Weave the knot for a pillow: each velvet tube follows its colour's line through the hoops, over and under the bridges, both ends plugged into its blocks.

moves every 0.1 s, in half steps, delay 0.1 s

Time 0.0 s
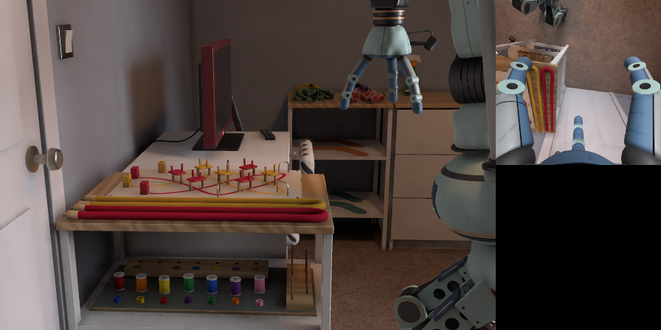C514 R567544546499600499458499409142t500418647i571541647m429541647e619450610

hold
B503500505
B511501517
B522503534
B532504549
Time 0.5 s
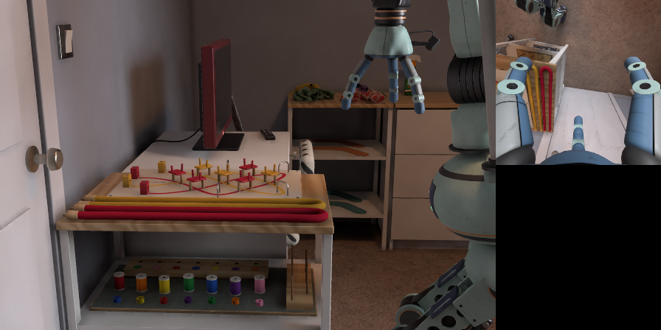C514 R568544544499600499463499407142t500418647i571541647m429541647e615450611

B539505559
B542506565
B541506565
B539506561
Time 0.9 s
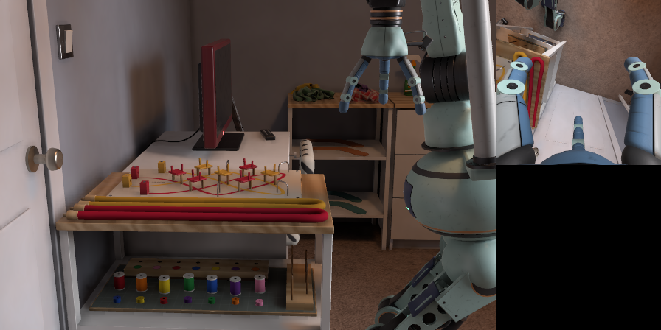C514 R565544538499600499481499402142t500418647i571541647m429541647e599450611

B533505551
B525503539
B515502523
hold
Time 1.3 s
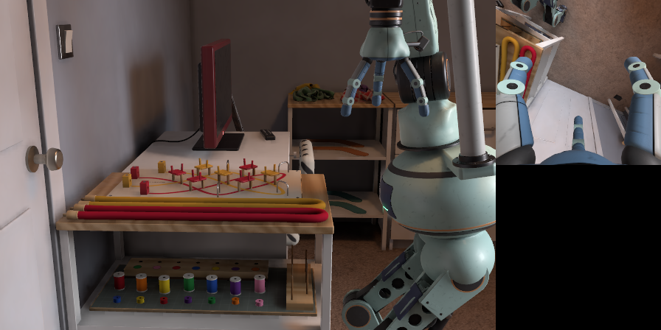C514 R563544533500600499493499400142t500418647i571541647m429541647e589450610

hold
hold
hold
hold
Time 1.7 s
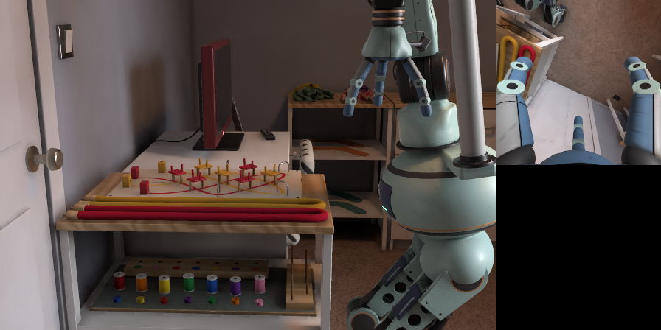C514 R564544533500600499493499400142t500418647i571541647m429541647e589450610

hold
hold
hold
R500506500e500506500
R500520500e500522500
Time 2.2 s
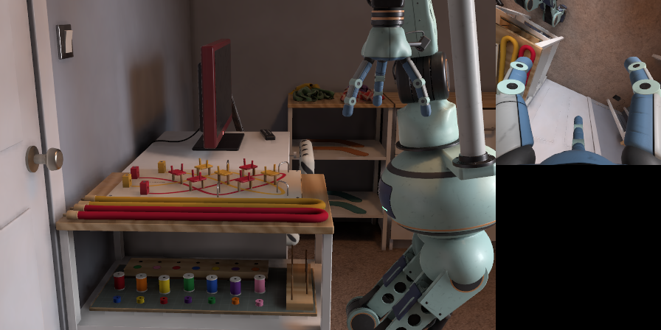C514 R564544533500600499493499400142t500418647i571541647m429541647e589451610

R502536500e498538502
R502546500e498544500
R500550500e496544498
R498548500e496542498
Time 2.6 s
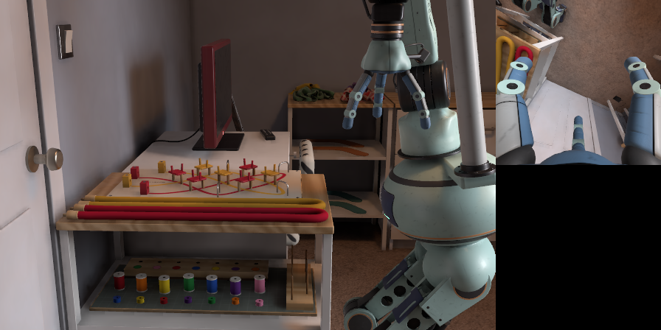C514 R564553533500600499493499400142t500418647i571541647m429541647e588460610

R500542500e498540500
R500538500e498538502
R500538500e496540502
R498540500e496540502
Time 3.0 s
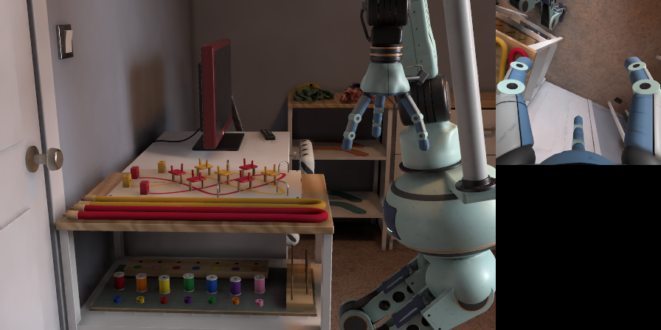C514 R564562533500600499493499400142t500418647i571541647m429541647e588468610

R498536500e496540502
R500526500e496538506
R500512500e498524504
hold
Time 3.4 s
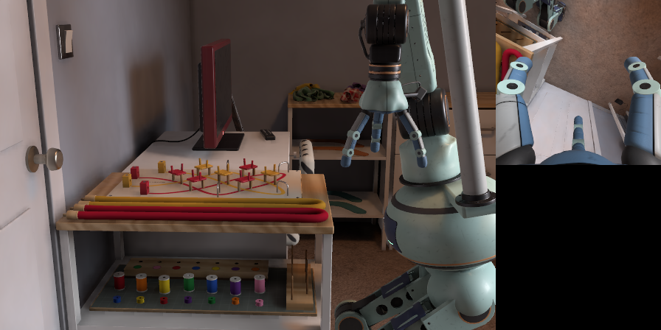C514 R564569533500600499493499400142t500418647i571541647m429541647e587476611

hold
hold
hold
R492504508500502500500
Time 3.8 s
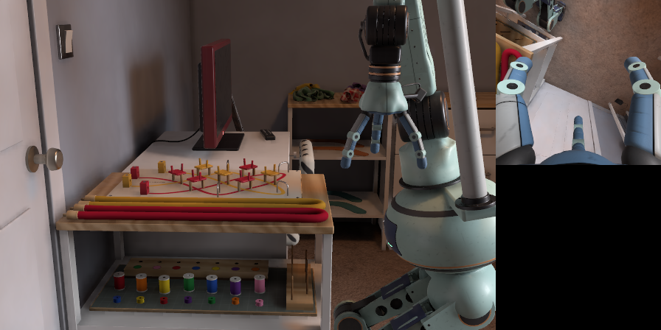C514 R564569533500600499493499400142t500418647i571541647m429541647e587476611

R480504520500506502500
R458506540498514502500
R440508556498520504500
R428510568498522506500
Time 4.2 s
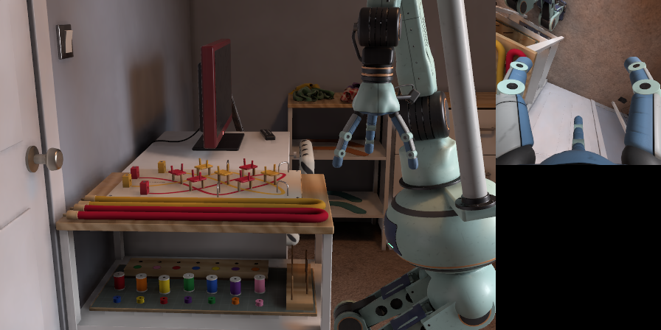C514 R557570539499600498486498401142t500418647i571541647m429541647e588475616

R424510572500524506500
R422510574500526506500
R420510576500526506500
R420512576500526506500
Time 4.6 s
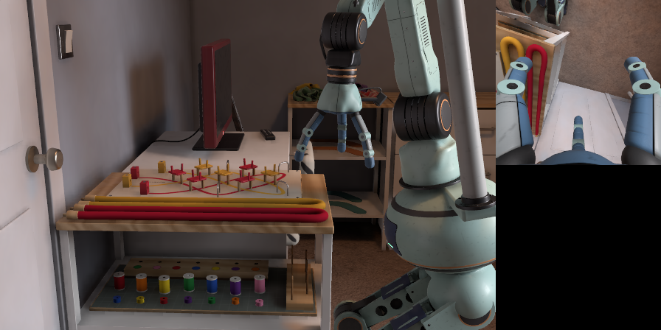C514 R540572555495600498468496405142t500418647i571541647m429541647e590474622

R422512574500524506500
R420512576502526508500
R420510574502526508500
R420510574502526506500
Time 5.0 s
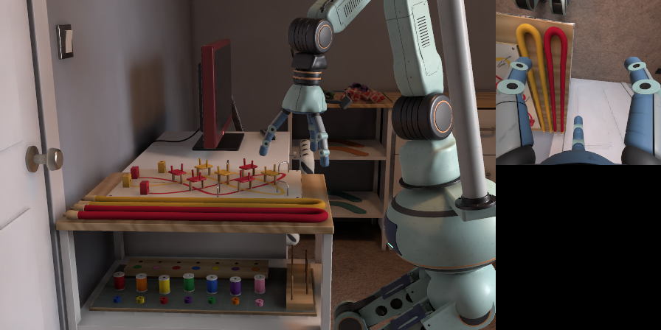C514 R523575572490600499450495413142t500418647i571541647m429541647e589475622

R420510574502524506500
R420512574502524508500
R420512574502526508500
R426510568504524506500
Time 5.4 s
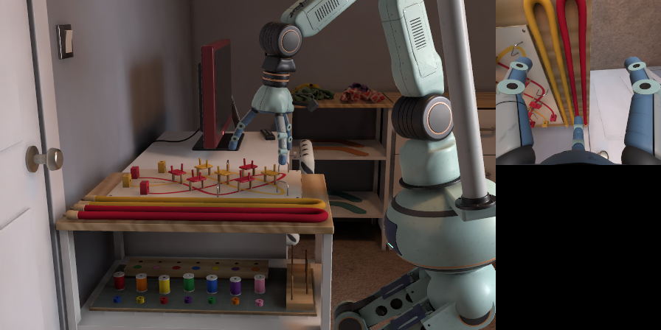C514 R505577589487599502435493424142t500418647i571541647m429541647e583476621

R434510560504520506500
R454508542502514504500
R472504526502508502500
R486502512502504502500
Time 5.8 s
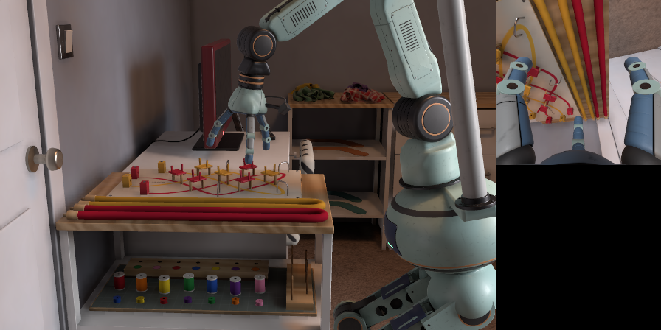C514 R493579601485599505426492434142t500418647i571541647m429541647e577478620

hold
R500500500
hold
Rt500505500i496498500m494504497
Rt500511503i487493503
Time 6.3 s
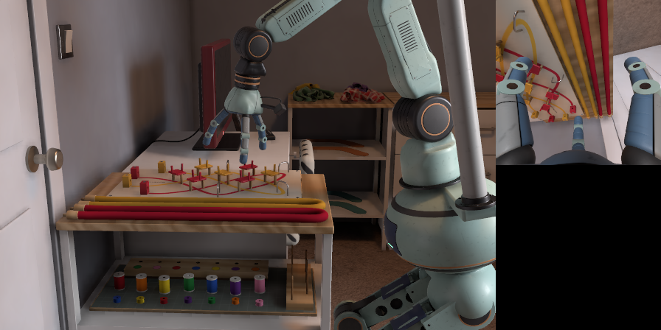C514 R492579602484599506425492434142t500418647i571541647m429541647e577478620

Rt500534507i473484506
Rt500539505i473484504
Rt500532502i473484501
Rt500519498i477487498
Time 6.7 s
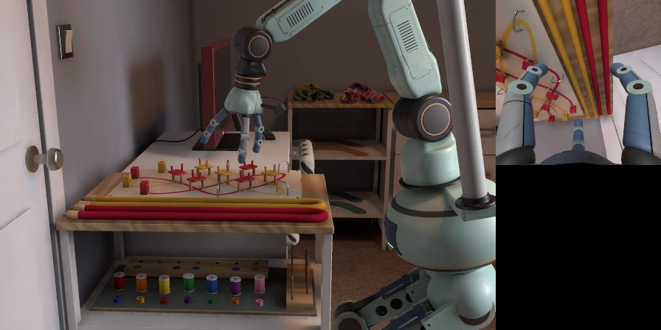C514 R492579602484599506425492434109t500453653i545526652m424544644e577478620

Rt500512497i481489496
Rt500511496i486492496
Rt500510496
hold
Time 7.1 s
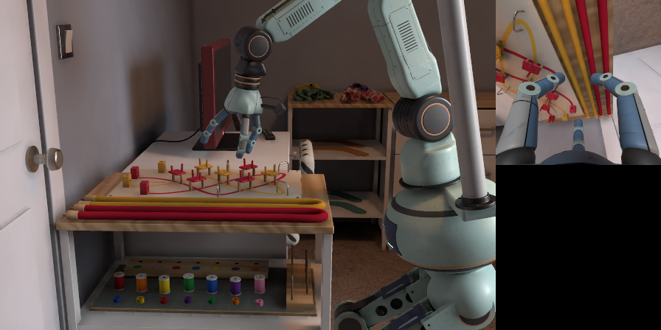C514 R492579602484599506425492434080t500471649i523513648m424544644e577478620

Rt500503498
hold
hold
R488504502500500502500
R472508506502498506500
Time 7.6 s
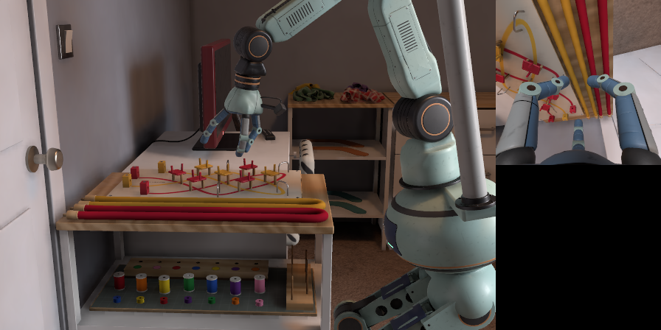C514 R492579602484598506425492434076t500475647i521512647m424544644e576479620

R444516510504494510500
R422522514504490514500
R408526518504490516500
R400528521504490518500
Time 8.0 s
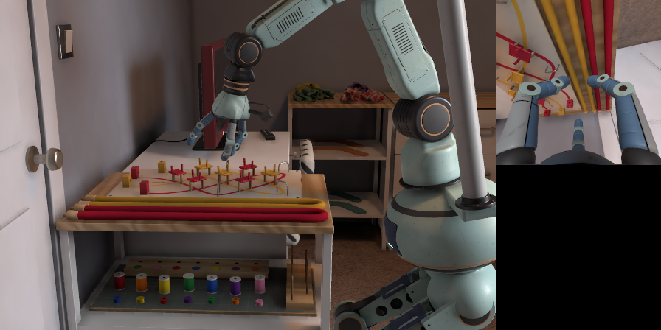C514 R478583604476597507429487430076t500475647i521512647m423545644e566483618

R398528521504488520500
R396530521504488520500
R398530523504488520500
R398530523504488520500
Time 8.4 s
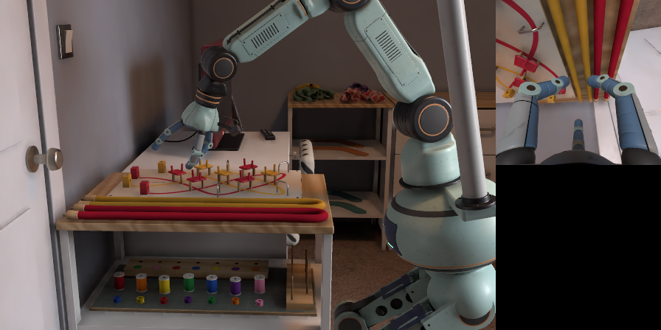C514 R455589609463592508437481424076t500475647i521512647m423545644e553492618

R400530521502488516500
R406530519502488512500
R410532516500490510500
R414532516500490506500
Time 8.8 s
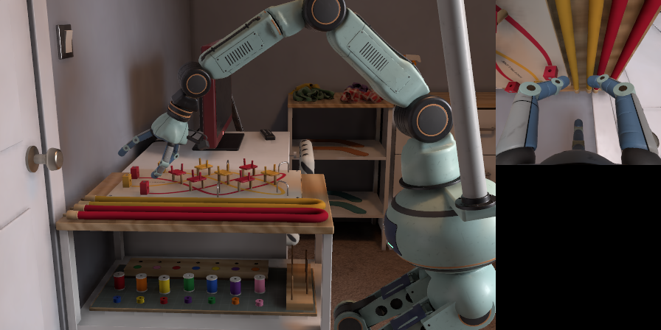C514 R434596613453588506446477419076t500475647i521512647m423545644e539505619

R414534516500488504500
R418534514500488504500
R422532514500488504500
R430528512500490502500
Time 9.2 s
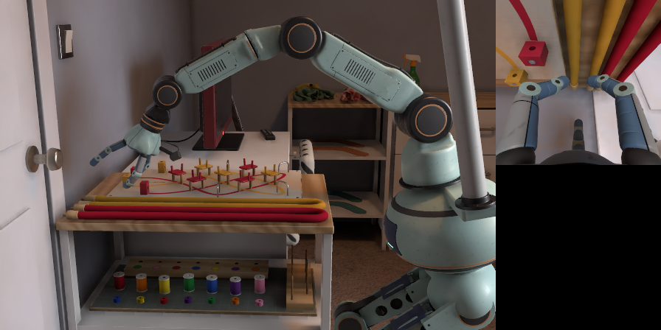C514 R415603617451587502454476415076t500475647i521512647m423545644e527523620

R446520510500494500500
R466512506500496500500
R484504502
hold
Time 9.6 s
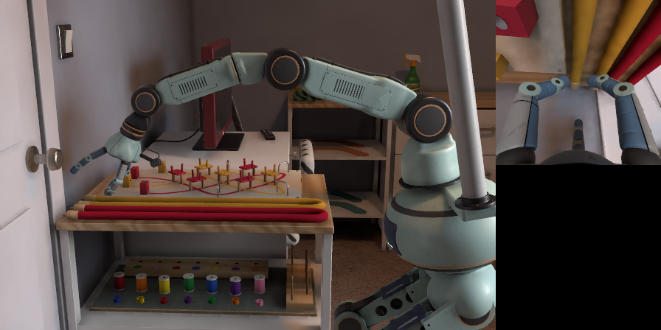C514 R405607618452588499458476412076t500475647i521512647m423545644e521537621

hold
hold
R504504500494480498500
R506508502490462496500
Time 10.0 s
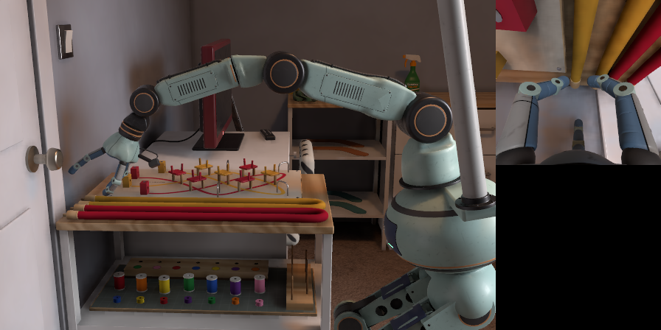C514 R405607618452587498460476412076t500475647i521512647m423545644e521537622

R504514502490464496500
R502518498492476496500
R502516490496488498500
R500510484
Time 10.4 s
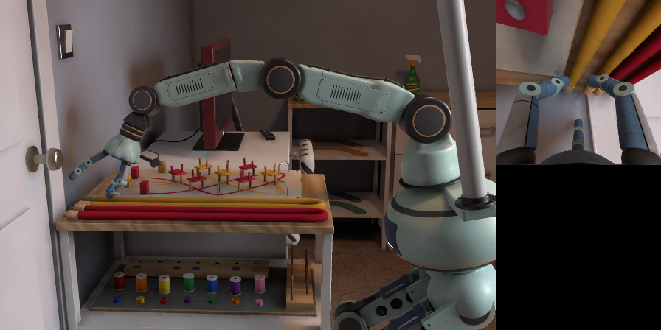C514 R406610618457588482480471406076t500475647i521512647m423545644e519542626

R500504482
R498502488502500500500
R500500498510500504500
R502502506520500506500
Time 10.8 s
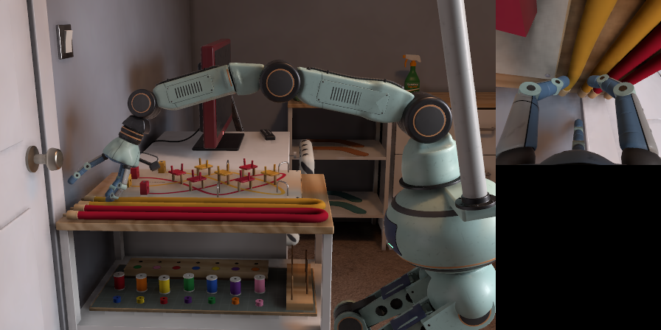C514 R406611615456588483481472406075t500476646i521512647m423545644e520541624

R502506506516500504500
R500512504508500502500
R500508502
R500504500502500500500i501500500
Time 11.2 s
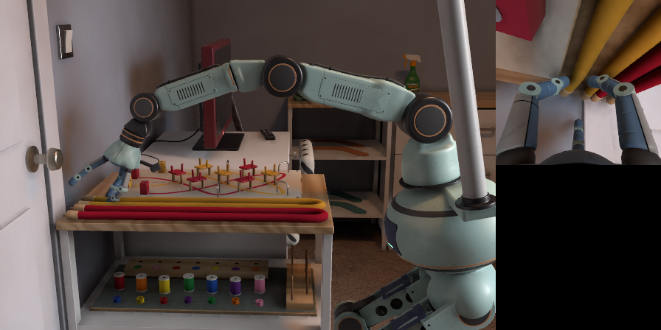C514 R406612616454588491481481404075t500476647i520513647m423545644e520539623

R500504500
hold
hold
Rt500507500i495495501
hold
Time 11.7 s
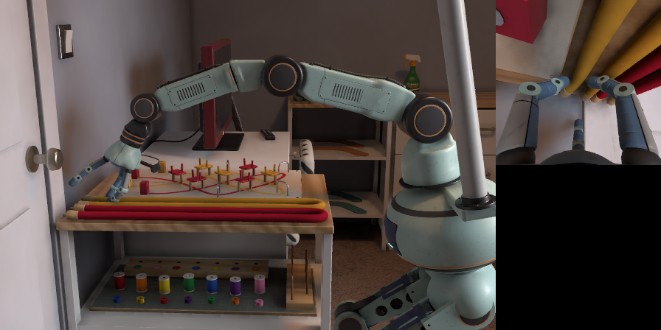C514 R406612616454588492481481404075t500476647i520513647m423545644e520539622

Ri494495500
Ri494496499
hold
hold
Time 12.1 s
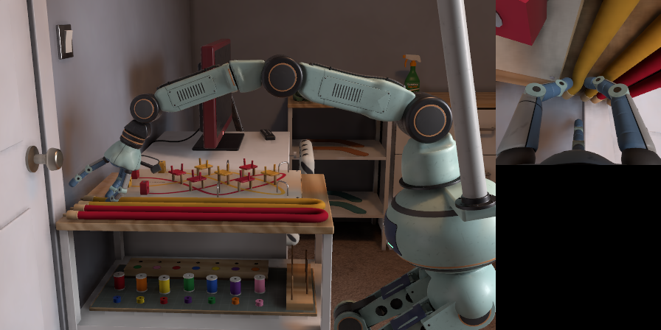C514 R406613616454588492481481404068t500481647i516509648m423545644e520539622

hold
hold
hold
R506496500496504500500
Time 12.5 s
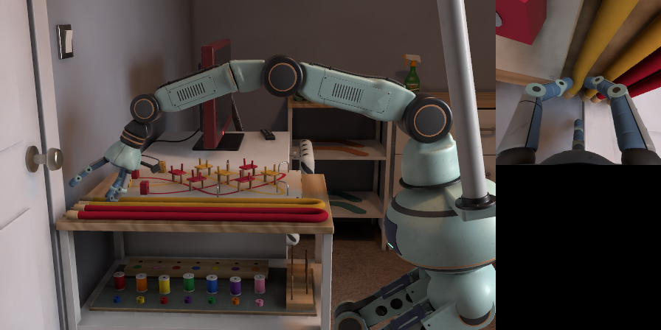C514 R406612616454588492481481404068t500481647i516509648m423545644e520539622

R514494500494508500500
R516494498494520498500
R516500498494530498500
R510502498496522500500
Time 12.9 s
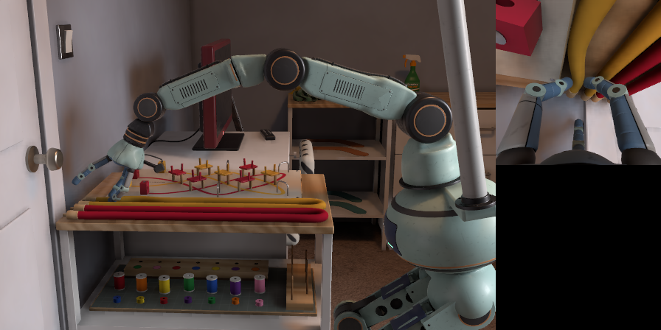C514 R409612616453588493471477407068t500481647i516509648m423545644e522533622

hold
hold
hold
Rt500494499i506503499
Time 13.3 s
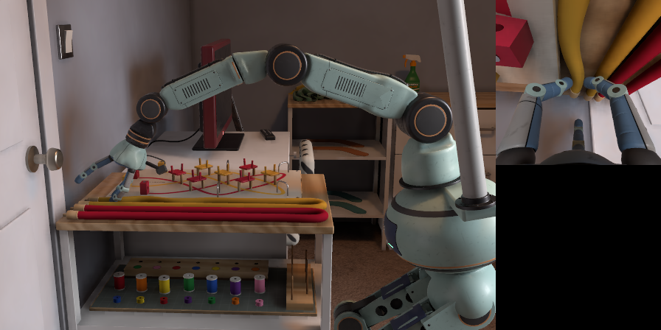C514 R410612616453588495465476410068t500481647i516509648m423545644e523532621

hold
Rt500495500
Ri503502499
hold
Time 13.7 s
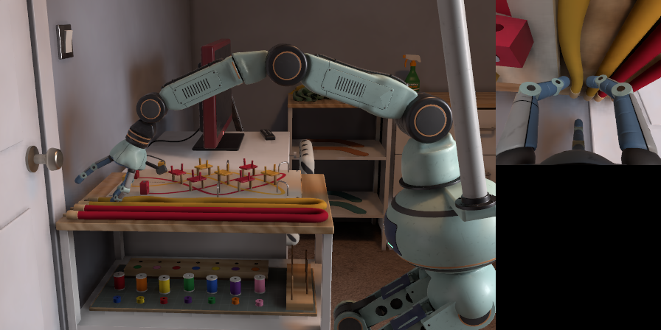C514 R410612616453588495465476410075t500475647i521511647m423545644e523532621

hold
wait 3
R498502498504488498500
R498506498510476498500
R496508498516466500500
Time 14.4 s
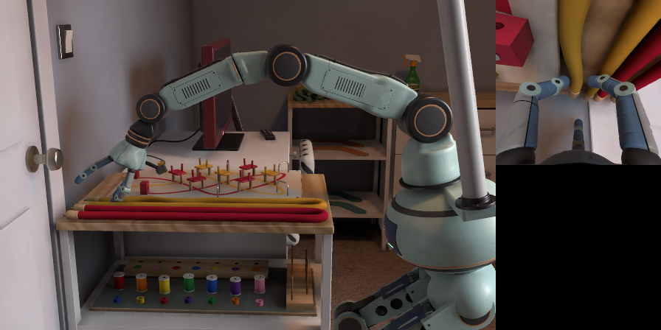C514 R410612616454589494470479407075t500475647i520512646m423545644e522534622

R496510496518458502500
R496512496516462502500
R496514498512472502500
R498512500508484502500i506498502
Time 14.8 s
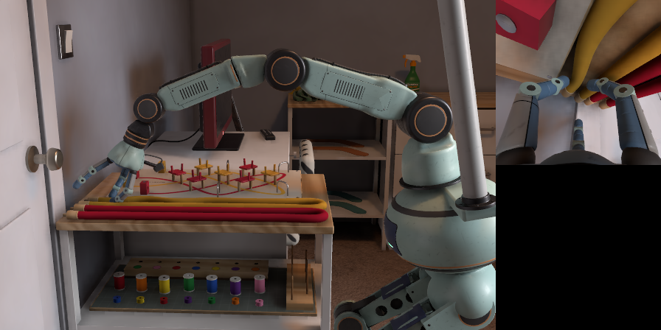C514 R409613615455589492496489401073t500475647i515515644m423545644e521536622

hold
hold
Rt500507500i497492501
hold
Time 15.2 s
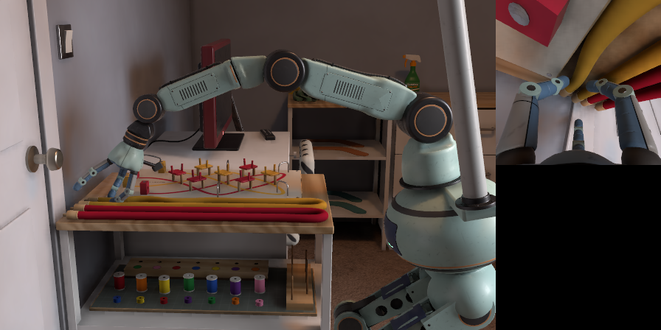C514 R409613615455589492501491400072t500476647i514514645m423545644e521536622

Rt500506500
Ri499496501
hold
hold
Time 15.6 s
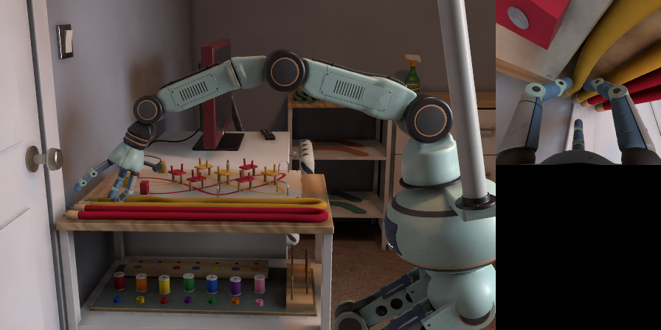C514 R409613615454589492501492400067t500480647i512510646m423545644e521536622

hold
hold
hold
R498500500498500498500
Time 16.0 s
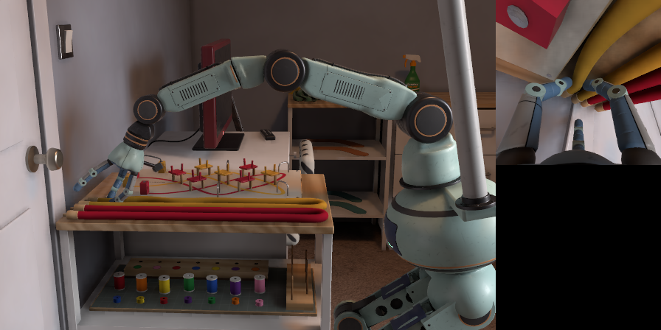C514 R409613615454589492501492400067t500480648i512510647m423545644e521536622

R500492500496500498500
R502480500494508496500
R508464500490518496500
R514454498488534496500
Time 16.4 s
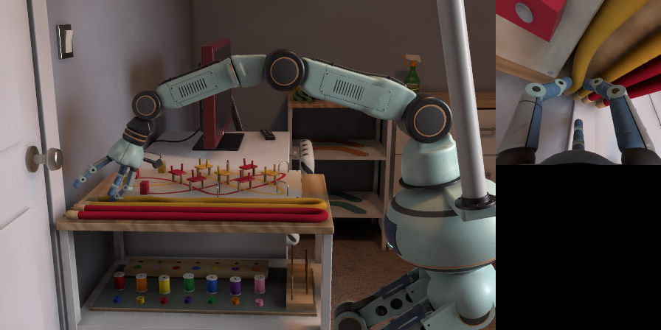C514 R410609615456589491494487401067t500480648i512509647m423545644e522534622

R520450496486548494500
R526452490488558496500
R532460488494564498500
R542466486496568498500
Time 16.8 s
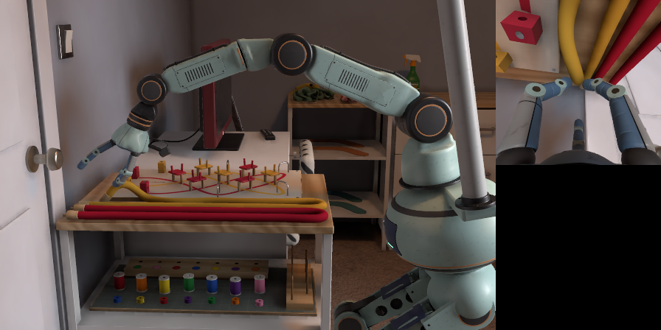C514 R415599613456590501454479414067t500480648i513509647m423545644e527523619

R548472482498570498500
R548474480500568498500
R548476480500568496500
R550478484498570496500
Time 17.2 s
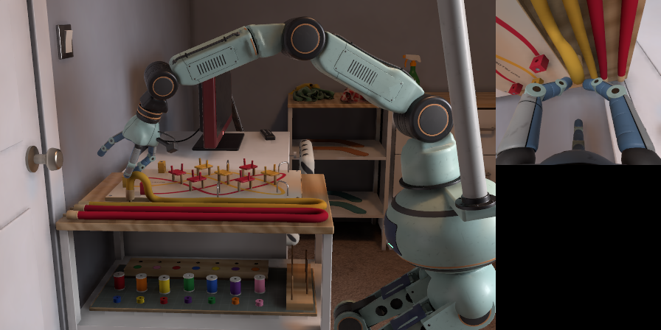C514 R426593610464591521417479449066t500480648i513509647m423545644e532515612

R552482488498570496500
R554484494496570496500
R554490500494568494500
R556494506494568494500
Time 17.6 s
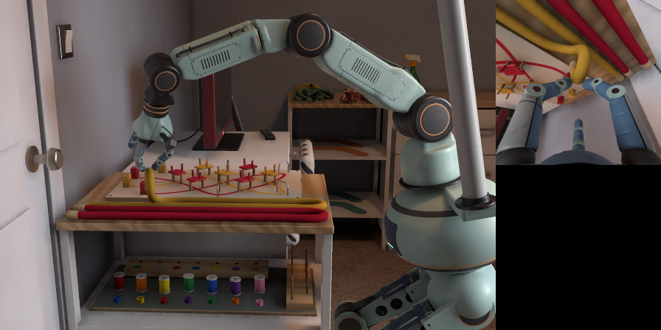C514 R439589609481593533402480498066t500480648i513509647m423545644e533514608

R556498508492568496500
R558498510492570498500
R560498512490570498500
R560498510490568498500
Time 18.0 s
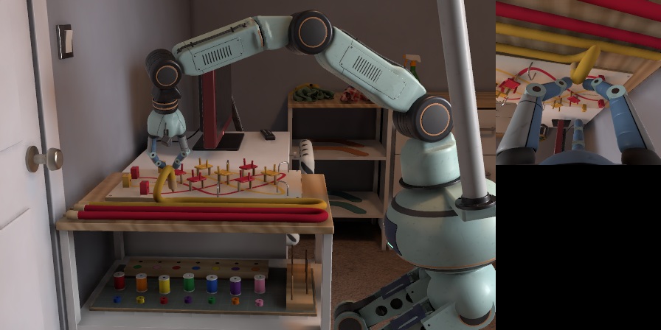C514 R452589610500595531414484549066t500480648i513509647m423545644e535511610

R564498510492568500500
R572500508494568500500
R578500506496568502500
R588502504498568500500
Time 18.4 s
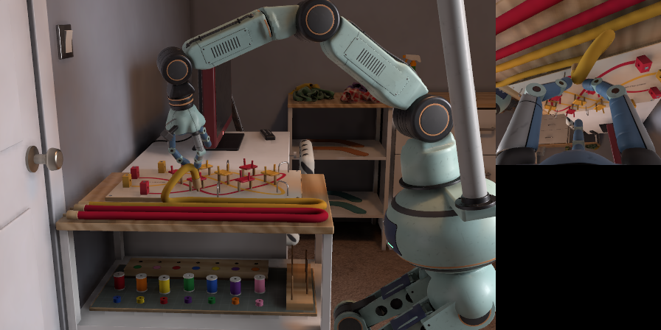C514 R468589612513597523450486586066t500480648i513509647m423545644e541503614

R596502503500568500500
R594502505500562500500
R592504510500554498500
R584504516500538498500
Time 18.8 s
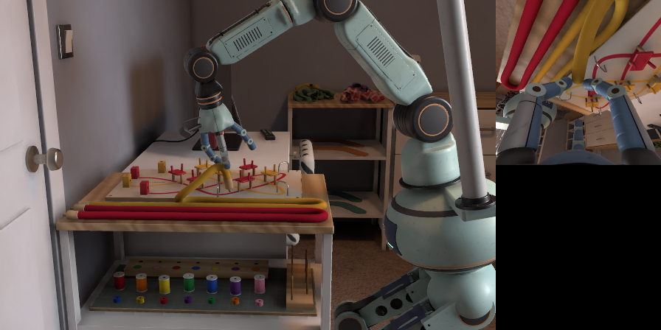C514 R489590613521597514495487599066t500480648i513509647m423545644e553492617

R574502524500522498500
R568502530500510498500
R562504532
R556504530500500496500
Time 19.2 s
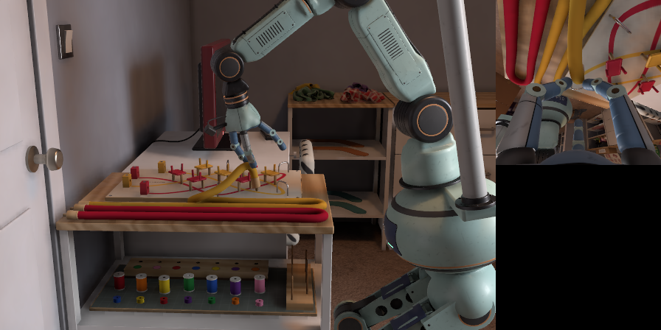C514 R505591619523597512505487599066t500480648i513509647m423545644e563485621

R548502526
R534500518
R520500512
R508500506
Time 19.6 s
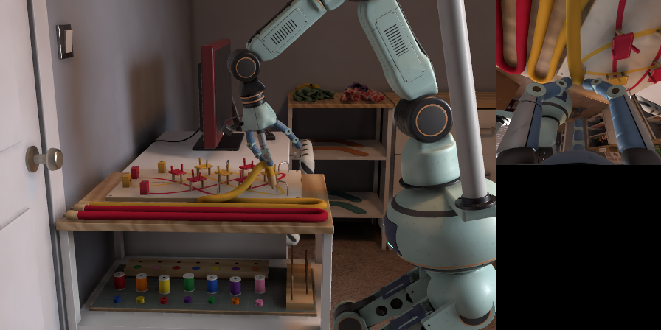C514 R513591623525596512505487599066t500480648i513509647m423545644e569482622

R502500502
hold
hold
hold
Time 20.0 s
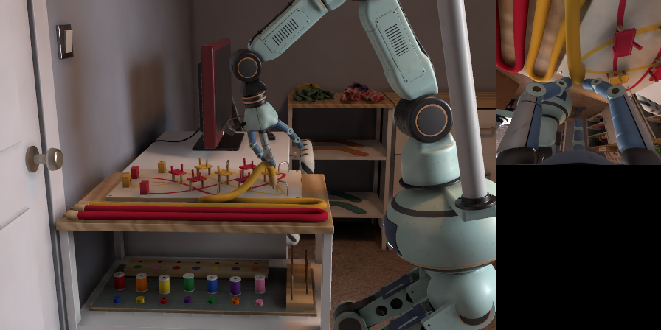C514 R513591623525596512505487599066t500480648i513509647m423545644e569482622

hold
R504510496
R506520494
R496528490502500500500
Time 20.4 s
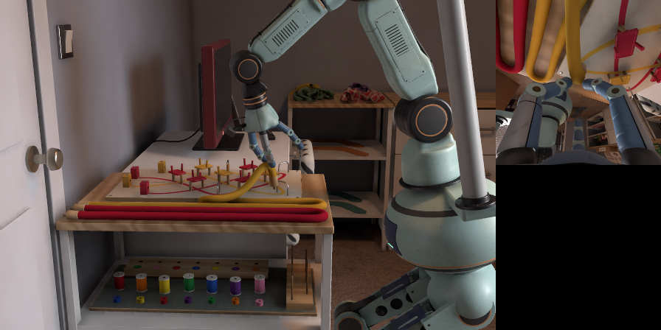C514 R514593623525596512505487599066t500480648i513509647m423545644e568482622

R480534486502500498500
R466534484
R460536484500500498500
R466540488
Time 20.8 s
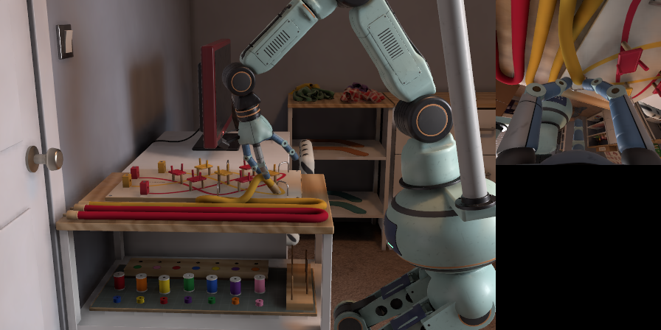C514 R507601619527596513505485599066t500480648i513509647m423545644e559488620

R474542492502500498500
R480536494
R486526494
R494512498
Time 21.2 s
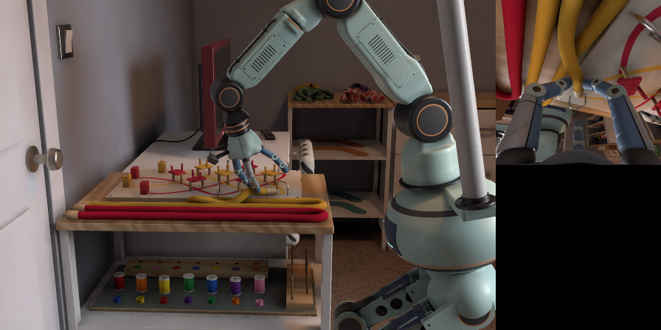C514 R503609618528595514504484599066t500481648i513509647m423545644e551493619

R498502500
R500500500
hold
hold
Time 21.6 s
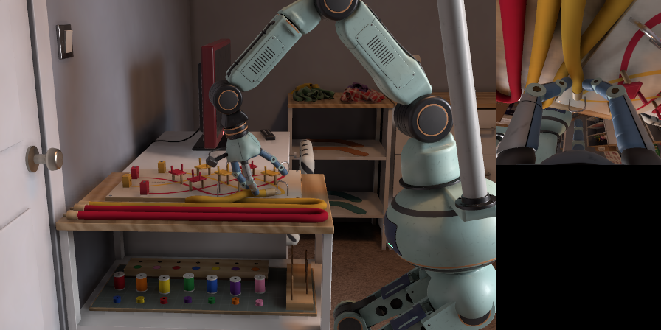C514 R503609618527595514504484599066t500481648i512508647m423545644e551493619

hold
R508502504
R518502508
R522502510
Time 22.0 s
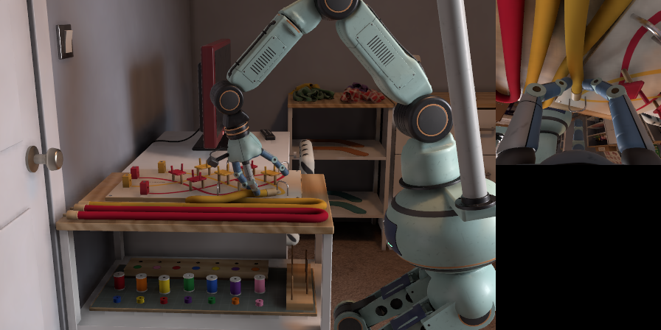C514 R504609619527595514504485599066t500481648i513508647m423545644e552493619

R520502510
R512502508
hold
hold
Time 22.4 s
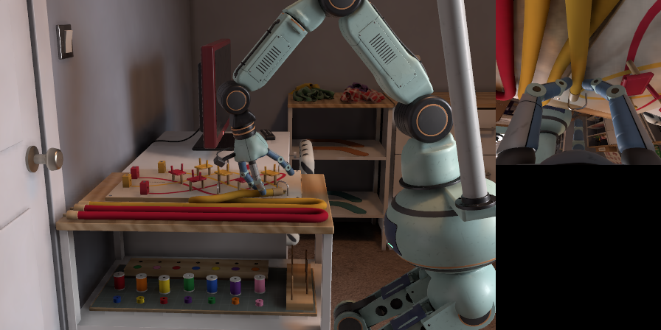C514 R507610620527595514504485599066t500481648i512508647m423545644e553491620

hold
Rt500491499i506502499m489506492
Rm487507491
Ri506503499m487507491
Ri507504500m488507490
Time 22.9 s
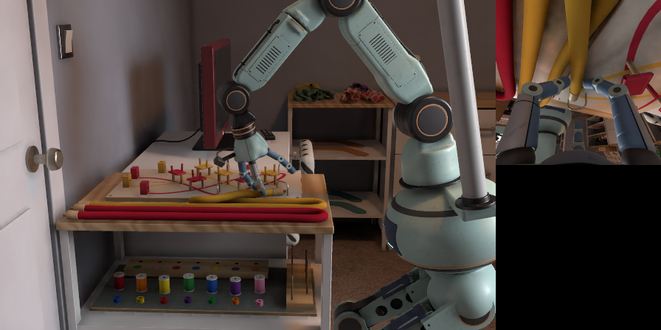C514 R507610620527595514504484599081t500473647i517509646m414550637e553491620

Ri507504500m491505491
hold
Rm496502495
hold
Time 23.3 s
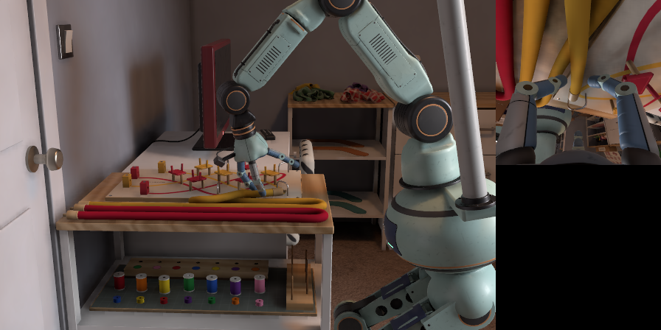C514 R507610620527595514504484599094t500472647i523513646m404555629e553491620

hold
R508490502m498501498
R518480506498502502500
R538478512496508508500
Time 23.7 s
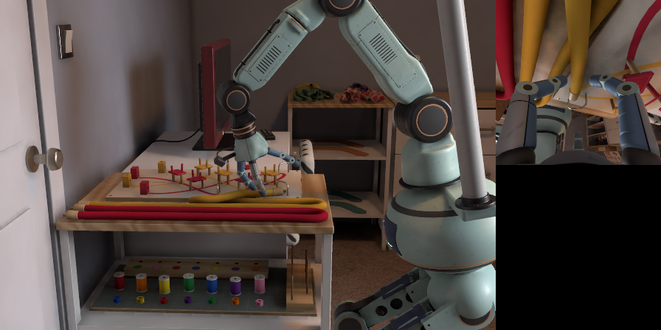C514 R508608621527595514505485599095t500472646i524514646m404555628e556489620

R554484516494514512500
R552490516494514512500
R536498512496510510500
R518500506498506506500
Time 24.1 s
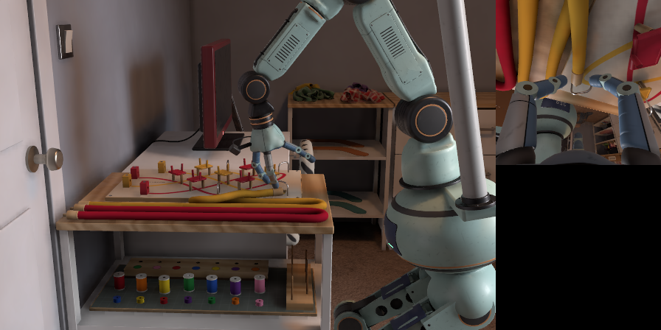C514 R518605624520598508514489598096t500472646i524514646m403556628e567482623

R506500502
hold
hold
R492506498502500494500
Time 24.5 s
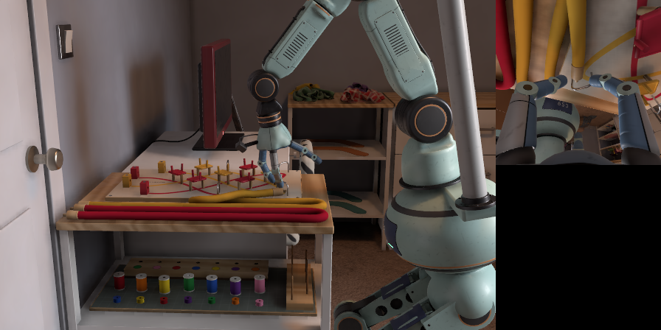C514 R520606624518598507516490598096t500472646i524514646m403556628e569482623

R484514494504500490500
R484522494504500492500
R488526496502500494500
R496522498
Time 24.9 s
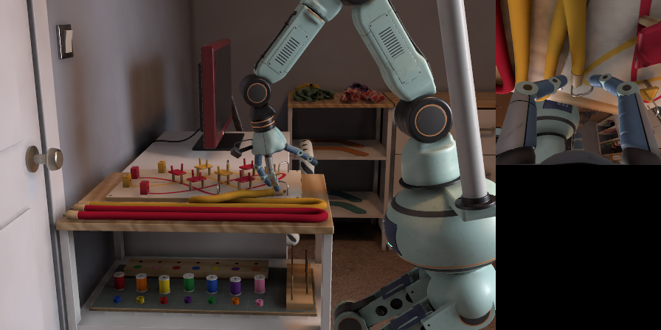C514 R517609623524597509516487598096t500472646i524514646m403556628e561486622

R498516500
R500508500
hold
hold
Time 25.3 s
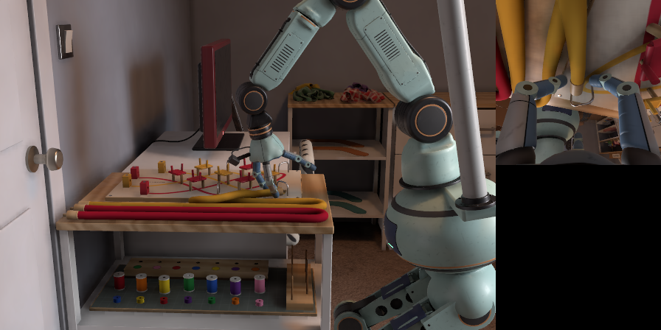C514 R516612623525597509516487598096t500472646i524514646m403556628e559487622

Rt500507500i492496501
Ri493496502
Ri493496501
Ri493496501
Ri492495500
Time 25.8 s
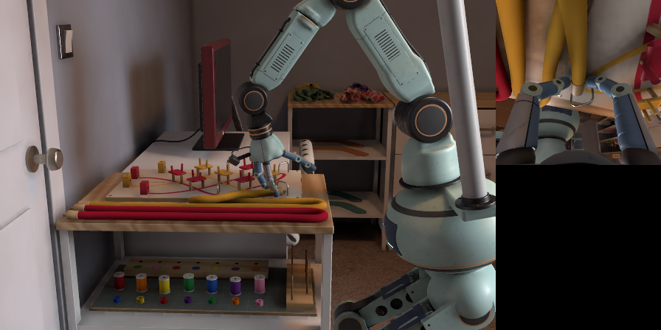C514 R516612623525597509516487598086t500478647i518510648m403556628e559487622

Rt500501500
Rt500502500i493495500
Rt500504500i493494499
Rt500506499i493493498
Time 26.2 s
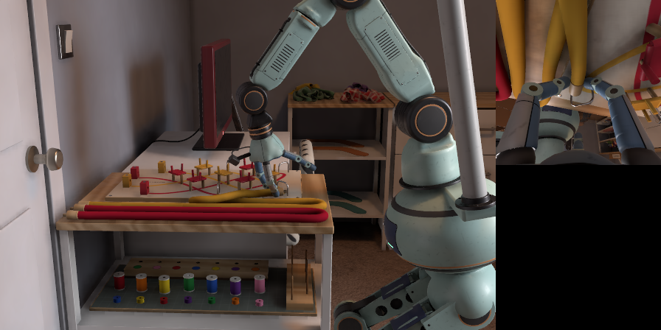C514 R516612623524597509516487598084t500477647i513509650m403556628e559487622

Rt500507498
Rt500508496
hold
R500502500500498500500
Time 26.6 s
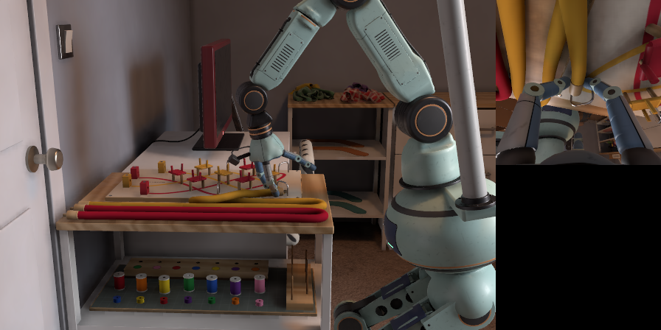C514 R516612623524597509516487598083t500478647i513509651m403556628e559487622

R498498502500484500500
R494496504500470500500
R490494504500458500500
R492496504500450500500
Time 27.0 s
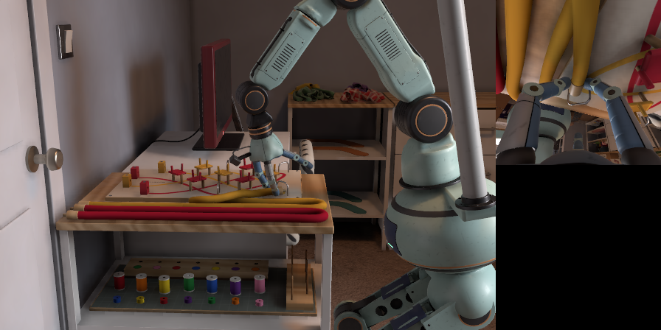C514 R515611624522597514495487599083t500479647i513510651m403556628e560487621

R502498506500460500500
R510500508500474500500
R514502508500488500500
R518502504
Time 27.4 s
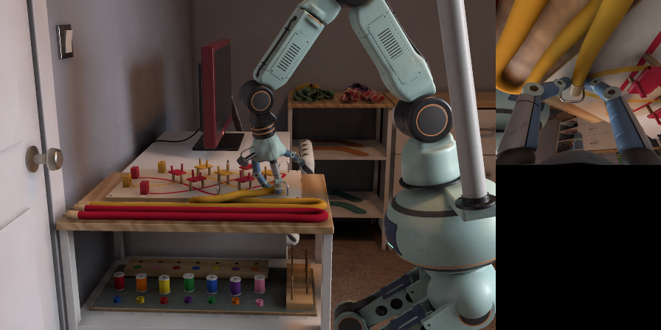C514 R517611625518597518474487596083t500479647i513510651m403556628e562486621

R516500502
R512500502
hold
hold
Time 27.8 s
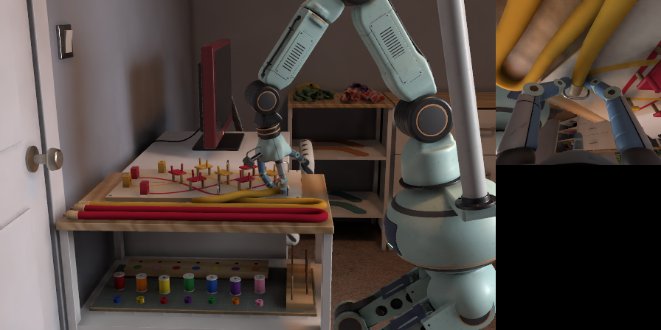C514 R519611626519597518474487596083t500479647i513510651m403556628e563485621

hold
Rt500488500i508505500
Rt500488499i507504500
Rt500489498i507504499
Rt500495500i507504499
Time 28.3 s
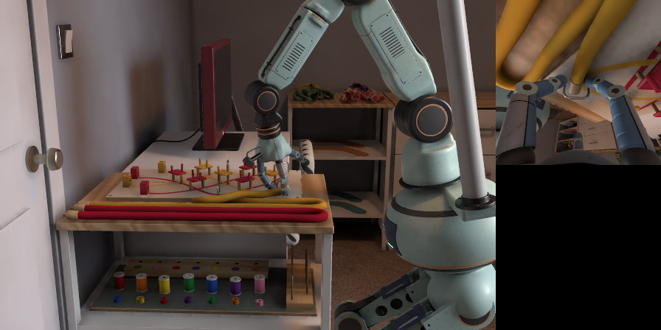C514 R519611626519597518474487596094t500468646i518513650m403556628e563485621

Rt500502501i507503499
Rt500504501i505501498
hold
Ri501499498
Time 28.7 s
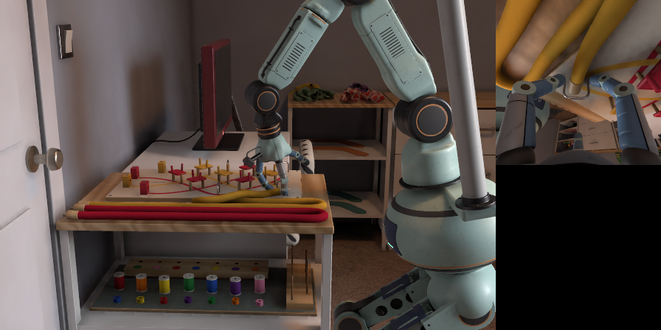C514 R519611626519597518474487596097t500471646i524514648m403556628e563485621

hold
Rt500501500
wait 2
R492500494500506500500
R482500486500514500500
R472500480500520500500
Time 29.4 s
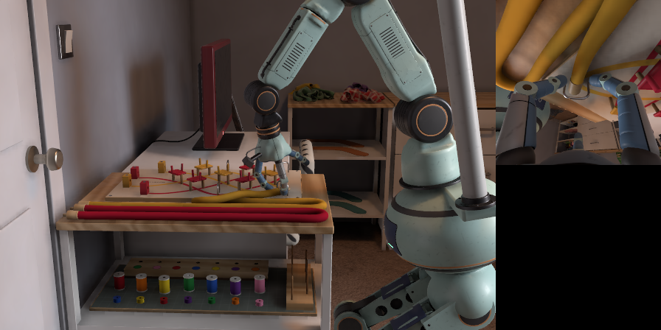C514 R518611625519597518477487596096t500472646i524514647m403556628e562486621

R470502480500524500500
R474504484500522500500
R484506488500514500500
R492504494
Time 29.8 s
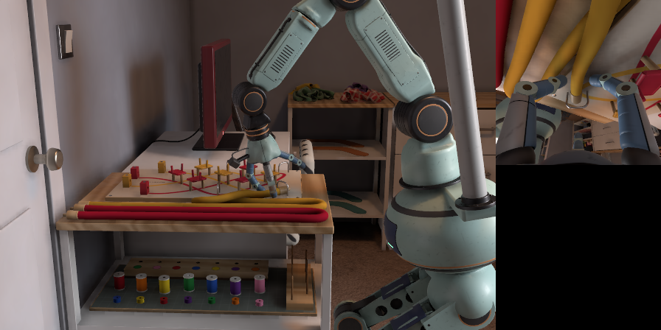C514 R512612621522596515493487599096t500472646i524514647m403556628e557489620

hold
hold
Rt500509501i493496502
hold
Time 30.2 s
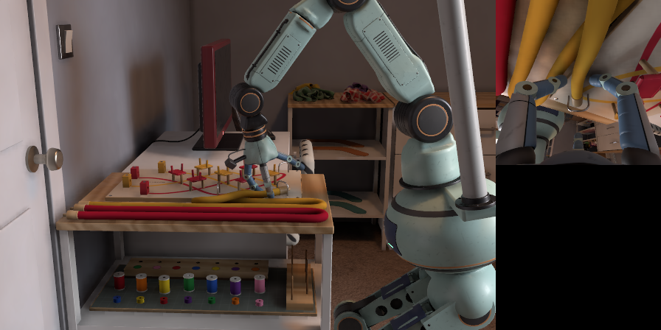C514 R512612620522597514494487599094t500473646i524514648m403556628e557489620

Rt500508500i493496501
Ri493496501
Ri493495501
hold
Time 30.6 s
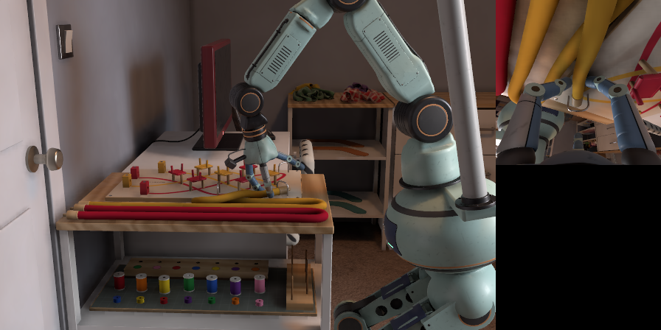C514 R511612620522597514494487599085t500480647i517510650m403556628e557489620

Ri492494499
Ri491493497
hold
Ri492494497
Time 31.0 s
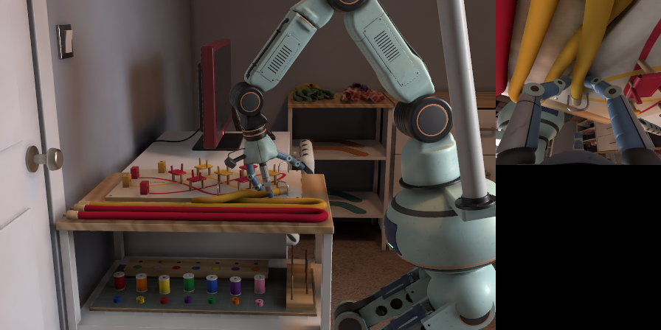C514 R511611620521597514494487599085t500478648i515509651m403556628e557488620

hold
hold
R510502506500498496500
R518500512502494494500
R524500518504492494500
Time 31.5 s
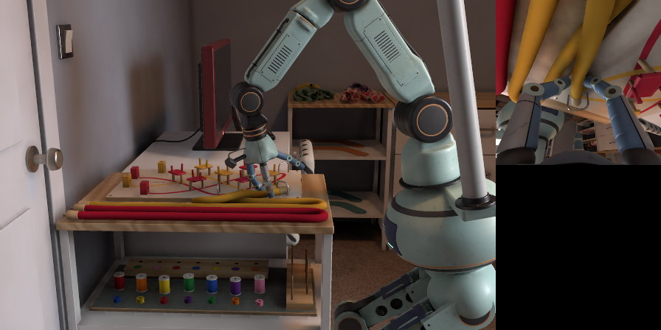C514 R513611621523596515493486599085t500478648i515509651m403556628e558488620

R526498522504490494500
R522498518504492494500i491494498
R516498512504494496500
R508500506
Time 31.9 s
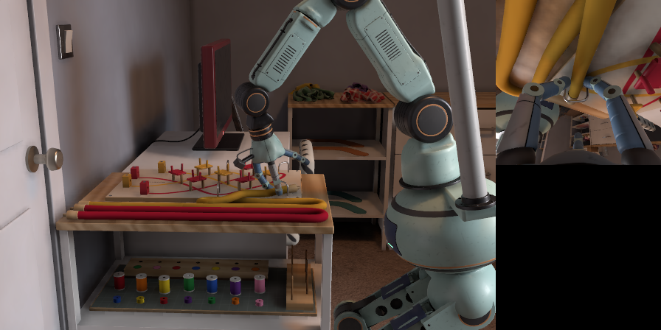C514 R518611625525595519486484598085t500477648i515508652m403556628e559487621

hold
hold
hold
hold
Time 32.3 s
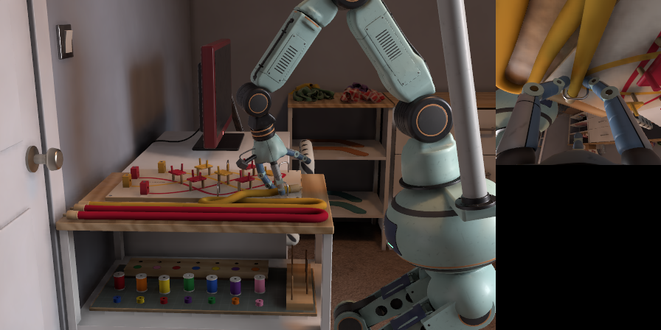C514 R518611626526595520485483597085t500477648i514508652m403556628e559487621

Rt500495499i507504500
hold
hold
Ri507505499
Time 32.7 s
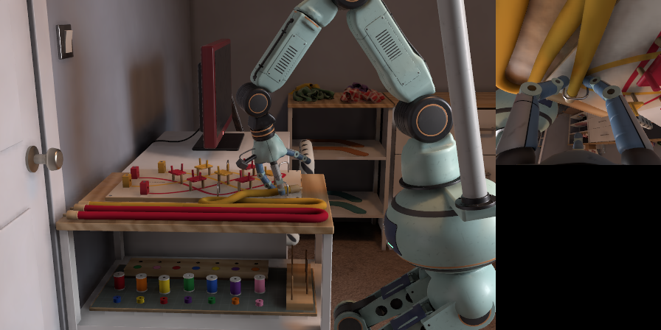C514 R518611626526595520485483597090t500473647i518510652m403556628e559487621

Ri507505499
Ri507505499
Ri507504499
Ri507504498
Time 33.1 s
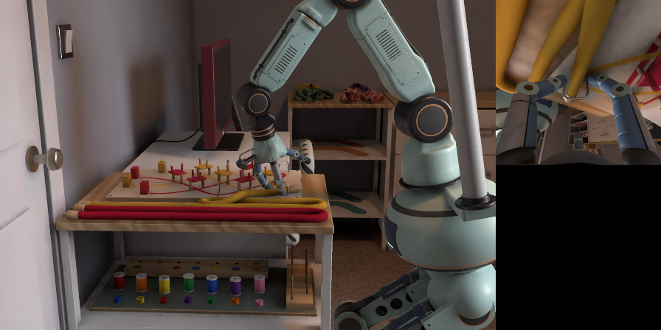C514 R518611626526595520485483597096t500472647i524515651m403556628e559487621

Ri507503498
Ri503501498
Ri496497497
hold
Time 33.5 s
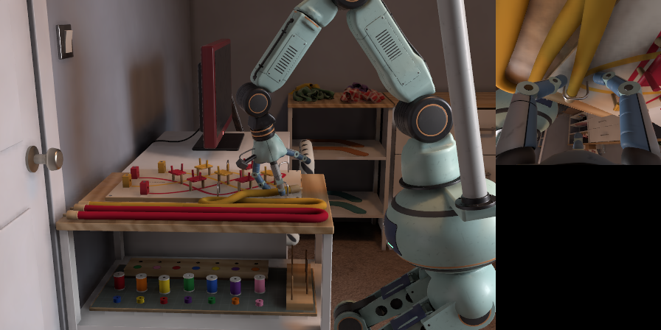C514 R518611626526595520485483597100t500472647i530517648m403556628e559487621

R500498500i495497499
R496494498
R492486496
R494472498
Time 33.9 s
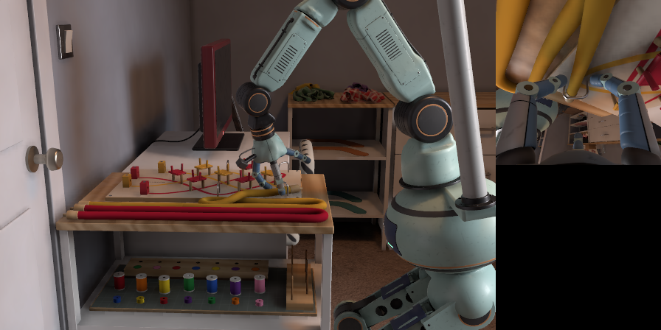C514 R518610625526595520485483597096t500472647i525514647m403556628e560487621

R502460502498502500500
R526466510496506504500
R548478522496510506500
R558496526494512510500
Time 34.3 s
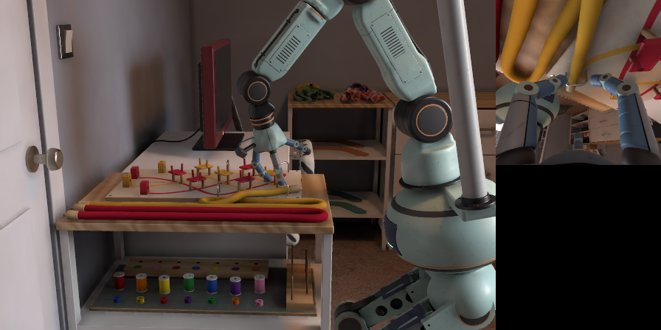C514 R521603627524595518488485598096t500472647i525514647m403556628e569482623

R554510524492510512500
R536516516494506510500
R516516508496504506500
R504510502498502502500
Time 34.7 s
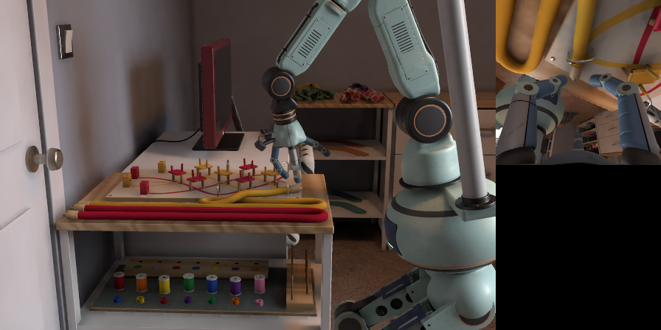C514 R530605631517598512495489599096t500472647i525514647m403556628e576479624

hold
R500500500
hold
R498502500
R494508494502506496500
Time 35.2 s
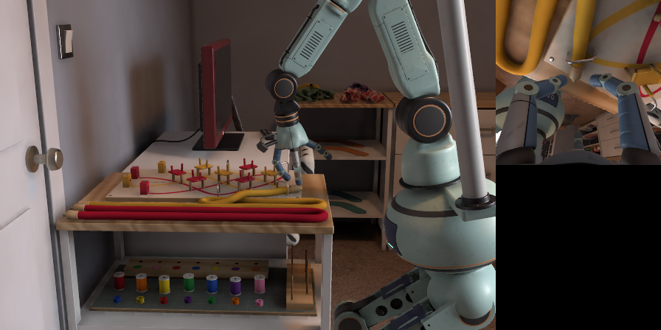C514 R531606631517598511496490599096t500472647i525514647m403556628e576479624

R490514490504512492500
R490520492504512492500
R494524494504508494500
R498520496502504498500
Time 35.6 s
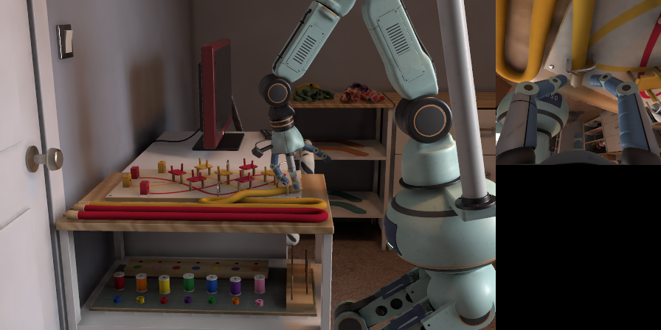C514 R529610630523597512503487599096t500472647i525514647m403556628e568482624

R498514498
hold
hold
Rt500500499
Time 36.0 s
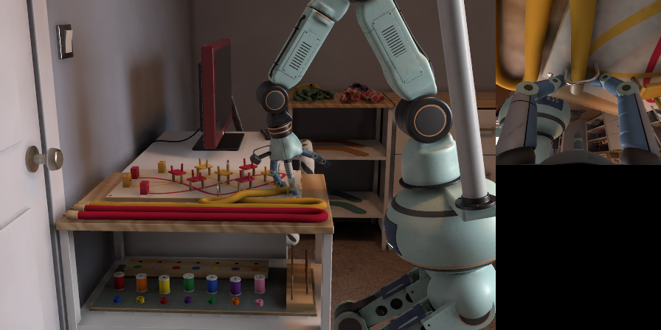C514 R529612629523597512504487599096t500472647i525514647m403556628e567483624

hold
Rt500507500i493496500
Ri494497501
Ri494497501
Ri494497501
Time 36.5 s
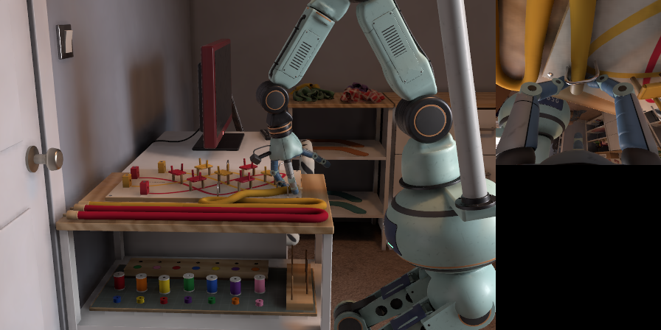C514 R529612629523597512504487599088t500478647i520511648m403556628e567483624

Ri494497501
Ri494496501
Rt500501499i495496500
Rt500502499i494495500
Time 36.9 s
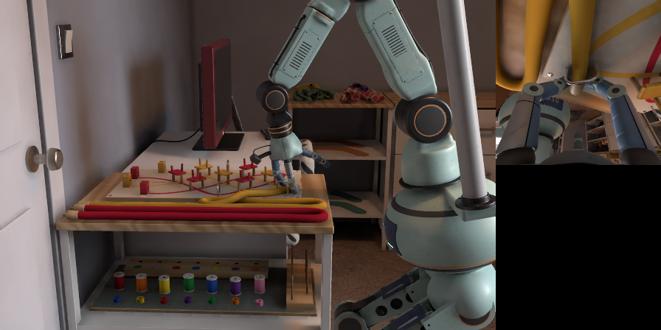C514 R528612629523597512504487599085t500478647i515509650m403556628e567483624

Rt500503499i493494499
Rt500505498
Rt500507498i495494498
Rt500508497
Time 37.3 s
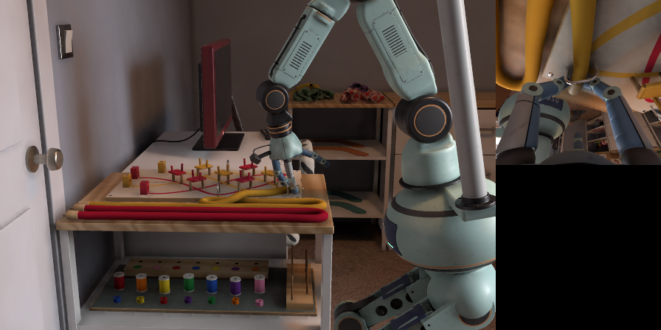C514 R528612629523597512504487599083t500478647i512509651m403556628e567483624

Rt500509497
R502502502500500498500t500510497
R506498502504502490500t500510496
R510492504510498482500
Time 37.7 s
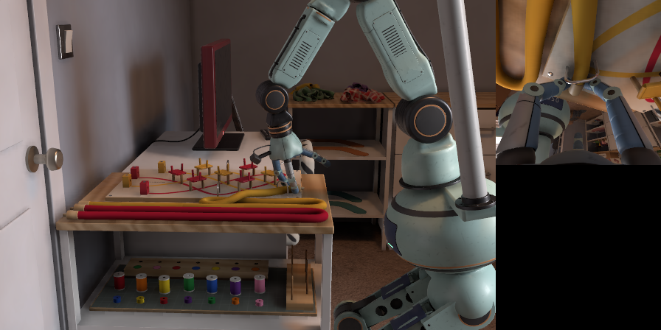C514 R529612629526596513504485599083t500480647i513511651m403556628e566483623

R512484510514484474500t500507496
R514478518518468470500
R510476524520454472500
R506476528518446478500
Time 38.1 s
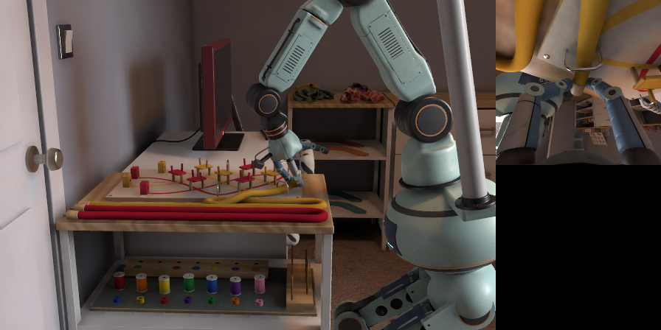C514 R532607634539586532478475594082t500482645i514511652m403556628e562486621

R496478530512442488500
R486480532506438496500
R482482532502436500500
R482482532500436500500
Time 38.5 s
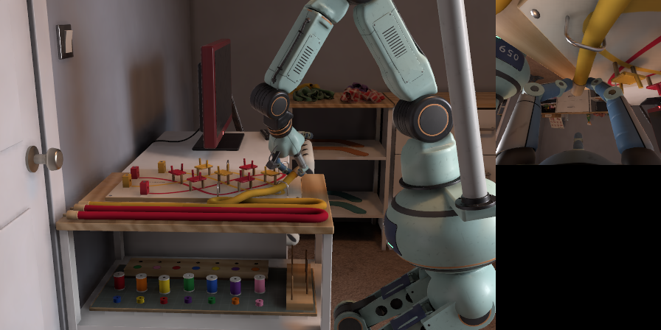C514 R529602641523582552437471572082t500482645i514512652m403556628e567483620

R478482534498438500500
R474484534494438502500
R464488534488440500500
R456490532482442498500
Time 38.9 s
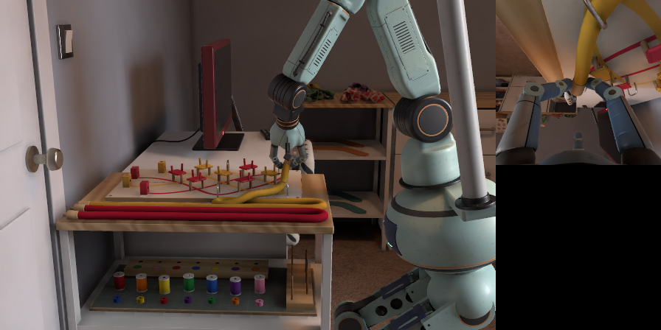C514 R523599649497585553411474537082t500482645i514512652m403556628e577478623

R450494534478442496500
R452496534478444494500
R460500534476450490500
R470506532474458486500
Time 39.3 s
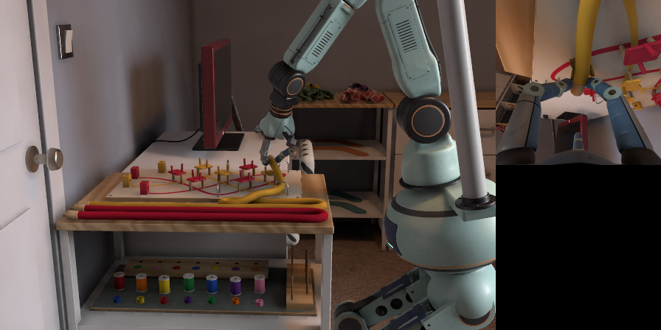C514 R512599656484593533402482501082t500482645i514512652m403556628e581477626

R472512530472462482500
R472516526470460478500
R472522518470462478500
R476528510474468480500
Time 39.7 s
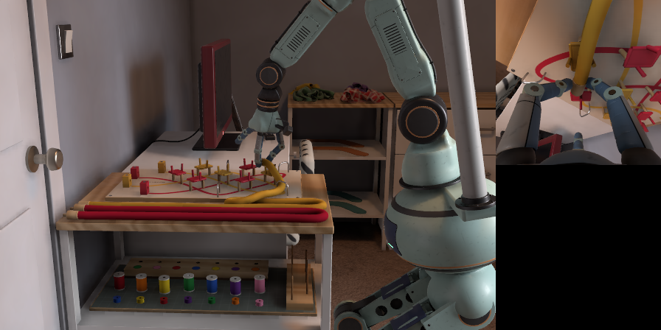C514 R507602661493599509403495476082t500482645i514512652m403556628e571481632

R484532504484478486500
R490530504494490494500
R490526506500496500500
R486520512506498506500
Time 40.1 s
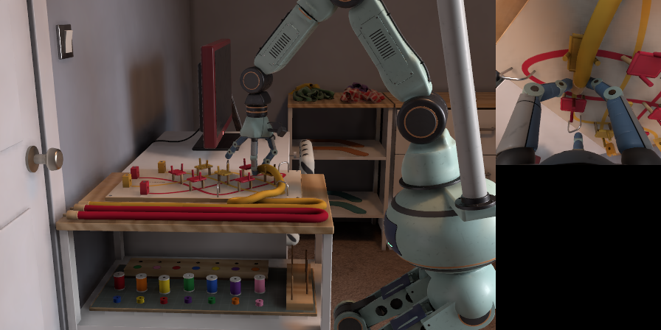C514 R504609662499600501406499466082t500483645i514511652m403556628e562486636

R484514518512500514500
R488512518522500526500
R490508516528500532500
R490504512522498526500
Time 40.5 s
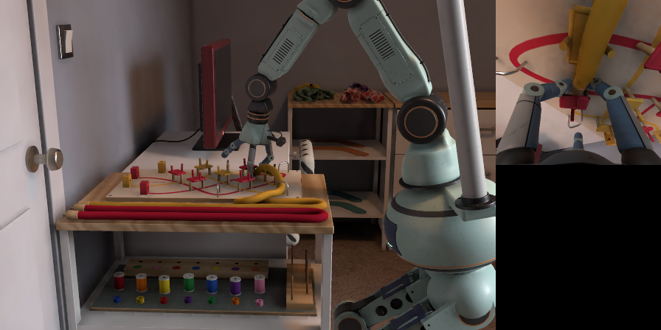C514 R500611666482597515407489465082t500483644i514511652m403556628e564485635

R490502508512498518500
hold
R498502502502500502500t500494504
Rt500491505
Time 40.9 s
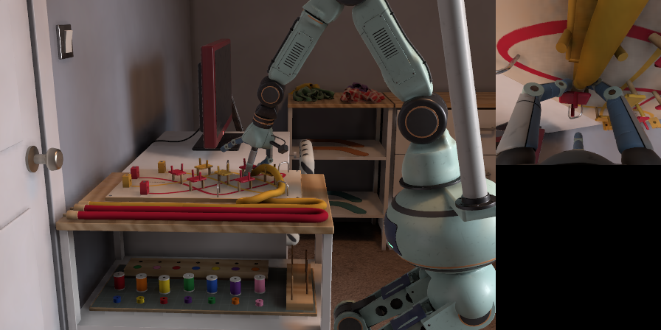C514 R499611667475594521408483464083t500481645i514511651m403556628e565484634

Rt500491505
Rt500495502
Rt500501500i496496499
Rt500490500i506504500
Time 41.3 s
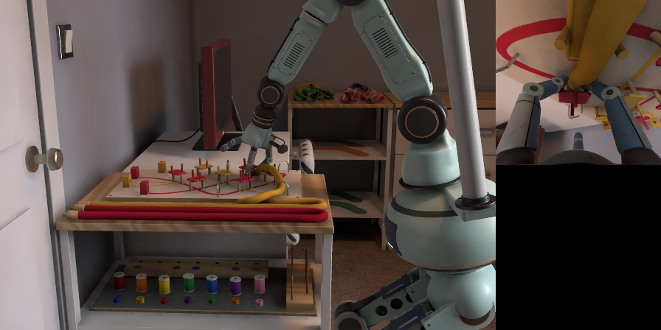C514 R499611667475594521408483464084t500474650i510506650m403556628e565484634

Rt500490499i506503500
Rt500491498i506503500
Rt500489499i506504500
Rt500489500i508505501
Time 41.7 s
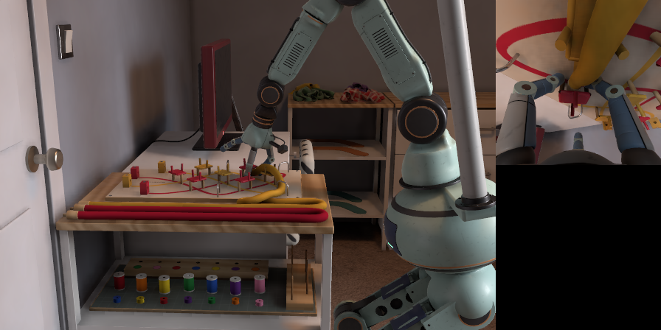C514 R499611667475595521408484463094t500465647i516510650m403556628e565485634

Rt500491502i506504501
Rt500497504i504502501
Rt500506503i504502501
Rt500506503i502501500
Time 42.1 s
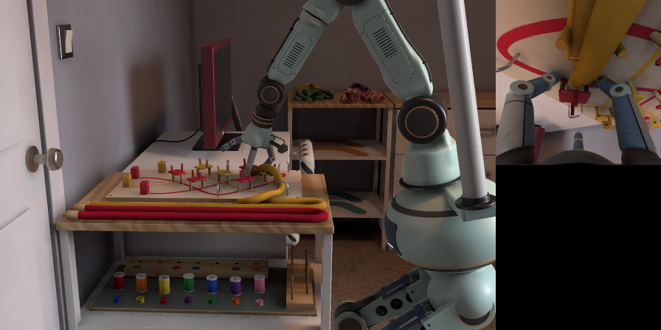C514 R499611667475595521408484464101t500462650i522513651m403556628e565484634

Rt500510501i501500500
Rt500513499i499499500
Rt500513497
Rt500505497
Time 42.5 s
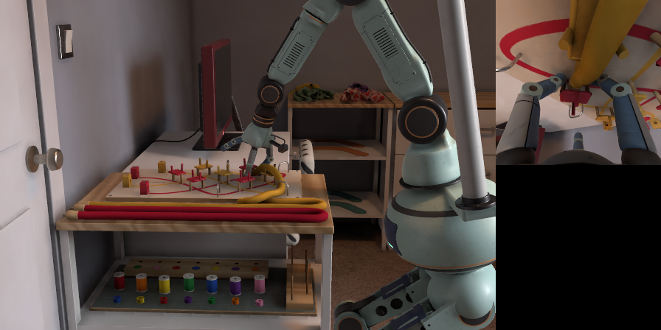C514 R499611667475595521408484463092t500475650i522513650m403556628e565484634

R500502500t500496497
R508492494500506498500t500490500i501501501
R516480488498514496500i502502501
R524472478496522496500t500497501i502501499
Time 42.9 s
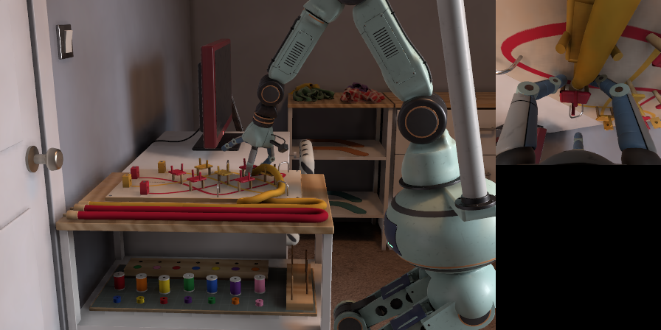C514 R501609666477595521406485468097t500468648i522513651m403556628e567483633

R528472472494528496500t500502499i504502499
R522480474496524496500i505502499
R514490478496516496500t500503498i503501498
R508498488498510496500
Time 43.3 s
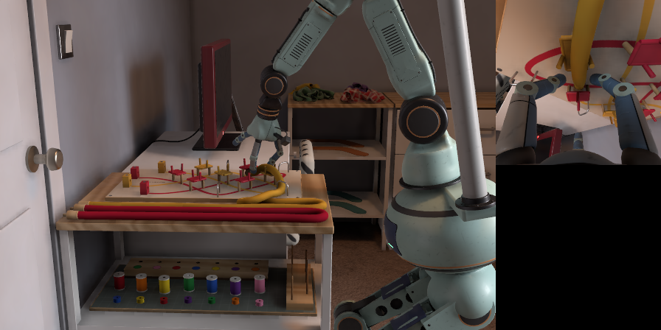C514 R506605660483596521402486485098t500470647i526515650m403556628e572481630

Ri499500498
R500500500500500500500i499499498
hold
Rt500510500i493496499
Ri494497501
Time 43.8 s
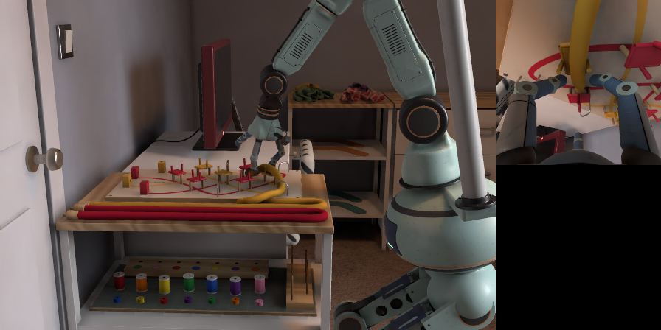C514 R506605660484596521402487487095t500473647i524514647m403556628e572480629

Rt500508500i494497501
Ri494497501
Ri494497501
Ri494496500
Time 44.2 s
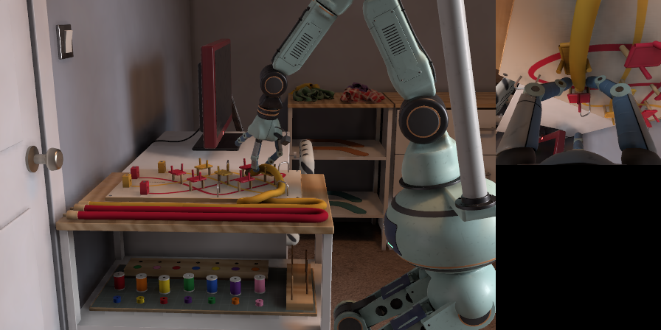C514 R506605660484596521402487487085t500480647i518510649m403556628e572480629

Ri493496499
Ri491495498
hold
Ri491494497
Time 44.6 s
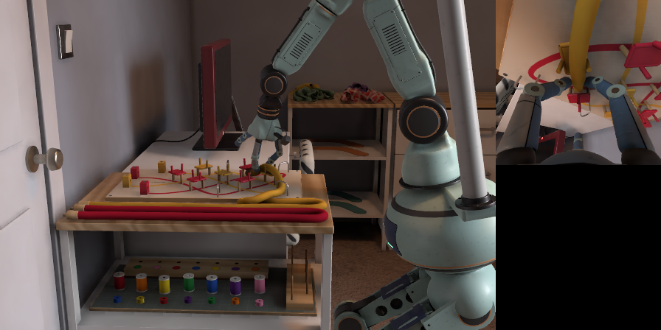C514 R506605660484596521402487487084t500479647i516509650m403556628e572480629

hold
hold
R494506506
R490514512500498502500
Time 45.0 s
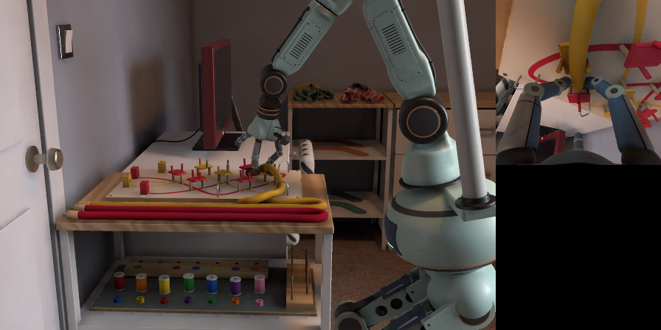C514 R506605660484596521402487487084t500479647i516509650m403556628e572481630

R484520518502494502500
R482524520504492504500
R480520522506492504500
R480514522506492504500
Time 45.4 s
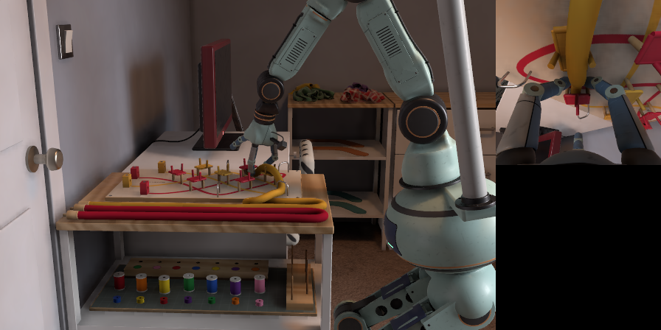C514 R502610665481595523403485482084t500479647i516509650m403556628e566484632

R484508518504494504500
R488506512502496504500
R494502506
hold
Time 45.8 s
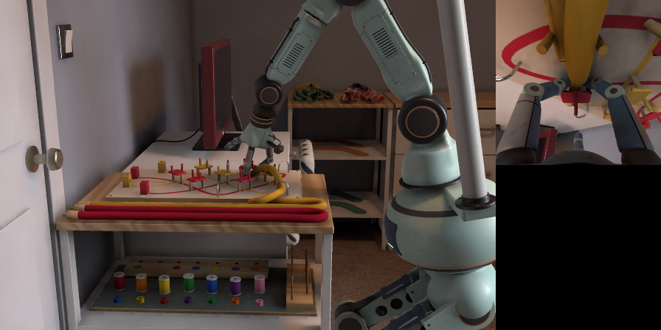C514 R499611667478595524404484478084t500479647i515509650m403556628e565485633

hold
hold
hold
Rt500493499i506503499
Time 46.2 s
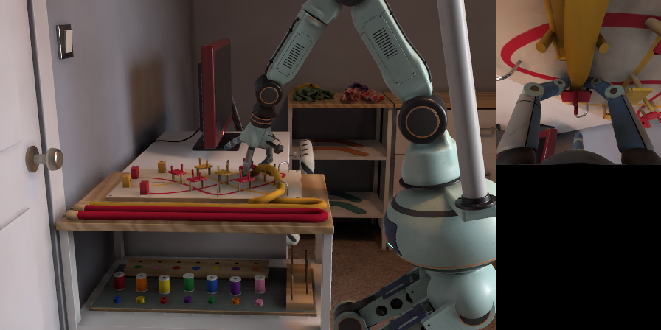C514 R499611668478595524404483478084t500479647i515509650m403556628e565485633

hold
hold
Ri506504499
Ri505504499
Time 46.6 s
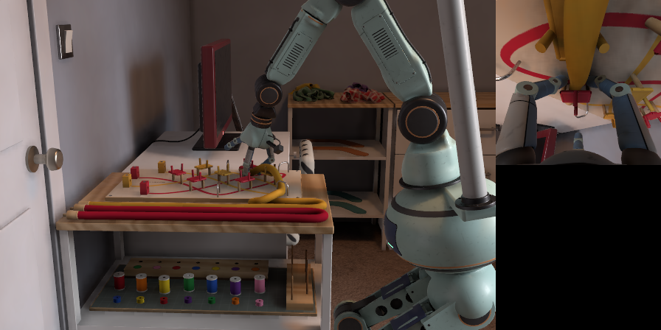C514 R499611668478595524404483478093t500472646i521512649m403556628e565485633

Ri505503498
Ri502501498
Ri501500499
hold
hold
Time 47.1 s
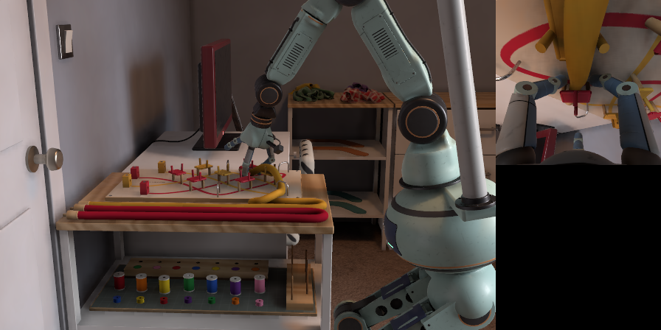C514 R499611668478595524404483478096t500472646i524514647m403556628e565485633

R502494496
R502484492
R502468494
R498460504500504498500
R484466530496514496500
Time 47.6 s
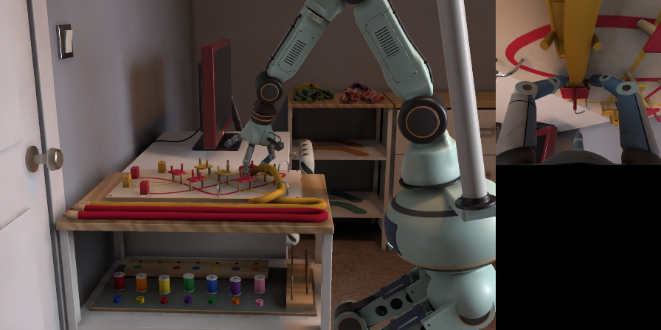C514 R499606667478595524404483479096t500472646i524514647m403556628e569482632

R472482554492524494500
R470500564490528492500
R472510560490528492500
R482516540492518494500
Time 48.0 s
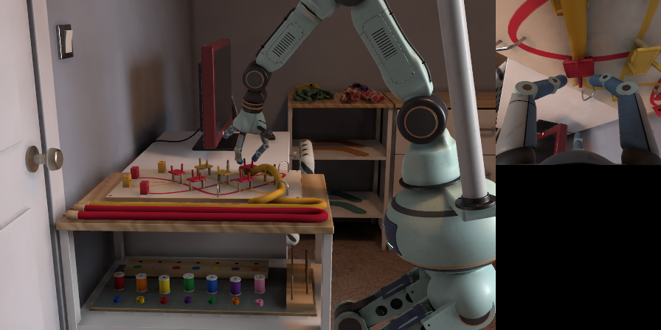C514 R494603678487597521401488497096t500472646i525514647m403556628e561487638

R492518516492508496500
R498510504
hold
hold
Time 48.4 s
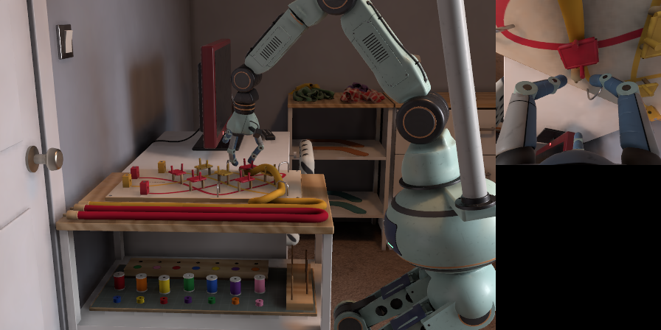C514 R493606682491598517401490503096t500472646i525514647m403556628e558490640

R504508496496504498500
R506518492492506496500
R506524492492506496500
R504524494494506498500
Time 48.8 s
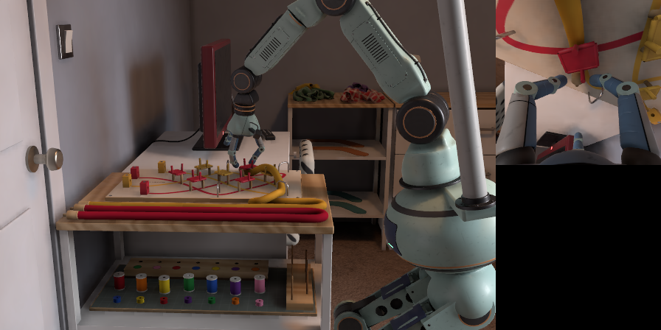C514 R493608680493599514401492507096t500472646i525514647m403556628e557491641

R502522498
R502516500
hold
R500502500
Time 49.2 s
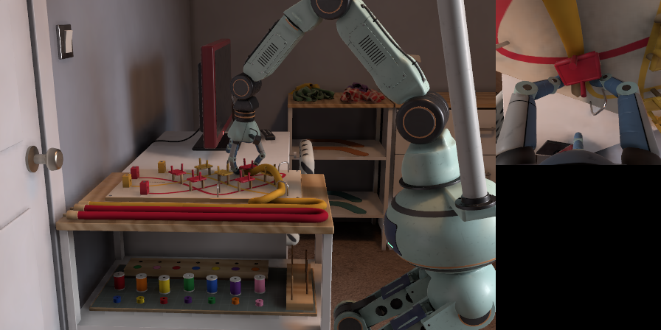C514 R494612680494599512401493509096t500472646i525514647m403556628e555493642

hold
hold
Rt500507500i499500500
Ri494497501
hold
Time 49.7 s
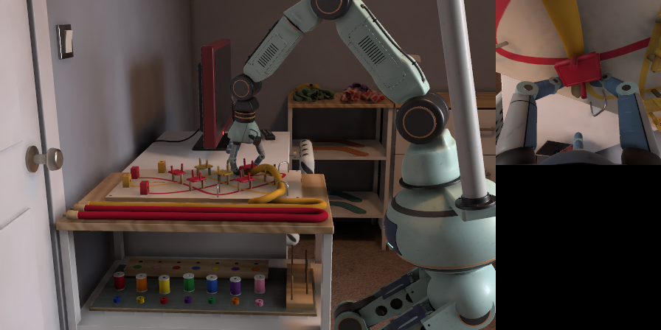C514 R494612680494599512401493509092t500476646i523513647m403556628e555493642

Ri494497501
Ri494497501
Ri494497501
Ri494496501
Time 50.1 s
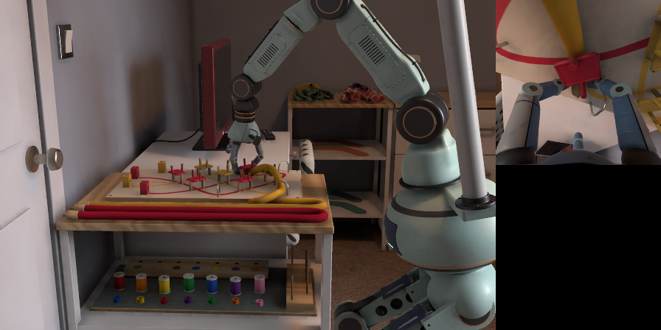C514 R494612680494599512401493509086t500478646i517510648m403556628e555493642

Rt500501500i495496500
Rt500502500i495495500
Rt500504500i495495500
Rt500505500i495494500
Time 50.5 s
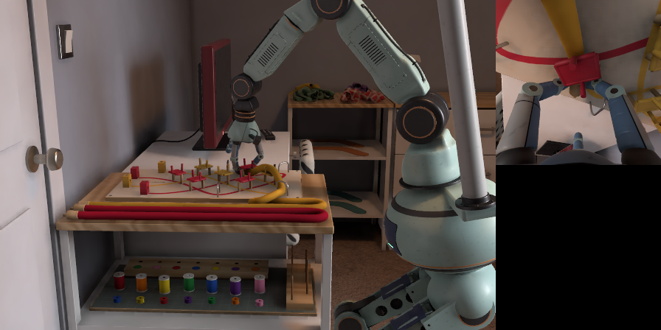C514 R494612680494599512401493509084t500478647i514509650m403556628e555492642

Rt500506499i495495499
R500504502500498498500t500507497
R498502502500488498500t500508496
R492498504500474500500t500508495i496494498
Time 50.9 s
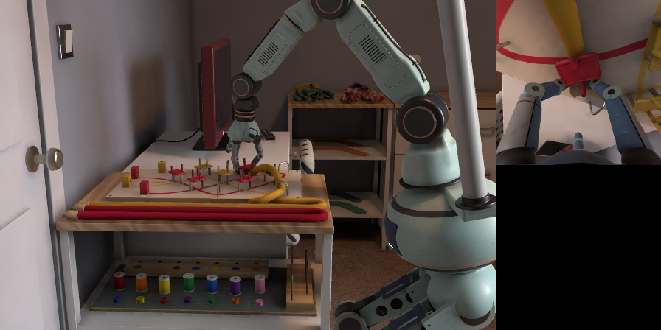C514 R494612680494599511400494505083t500479647i513509651m403556628e555492642

R488498506500458500500t500508494
R484498506500446500500
R484498504502442502500t500504497
R486498502502442502500t500502500
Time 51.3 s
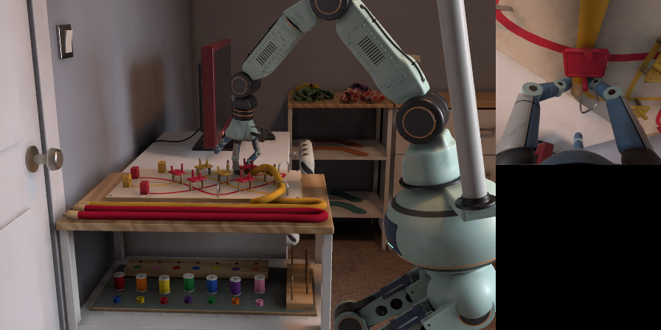C514 R491611681490599509406493468083t500481644i514511652m403556628e555493643

R488498502502444504500t500500503
R488500502502446506500t500502503i495493498
R488500502502448506500
R488500502502450506500
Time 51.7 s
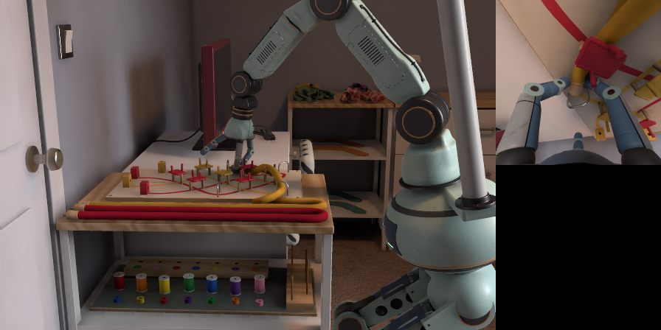C514 R488611681484599505427491433084t500478648i514509652m403556628e555493644

R488500504502458506500
R486500506502468508500
R488502508500478508500
R490502510500486508500
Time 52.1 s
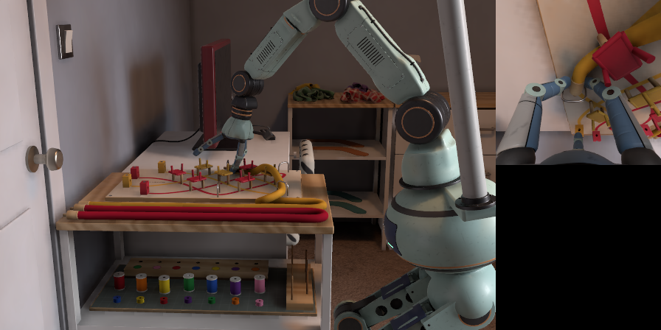C514 R485611682478597501447489416084t500479648i514509652m403556628e555494646

R490502510500492508500
R492502506500496506500t500501497
R494502504t500498496
Rt500497497
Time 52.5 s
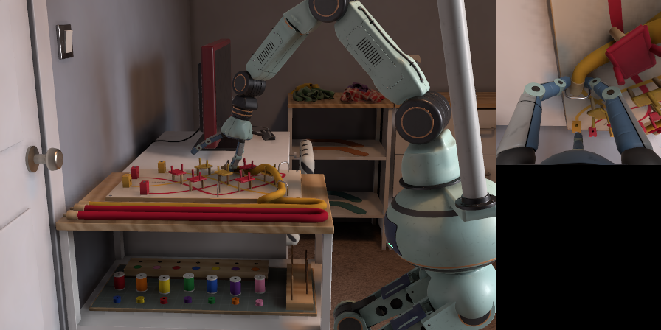C514 R483611684474596500451487414084t500477647i513508652m403556628e555494647

R498502500500500500500t500500496
Rt500505498i496496499
Rt500500498i506504500
Rt500498500
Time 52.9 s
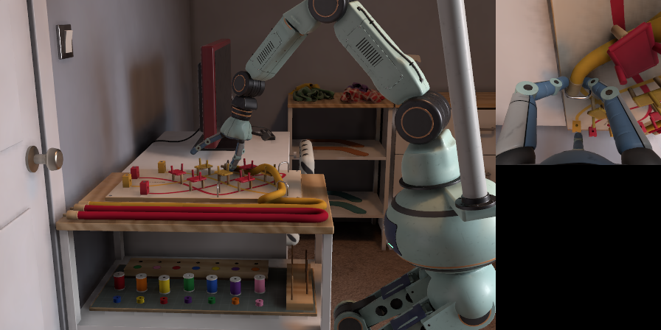C514 R483611684474596500451487414084t500476645i512507651m403556628e554495647

Rt500495501
Rt500495502i506503499
Rt500498501i506503499
Rt500501501i506504500
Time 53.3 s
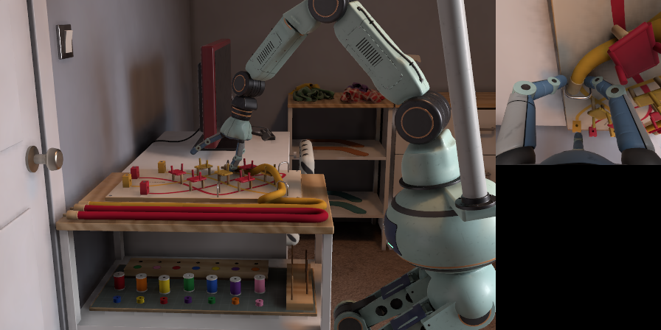C514 R483611684474596500451487414092t500471646i519511650m403556628e554495647

Ri505503501
hold
Ri504502502
Ri503501502
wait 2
Ri504501502
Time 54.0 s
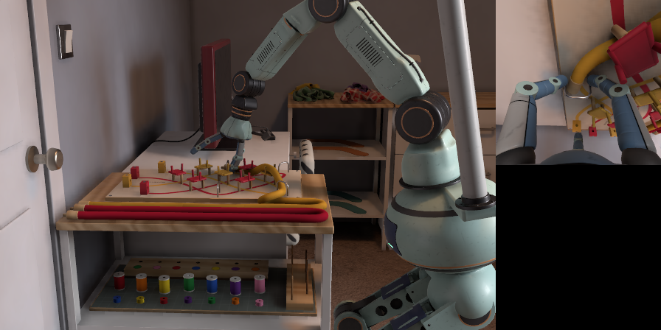C514 R483611684474596500451487414093t500472646i521512651m403556628e554494647

R502502500500502500500
R506502498500518498500i505501502
R512502498500538496500i506502501
R518500496500552496500i508502501
R522500496500558496500i509502500
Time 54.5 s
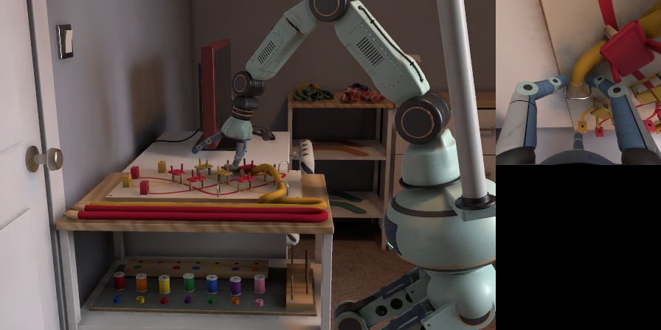C514 R485611683476597505435488425093t500472646i521513651m403556628e556493645

R524500494500560496500i507501499
R522500492498562496500i504499499
R520502492498562496500i500498499
R520504492498562496500i496498499
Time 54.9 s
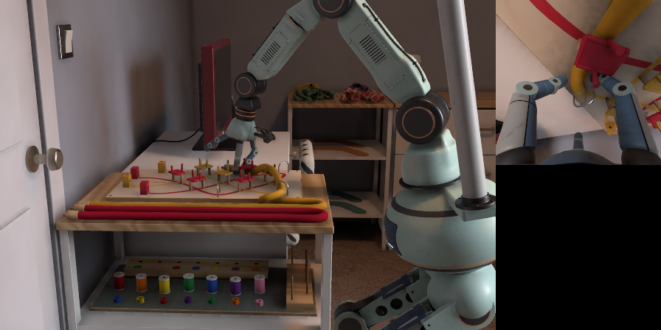C514 R490611682483598513408489462097t500473646i528513651m403556628e557491642

R516506492498554498500i494500498
R514506494500542498500i492500498
R508504496500524498500i492500498
Ri493499499
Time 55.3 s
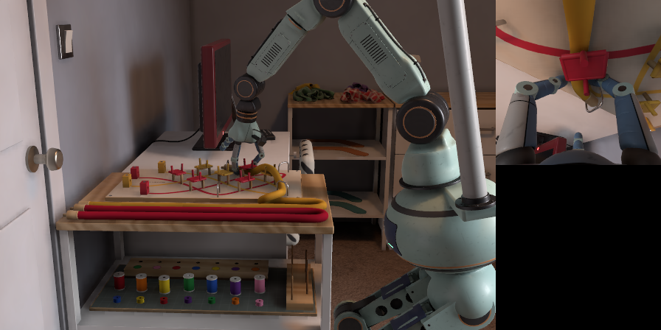C514 R494612681490598517401490497093t500473646i521514649m403556628e556491641

Ri500499500
Ri505500500
Rt500508501i493493499
Ri495495501
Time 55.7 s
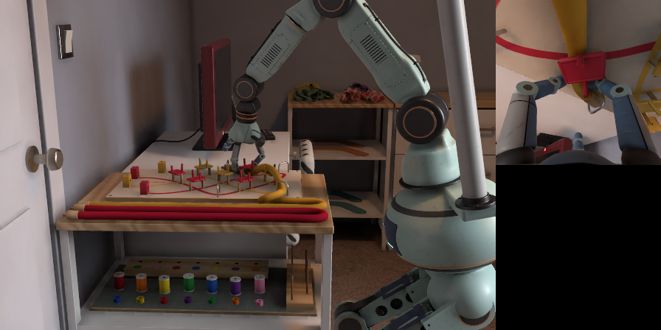C514 R493612681490598517400490499092t500473646i520512648m403556628e556491641

Rt500507500
Ri493495499
Ri491494497
Ri492495497
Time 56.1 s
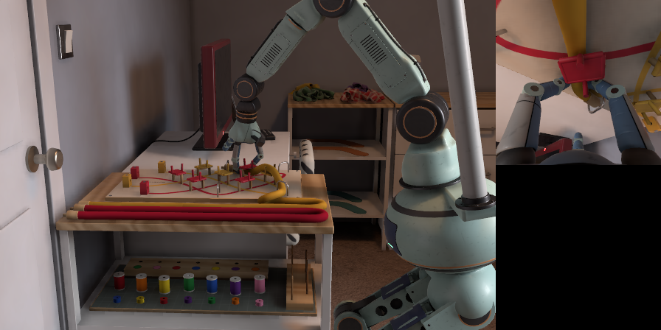C514 R493612681490598517400490498085t500478648i515509649m403556628e556491641

hold
hold
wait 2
R494502502502486502500
R488500504504470504500
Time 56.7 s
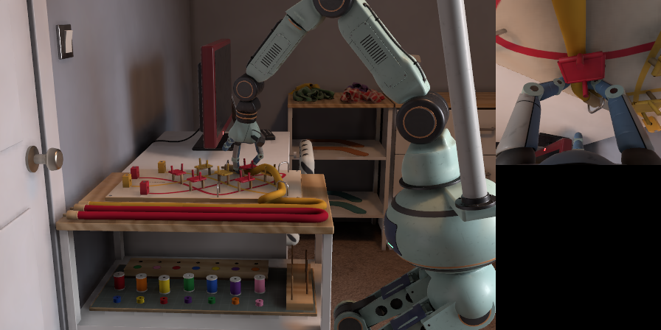C514 R493612681490598517401490497085t500477648i514508649m403556628e556491641

R480500504506456506500i489494496
R476500504508446508500
R476498506508440508500
R478498506506442508500
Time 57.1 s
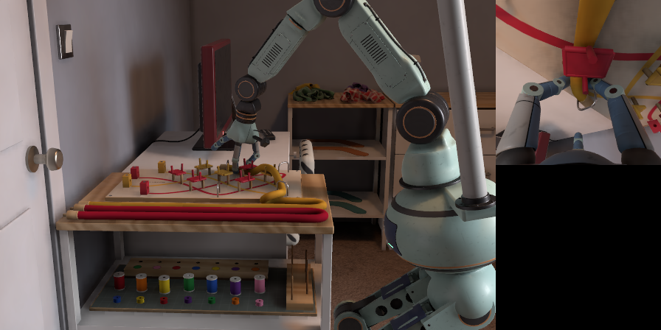C514 R489611681479596517408487462085t500477648i514507650m403556628e557491642

R482500506504452508500
R486500504502462508500
R492500502502478506500
hold
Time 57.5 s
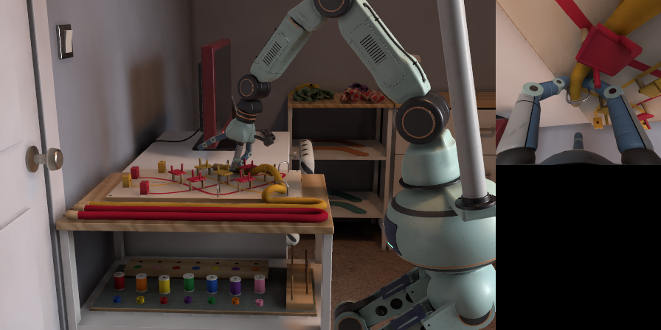C514 R485611682469595511427484434084t500477648i514508650m403556628e557491643

hold
hold
hold
hold
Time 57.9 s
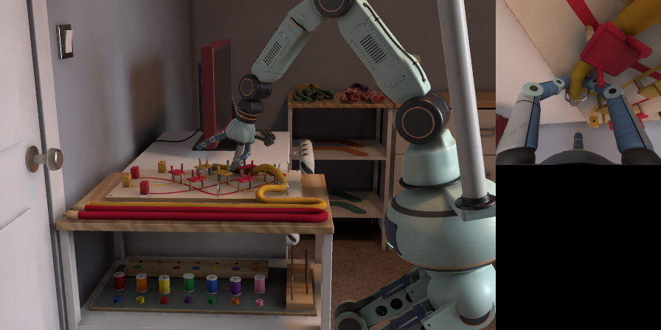C514 R485611682469594511428484433084t500477648i514508650m403556628e557491643

hold
hold
Rt500495499i506503500m508496508
Rm512493510
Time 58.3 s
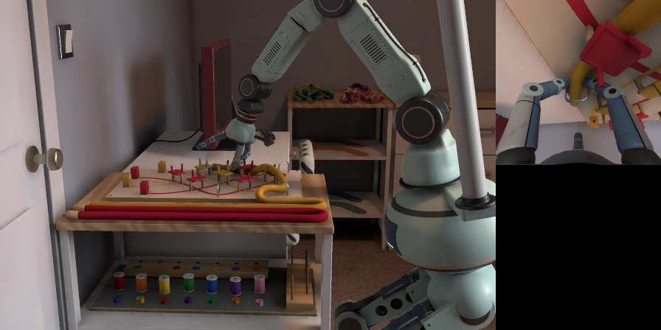C514 R485611682469594511428484433084t500476648i514508650m403556628e557491643

Ri506503499m512493510
Ri506504499m512493509
Ri505504499
Ri505504499
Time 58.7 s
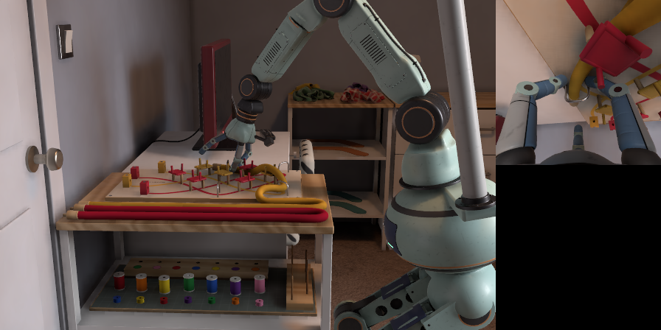C514 R485611682469594511428484433082t500472647i520511648m417548639e557491643

Ri504502499
Ri502501499
hold
Ri501500499
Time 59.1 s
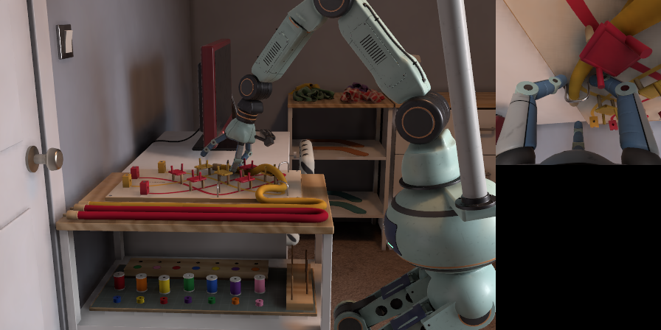C514 R485611682469594511428484433083t500472647i524514647m420546642e557491643

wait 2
R504492498498502498500
R506480498
R502464500500498498500
R492454504500492498500
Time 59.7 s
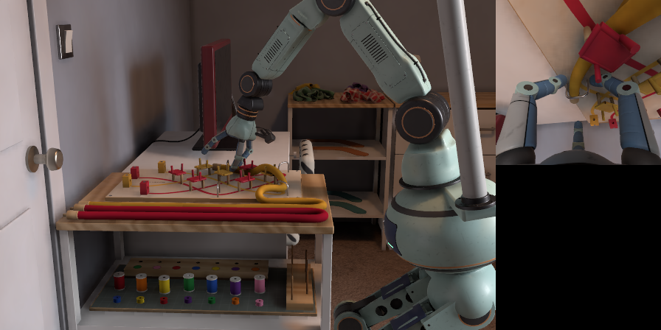C514 R485607682470595510427484433083t500472647i525514646m420546642e559489642

R464458516498478496500
R442472528498466492500
R444486528498466492500
R460492518498476494500
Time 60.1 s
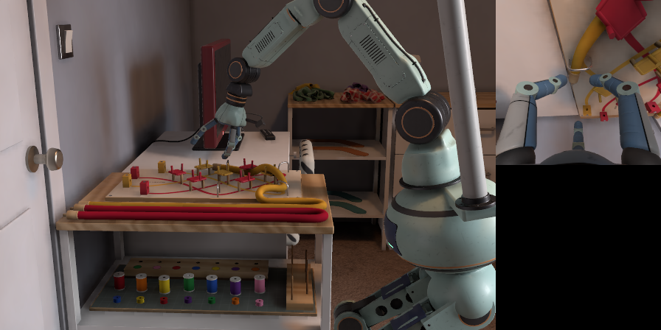C514 R476600687473596503442487420083t500472647i525514646m420546642e555494646

R480496508500488498500
hold
hold
hold
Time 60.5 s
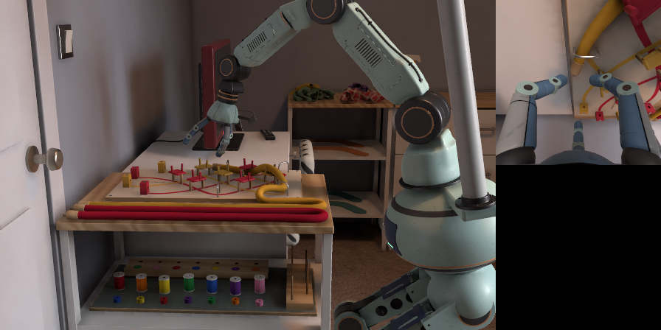C514 R473600688474597502446487417083t500472647i525514646m420546642e553495647

Rt500491500i492496502m510494505
Rm514492507
Ri492495501m520489508
Ri489494499m520488507
Ri490494498m520488505
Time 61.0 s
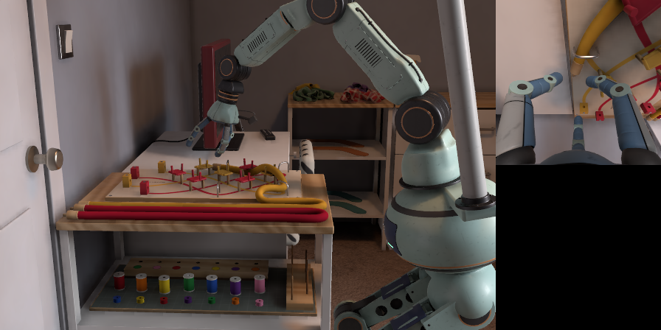C514 R473600688474597502446487417071t500463647i517510648m436537649e553495647

Rm520488503
Ri496498499m521488501
Rm521488500
Rm520489498
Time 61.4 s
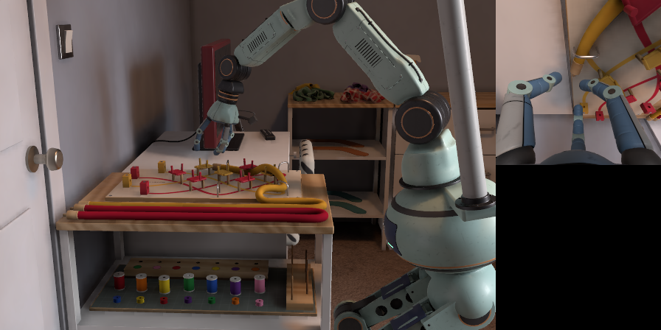C514 R473600688474597502446487417046t500463647i509505647m460523653e553495647

Rm519489497
Rm518490496
Rm516491496
R500502498502500500500m512493496
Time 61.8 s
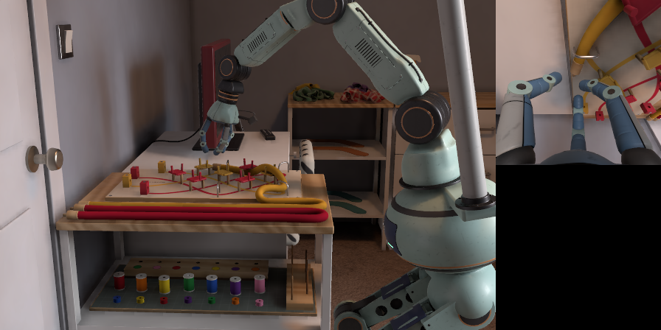C514 R473600688474597502446487417029t500463647i509505647m482510650e553495647

R502510490512496502500
R502522482522492502500
R502534482522492502500
R500542486516494502500
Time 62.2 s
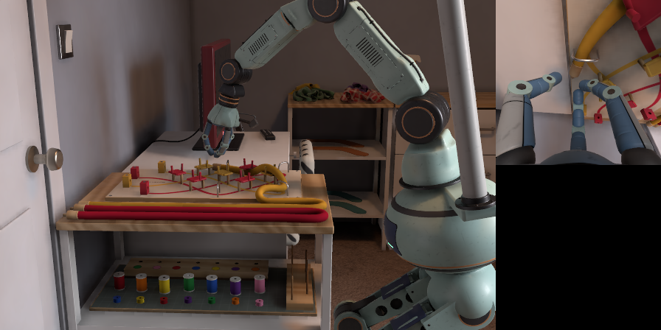C514 R474603685473596511450496414022t500463647i509505647m491505647e553494644

R500538494508496502500
R502530498
R502522500
R500516500
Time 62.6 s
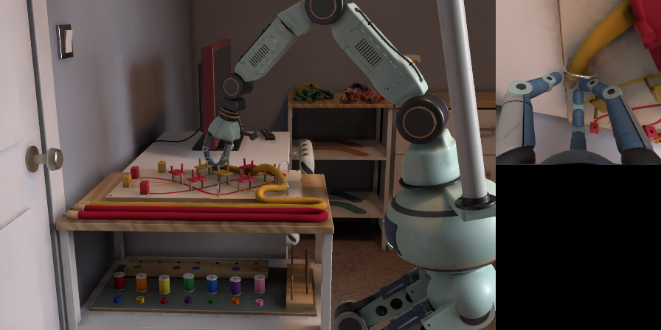C514 R474611684472595516452500412022t500463647i509505647m491505647e551496644

hold
hold
hold
Rt500506500i496497500m504498500
hold
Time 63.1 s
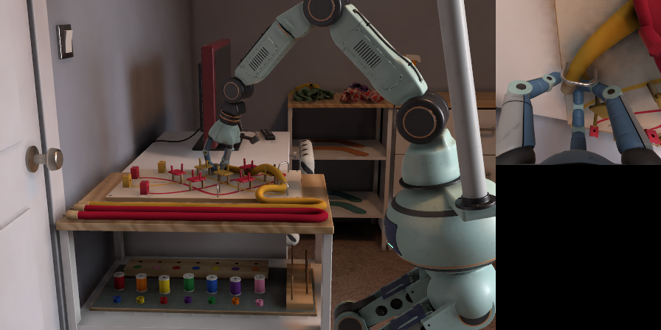C514 R474612684471595516452500412022t500463647i508505647m491505647e550497644

Rt500506500i495497500m504498500
Rt500501499i498499499m502499499
Rt500517494i480489485m520489486
Rt500532484i465480464m535480465
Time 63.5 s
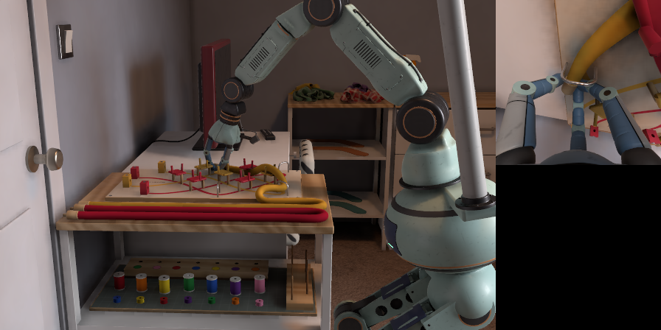C514 R474612684471595516452500412015t500468647i506503648m493504647e550497644

Rt500541475i458477446m542476447
Rt500540475i458477447
Rt500539476m541477449
Ri459477448
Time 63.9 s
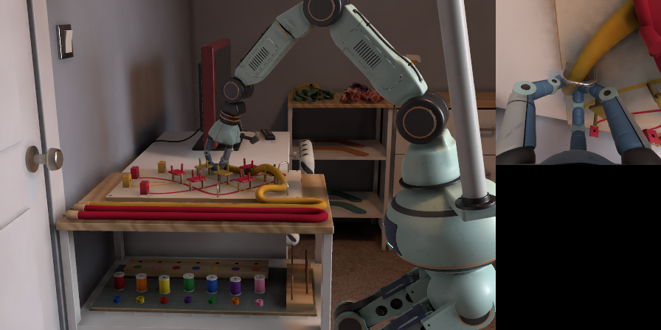C514 R474612684471595515452500412010t500472645i504502646m495503645e550497644

hold
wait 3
R494496502504494506500
R490490502508486514500
R488476496508474518500
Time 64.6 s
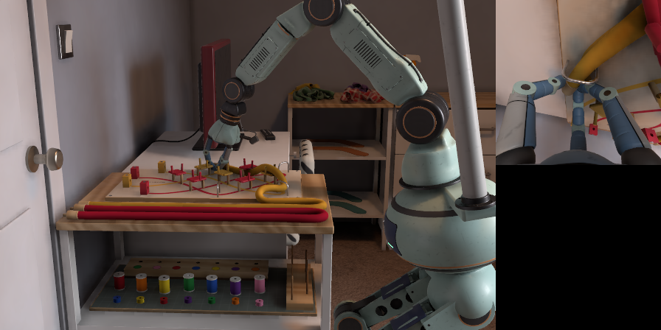C514 R472611684466593517456500410010t500472645i504502646m495503645e551496644

R484464492506460518500
R484462486504448514500
R486464478502440508500
R486466470500436500500
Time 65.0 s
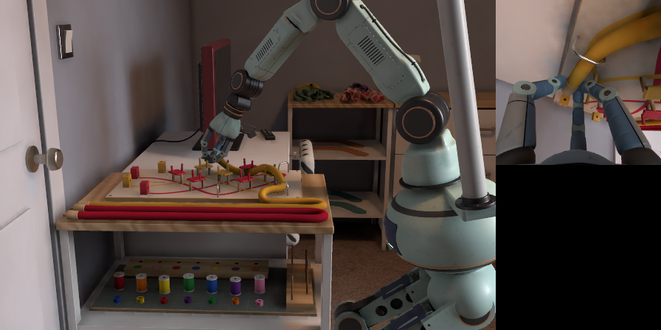C514 R469603681453588505491500400010t500472645i504502646m495503645e556493644

R484468466498434496500
R482478458502436488500
R480488452506444482500
R474494452504458486500
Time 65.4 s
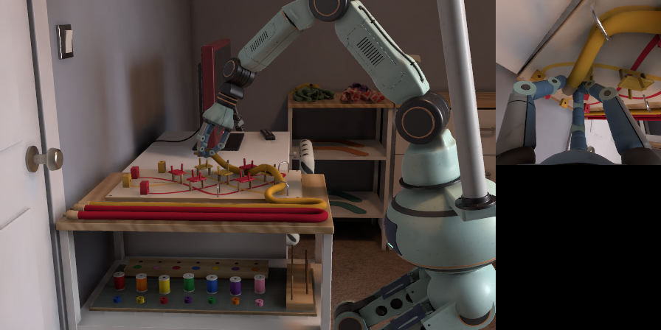C514 R465598671463592486538501407010t500472645i504502646m495503645e553495645

R466496458502472492500
R460494460500482498500
R458494462498486502500
R462494466498488502500
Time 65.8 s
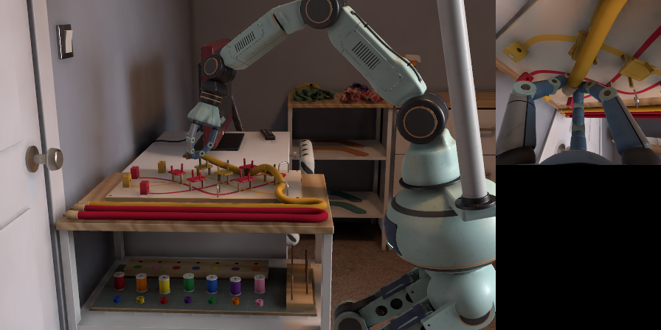C514 R457597662469593481553500415010t500472645i504502646m495503645e547499643

R470496472500488500500
R494500496506488494500
R518504516510490488500
R530512528512492484500
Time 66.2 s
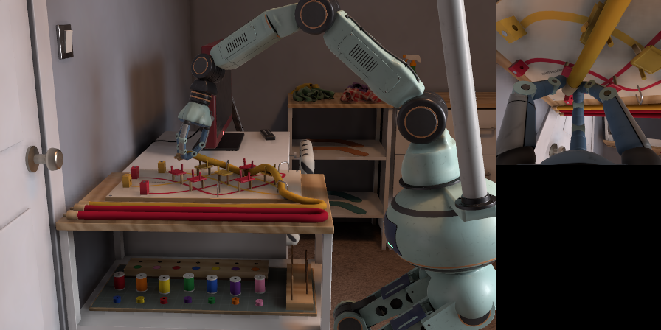C514 R456597660475595482560500420010t500472645i504502646m495503645e545502643

R530518528516492480500
R518528514518494476500
R502532502520498476500
R494528496516500480500
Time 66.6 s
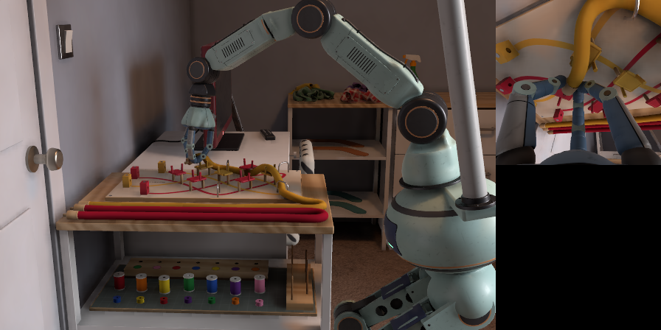C514 R460603664492599494563500422010t500472645i504502646m495503645e540506642

R492518494512500486500
R496508496
R498502498502500498500
hold
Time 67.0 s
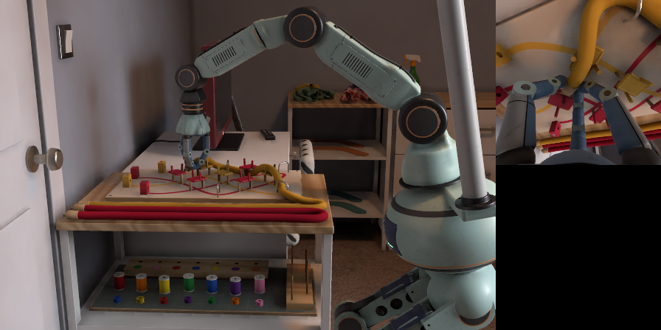C514 R459605663498600499563500422010t500472645i504502646m495503645e537510641

hold
Rt500521491i469482470m530482471
Rt500492500i504502501m496502501
Rt500489500i504503501
Rt500489500
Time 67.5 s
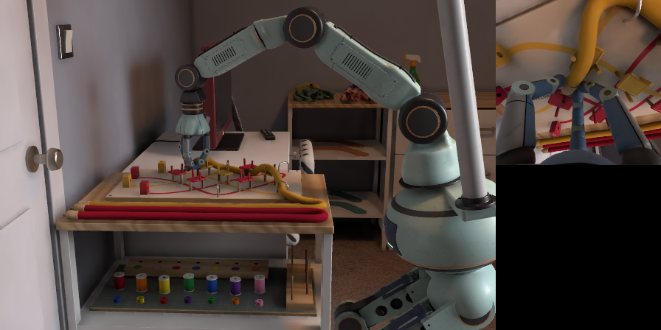C514 R459605663498600499563500422017t500466645i507503646m493503646e537510641

Rt500494500
Rt500501501
hold
hold
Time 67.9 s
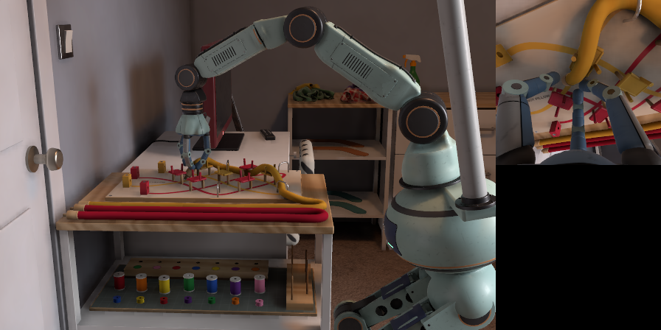C514 R459605663498600499563500422022t500462646i508505647m491505646e537510641

hold
hold
R502484502496502500500
R502468506490508502500
R498466510482528508500
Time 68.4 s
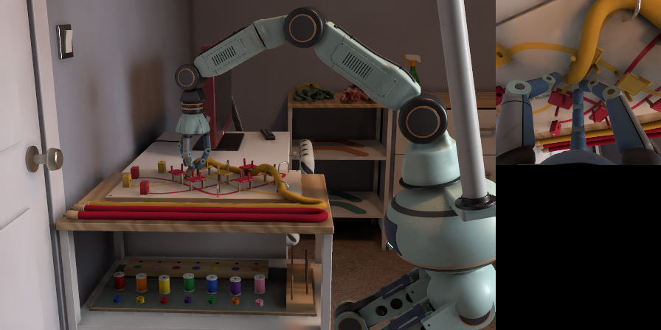C514 R459603664498600497562499421022t500463646i508505647m491505646e538509642

R494472510478546512500
R494480510478550512500
R496484508484542512500
R498492504490524508500
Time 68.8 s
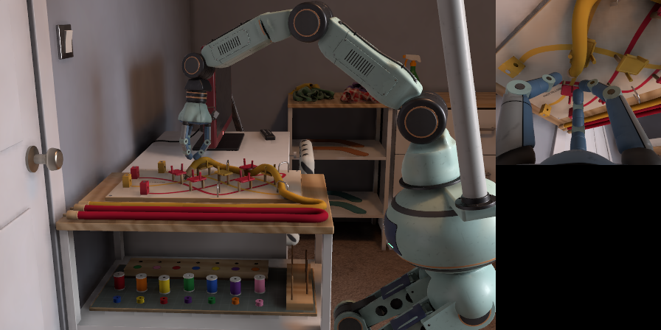C514 R458597665487598484535490407022t500463646i508505647m491505646e542505645

hold
hold
hold
Rt500509501i509505500m491506500
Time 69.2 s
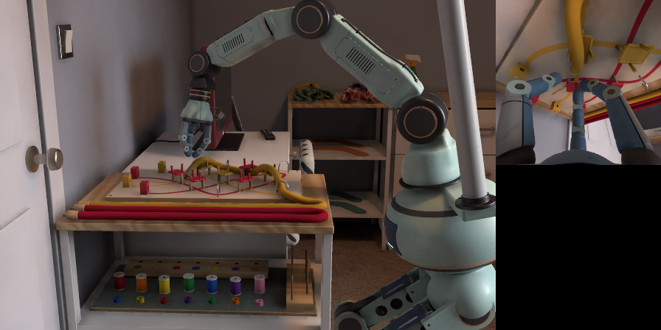C514 R458597666483597482529488405022t500463646i508505647m491505646e543505645

Ri508505499m492505499
Rt500507500i508505499m486509503
Ri510506500m481511505
Ri509505501m481511505
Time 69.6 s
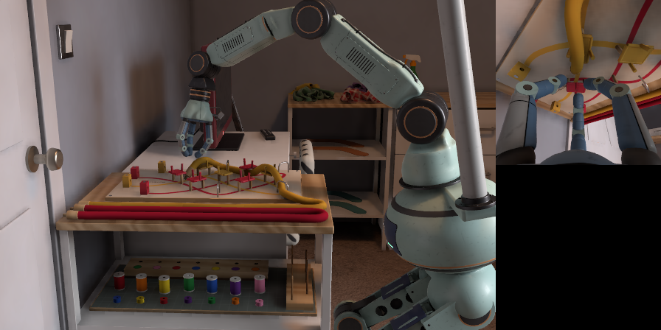C514 R458597666483597482529488405033t500471647i517510646m478513649e543505645

Rm480511503
Rm480512501
Ri502501500m480512499
Rm480512497
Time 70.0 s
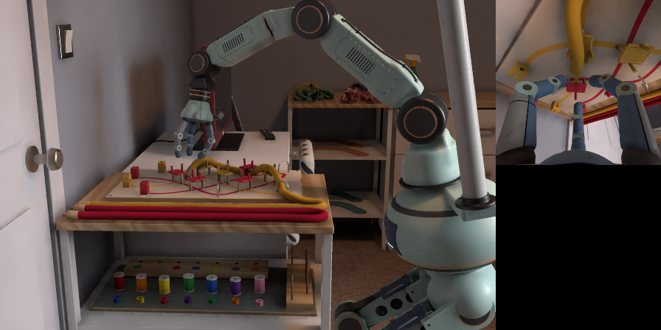C514 R458597666483597482529488405057t500471646i524514647m454527652e543505645

Rm480512496
Rm480511494
Rm480511492
R498502500500502500500m481511490
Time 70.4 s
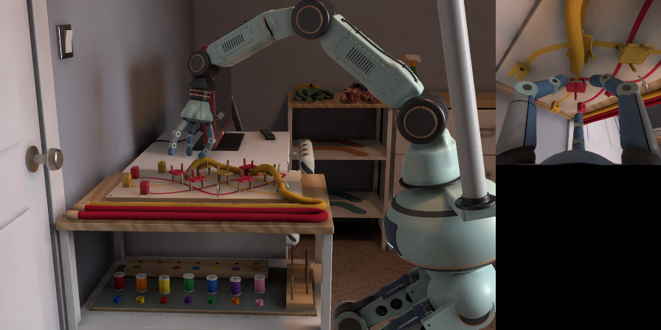C514 R458597666483597482529488405075t500471646i524514647m431540646e543505645

R494514500500510500500m481511489
R490530500498518502500m482510487
R490538500498516502500m486508489
R494538500500508502500m489506491
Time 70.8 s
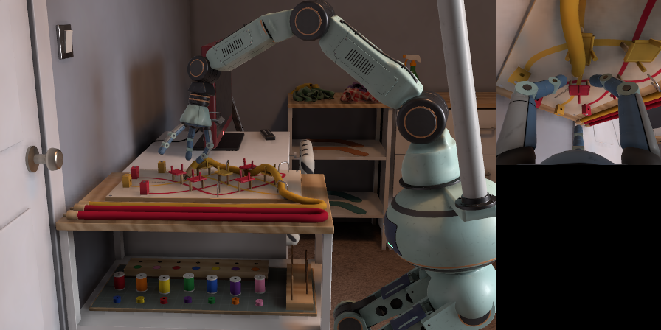C514 R456602666481597483520487403091t500471646i524514647m410552633e541507646

R498532500500504502500m493504494
R500522500
R500512500500500500500
hold
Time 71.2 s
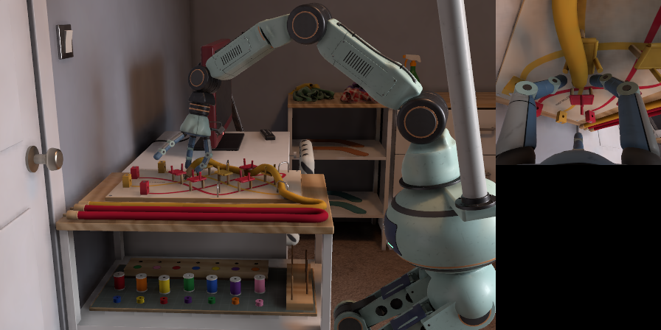C514 R455607666480596483518487403096t500472646i524514647m403556628e540508646

hold
R500500500
Rt500507500i492495500
Ri492495502
Ri492495501
Rt500503500i492495501
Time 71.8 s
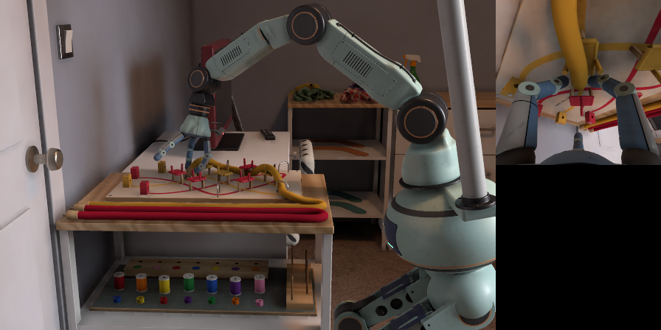C514 R455607666480596483518487403088t500477646i519511648m403556628e540508646

Ri489494499
Rt500502500i491494499
Rt500503500i490493498
Rt500505499i489491496
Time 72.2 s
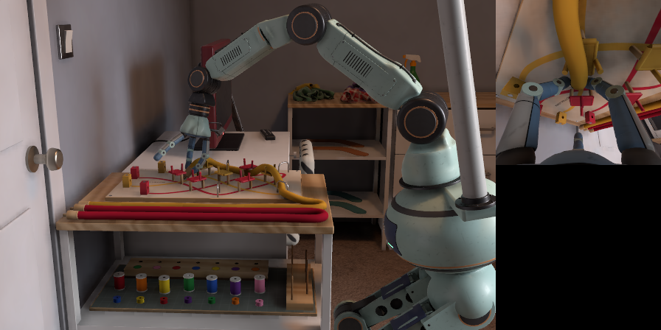C514 R455607666480596483518487403085t500477647i513509650m403556628e540508646

Rt500507498
Rt500509497
Rt500511496
hold
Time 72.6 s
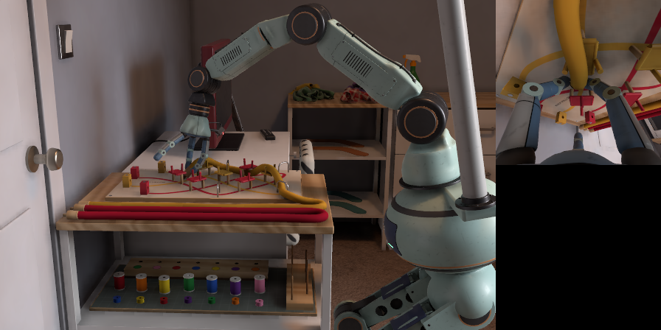C514 R455607666480596483518487403084t500477648i512509650m403556628e540508646

hold
R500504492500490500500
R500508484500480500500
R496510480496478502500
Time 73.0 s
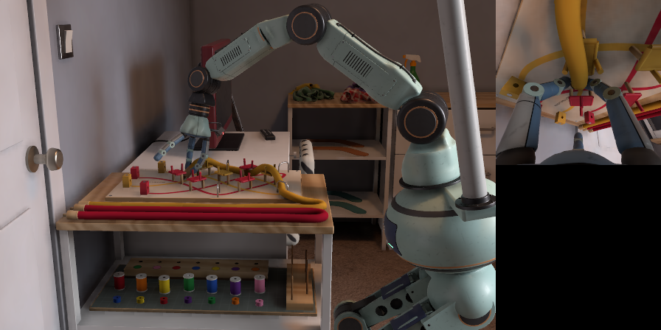C514 R455608665480596482523487404083t500478647i512510650m403556628e539509646

R492512478492478506500
R488514480490486510500
R486512484488496510500
R484510488490500508500
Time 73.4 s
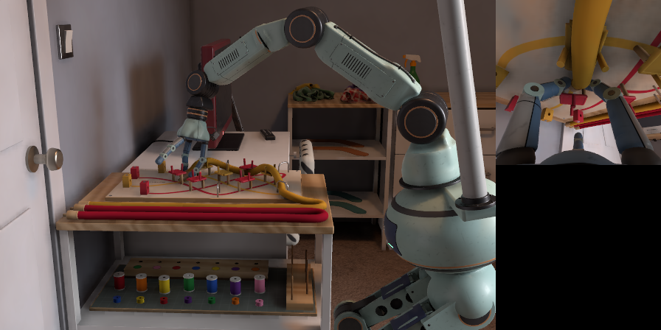C514 R453610660478594474536483408083t500479647i511511650m403556628e538511647

R486506492494500506500
hold
R498502498
hold
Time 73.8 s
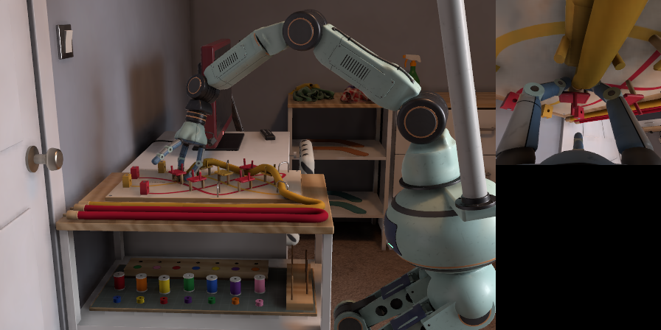C514 R451611658475592471537481409082t500479647i511511650m403556628e537512647

hold
Rt500497500i495493497
Rt500485499i510506500
Rt500487498i508505499
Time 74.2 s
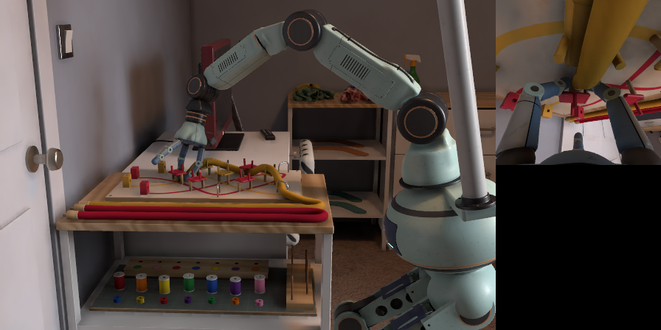C514 R451611658475592471537481409083t500477647i511510650m403556628e537512647

Rt500487497i508506499
Rt500498500i509504499
Rt500504501i506501499
Rt500507502i505499499
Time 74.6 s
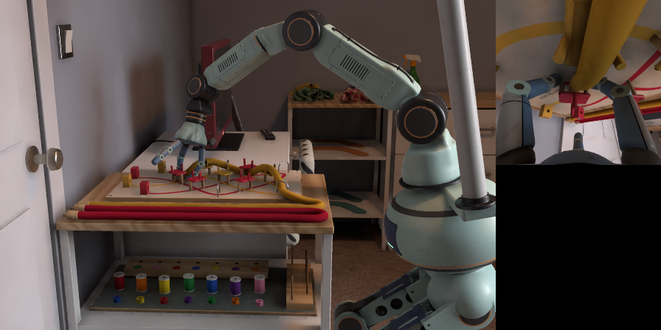C514 R451611658475592471537481409099t500464645i520516649m403556628e537512647

Ri503499499
Rt500503500i502499499
hold
Rt500501500
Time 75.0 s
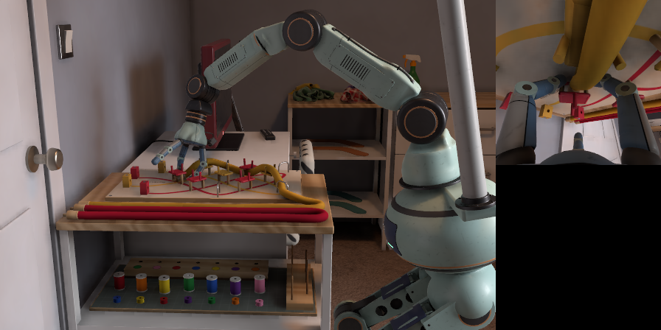C514 R451611658475592471537481409096t500472647i524514647m403556628e537512647

Ri500500499
hold
R500498502
R506488508502506498500
R514478516504510494500
R524472522508516492500
R528472524512518490500
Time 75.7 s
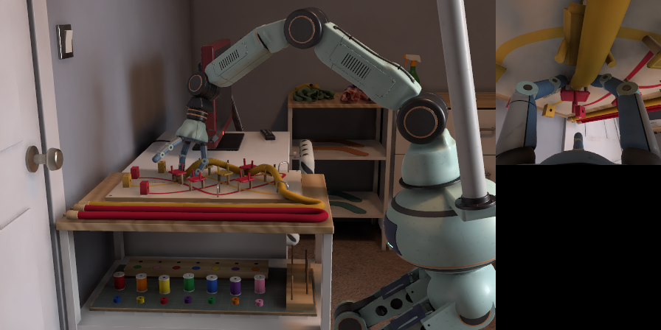C514 R453608661476594474531482407096t500472647i524514646m403556628e540509647

R526480520510516490500
R520490516506512492500
R510498510504508496500
R504500502502502498500
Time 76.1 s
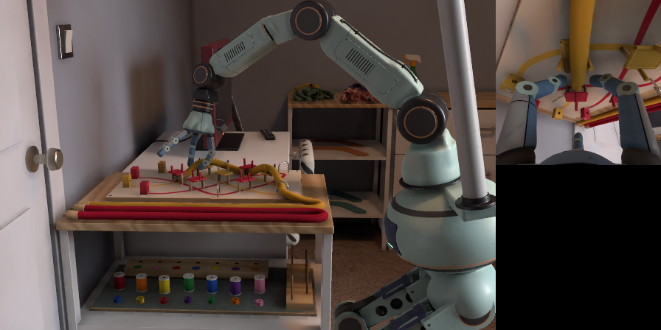C514 R458604665479596482519486403096t500472647i524514646m403556628e543505646

hold
hold
Rt500509500i491494500
Ri492495502
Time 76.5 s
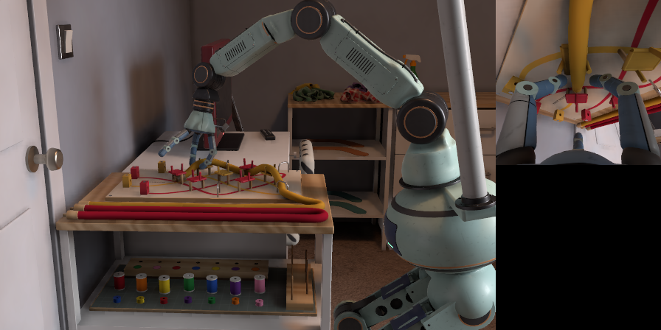C514 R459604665480596483519487403094t500473647i523514647m403556628e543505645

Ri492495502
Ri491495501
Ri489494499
Ri490494498
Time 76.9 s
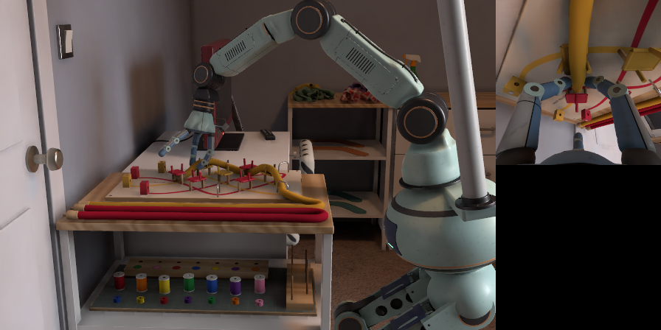C514 R459604665480596483519487403085t500478647i516509650m403556628e543505645

hold
hold
hold
R492508496498500504500
R486516490494500506500
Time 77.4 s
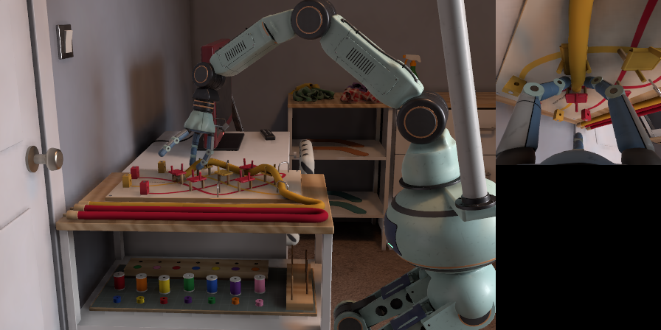C514 R458604665480596483519487403085t500478648i516509650m403556628e542505646

R482522486492500510500
R478524482490500512500
R478520482488500512500
R478512482490500512500
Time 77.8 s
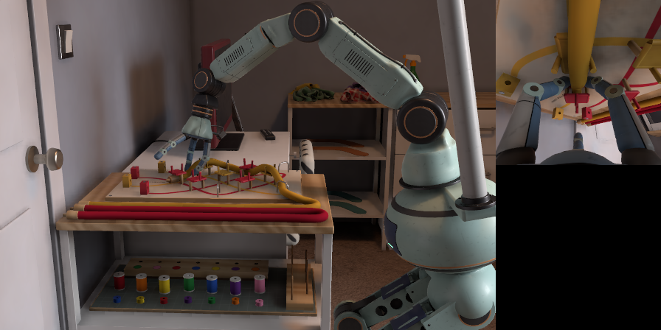C514 R454609662473593477520482404085t500477648i516508650m403556628e540508647

R482508484492500512500
R486506488494500508500
R492504494496500504500
hold
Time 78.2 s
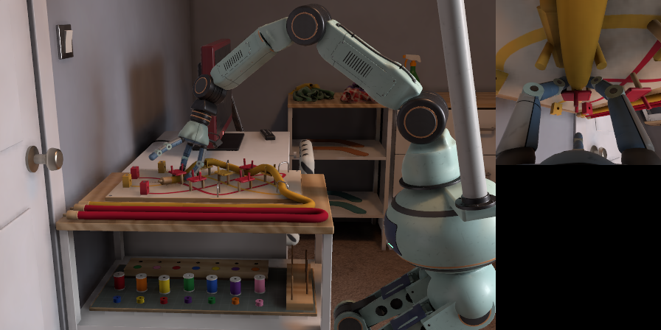C514 R450610659466590472522478405085t500477648i516508650m403556628e539509647

hold
hold
hold
hold
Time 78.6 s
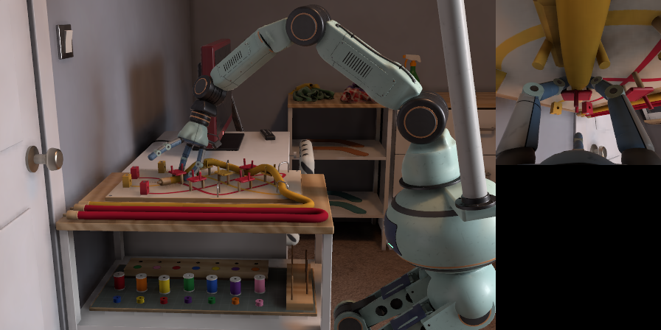C514 R450610658466590471522478405085t500477648i516508650m403556628e540509647

Rt500494499i508505499m509495509
Rm516491513
Ri508505499m516491513
Ri506504498m511493508
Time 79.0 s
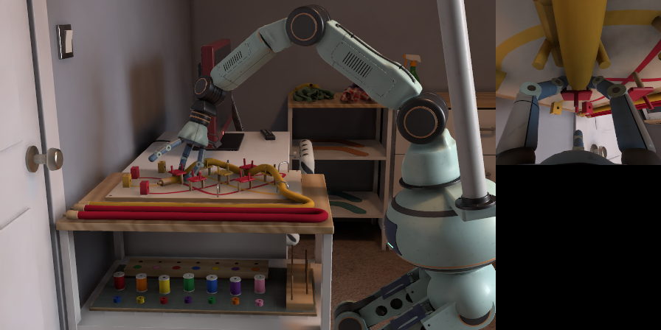C514 R450610658466590471522478405085t500473647i521512649m413550637e539509647

Rm505497504
Ri501501498
hold
hold
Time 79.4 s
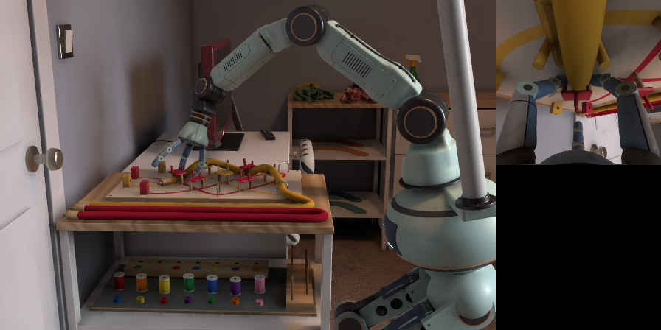C514 R450610658466590471522478405083t500471647i524514647m420546642e539509647

hold
R504494504
R506486506
R506470506
R498458500502494498500
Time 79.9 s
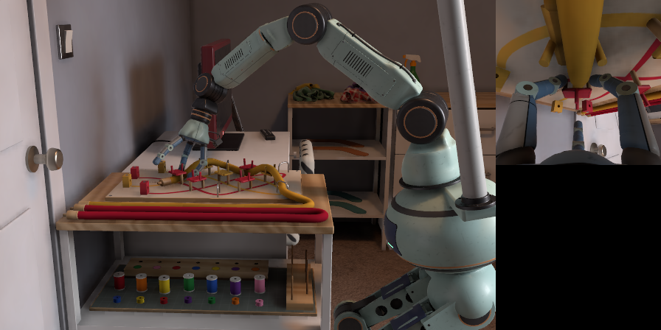C514 R451607659466590471522478405083t500471647i524514647m421546642e541507647

R480456482506480494500
R462466466510466490500
R450476456514456486500
R448482454518452486500
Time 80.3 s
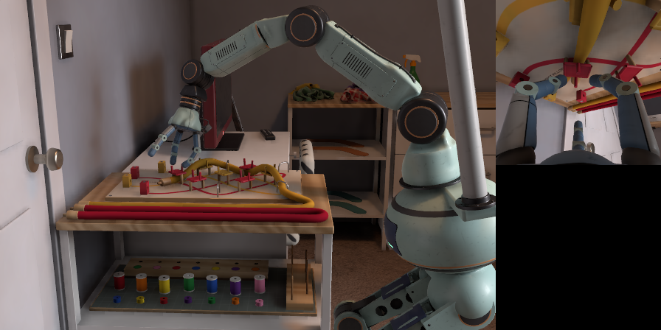C514 R444599653479594472542483411083t500471647i524514647m421546642e535513644

R460488462514462492500
R476492476508476496500
R488496488504488498500
hold
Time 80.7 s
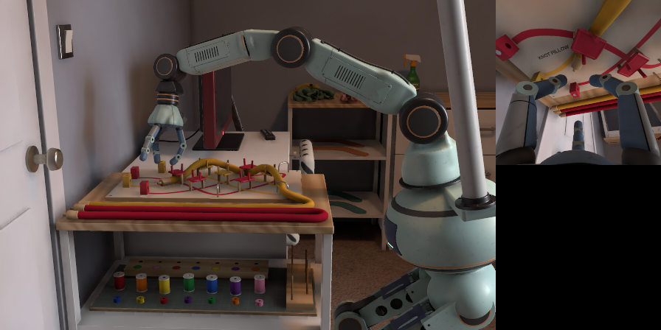C514 R439597647490597476559487420083t500471647i524514647m421546642e528524641

hold
hold
Rt500491500i491495500m505497503
Ri492495502m507496503
Ri492495501m519489508
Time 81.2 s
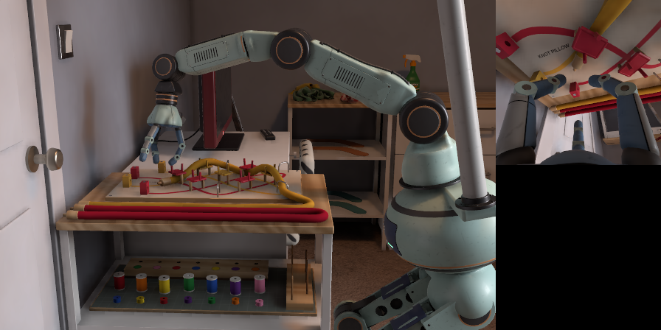C514 R439597647489597476559487420080t500465647i519511647m424544644e528524642

Ri490494500m520489508
Ri491495498m520488506
Rm521488504
Rm521488502
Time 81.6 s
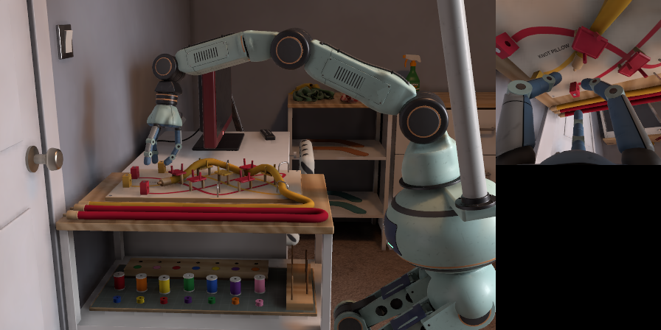C514 R439597647489597476559487420057t500463647i510506647m447530652e529524642

Rm521488501
Rm520488499
Rm520488497
Rm519489496
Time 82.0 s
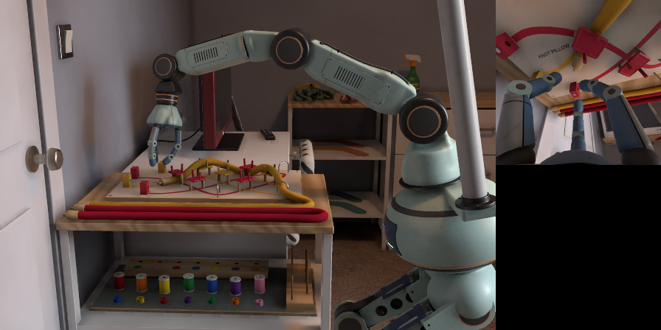C514 R439597647489597476559487420038t500463647i509505646m471516652e529524642

Rm517490495
R500502500502500500500m514492496
R510514496512500500500
R520528494522502500500
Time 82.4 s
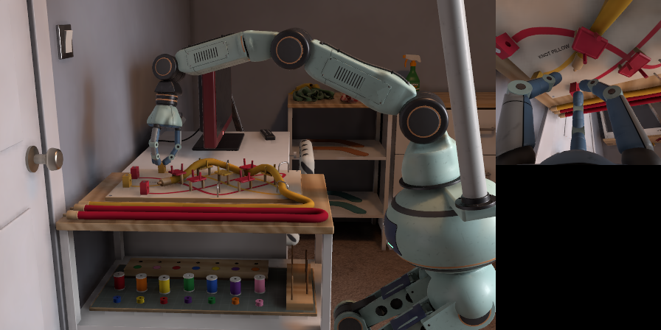C514 R439599647489597480559490420024t500463647i509505646m489506647e529522640

R520540492522502500500
R516548494516502500500
R508544496510502500500m501500500
R504532500
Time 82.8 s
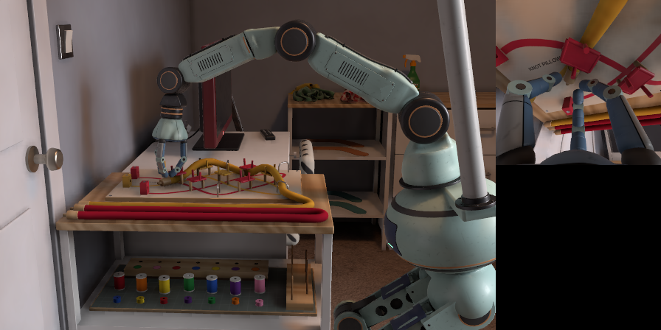C514 R443608646489599492557500418022t500463647i509505646m491505647e530518636

R502524500
R500516500
R500508500
hold
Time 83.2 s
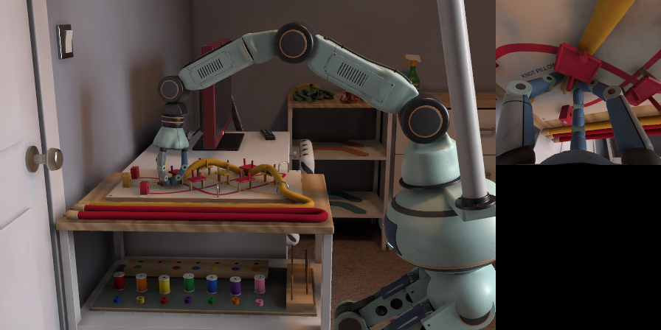C514 R443612646489599493557500418022t500463647i509505646m491505647e530520636

hold
Rt500505500i496498500m505497500
hold
Rt500505500i496498500
Rt500505500i496498500
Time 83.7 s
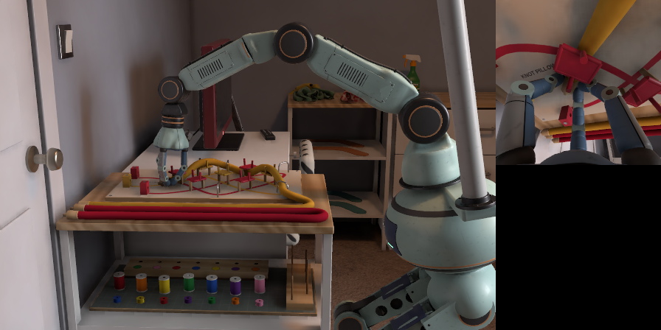C514 R443612646489599493557500418016t500467647i507504647m494504648e530520636

Rt500509497i489494493m512493492
Rt500525489i471484475m530483473
Rt500537479i460478453m542476451
Rt500539476i459477448m543476445
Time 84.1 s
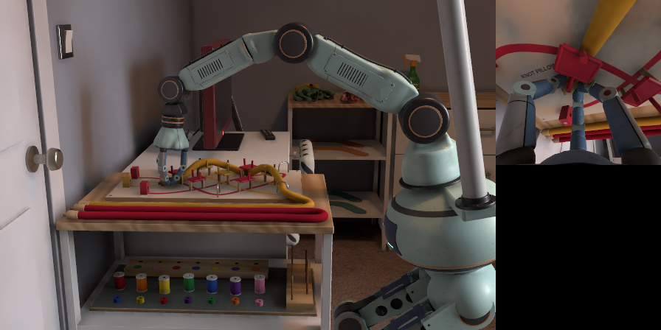C514 R443612646489599493557500418010t500471646i505502646m495502647e530520636

Rt500539476m543476445
hold
R498500500500502500500
R490498498500514500500
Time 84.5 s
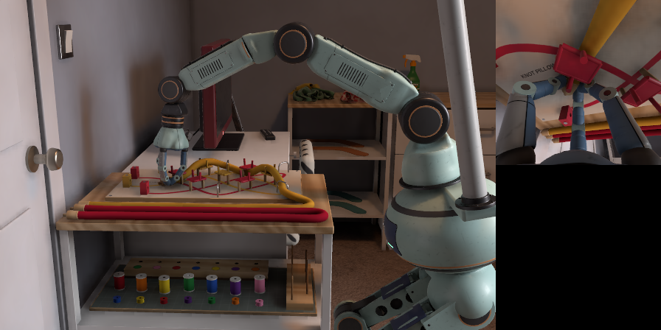C514 R443612647489599493557500418009t500472645i504502646m495502646e530520636

R478498496500528500500
R466494494500542502500
R456490492498550504500
R450480492498546508500
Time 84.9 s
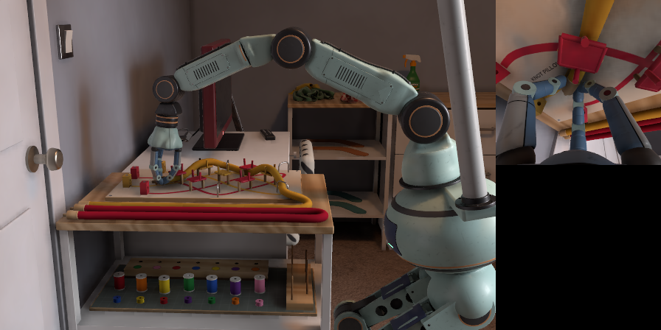C514 R436610646486599496530500405009t500472645i505502646m496502646e527524635

R448472494498536512500
R448470498498530516500
R452476500498524518500
R458484498498520518500
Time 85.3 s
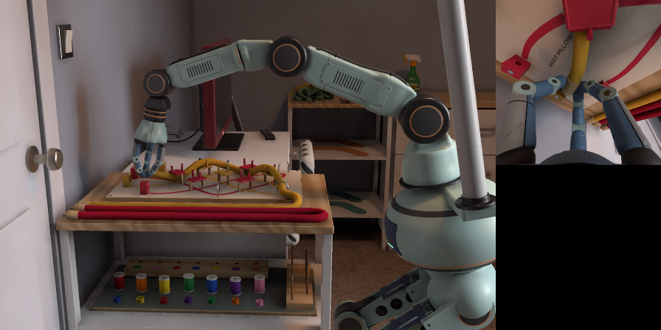C514 R425604645475597498507500400009t500472645i505502646m496502646e525528634

R468492498500520514500
R492500498500520502500
R518512498500518490500
R520526500500512488500
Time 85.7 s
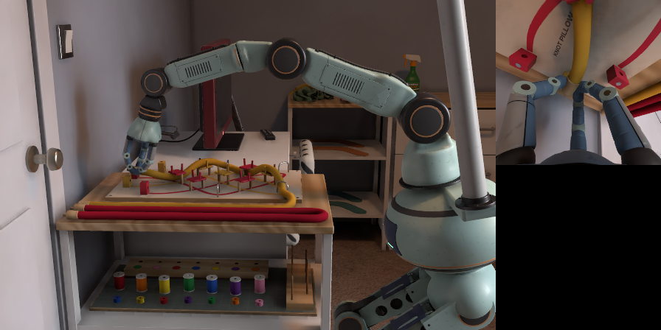C514 R422604645473596502492500400009t500472645i505502646m496502646e524529633

R510534500
R502530500
R502522500
R500512500
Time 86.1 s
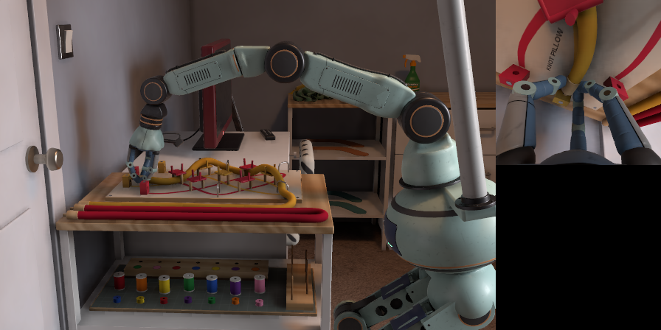C514 R424611645476597502490500401009t500472645i505502646m496502646e523532633

hold
hold
hold
Rt500516493i472485474m531482471
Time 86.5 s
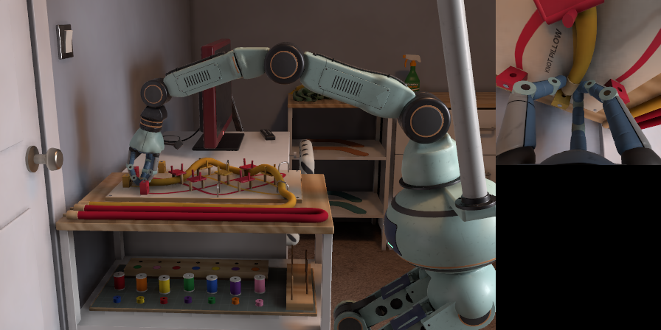C514 R424611645476597502490500400009t500472645i505502646m496502646e523532633

Rt500492500i504503501m496502500
Rt500489500
Rt500490500
Rt500496500
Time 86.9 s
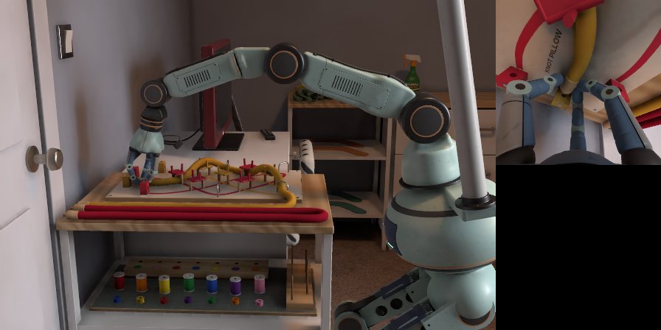C514 R424611645476597502490500400021t500462645i508504646m492504646e523532633

Rt500501501m499501500
hold
Rt500502501
hold
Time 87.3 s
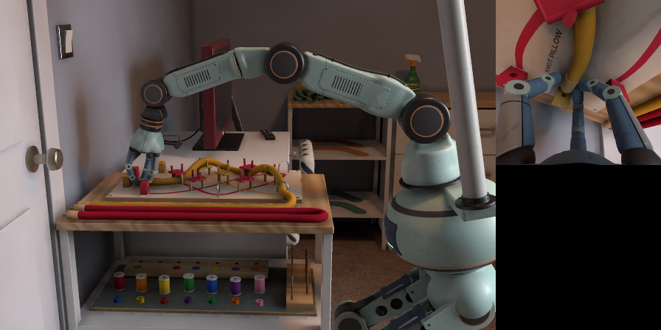C514 R424611645476597502490500400022t500463646i508505647m491505646e523532633

hold
R508502500500498506500
R518506500500494512500
R522504500500492512500
R520504500502492512500t500499500
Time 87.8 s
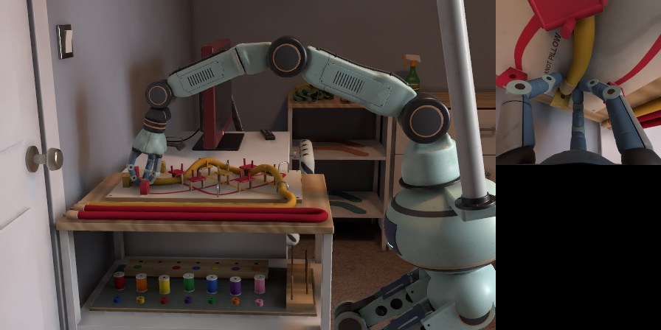C514 R426612645470595502493500400022t500463646i508505647m491505646e527524633

R512502500
R506500498500498502500
hold
hold
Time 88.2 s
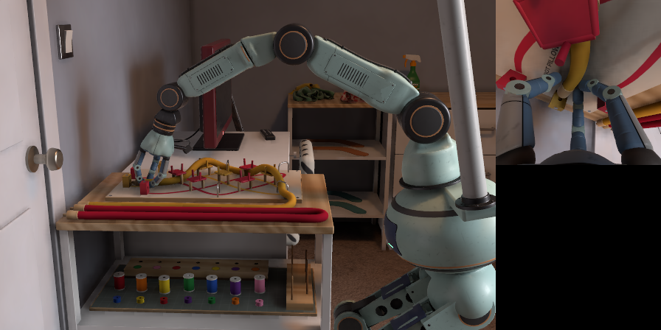C514 R428612645466594501496500400022t500462646i508505646m491505646e529520633

Rt500504500i496498500m504498500
hold
Ri496498500m504498500
Rt500504501m504498500
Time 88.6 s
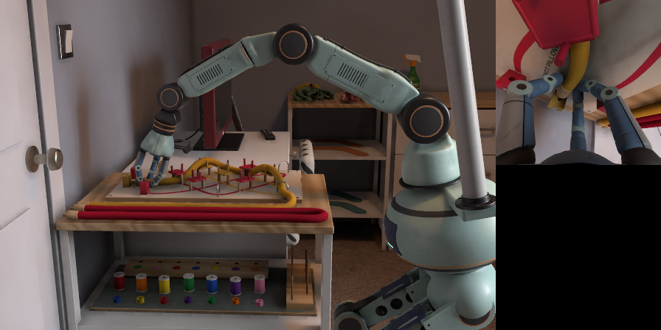C514 R428612644466594501496500400017t500466646i506503647m493503647e529520633

Rt500504500
Rt500504500i494497499m507497499
Rt500505500m503499499
hold
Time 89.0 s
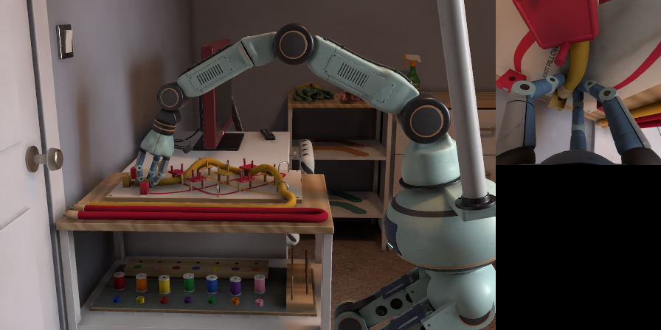C514 R428612644466594501496500400014t500468647i506503648m494503649e529520633

Rt500506500
Rt500510497i486492492m516492491
Rt500526488i468482472m534481471
Rt500540476i457474448m545474448
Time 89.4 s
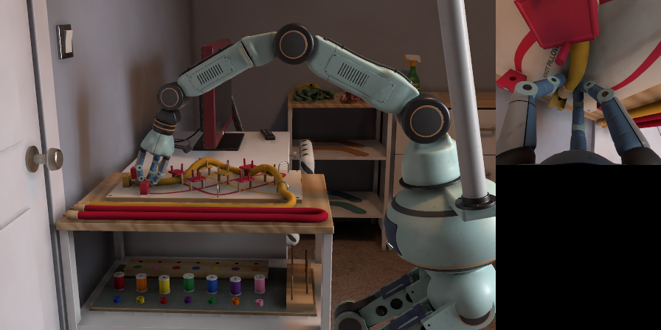C514 R428612644466594501496500400012t500469647i505503649m494503648e529520633

Rt500541474i455474443m545474444
Rt500536480i459477454m542477454
Rt500530485i464480465m537480465
Rt500524490i470483474m531483474
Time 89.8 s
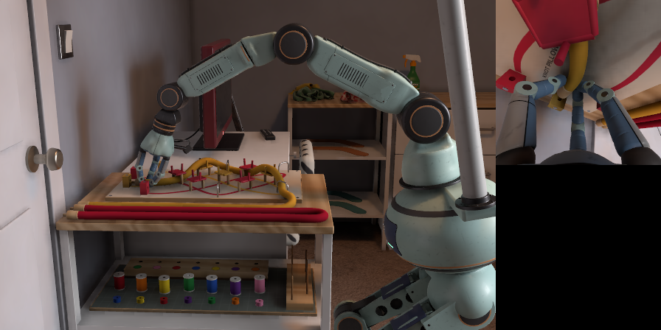C514 R428612644466594501496500400011t500471647i504502648m495502648e529520633

Rt500522491i472484477m529484477
R500500500500502500500
R500498500500508502500
R500494498500512504500
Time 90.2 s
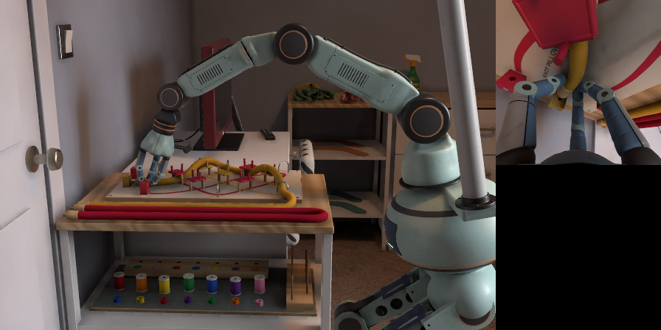C514 R428612644465594502494500400011t500470647i504503648m495502648e529520633

R498490496500512504500
R498490496500512504500
R498496498500508504500
hold
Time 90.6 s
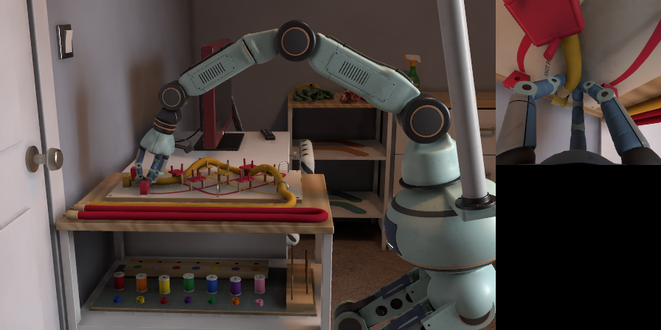C514 R428610644463593505486500401011t500470647i504503648m495502648e530518632

hold
hold
R500500502500484494500
R500500504500470488500
R500502504500476492500
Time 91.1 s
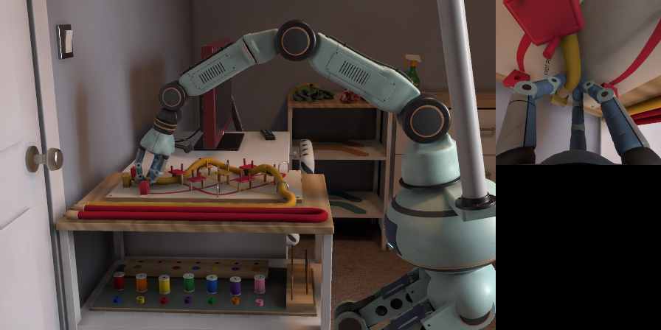C514 R428610644465594502493500400011t500470647i504503648m495502648e529520633

R500500502
hold
hold
R498500500
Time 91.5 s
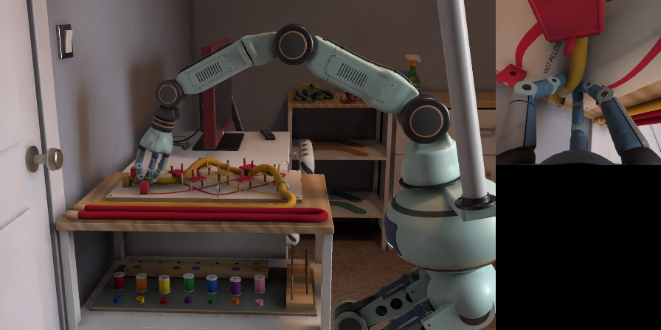C514 R428610644467594500501500400011t500470647i504503648m495502648e529520633

R496498500
R494498500
R492500500
R490502500
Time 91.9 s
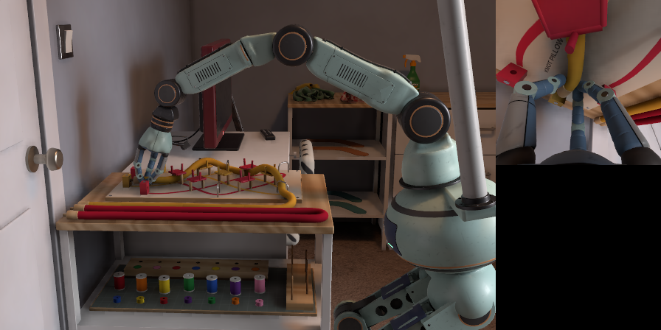C514 R427610644467594500500500400011t500470647i505503648m495502648e528521633

R488500500500500500500t500527488i467481471m534481471
Rt500531485i464479464m537479464
Rt500534482i460477458m541477458
Rt500538479i458476451m543476451
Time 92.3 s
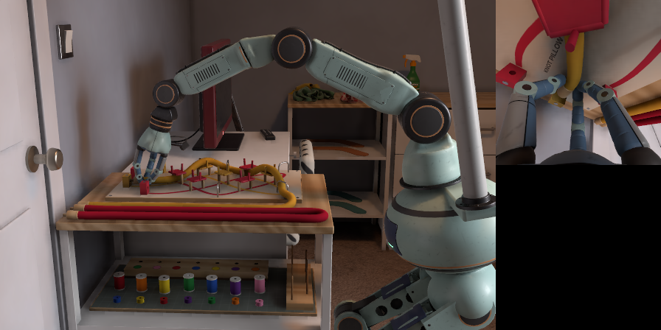C514 R427610644468595500500500400011t500470647i504502648m495502648e528522633

Rt500541475i456475444m545475444
Rt500542473i455474440m546475440
hold
hold
R492498500m546475441
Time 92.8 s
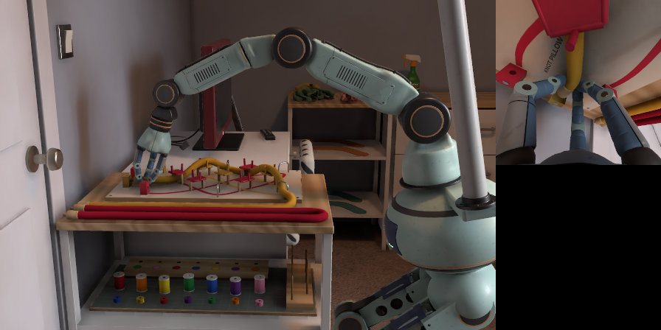C514 R427610644468595500500500400010t500471646i504502648m495502648e528522633

R496498500
R500500500i455475441
R502500500
R504500500
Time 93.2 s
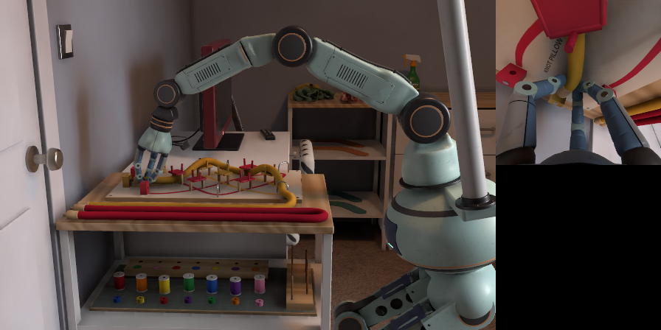C514 R427610644467595500500500400010t500471646i504502648m495501648e528521633

R504502500
Rt500538478i458476450m543477450
R502500500t500533483i462478460m539479460
Rt500527488i467481470m534482470
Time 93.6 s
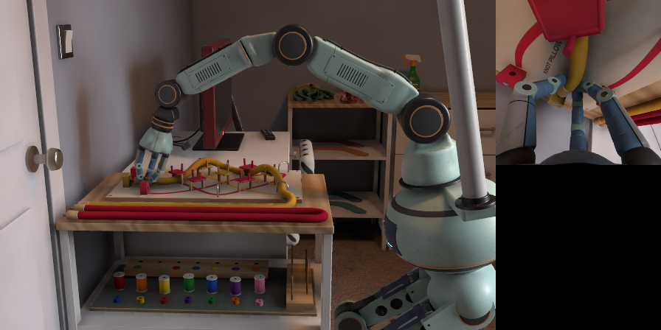C514 R428610644467594500500500400010t500470647i504502648m495501648e529520633

Rt500521492i472485478m529485478
Rt500517494i477487483m524488483
R498500500500500502500t500516494i479488485m522489485
R498500498500500504500t500517494i478487484m523488484
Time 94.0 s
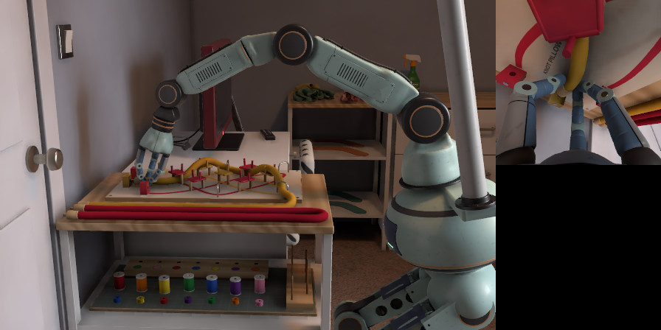C514 R428610644467594500500500400012t500469647i505502649m495502648e529520633

R498500496500500504500t500518493i477487482m524487482
R498500496500500504500t500519493i476486482m525487482
R498498498t500520492i475486480m526486480
Rt500521491i474485479m527486479
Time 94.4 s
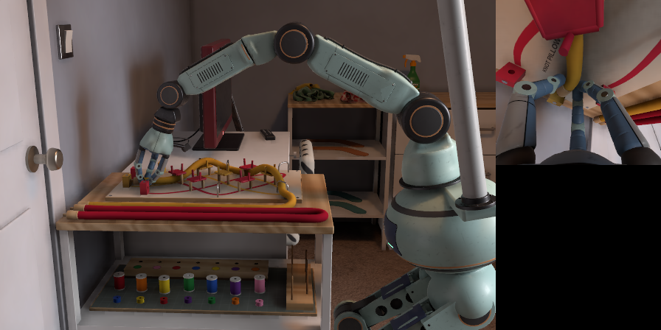C514 R427610644464593500500500400012t500469647i505502648m495502648e529519633

R500498500t500522491i473485478m528485478
R500498504t500523491i472484477m529485477
R500500504
R500504504
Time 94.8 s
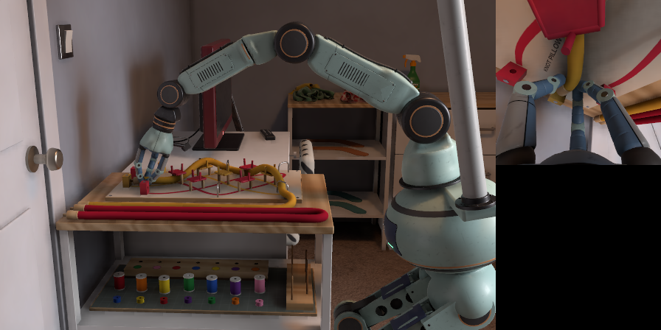C514 R427610644464593500500500400011t500469647i504502648m495502648e529519633

R498504500
R498504498
R500502496
R500498494
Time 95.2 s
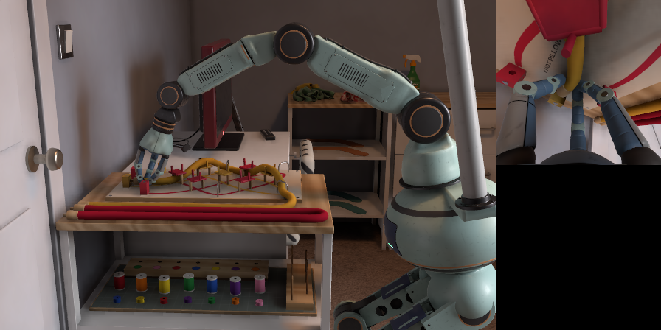C514 R427611644464593500500500400012t500469647i504502648m495502648e529520633

hold
R498498500t500522491m528485478
R496500504t500518493i477487483m524488483
R494500504t500513495i482490488m519491488
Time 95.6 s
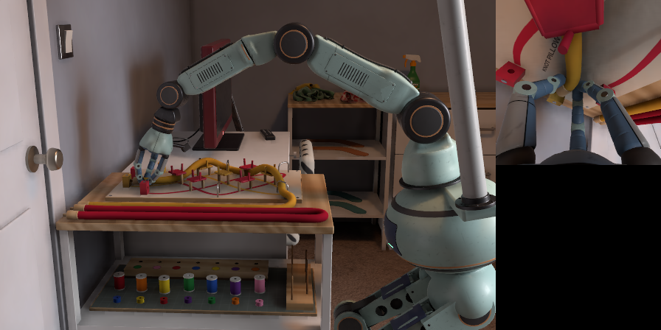C514 R427610644464593500500500400012t500469647i505502648m495502648e529520633

R492500502t500509498i488493493m513494493
R492500500t500509497i487493492
Rt500511497i486492491m515493491
Rt500512496i485492490m516492490
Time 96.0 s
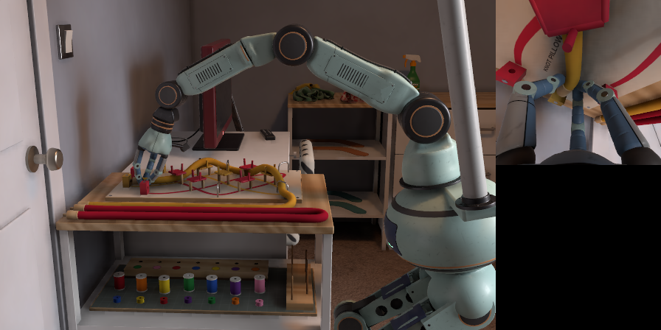C514 R426610644465594500500500400012t500468647i505502649m495502649e529521633

Rt500513496i483491489m517491489
Ri482490488m518491488
R494500500500500502500t500515495m519490487
R490498500500508502500i480489487m520490487
R484498500500516502500t500516495i479489486m521489486
R482498502500518500500t500517494i478488485m522488485
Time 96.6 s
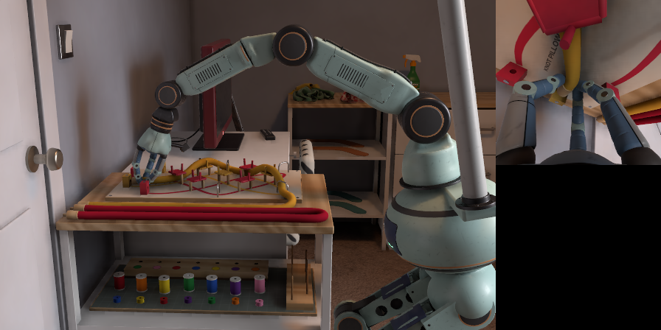C514 R425610644464593502494500400012t500469647i505502649m495502648e528522633

R480498502500518500500t500518493i477488483m523488483
R476498502502516502500t500519493i476487482m524487482
R476500502502512504500i475487481m524487481
R474500502500508504500t500521492i473487480m525486481
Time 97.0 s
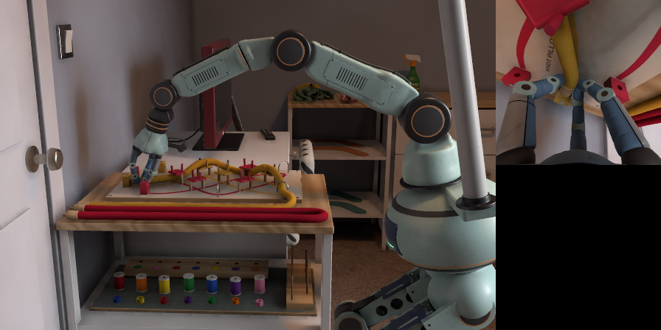C514 R424610644466594507481500402012t500469647i507501649m497502648e526525631

R472500502500508504500i472487479m525485480
R478500500t500522491i470486478m526485479
Rt500523491i469486477m525484479
Rt500524490i467486475m526484477
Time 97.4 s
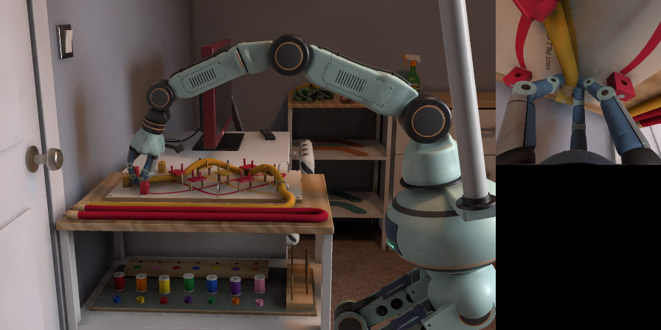C514 R422610644466594508477500403012t500469647i508500649m499502647e525527631

Rt500525490i466486474m526484476
Rt500526489i465485473m527483475
Rt500527489i465485472m528483474
R484500502t500527488i464484471m529482473
R490500502500492502500t500528488i463484470m530482472
R498500502500486502500t500529487i462483468m530481470
R504500500500482504500t500530487i462483467m531481469
R508500500500482504500t500530486i461482466m532481468
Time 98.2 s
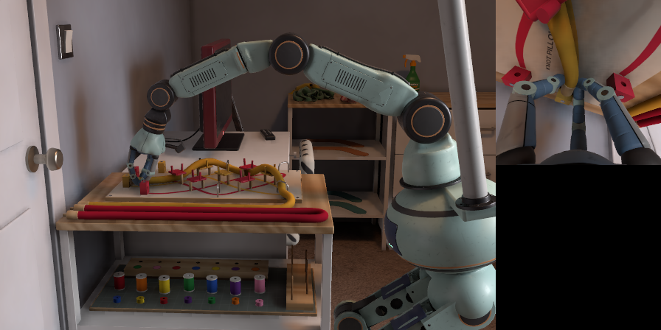C514 R422610644465594506482500402012t500469647i508500649m499502647e526524632

R506500500t500531486i460482465m533480467
Rt500532485i460482463m533480466
Rt500532484i459481462m534480464
Rt500533484i458481461m535479463
Rt500513495i471488477m522487479
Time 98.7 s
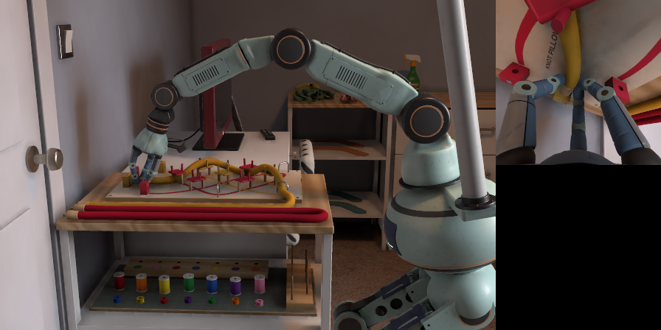C514 R423610644463593504488500401012t500469647i508500649m498502647e527523632

Rt500485500i505507499m489506501
Rt500479499i509510500
Rt500475498i509510500m473515509
Rt500495500i510508500m473515508
Rt500508500m473516505
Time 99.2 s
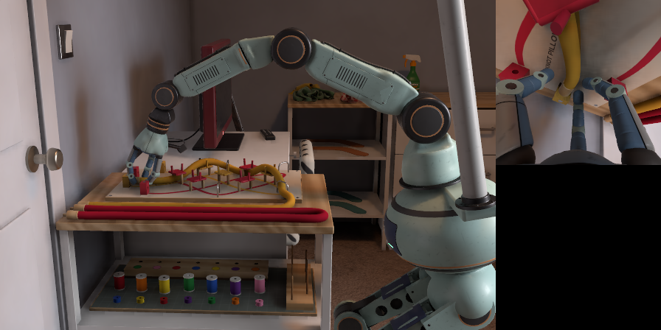C514 R423610644464593504489500401050t500447646i516509648m477513654e527523632

Rt500513501m472516500
Ri502501499m473516498
Rt500504500m474515495
Rm477513493
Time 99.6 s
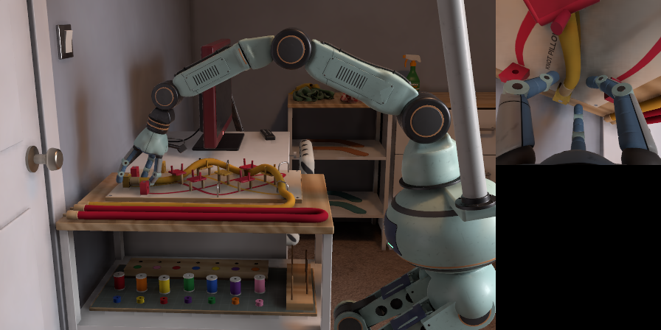C514 R423610644464593504489500401068t500460646i519511647m446531653e527523632

Rt500501500m480512492
Rm484509492
hold
R500498500
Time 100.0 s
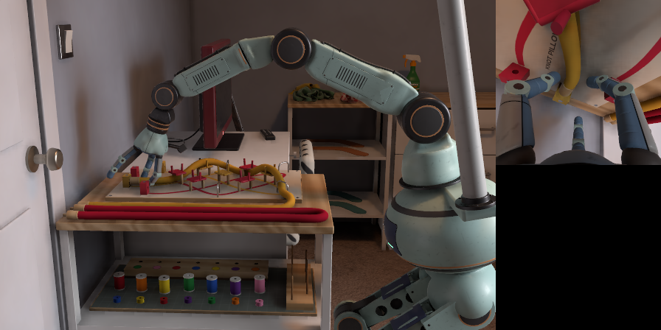C514 R423610644464593504489500401083t500460646i520511647m425543645e527523632

R502492500
R504482500
R510464500
R516450500
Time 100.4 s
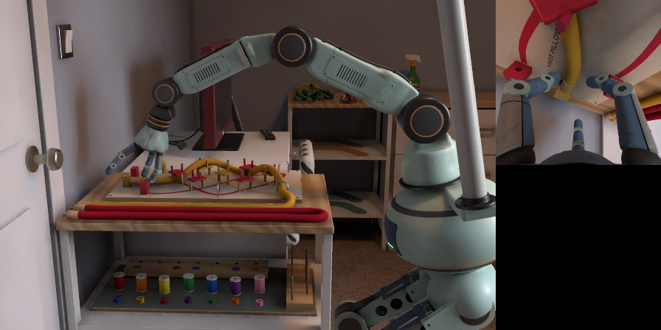C514 R425606644464593504489500401084t500460646i520511647m423544643e529520632

R516450500
R514464498500500498500
R508480498
R502494500
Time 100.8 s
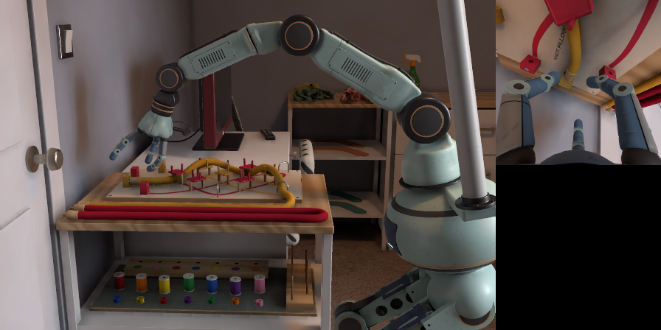C514 R428598644464593504489500401085t500460646i520511647m423544643e532514632

hold
hold
Rt500510500i502501500
Rt500512500
Rt500512500
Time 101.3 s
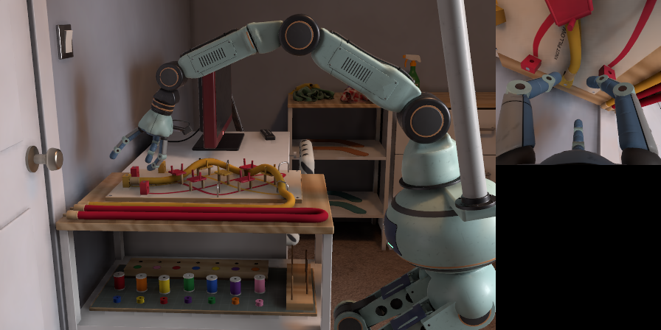C514 R428598644464593504489500401080t500468647i521512647m423544643e532514632

Rt500508500
Rt500504500
hold
hold
hold
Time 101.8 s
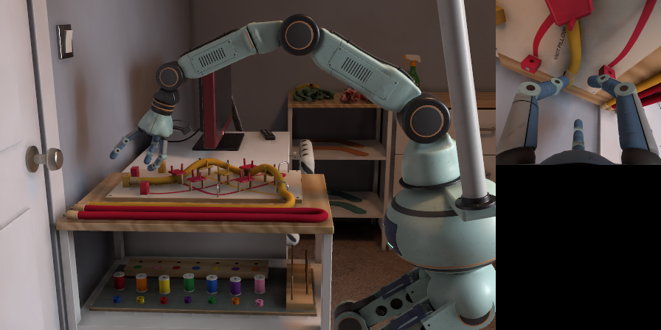C514 R428598644464593504489500401076t500475647i522513647m423544643e532514632

hold
R494498488496504504500
R488494472492508508500
R480488446484518514500
R470486424478526520500
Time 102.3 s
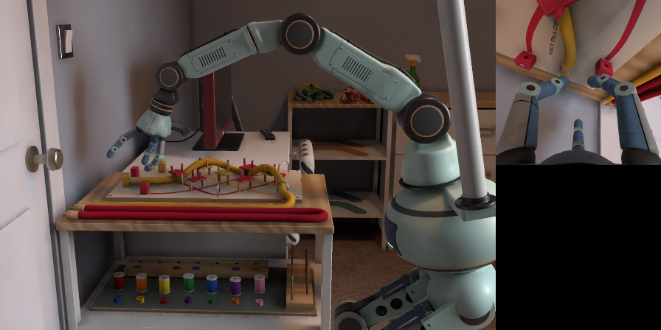C514 R425596637459591500481492402076t500475647i522512647m423544643e533513630

R464488414478530524500
R460496408478530524500
R458512416484524520500
R458532430492514514500
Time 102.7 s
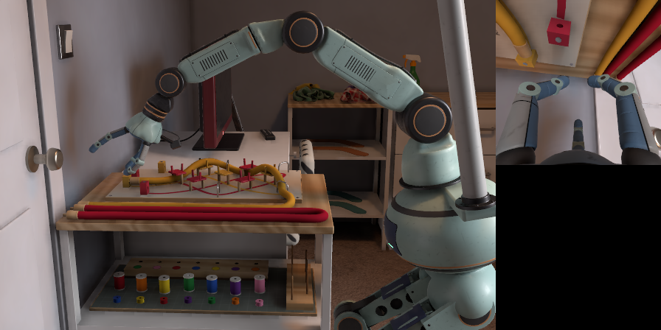C514 R415596619444583498464474410076t500475647i522512647m423544643e532514622

R458544442496508508500
R462546452498504504500
R470536466500502500500
R480522480500500496500
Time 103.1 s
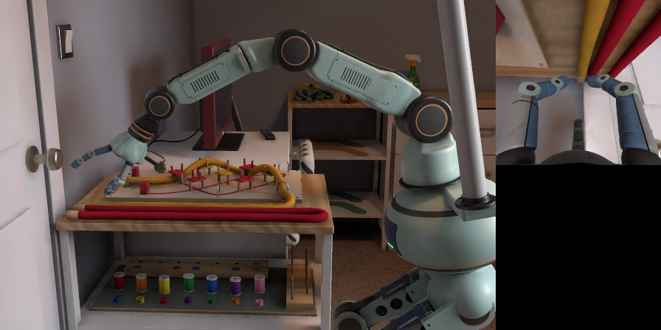C514 R407605608442581499461471412076t500475647i522512647m423544643e526526617

R490510490500500498500
hold
hold
hold
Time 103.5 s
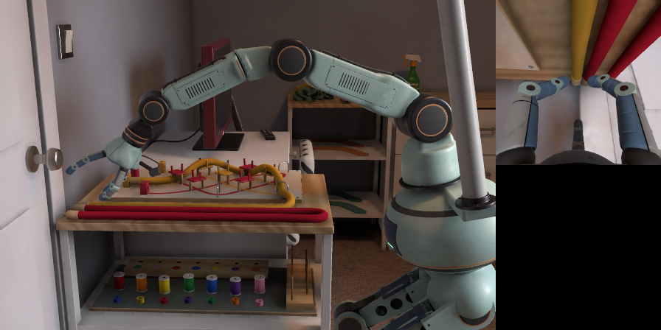C514 R406606607442582499461471413076t500475647i522512647m423544643e524529616

hold
hold
R492502488480494496500
R486506476462490494500
R486514478466490496500
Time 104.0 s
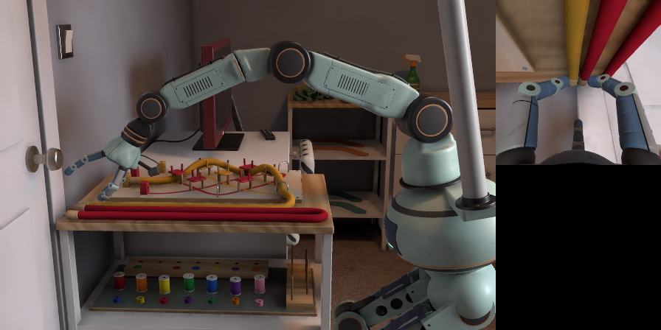C514 R404606604445582486463461416076t500475647i522512647m424544644e523532618

R490518484476492498500m499501500
R492518488m497503499
R494514496m496504498
R496510506m493506496
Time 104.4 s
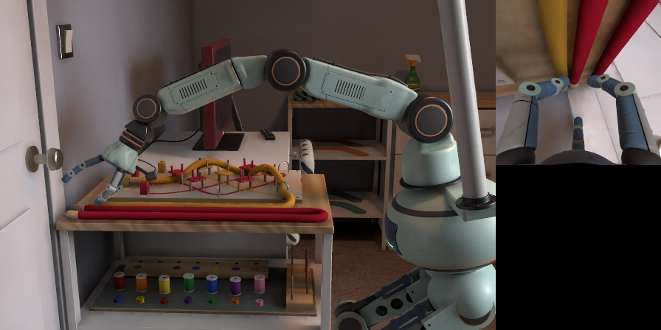C514 R404609601445580476466452419072t500476646i522512647m428542646e521535620

R496510516502498496500m489508493
R496510524504498494500m487506492
R496508528504500494500m484502492
R496508524m482499492
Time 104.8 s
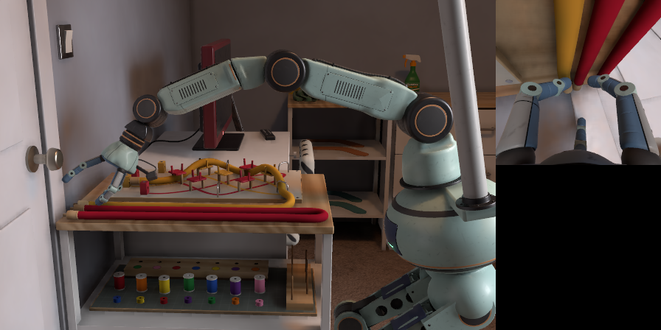C514 R404609605446581477467454417071t500480645i522512647m430549645e521536622

R496504516502502496500
R496494512504500496500
R498482512508498498500m482499492
R506480518524494502500m486499493
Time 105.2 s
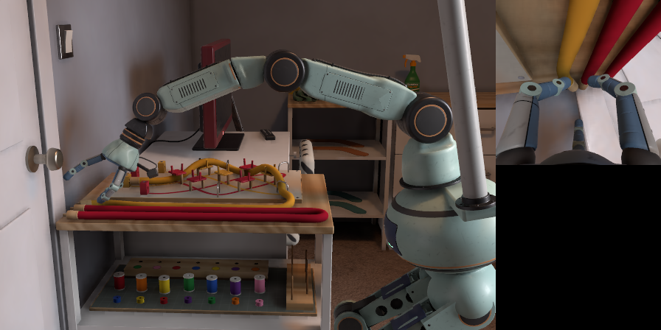C514 R404608608447582480467458415081t500476646i522512647m415546639e521535622

R518486520536490504500m503498502
R514492512526492502500m510500505
Rm510500505
Rm507500503
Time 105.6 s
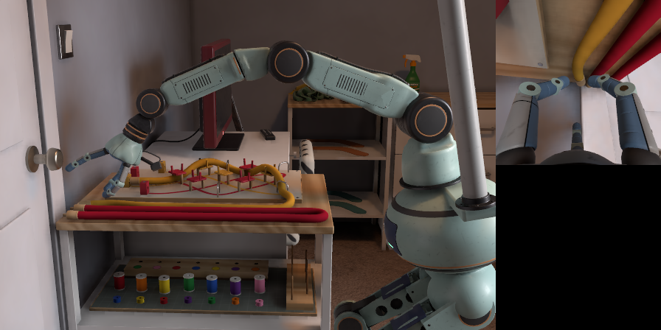C514 R406606611446584491473473408079t500476646i522512647m419545642e523530620

hold
hold
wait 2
R502500502
hold
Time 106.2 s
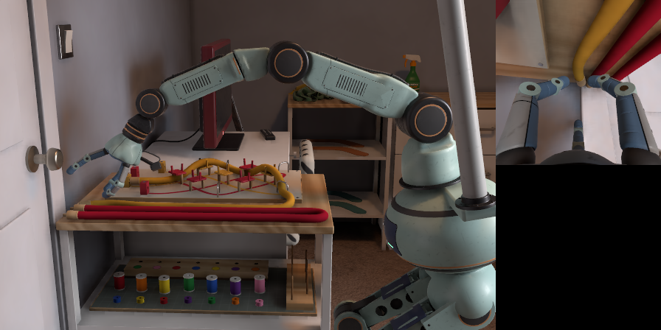C514 R406606611446584491473473408076t500476646i522512647m423544643e523530620

R500500500
hold
hold
R498512500494502500500
R496524502490502502500
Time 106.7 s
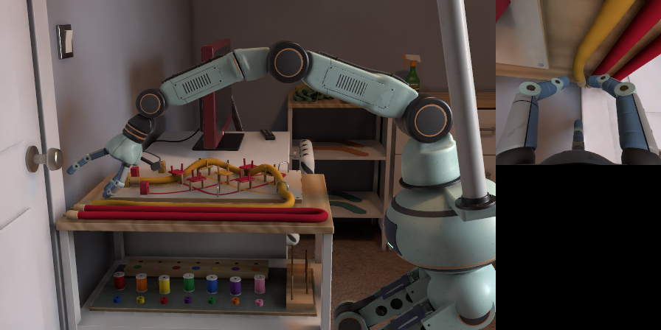C514 R406606611446584491472472408076t500476646i522512647m423544643e523531621

R496528504492502502500
R498526502
R500520500
R500514498
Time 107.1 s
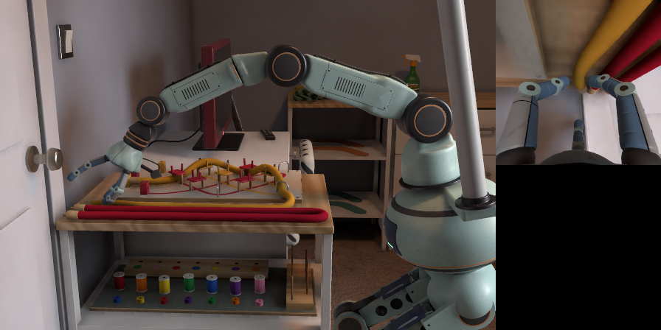C514 R405612612445583488471468410076t500476646i522512647m423544643e522533622

hold
R500502500
hold
hold
Rt500507500i494496500
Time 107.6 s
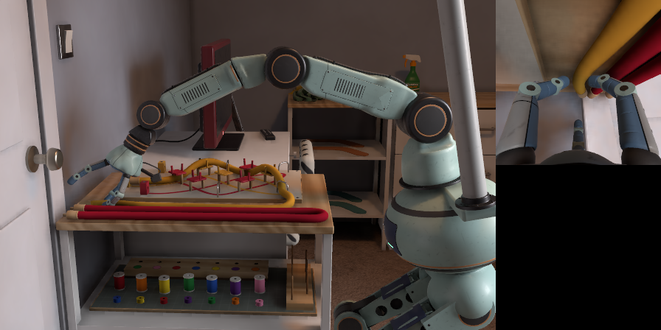C514 R405613612445583488472468410076t500476646i522512647m423544643e522534622

Ri494497501
Ri494497501
Ri493496500
hold
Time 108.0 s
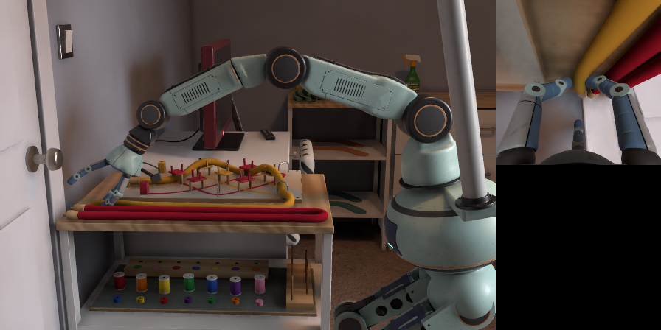C514 R405613611445583488472468410070t500480647i517510648m423544643e522534622

hold
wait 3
R502498500500500502500
R504490500500500504500
R506474498502506502500
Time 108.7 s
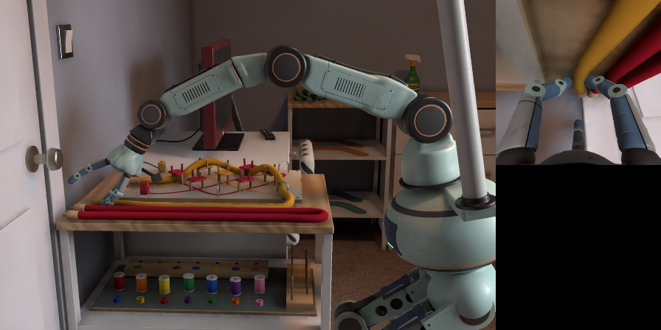C514 R406612612444582488472467410070t500480647i517510649m423544643e523532622

R510458496504514500500
R520448494506524498500
R532442496506536494500
R548446500504544490500
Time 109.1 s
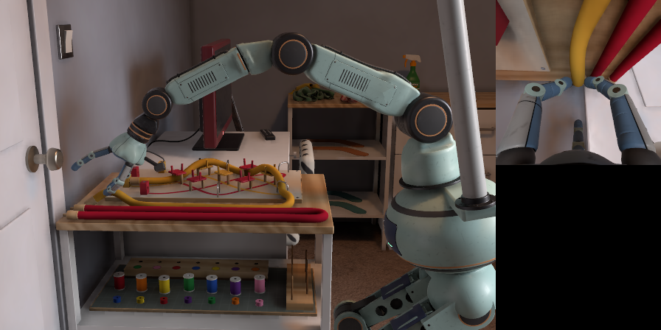C514 R410601611445583500456471415070t500480647i517510649m423544643e527522618

R560450506502550488500
R574456512500554484500
R582462516496554482500
R588468516494554482500
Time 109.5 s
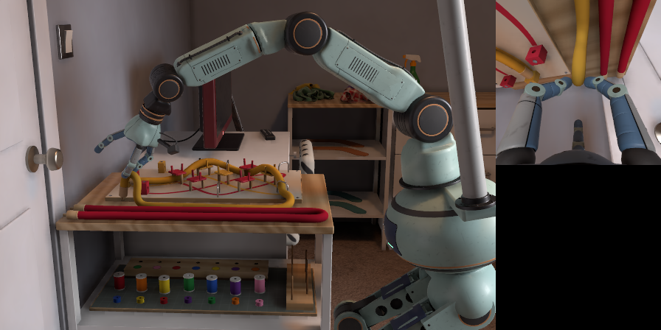C514 R426592614457589519424476440070t500480647i517510649m423544643e535510615

R590474512492552484500
R592482508492548488500
R596490505494546490500
R598496501496544492500
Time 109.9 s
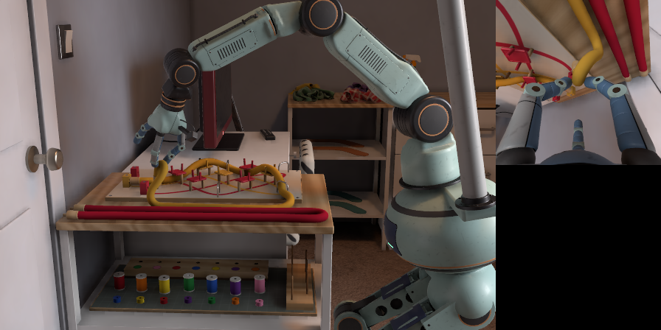C514 R447588616473593526406480473070t500480647i517510649m423544643e544500615

R598500495496540494500
R600500495496542494500
R600500497496542494500
R596502499496534496500
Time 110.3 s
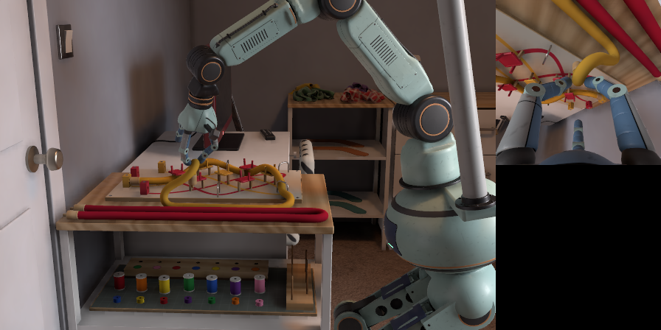C514 R469588615484594530402483503070t500480647i517510649m423544643e554491615

R592504506494526496500
R582504516494514496500
R572504524496502496500
R564506532498492496500
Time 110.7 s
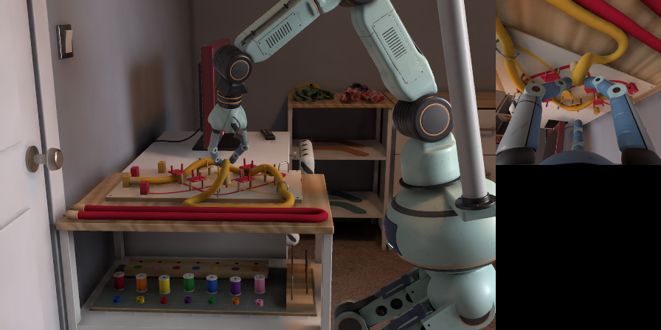C514 R487589618489595528402484515070t500480647i517510649m423544643e566484618

R558506536498486498500
R552504534496484498500
R544504528498486498500
R532504520498490498500
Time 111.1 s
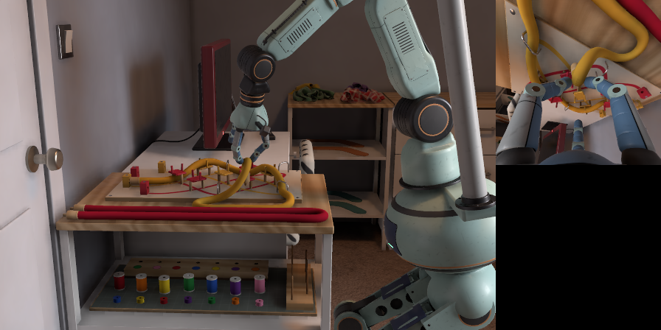C514 R499590625487596525401485504070t500480647i517510649m423544643e576479622

R518502512498494498500
R508500506
hold
hold
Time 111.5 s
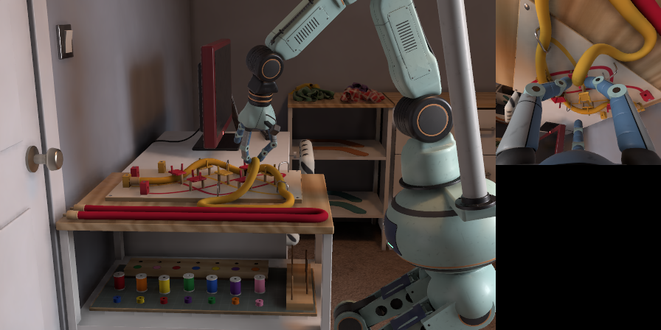C514 R501590627487596524401486502070t500480647i517510649m423544643e578478622

hold
hold
hold
R500510500
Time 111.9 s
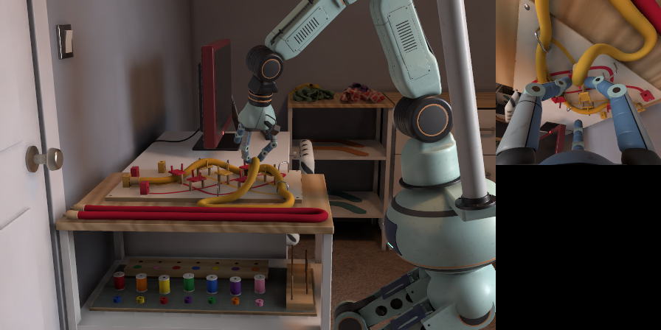C514 R501590627487596524401486502070t500480647i517510649m423544643e578478622

R500522498
R506532490496500498500
R512536480492500496500
R514536472488500494500
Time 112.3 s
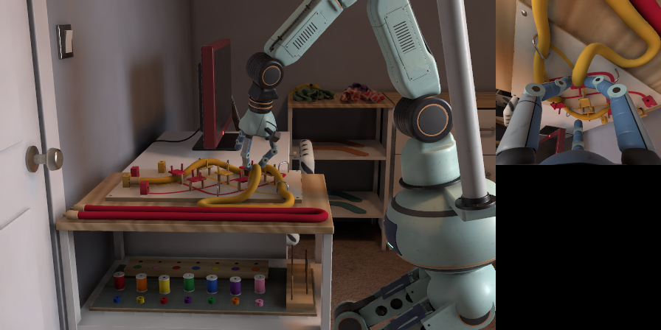C514 R502597625488597521401488502070t500480647i517510649m423544643e574479622

R514536470484500492500
R512530476486500492500
R508522484490500494500
R504510494494500498500
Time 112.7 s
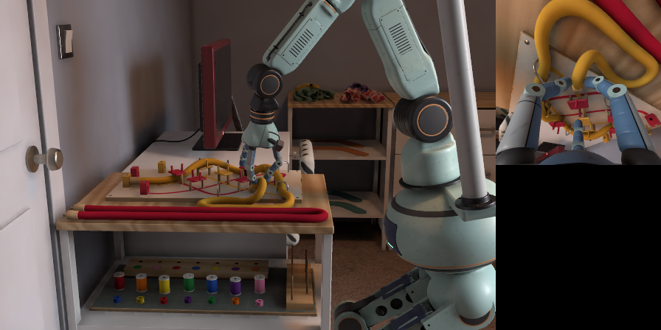C514 R505603619494599512400493503070t500480647i517510649m423544643e571481621

R502504498
hold
hold
R500500502500496500500
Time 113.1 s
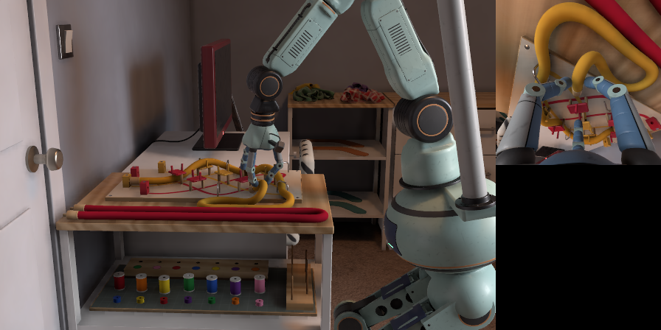C514 R505604619494599511400493503070t500480647i517510649m423544643e570481621

R498502506500482500500
R496506512502468500500
R494512518502468500500
R490516522500480500500
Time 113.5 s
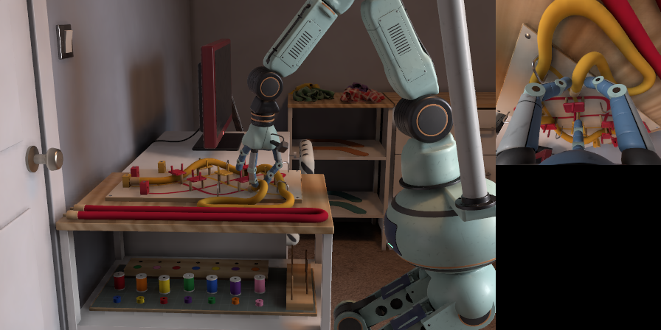C514 R504605621492599510401493484070t500480647i517510649m423544643e570481622

R490514522
R492512518498504500500
hold
hold
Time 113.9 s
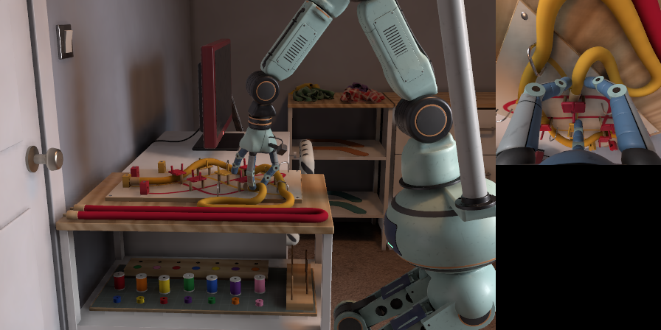C514 R503608625492599509402493484070t500480647i517510649m423544643e567483623

R500500500
hold
R500502502
R496504508
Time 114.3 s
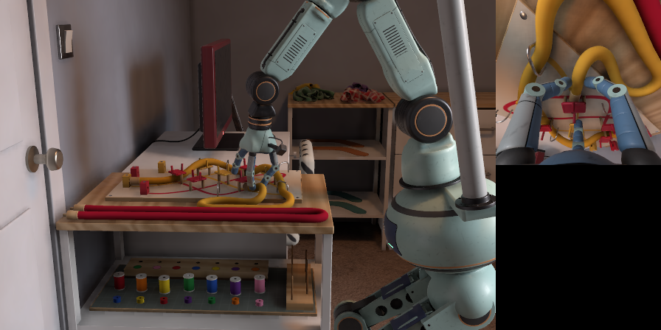C514 R503608625492599509402493484070t500480647i517510649m423544643e567483623

R490508516502500500500
R486512524512500508500
R484514528520500516500
R484510526526500520500
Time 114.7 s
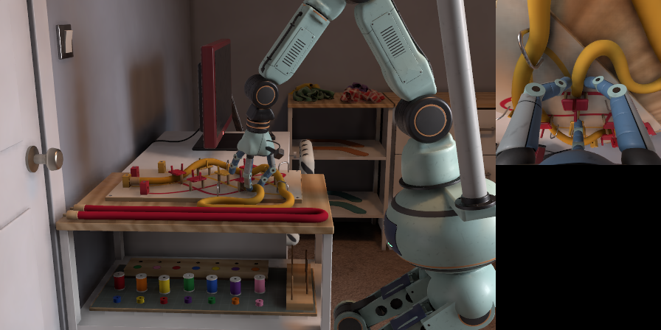C514 R500610630486598517402489483070t500480647i517510649m423544643e565484623

R486508524528500522500
R488506518524500520500
R490502514516500516500
R494502510510500510500
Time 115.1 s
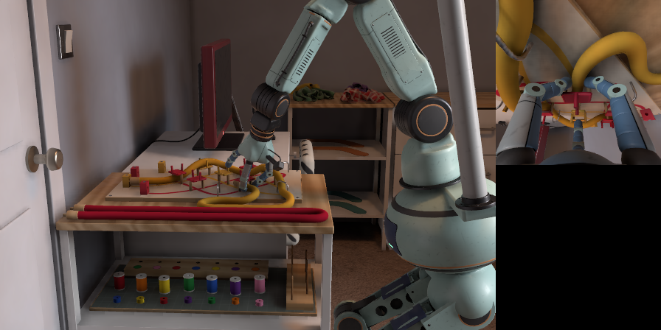C514 R497611635473590533404478480069t500480647i516510649m423544643e564484621

hold
hold
hold
Rt500492499i506503499m489507492
Rm488507491
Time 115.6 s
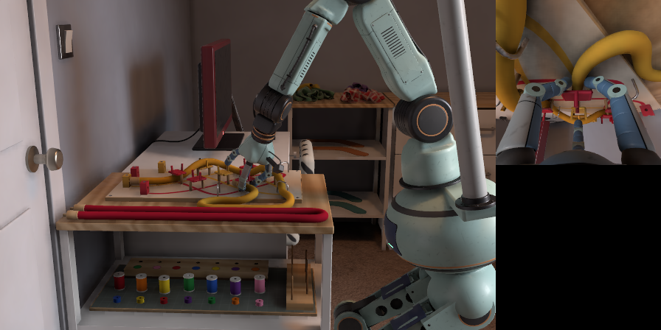C514 R496611635471589535405477480070t500480647i516510649m423545643e564484621

Rm488507491
Ri506503499m488507490
R500500500t500499500m491505492
Rm493504493
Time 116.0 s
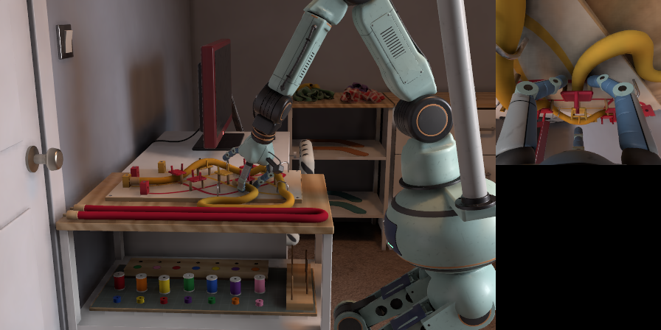C514 R496611635471589535405477480091t500472646i523513647m407554632e564484621

hold
hold
hold
R502494496
R506484490
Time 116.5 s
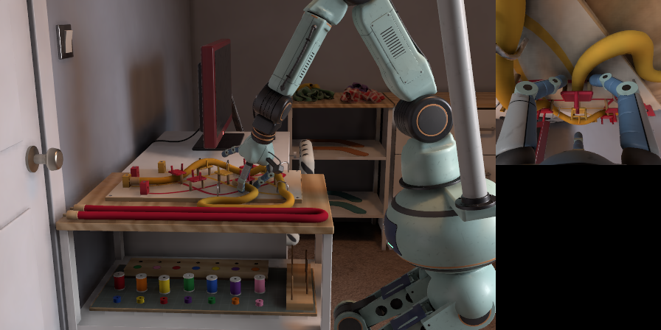C514 R496611635471589535405477480095t500472646i525514647m404555628e564484621

R504468492498500498500
R498460502496502496500
R482466526490504492500
R468478548484504486500
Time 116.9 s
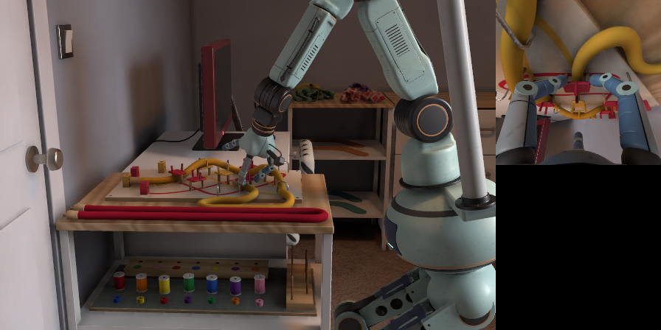C514 R497604635474591533404479482095t500472646i525514647m404555628e569482622

R460496558480504484500
R462510554478504484500
R474518536482502486500
R490518514488500492500
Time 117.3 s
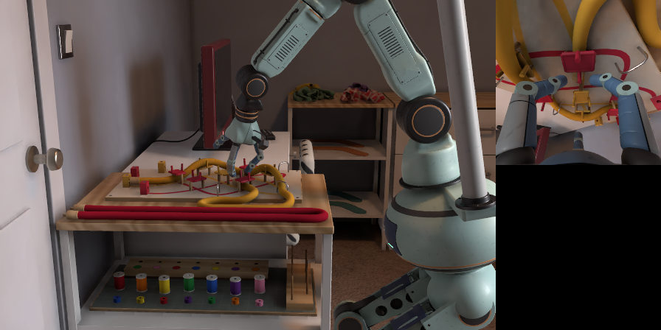C514 R489604646486597519402488487095t500472646i525514647m404555628e562486628

R498510502
hold
R500502500
hold
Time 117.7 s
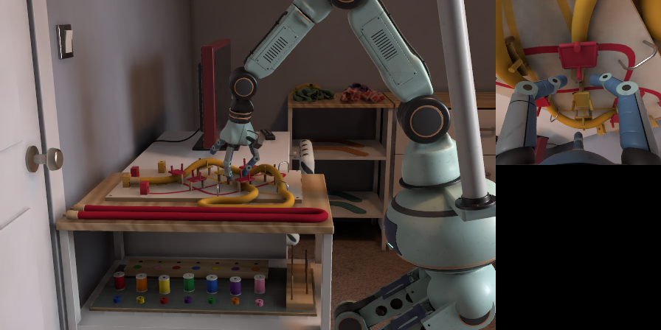C514 R488606647488598516401490488095t500472646i525514647m404555628e560487628

R500502500498500498500
R502508500492498492500
R504514498486498488500
R502520498486498490500
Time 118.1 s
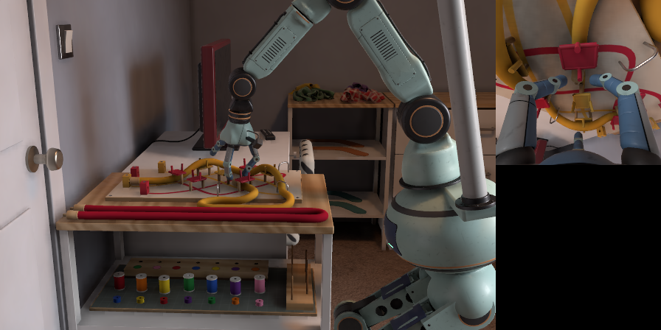C514 R489607647492599512401493487095t500472646i525514647m404555628e558488630

R502524498490498494500
R500520498
R500516500498500498500
hold
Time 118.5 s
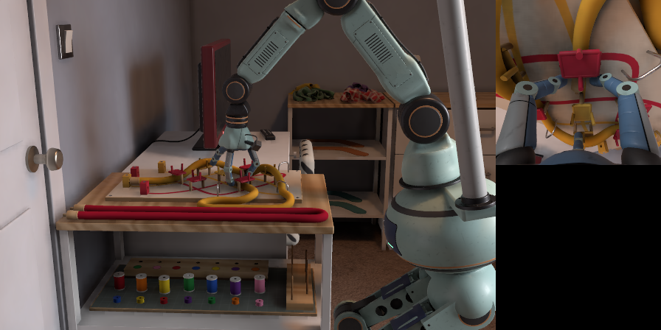C514 R489612646495600505401496486095t500472646i525514647m404555628e554491631

R500502500
hold
hold
Rt500507500i493496500
Ri494497501
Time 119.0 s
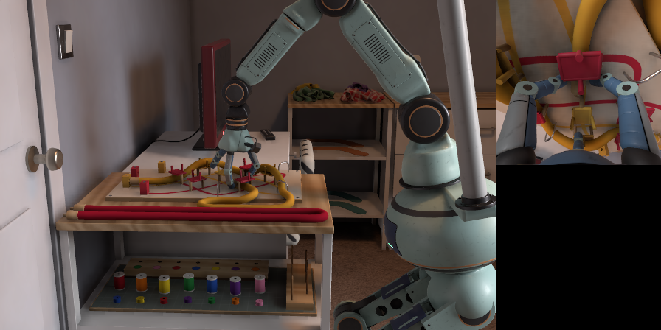C514 R489613646496600505401497486094t500473646i524513647m404555628e554491631

Ri494497501
Ri494497501
Ri494497500
Ri494497500
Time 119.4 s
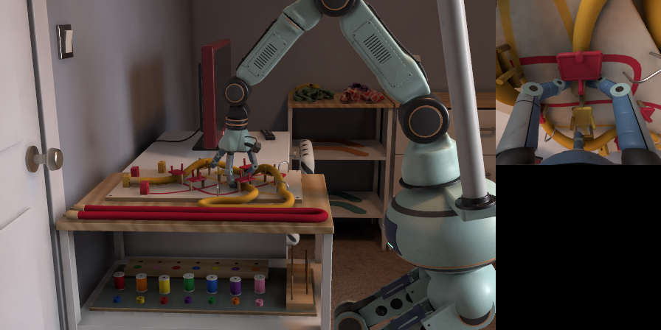C514 R489612646496600505401497486086t500478646i517510648m404555628e554491631

Rt500501500i494497500
Rt500502500i494496500
Rt500503500i495496500
Rt500504500i494495500
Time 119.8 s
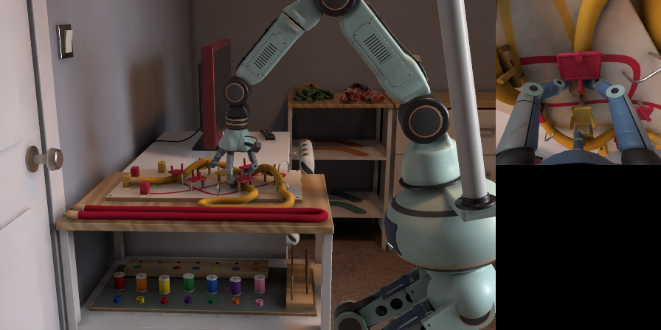C514 R489612646496600505401497486084t500478647i515509650m404555628e554491631

Rt500505499i494494499
Rt500506498
Rt500506496
R500502506504500502500t500507495
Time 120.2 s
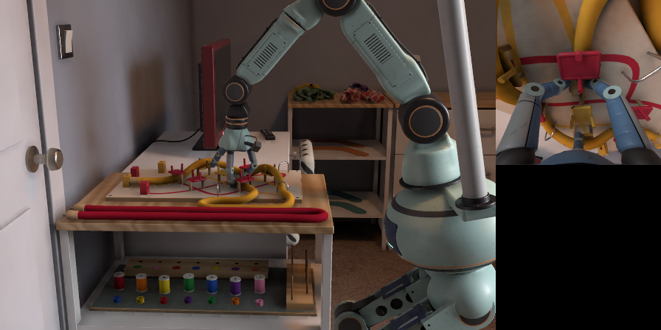C514 R489612646496600505401496486083t500479647i514509651m404555628e555491631

R502496510506500504500t500506495
R506492516510512506500t500506496
R510488524516530510500t500504498
R512482526526534514500t500503501
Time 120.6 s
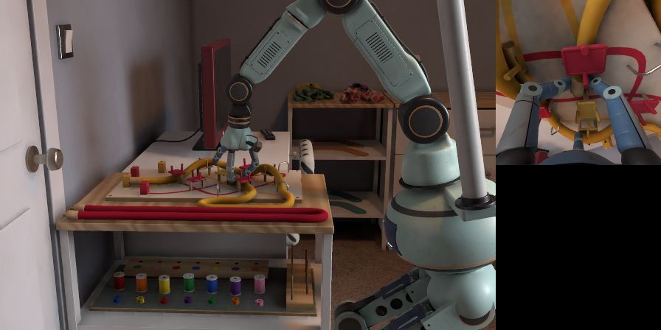C514 R490610650492599513400492497083t500481644i515510652m404555628e557489630

R510472522532524516500t500502503i493494498
R500464516530506516500t500503502
R490460510526490516500t500502502
R476462508514474508500
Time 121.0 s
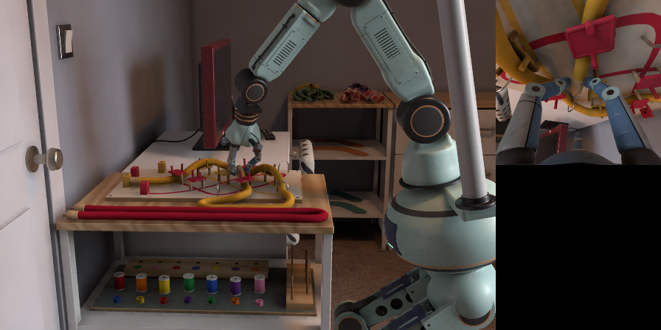C514 R490603654481592535402480500084t500478649i516508653m404555628e564484627

R460468508500462500500t500501496
R452482514488458488500t500497497
R450494518480462478500t500495497i495494498
R448504522472468474500t500500496
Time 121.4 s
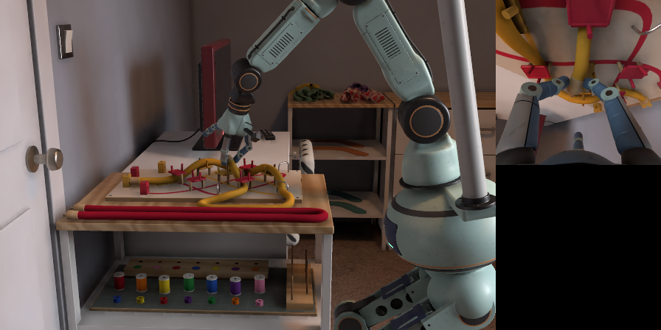C514 R481598657480595522405486474084t500474647i511507651m404555628e561486630

R450512530466478466500t500506496i496496499
R456520534466488464500t500513497i496496499
R464528530470496468500
R476532524478500474500t500509499i495494498
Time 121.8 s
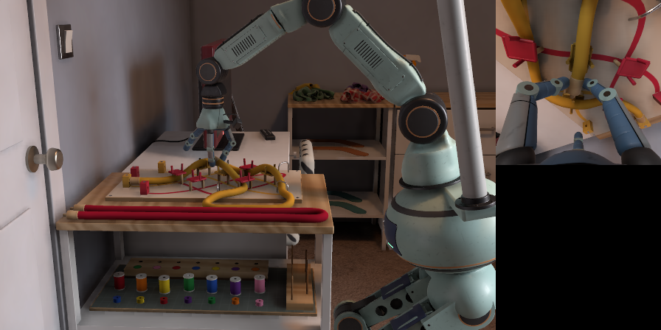C514 R472602663504600496406503465082t500479645i511509653m404555628e544502640

R488532514488500486500t500506499i493491497
R492530510t500504498i492490496
R490526512t500504498i491491496
R488520512506500506500
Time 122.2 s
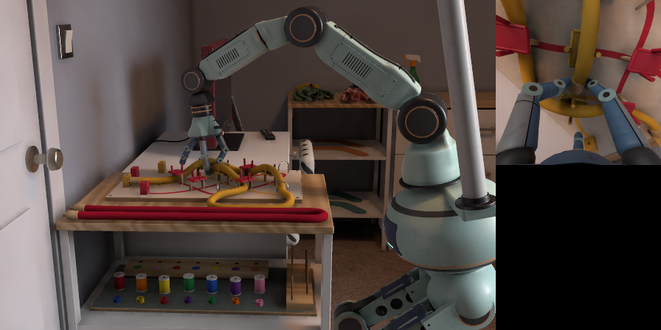C514 R470609666511599491407507464081t500479645i511510653m404555628e537511644

R490512512516502520500i493492497
R492506510528502534500
R498504508536502544500
R500504506538502546500
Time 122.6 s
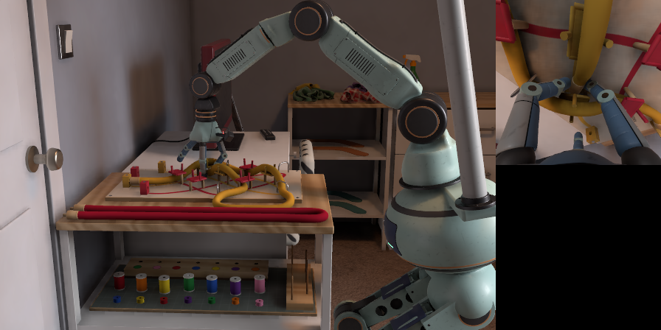C514 R467611669488599509406492466081t500479645i509510653m404555628e544502640

R498502504530498536500
R494500504520496522500
R496500502510498510500
hold
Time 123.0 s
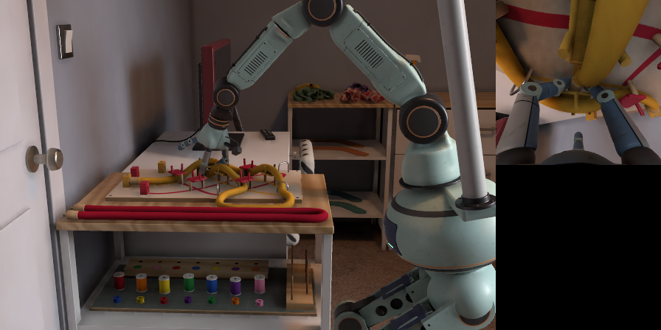C514 R466611670470592525409481462081t500479645i509510653m404555628e548497636

Ri495492497
Ri495493498
Rt500491500i506502500
Rt500488500i508500500
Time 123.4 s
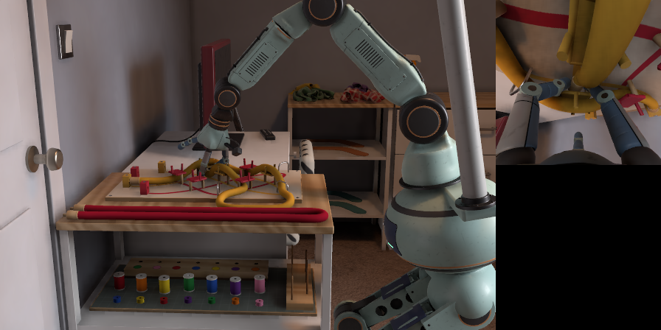C514 R466611670470592525409481462082t500478645i509510653m404555628e548497636

Rt500487500i508499500
Rt500494501i508500500
Rt500502501i508500500
Rt500506501i507501500
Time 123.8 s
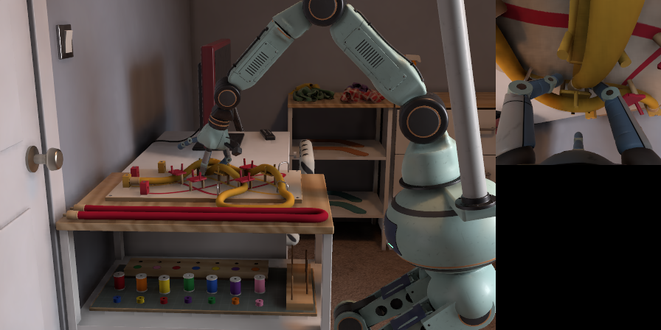C514 R466611670470592525409481462092t500467646i515509652m404555628e548497636

Ri506503499
Ri505505499
Ri504506499
Ri504508499
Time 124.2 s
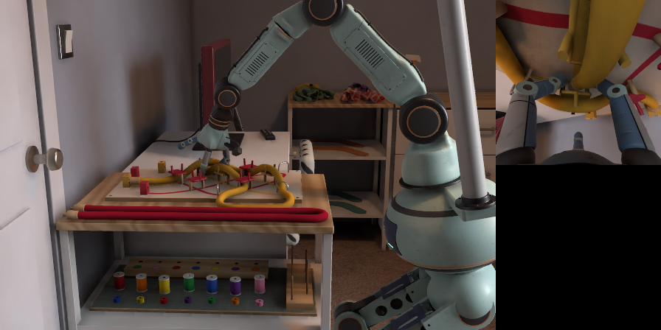C514 R466611670470592525409481462092t500472646i520513650m404555628e548497636

Ri505507500
Ri503501500
Ri502497498
R502496498498500500500i503495498
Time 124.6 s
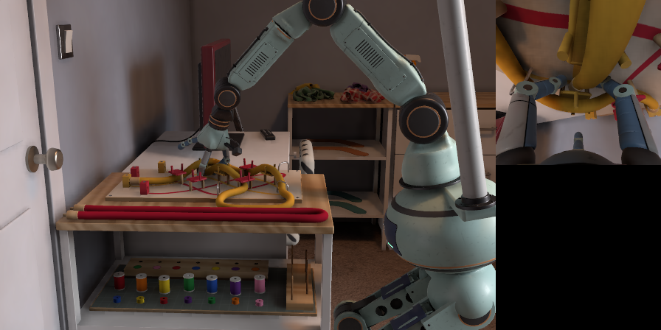C514 R466611670470592525409481462096t500472646i523517650m404555628e548497636

R508486490496504496500
R514478482494510492500i501499498
R522474472492514490500
R524476470490514490500
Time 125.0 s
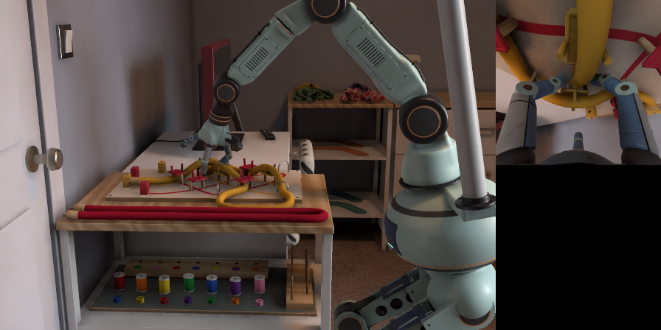C514 R470607666476594522406483469095t500472646i525514647m404555628e551494635

R520484476492512490500
R514494484494508492500
R506498492
R500500498498502500500
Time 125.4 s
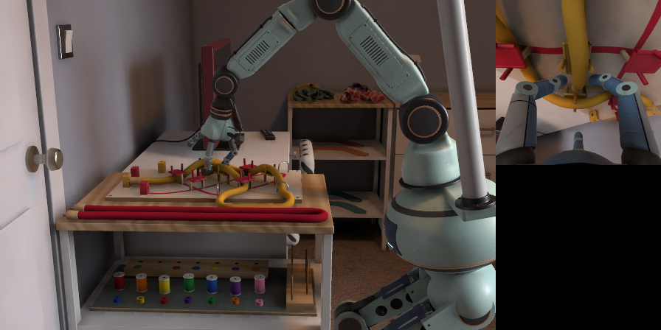C514 R473605662482596519404487476095t500472646i524514647m404555628e552493633

R500500500
hold
Rt500509500i494497501
hold
Ri494497501
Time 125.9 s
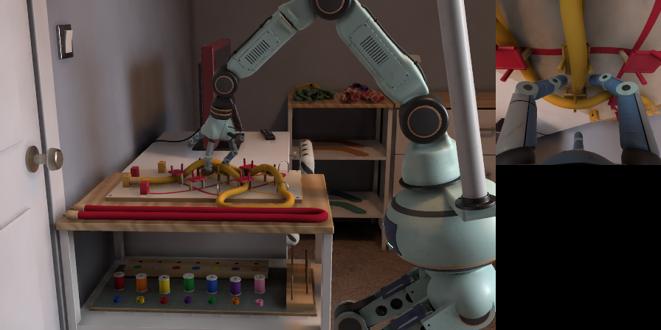C514 R473605662482597519404487476091t500476647i523513647m404555628e552493633

Ri494497501
Ri494497501
Ri494496500
Ri492495499
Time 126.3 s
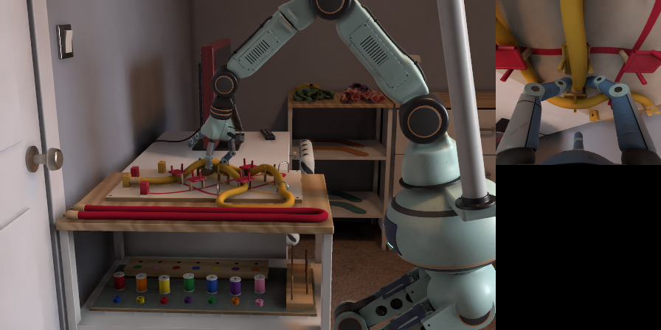C514 R473605662482597519404487476084t500480647i517510649m404555628e552493633

Ri491495497
Ri490495497
hold
hold
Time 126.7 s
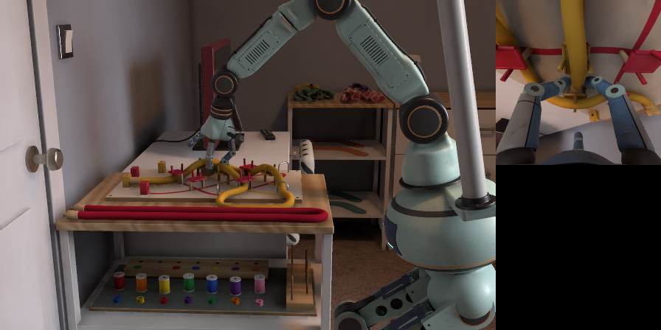C514 R473605662482597519404487476084t500479647i516509650m404555628e552493633

R496506506
R490512514502500500500
R486520520504500504500
R482524522508500508500
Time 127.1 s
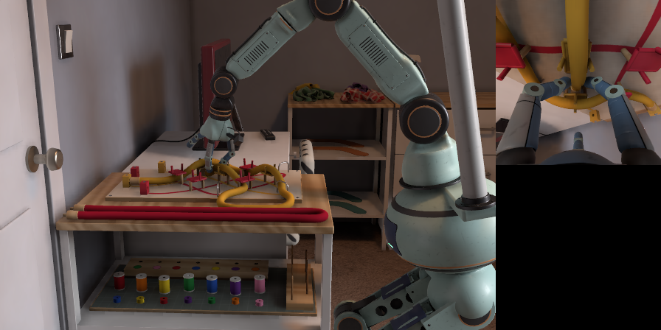C514 R471606664482596520404487476084t500479647i515509650m404555628e550495635

R482520522510500510500
R482516520510500510500
R484510518508500508500
R488506514506500506500
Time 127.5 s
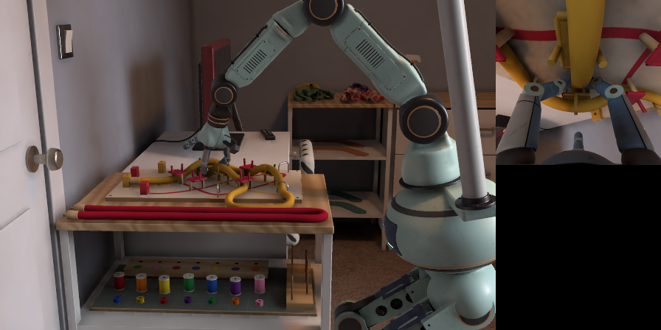C514 R467610669475593526405482475084t500479647i515509650m404555628e548497635

hold
hold
hold
hold
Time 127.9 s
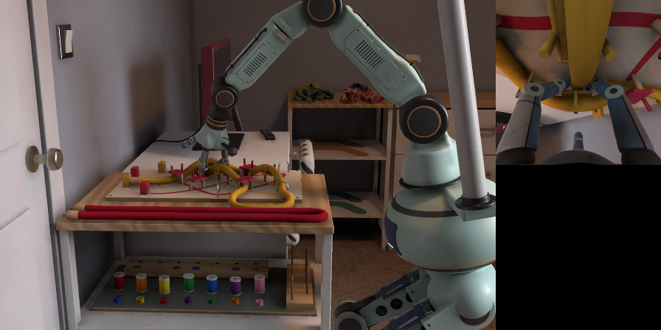C514 R466611670473592528405480475083t500479647i515509650m404555628e547497635

hold
Rt500493500i506503500m508495508
Rm511494510
Ri506503499
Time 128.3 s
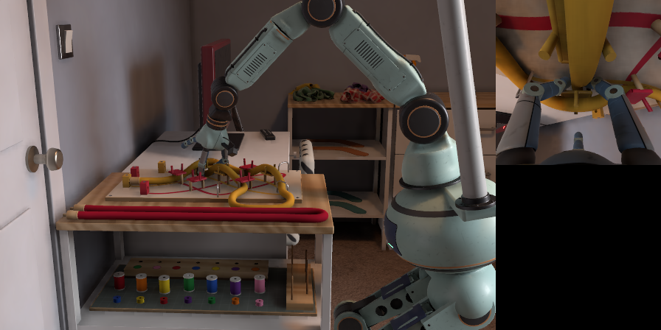C514 R466611670474592528405480475084t500476647i516509650m407554631e547498635

Ri506503499m511493509
Ri506503499m508495506
Ri505503498
Ri503502498
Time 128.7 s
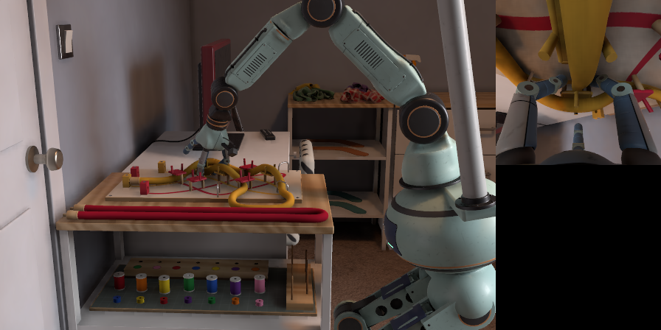C514 R466611670474592528405480475083t500472647i523513649m419547641e547498635

Ri501501498
Ri500500499
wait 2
R504496498
R506486494
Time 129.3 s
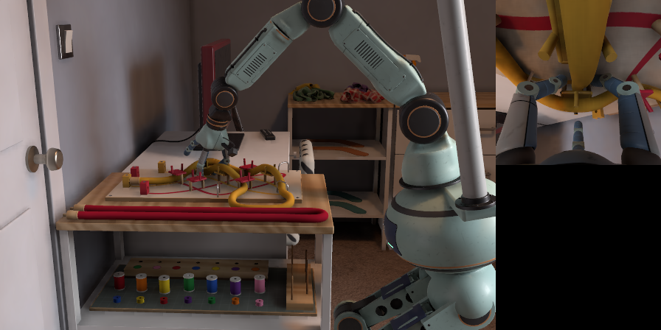C514 R466611670474592528405480475083t500472647i525514647m420546642e548497635

R508470494
R506454494
R500444500500496500500
R490444508500490498500
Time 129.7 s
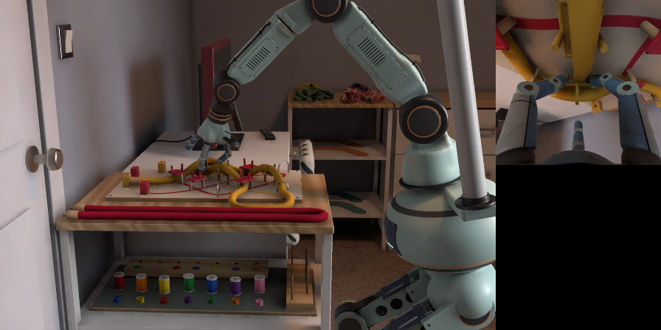C514 R468603669473592528405480474083t500472647i525514647m420546642e553493634

R476460522496478494500
R462480536492464492500
R454494544492454490500
R452498544492450488500
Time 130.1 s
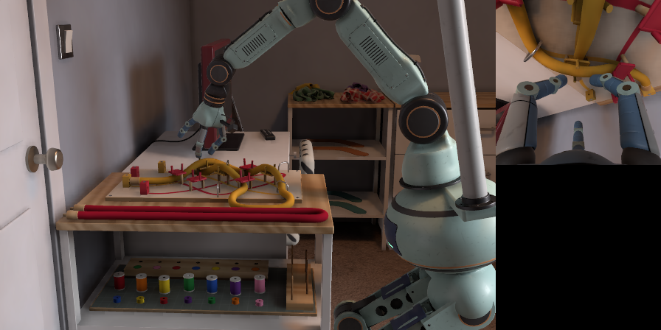C514 R462595674473594519412483456083t500472647i525514647m420546642e550496639

R462500534494460490500
R476502522498474494500
R488500510500488498500
hold
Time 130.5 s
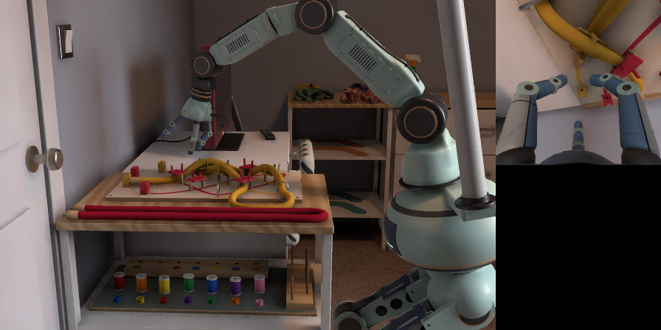C514 R455596680476597509425487435083t500472647i525514647m420546642e544503644

hold
hold
Rt500490499i494497501m506497503
Rm510494505
Ri494497501m513492506
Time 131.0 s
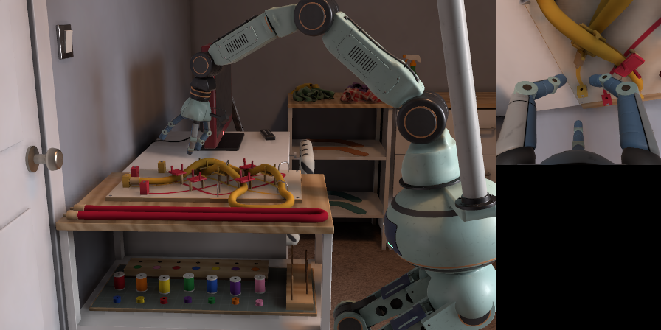C514 R455595681476597509425487435082t500465647i522512647m425543644e544503644

Ri494497501m514492506
Ri494497501m514492505
Ri493496500m514492504
Ri492495498m514492503
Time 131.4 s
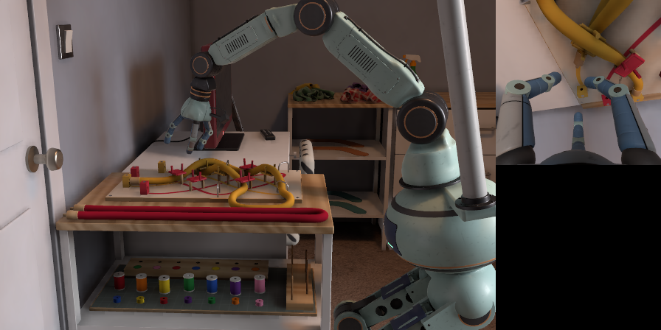C514 R455595681476597509425487435066t500462646i515509649m441534651e544503644

Rm514492502
Rm514492501
Rm514492500
Rm514492500
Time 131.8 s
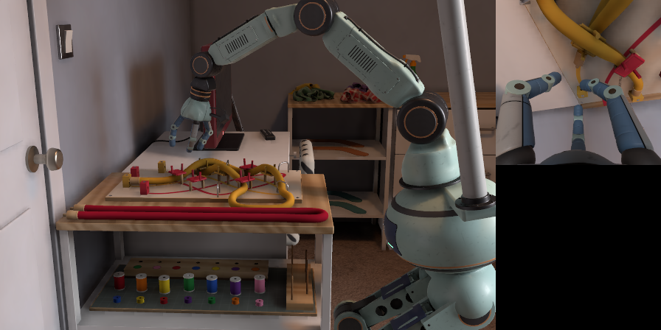C514 R455595681476597509425487435049t500462646i509505647m457524653e544503644

Rm514492499
Rm498501498
Rm514492497
hold
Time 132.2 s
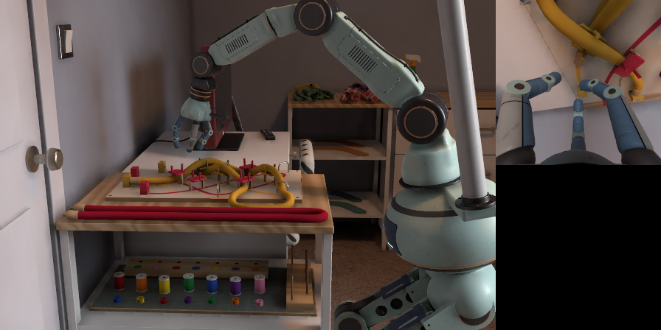C514 R455595681476597509425487435042t500462646i509505647m466519651e544503644

Rm511494499
Rm510495499
Rm509495498
Rm509495498
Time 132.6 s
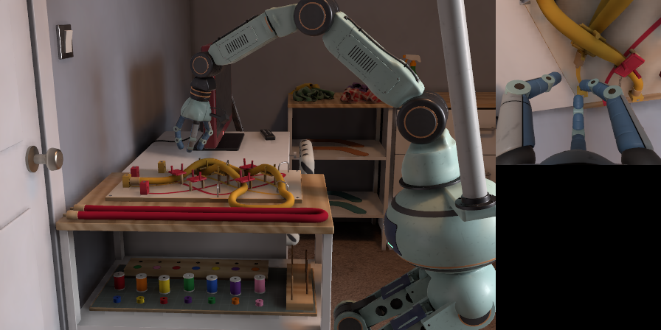C514 R455595681476597509425487435031t500462646i509505647m481511650e544503644

Rm509494497
Rm508495498
hold
hold
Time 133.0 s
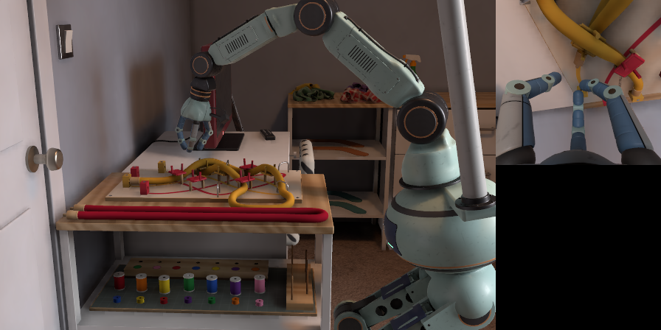C514 R455595681476597509425487435024t500462646i509505647m490505647e544503644

hold
R496510496492498488500
R492520492486496476500
R488532490480494464500
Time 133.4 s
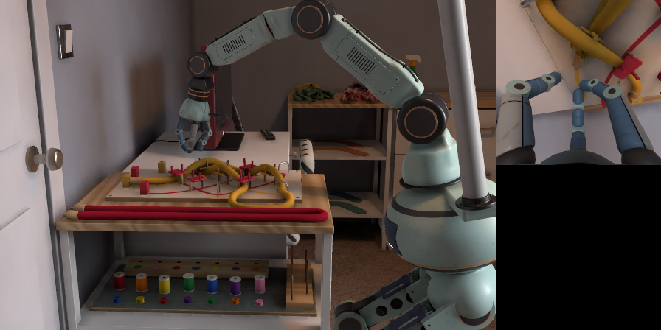C514 R454598680484599504425490435023t500462646i509505647m492505647e540508646

R488538486478494458500
R492544488482496468500
R496548492488500480500
R498538498
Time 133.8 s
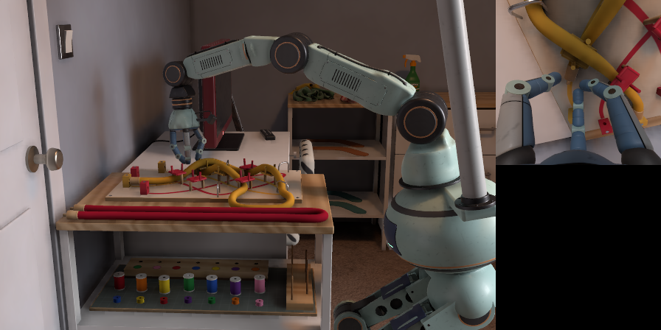C514 R453607677508599490425500433023t500462646i509505647m492505647e528531652

R498530500498502498500
R500520498500500500500
R502516498500496500500
hold
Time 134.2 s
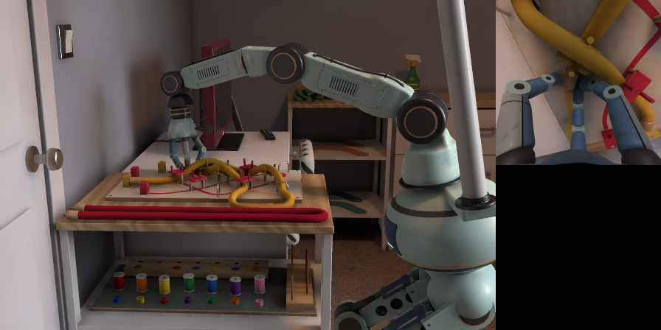C514 R453612677509599490426500433023t500462646i509505647m492505647e527534652

hold
R500500500502500502500
hold
R500500500500500500500
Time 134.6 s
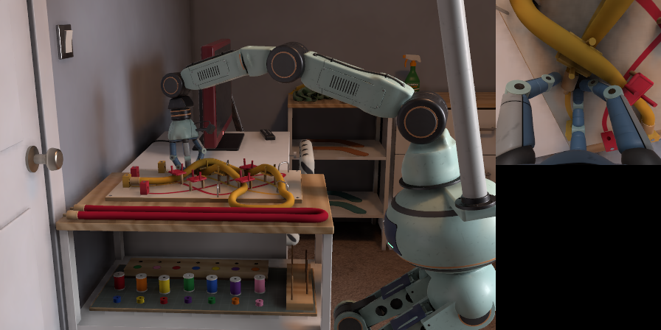C514 R453612677508599491426500433023t500462646i509505647m492505647e527533652

hold
hold
Rt500504500i496498500m505498500
hold
Ri496498500m504498500
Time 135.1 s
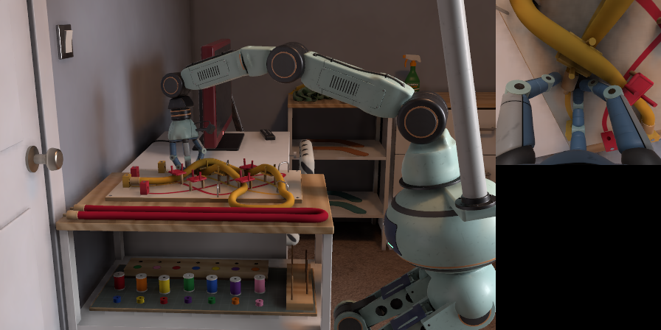C514 R453612677509599490426500433020t500464646i508505647m493504647e527533652

Rt500504500i496498499
Rt500504500i496498499
Rt500500501m504498498
Rt500514495i480489485m521488484
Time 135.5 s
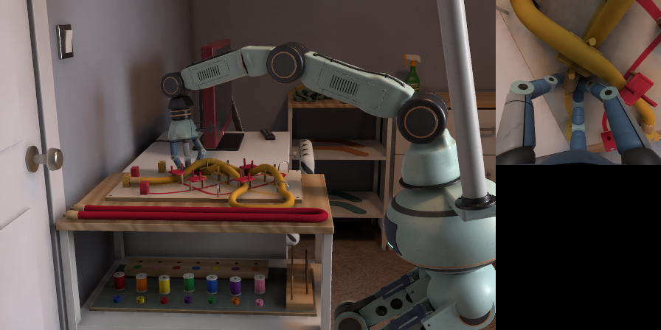C514 R453612677509599490426500433016t500467646i507503648m494503648e527533652

Rt500528487i467481468m535480467
Rt500537480i460478454m541477452
hold
R500500500500498500500t500531485i464482464m537480462
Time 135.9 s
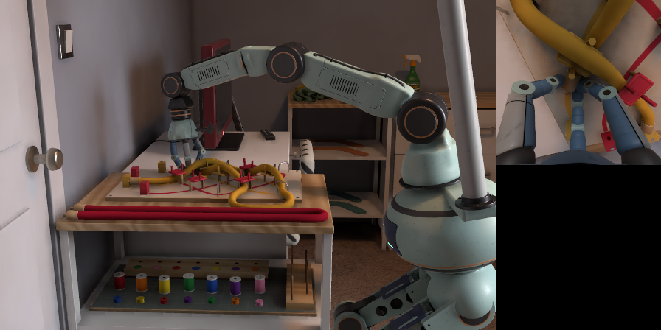C514 R453612677509599490426500433011t500469645i505500645m496501646e527533652

R496498502502490502500t500528487i466483468m535481466
R492498502504478504500
R486496506506462508500
R482494508508450510500
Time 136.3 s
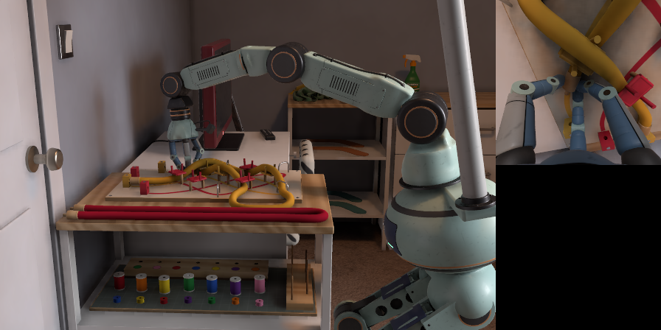C514 R452612677508599493435500424011t500470645i505501646m495502646e527533651

R486492510506446510500
R490490510504450508500
R484492510504464510500t500532484i463481461m538479459
R476498506504480512500t500528487i466483467m535481465
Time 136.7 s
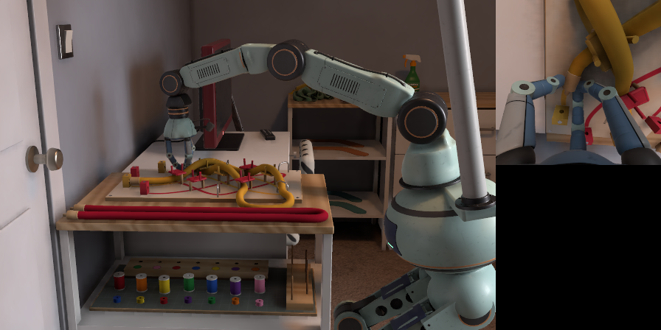C514 R449610679502600499467500405011t500470645i505501646m495502646e527531650

R472502502504492514500
R470504502504496514500
R474504504504500512500
R480504504502504508500
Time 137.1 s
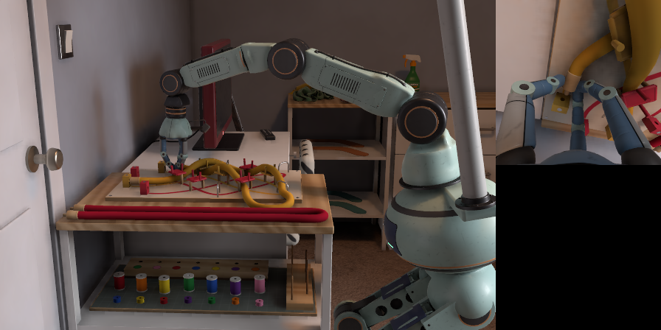C514 R442610680492600502474500403011t500470645i505501646m495502646e527531650

hold
hold
hold
Rt500494500i499501499m504498496
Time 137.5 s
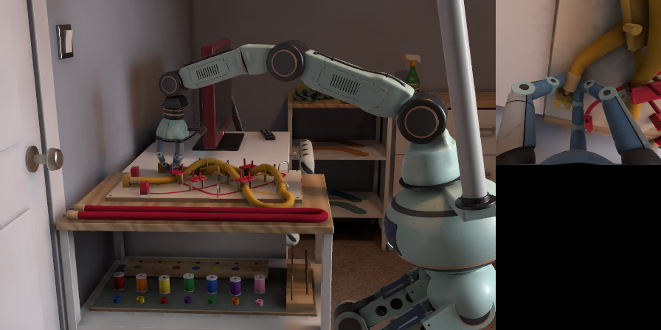C514 R440611681490599503473500404011t500470645i505501646m495502646e527532650

Rt500491500i504504501m496503500
Rt500488500
hold
Rt500499500
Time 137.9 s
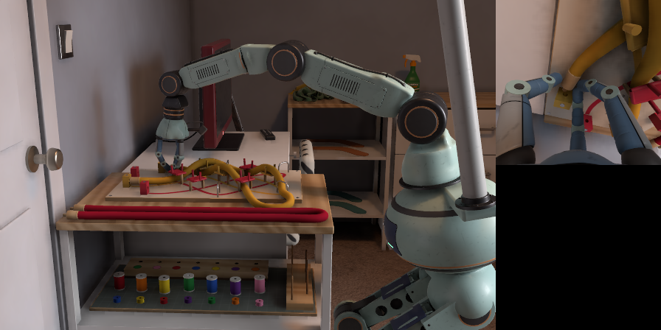C514 R440611681490599503472500404023t500460645i508504646m492504646e527532650

Rt500504501
hold
hold
hold
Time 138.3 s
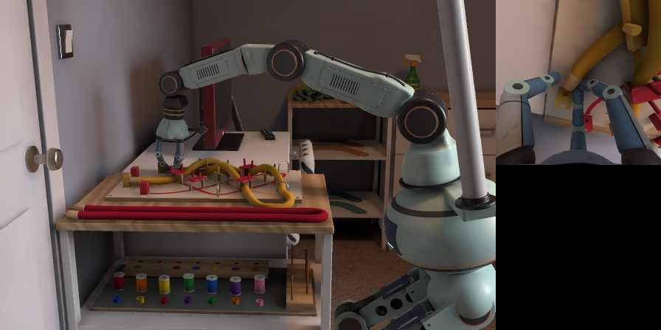C514 R440611681490599503472500404022t500462646i509504647m492505646e527532650

hold
R504502498500502504500
R512504496502502510500
R520504492506504516500
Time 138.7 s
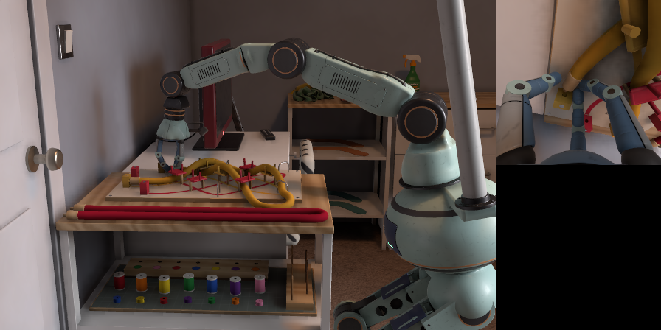C514 R441611680486599504472500404022t500462646i509504647m492505646e529527649

R524504490506504518500
R522504490506504516500
R518504494504504512500
R510504496502502506500
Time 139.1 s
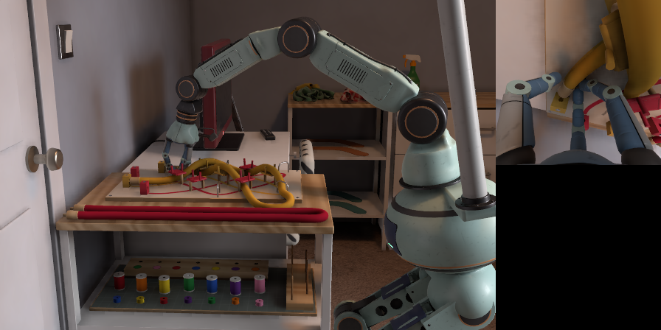C514 R445612679475596508469500405022t500462646i509504647m491505646e535515646

hold
Ri500501500
R500500500i501501501
Rt500504500i496498500m504498500
hold
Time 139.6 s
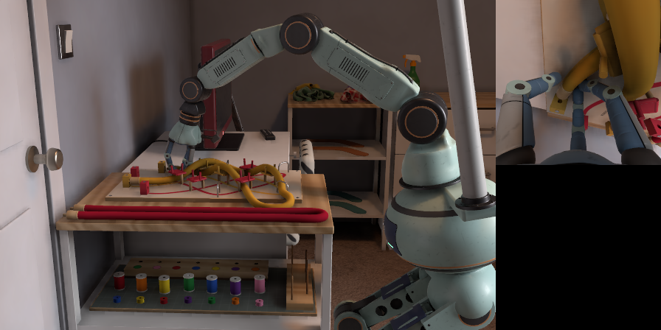C514 R446612678474596509468500405021t500463646i508505647m492504647e535514646

Rt500504500i496498500m504498500
Rt500504501i497498500m504498500
Rt500504500i496498499m505498499
Rt500505500i494497499m507497499
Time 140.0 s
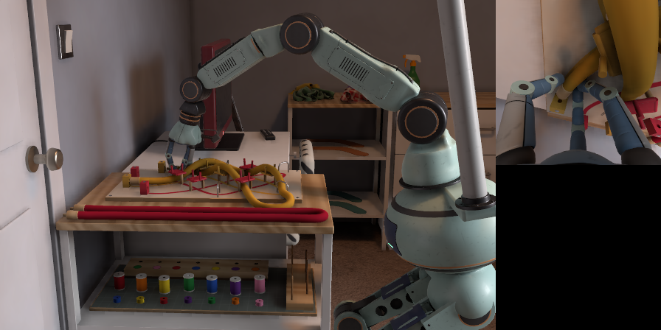C514 R446612678474596509468500405015t500468647i506503648m493503648e535514646

Rt500506500m503499499
hold
Rt500509497i488493493m514493492
Rt500526488i469482473m534481472
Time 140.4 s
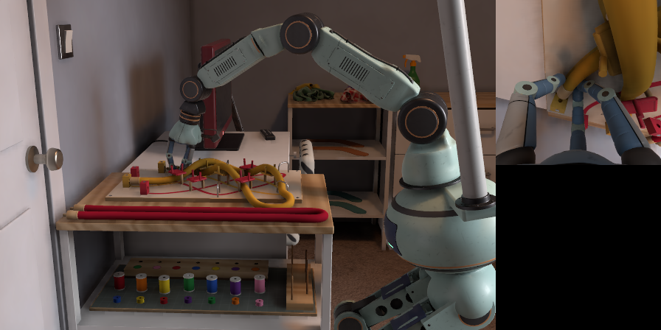C514 R446612678474596509468500405013t500469648i505503649m494503649e535514646

Rt500540477i457475450m545474449
Rt500544472i455474440m547474439
hold
Rt500538478i458477451m543477450
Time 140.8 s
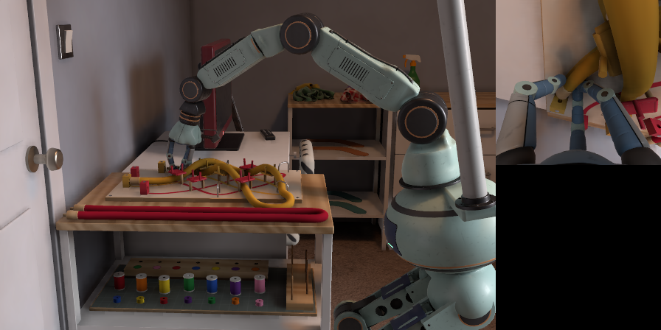C514 R446612678474596509468500405010t500470647i504502648m495501648e535514646

Rt500532484i462479462m539479461
Rt500527488i468482471m534482470
Rt500527488i468482472m534482471
Rt500531485i464480465m537480464
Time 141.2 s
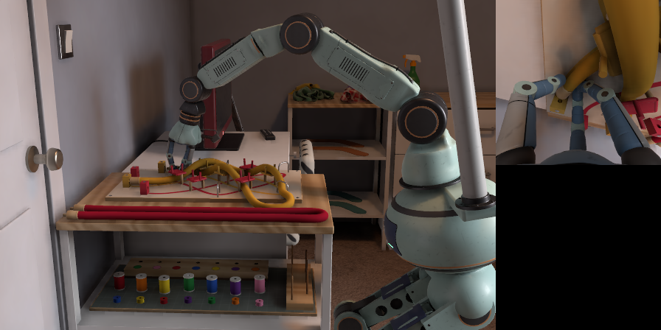C514 R446612678474596509468500405011t500470647i504502648m495501648e535514646

Rt500536481i460478457m542477456
R500500502500496502500t500540476i457476448m545476447
R502498504500492502500t500535481i461478458m541478457
R502496508500488502500t500529486i466481468m536481467
R504494510500482502500t500523490i472484477m530484476
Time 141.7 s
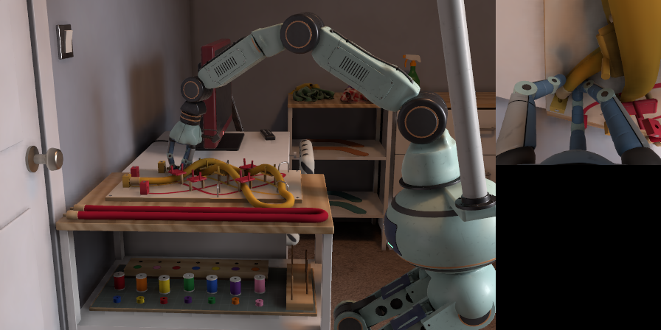C514 R446612679473596508472500404011t500470647i504502648m495501648e536514646

R504492510500482502500t500523491m529485477
R502494506500484502500
R500496502500490500500
hold
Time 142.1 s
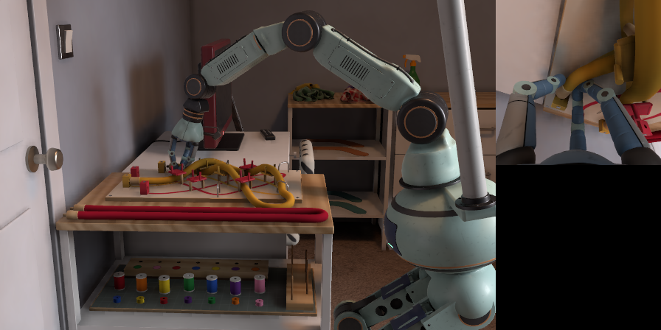C514 R447611681471596505485500401012t500469647i505502648m495501648e537513648

hold
R500502502500498500500t500504499i493497496m508497496
R500502502500484500500t500512496i483491489m517492489
R502502502500474500500t500520492i475486480m526487480
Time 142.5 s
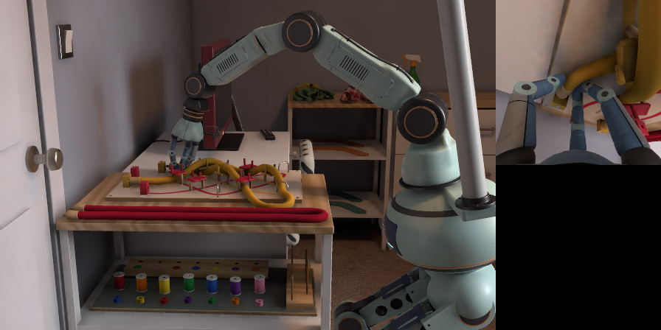C514 R447611681471596504488500401013t500468647i505502648m495502649e537513648

R502502502500480502500t500523490i472484476m529484476
Ri472484477
Rm529485477
hold
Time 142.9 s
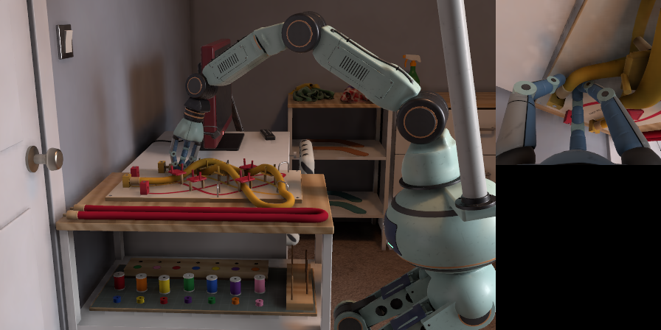C514 R447611681470595500499500400012t500469647i505502648m495501648e537513649

hold
R498500500
R494500500
R492500500500500498500
R492500500
R490500500t500525489i470483474m531484474
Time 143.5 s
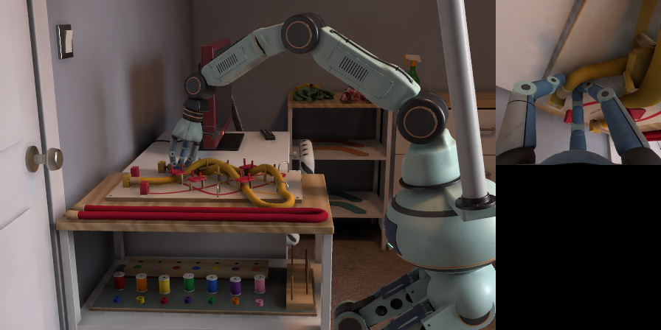C514 R446611681471596500499500400012t500469647i505502648m495501648e536515649

R490500500t500529487i466481468m535482468
R490500500t500533484i462479462m538480462
Rt500536480i459477455m541478454
Rt500539477i457476448m544477448
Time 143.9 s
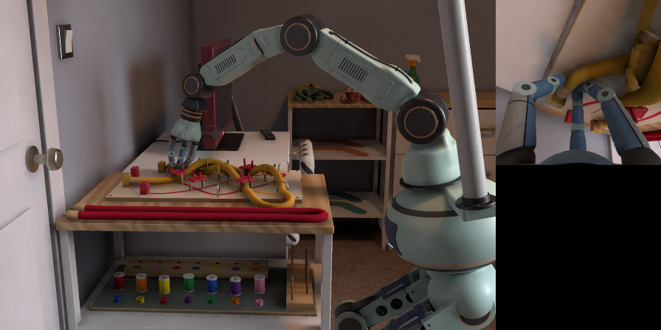C514 R445611681471596500499500400011t500469647i505502648m495501648e536516649

Rt500542473i455475441m545476441
R492500500500500502500t500542474
R488500500500508502500i456475442
R484500502500516502500
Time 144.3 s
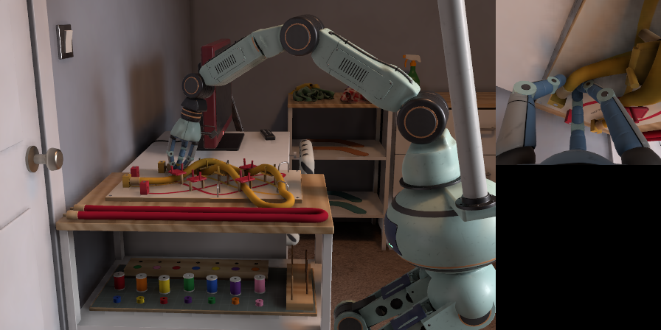C514 R445611681471596501497500400010t500470646i504502647m495501648e536516649

R480500502500520500500
R478498502502520502500
R476500502502514502500
R474500502500510502500
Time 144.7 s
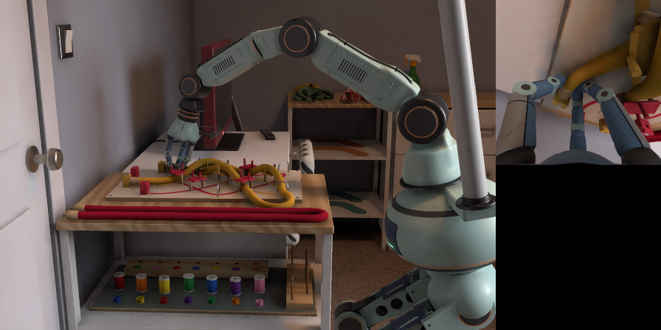C514 R443611681472596505483500401010t500470646i504501647m495501648e534517648

R476502502500510502500
R474500504502508502500
hold
Rm544475442
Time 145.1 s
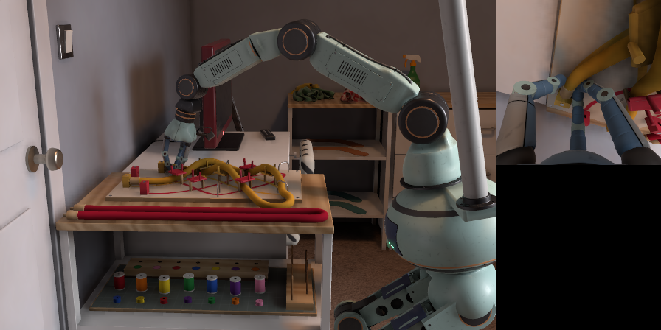C514 R442611681473596507476500403010t500470646i504501647m496502647e533519648

hold
hold
R482500502500494504500
R488500502500490504500
R494500502502488504500
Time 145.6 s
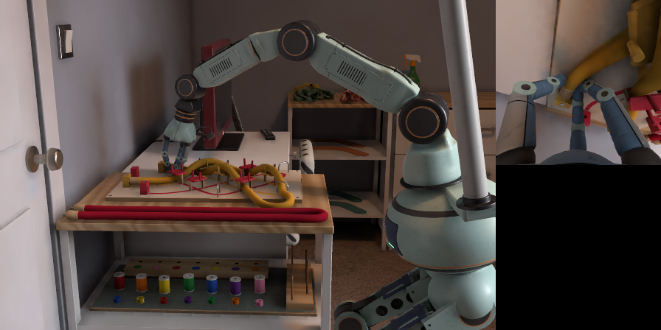C514 R442611681473596506477500403010t500470646i504501647m496501647e533518648

R500500502502486504500
R504500502500486502500
R504500500500490502500
R502500500500494500500
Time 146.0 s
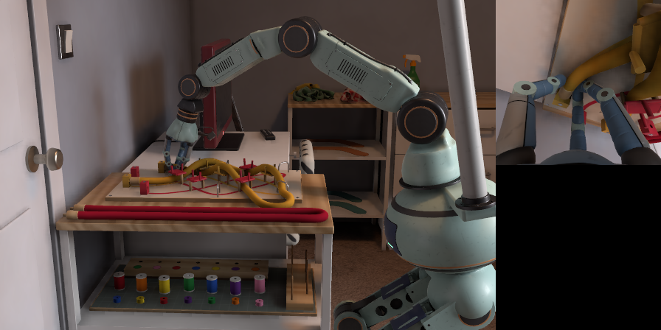C514 R443611681471596504486500401010t500470646i504501647m496501647e535516648

hold
Rt500537479i458477451m542477451
Rt500532484i462480461m538479461
Rt500509497i478489482m522488482
Rt500491500i510507500m489507500
Ri511507500
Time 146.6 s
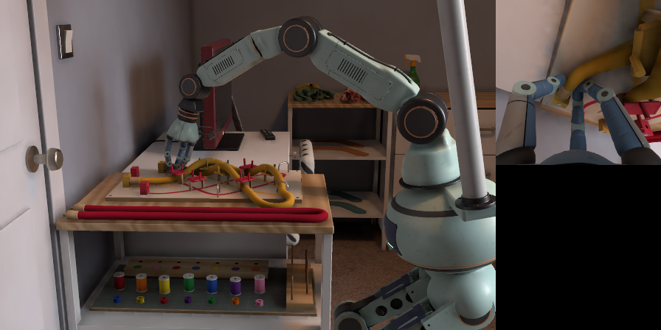C514 R443611681471596504488500401012t500468646i505501648m495502648e535516649

Ri511508500m474516508
Ri511507500m474516507
Rm473516505
Rm472516500
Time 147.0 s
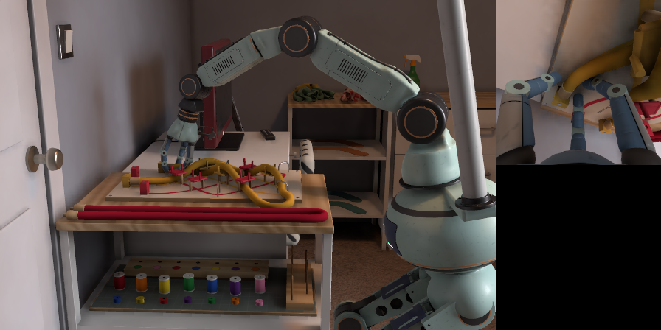C514 R443611681471596504487500401045t500461646i517509647m471517654e535516649

Rm472516497
Rm473516494
Rm476514492
Rm480512491
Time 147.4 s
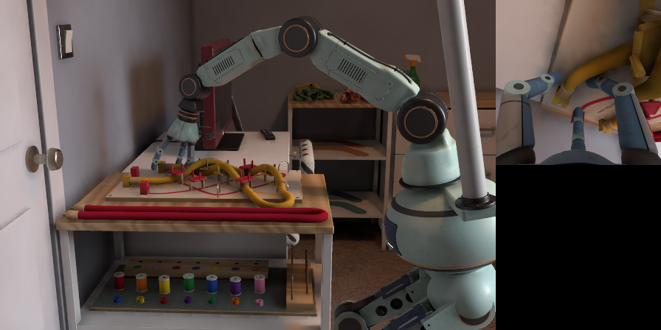C514 R443611681471596504487500401072t500461646i520511647m440535651e535516649

hold
hold
R502492500
R504482500
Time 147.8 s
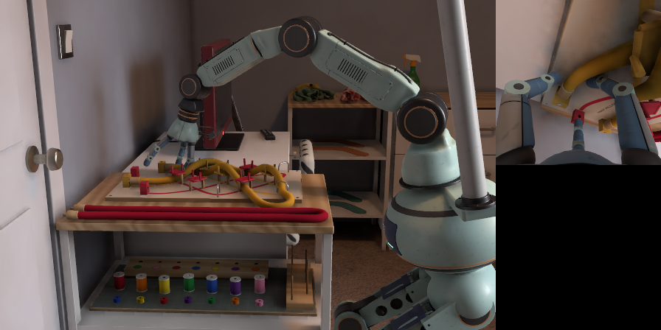C514 R443611681471596504487500401084t500461646i520511647m424544644e535516648

R510464500
R516450500
R518452500
R514464500
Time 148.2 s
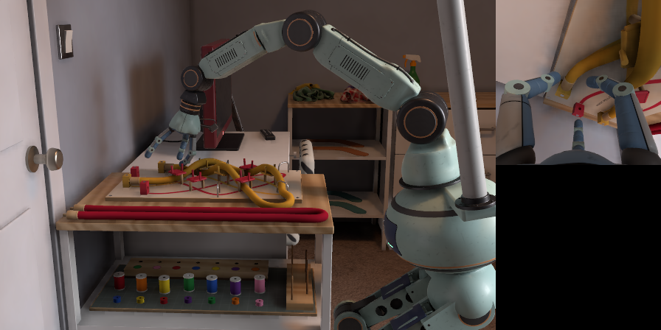C514 R446602681471596504487500401084t500461646i520511647m423545643e539510647

R508480498
hold
hold
hold
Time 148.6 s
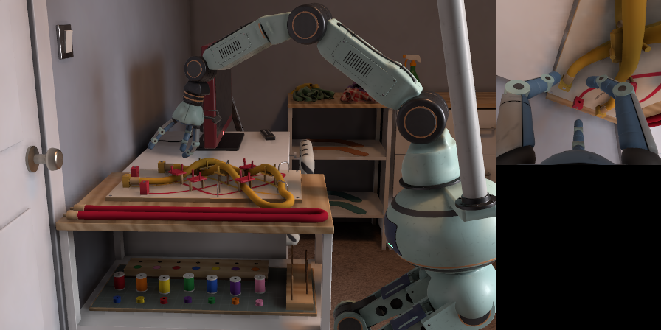C514 R447599681471596504487500401085t500461646i520511647m423545643e540508647

Rt500511501i502501500
hold
Rt500512500i501501500
hold
hold
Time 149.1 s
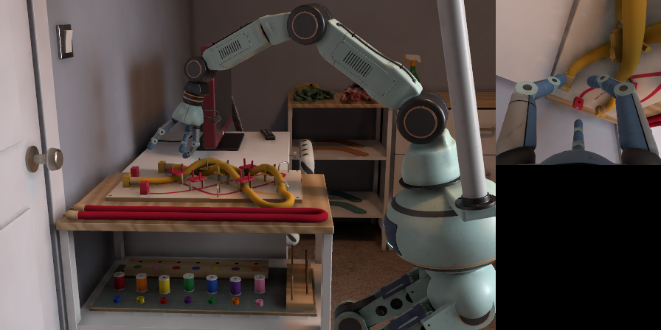C514 R447599681471596504487500401078t500473647i521512647m423545643e540508647

Rt500502500
hold
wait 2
R494498488498502502500
R488496472496504504500
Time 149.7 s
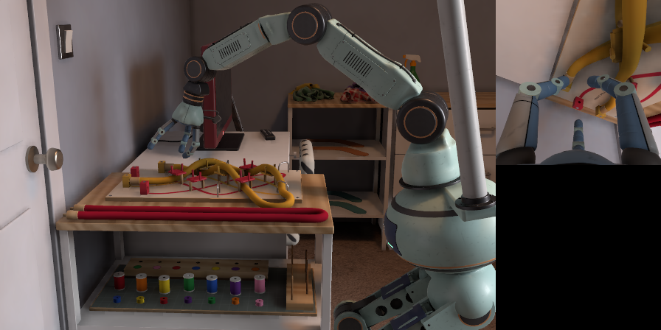C514 R447599680471596504487500401076t500475647i521512647m423545643e540508646

R478494448492508508500
R468492426490512512500
R462490410490514514500
R455490400488516516500
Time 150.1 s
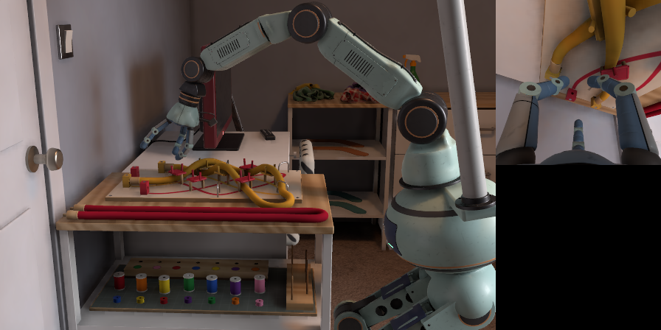C514 R441597667464593500481493402076t500475647i521512647m423545643e540506641

R455490400486516518500
R457490400488516518500
R459490400488518518500
R457492402490516518500
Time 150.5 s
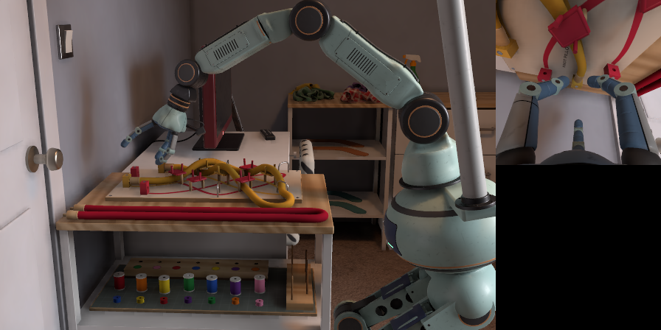C514 R431595645453588497470481406076t500475647i521512647m423545643e539505632

R455498404492514516500
R456506408494512512500
R456518418496508508500
R456528424498504506500
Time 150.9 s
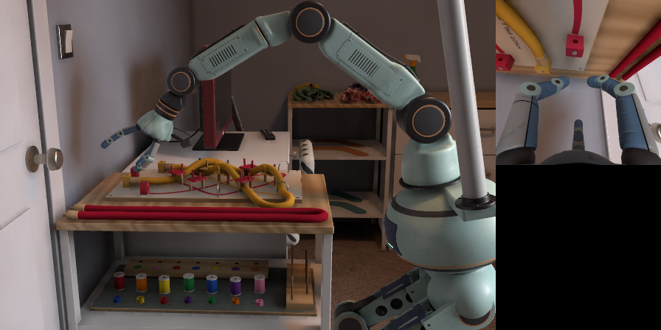C514 R421595624444583498463473411076t500475647i521512647m423545643e535510624

R454534426498502504500
R454534428
R460532434500500504500
R464530442
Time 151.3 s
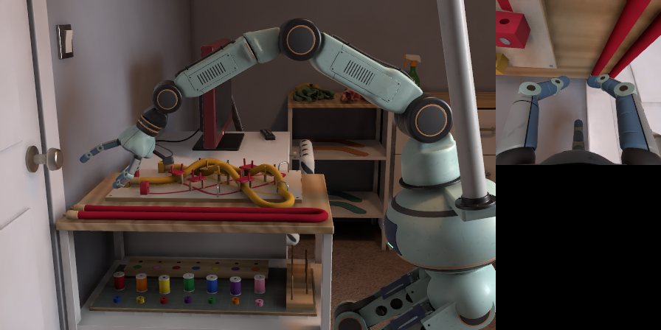C514 R411602609442581498462471412076t500475647i521512647m423545643e528522617

R470522458500502500500
R480514474500502496500
R490504488
hold
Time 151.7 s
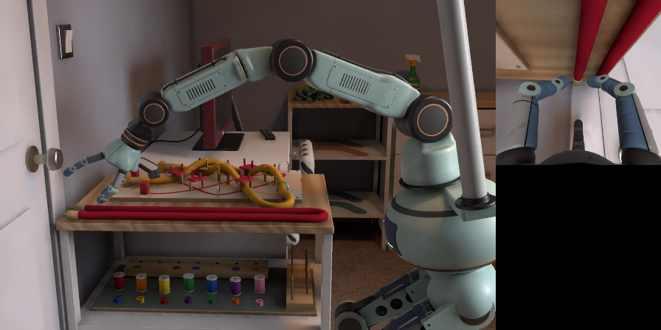C514 R406606600443582499461472412076t500475647i521512647m423545643e524530613

hold
hold
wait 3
R498500502
hold
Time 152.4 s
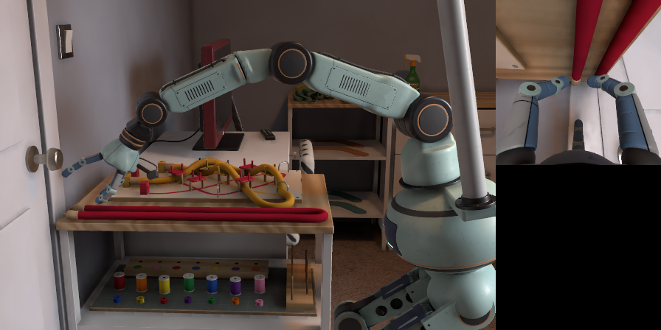C514 R405606600442582499461471412076t500475647i521512647m423545643e524530613

R500500500
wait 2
R502510500494494498500
R504522500490486496500
R502526502492488496500
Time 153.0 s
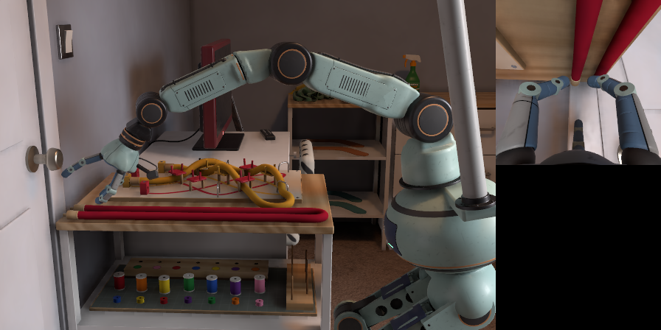C514 R406607600443582495464469412076t500475647i521512647m423545643e523531615

R500524502
R500520500
R500516500
hold
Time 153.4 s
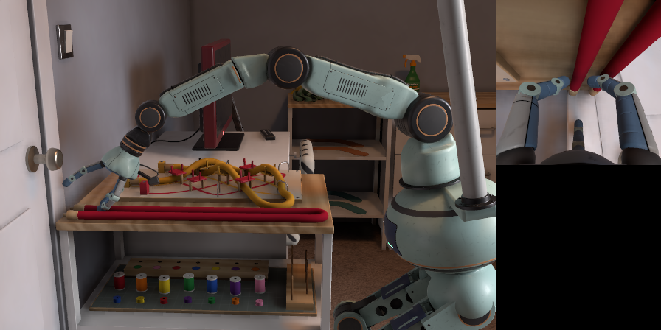C514 R406612600445583491467468411076t500475647i521512647m423545643e522534615

hold
hold
Rt500507500i494497501
hold
Ri494496501
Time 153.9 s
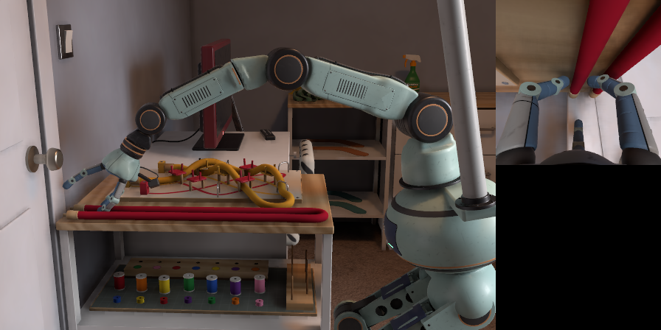C514 R406613600445583491467468411072t500479647i519511647m423545643e522534615

Ri494496499
hold
hold
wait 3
R508496504502500500500
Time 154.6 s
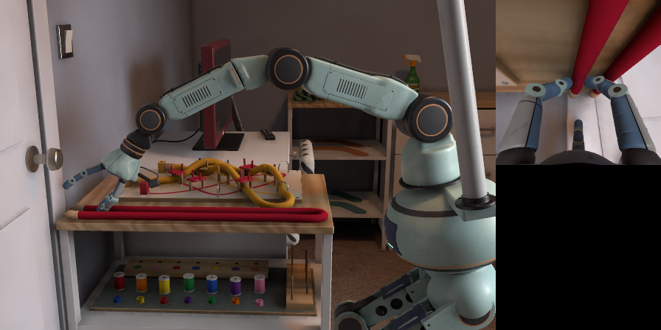C514 R406613600445583491467468412069t500481647i517509648m423545643e522534615

R516492508506498500500
R520492510508500502500
R520498510506500500500
R512498508504500500500
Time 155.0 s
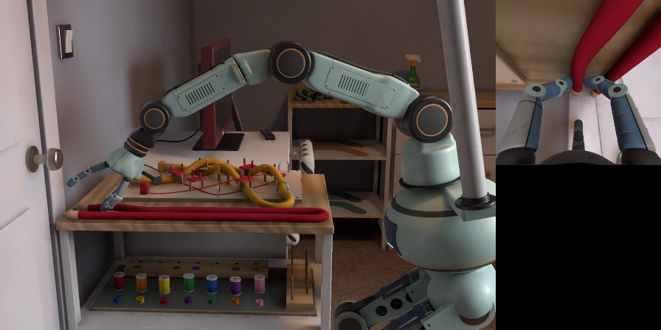C514 R409612602444583494467471410069t500481647i517509648m423545643e525528615

hold
hold
hold
Rt500495499i505503499
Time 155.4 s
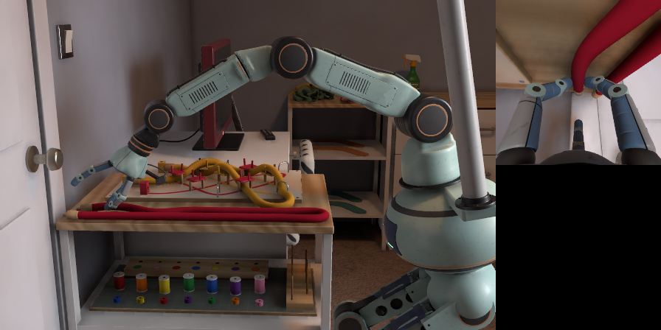C514 R410612603444583495467472410069t500481647i517509648m423545643e525527615

hold
hold
hold
Ri501501499
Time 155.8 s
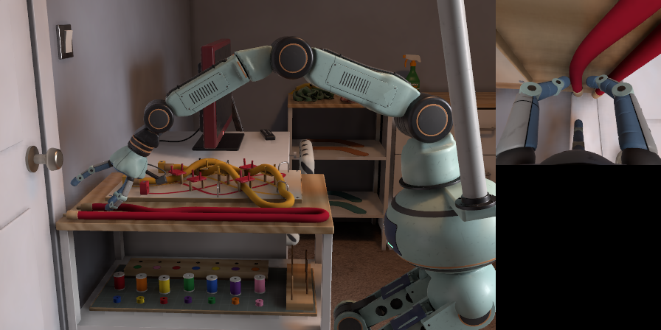C514 R410612603444583495467472410075t500476646i521512647m423545643e525527615

hold
hold
hold
hold
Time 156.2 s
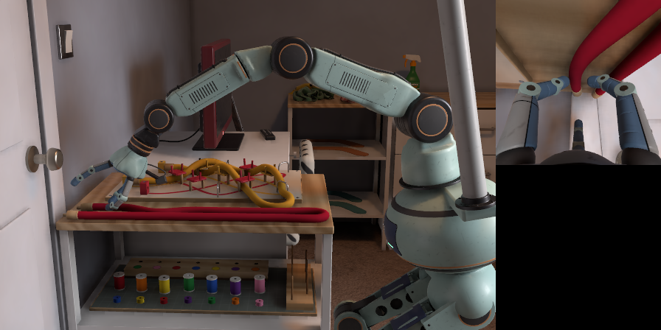C514 R410612603444583495467472410076t500476646i521512646m423545643e525527615

hold
hold
R496504502500498492500
R492506504502494486500
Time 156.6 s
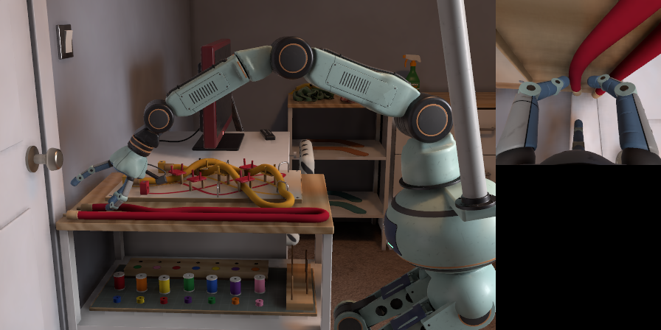C514 R410612603445583495467472410076t500476646i521512646m423545643e524529616

R490508504502492484500
R492506504502494486500
R496504502500496492500
R498502500
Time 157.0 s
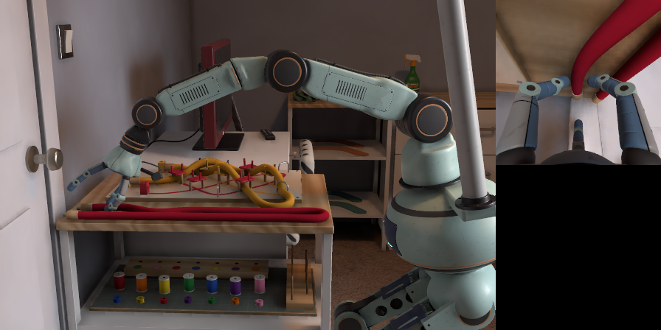C514 R408613604455589494469477408076t500476646i521512646m423545643e521538616

hold
hold
R500500500t500507500i494497501
hold
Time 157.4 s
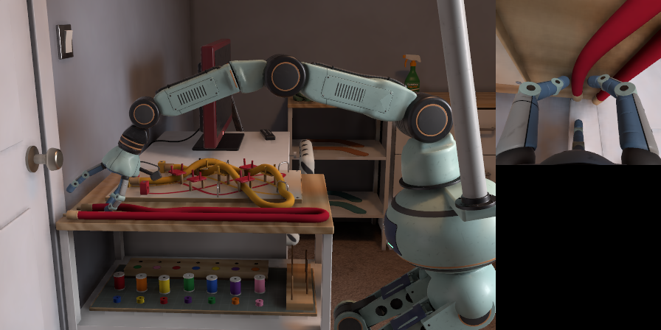C514 R408613604455589493469477408075t500477646i521512647m423545643e521538616

Ri494497501
Ri493496499
Ri494496499
hold
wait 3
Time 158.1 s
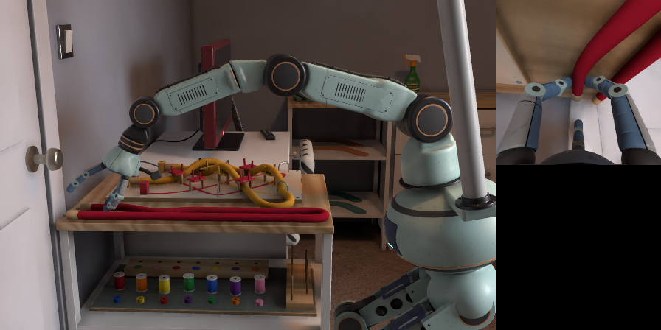C514 R408613604455589493469477408069t500480647i517510648m423545643e521538616

hold
R500496500
R502488500
R506472500500506500500
R512456498500516500500
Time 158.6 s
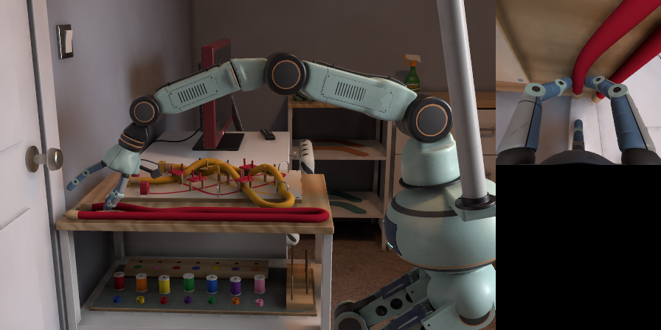C514 R409610604455589494467477408069t500480647i517510649m423545643e522535616

R518444494500528500500
R524442494500542498500
R528446496500554498500
R530454498500560496500
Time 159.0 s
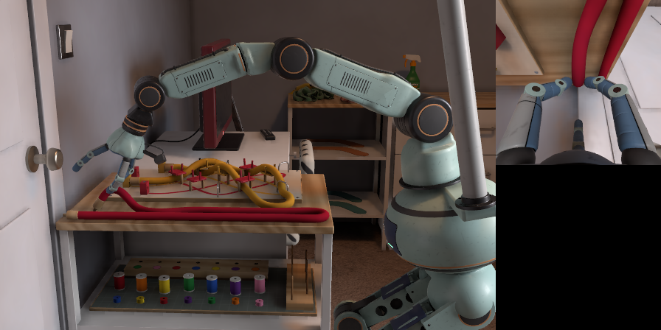C514 R414598603455589507441477422069t500480647i517510649m423545643e526526612

R530462500500564496500
R530468502500566496500
R532474504498566496500
R532478506496562498500
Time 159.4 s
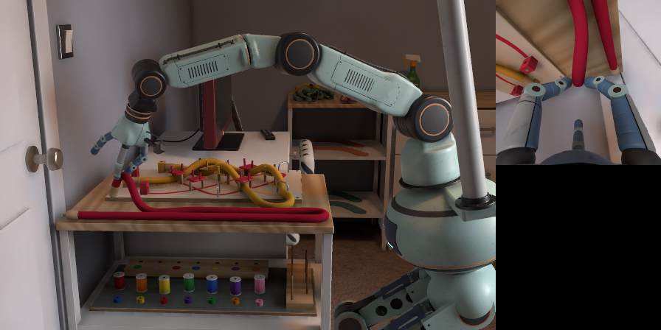C514 R421591604466591525411478460069t500480647i517510649m423545643e527525607

R534484510494560500500
R536492514492560500500
R538496516490558498500
R538498518488558498500
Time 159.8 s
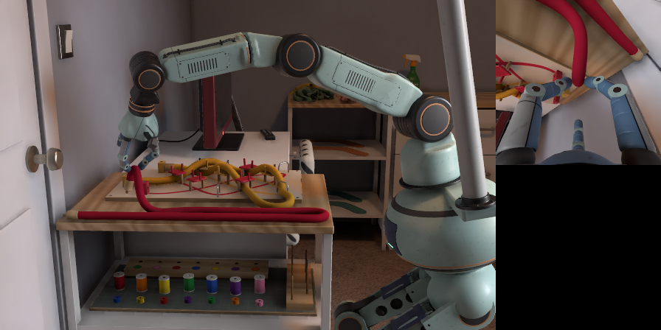C514 R430589607479593532403477504069t500480647i517510649m423545643e527525607

R538498520486560498500
R538498518484562498500
R538498516482568498500
R538498516486572498500
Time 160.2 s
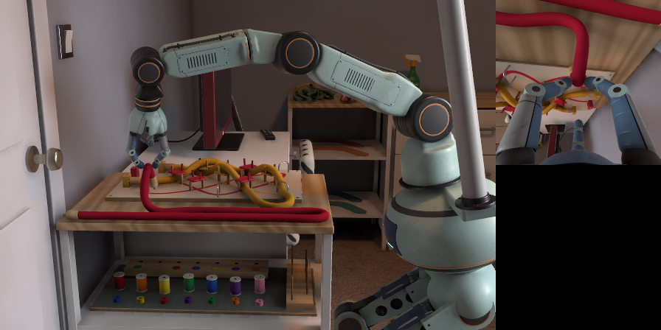C514 R438588610494596526416481551069t500480647i517510649m423545643e527524610

R540498514492578496500
R544500510496580494500
R550502510498582494500
R554502510500580494500
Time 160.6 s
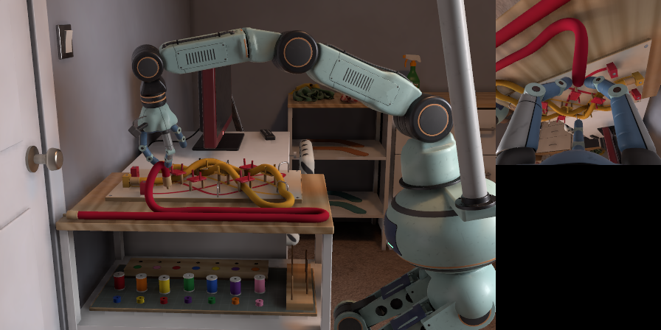C514 R449588613511597520460486591069t500480647i517510649m423545643e527523613

R554502512502572494500
R554502518502566494500
R554504528500558496500
R552504536500550496500
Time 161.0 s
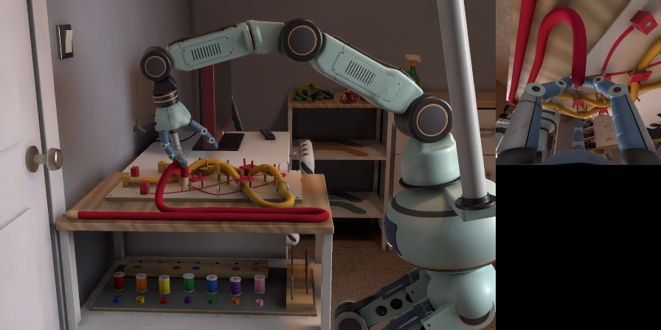C514 R461589617523597511509487599069t500480647i517510649m423545643e532514618

R548502540500540496500
R540502536500530498500
R528502526500522498500
R516502516500514498500
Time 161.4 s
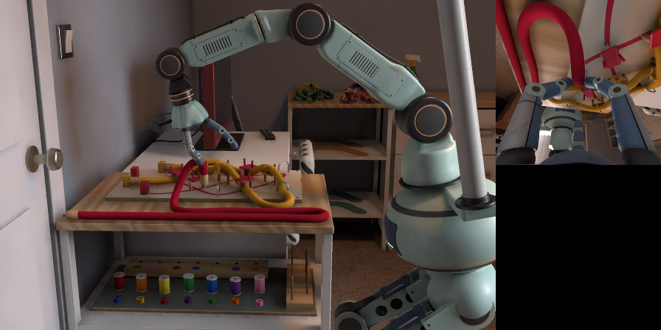C514 R470590624527596505533486593069t500480647i517510649m423545643e537507623

hold
R502500502
hold
hold
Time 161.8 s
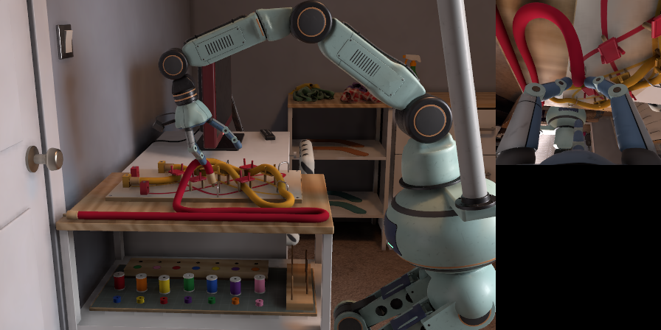C514 R471590625527596504535486593069t500480647i517510649m423545643e537507623

R500502500
R498512500
R496522500
R486532498
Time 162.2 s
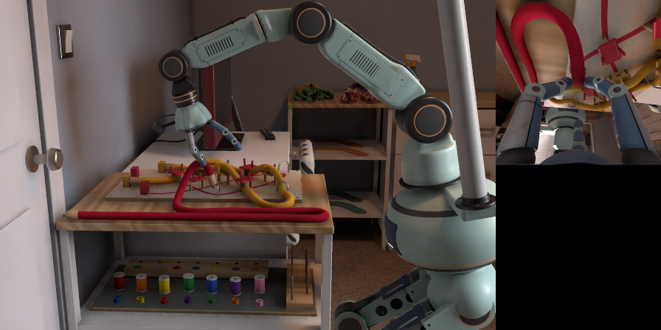C514 R471593625527596504535486593069t500480647i517510649m423545643e537508623

R474538498500500498500
R466542496
R462542494500500498500
R468542496500500498500
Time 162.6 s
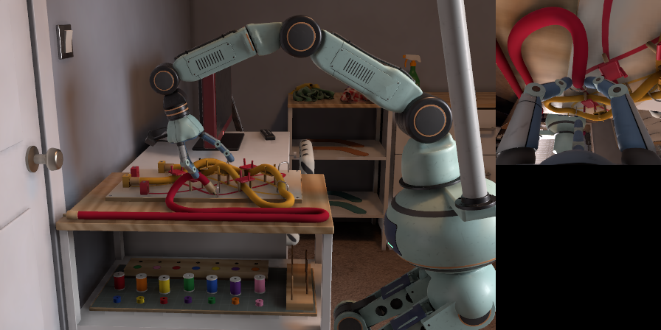C514 R464601624529596504535485593069t500480647i517510649m423545643e529518623

R474544498500500498500
R482536498
R488526498
R496514498500500500500
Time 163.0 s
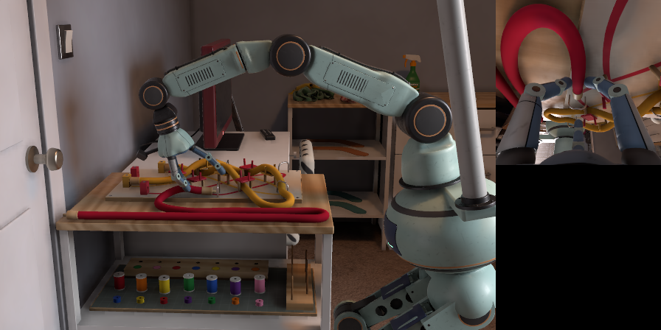C514 R459609624530595504535485593069t500480647i517510649m423545643e524528623

hold
R500500500
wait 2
R506500500500494500500
R514502498500490500500
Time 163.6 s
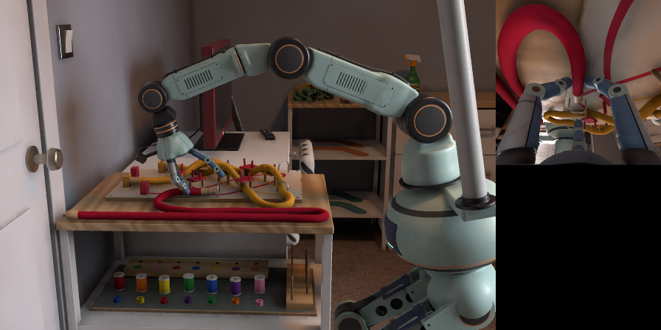C514 R460610624530595504534485593069t500480647i517510649m423545643e525527622

R518502500
R516502502500498500500
R510500502
hold
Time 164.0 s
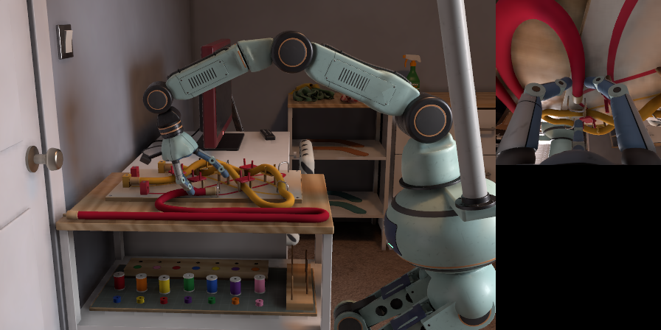C514 R463610624530595505530485594069t500480647i517510649m423545643e527523622

hold
hold
R510502500502498500500
R524502500502498502500
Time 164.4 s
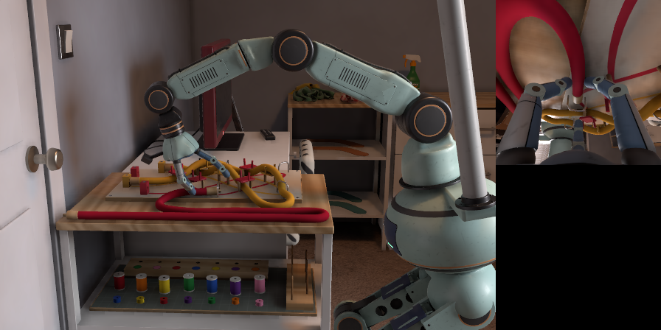C514 R464610624530595506530484594069t500480647i517510649m423545643e527522622

R538502502500504510500
R546504506498510516500
R548502508498514518500i493497497
R544502508498516518500i492496496
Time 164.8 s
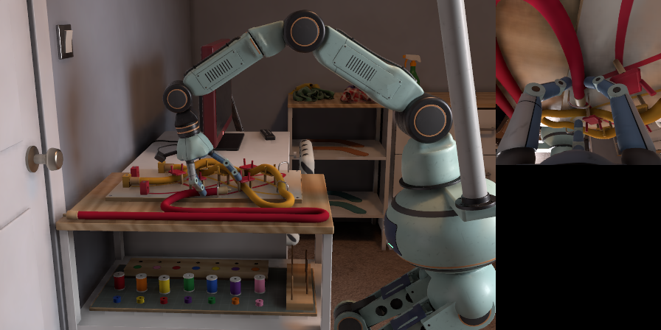C514 R473611625520598504537488592069t500480647i517509649m423545643e536508623

R536504510498518514500i494497497
R528508518496518508500
R512504512496512504500
hold
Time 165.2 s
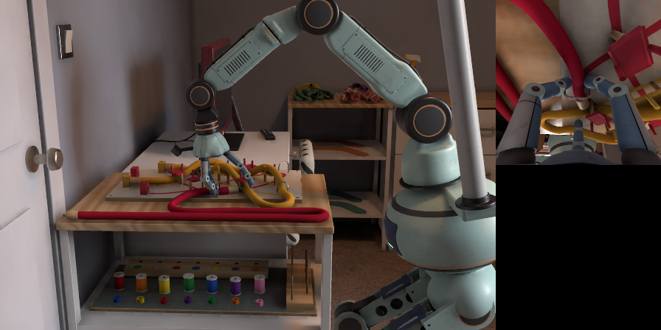C514 R478611627512599500548494588069t500480647i517510648m423545643e542501625

R500504500
R500504500500500498500
Rt500500499i496498498m499500500
Rt500491500i506503499m488507492
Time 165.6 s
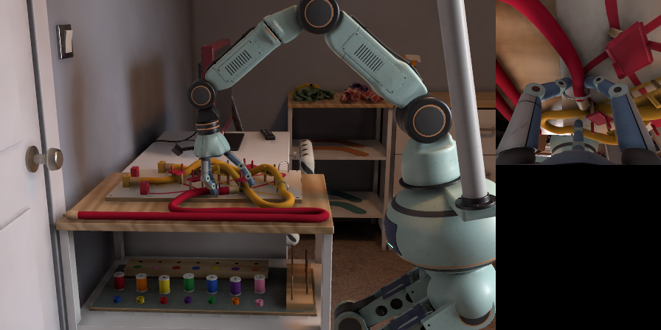C514 R478611627513599500548494587070t500480647i517510648m423545643e542501625

Rm487507491
R500502500i506503499m488507491
Ri505503500m489506491
Rm491505491
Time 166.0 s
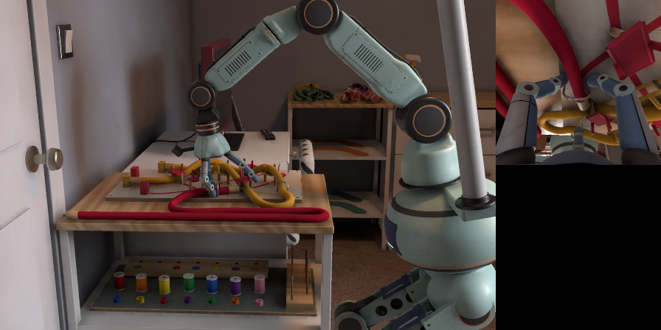C514 R478612627513599500548493587090t500472647i523513647m409553633e542502625

hold
Rm496502495
hold
Rm496503495
Rm496503495
Rm496503495
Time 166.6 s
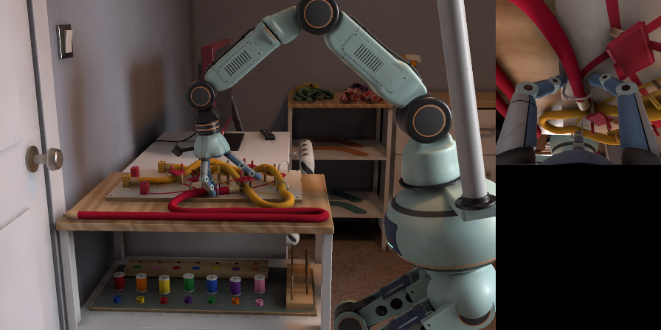C514 R478612627513599500548493587096t500472647i524514647m404556629e542502625

Rm496502495
Rm496502495
R498494500m496502495
R494486498500502502500
R494472496500500502500
R498458498500494498500m496502495
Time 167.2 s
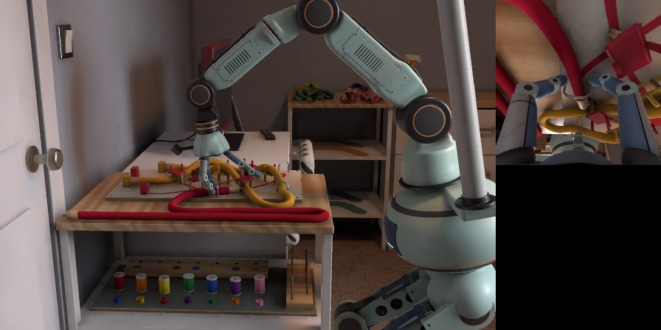C514 R477610626512599500549494587096t500472647i524514647m403556628e543501625

R516460506500478494500
R540474514502458490500
R554490516502448488500
R554504516502448488500
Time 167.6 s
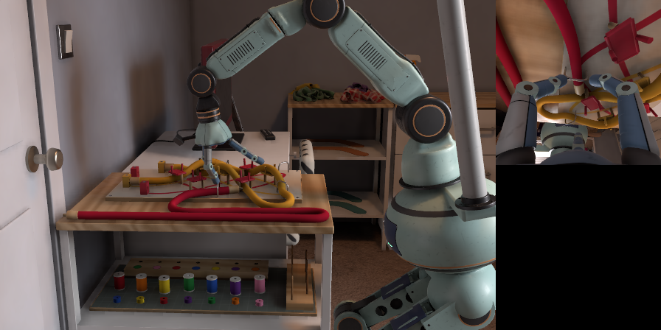C514 R483603628517598504528491596096t500472647i524514647m403556628e547496625

R542514514502460494500
R522520508500478500500
R508514502498490502500
R502506500
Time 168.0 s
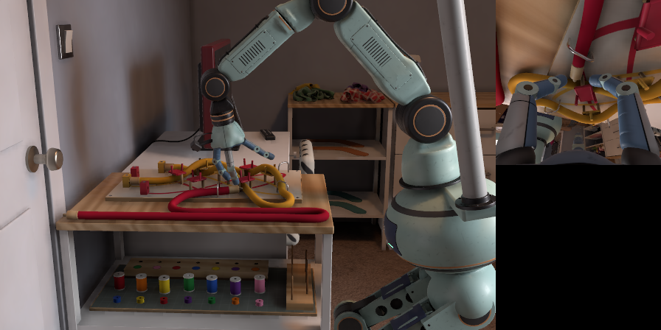C514 R490606631518598509503490599096t500472647i524514647m403556628e550494625

hold
hold
R494508496500508500500
R490516494500514500500
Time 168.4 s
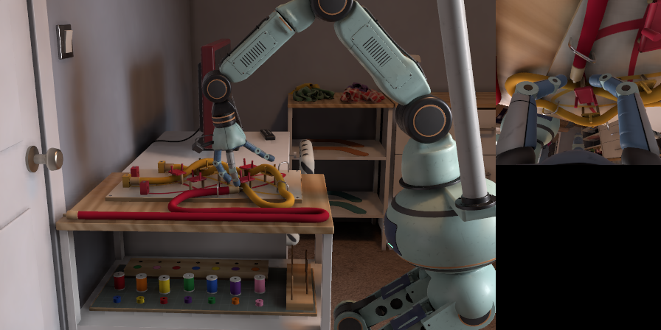C514 R490607630518598509505490599096t500472647i524514647m403556628e549495624

R490522496500514500500
R494524498500510500500
R498520498
R498514498
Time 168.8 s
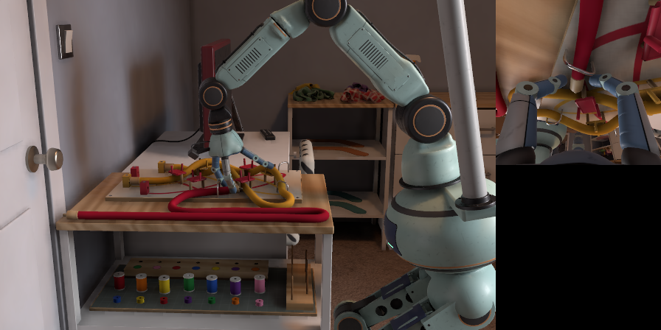C514 R489611630519598507512490599096t500472647i524514647m403556628e546498625

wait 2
Ri501500500
Ri501500499
Rt500507500i499499500
Ri494497501
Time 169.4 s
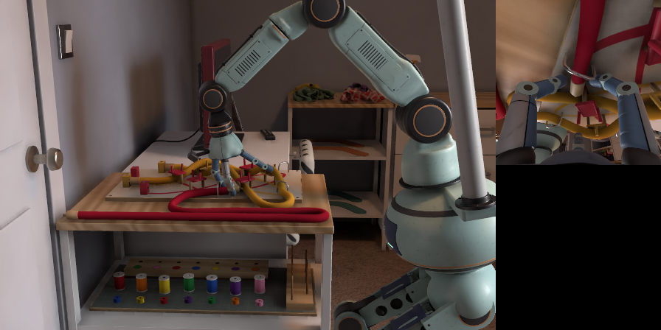C514 R488612629519598507512490599096t500473647i524514646m403556628e546498625

Rt500507499
Rt500503500i494497501
Rt500501500i494497501
Ri495496501
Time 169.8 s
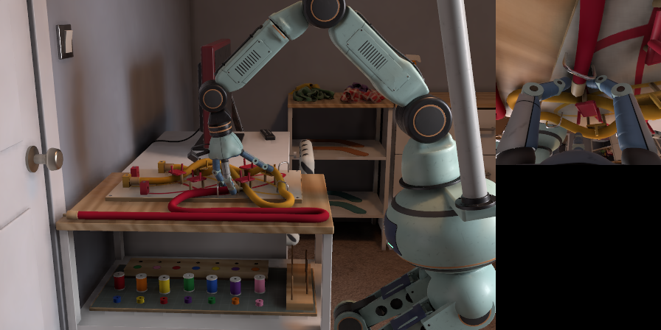C514 R488612629518598507512490599087t500479647i518511648m403556628e546498625

Ri495496501
R502502500i495495500
R502502500500500500500t500501499i495495500
Rt500503498i495494499
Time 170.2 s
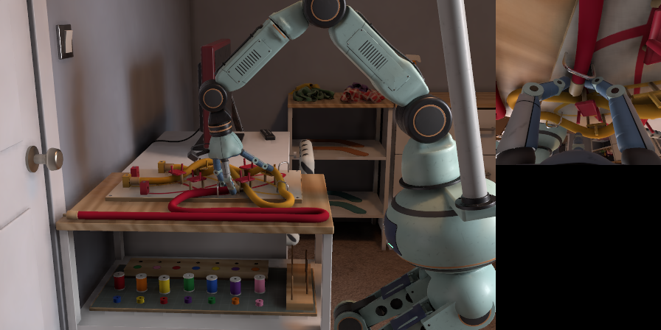C514 R488612629518598507512490599085t500477647i515509650m403556628e546498625

Rt500504498i495494499
Rt500506497
Rt500507497
Rt500508497
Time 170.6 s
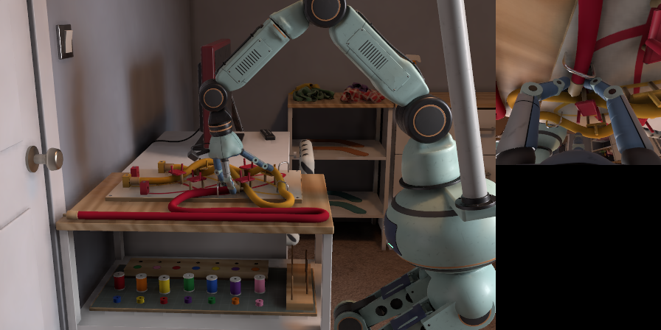C514 R488612629518598507512490599084t500478646i514509651m403556628e546498625

R502502500502502496500t500509498
R500498496506510486500
R500488494508518474500t500509499
R498476492510526464500t500507499
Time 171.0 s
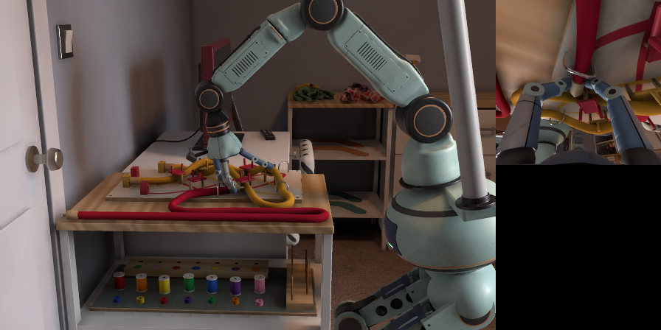C514 R489610629529595509518485597084t500481647i515511652m403556628e542501624

R502468494512522460500t500504499
R508462502510500468500t500501499
R518460514506478482500t500499498i494492498
R528462526500458498500t500497497i494493498
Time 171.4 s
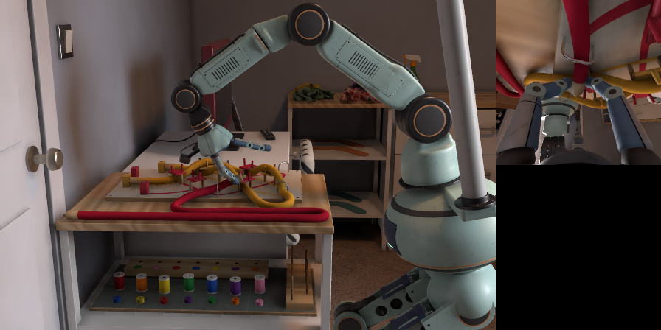C514 R491602630549586515515474595084t500479647i515510652m403556628e537507622

R534470538492448512500
R536482548484450526500
R538496550476458536500t500503501
R540508544468466540500t500507502i496495498
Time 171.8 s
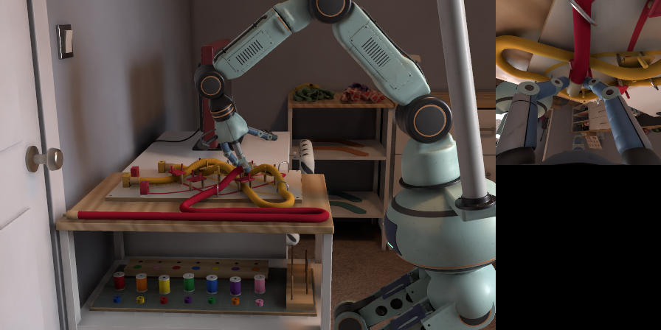C514 R498599639525595520483484597085t500476645i513508651m403556628e554491625

R538518536464476538500t500507503
R528528530466486536500t500507502i495494499
R516534522474492528500t500509499
R508534514486496516500t500510495
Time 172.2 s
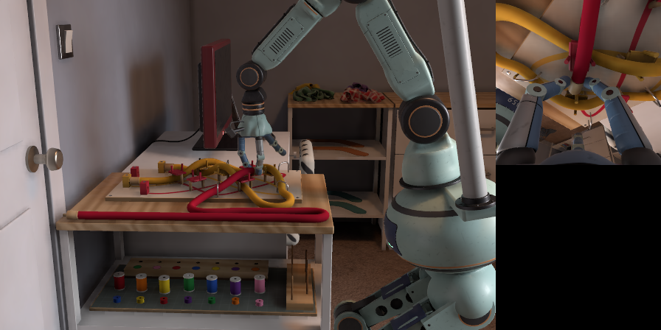C514 R504605645498600498472502596084t500479650i514509653m403556628e567483630

R506528510
R510522512500498500500
R516518514506498492500
R514514512520498480500
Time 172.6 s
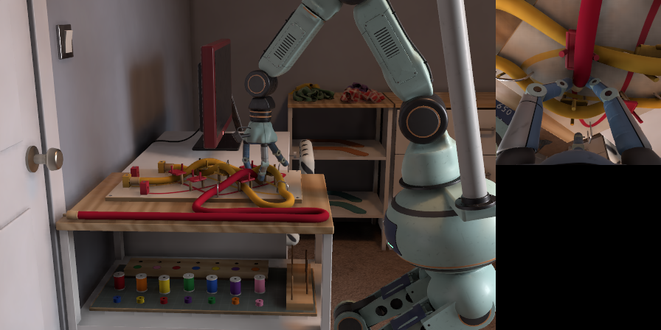C514 R507610648498600498471502596083t500482647i515511654m403556628e565484632

R510508508532498470500
R510508508538500466500t500494500
R512508510536500470500t500491500
R510504510526498478500t500491499
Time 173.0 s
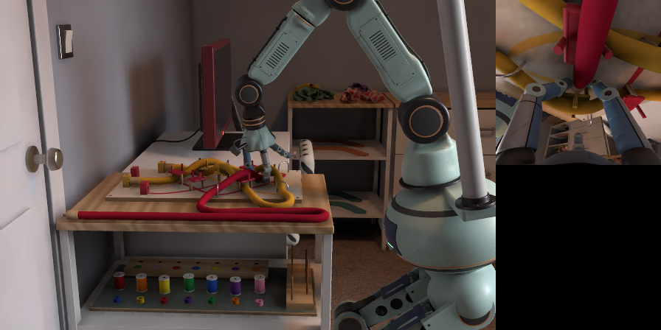C514 R510611651520596522469485594084t500477647i513508653m403556628e557489629

R508502508516498486500t500494499
R504500504508500494500t500501499
Rt500508499i496496499
Rt500510499
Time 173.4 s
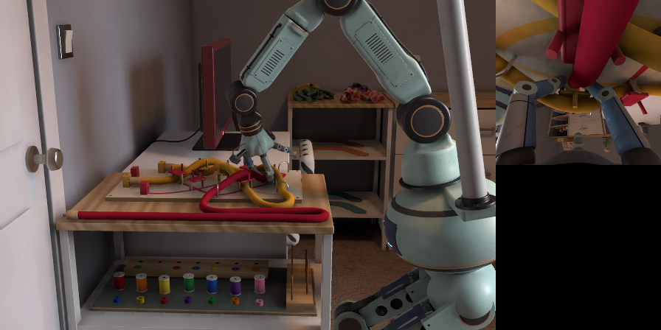C514 R511611652526592529467481592084t500472646i510504652m403556628e554491628

Ri496495498
Rt500504499i498497499
Rt500494499i506503501
Rt500492498i506503500
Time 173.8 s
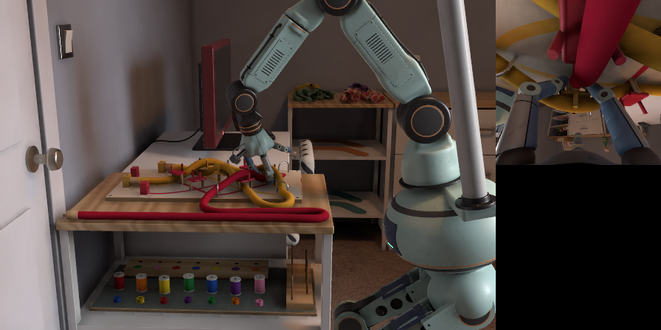C514 R511611652526592529467480592084t500473647i510506652m403556628e554491628

Rt500493497i506503500
Rt500497499i506503500
Rt500502501i506503500
Rt500503502i506502500
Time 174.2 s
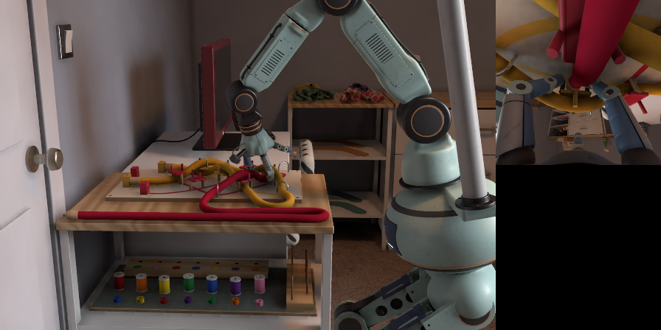C514 R511611652526592529467480592092t500467645i515509652m403556628e554491628

Rt500503502i506502500
Rt500502501i506502499
Ri506502499
Ri506503499
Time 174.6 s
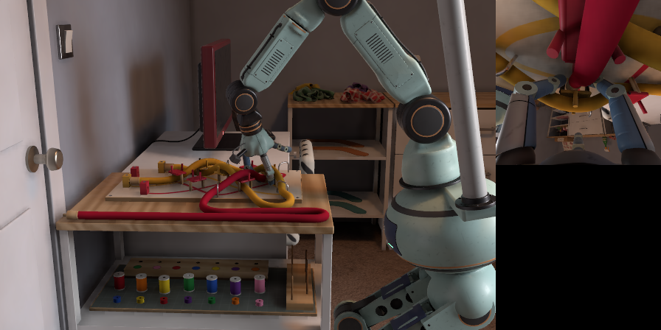C514 R511611652526592529467480592093t500471647i520510650m403556628e554491628

Ri508504500
Ri507505501
Ri505505503
Ri499501502
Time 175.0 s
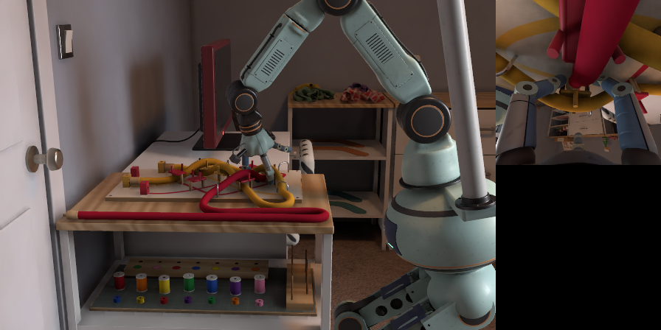C514 R511611652526592529467480592097t500471647i524514650m403556628e555491628

R498500500i494498501
R490492492498502502500i494497501
R480482482494504504500i494496501
R472476476490506508500i500499498
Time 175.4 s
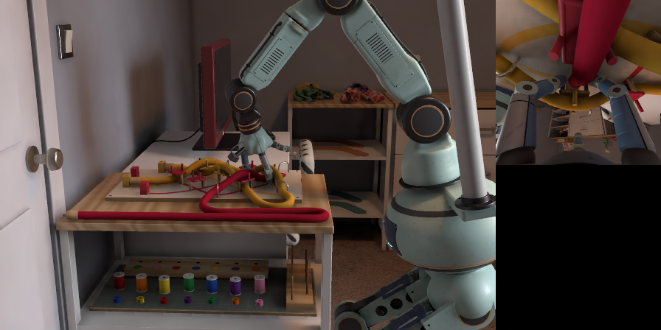C514 R509609650524593526469482593093t500471647i519512652m403556628e555490627

R466474474488506510500t500501500i506503499
R472482478490506508500i506503499
R478490484494506508500i506503499
R490496492i506503499
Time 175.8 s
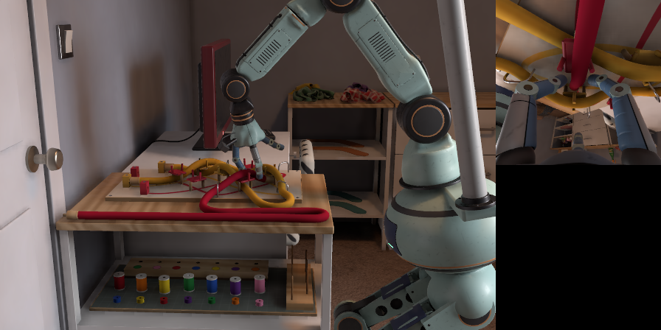C514 R502605645519596519474486596096t500472647i524513651m403556628e557489627

hold
Ri502501498
Ri499500498
Rt500509500i491495497
Ri494497501
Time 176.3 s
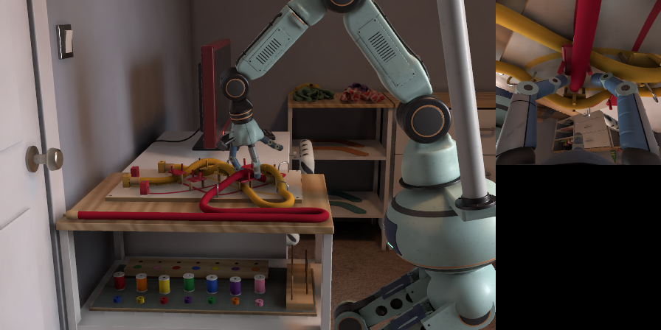C514 R502605644519596519475486596097t500472647i526515648m403556628e557489627

Ri494497501
Ri494497501
Ri493496500
Ri493496499
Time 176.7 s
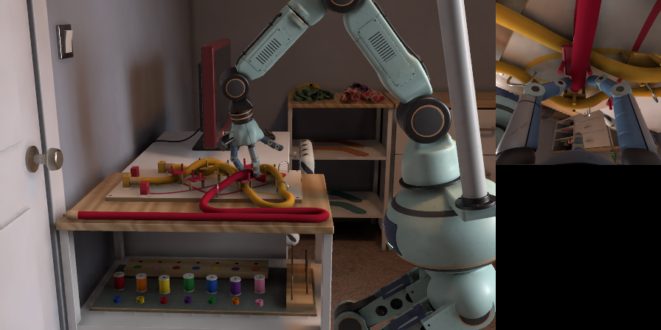C514 R502605644519596519475486596086t500480647i518511649m403556628e557489627

Ri492495498
Ri491495497
Ri490495497
Ri490495497
hold
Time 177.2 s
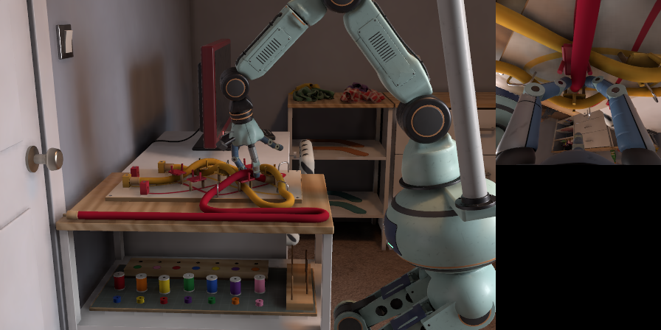C514 R502605645519596519475486596085t500479647i517509650m403556628e557489627

hold
hold
hold
R500502498
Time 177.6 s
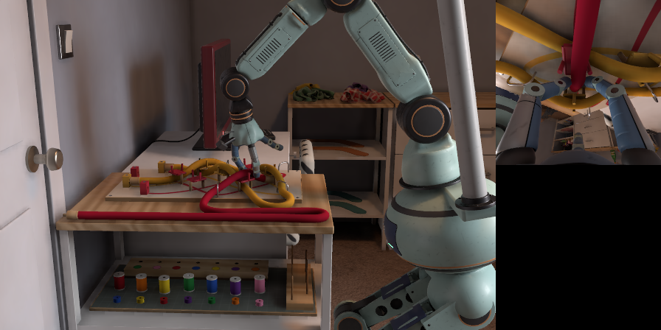C514 R502605645519596519475486596085t500479648i517509650m403556628e557489627

hold
hold
R502502500
R506508504500500498500
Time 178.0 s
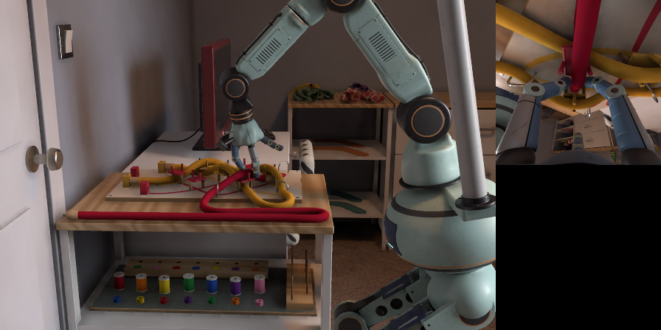C514 R502605644519596519475486596085t500479648i516509650m403556628e557489627

R512514508
R520520514506504492500
R524522518512508488500
R522520520514508486500
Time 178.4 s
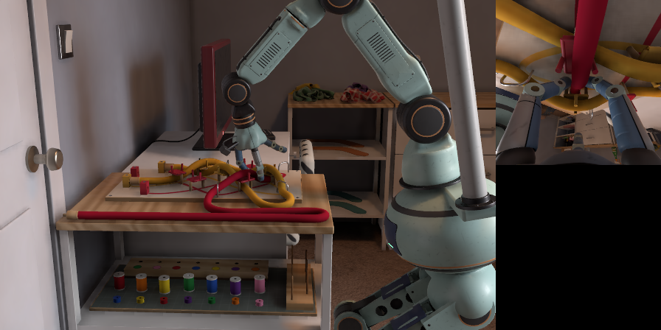C514 R506609647524594522477484596085t500479648i516509650m403556628e554491628

R522514520512508486500
R518508516510506488500
R514506512508504492500
R508502506506502496500
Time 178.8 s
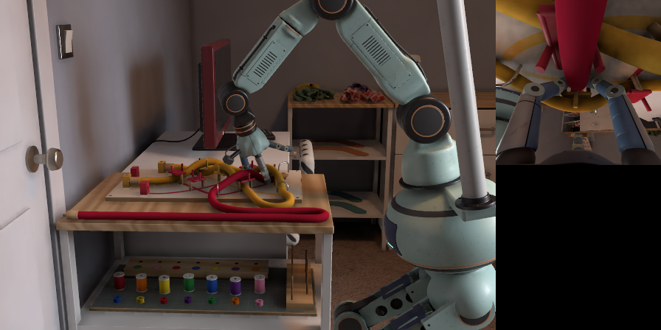C514 R510611651534590528480478595085t500479648i516509650m403556628e551493628

R502500502502502498500
hold
hold
hold
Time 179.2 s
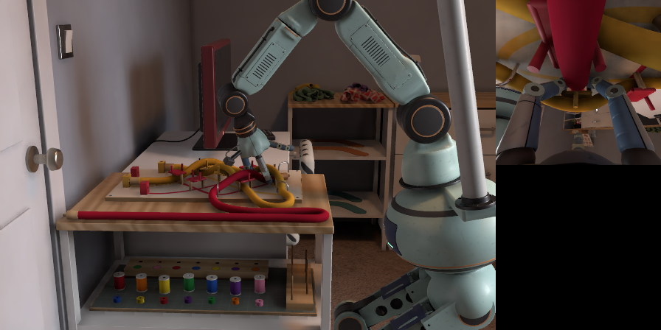C514 R511611651535590528480478595085t500478648i516509650m403556628e550494628

Rt500500499i494497497
Rt500493499i506503499
hold
hold
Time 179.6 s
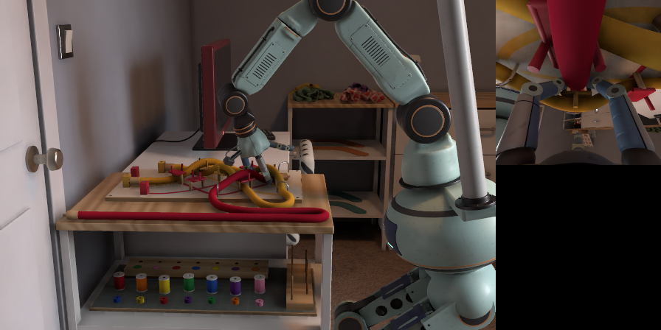C514 R511611651535590528480478595090t500474647i518510649m403556628e550494628

Ri505504499
Ri505504499
Ri504503498
Ri502501498
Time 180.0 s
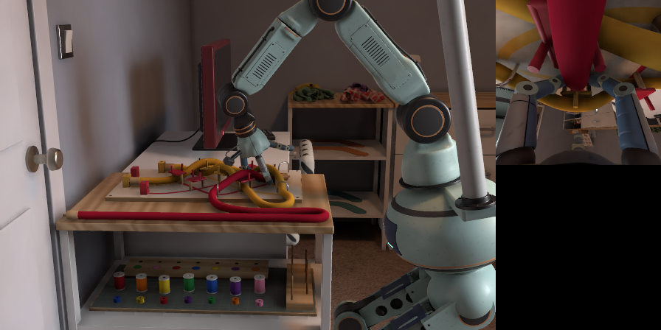C514 R511611651535590528480478595096t500472647i524514648m403556628e550494628

hold
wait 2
R496496498
R492486494
R492470494
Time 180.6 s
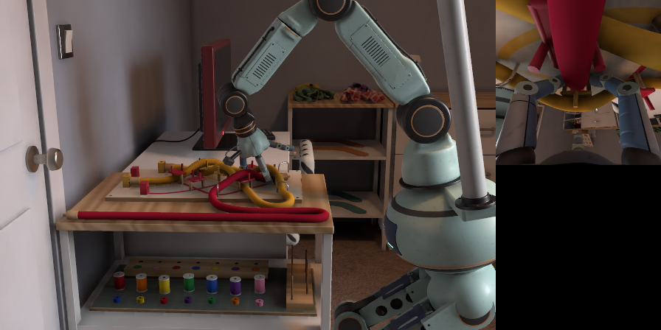C514 R510610651535590528480478595096t500472647i524514646m403556628e551494628

R494456496
R502446500498500502500
R514446508496500504500
R536462522492502510500
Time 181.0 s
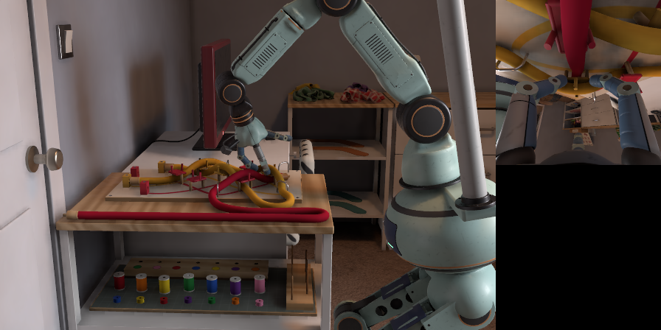C514 R510600650533590527480478596096t500472647i525514646m403556628e558488627

R554482534488502516500
R560498538484502518500
R554512536484502518500
R536532524488502514500
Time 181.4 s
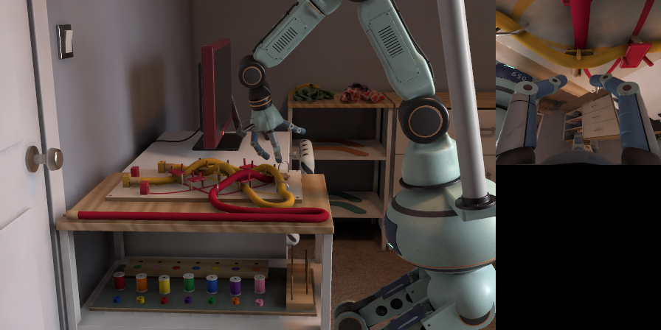C514 R521597657522596518484486598096t500472647i525514646m403556628e572481630

R518544510492502510500
R506538504496500506500
R500526502498500504500
R500512500
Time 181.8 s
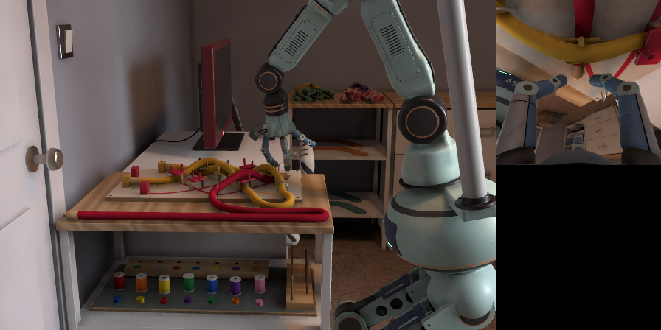C514 R524605660516598512485490598096t500472647i525514646m403556628e570481631

R500504500
hold
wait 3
R500498500
hold
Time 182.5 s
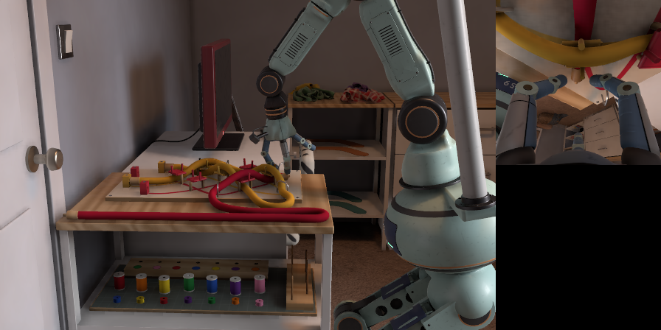C514 R524606660515598512486490598096t500472647i525514646m403556628e570482631

hold
hold
R498506498490500510500
R498514496482500520500
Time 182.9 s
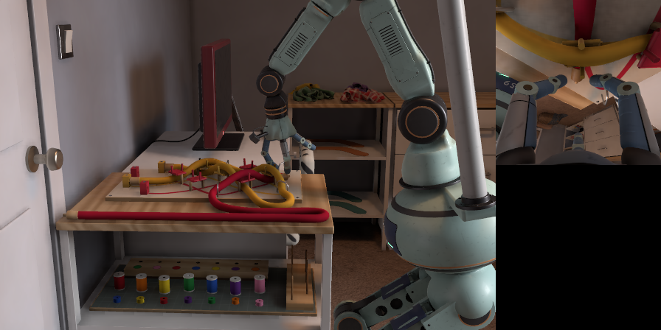C514 R524607659512599509486493599096t500472647i525514646m403556628e571481632

R500522498484502520500
R498524498488502516500
R498522498494500510500
R500518500
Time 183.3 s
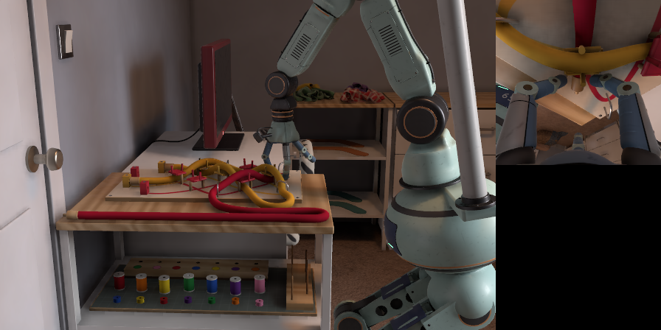C514 R523611659500600500487500599096t500472647i525514646m403556628e571481633

hold
R500502500
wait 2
Rt500507500i494497501
hold
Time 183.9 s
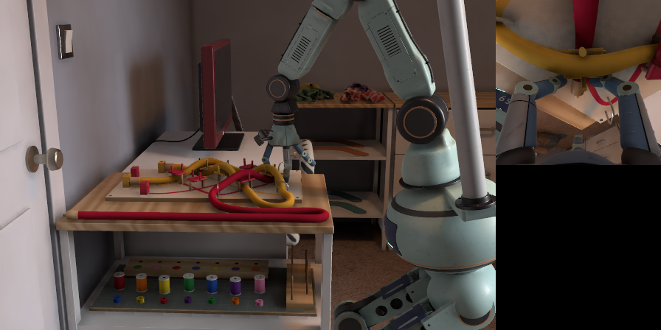C514 R523613659500600500487500599095t500473647i524514646m403556628e570482634

Ri494497501
Ri494496501
Rt500501500i494496501
Ri494496501
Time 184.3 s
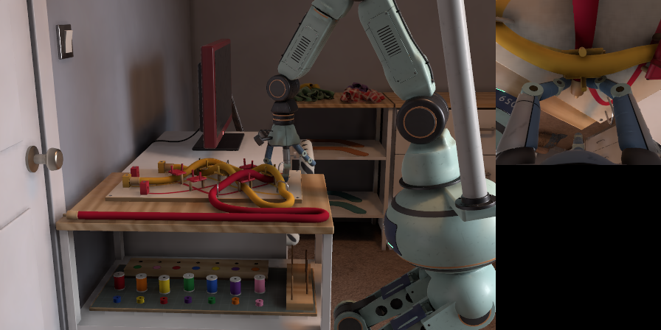C514 R523613659500600500487500599086t500478647i517510648m403556628e570482634

Ri495496501
Rt500502499i495496500
Rt500503499i494495499
Rt500504499i493494498
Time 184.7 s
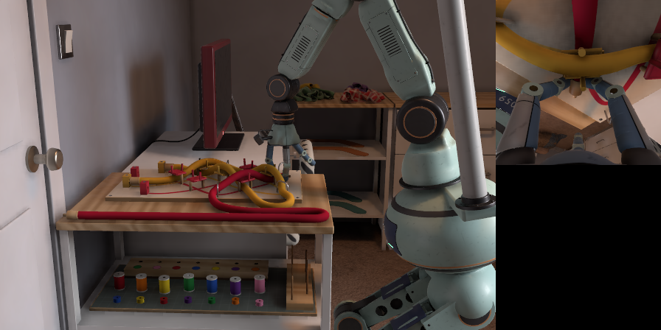C514 R523612659500600500487500599085t500478647i515509650m403556628e571482634

Rt500505499
hold
R502502500500498500500t500506498
R504500506500486498500t500507497
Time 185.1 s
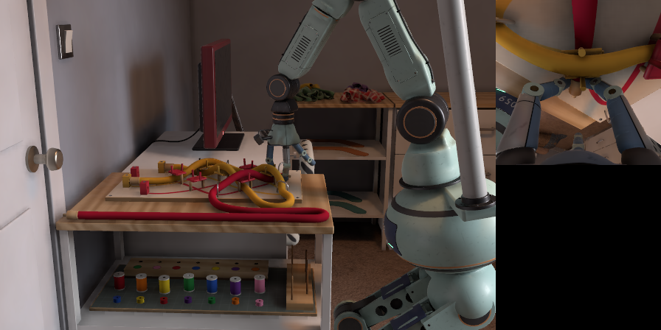C514 R523612659500600501486499599084t500479647i514509651m403556628e571481633

R504496512502472496500
R504494516506458494500t500507497
R506496520508444492500t500506497
R506498522510438494500t500505497
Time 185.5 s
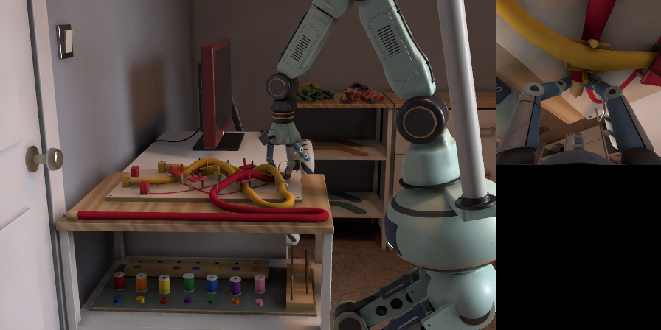C514 R524611662503600505456497590083t500480646i514510651m403556628e571482634

R506498520510438496500
R508500518510438496500
R508500518512438496500
R506500516512438500500
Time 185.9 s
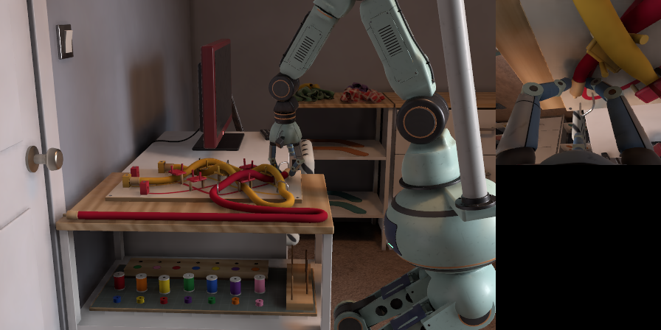C514 R526611667502599514419493559083t500480645i514510651m403556628e572481633

R508500514510438500500
R506500514508438502500
R502500514508438502500
R502500512508438502500
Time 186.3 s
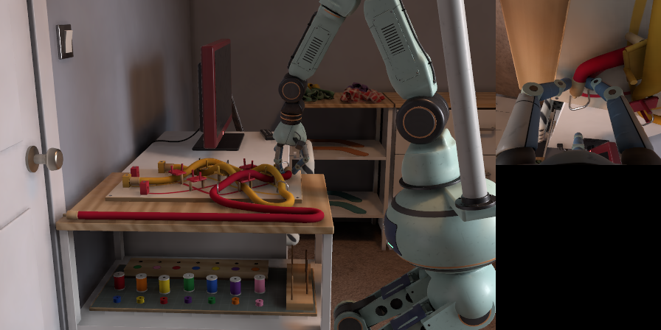C514 R527611670492598520402489514083t500481645i514511651m403556628e575479632

R500500510506440504500
R498500512504450504500
R496500518504464502500
R494500520502480502500
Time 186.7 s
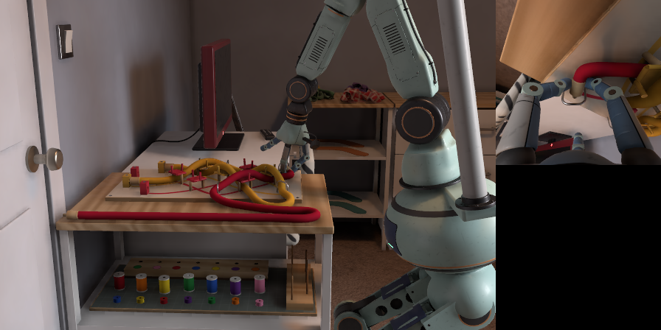C514 R526611673482597519404487476083t500481645i514511651m403556628e577479633

R494500520
R494500516500500500500
R496502512
hold
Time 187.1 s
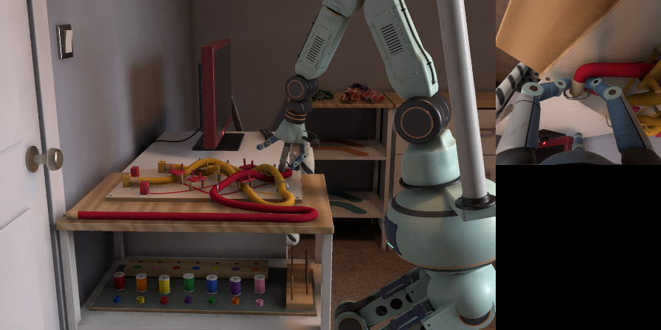C514 R525611677482596519404487474083t500481645i514511651m403556628e575480634

R500500502
hold
hold
Rt500493500i507504500
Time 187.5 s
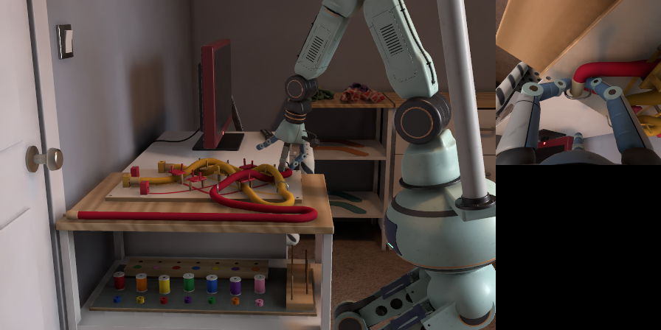C514 R525611677482596519404487474083t500481645i514511651m403556628e575480634

Rt500489500i506503499
hold
Ri506503499
Rt500500501i506502499
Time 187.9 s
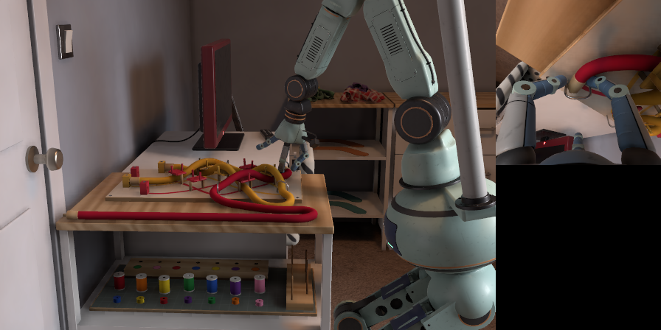C514 R525611677481596519404487474095t500470645i520514650m403556628e575480634

Ri506502499
Rt500502501i504501498
Ri501500498
Ri500499498
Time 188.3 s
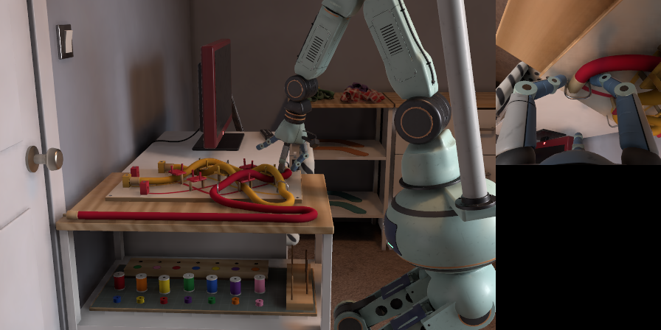C514 R525611677482596519404487474096t500472646i524515647m403556628e575480634

hold
hold
R500500496500514500500
R502500492500532500500
R504498486500546500500
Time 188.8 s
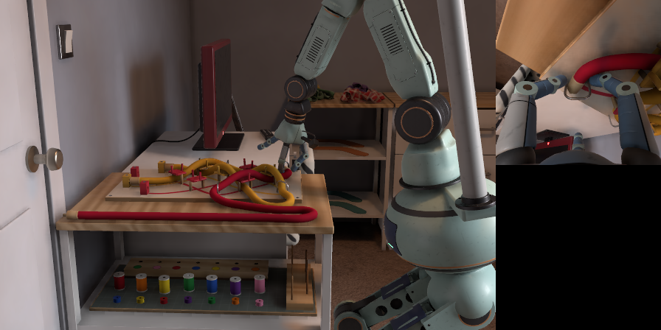C514 R525611676484596521402487485096t500472646i524514647m403556628e575480634

R504498484500554500500
R504498484500558500500
R504500482500560500500
R502500482500558500500
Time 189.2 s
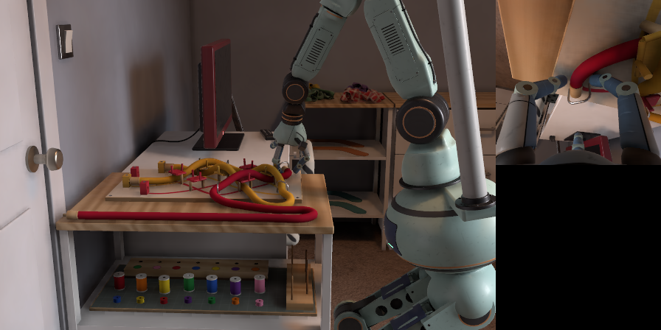C514 R526611672494596526405487527096t500472646i524514647m403556628e574480632

R500502482500558500500
R498504482500558500500
R496504482500558500500
R496504484500550500500
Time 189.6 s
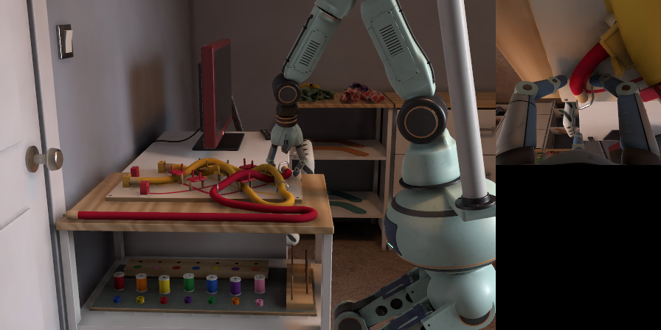C514 R526612668505596526426487565096t500472646i524514647m403556628e570481632

R498504488500536500500
R500502494500520500500
hold
R500500500
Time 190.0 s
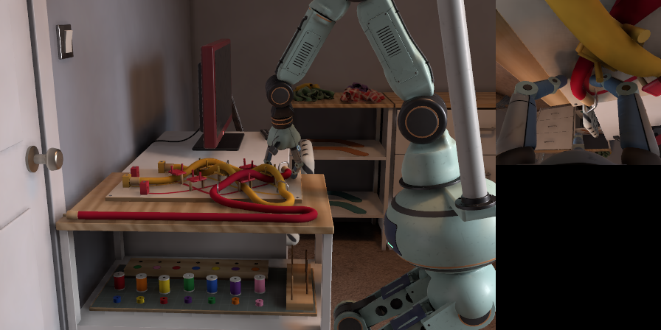C514 R526612667509596525438486577096t500472646i524514647m403556628e569482632

hold
Rt500509500i493496500
Ri494497501
Ri494497501
Ri494497501
Ri494497501
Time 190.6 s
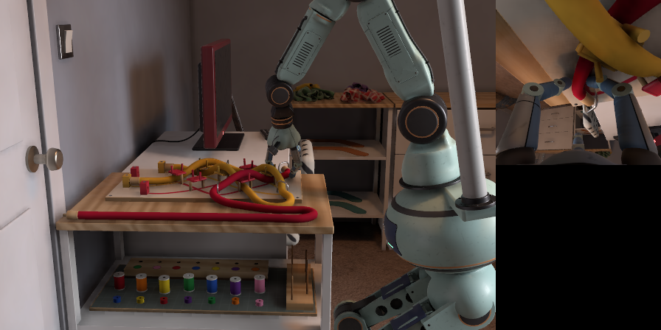C514 R526612667509596525438486577086t500480646i519511648m403556628e569482632

Ri494496500
Ri494496500
Ri494496500
Ri494495500
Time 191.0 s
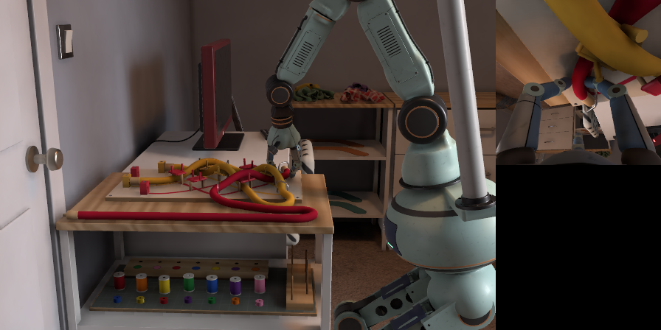C514 R526612667509597525438486577085t500479647i516510650m403556628e569482632

Ri493495499
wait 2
R502504508500492498500
R500502514500480498500
R500502518502464498500
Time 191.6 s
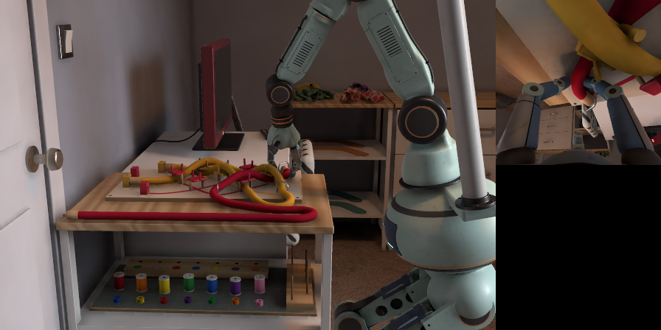C514 R526611667509596525434487574085t500478647i515508651m403556628e569482632

R500500518504452500500
R500500518506446500500
R500500520506442500500
R500500518504442500500
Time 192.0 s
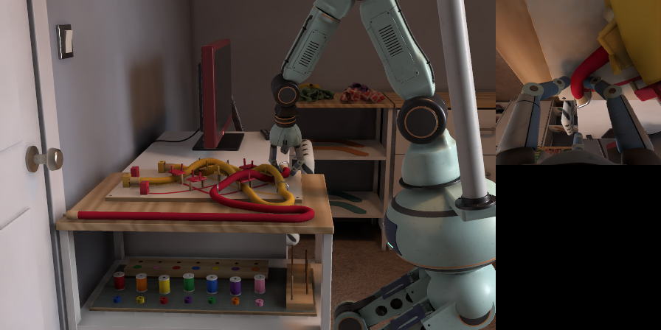C514 R525611671499596529412485545085t500477648i515508651m403556628e572481632

R500498518504446502500
R500498516504454502500
R500500512502466500500
R500500506502482500500
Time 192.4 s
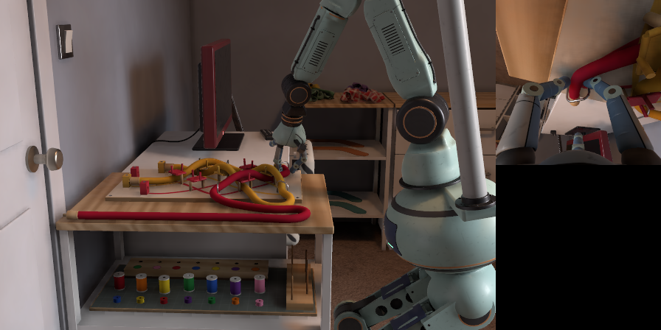C514 R525611675487595529402484509085t500477648i515508651m403556628e575480632

hold
hold
R500500500500500500500i494496499
hold
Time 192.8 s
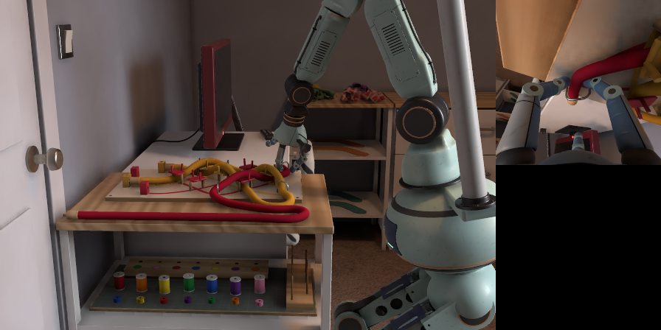C514 R525611675486594529401484504085t500477648i515508651m403556628e575480632

Ri494495499
R500500502
Rt500498499i500499500m497502497
Ri503501500m505497505
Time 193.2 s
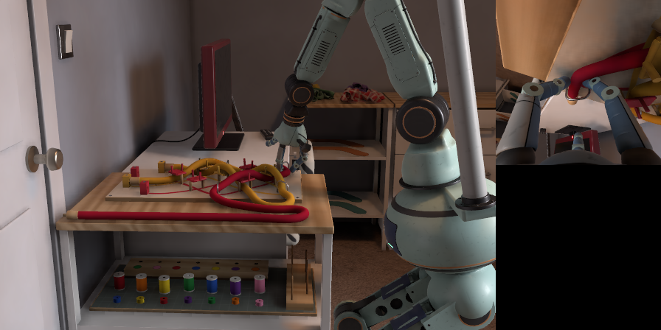C514 R525611675486594529401484504085t500477648i514508652m403556628e575479632

Ri506503500m510494510
Ri505504500m511493511
Ri505505500m512493510
Ri505505499m506497505
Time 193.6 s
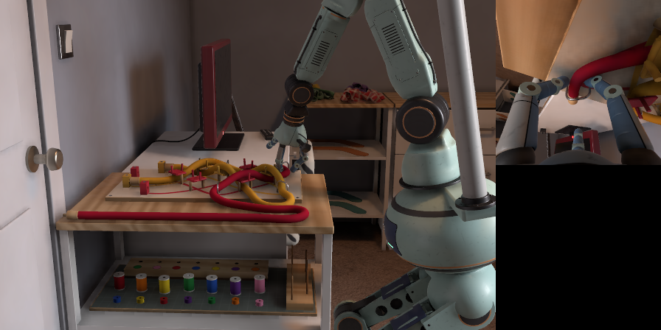C514 R525611676486594529401484504083t500475647i518510652m411551636e575479632

Ri505505499
Ri501501499m503499501
Ri499499498m501500500
Ri499498498
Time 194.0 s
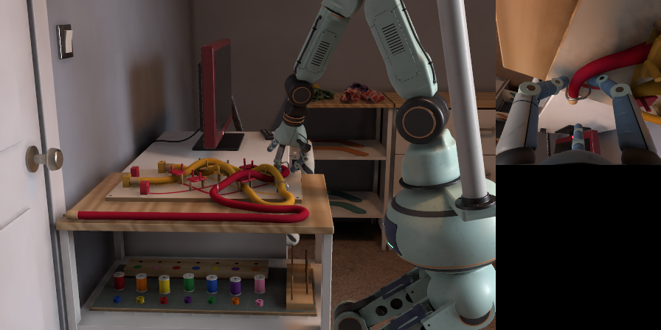C514 R525611676486594529401484504082t500475647i522514651m417548641e575480632

Ri501499498m503498502
Ri501500498m505497503
Ri500500498
R496496500500502500500
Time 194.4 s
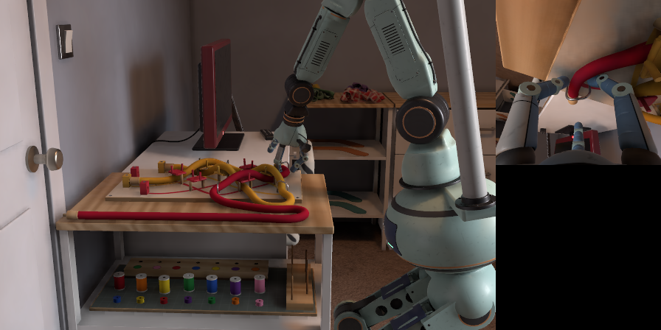C514 R525611676486594529401484504078t500475647i522512648m420546642e575480632

R480480496496516502500m502499501
R466462492492528502500
R486458490496514500500
R512460490502492500500
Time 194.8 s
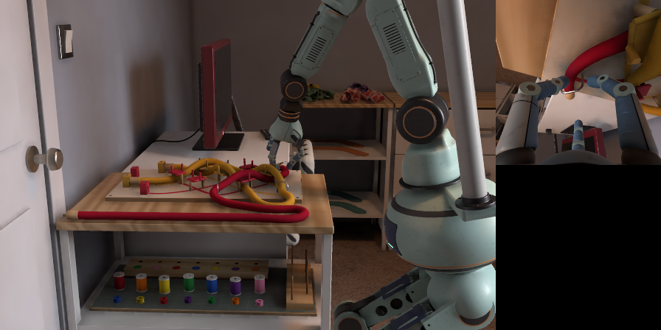C514 R521605674488595528403483517076t500475647i521512647m423545643e578478630

R512454488504482500500
R492452484504482500500
R464468470506480500500
R440482454508474502500
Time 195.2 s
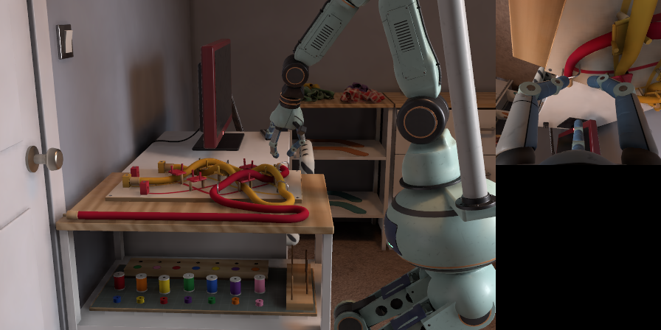C514 R521596671485594529402483504076t500475647i521512647m423545643e586475626

R426494442508472504500
R418500436506472506500
R416502434506472506500
R414500436506472506500
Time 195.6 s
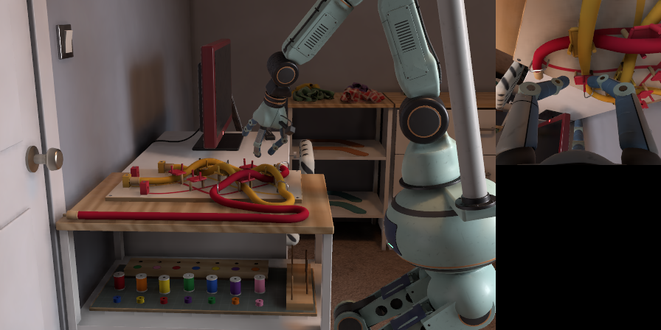C514 R503594658476592531404480482076t500475647i521512647m423545643e579477626

R414498436506474508500
R414500434504474508500
R412500434504472508500
R412500436504472508500
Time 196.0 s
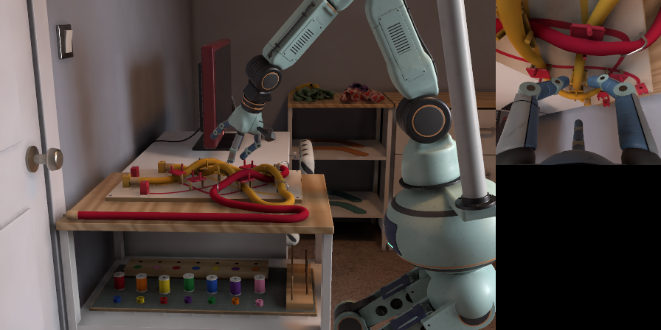C514 R484594643465589529410477462076t500475647i521512647m423545643e569481624

R414500436504474508500
R414500436504472508500
R414498436504472510500
R414498436504474510500
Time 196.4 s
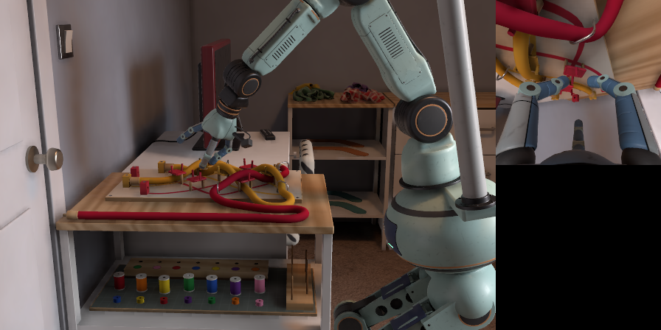C514 R464594629455586524421475444076t500475647i521512647m423545643e559487621

R416504438502476508500
R416508442500476506500
R420512448500478504500
R424518450500480504500
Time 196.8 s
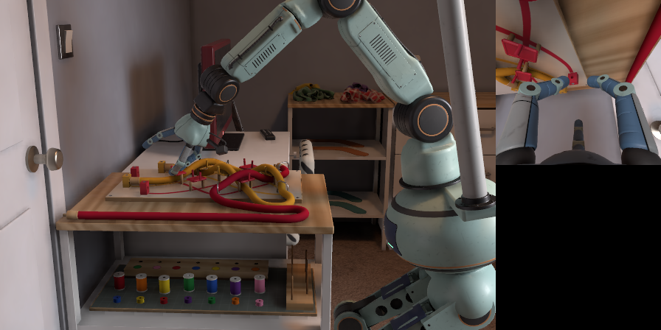C514 R446594616448583517434473430076t500475647i521512647m423545643e548496617

R426522454500482502500
R428522456500484502500
R428522456498484502500
R430522454498482502500
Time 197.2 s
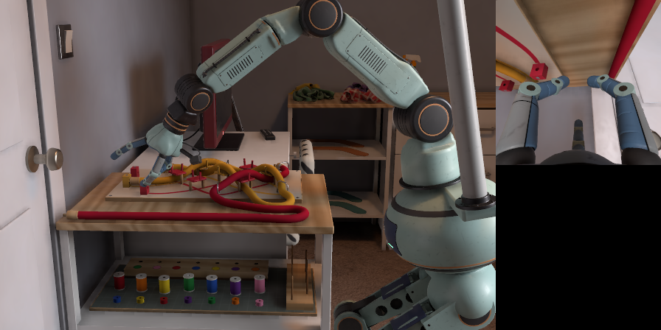C514 R429599605445583510444473422076t500475647i521512647m423545643e537508613

R428522454500482502500
R428522456500484502500
R432522458500484504500
R440520462498486504500
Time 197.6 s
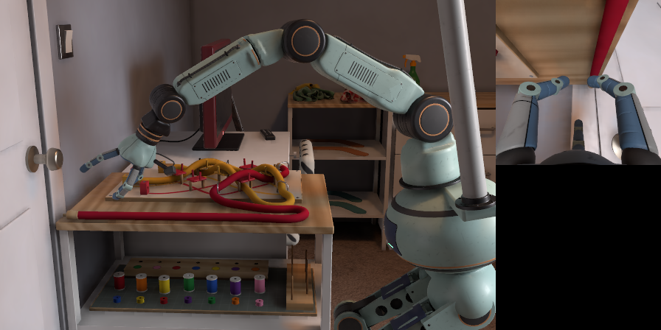C514 R413604595444583503454472416076t500475647i521512647m423545643e527524609

R456512474498490500500
R472508484500494498500
R486504492
hold
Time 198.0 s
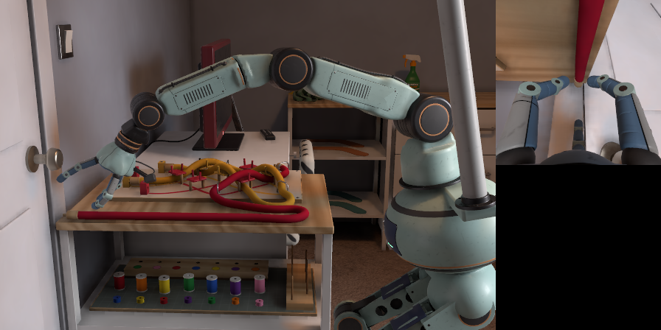C514 R405606589445583499460472413076t500475647i521512647m423545644e523536607

hold
hold
R498512500500496500500
R496522498
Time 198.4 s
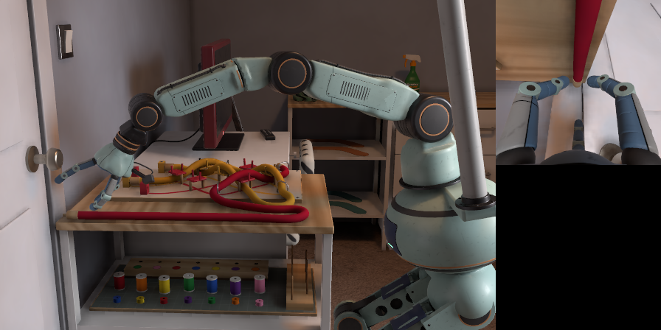C514 R405607589444583499460472413076t500475647i521512647m423545643e522536607

R496528498500496500500
R498528498
R500522500
R500516500
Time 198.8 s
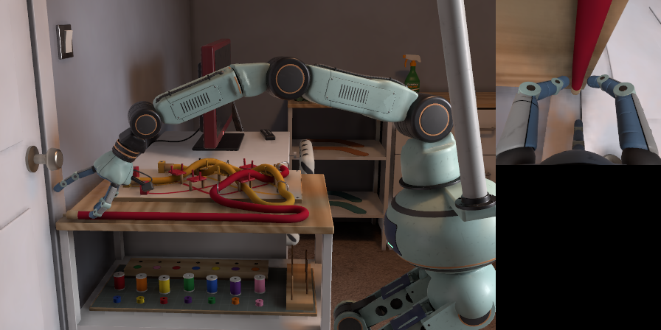C514 R404612589444583498462472412076t500475647i521512647m423545644e521539607

hold
hold
R500502500
hold
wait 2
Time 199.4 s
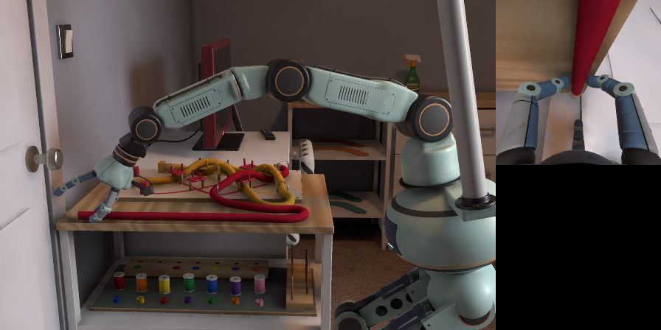C514 R404614589444583498463472412076t500476647i521512647m423545644e521540607

Rt500499501
R500502500
Rt500498501
hold
Rt500497501
hold
Rt500506500i494496501
Rt500510500
Ri493496500
Rt500507500i492495498
Ri491493497
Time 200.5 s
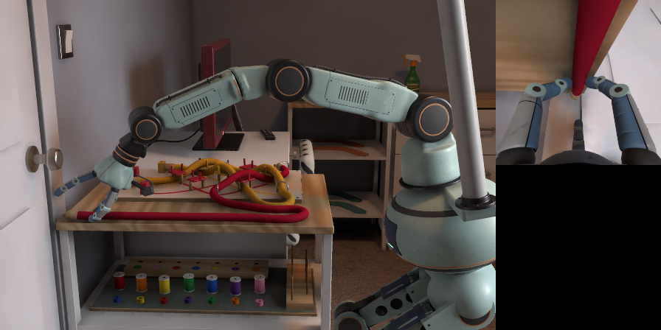C514 R404614589444583498462472412070t500481648i517512649m423545644e521540607

Rt500506499
Ri493494497
Ri494495497
hold
Rt500505498
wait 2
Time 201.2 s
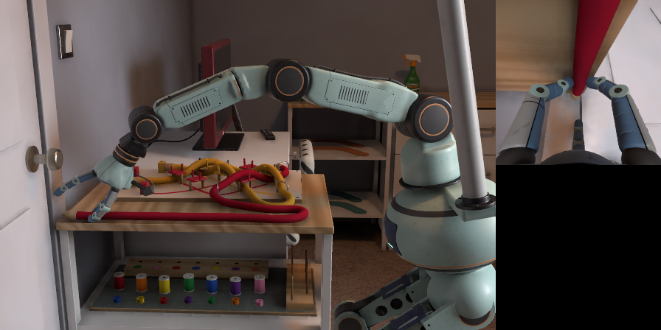C514 R404614589444583498462472412069t500483649i517513649m423545644e521540607

R500498500500500502500
R502490500
R506474498500504500500
R510460498500510500500
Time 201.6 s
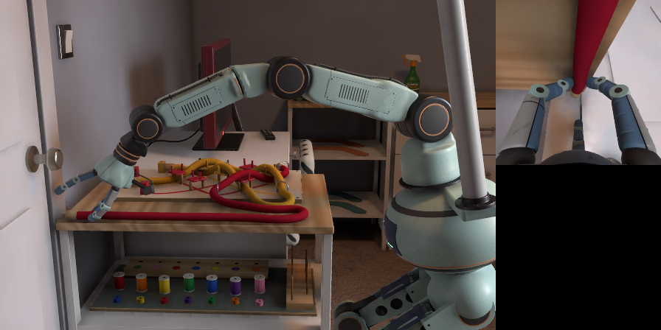C514 R405611589444583498462472412069t500483649i517513649m423545644e522537607

R518448500500522498500
R528440502500532496500
R540440514498542490500
R548444530498550486500
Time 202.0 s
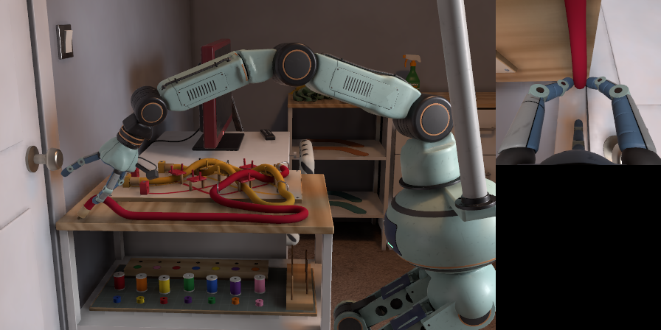C514 R411599590448585510441473424069t500483649i517513649m423545644e526528605

R552454542496554482500
R558458552492560480500
R564468554492562482500
R570474552492562486500
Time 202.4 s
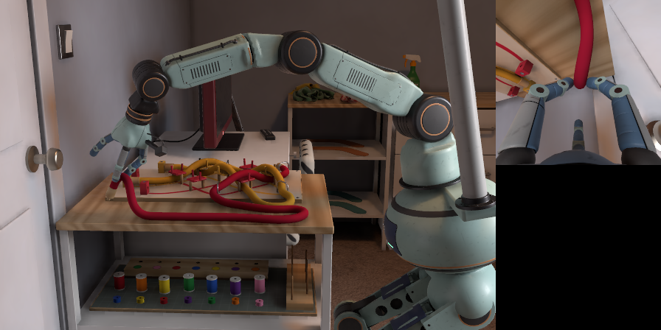C514 R424590601466591524412479457069t500483649i517513649m423545644e529522606

R576484546492564490500
R576492542494566492500
R576496540496566494500
R576498540496562496500
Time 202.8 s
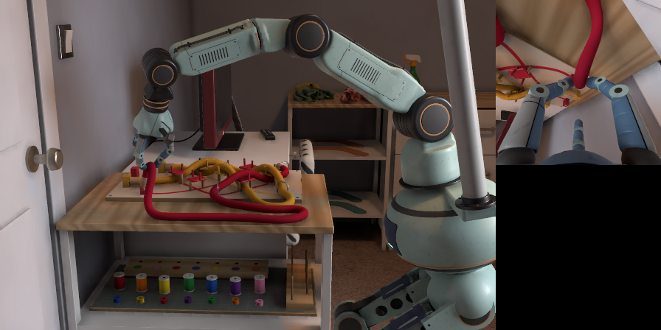C514 R441588610485594531402482505069t500483649i517513649m423545644e534513610

R576500540494552496500
R570502540494534496500
R562504546496514498500
R554506546496496498500
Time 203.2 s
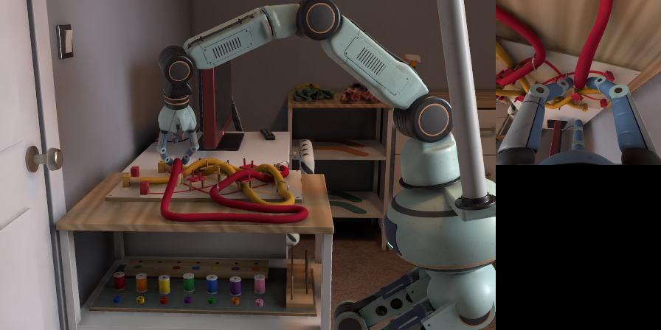C514 R457589620494595530406484531069t500483649i517513649m423545644e542502615

R546506542496486498500
R538506536496484498500
R526504524498488498500
R516502514500492498500
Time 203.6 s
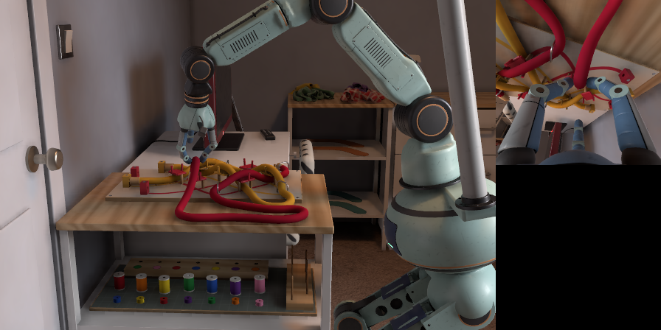C514 R465590627492596527404486522069t500483649i517513649m423545644e549495619

hold
R500500502
hold
hold
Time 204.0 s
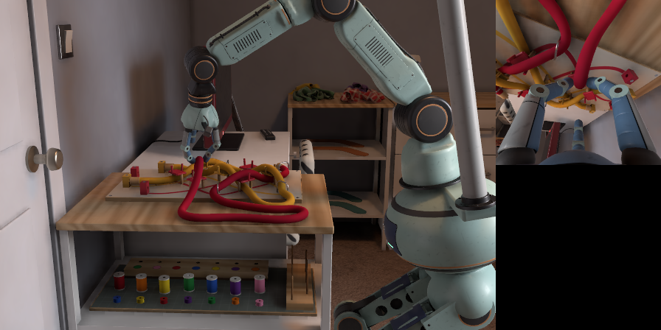C514 R466590628492596527403486521069t500483649i517513649m423545644e550494620

hold
hold
R502510500
R506522498498500500500
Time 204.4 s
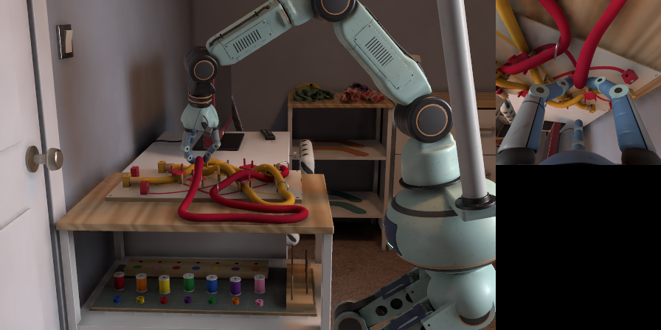C514 R466591628492596527403486521069t500483649i517513649m423545644e550494620

R508530490496500500500
R510534480492500498500
R510536470486500496500
R508534466482500496500
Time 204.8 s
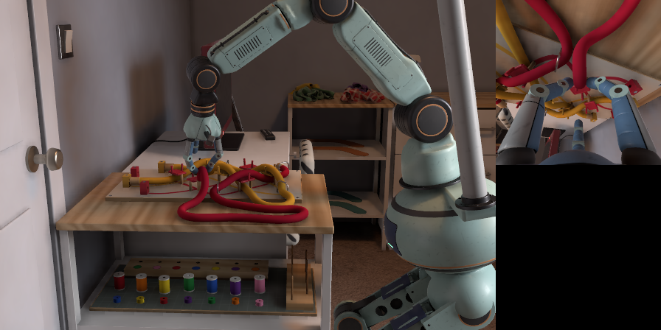C514 R468598624494598521403489521069t500483649i517513649m423545644e548496619

R508528472484500496500
R506520482488500496500
R502510492
hold
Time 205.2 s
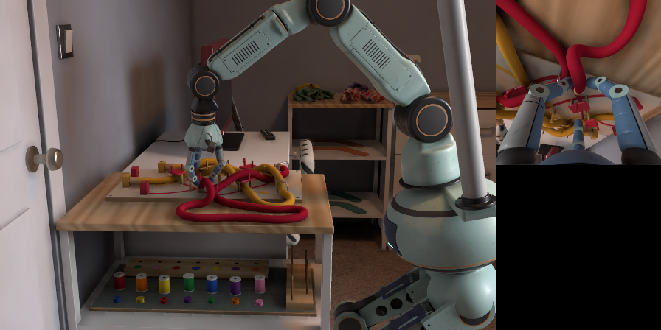C514 R469603619496599512403493522069t500483649i517513649m423545644e546497620

hold
hold
hold
R502504508500492500500
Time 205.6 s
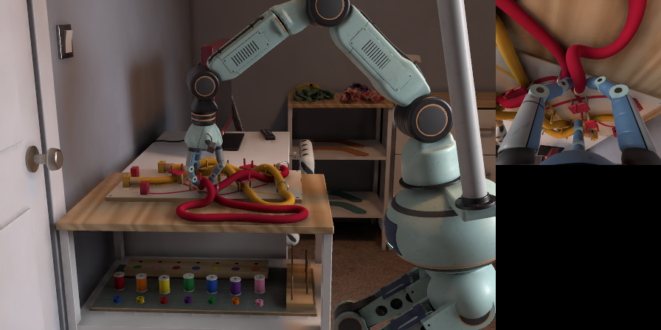C514 R469603619496599512403493522069t500483649i517513649m423545644e546497620

R504506516500484500500
R502510524
R498512526
R494514522
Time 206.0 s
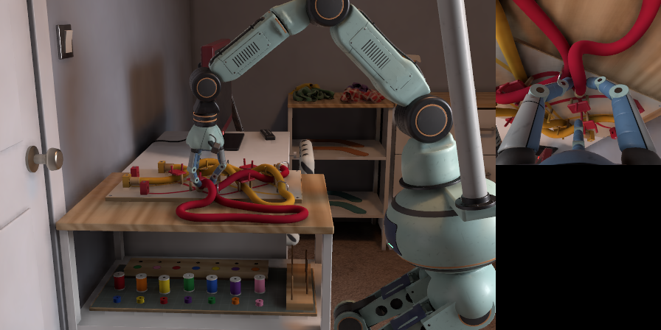C514 R470605624495599512401493515069t500483649i517513649m423545644e546497621

R492512514500498500500
R494508508500496500500
hold
hold
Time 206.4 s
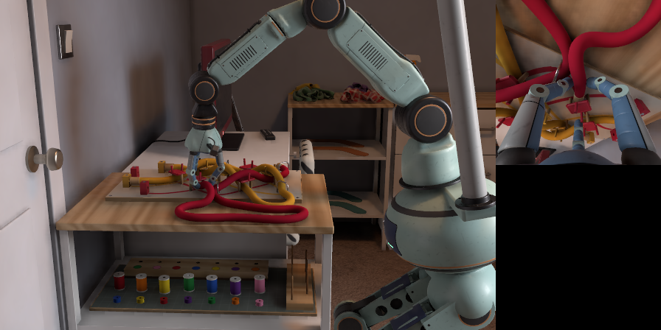C514 R469607626495599511401494514069t500483649i517513649m423545644e545499622

hold
hold
hold
R500498500
hold
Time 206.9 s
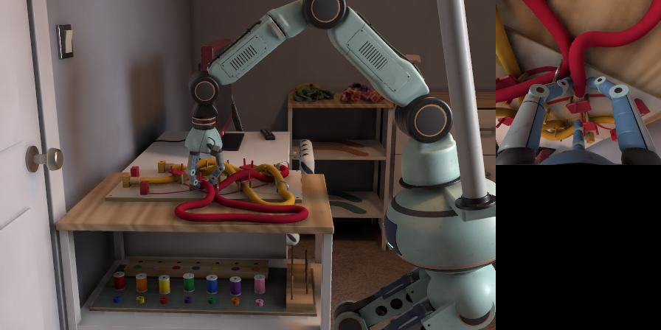C514 R469607626495599512401494514069t500483649i517513649m423545644e545498622

hold
hold
R496502508
R492506516500498500500
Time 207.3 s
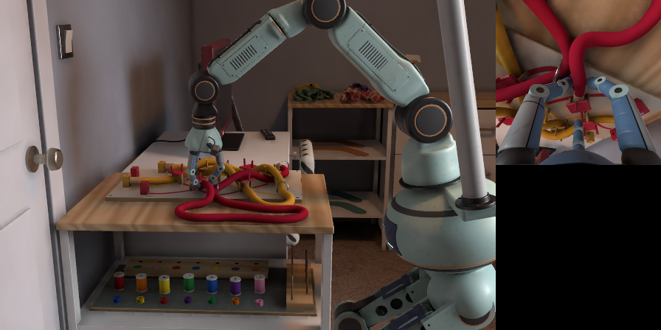C514 R468606626495599512401493514069t500483649i517513649m423545644e545499622

R490512524510492504500
R490516528522488510500
R492514528530484514500
R494512526534482516500
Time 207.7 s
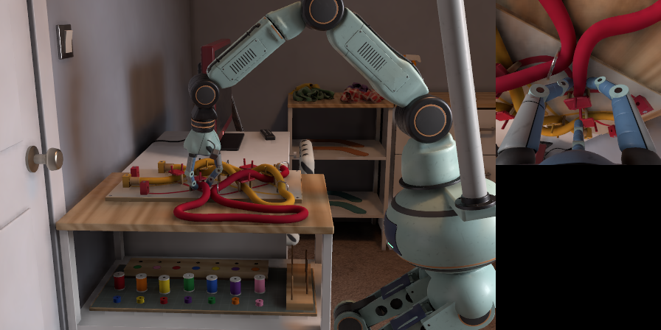C514 R466609632489597522401488506069t500483649i517513649m423545644e544499622

R496508520528484516500
R496504514520488514500
hold
R500500502
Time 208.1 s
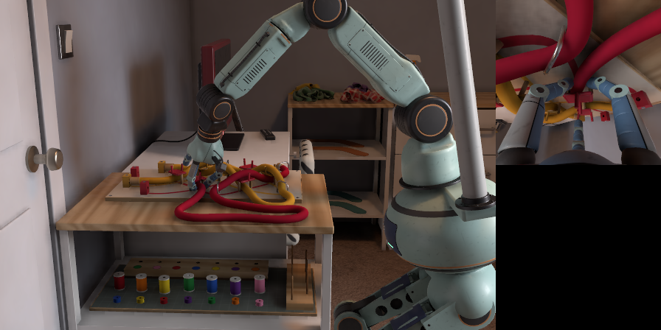C514 R465610637476590537403478492069t500483649i517513649m423545644e545498620

R500500500502500500500
hold
hold
hold
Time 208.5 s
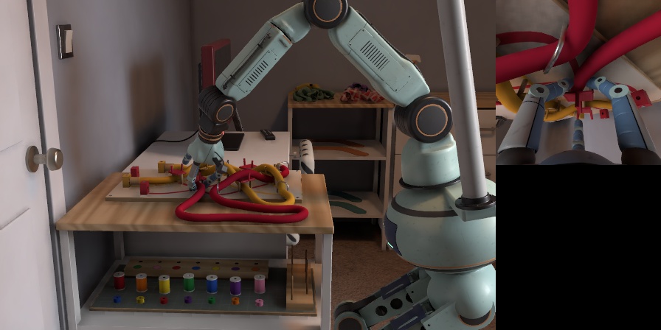C514 R465610637476589538403478492069t500483649i517513649m423545644e545498620

Rt500499498i503499499m498501499
Rt500493498i507501499
Rt500493498
Rt500491499i506502498
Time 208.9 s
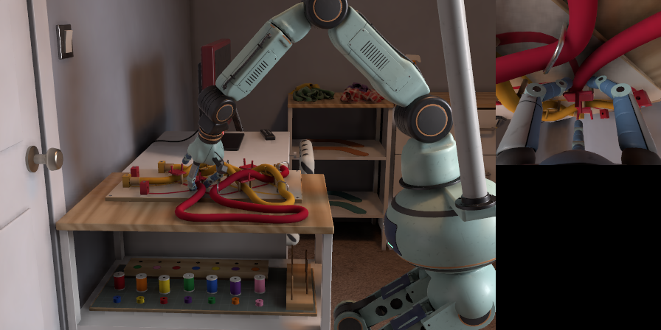C514 R465610637476589538403478492076t500478647i522513648m421546643e545498620

Rt500494500i503501499
hold
hold
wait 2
R502494496
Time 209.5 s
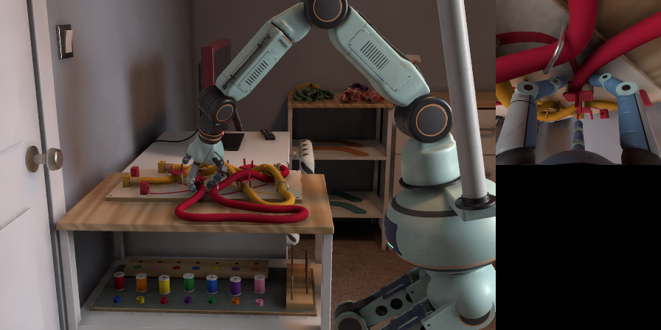C514 R465610637476589538403478492082t500472647i525514647m421546643e545498620

R502486492
R502472492498500500500
R498462500
R492458520494500496500
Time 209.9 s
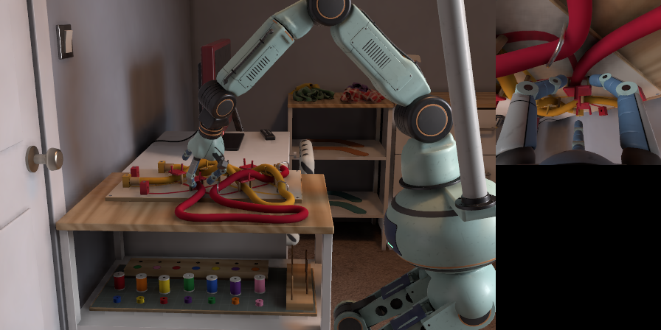C514 R465605635476590538403477492082t500472647i525514647m421546643e548496620

R484462542488502492500
R478470562482502488500
R476480566480502488500
R480488554484502490500
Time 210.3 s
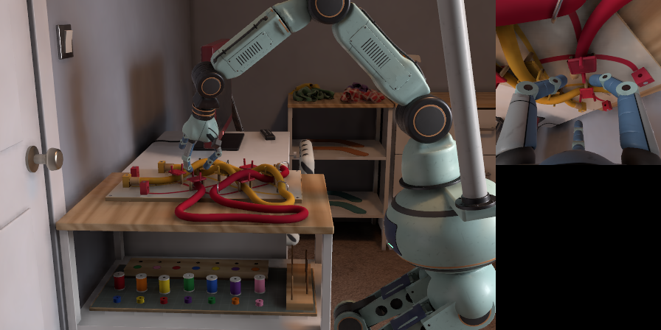C514 R461598647484595527401484496082t500472647i525514647m421546643e547497626

R488492534490502494500
R494496516
hold
hold
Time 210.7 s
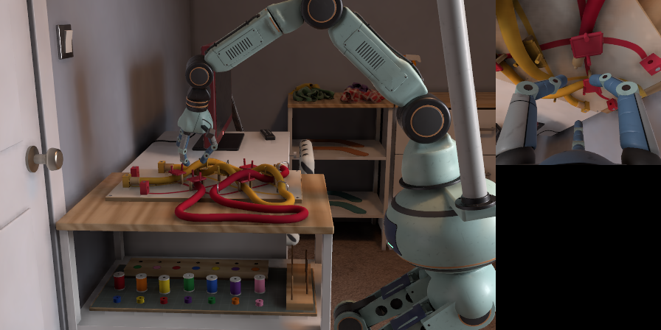C514 R460597652487597522401487497082t500472647i525514647m421546643e545498629

hold
Rt500490500i494497501m504497502
Rm509495504
Rt500492500i494497501m513492506
Ri494497501m514492506
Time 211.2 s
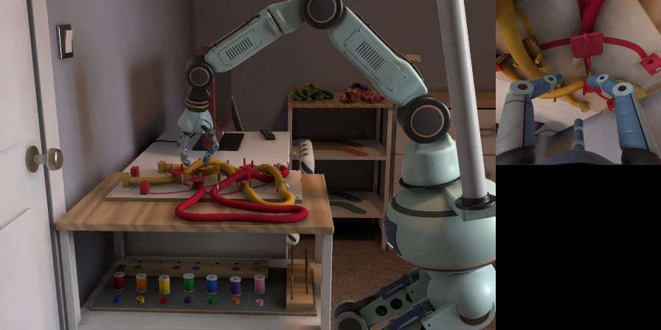C514 R460597652486597522401487497079t500463647i520511648m428541646e545498629

Ri493496500m514492505
Ri493496499m514492504
Ri492495498m514492503
Rm514492503
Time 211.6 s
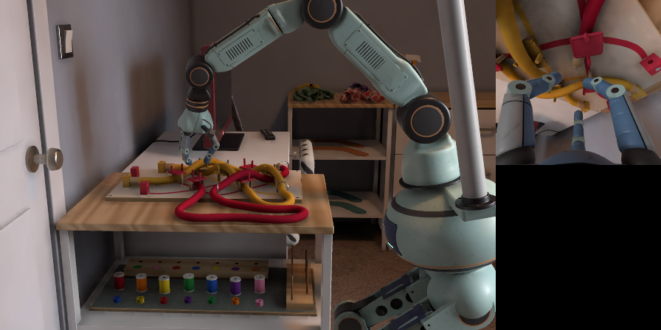C514 R460597652486596522401487497061t500462647i512507648m445532652e545498629

Ri496498499m514492502
Rm514492501
Rm514492500
Rm514492499
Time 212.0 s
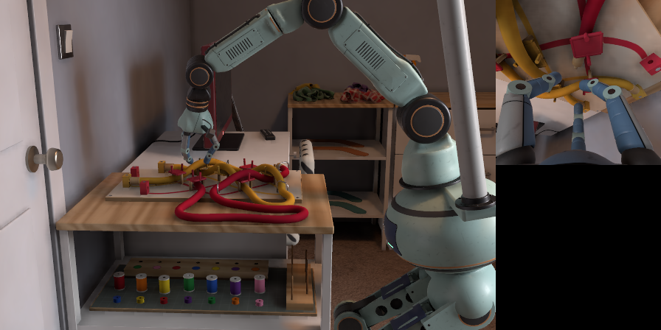C514 R460597652486596522401487497046t500462647i509505647m461523653e545498629

Rm495503498
Rm514492498
Rm514492497
Rm514492498
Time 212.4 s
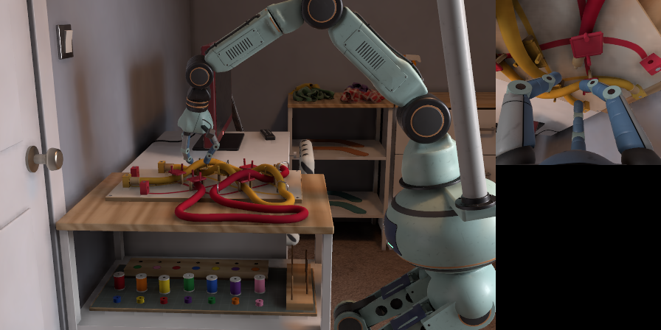C514 R460597652486596522401487497037t500462647i509505647m472516652e545498629

Rm512493497
Rm511494497
Rm510494497
Rm509495497
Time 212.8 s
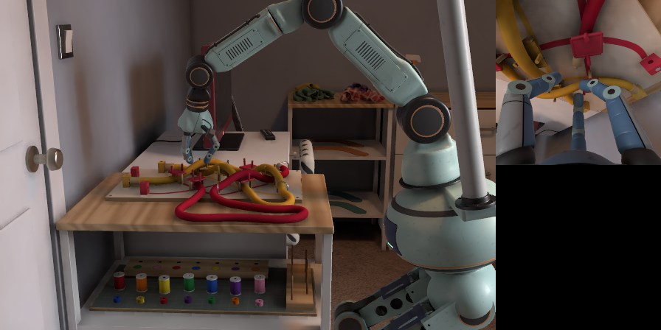C514 R460597652486596522401487497027t500462647i509505647m486508648e545498629

hold
hold
R496508494514498496500
R492518488530496492500m501499500
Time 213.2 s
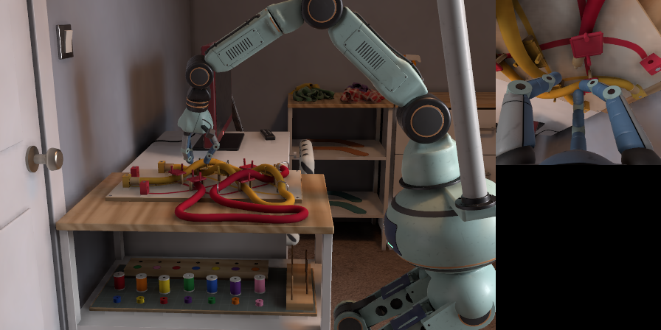C514 R459598651487596526401488496023t500462647i509505647m491506647e544499628

R488526480544494490500
R486532480552492490500
R486540484546496492500
R486542488534500494500
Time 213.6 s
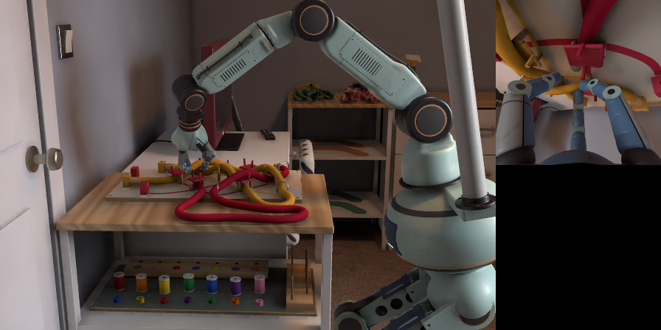C514 R457604648493582556401498490022t500462647i508505647m491505647e536509619

R494542494520502496500
R500536496508498500500
R508524498498488500500
R512512498494482500500
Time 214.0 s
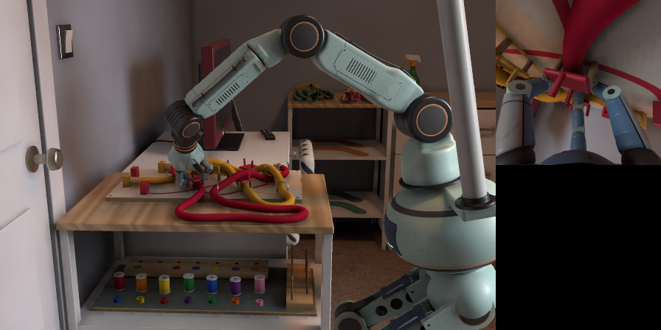C514 R456612647492578563401501487022t500462647i508505647m491505647e532514617

R508504500496488502500
Ri502499501
Ri504499501
Ri506499502
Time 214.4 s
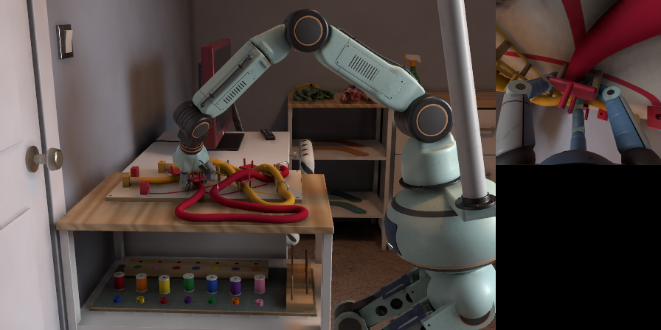C514 R457612647488578561402499482021t500462647i507505646m491505647e534512617

Rt500503500i500499501m503499500
Rt500505500i497498501m505498500
Rt500505500m505497500
Rt500506500i497498500
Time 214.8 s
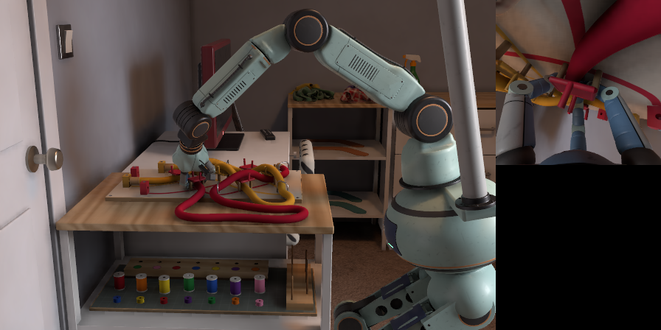C514 R457612647488579561402499482017t500466647i506504647m493504648e534512617

Rt500506500
Rt500503499i495497497m508497496
Rt500519492i476486481m527485479
Rt500534482i462478459m540477457
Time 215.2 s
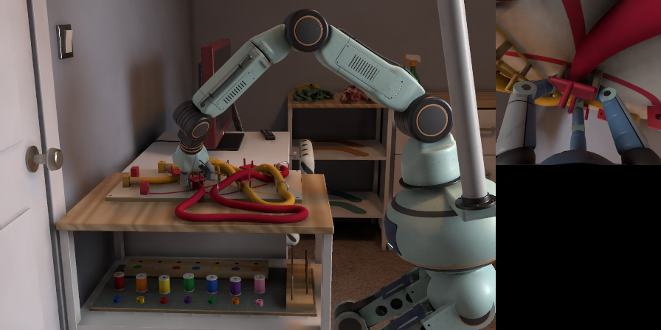C514 R457613647488579561402500482013t500470646i505503647m494503648e534512617

R500500500t500532483i463479461m539478459
Rt500529485i465480465m537480463
Rt500529486m537480464
hold
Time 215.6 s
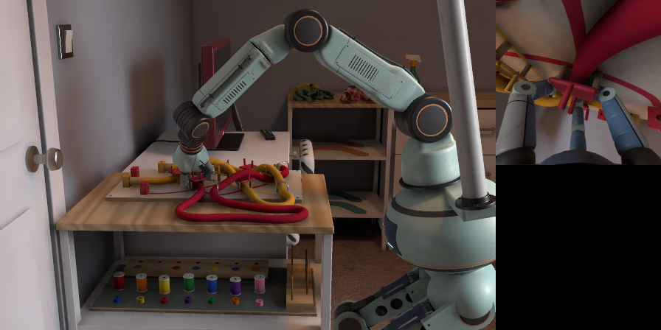C514 R457613647488579561402500482010t500471645i504502646m494502647e534512617

R496502508512508496500
R490504516530520490500
R488498512524520494500t500529486i465480464m538479462
R494486506500514502500t500533482i462478457m541478455
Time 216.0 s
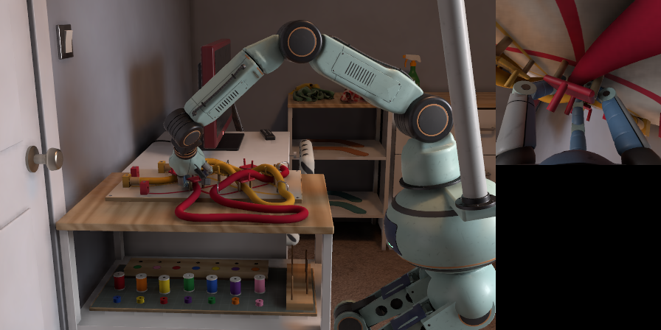C514 R456612650499570571400506493010t500471645i504502646m494502647e529520615

R500480508488508508500t500537479i460477451m543476448
R504482510488504506500t500538477i459476447m544476445
R506486514490498504500t500533482i462478457m541478455
R506484516494488502500t500531484i464479461m539479459
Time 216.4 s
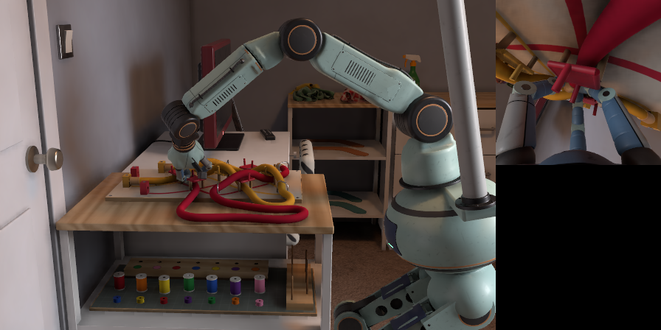C514 R457609652497576565400501495010t500472645i504502646m495502647e531515618

R504482516496482500500t500534481i461477454m542477452
R498478512498480500500t500538478i459476447m544476445
R492478508502478502500t500535480i460477452m542477450
R488480506504478502500t500530485i464479462m539479460
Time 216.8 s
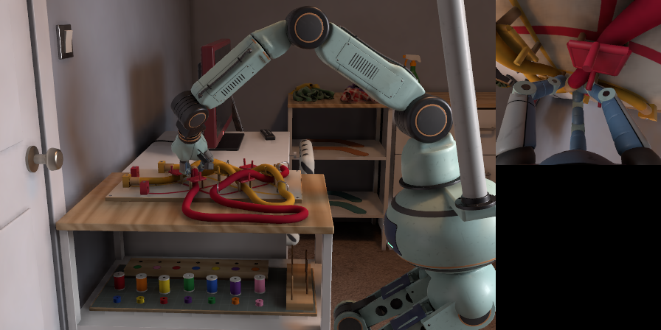C514 R456605655487576564402500480010t500472645i503502646m494502647e536509620

R484480504506474502500t500532483i462478458m540478456
R478480502506470502500t500535481i461477454m542477452
R470480500502462500500t500529485i465479463m538479461
R464482500494458498500t500528487i466480466m537480464
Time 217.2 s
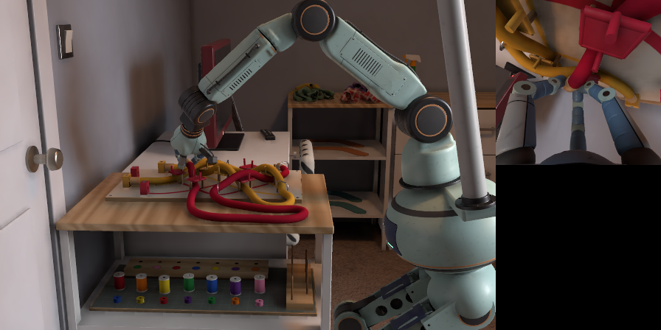C514 R451600655472574561409500458010t500471645i504502646m494502647e539504621

R460490512486462492500t500529485i465480463m538479461
R456502528480472488500t500531484i463479460m539479458
R454514532480474486500t500535481i461477454m542477452
R458522532482472486500t500538478i459476447m544476445
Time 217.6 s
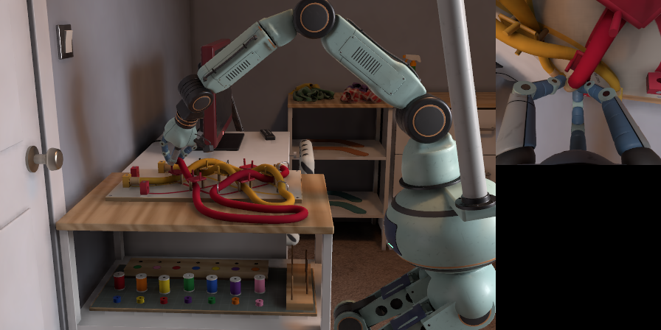C514 R441600659465583544422500437010t500471645i504502646m494502647e538506627

R460528530490462492500t500535480i460477452m543477450
R460534524496448498500t500536479i460477450m543476448
R462532516500448500500t500534481i461477454m542477452
R466524512502458502500t500537478i459476447m544476445
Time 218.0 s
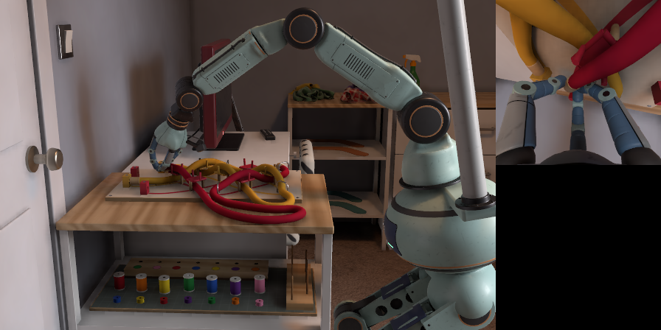C514 R432607664457586527447500415010t500472645i503502646m494502647e534512634

R466520510502466504500t500535480i460477452m542477450
R466518508502472502500t500532483i463478458m540478456
R472516506502478506500t500527487i466480466m537480464
R482516504502480514500
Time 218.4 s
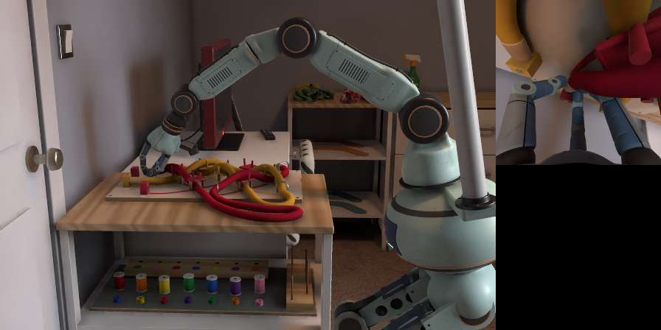C514 R425611666450584518467500406010t500472645i504502646m494502647e531518638

R492508504504486514500t500528487
R498502502
hold
hold
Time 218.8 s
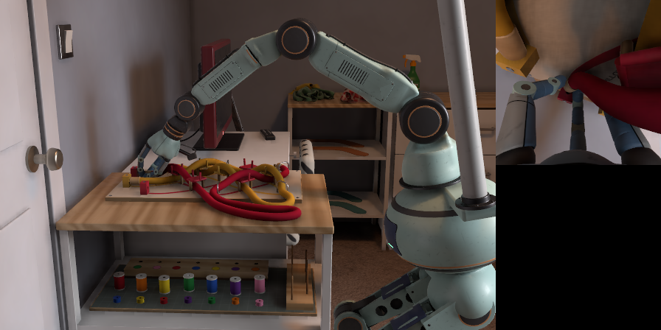C514 R424612666444581517472500404010t500471645i504502646m494502647e532517639

Rt500520491i471483473m532483471
Rt500493500i505503500m498502499
Rt500490500m497503499
Rt500489500i504503500
Rt500494501
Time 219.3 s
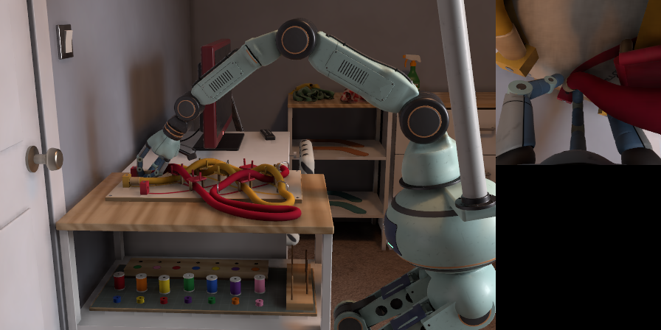C514 R424612666444581517472500404021t500463645i507504646m492504647e532517639

Rt500501500i502501501
Rt500505500i504502502
Rt500506500i505502502
Ri506503503
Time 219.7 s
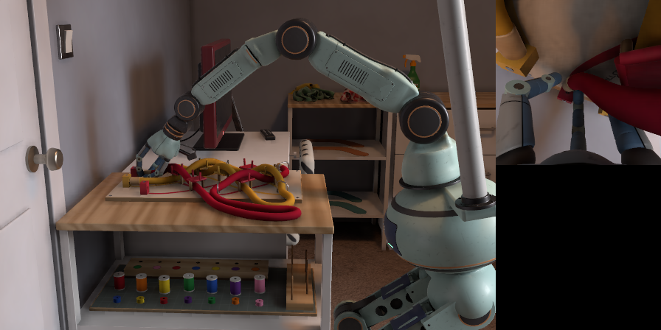C514 R424612666444581517472500404020t500465646i508505646m491505646e532517639

Ri507503503
hold
Ri507503503
R500502500498500498500
R504502498496502490500
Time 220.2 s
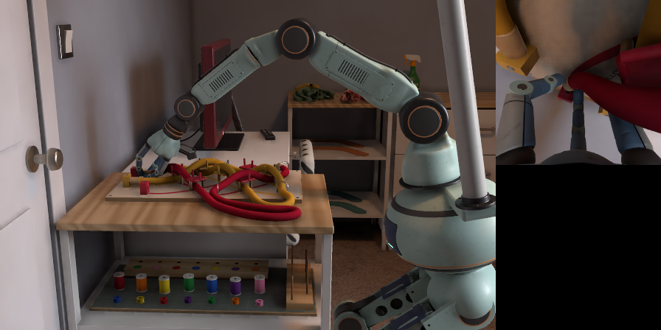C514 R423612666444581516472500404020t500467646i509505647m491505646e532517639

R508500496494504480500i507503503
R512498494490504468500i506502503
R514498494488506460500i505501502
R512498496490506464500i503499501
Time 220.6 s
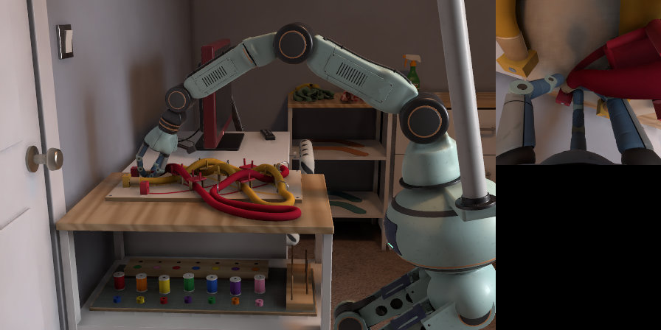C514 R427611665463592512469500405022t500467646i511506648m491505646e528523639

R510498496492504474500i500498500
R506498498494502486500i497497498
Rt500499500i496498498
Rt500497500i497500498
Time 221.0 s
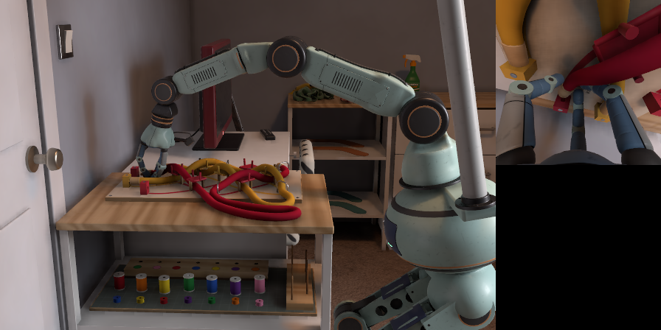C514 R428611664475596508467500406020t500466646i510504647m491505646e526529640

Rt500497501
Rt500503501i495499500m504498500
Ri496498500
Rt500505500m504497500
Rt500505500i495497500m505497500
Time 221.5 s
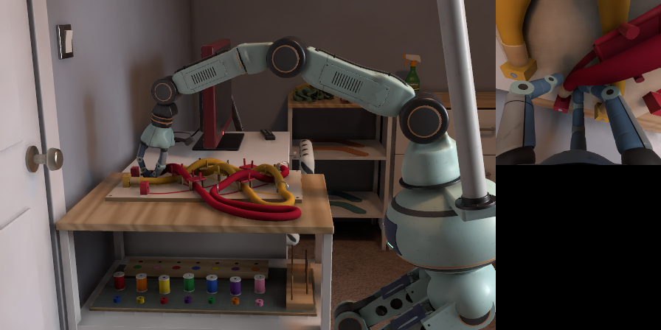C514 R428611664475596508467500406016t500468647i507503647m493504647e526529640

Rt500506500m506497500
Ri494497499m502499499
Rt500503499i496498498m504497498
Rt500520492i476486482m524486482
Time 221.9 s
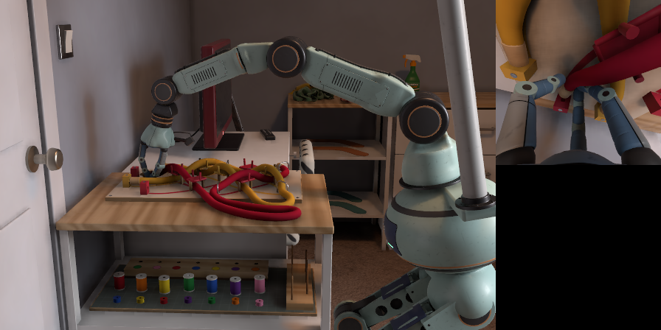C514 R428611664475596508467500406014t500469648i506503649m494504649e526529640

Rt500535482i461478460m540477460
Rt500544471i455474440m546473440
Rt500543472i455475441
hold
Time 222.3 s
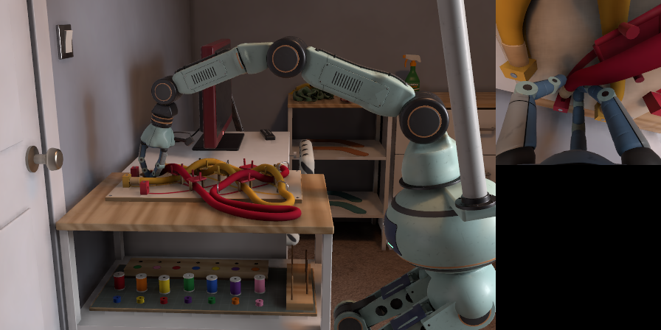C514 R428611664475596508467500406010t500471646i505502648m496503648e526529640

Rt500542473i455475442m544474442
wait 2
R504498502502490504500
R506496506504480510500
R506496508504476518500
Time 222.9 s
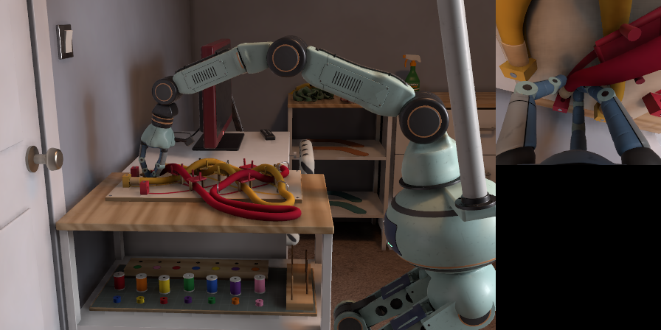C514 R429611664473596508472500404010t500471646i505502648m496503648e527525641

R506498508504476520500
R504500504502486512500
R502502502500496504500
hold
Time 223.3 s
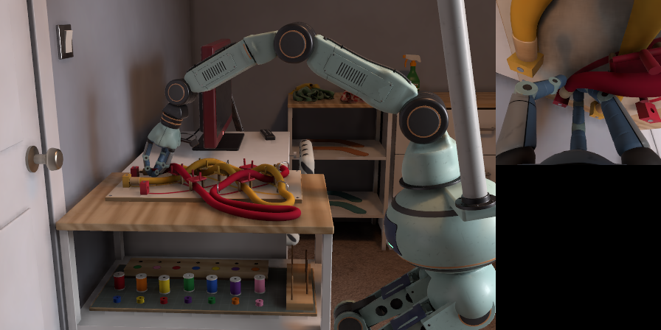C514 R429610666462592506485500401010t500471646i505502647m496503648e531520641

hold
R498506500500496502500
R496508500500494502500
R494506502500496500500
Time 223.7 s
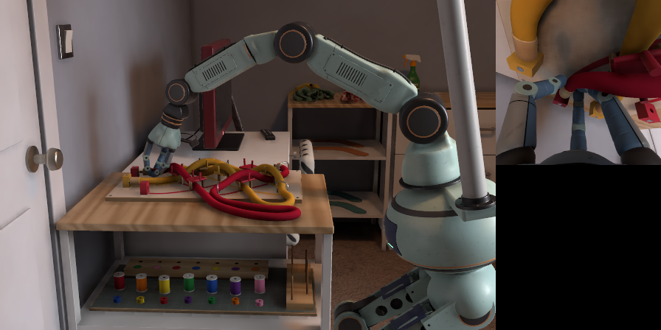C514 R429611666461592505487500401010t500471646i505502647m496503648e530520642

R492502502500498500500
R492500500
R492500500
R490500500
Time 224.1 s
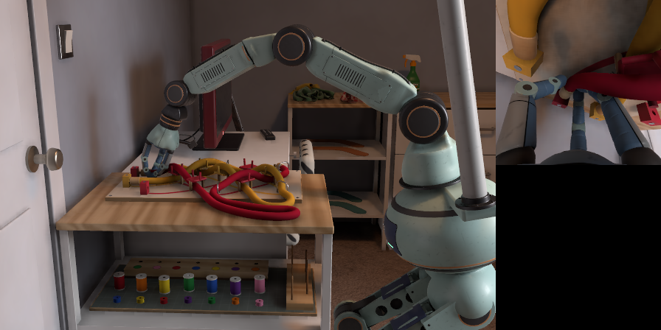C514 R428611666461592504488500401010t500471646i505502647m496503648e530522642

R490500500
hold
hold
R490498502502504502500
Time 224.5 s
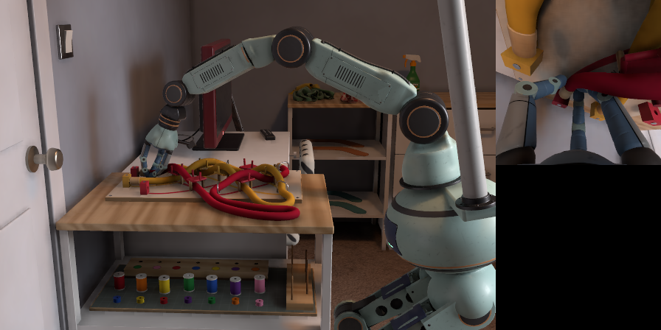C514 R427612666462592504488500401010t500471646i505502647m496503648e529523642

R486496502502510502500
R482496502500514500500
R480496502500514500500
R478498504500512502500
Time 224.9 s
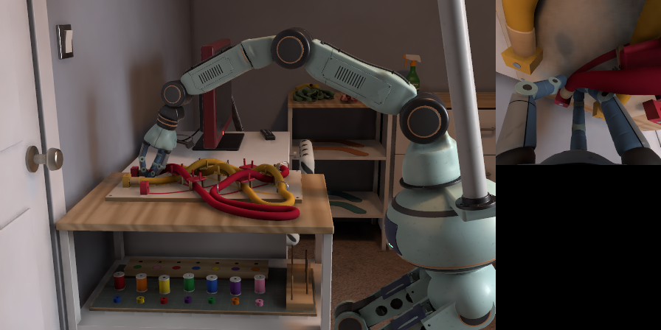C514 R426611666463592508480500402010t500472646i505502647m496503648e528525641

R474498504500508504500
R474498504502508504500
R476500504502506502500m544473442
hold
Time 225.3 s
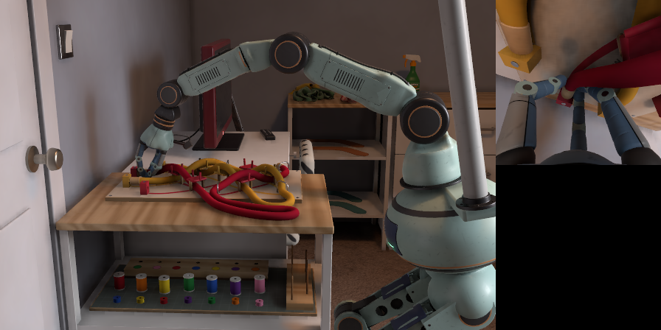C514 R424611666463592510473500404010t500472646i505502647m496504648e527527641

hold
R478500504500500504500
hold
hold
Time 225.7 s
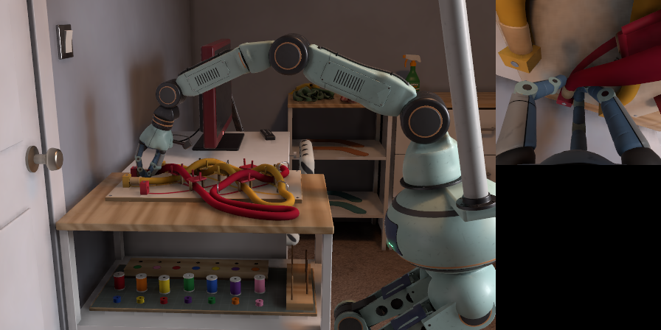C514 R424611666464593510472500404010t500472646i505502647m496504648e526527641

R484500502502496504500
R488500502502494504500
R494500502500492504500
R500500502500490504500
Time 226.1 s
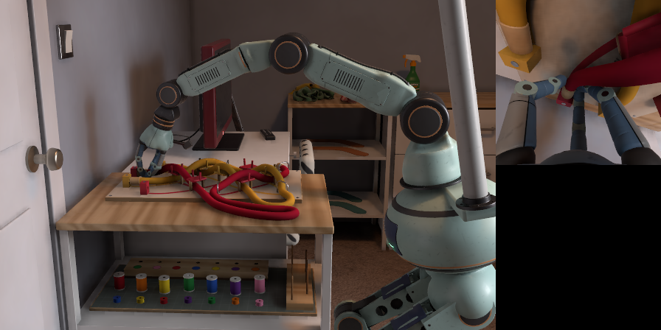C514 R424611666463592510475500403010t500472646i505502647m496504648e527526641

R502502500500492502500
R504502500500494500500
R504502500500496500500
hold
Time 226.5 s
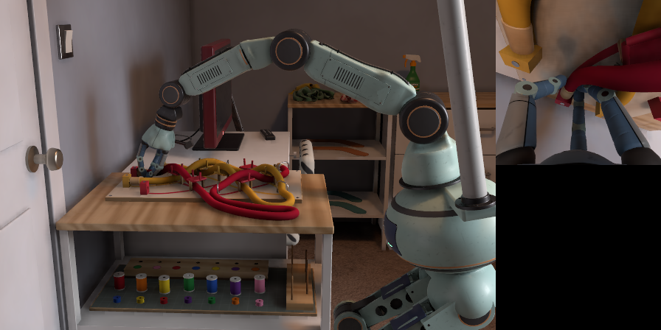C514 R425611666462592508480500402010t500472646i505502647m496503648e528524641

hold
Rt500525488i464480463m535479463
Rt500491501i495498495m504496495
Rt500491500i504503499m496502499
hold
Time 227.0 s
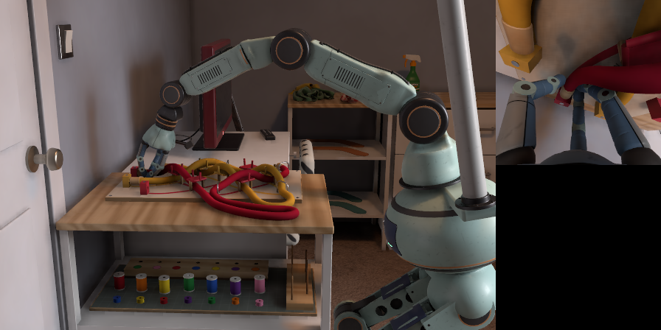C514 R425611666462592508481500402015t500466646i506502647m494503647e528524641

hold
Rm498500500
Rm498499500
Rm497499500
Rm497499500
Rm498498500
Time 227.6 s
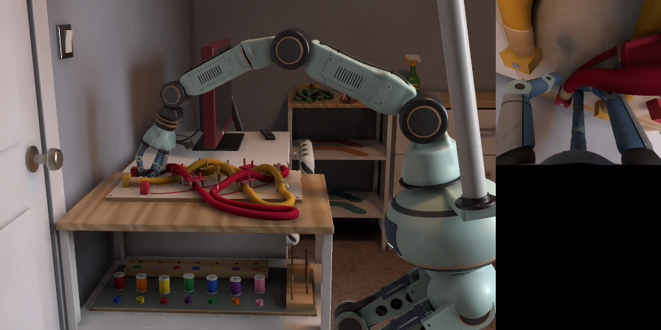C514 R425611666462592508481500402023t500462646i509504646m490505647e528524641

hold
Rm501498500
R500498500m502499500
R500492500m504499500
R502482498m504499499
R510464498m504499499
R518450498m500500499
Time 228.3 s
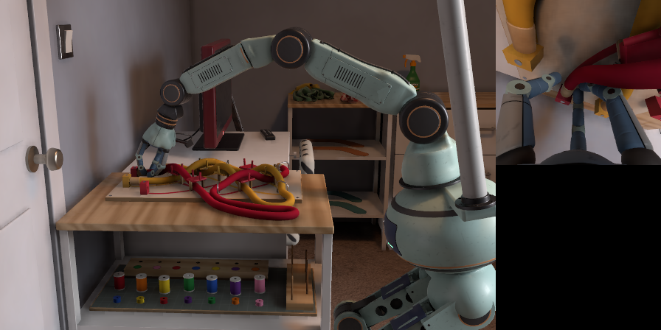C514 R426609666462592508480500402021t500462646i509504647m493504647e530521641

R518450500m498501500
R514462502
R506480502
R502494500
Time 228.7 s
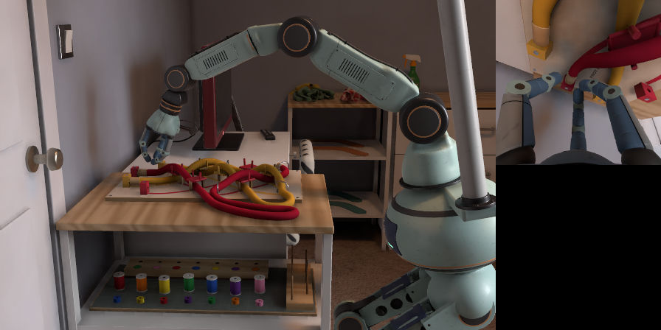C514 R429599666461592508480500402022t500462646i509505647m492505646e533515640

R500500500
hold
R502500500
R516496502
R534490506
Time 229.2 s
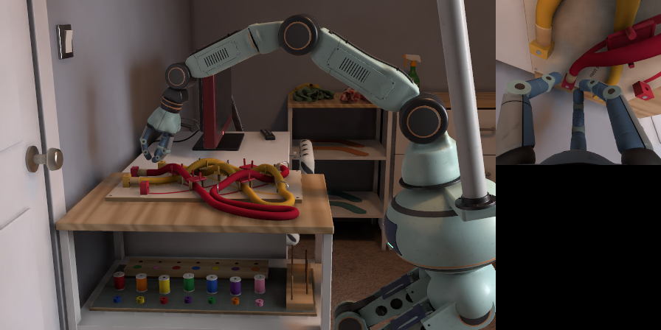C514 R431599666462592508480500402022t500462646i509505647m492505646e534513640

R560482512
R586476514500504500500
R600478515500518498500
R602486517498534494500
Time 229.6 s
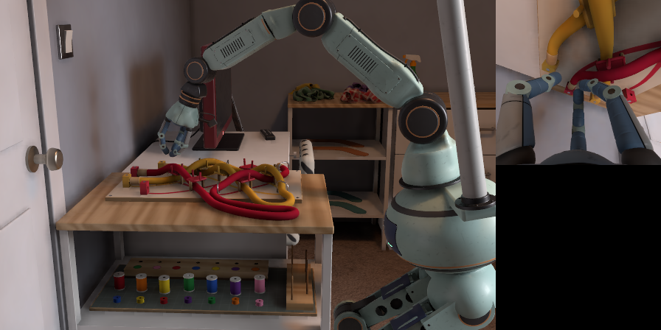C514 R448594669462592510475500403022t500462646i509505647m492505646e546499639

R602494517498548492500
R600498517498558492500
R600500519496562492500
R600502521496562492500
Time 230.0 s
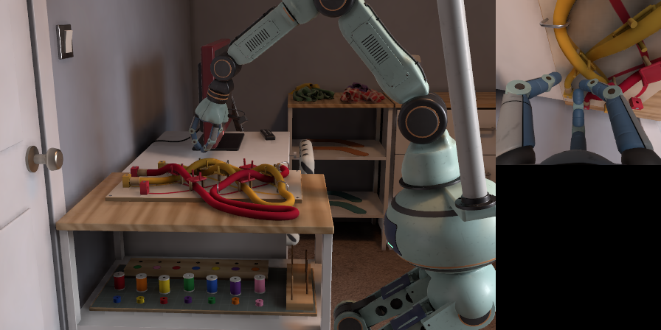C514 R471594673472594521439499421022t500462646i509505647m492505646e558489636

R602502525496564494500
R602500525494564494500
R602502525494562494500
R600506525494558494500
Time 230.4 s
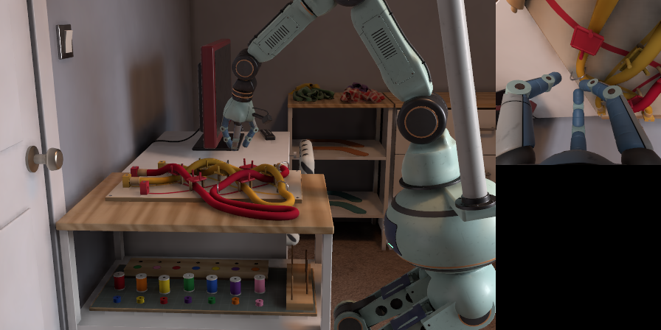C514 R494594679486596526410499457022t500462646i509505647m492505646e567484634

R594512521496546496500
R584522518498532498500
R574530516498516498500
R560532512
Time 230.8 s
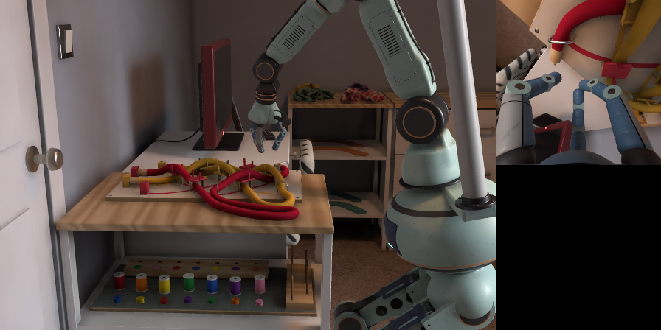C514 R513599683494596526402499481022t500462646i509505647m492505646e573481634

R544528506
R526518504
R512508502
hold
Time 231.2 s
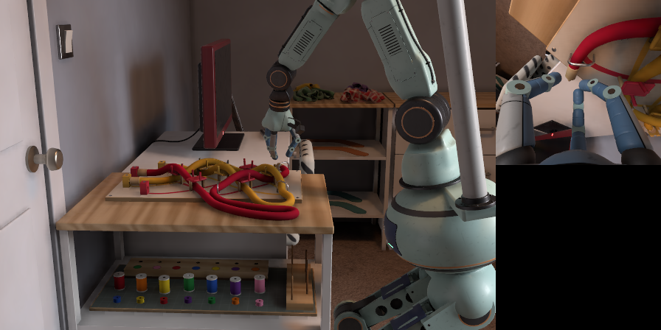C514 R519603684494597526402499481022t500462646i509505647m492505646e573480635

hold
hold
R498514502500498500500
R496530504500494500500
R496538504500494500500
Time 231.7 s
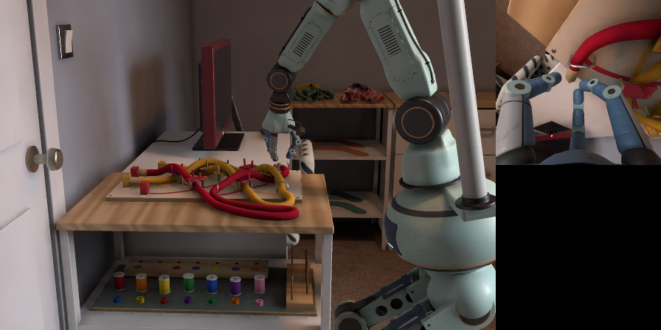C514 R519606684494597525402500479022t500462646i509505647m492505646e571482636

R498534502500494500500
R498526500
R498518500
R500510500
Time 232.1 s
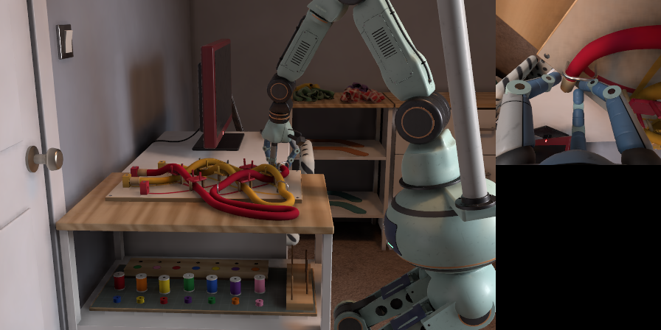C514 R519612684494597525403500477022t500462646i509505647m492505646e567484638

hold
hold
Rt500504500i496498500m504497500
hold
Rt500504500m504497500
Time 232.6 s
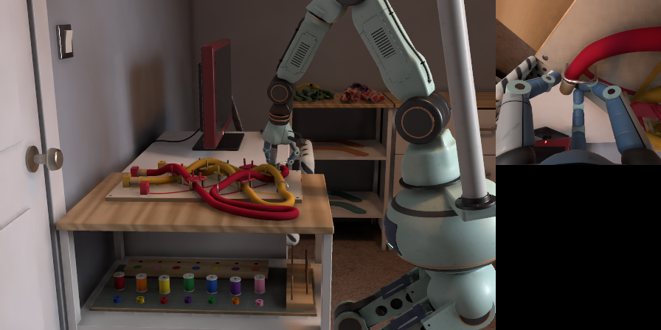C514 R519613684494597525403500477019t500464646i507504647m493504647e567484638

Rt500504500i497498500
Rt500507499i491495495m511495494
Rt500523491i473485477m529484476
Rt500536481i461478455m541477454
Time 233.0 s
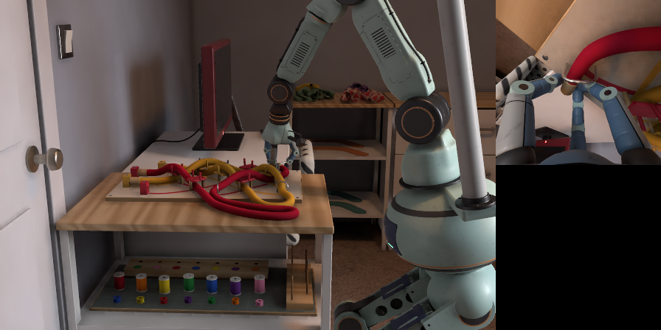C514 R519613684494597525403500477014t500468646i506502647m494503647e567484638

Rt500537478i460478451m541477449
Rt500532483i463480461m538479459
Rt500528487i466482468m535481466
hold
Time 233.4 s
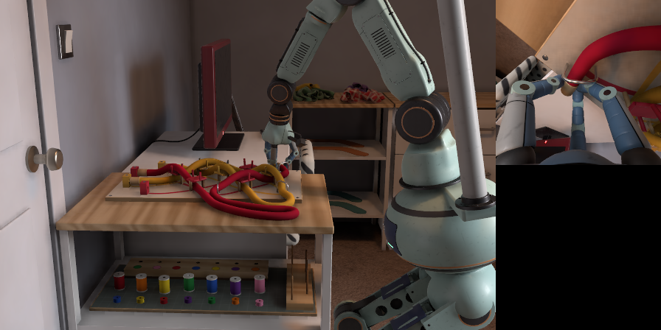C514 R519613684494597525403500477010t500470645i505501645m496502646e567484638

R498496506506500500500
R494492510512498502500i466482467
R486484512514482506500
R478476512514462506500
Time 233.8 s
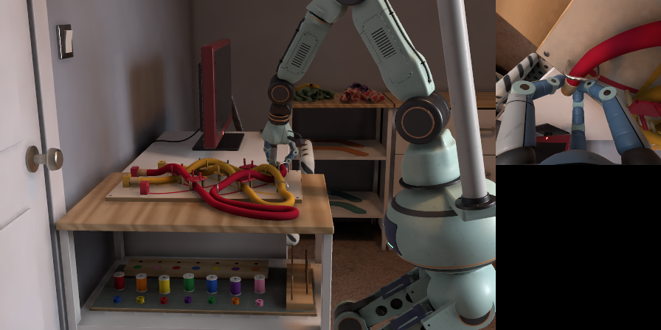C514 R517611686492595531403500474010t500470645i505501646m495502646e568483637

R474474504510448504500
R472474496504442502500
R472478490502442502500
R474482486500446502500
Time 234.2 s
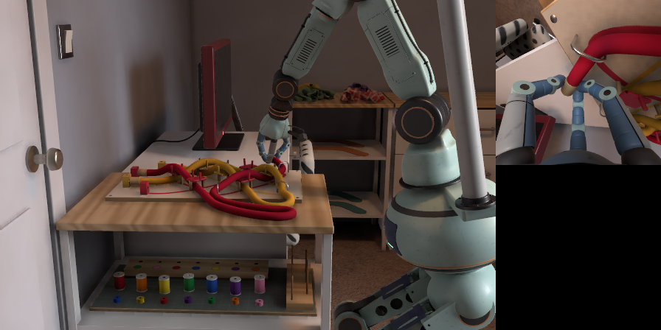C514 R511606686477593530421500439010t500470645i505501646m496502646e572481636

R476484482500446500500
R478484482500446500500t500530485i464481464m536479462
R476484480500446502500
R474486470500442502500t500528487i466482467m535480465
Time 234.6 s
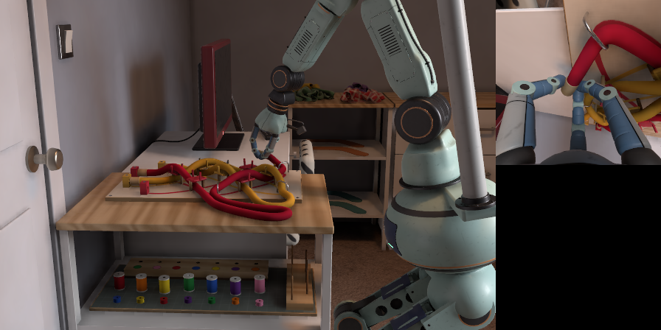C514 R506602682467592519451500413010t500470645i505501646m496502646e574480636

R474488462500440500500t500529486i465481465m536480464
R472488454500440498500t500533483i462479459m539478457
R472490452500442498500t500536479i459478452m541477450
R472494452498444498500t500538478i458478449m542476447
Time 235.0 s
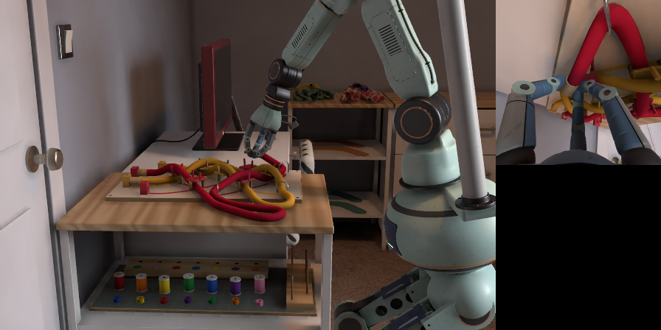C514 R500600673462593503493501400010t500470645i505501646m496502646e574481635

R468496456498452496500t500533483i462480459m539478457
R464494458500460494500t500527487i466482467m535480466
R462492460502468496500t500529486i465481465m536480463
R462494462502472496500t500528487i466482467m535480465
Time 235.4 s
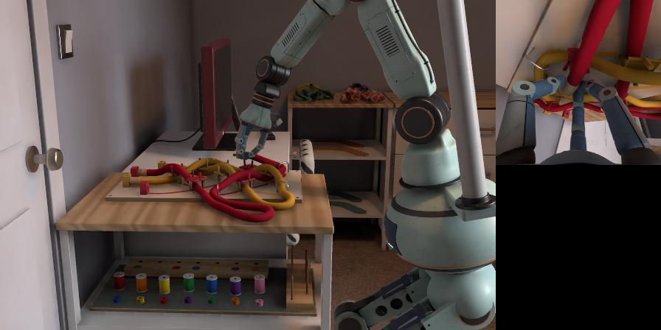C514 R493598663467594491527500404010t500470645i505501646m496502647e569482636

R464494466500472496500
R468494472502472494500
R482496484504472490500
R506502506508474486500
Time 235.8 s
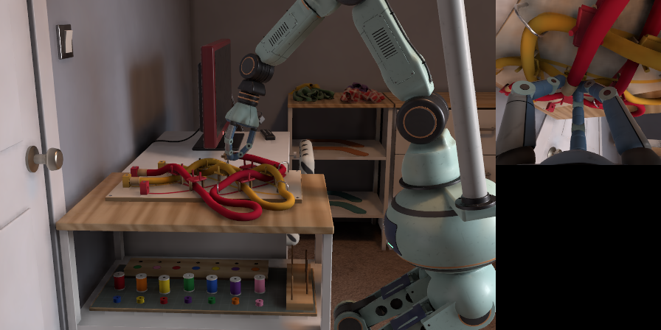C514 R486597656474595486547500412010t500470645i505501646m496502647e565485636

R526510524512478482500
R532514528514480480500
R526520524516484478500
R512528512516492478500
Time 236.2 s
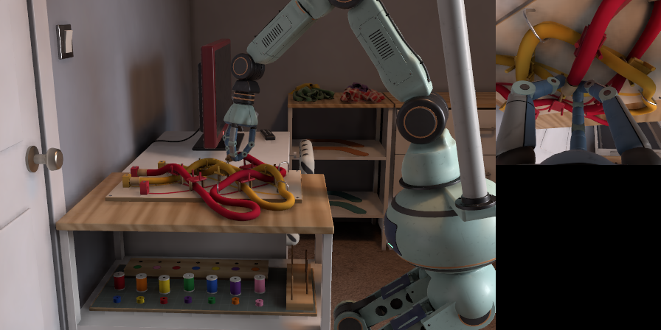C514 R491599661489599492561500421010t500470645i505501646m495502647e562487637

R500532500516498480500
R492524494514500486500
R492514494510500492500
R496508496504500496500
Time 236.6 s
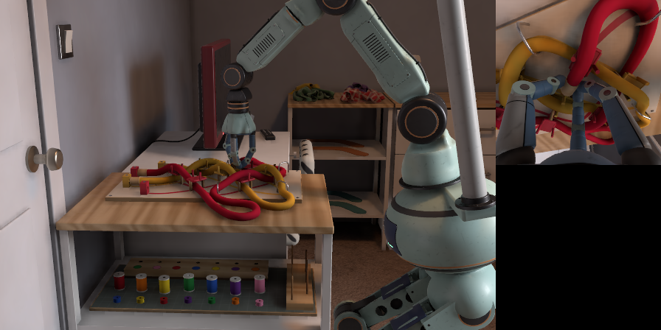C514 R492605661502600503563500422010t500470645i505501646m495502647e555491636

hold
hold
Rt500520492i471485475m530483473
Rt500493500i504504501m496503500
Rt500490500
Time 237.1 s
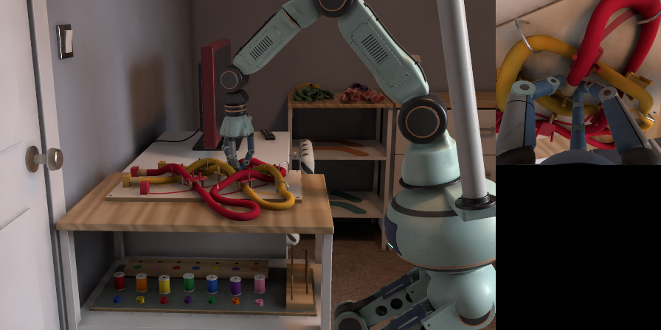C514 R491606661503600503563500422012t500469645i505501646m495502647e555491636

Rt500489500
Rt500494500
Rt500501501
hold
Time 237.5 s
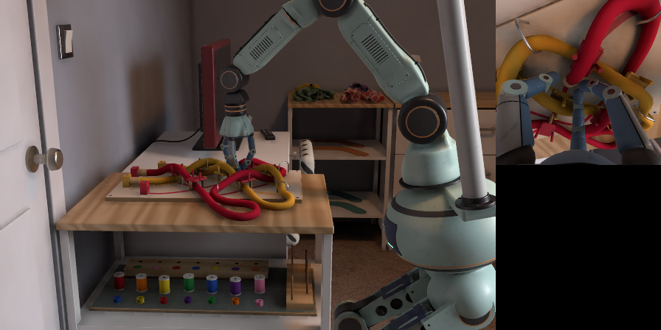C514 R491606661503600503563500422024t500460645i509505647m492505647e555491636

hold
hold
hold
R502488502498500502500
R504476504496502504500
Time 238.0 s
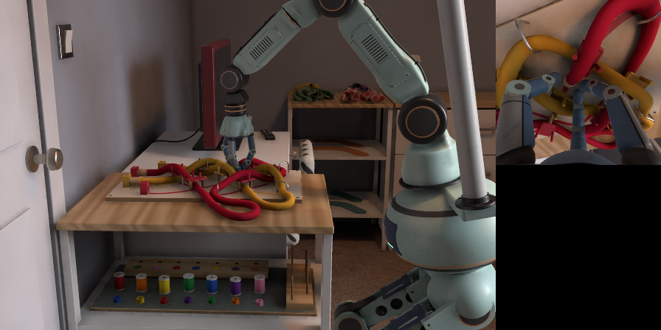C514 R491606661503600503563500422022t500463646i509505647m492505647e556491636

R502472506488514508500
R498476508482528512500
R494478512478538514500
R494482510476542514500
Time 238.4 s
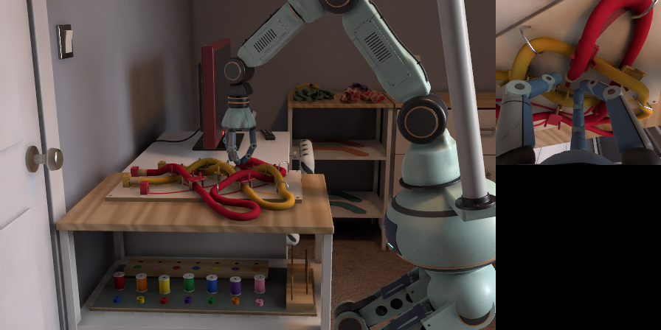C514 R491600662496600493551496414022t500463646i509505647m492505647e560488638

R496488508480536514500
R496490506486528512500
R498494504494516506500
hold
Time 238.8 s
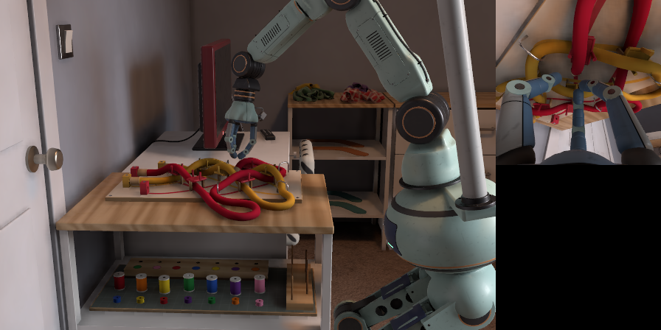C514 R490597664483597483529488405022t500463646i509505647m491505647e563487640

hold
Rt500508500i508505499m491505500
Rt500509500m492505499
Ri508505499m486508503
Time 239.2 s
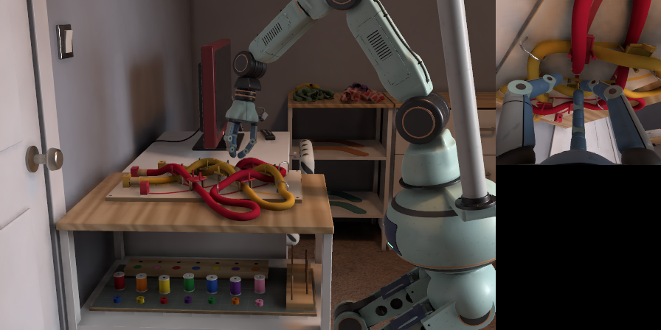C514 R490597664483597483529488405026t500468646i513508646m487508646e563487640

Ri511506501m481511506
Ri509505501m481511505
Rm480511503
Rm480512501
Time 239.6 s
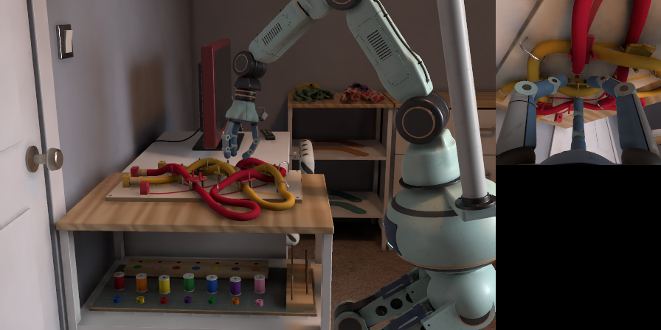C514 R490597664483597483529488405047t500471646i523514647m466519652e563487640

Rm480512499
Rm480512498
Rm480512496
Rm480511494
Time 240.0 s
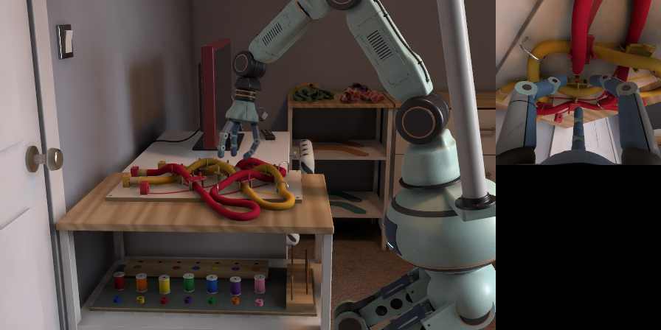C514 R490597664483597483529488405066t500471646i524514647m443534651e563487640

Rm480511492
R500502500m481511490
R496514498498504502500m481511489
R492530496496506502500m482510487
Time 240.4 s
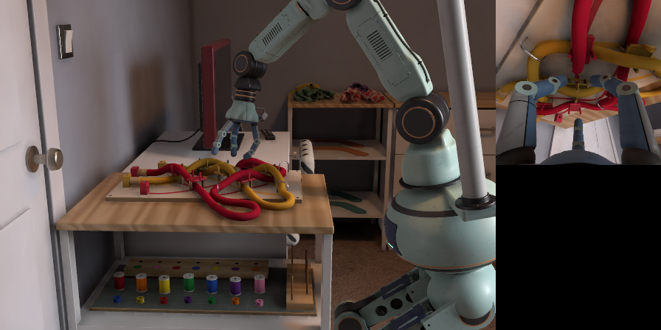C514 R490598663482597483528488405084t500471646i524514647m420547641e562487640

R492536496498504502500m484509487
R496536498500502502500m488507489
R498530500
R500524500
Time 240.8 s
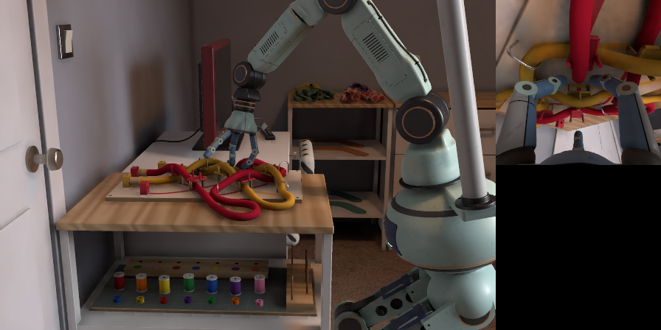C514 R488606663481597482526487404096t500472646i524514647m403556628e558490642

R500514500
hold
hold
hold
Rt500507501i492495502
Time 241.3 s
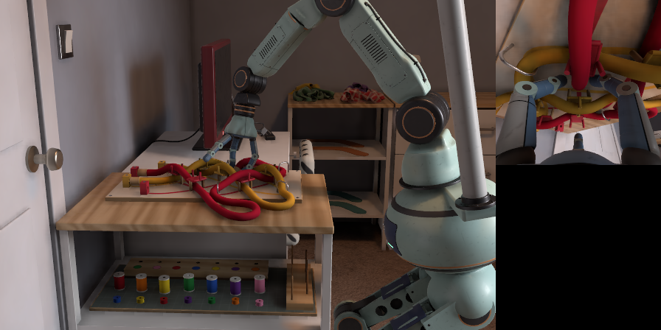C514 R488608663481597482526487404097t500472646i524514647m402556627e558491642

hold
Ri492495501
Rt500503500i489494499
Ri489494498
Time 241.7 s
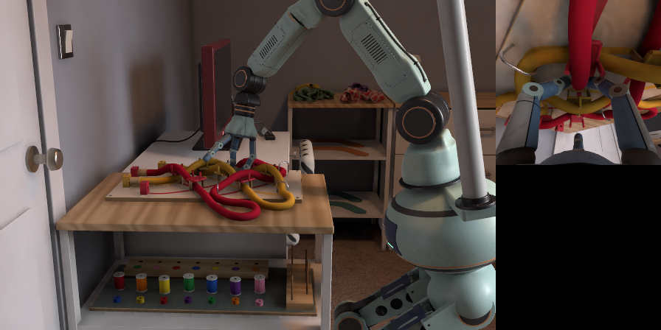C514 R488608663481597482526487404086t500478647i516510649m402556627e558491642

Rt500502499i489493498
Rt500504498i489491497
Rt500506497i490490496
Rt500509496
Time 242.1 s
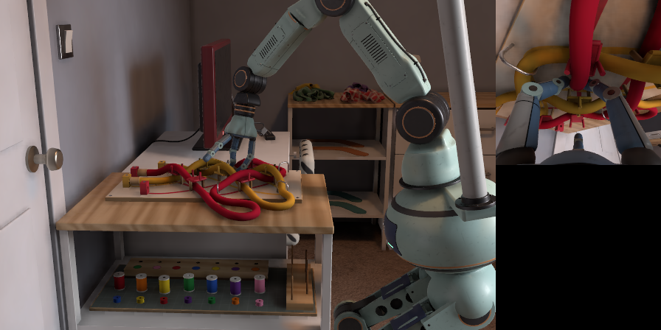C514 R488608663481597482526487404084t500476648i510508650m402556627e558491642

Rt500512495
Rt500514494
hold
hold
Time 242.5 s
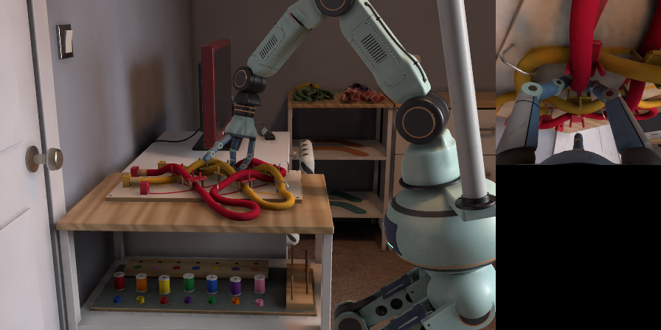C514 R488608663481597482526487404082t500478646i508510650m402556627e558491642

R500502496500496500500
R500506488500490500500
R498508482498486500500
R494512478498484500500
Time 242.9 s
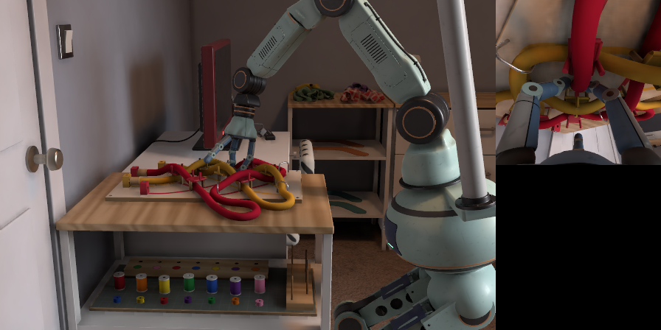C514 R488609661482596480532487406082t500478646i508510650m402556627e557491642

R490512478496488502500
R484512482494494504500
R484510488494500506500
R486508490494500506500
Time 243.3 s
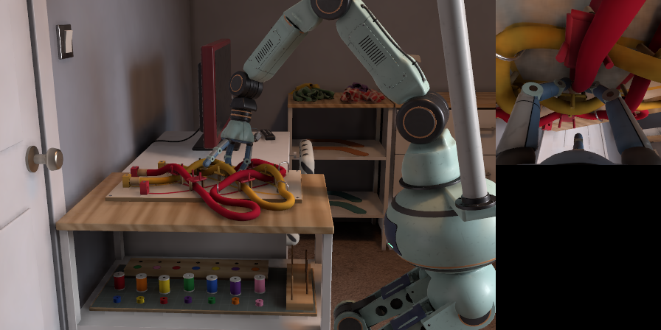C514 R485611657481595476537485409081t500480645i508511650m402556627e554493642

R490504490t500499502
Rt500497503
R498500498t500497503
Rt500502501
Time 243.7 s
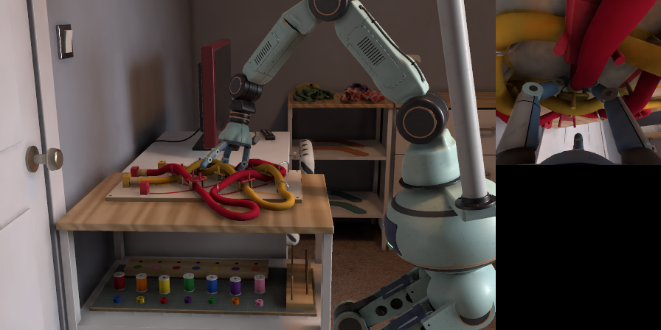C514 R484611656479595475538484409083t500475649i508507649m402556627e554494642

Rt500507498
Rt500492499i509505500
Rt500486498
Rt500486498
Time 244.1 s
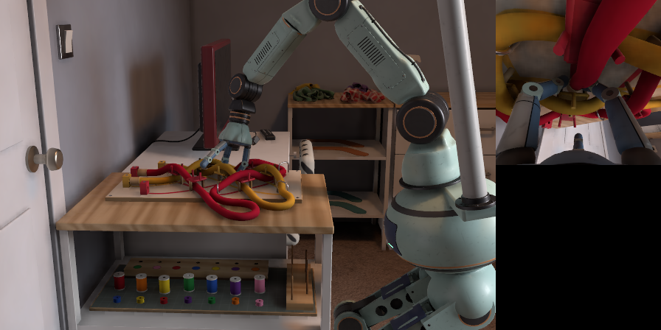C514 R484611656479594475538484409089t500470648i512509649m402556627e554494642

Rt500484498i510506500
Rt500488500i507504501
Rt500495502i505503501
Rt500501504i501501501
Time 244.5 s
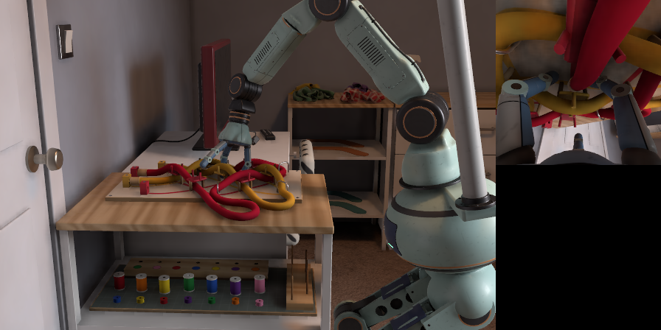C514 R484611656479595475538484409105t500457647i521514650m402556627e554493642

Rt500502503
hold
hold
R506494506500504498500
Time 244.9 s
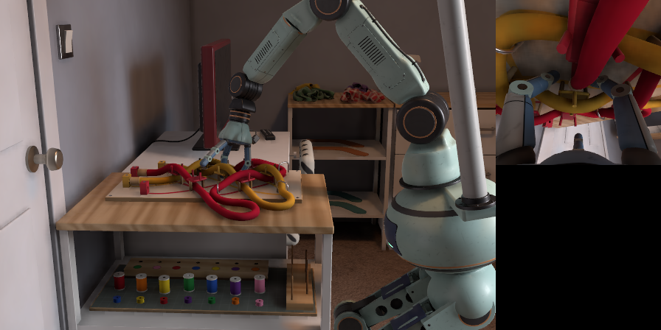C514 R484611656479595476538485409104t500459649i521515650m402556627e554493642

R514482514500510496500
R524472522502514496500i501500499
R530470528504516494500i502500498
R526480526506516494500i503500497
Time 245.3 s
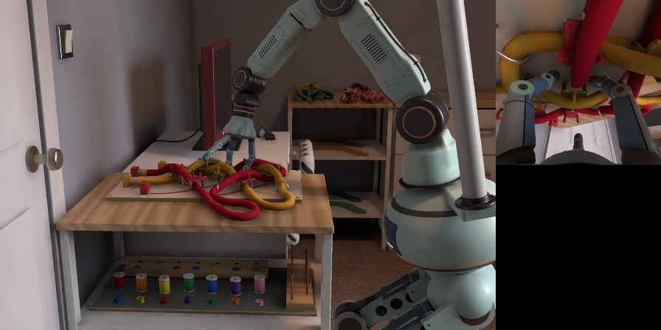C514 R489606661480596479528485405103t500459650i521514649m402556627e559489641

R520490518504512496500
R510496508502506498500
hold
hold
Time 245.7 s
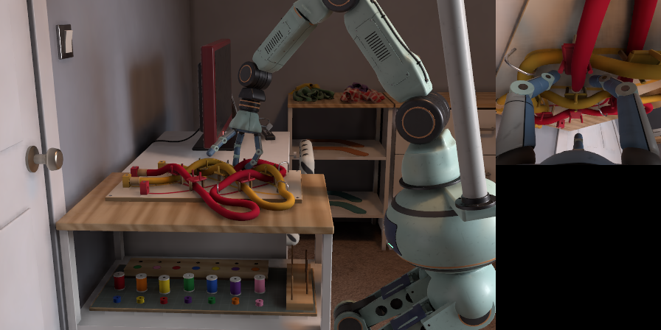C514 R491604663480596482523487403105t500459650i524514647m402556627e561488641

Rt500512498i491494499
Rt500520498i492495502
Rt500519497i492495501
Ri491495500
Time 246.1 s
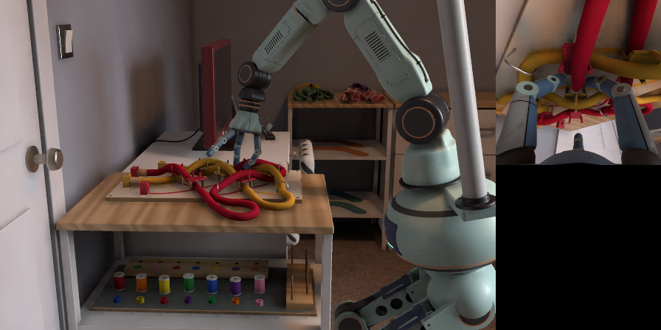C514 R491604663480596482523487403088t500476648i517510648m402556627e561488641

Rt500505499i490494498
hold
hold
hold
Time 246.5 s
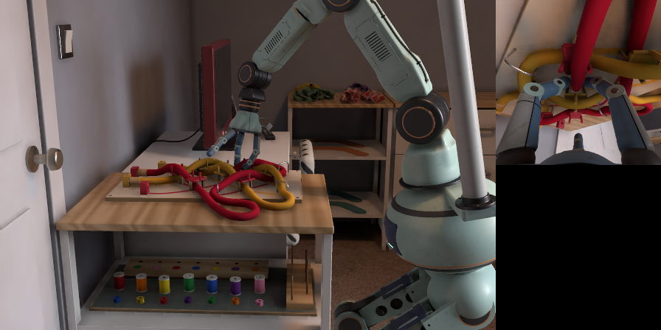C514 R492604663480596482523487403086t500478648i516509650m402556627e561488641

hold
R494506496
R488512492
R480520486496500504500
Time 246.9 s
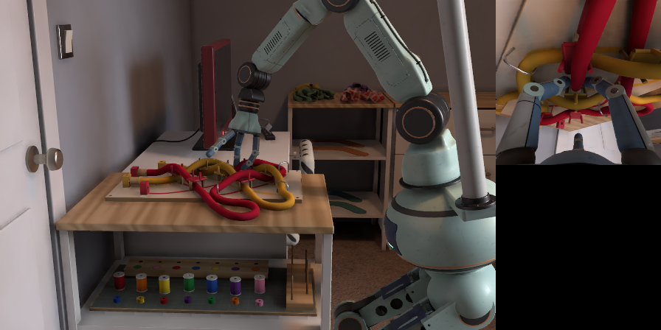C514 R490605662480596482523487403086t500478648i516509650m402556627e560489641

R476524482492500508500
R474522480490500510500
R476516482492500510500
R480512484492500510500
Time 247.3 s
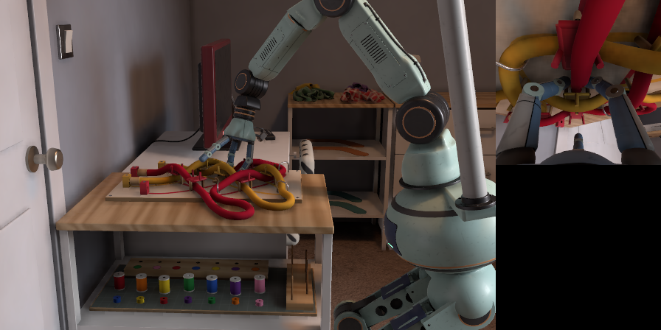C514 R485610658474594477524483404086t500478648i516509650m402556627e556492642

R486508488494500508500
R492504494
hold
hold
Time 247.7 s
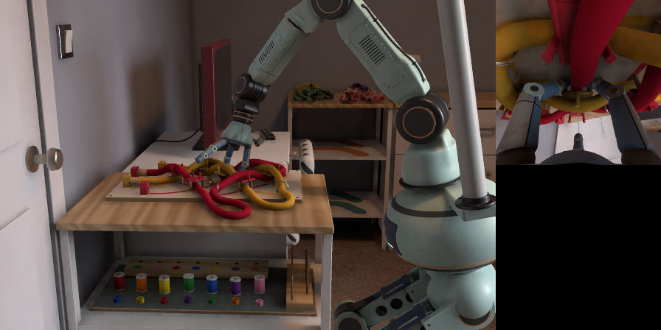C514 R483610656471592474524481405086t500478648i516509650m402556627e555492643

hold
Rt500494499i508505499
hold
Ri508505499
Ri506503498
hold
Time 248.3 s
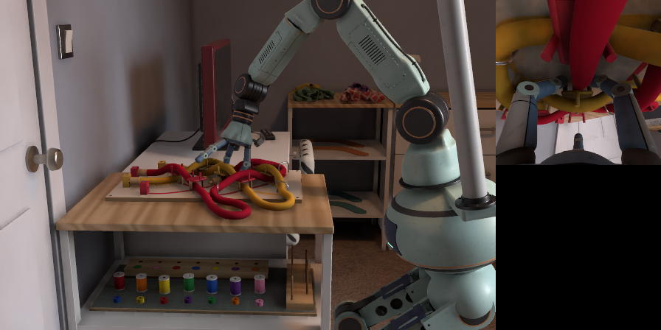C514 R483611656471592474524481405095t500472647i523513648m402556627e555492643

hold
hold
hold
hold
R512490502504486494500
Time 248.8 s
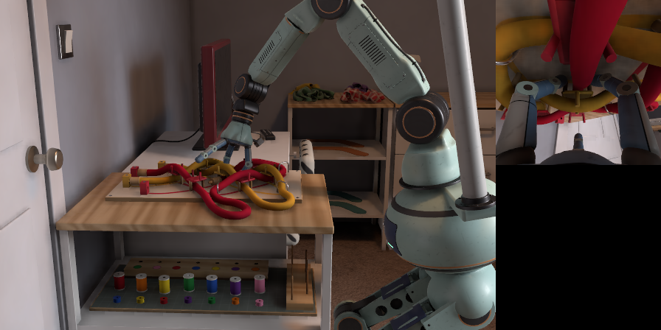C514 R483611656471592474524481405097t500472647i525514647m402556627e555492643

R524482504510474490500
R526484510512470488500
R520492514512472490500
R512498512508482494500
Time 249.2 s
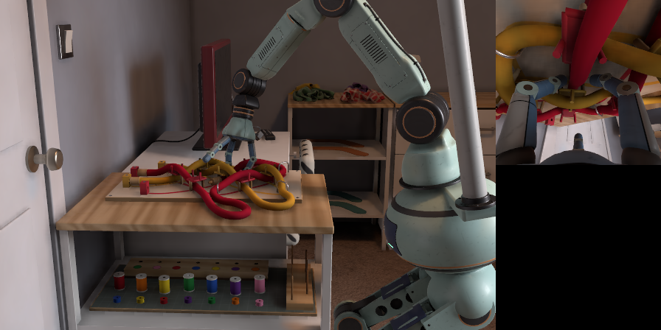C514 R488608658482596477540485410097t500472647i525514647m402556627e557491642

hold
hold
hold
Rt500509500i492496502
hold
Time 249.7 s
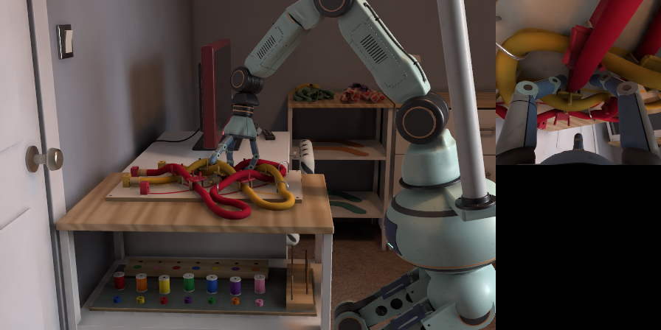C514 R489608659485596478544487411097t500472647i525514647m402556627e557491642

Ri492496502
Ri490494499
Ri488493498
hold
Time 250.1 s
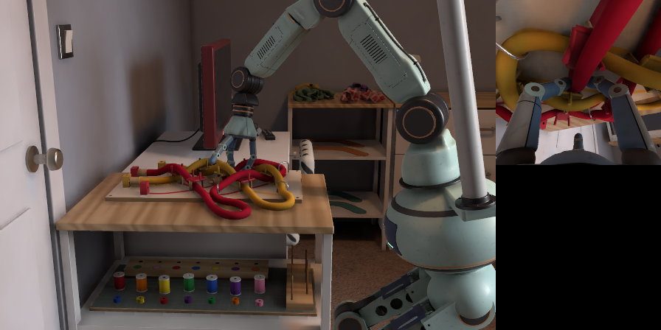C514 R489608659485596478544487411086t500480647i517510649m402556627e557491642

Ri490495497
hold
hold
hold
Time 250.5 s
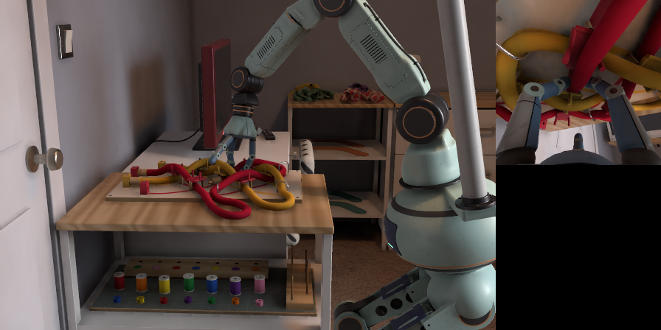C514 R489608659485596478544487411085t500478648i515508650m402556627e557491642

hold
R490504496498506502500
R482506494494514504500
R482506494492516506500
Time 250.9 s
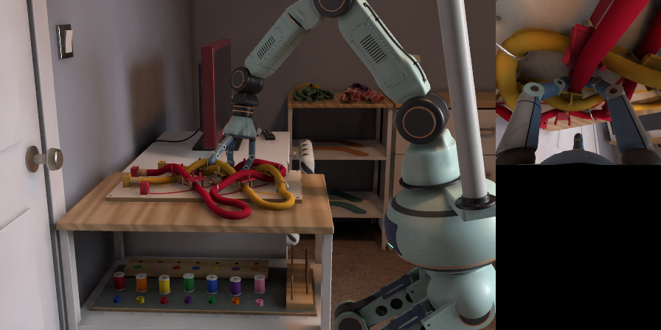C514 R487608659483596477541486410086t500478648i516508650m402556627e556492642

R484504494494514506500
R490502496
hold
R494498498500502500500
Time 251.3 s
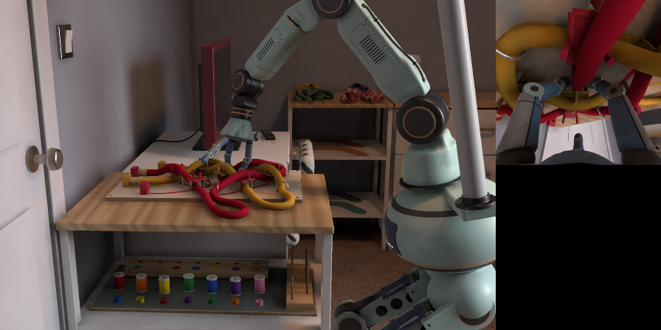C514 R485609658479595476535484408086t500478648i516508650m402556627e556492642

hold
hold
Rt500494499i505505499
Ri507506499
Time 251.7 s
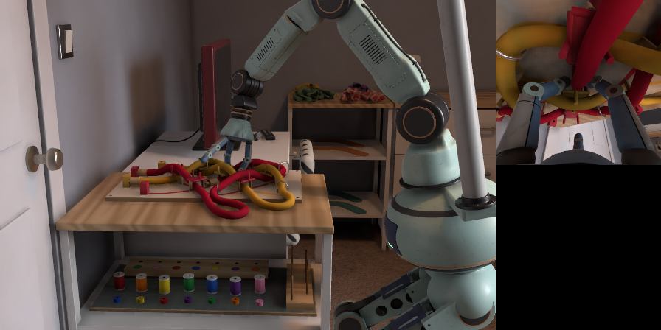C514 R485609658479595476534484407087t500477647i517508650m402556627e556492642

Ri508506499
Ri507504498
Ri503502498
Ri501501498
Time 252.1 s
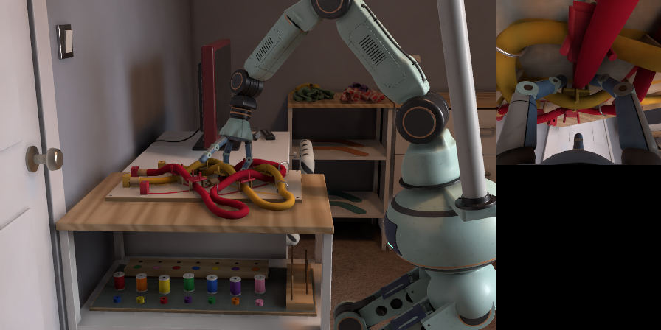C514 R484609658479595476534484407097t500472647i524514648m402556627e555492642

hold
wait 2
R506500498502500498500
R510498498506500496500
R512498500506500494500
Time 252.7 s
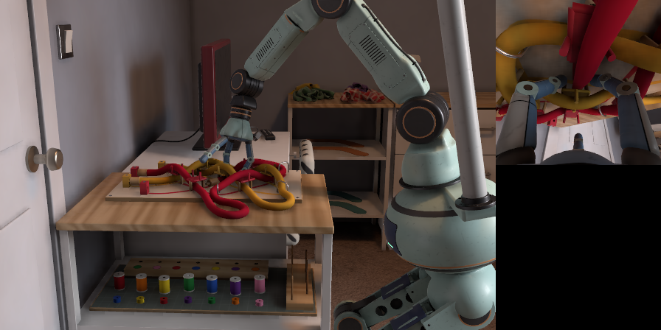C514 R485608657479595477534485407097t500472647i524514647m402556627e556492641

R510502502506502494500
R506502502
hold
hold
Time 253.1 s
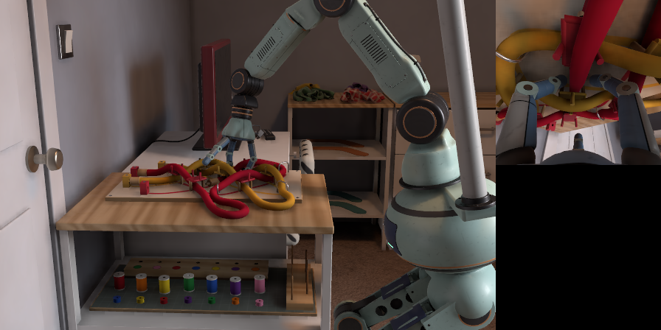C514 R487609658482596480532487406097t500472647i525514647m402556627e557491641

hold
Rt500509500i492495502
hold
Ri492495502
Ri489494499
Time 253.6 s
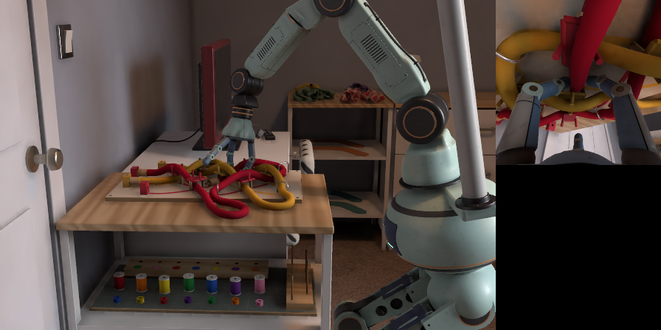C514 R487609658482596480532487406086t500480647i518510649m402556627e557491641

Ri489494498
hold
hold
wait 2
R490502498494500504500
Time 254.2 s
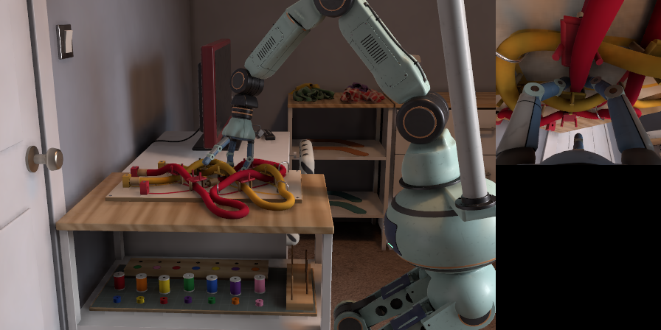C514 R487608658482596480532487406085t500479647i515508650m402556627e557491641

R484504498490500508500
R488504500492500506500
hold
R496498500500500502500
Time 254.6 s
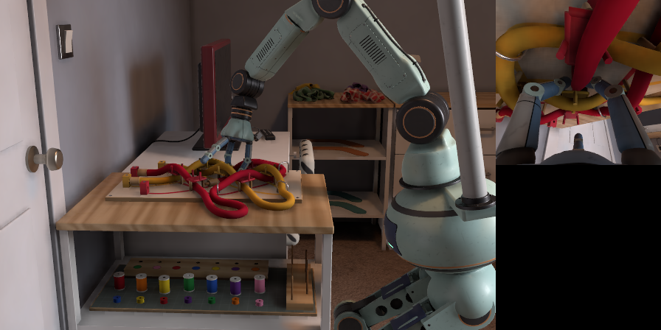C514 R485609658479595475533483407085t500478648i516508650m402556627e555492642

R498498500
Rt500500499i494498497
Rt500493499i508506499m510494509
Rm517490514
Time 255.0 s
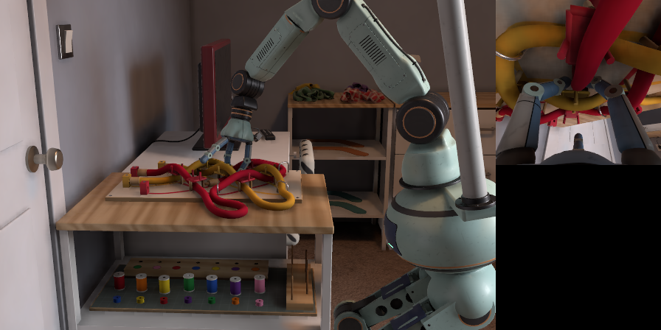C514 R485609658478594476533484407086t500477647i516508650m404556628e556492642

Ri508506499m516491514
Ri505503498m511493509
hold
Rm503498502
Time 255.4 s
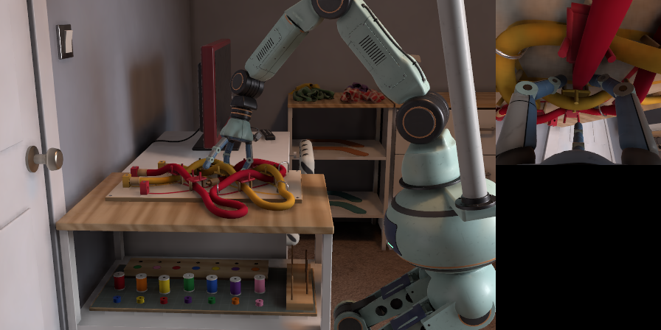C514 R485609658478594476533484407083t500471647i524514648m420546642e556492642

hold
hold
hold
R504492502
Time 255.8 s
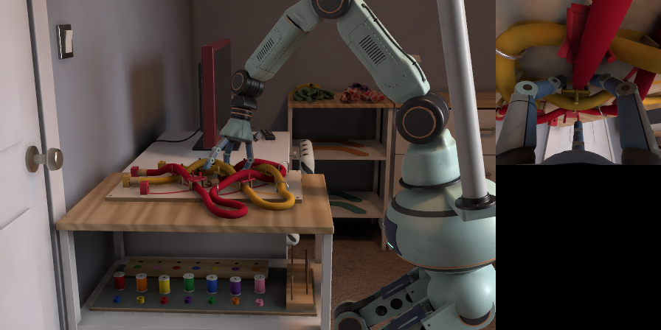C514 R485609658478594476533484407083t500471647i524514647m421546642e556492642

R508482506
R510462506
R504446500500498500500
R486448484502494498500
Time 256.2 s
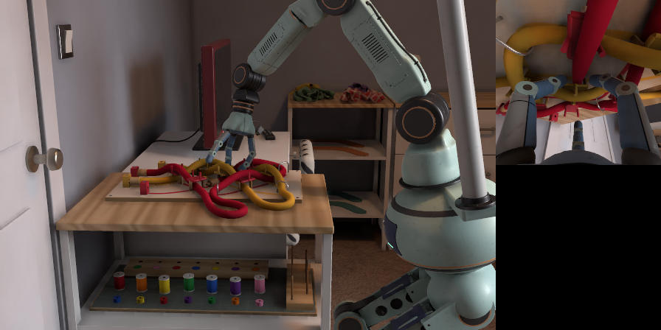C514 R486601658478594476534484407083t500471647i524514647m421546642e560489641

R468462468504488496500
R450482452504482496500
R442494442506478496500
R450500450506482496500
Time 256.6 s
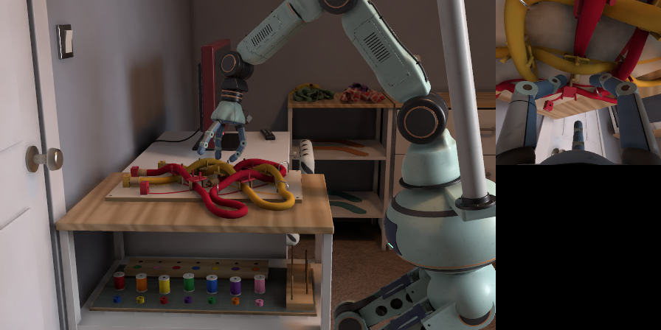C514 R477596649484596477544486411083t500471647i524514647m421546642e556491637

R468502466504488498500
R486500486
R496498496500498500500
R500500500
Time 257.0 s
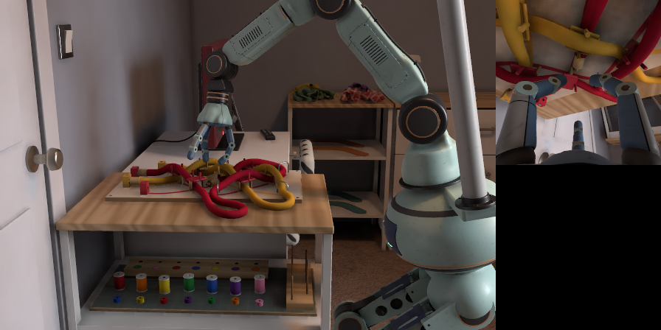C514 R472596644486597478549487414083t500471647i524514647m421546642e553493636

hold
Rt500491500i492496499m505497503
Ri492495502m508495504
Ri492495501m520489508
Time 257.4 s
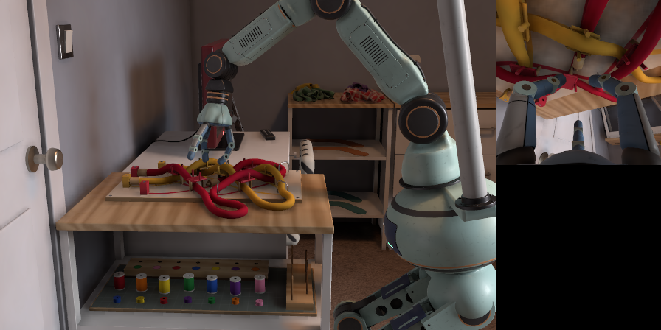C514 R472596644487597478549487414081t500465647i520511647m424543644e553493636

Ri490494500m520489508
Ri491495498m520489506
Rm521488504
Ri496498499m521488502
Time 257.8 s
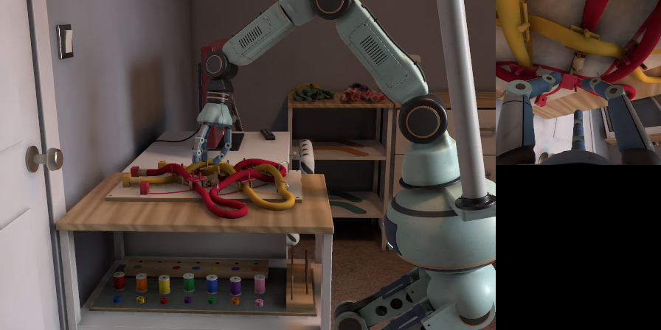C514 R473596644486597478549487414058t500462647i510506647m447530652e553493636

Rm521488501
Rm520488499
Rm520488497
Rm520489495
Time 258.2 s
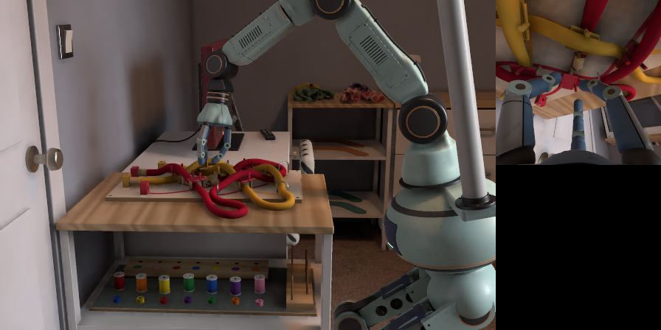C514 R473596644486597478549487414037t500462647i509505647m472516652e553493636

Rm518490495
Rm514492496
R500502498502498498500
R506514494512490494500
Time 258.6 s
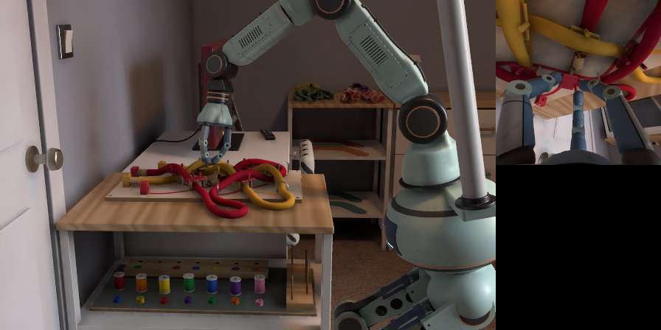C514 R473596644487597479550488414023t500462647i509505647m490506647e553493636

R510530488524482488500
R512544484530478486500
R510552486530480486500
R506548492518488492500
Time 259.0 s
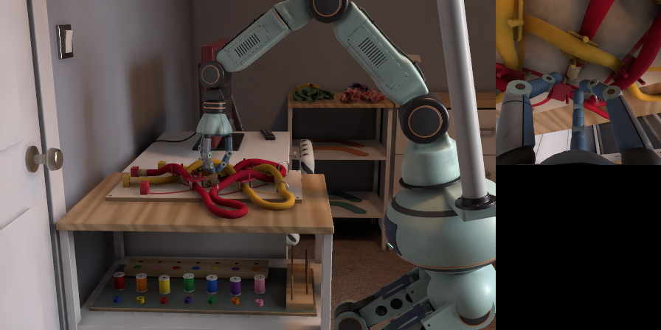C514 R475605642499600497561499421022t500462647i508505647m492505647e548496632

R502540498
R502528500
R502520500
hold
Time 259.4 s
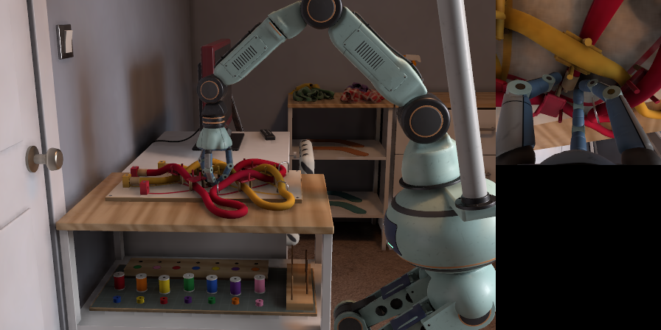C514 R476612642500600500562500422022t500462647i508505647m492505647e545499631

R500502500
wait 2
Rt500505500i495497500m505497500
hold
Rt500505500
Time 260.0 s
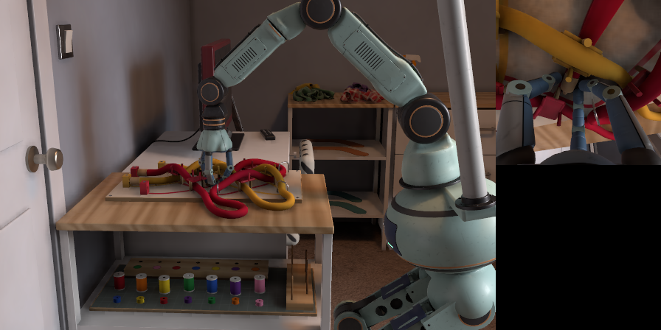C514 R476612642500600500562500422019t500465647i507504647m493504647e545499631

Rt500505500
Rt500516495i480489485m521489485
Rt500530486i464480465m536480464
Rt500540475i457476444m544475443
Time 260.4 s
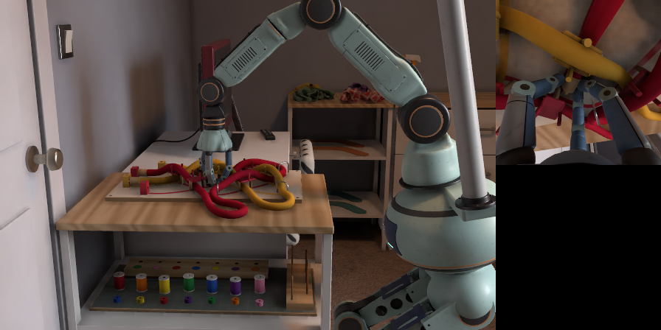C514 R476612642499600500562500422012t500469647i505502647m495503647e545499631

Rt500539476i458477446m543476445
Rt500539476i457477446m543476445
Rt500538477
R500500500502498500500
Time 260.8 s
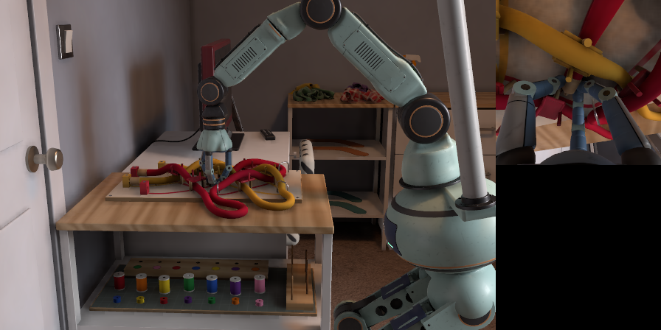C514 R476612642500600500562500422010t500471645i504502646m495502646e545499631

R500498498502488498500
R502496494502476498500
R506494494502462498500
R510492494502452498500
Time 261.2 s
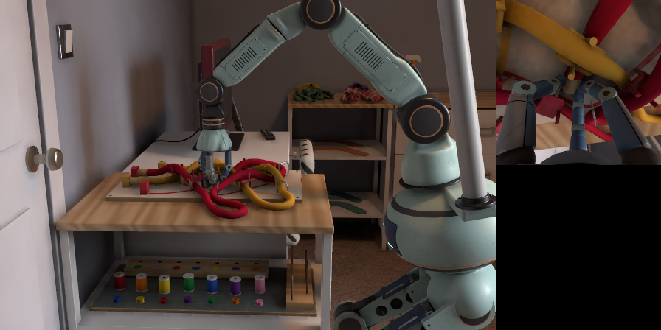C514 R476612641500600501572500430010t500471645i504502646m495502646e546498631

R510490494502456498500
R510488494502468498500
R508488492502480498500
R504486490502488500500
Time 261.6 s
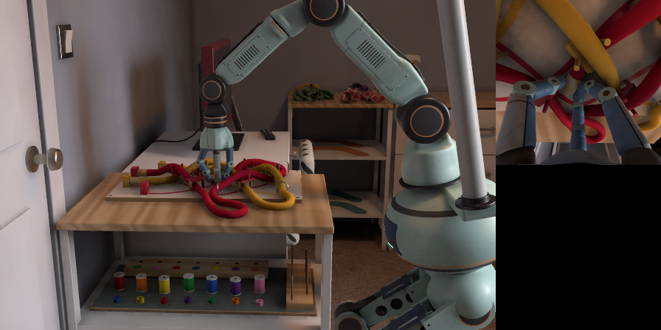C514 R478609640501600503589500454010t500471645i504502646m495502646e548496629

R500484490
R496480492496500502500
R494478494494504502500
R494478494494506502500
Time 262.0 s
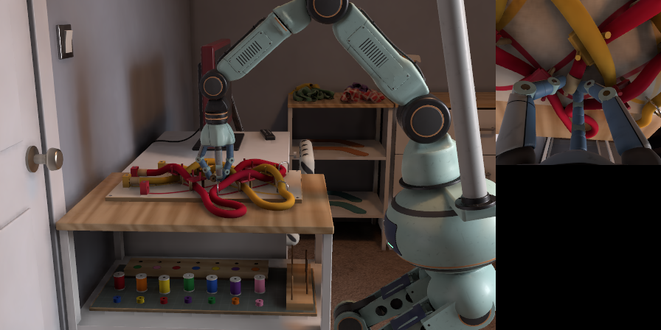C514 R478606638500600501590500457010t500471645i504502646m495502646e549495629

R492482496492508504500
R488482498490512506500
R484482498486518508500
R478484498482522512500
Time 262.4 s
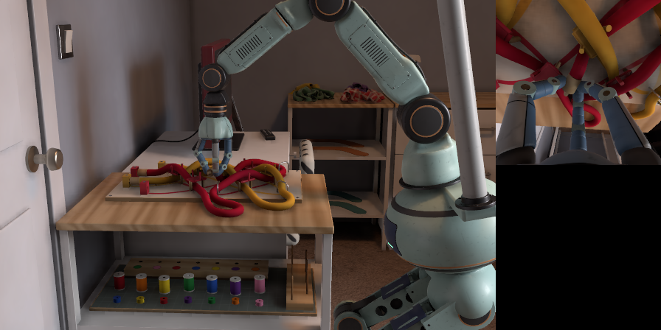C514 R476602637497600495586500450010t500471645i504502646m495502646e551494630

R476484500484524512500
R474484502488524510500
R468488498498526502500
R464494492506528494500
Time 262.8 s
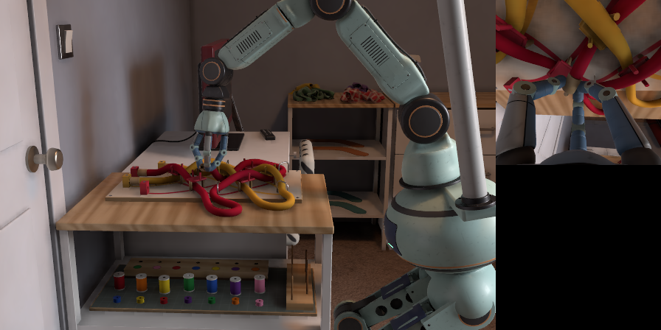C514 R470599637487598486576500435010t500471645i504502646m495502646e551494632

R460502486514526486500
R458506482518520480500
R458510476522512476500
R458512472524508474500
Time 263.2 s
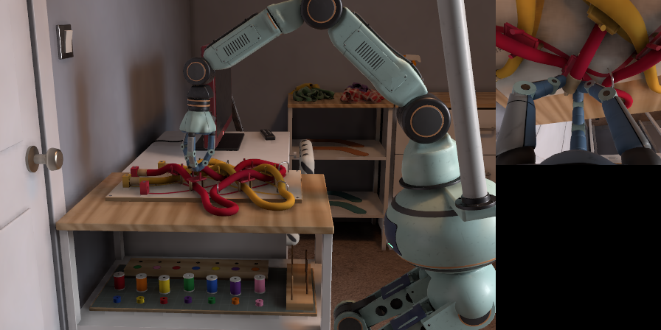C514 R462599634498600497563499422010t500471645i504502646m496502646e540504628

R452510476514514486500
R448506484500524502500
R444504488494530512500
R442506490492532516500
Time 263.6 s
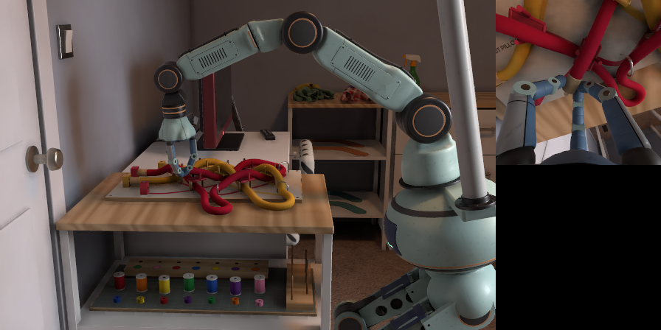C514 R451601630505600503551500414010t500471645i504502646m496502646e531516626

R444506492492532516500
R446504494494532516500
R446502494496532516500
R450502494496532512500
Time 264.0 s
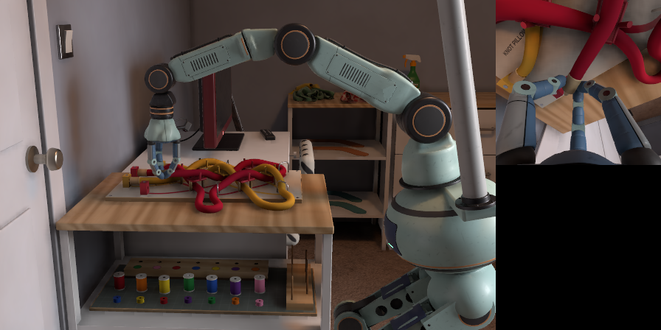C514 R439602628494600498528500404010t500471645i504502646m496502646e527522626

R468506496498534506500
R488508496500534498500
R512510496502532490500
R528518496502530484500
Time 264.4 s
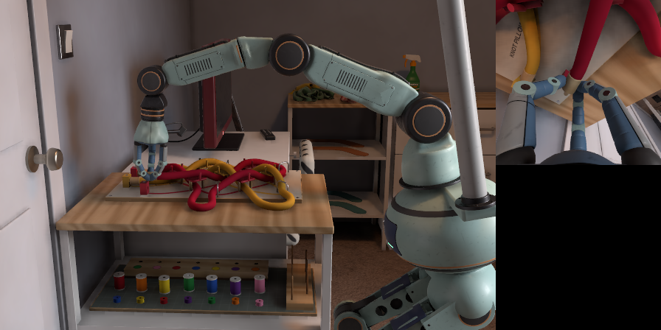C514 R434603627492600499503500400010t500471645i504502646m495502646e525528625

R526526498500518488500
R512534498500506494500
R502532500500502496500
R498524502500502498500
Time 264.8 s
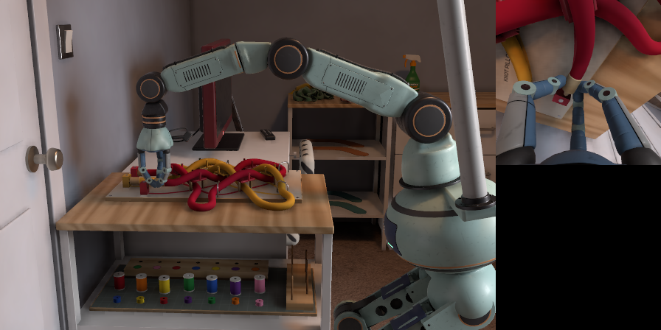C514 R438609627499600500491500400010t500471645i504502646m495502646e523530625

R498512502500502500500
hold
hold
hold
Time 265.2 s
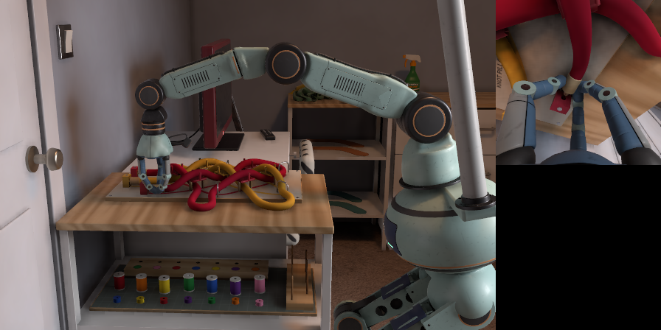C514 R438612627500600500490500401010t500471645i504502646m495502646e523531625

Rt500499499i482490485m519489484
Rt500491500i504503500m496503500
Rt500489500
Rm497505501
Rt500499500
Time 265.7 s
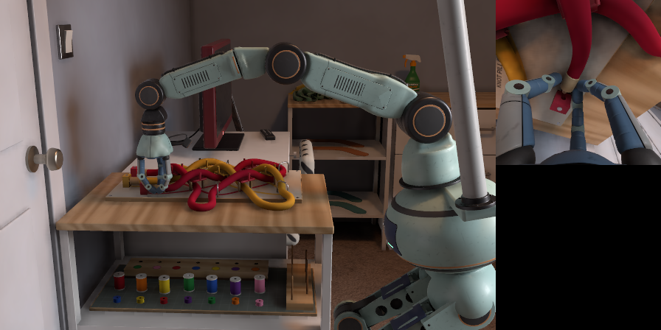C514 R438612627500600500490500401022t500461645i508504646m492504646e523531625

Rt500503501i501501501
Rt500503501
hold
hold
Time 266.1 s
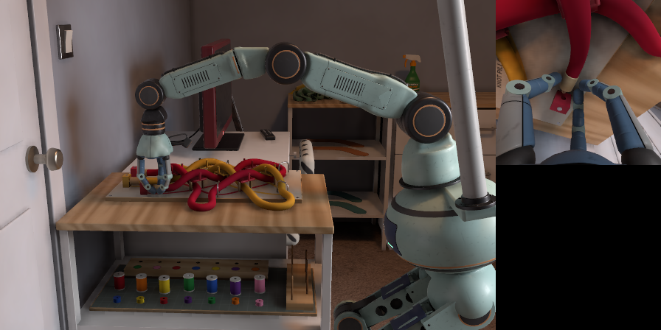C514 R438612627500600500490500401022t500463646i509505647m492505647e523531625

hold
R506500502500498506500
R514502502500494514500
R524500502500490520500
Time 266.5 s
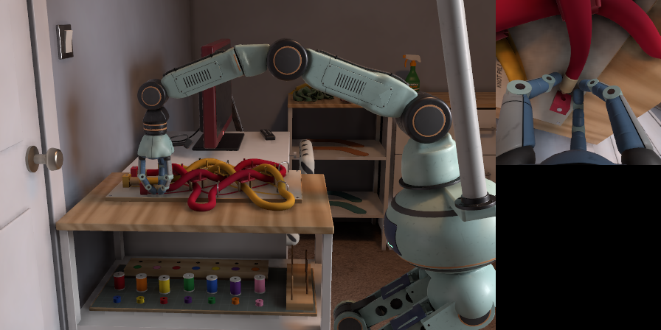C514 R439612627495600500492500400022t500463646i509505647m492505647e526525625

R530500502502488526500
R526500502502490524500
R520500502500492516500
R510502502
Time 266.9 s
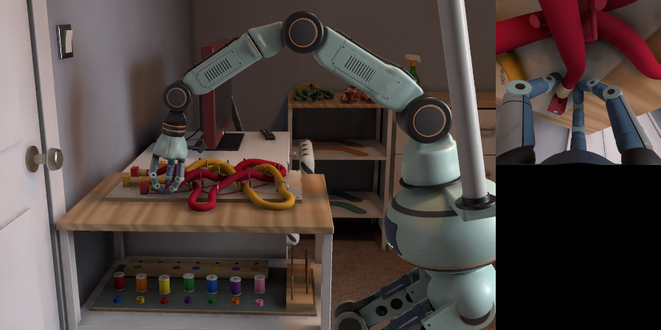C514 R444612628478598500500500400022t500463646i509505647m492505647e534511626

hold
R500500500500500500500
Rt500499500
hold
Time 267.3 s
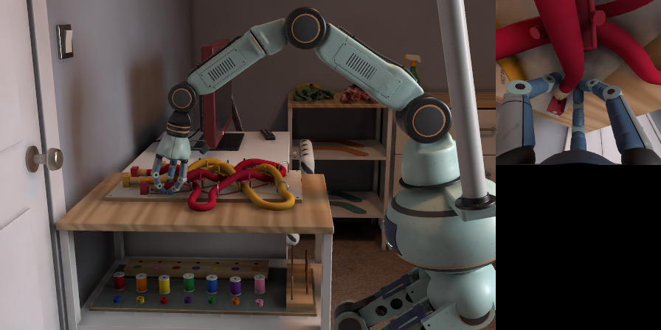C514 R444612628477597500500500400022t500463646i509505647m492505647e535510626

hold
hold
R498500502500502498500
R496498506
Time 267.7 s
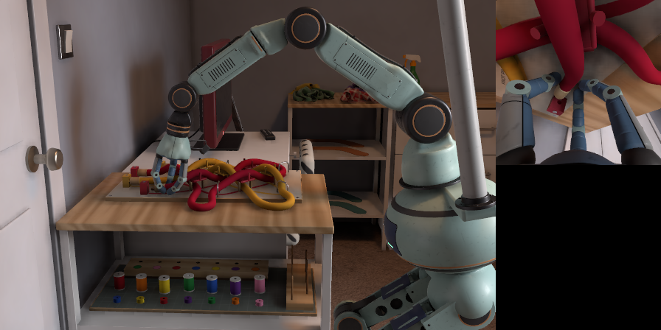C514 R444612628478598500500500400022t500462646i509505647m492505647e534511626

R496498506500500498500
hold
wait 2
Rt500504500i495497500m504497500
hold
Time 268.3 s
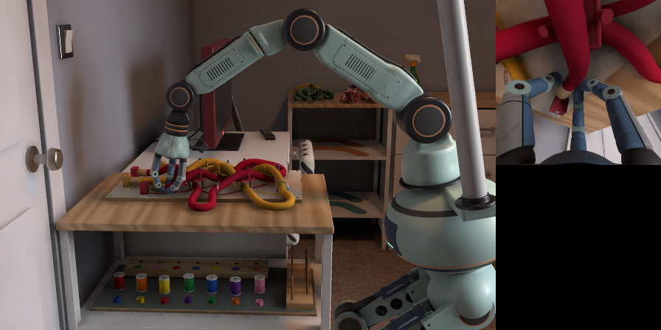C514 R444612629479598500500500400022t500462646i509505647m492505647e534511626

Rt500504501m504497500
Rt500504500
Rt500505500
Rt500506500i493498499m507497499
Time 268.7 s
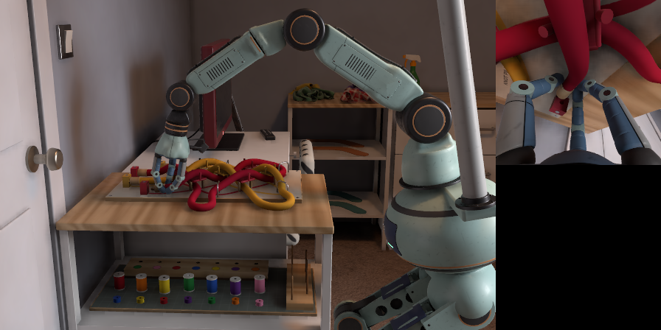C514 R444612629479598500500500400015t500467647i507502648m493503648e534511626

Rm503499499
Rt500506499
Rt500511496i486492491m514492491
Rt500527488i468482471m534481472
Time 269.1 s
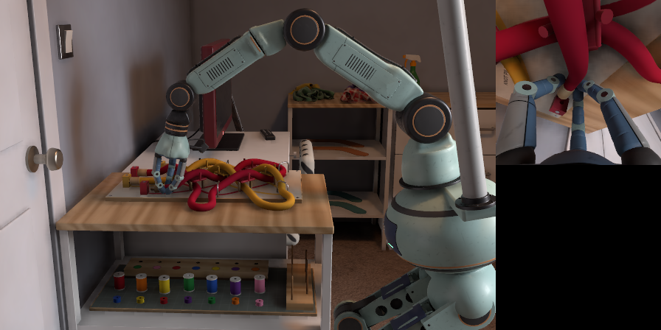C514 R444612629479598500500500400014t500469648i505503649m493504649e534511626

Rt500540477i457475448m545474449
Rt500543472i455474439m546473440
Rt500542473
Ri455475440
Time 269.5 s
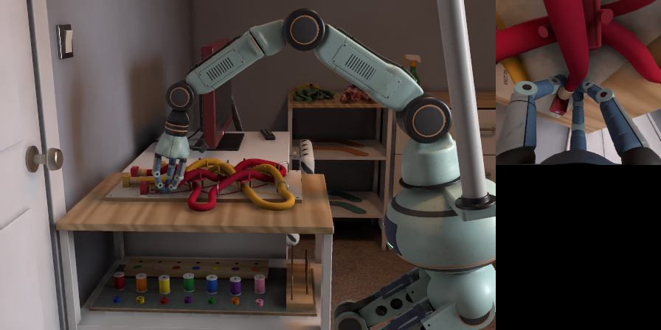C514 R444612629479598500500500400010t500471646i504501648m495502648e534511626

hold
hold
R500498498500506502500
R500496494500512504500
R500494492500514508500
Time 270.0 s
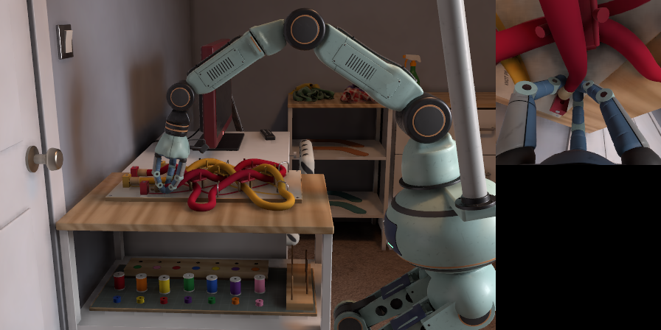C514 R444611628478597501495500400010t500471646i504502648m495502648e535510626

R498494492502516510500
R498494494502514510500
R496496494500508508500
hold
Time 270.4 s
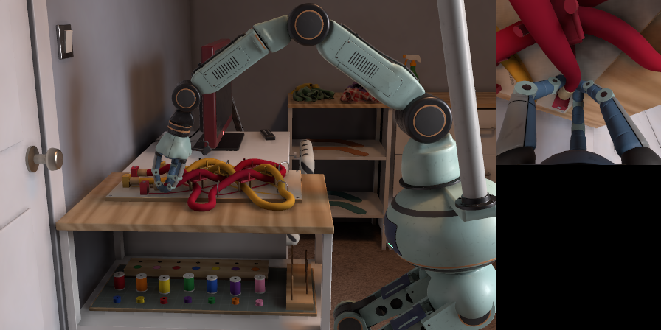C514 R443610627471596504486500401010t500471646i504501648m495502648e537508624

hold
hold
R498502500500496500500
R498504502500492500500
R496506502500492500500
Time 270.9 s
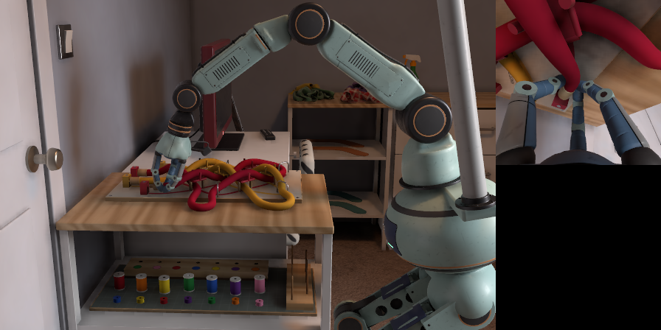C514 R442611627471596503488500401010t500471646i504501648m495502648e536508624

R494504500500492500500
R492502500
R490500502
R490500500
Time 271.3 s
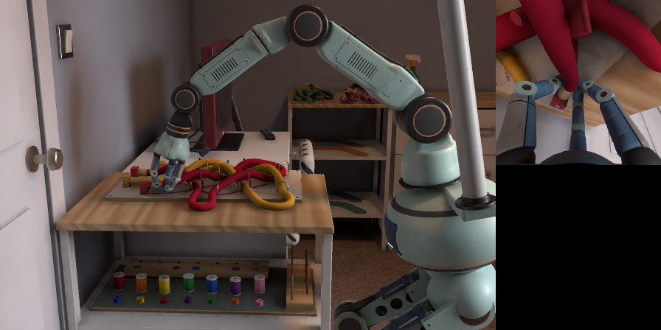C514 R441611627471596502492500400010t500471646i504501648m495502648e535510625

R488500500
hold
hold
R488498500500506502500
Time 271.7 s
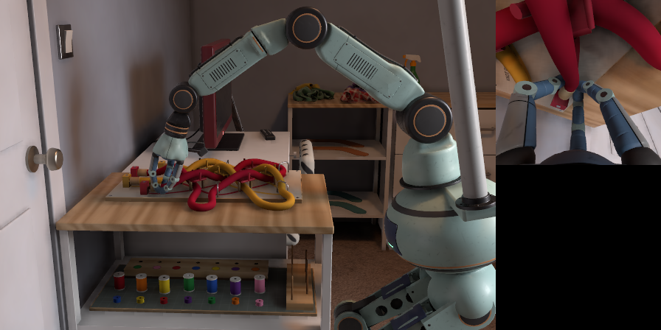C514 R441611627471596502492500400010t500471646i504501648m495503648e535510625

R484498500500512502500
R480498502500514502500m545474441
R478500502500512502500
R476500502500510502500
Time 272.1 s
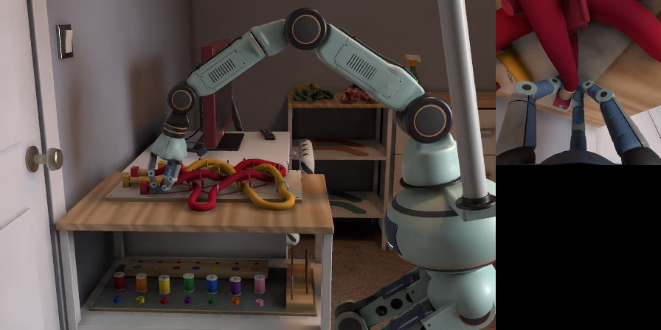C514 R439611627472596505483500401010t500471646i504501648m495503648e534512624

R474500500500508502500
R472500502500508502500i455475441
R470500502502506504500
hold
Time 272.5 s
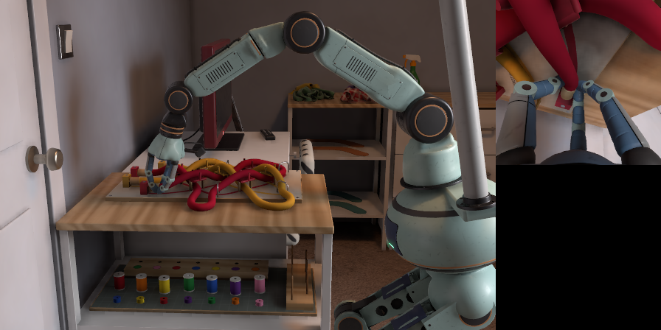C514 R438611627473596507476500403010t500471646i504501648m496503648e532514623

R478498502500500504500
hold
hold
R484498504500494504500
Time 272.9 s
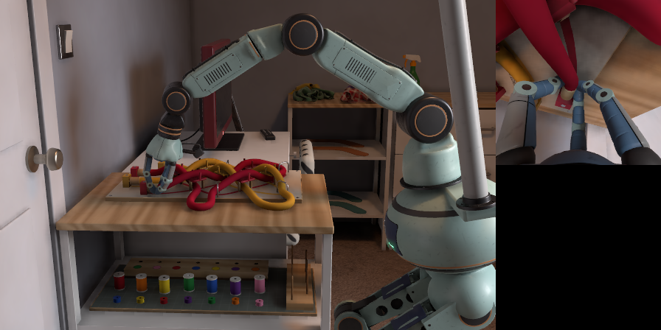C514 R437611627473596507474500403010t500471646i504501648m496503648e532514623

R490498504500492504500
R496498502500490504500
R500498502500490502500
R504500502500492502500
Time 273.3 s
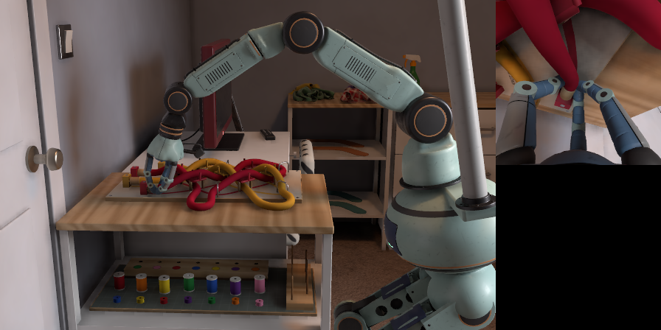C514 R438611627472596506479500402010t500471646i504501648m495503648e533512624

R506500500500492502500
R506500500t500541474
hold
hold
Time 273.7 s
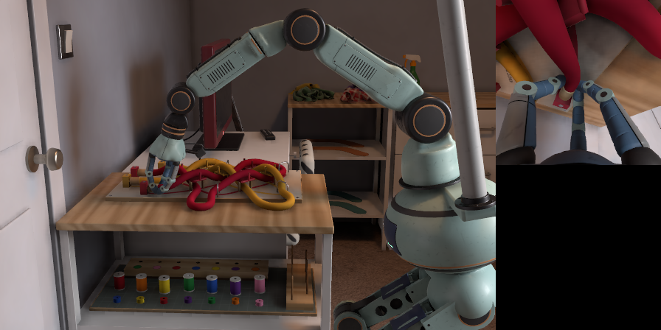C514 R439612627470595504484499401009t500471646i504501648m495503648e534511624

Rt500505497i477488479m524486479
Rt500472498i511507500m489506500
Rt500475499
Rt500486501i510508500m489507500
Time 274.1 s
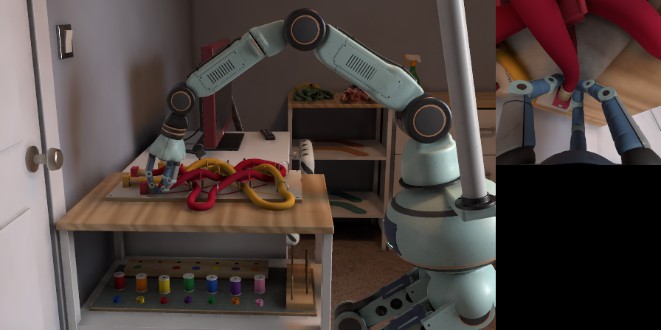C514 R439612627471596504484500401029t500453645i509504647m491505647e534511624

Rt500502501i511508499m488507499
Ri512508499m487508499
Ri514508500m486508500
Ri512507501
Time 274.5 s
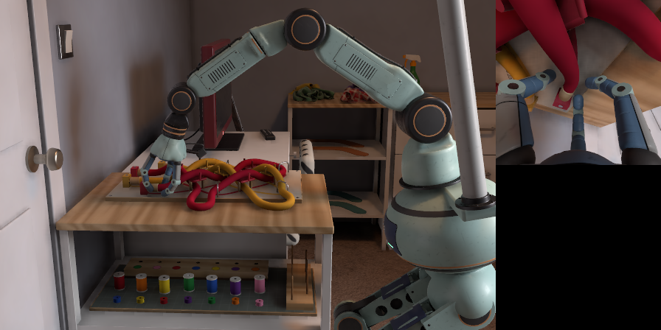C514 R439611627471595504484500401049t500454646i521513646m476513646e534511624

R500500500i512506501
Ri515508501
Ri518510501
Ri519510501
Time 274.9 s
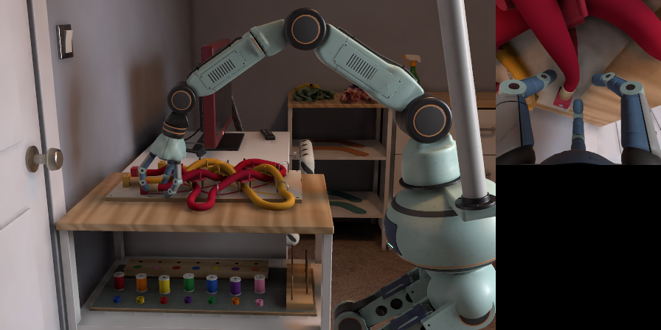C514 R439611627471595504484499401060t500454646i530518646m471517647e534511624

R502502500i509504502
R504494500i502500502
R508478498i495496502
R516450498i494496502
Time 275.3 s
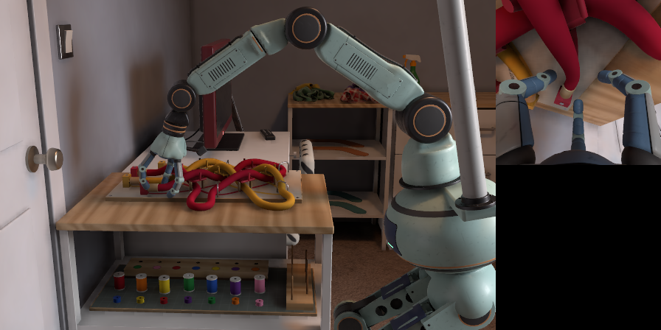C514 R440609627471596504484499401064t500454646i535520647m471517647e535509624

R530426498i493496500
R546414498502500504500i496498499
R556414496502500506500i498500499
R562414496502500506500
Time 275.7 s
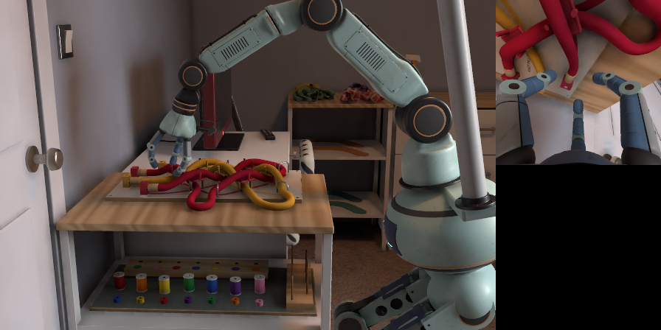C514 R449591626468595505484500401059t500454646i529516647m471517647e548496624

R562418496502500506500
R554428496500500506500
R542446498500500504500
R524470500
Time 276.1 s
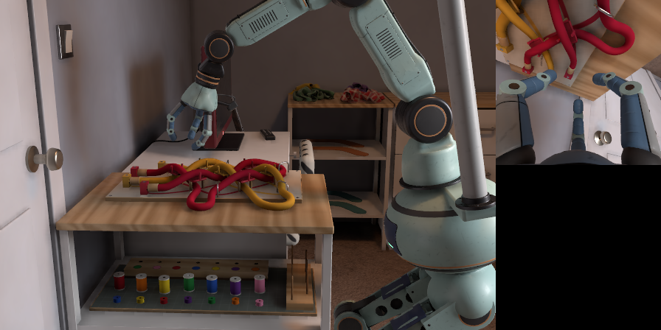C514 R461575625463593506484500401059t500454646i529517647m471517647e564484624

R506490500500500500500
hold
hold
hold
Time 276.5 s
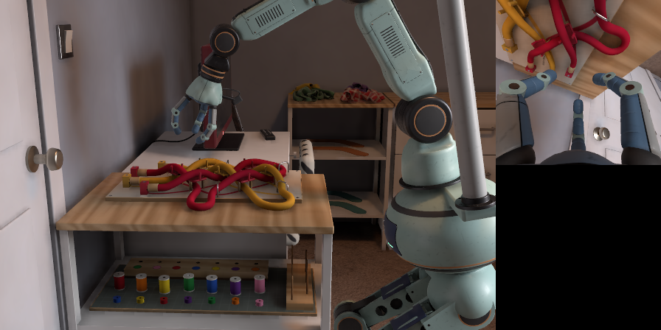C514 R462574625463593506484500401059t500454646i529517647m471517647e566483624

hold
hold
hold
hold
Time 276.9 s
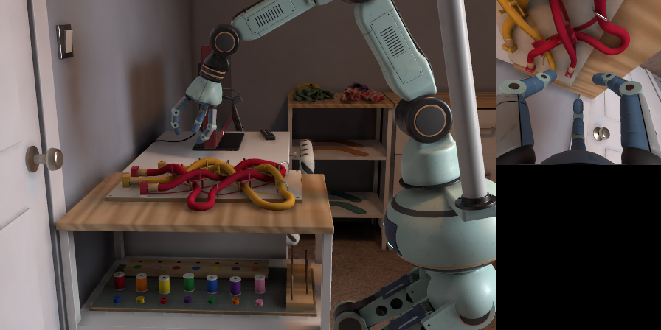C514 R462574625463593506484500401059t500454646i529517647m471517647e565484624

hold
hold
hold
hold
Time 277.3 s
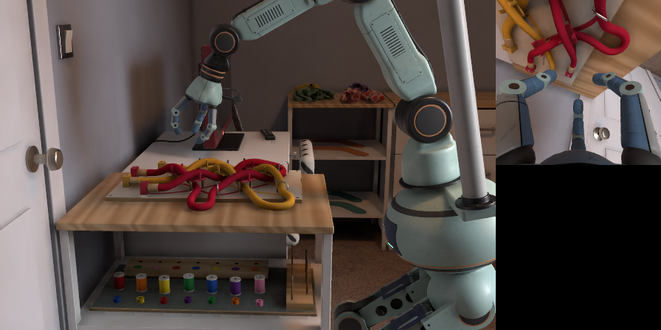C514 R462574625463593506484500401059t500454646i529517647m471517647e565484624

done
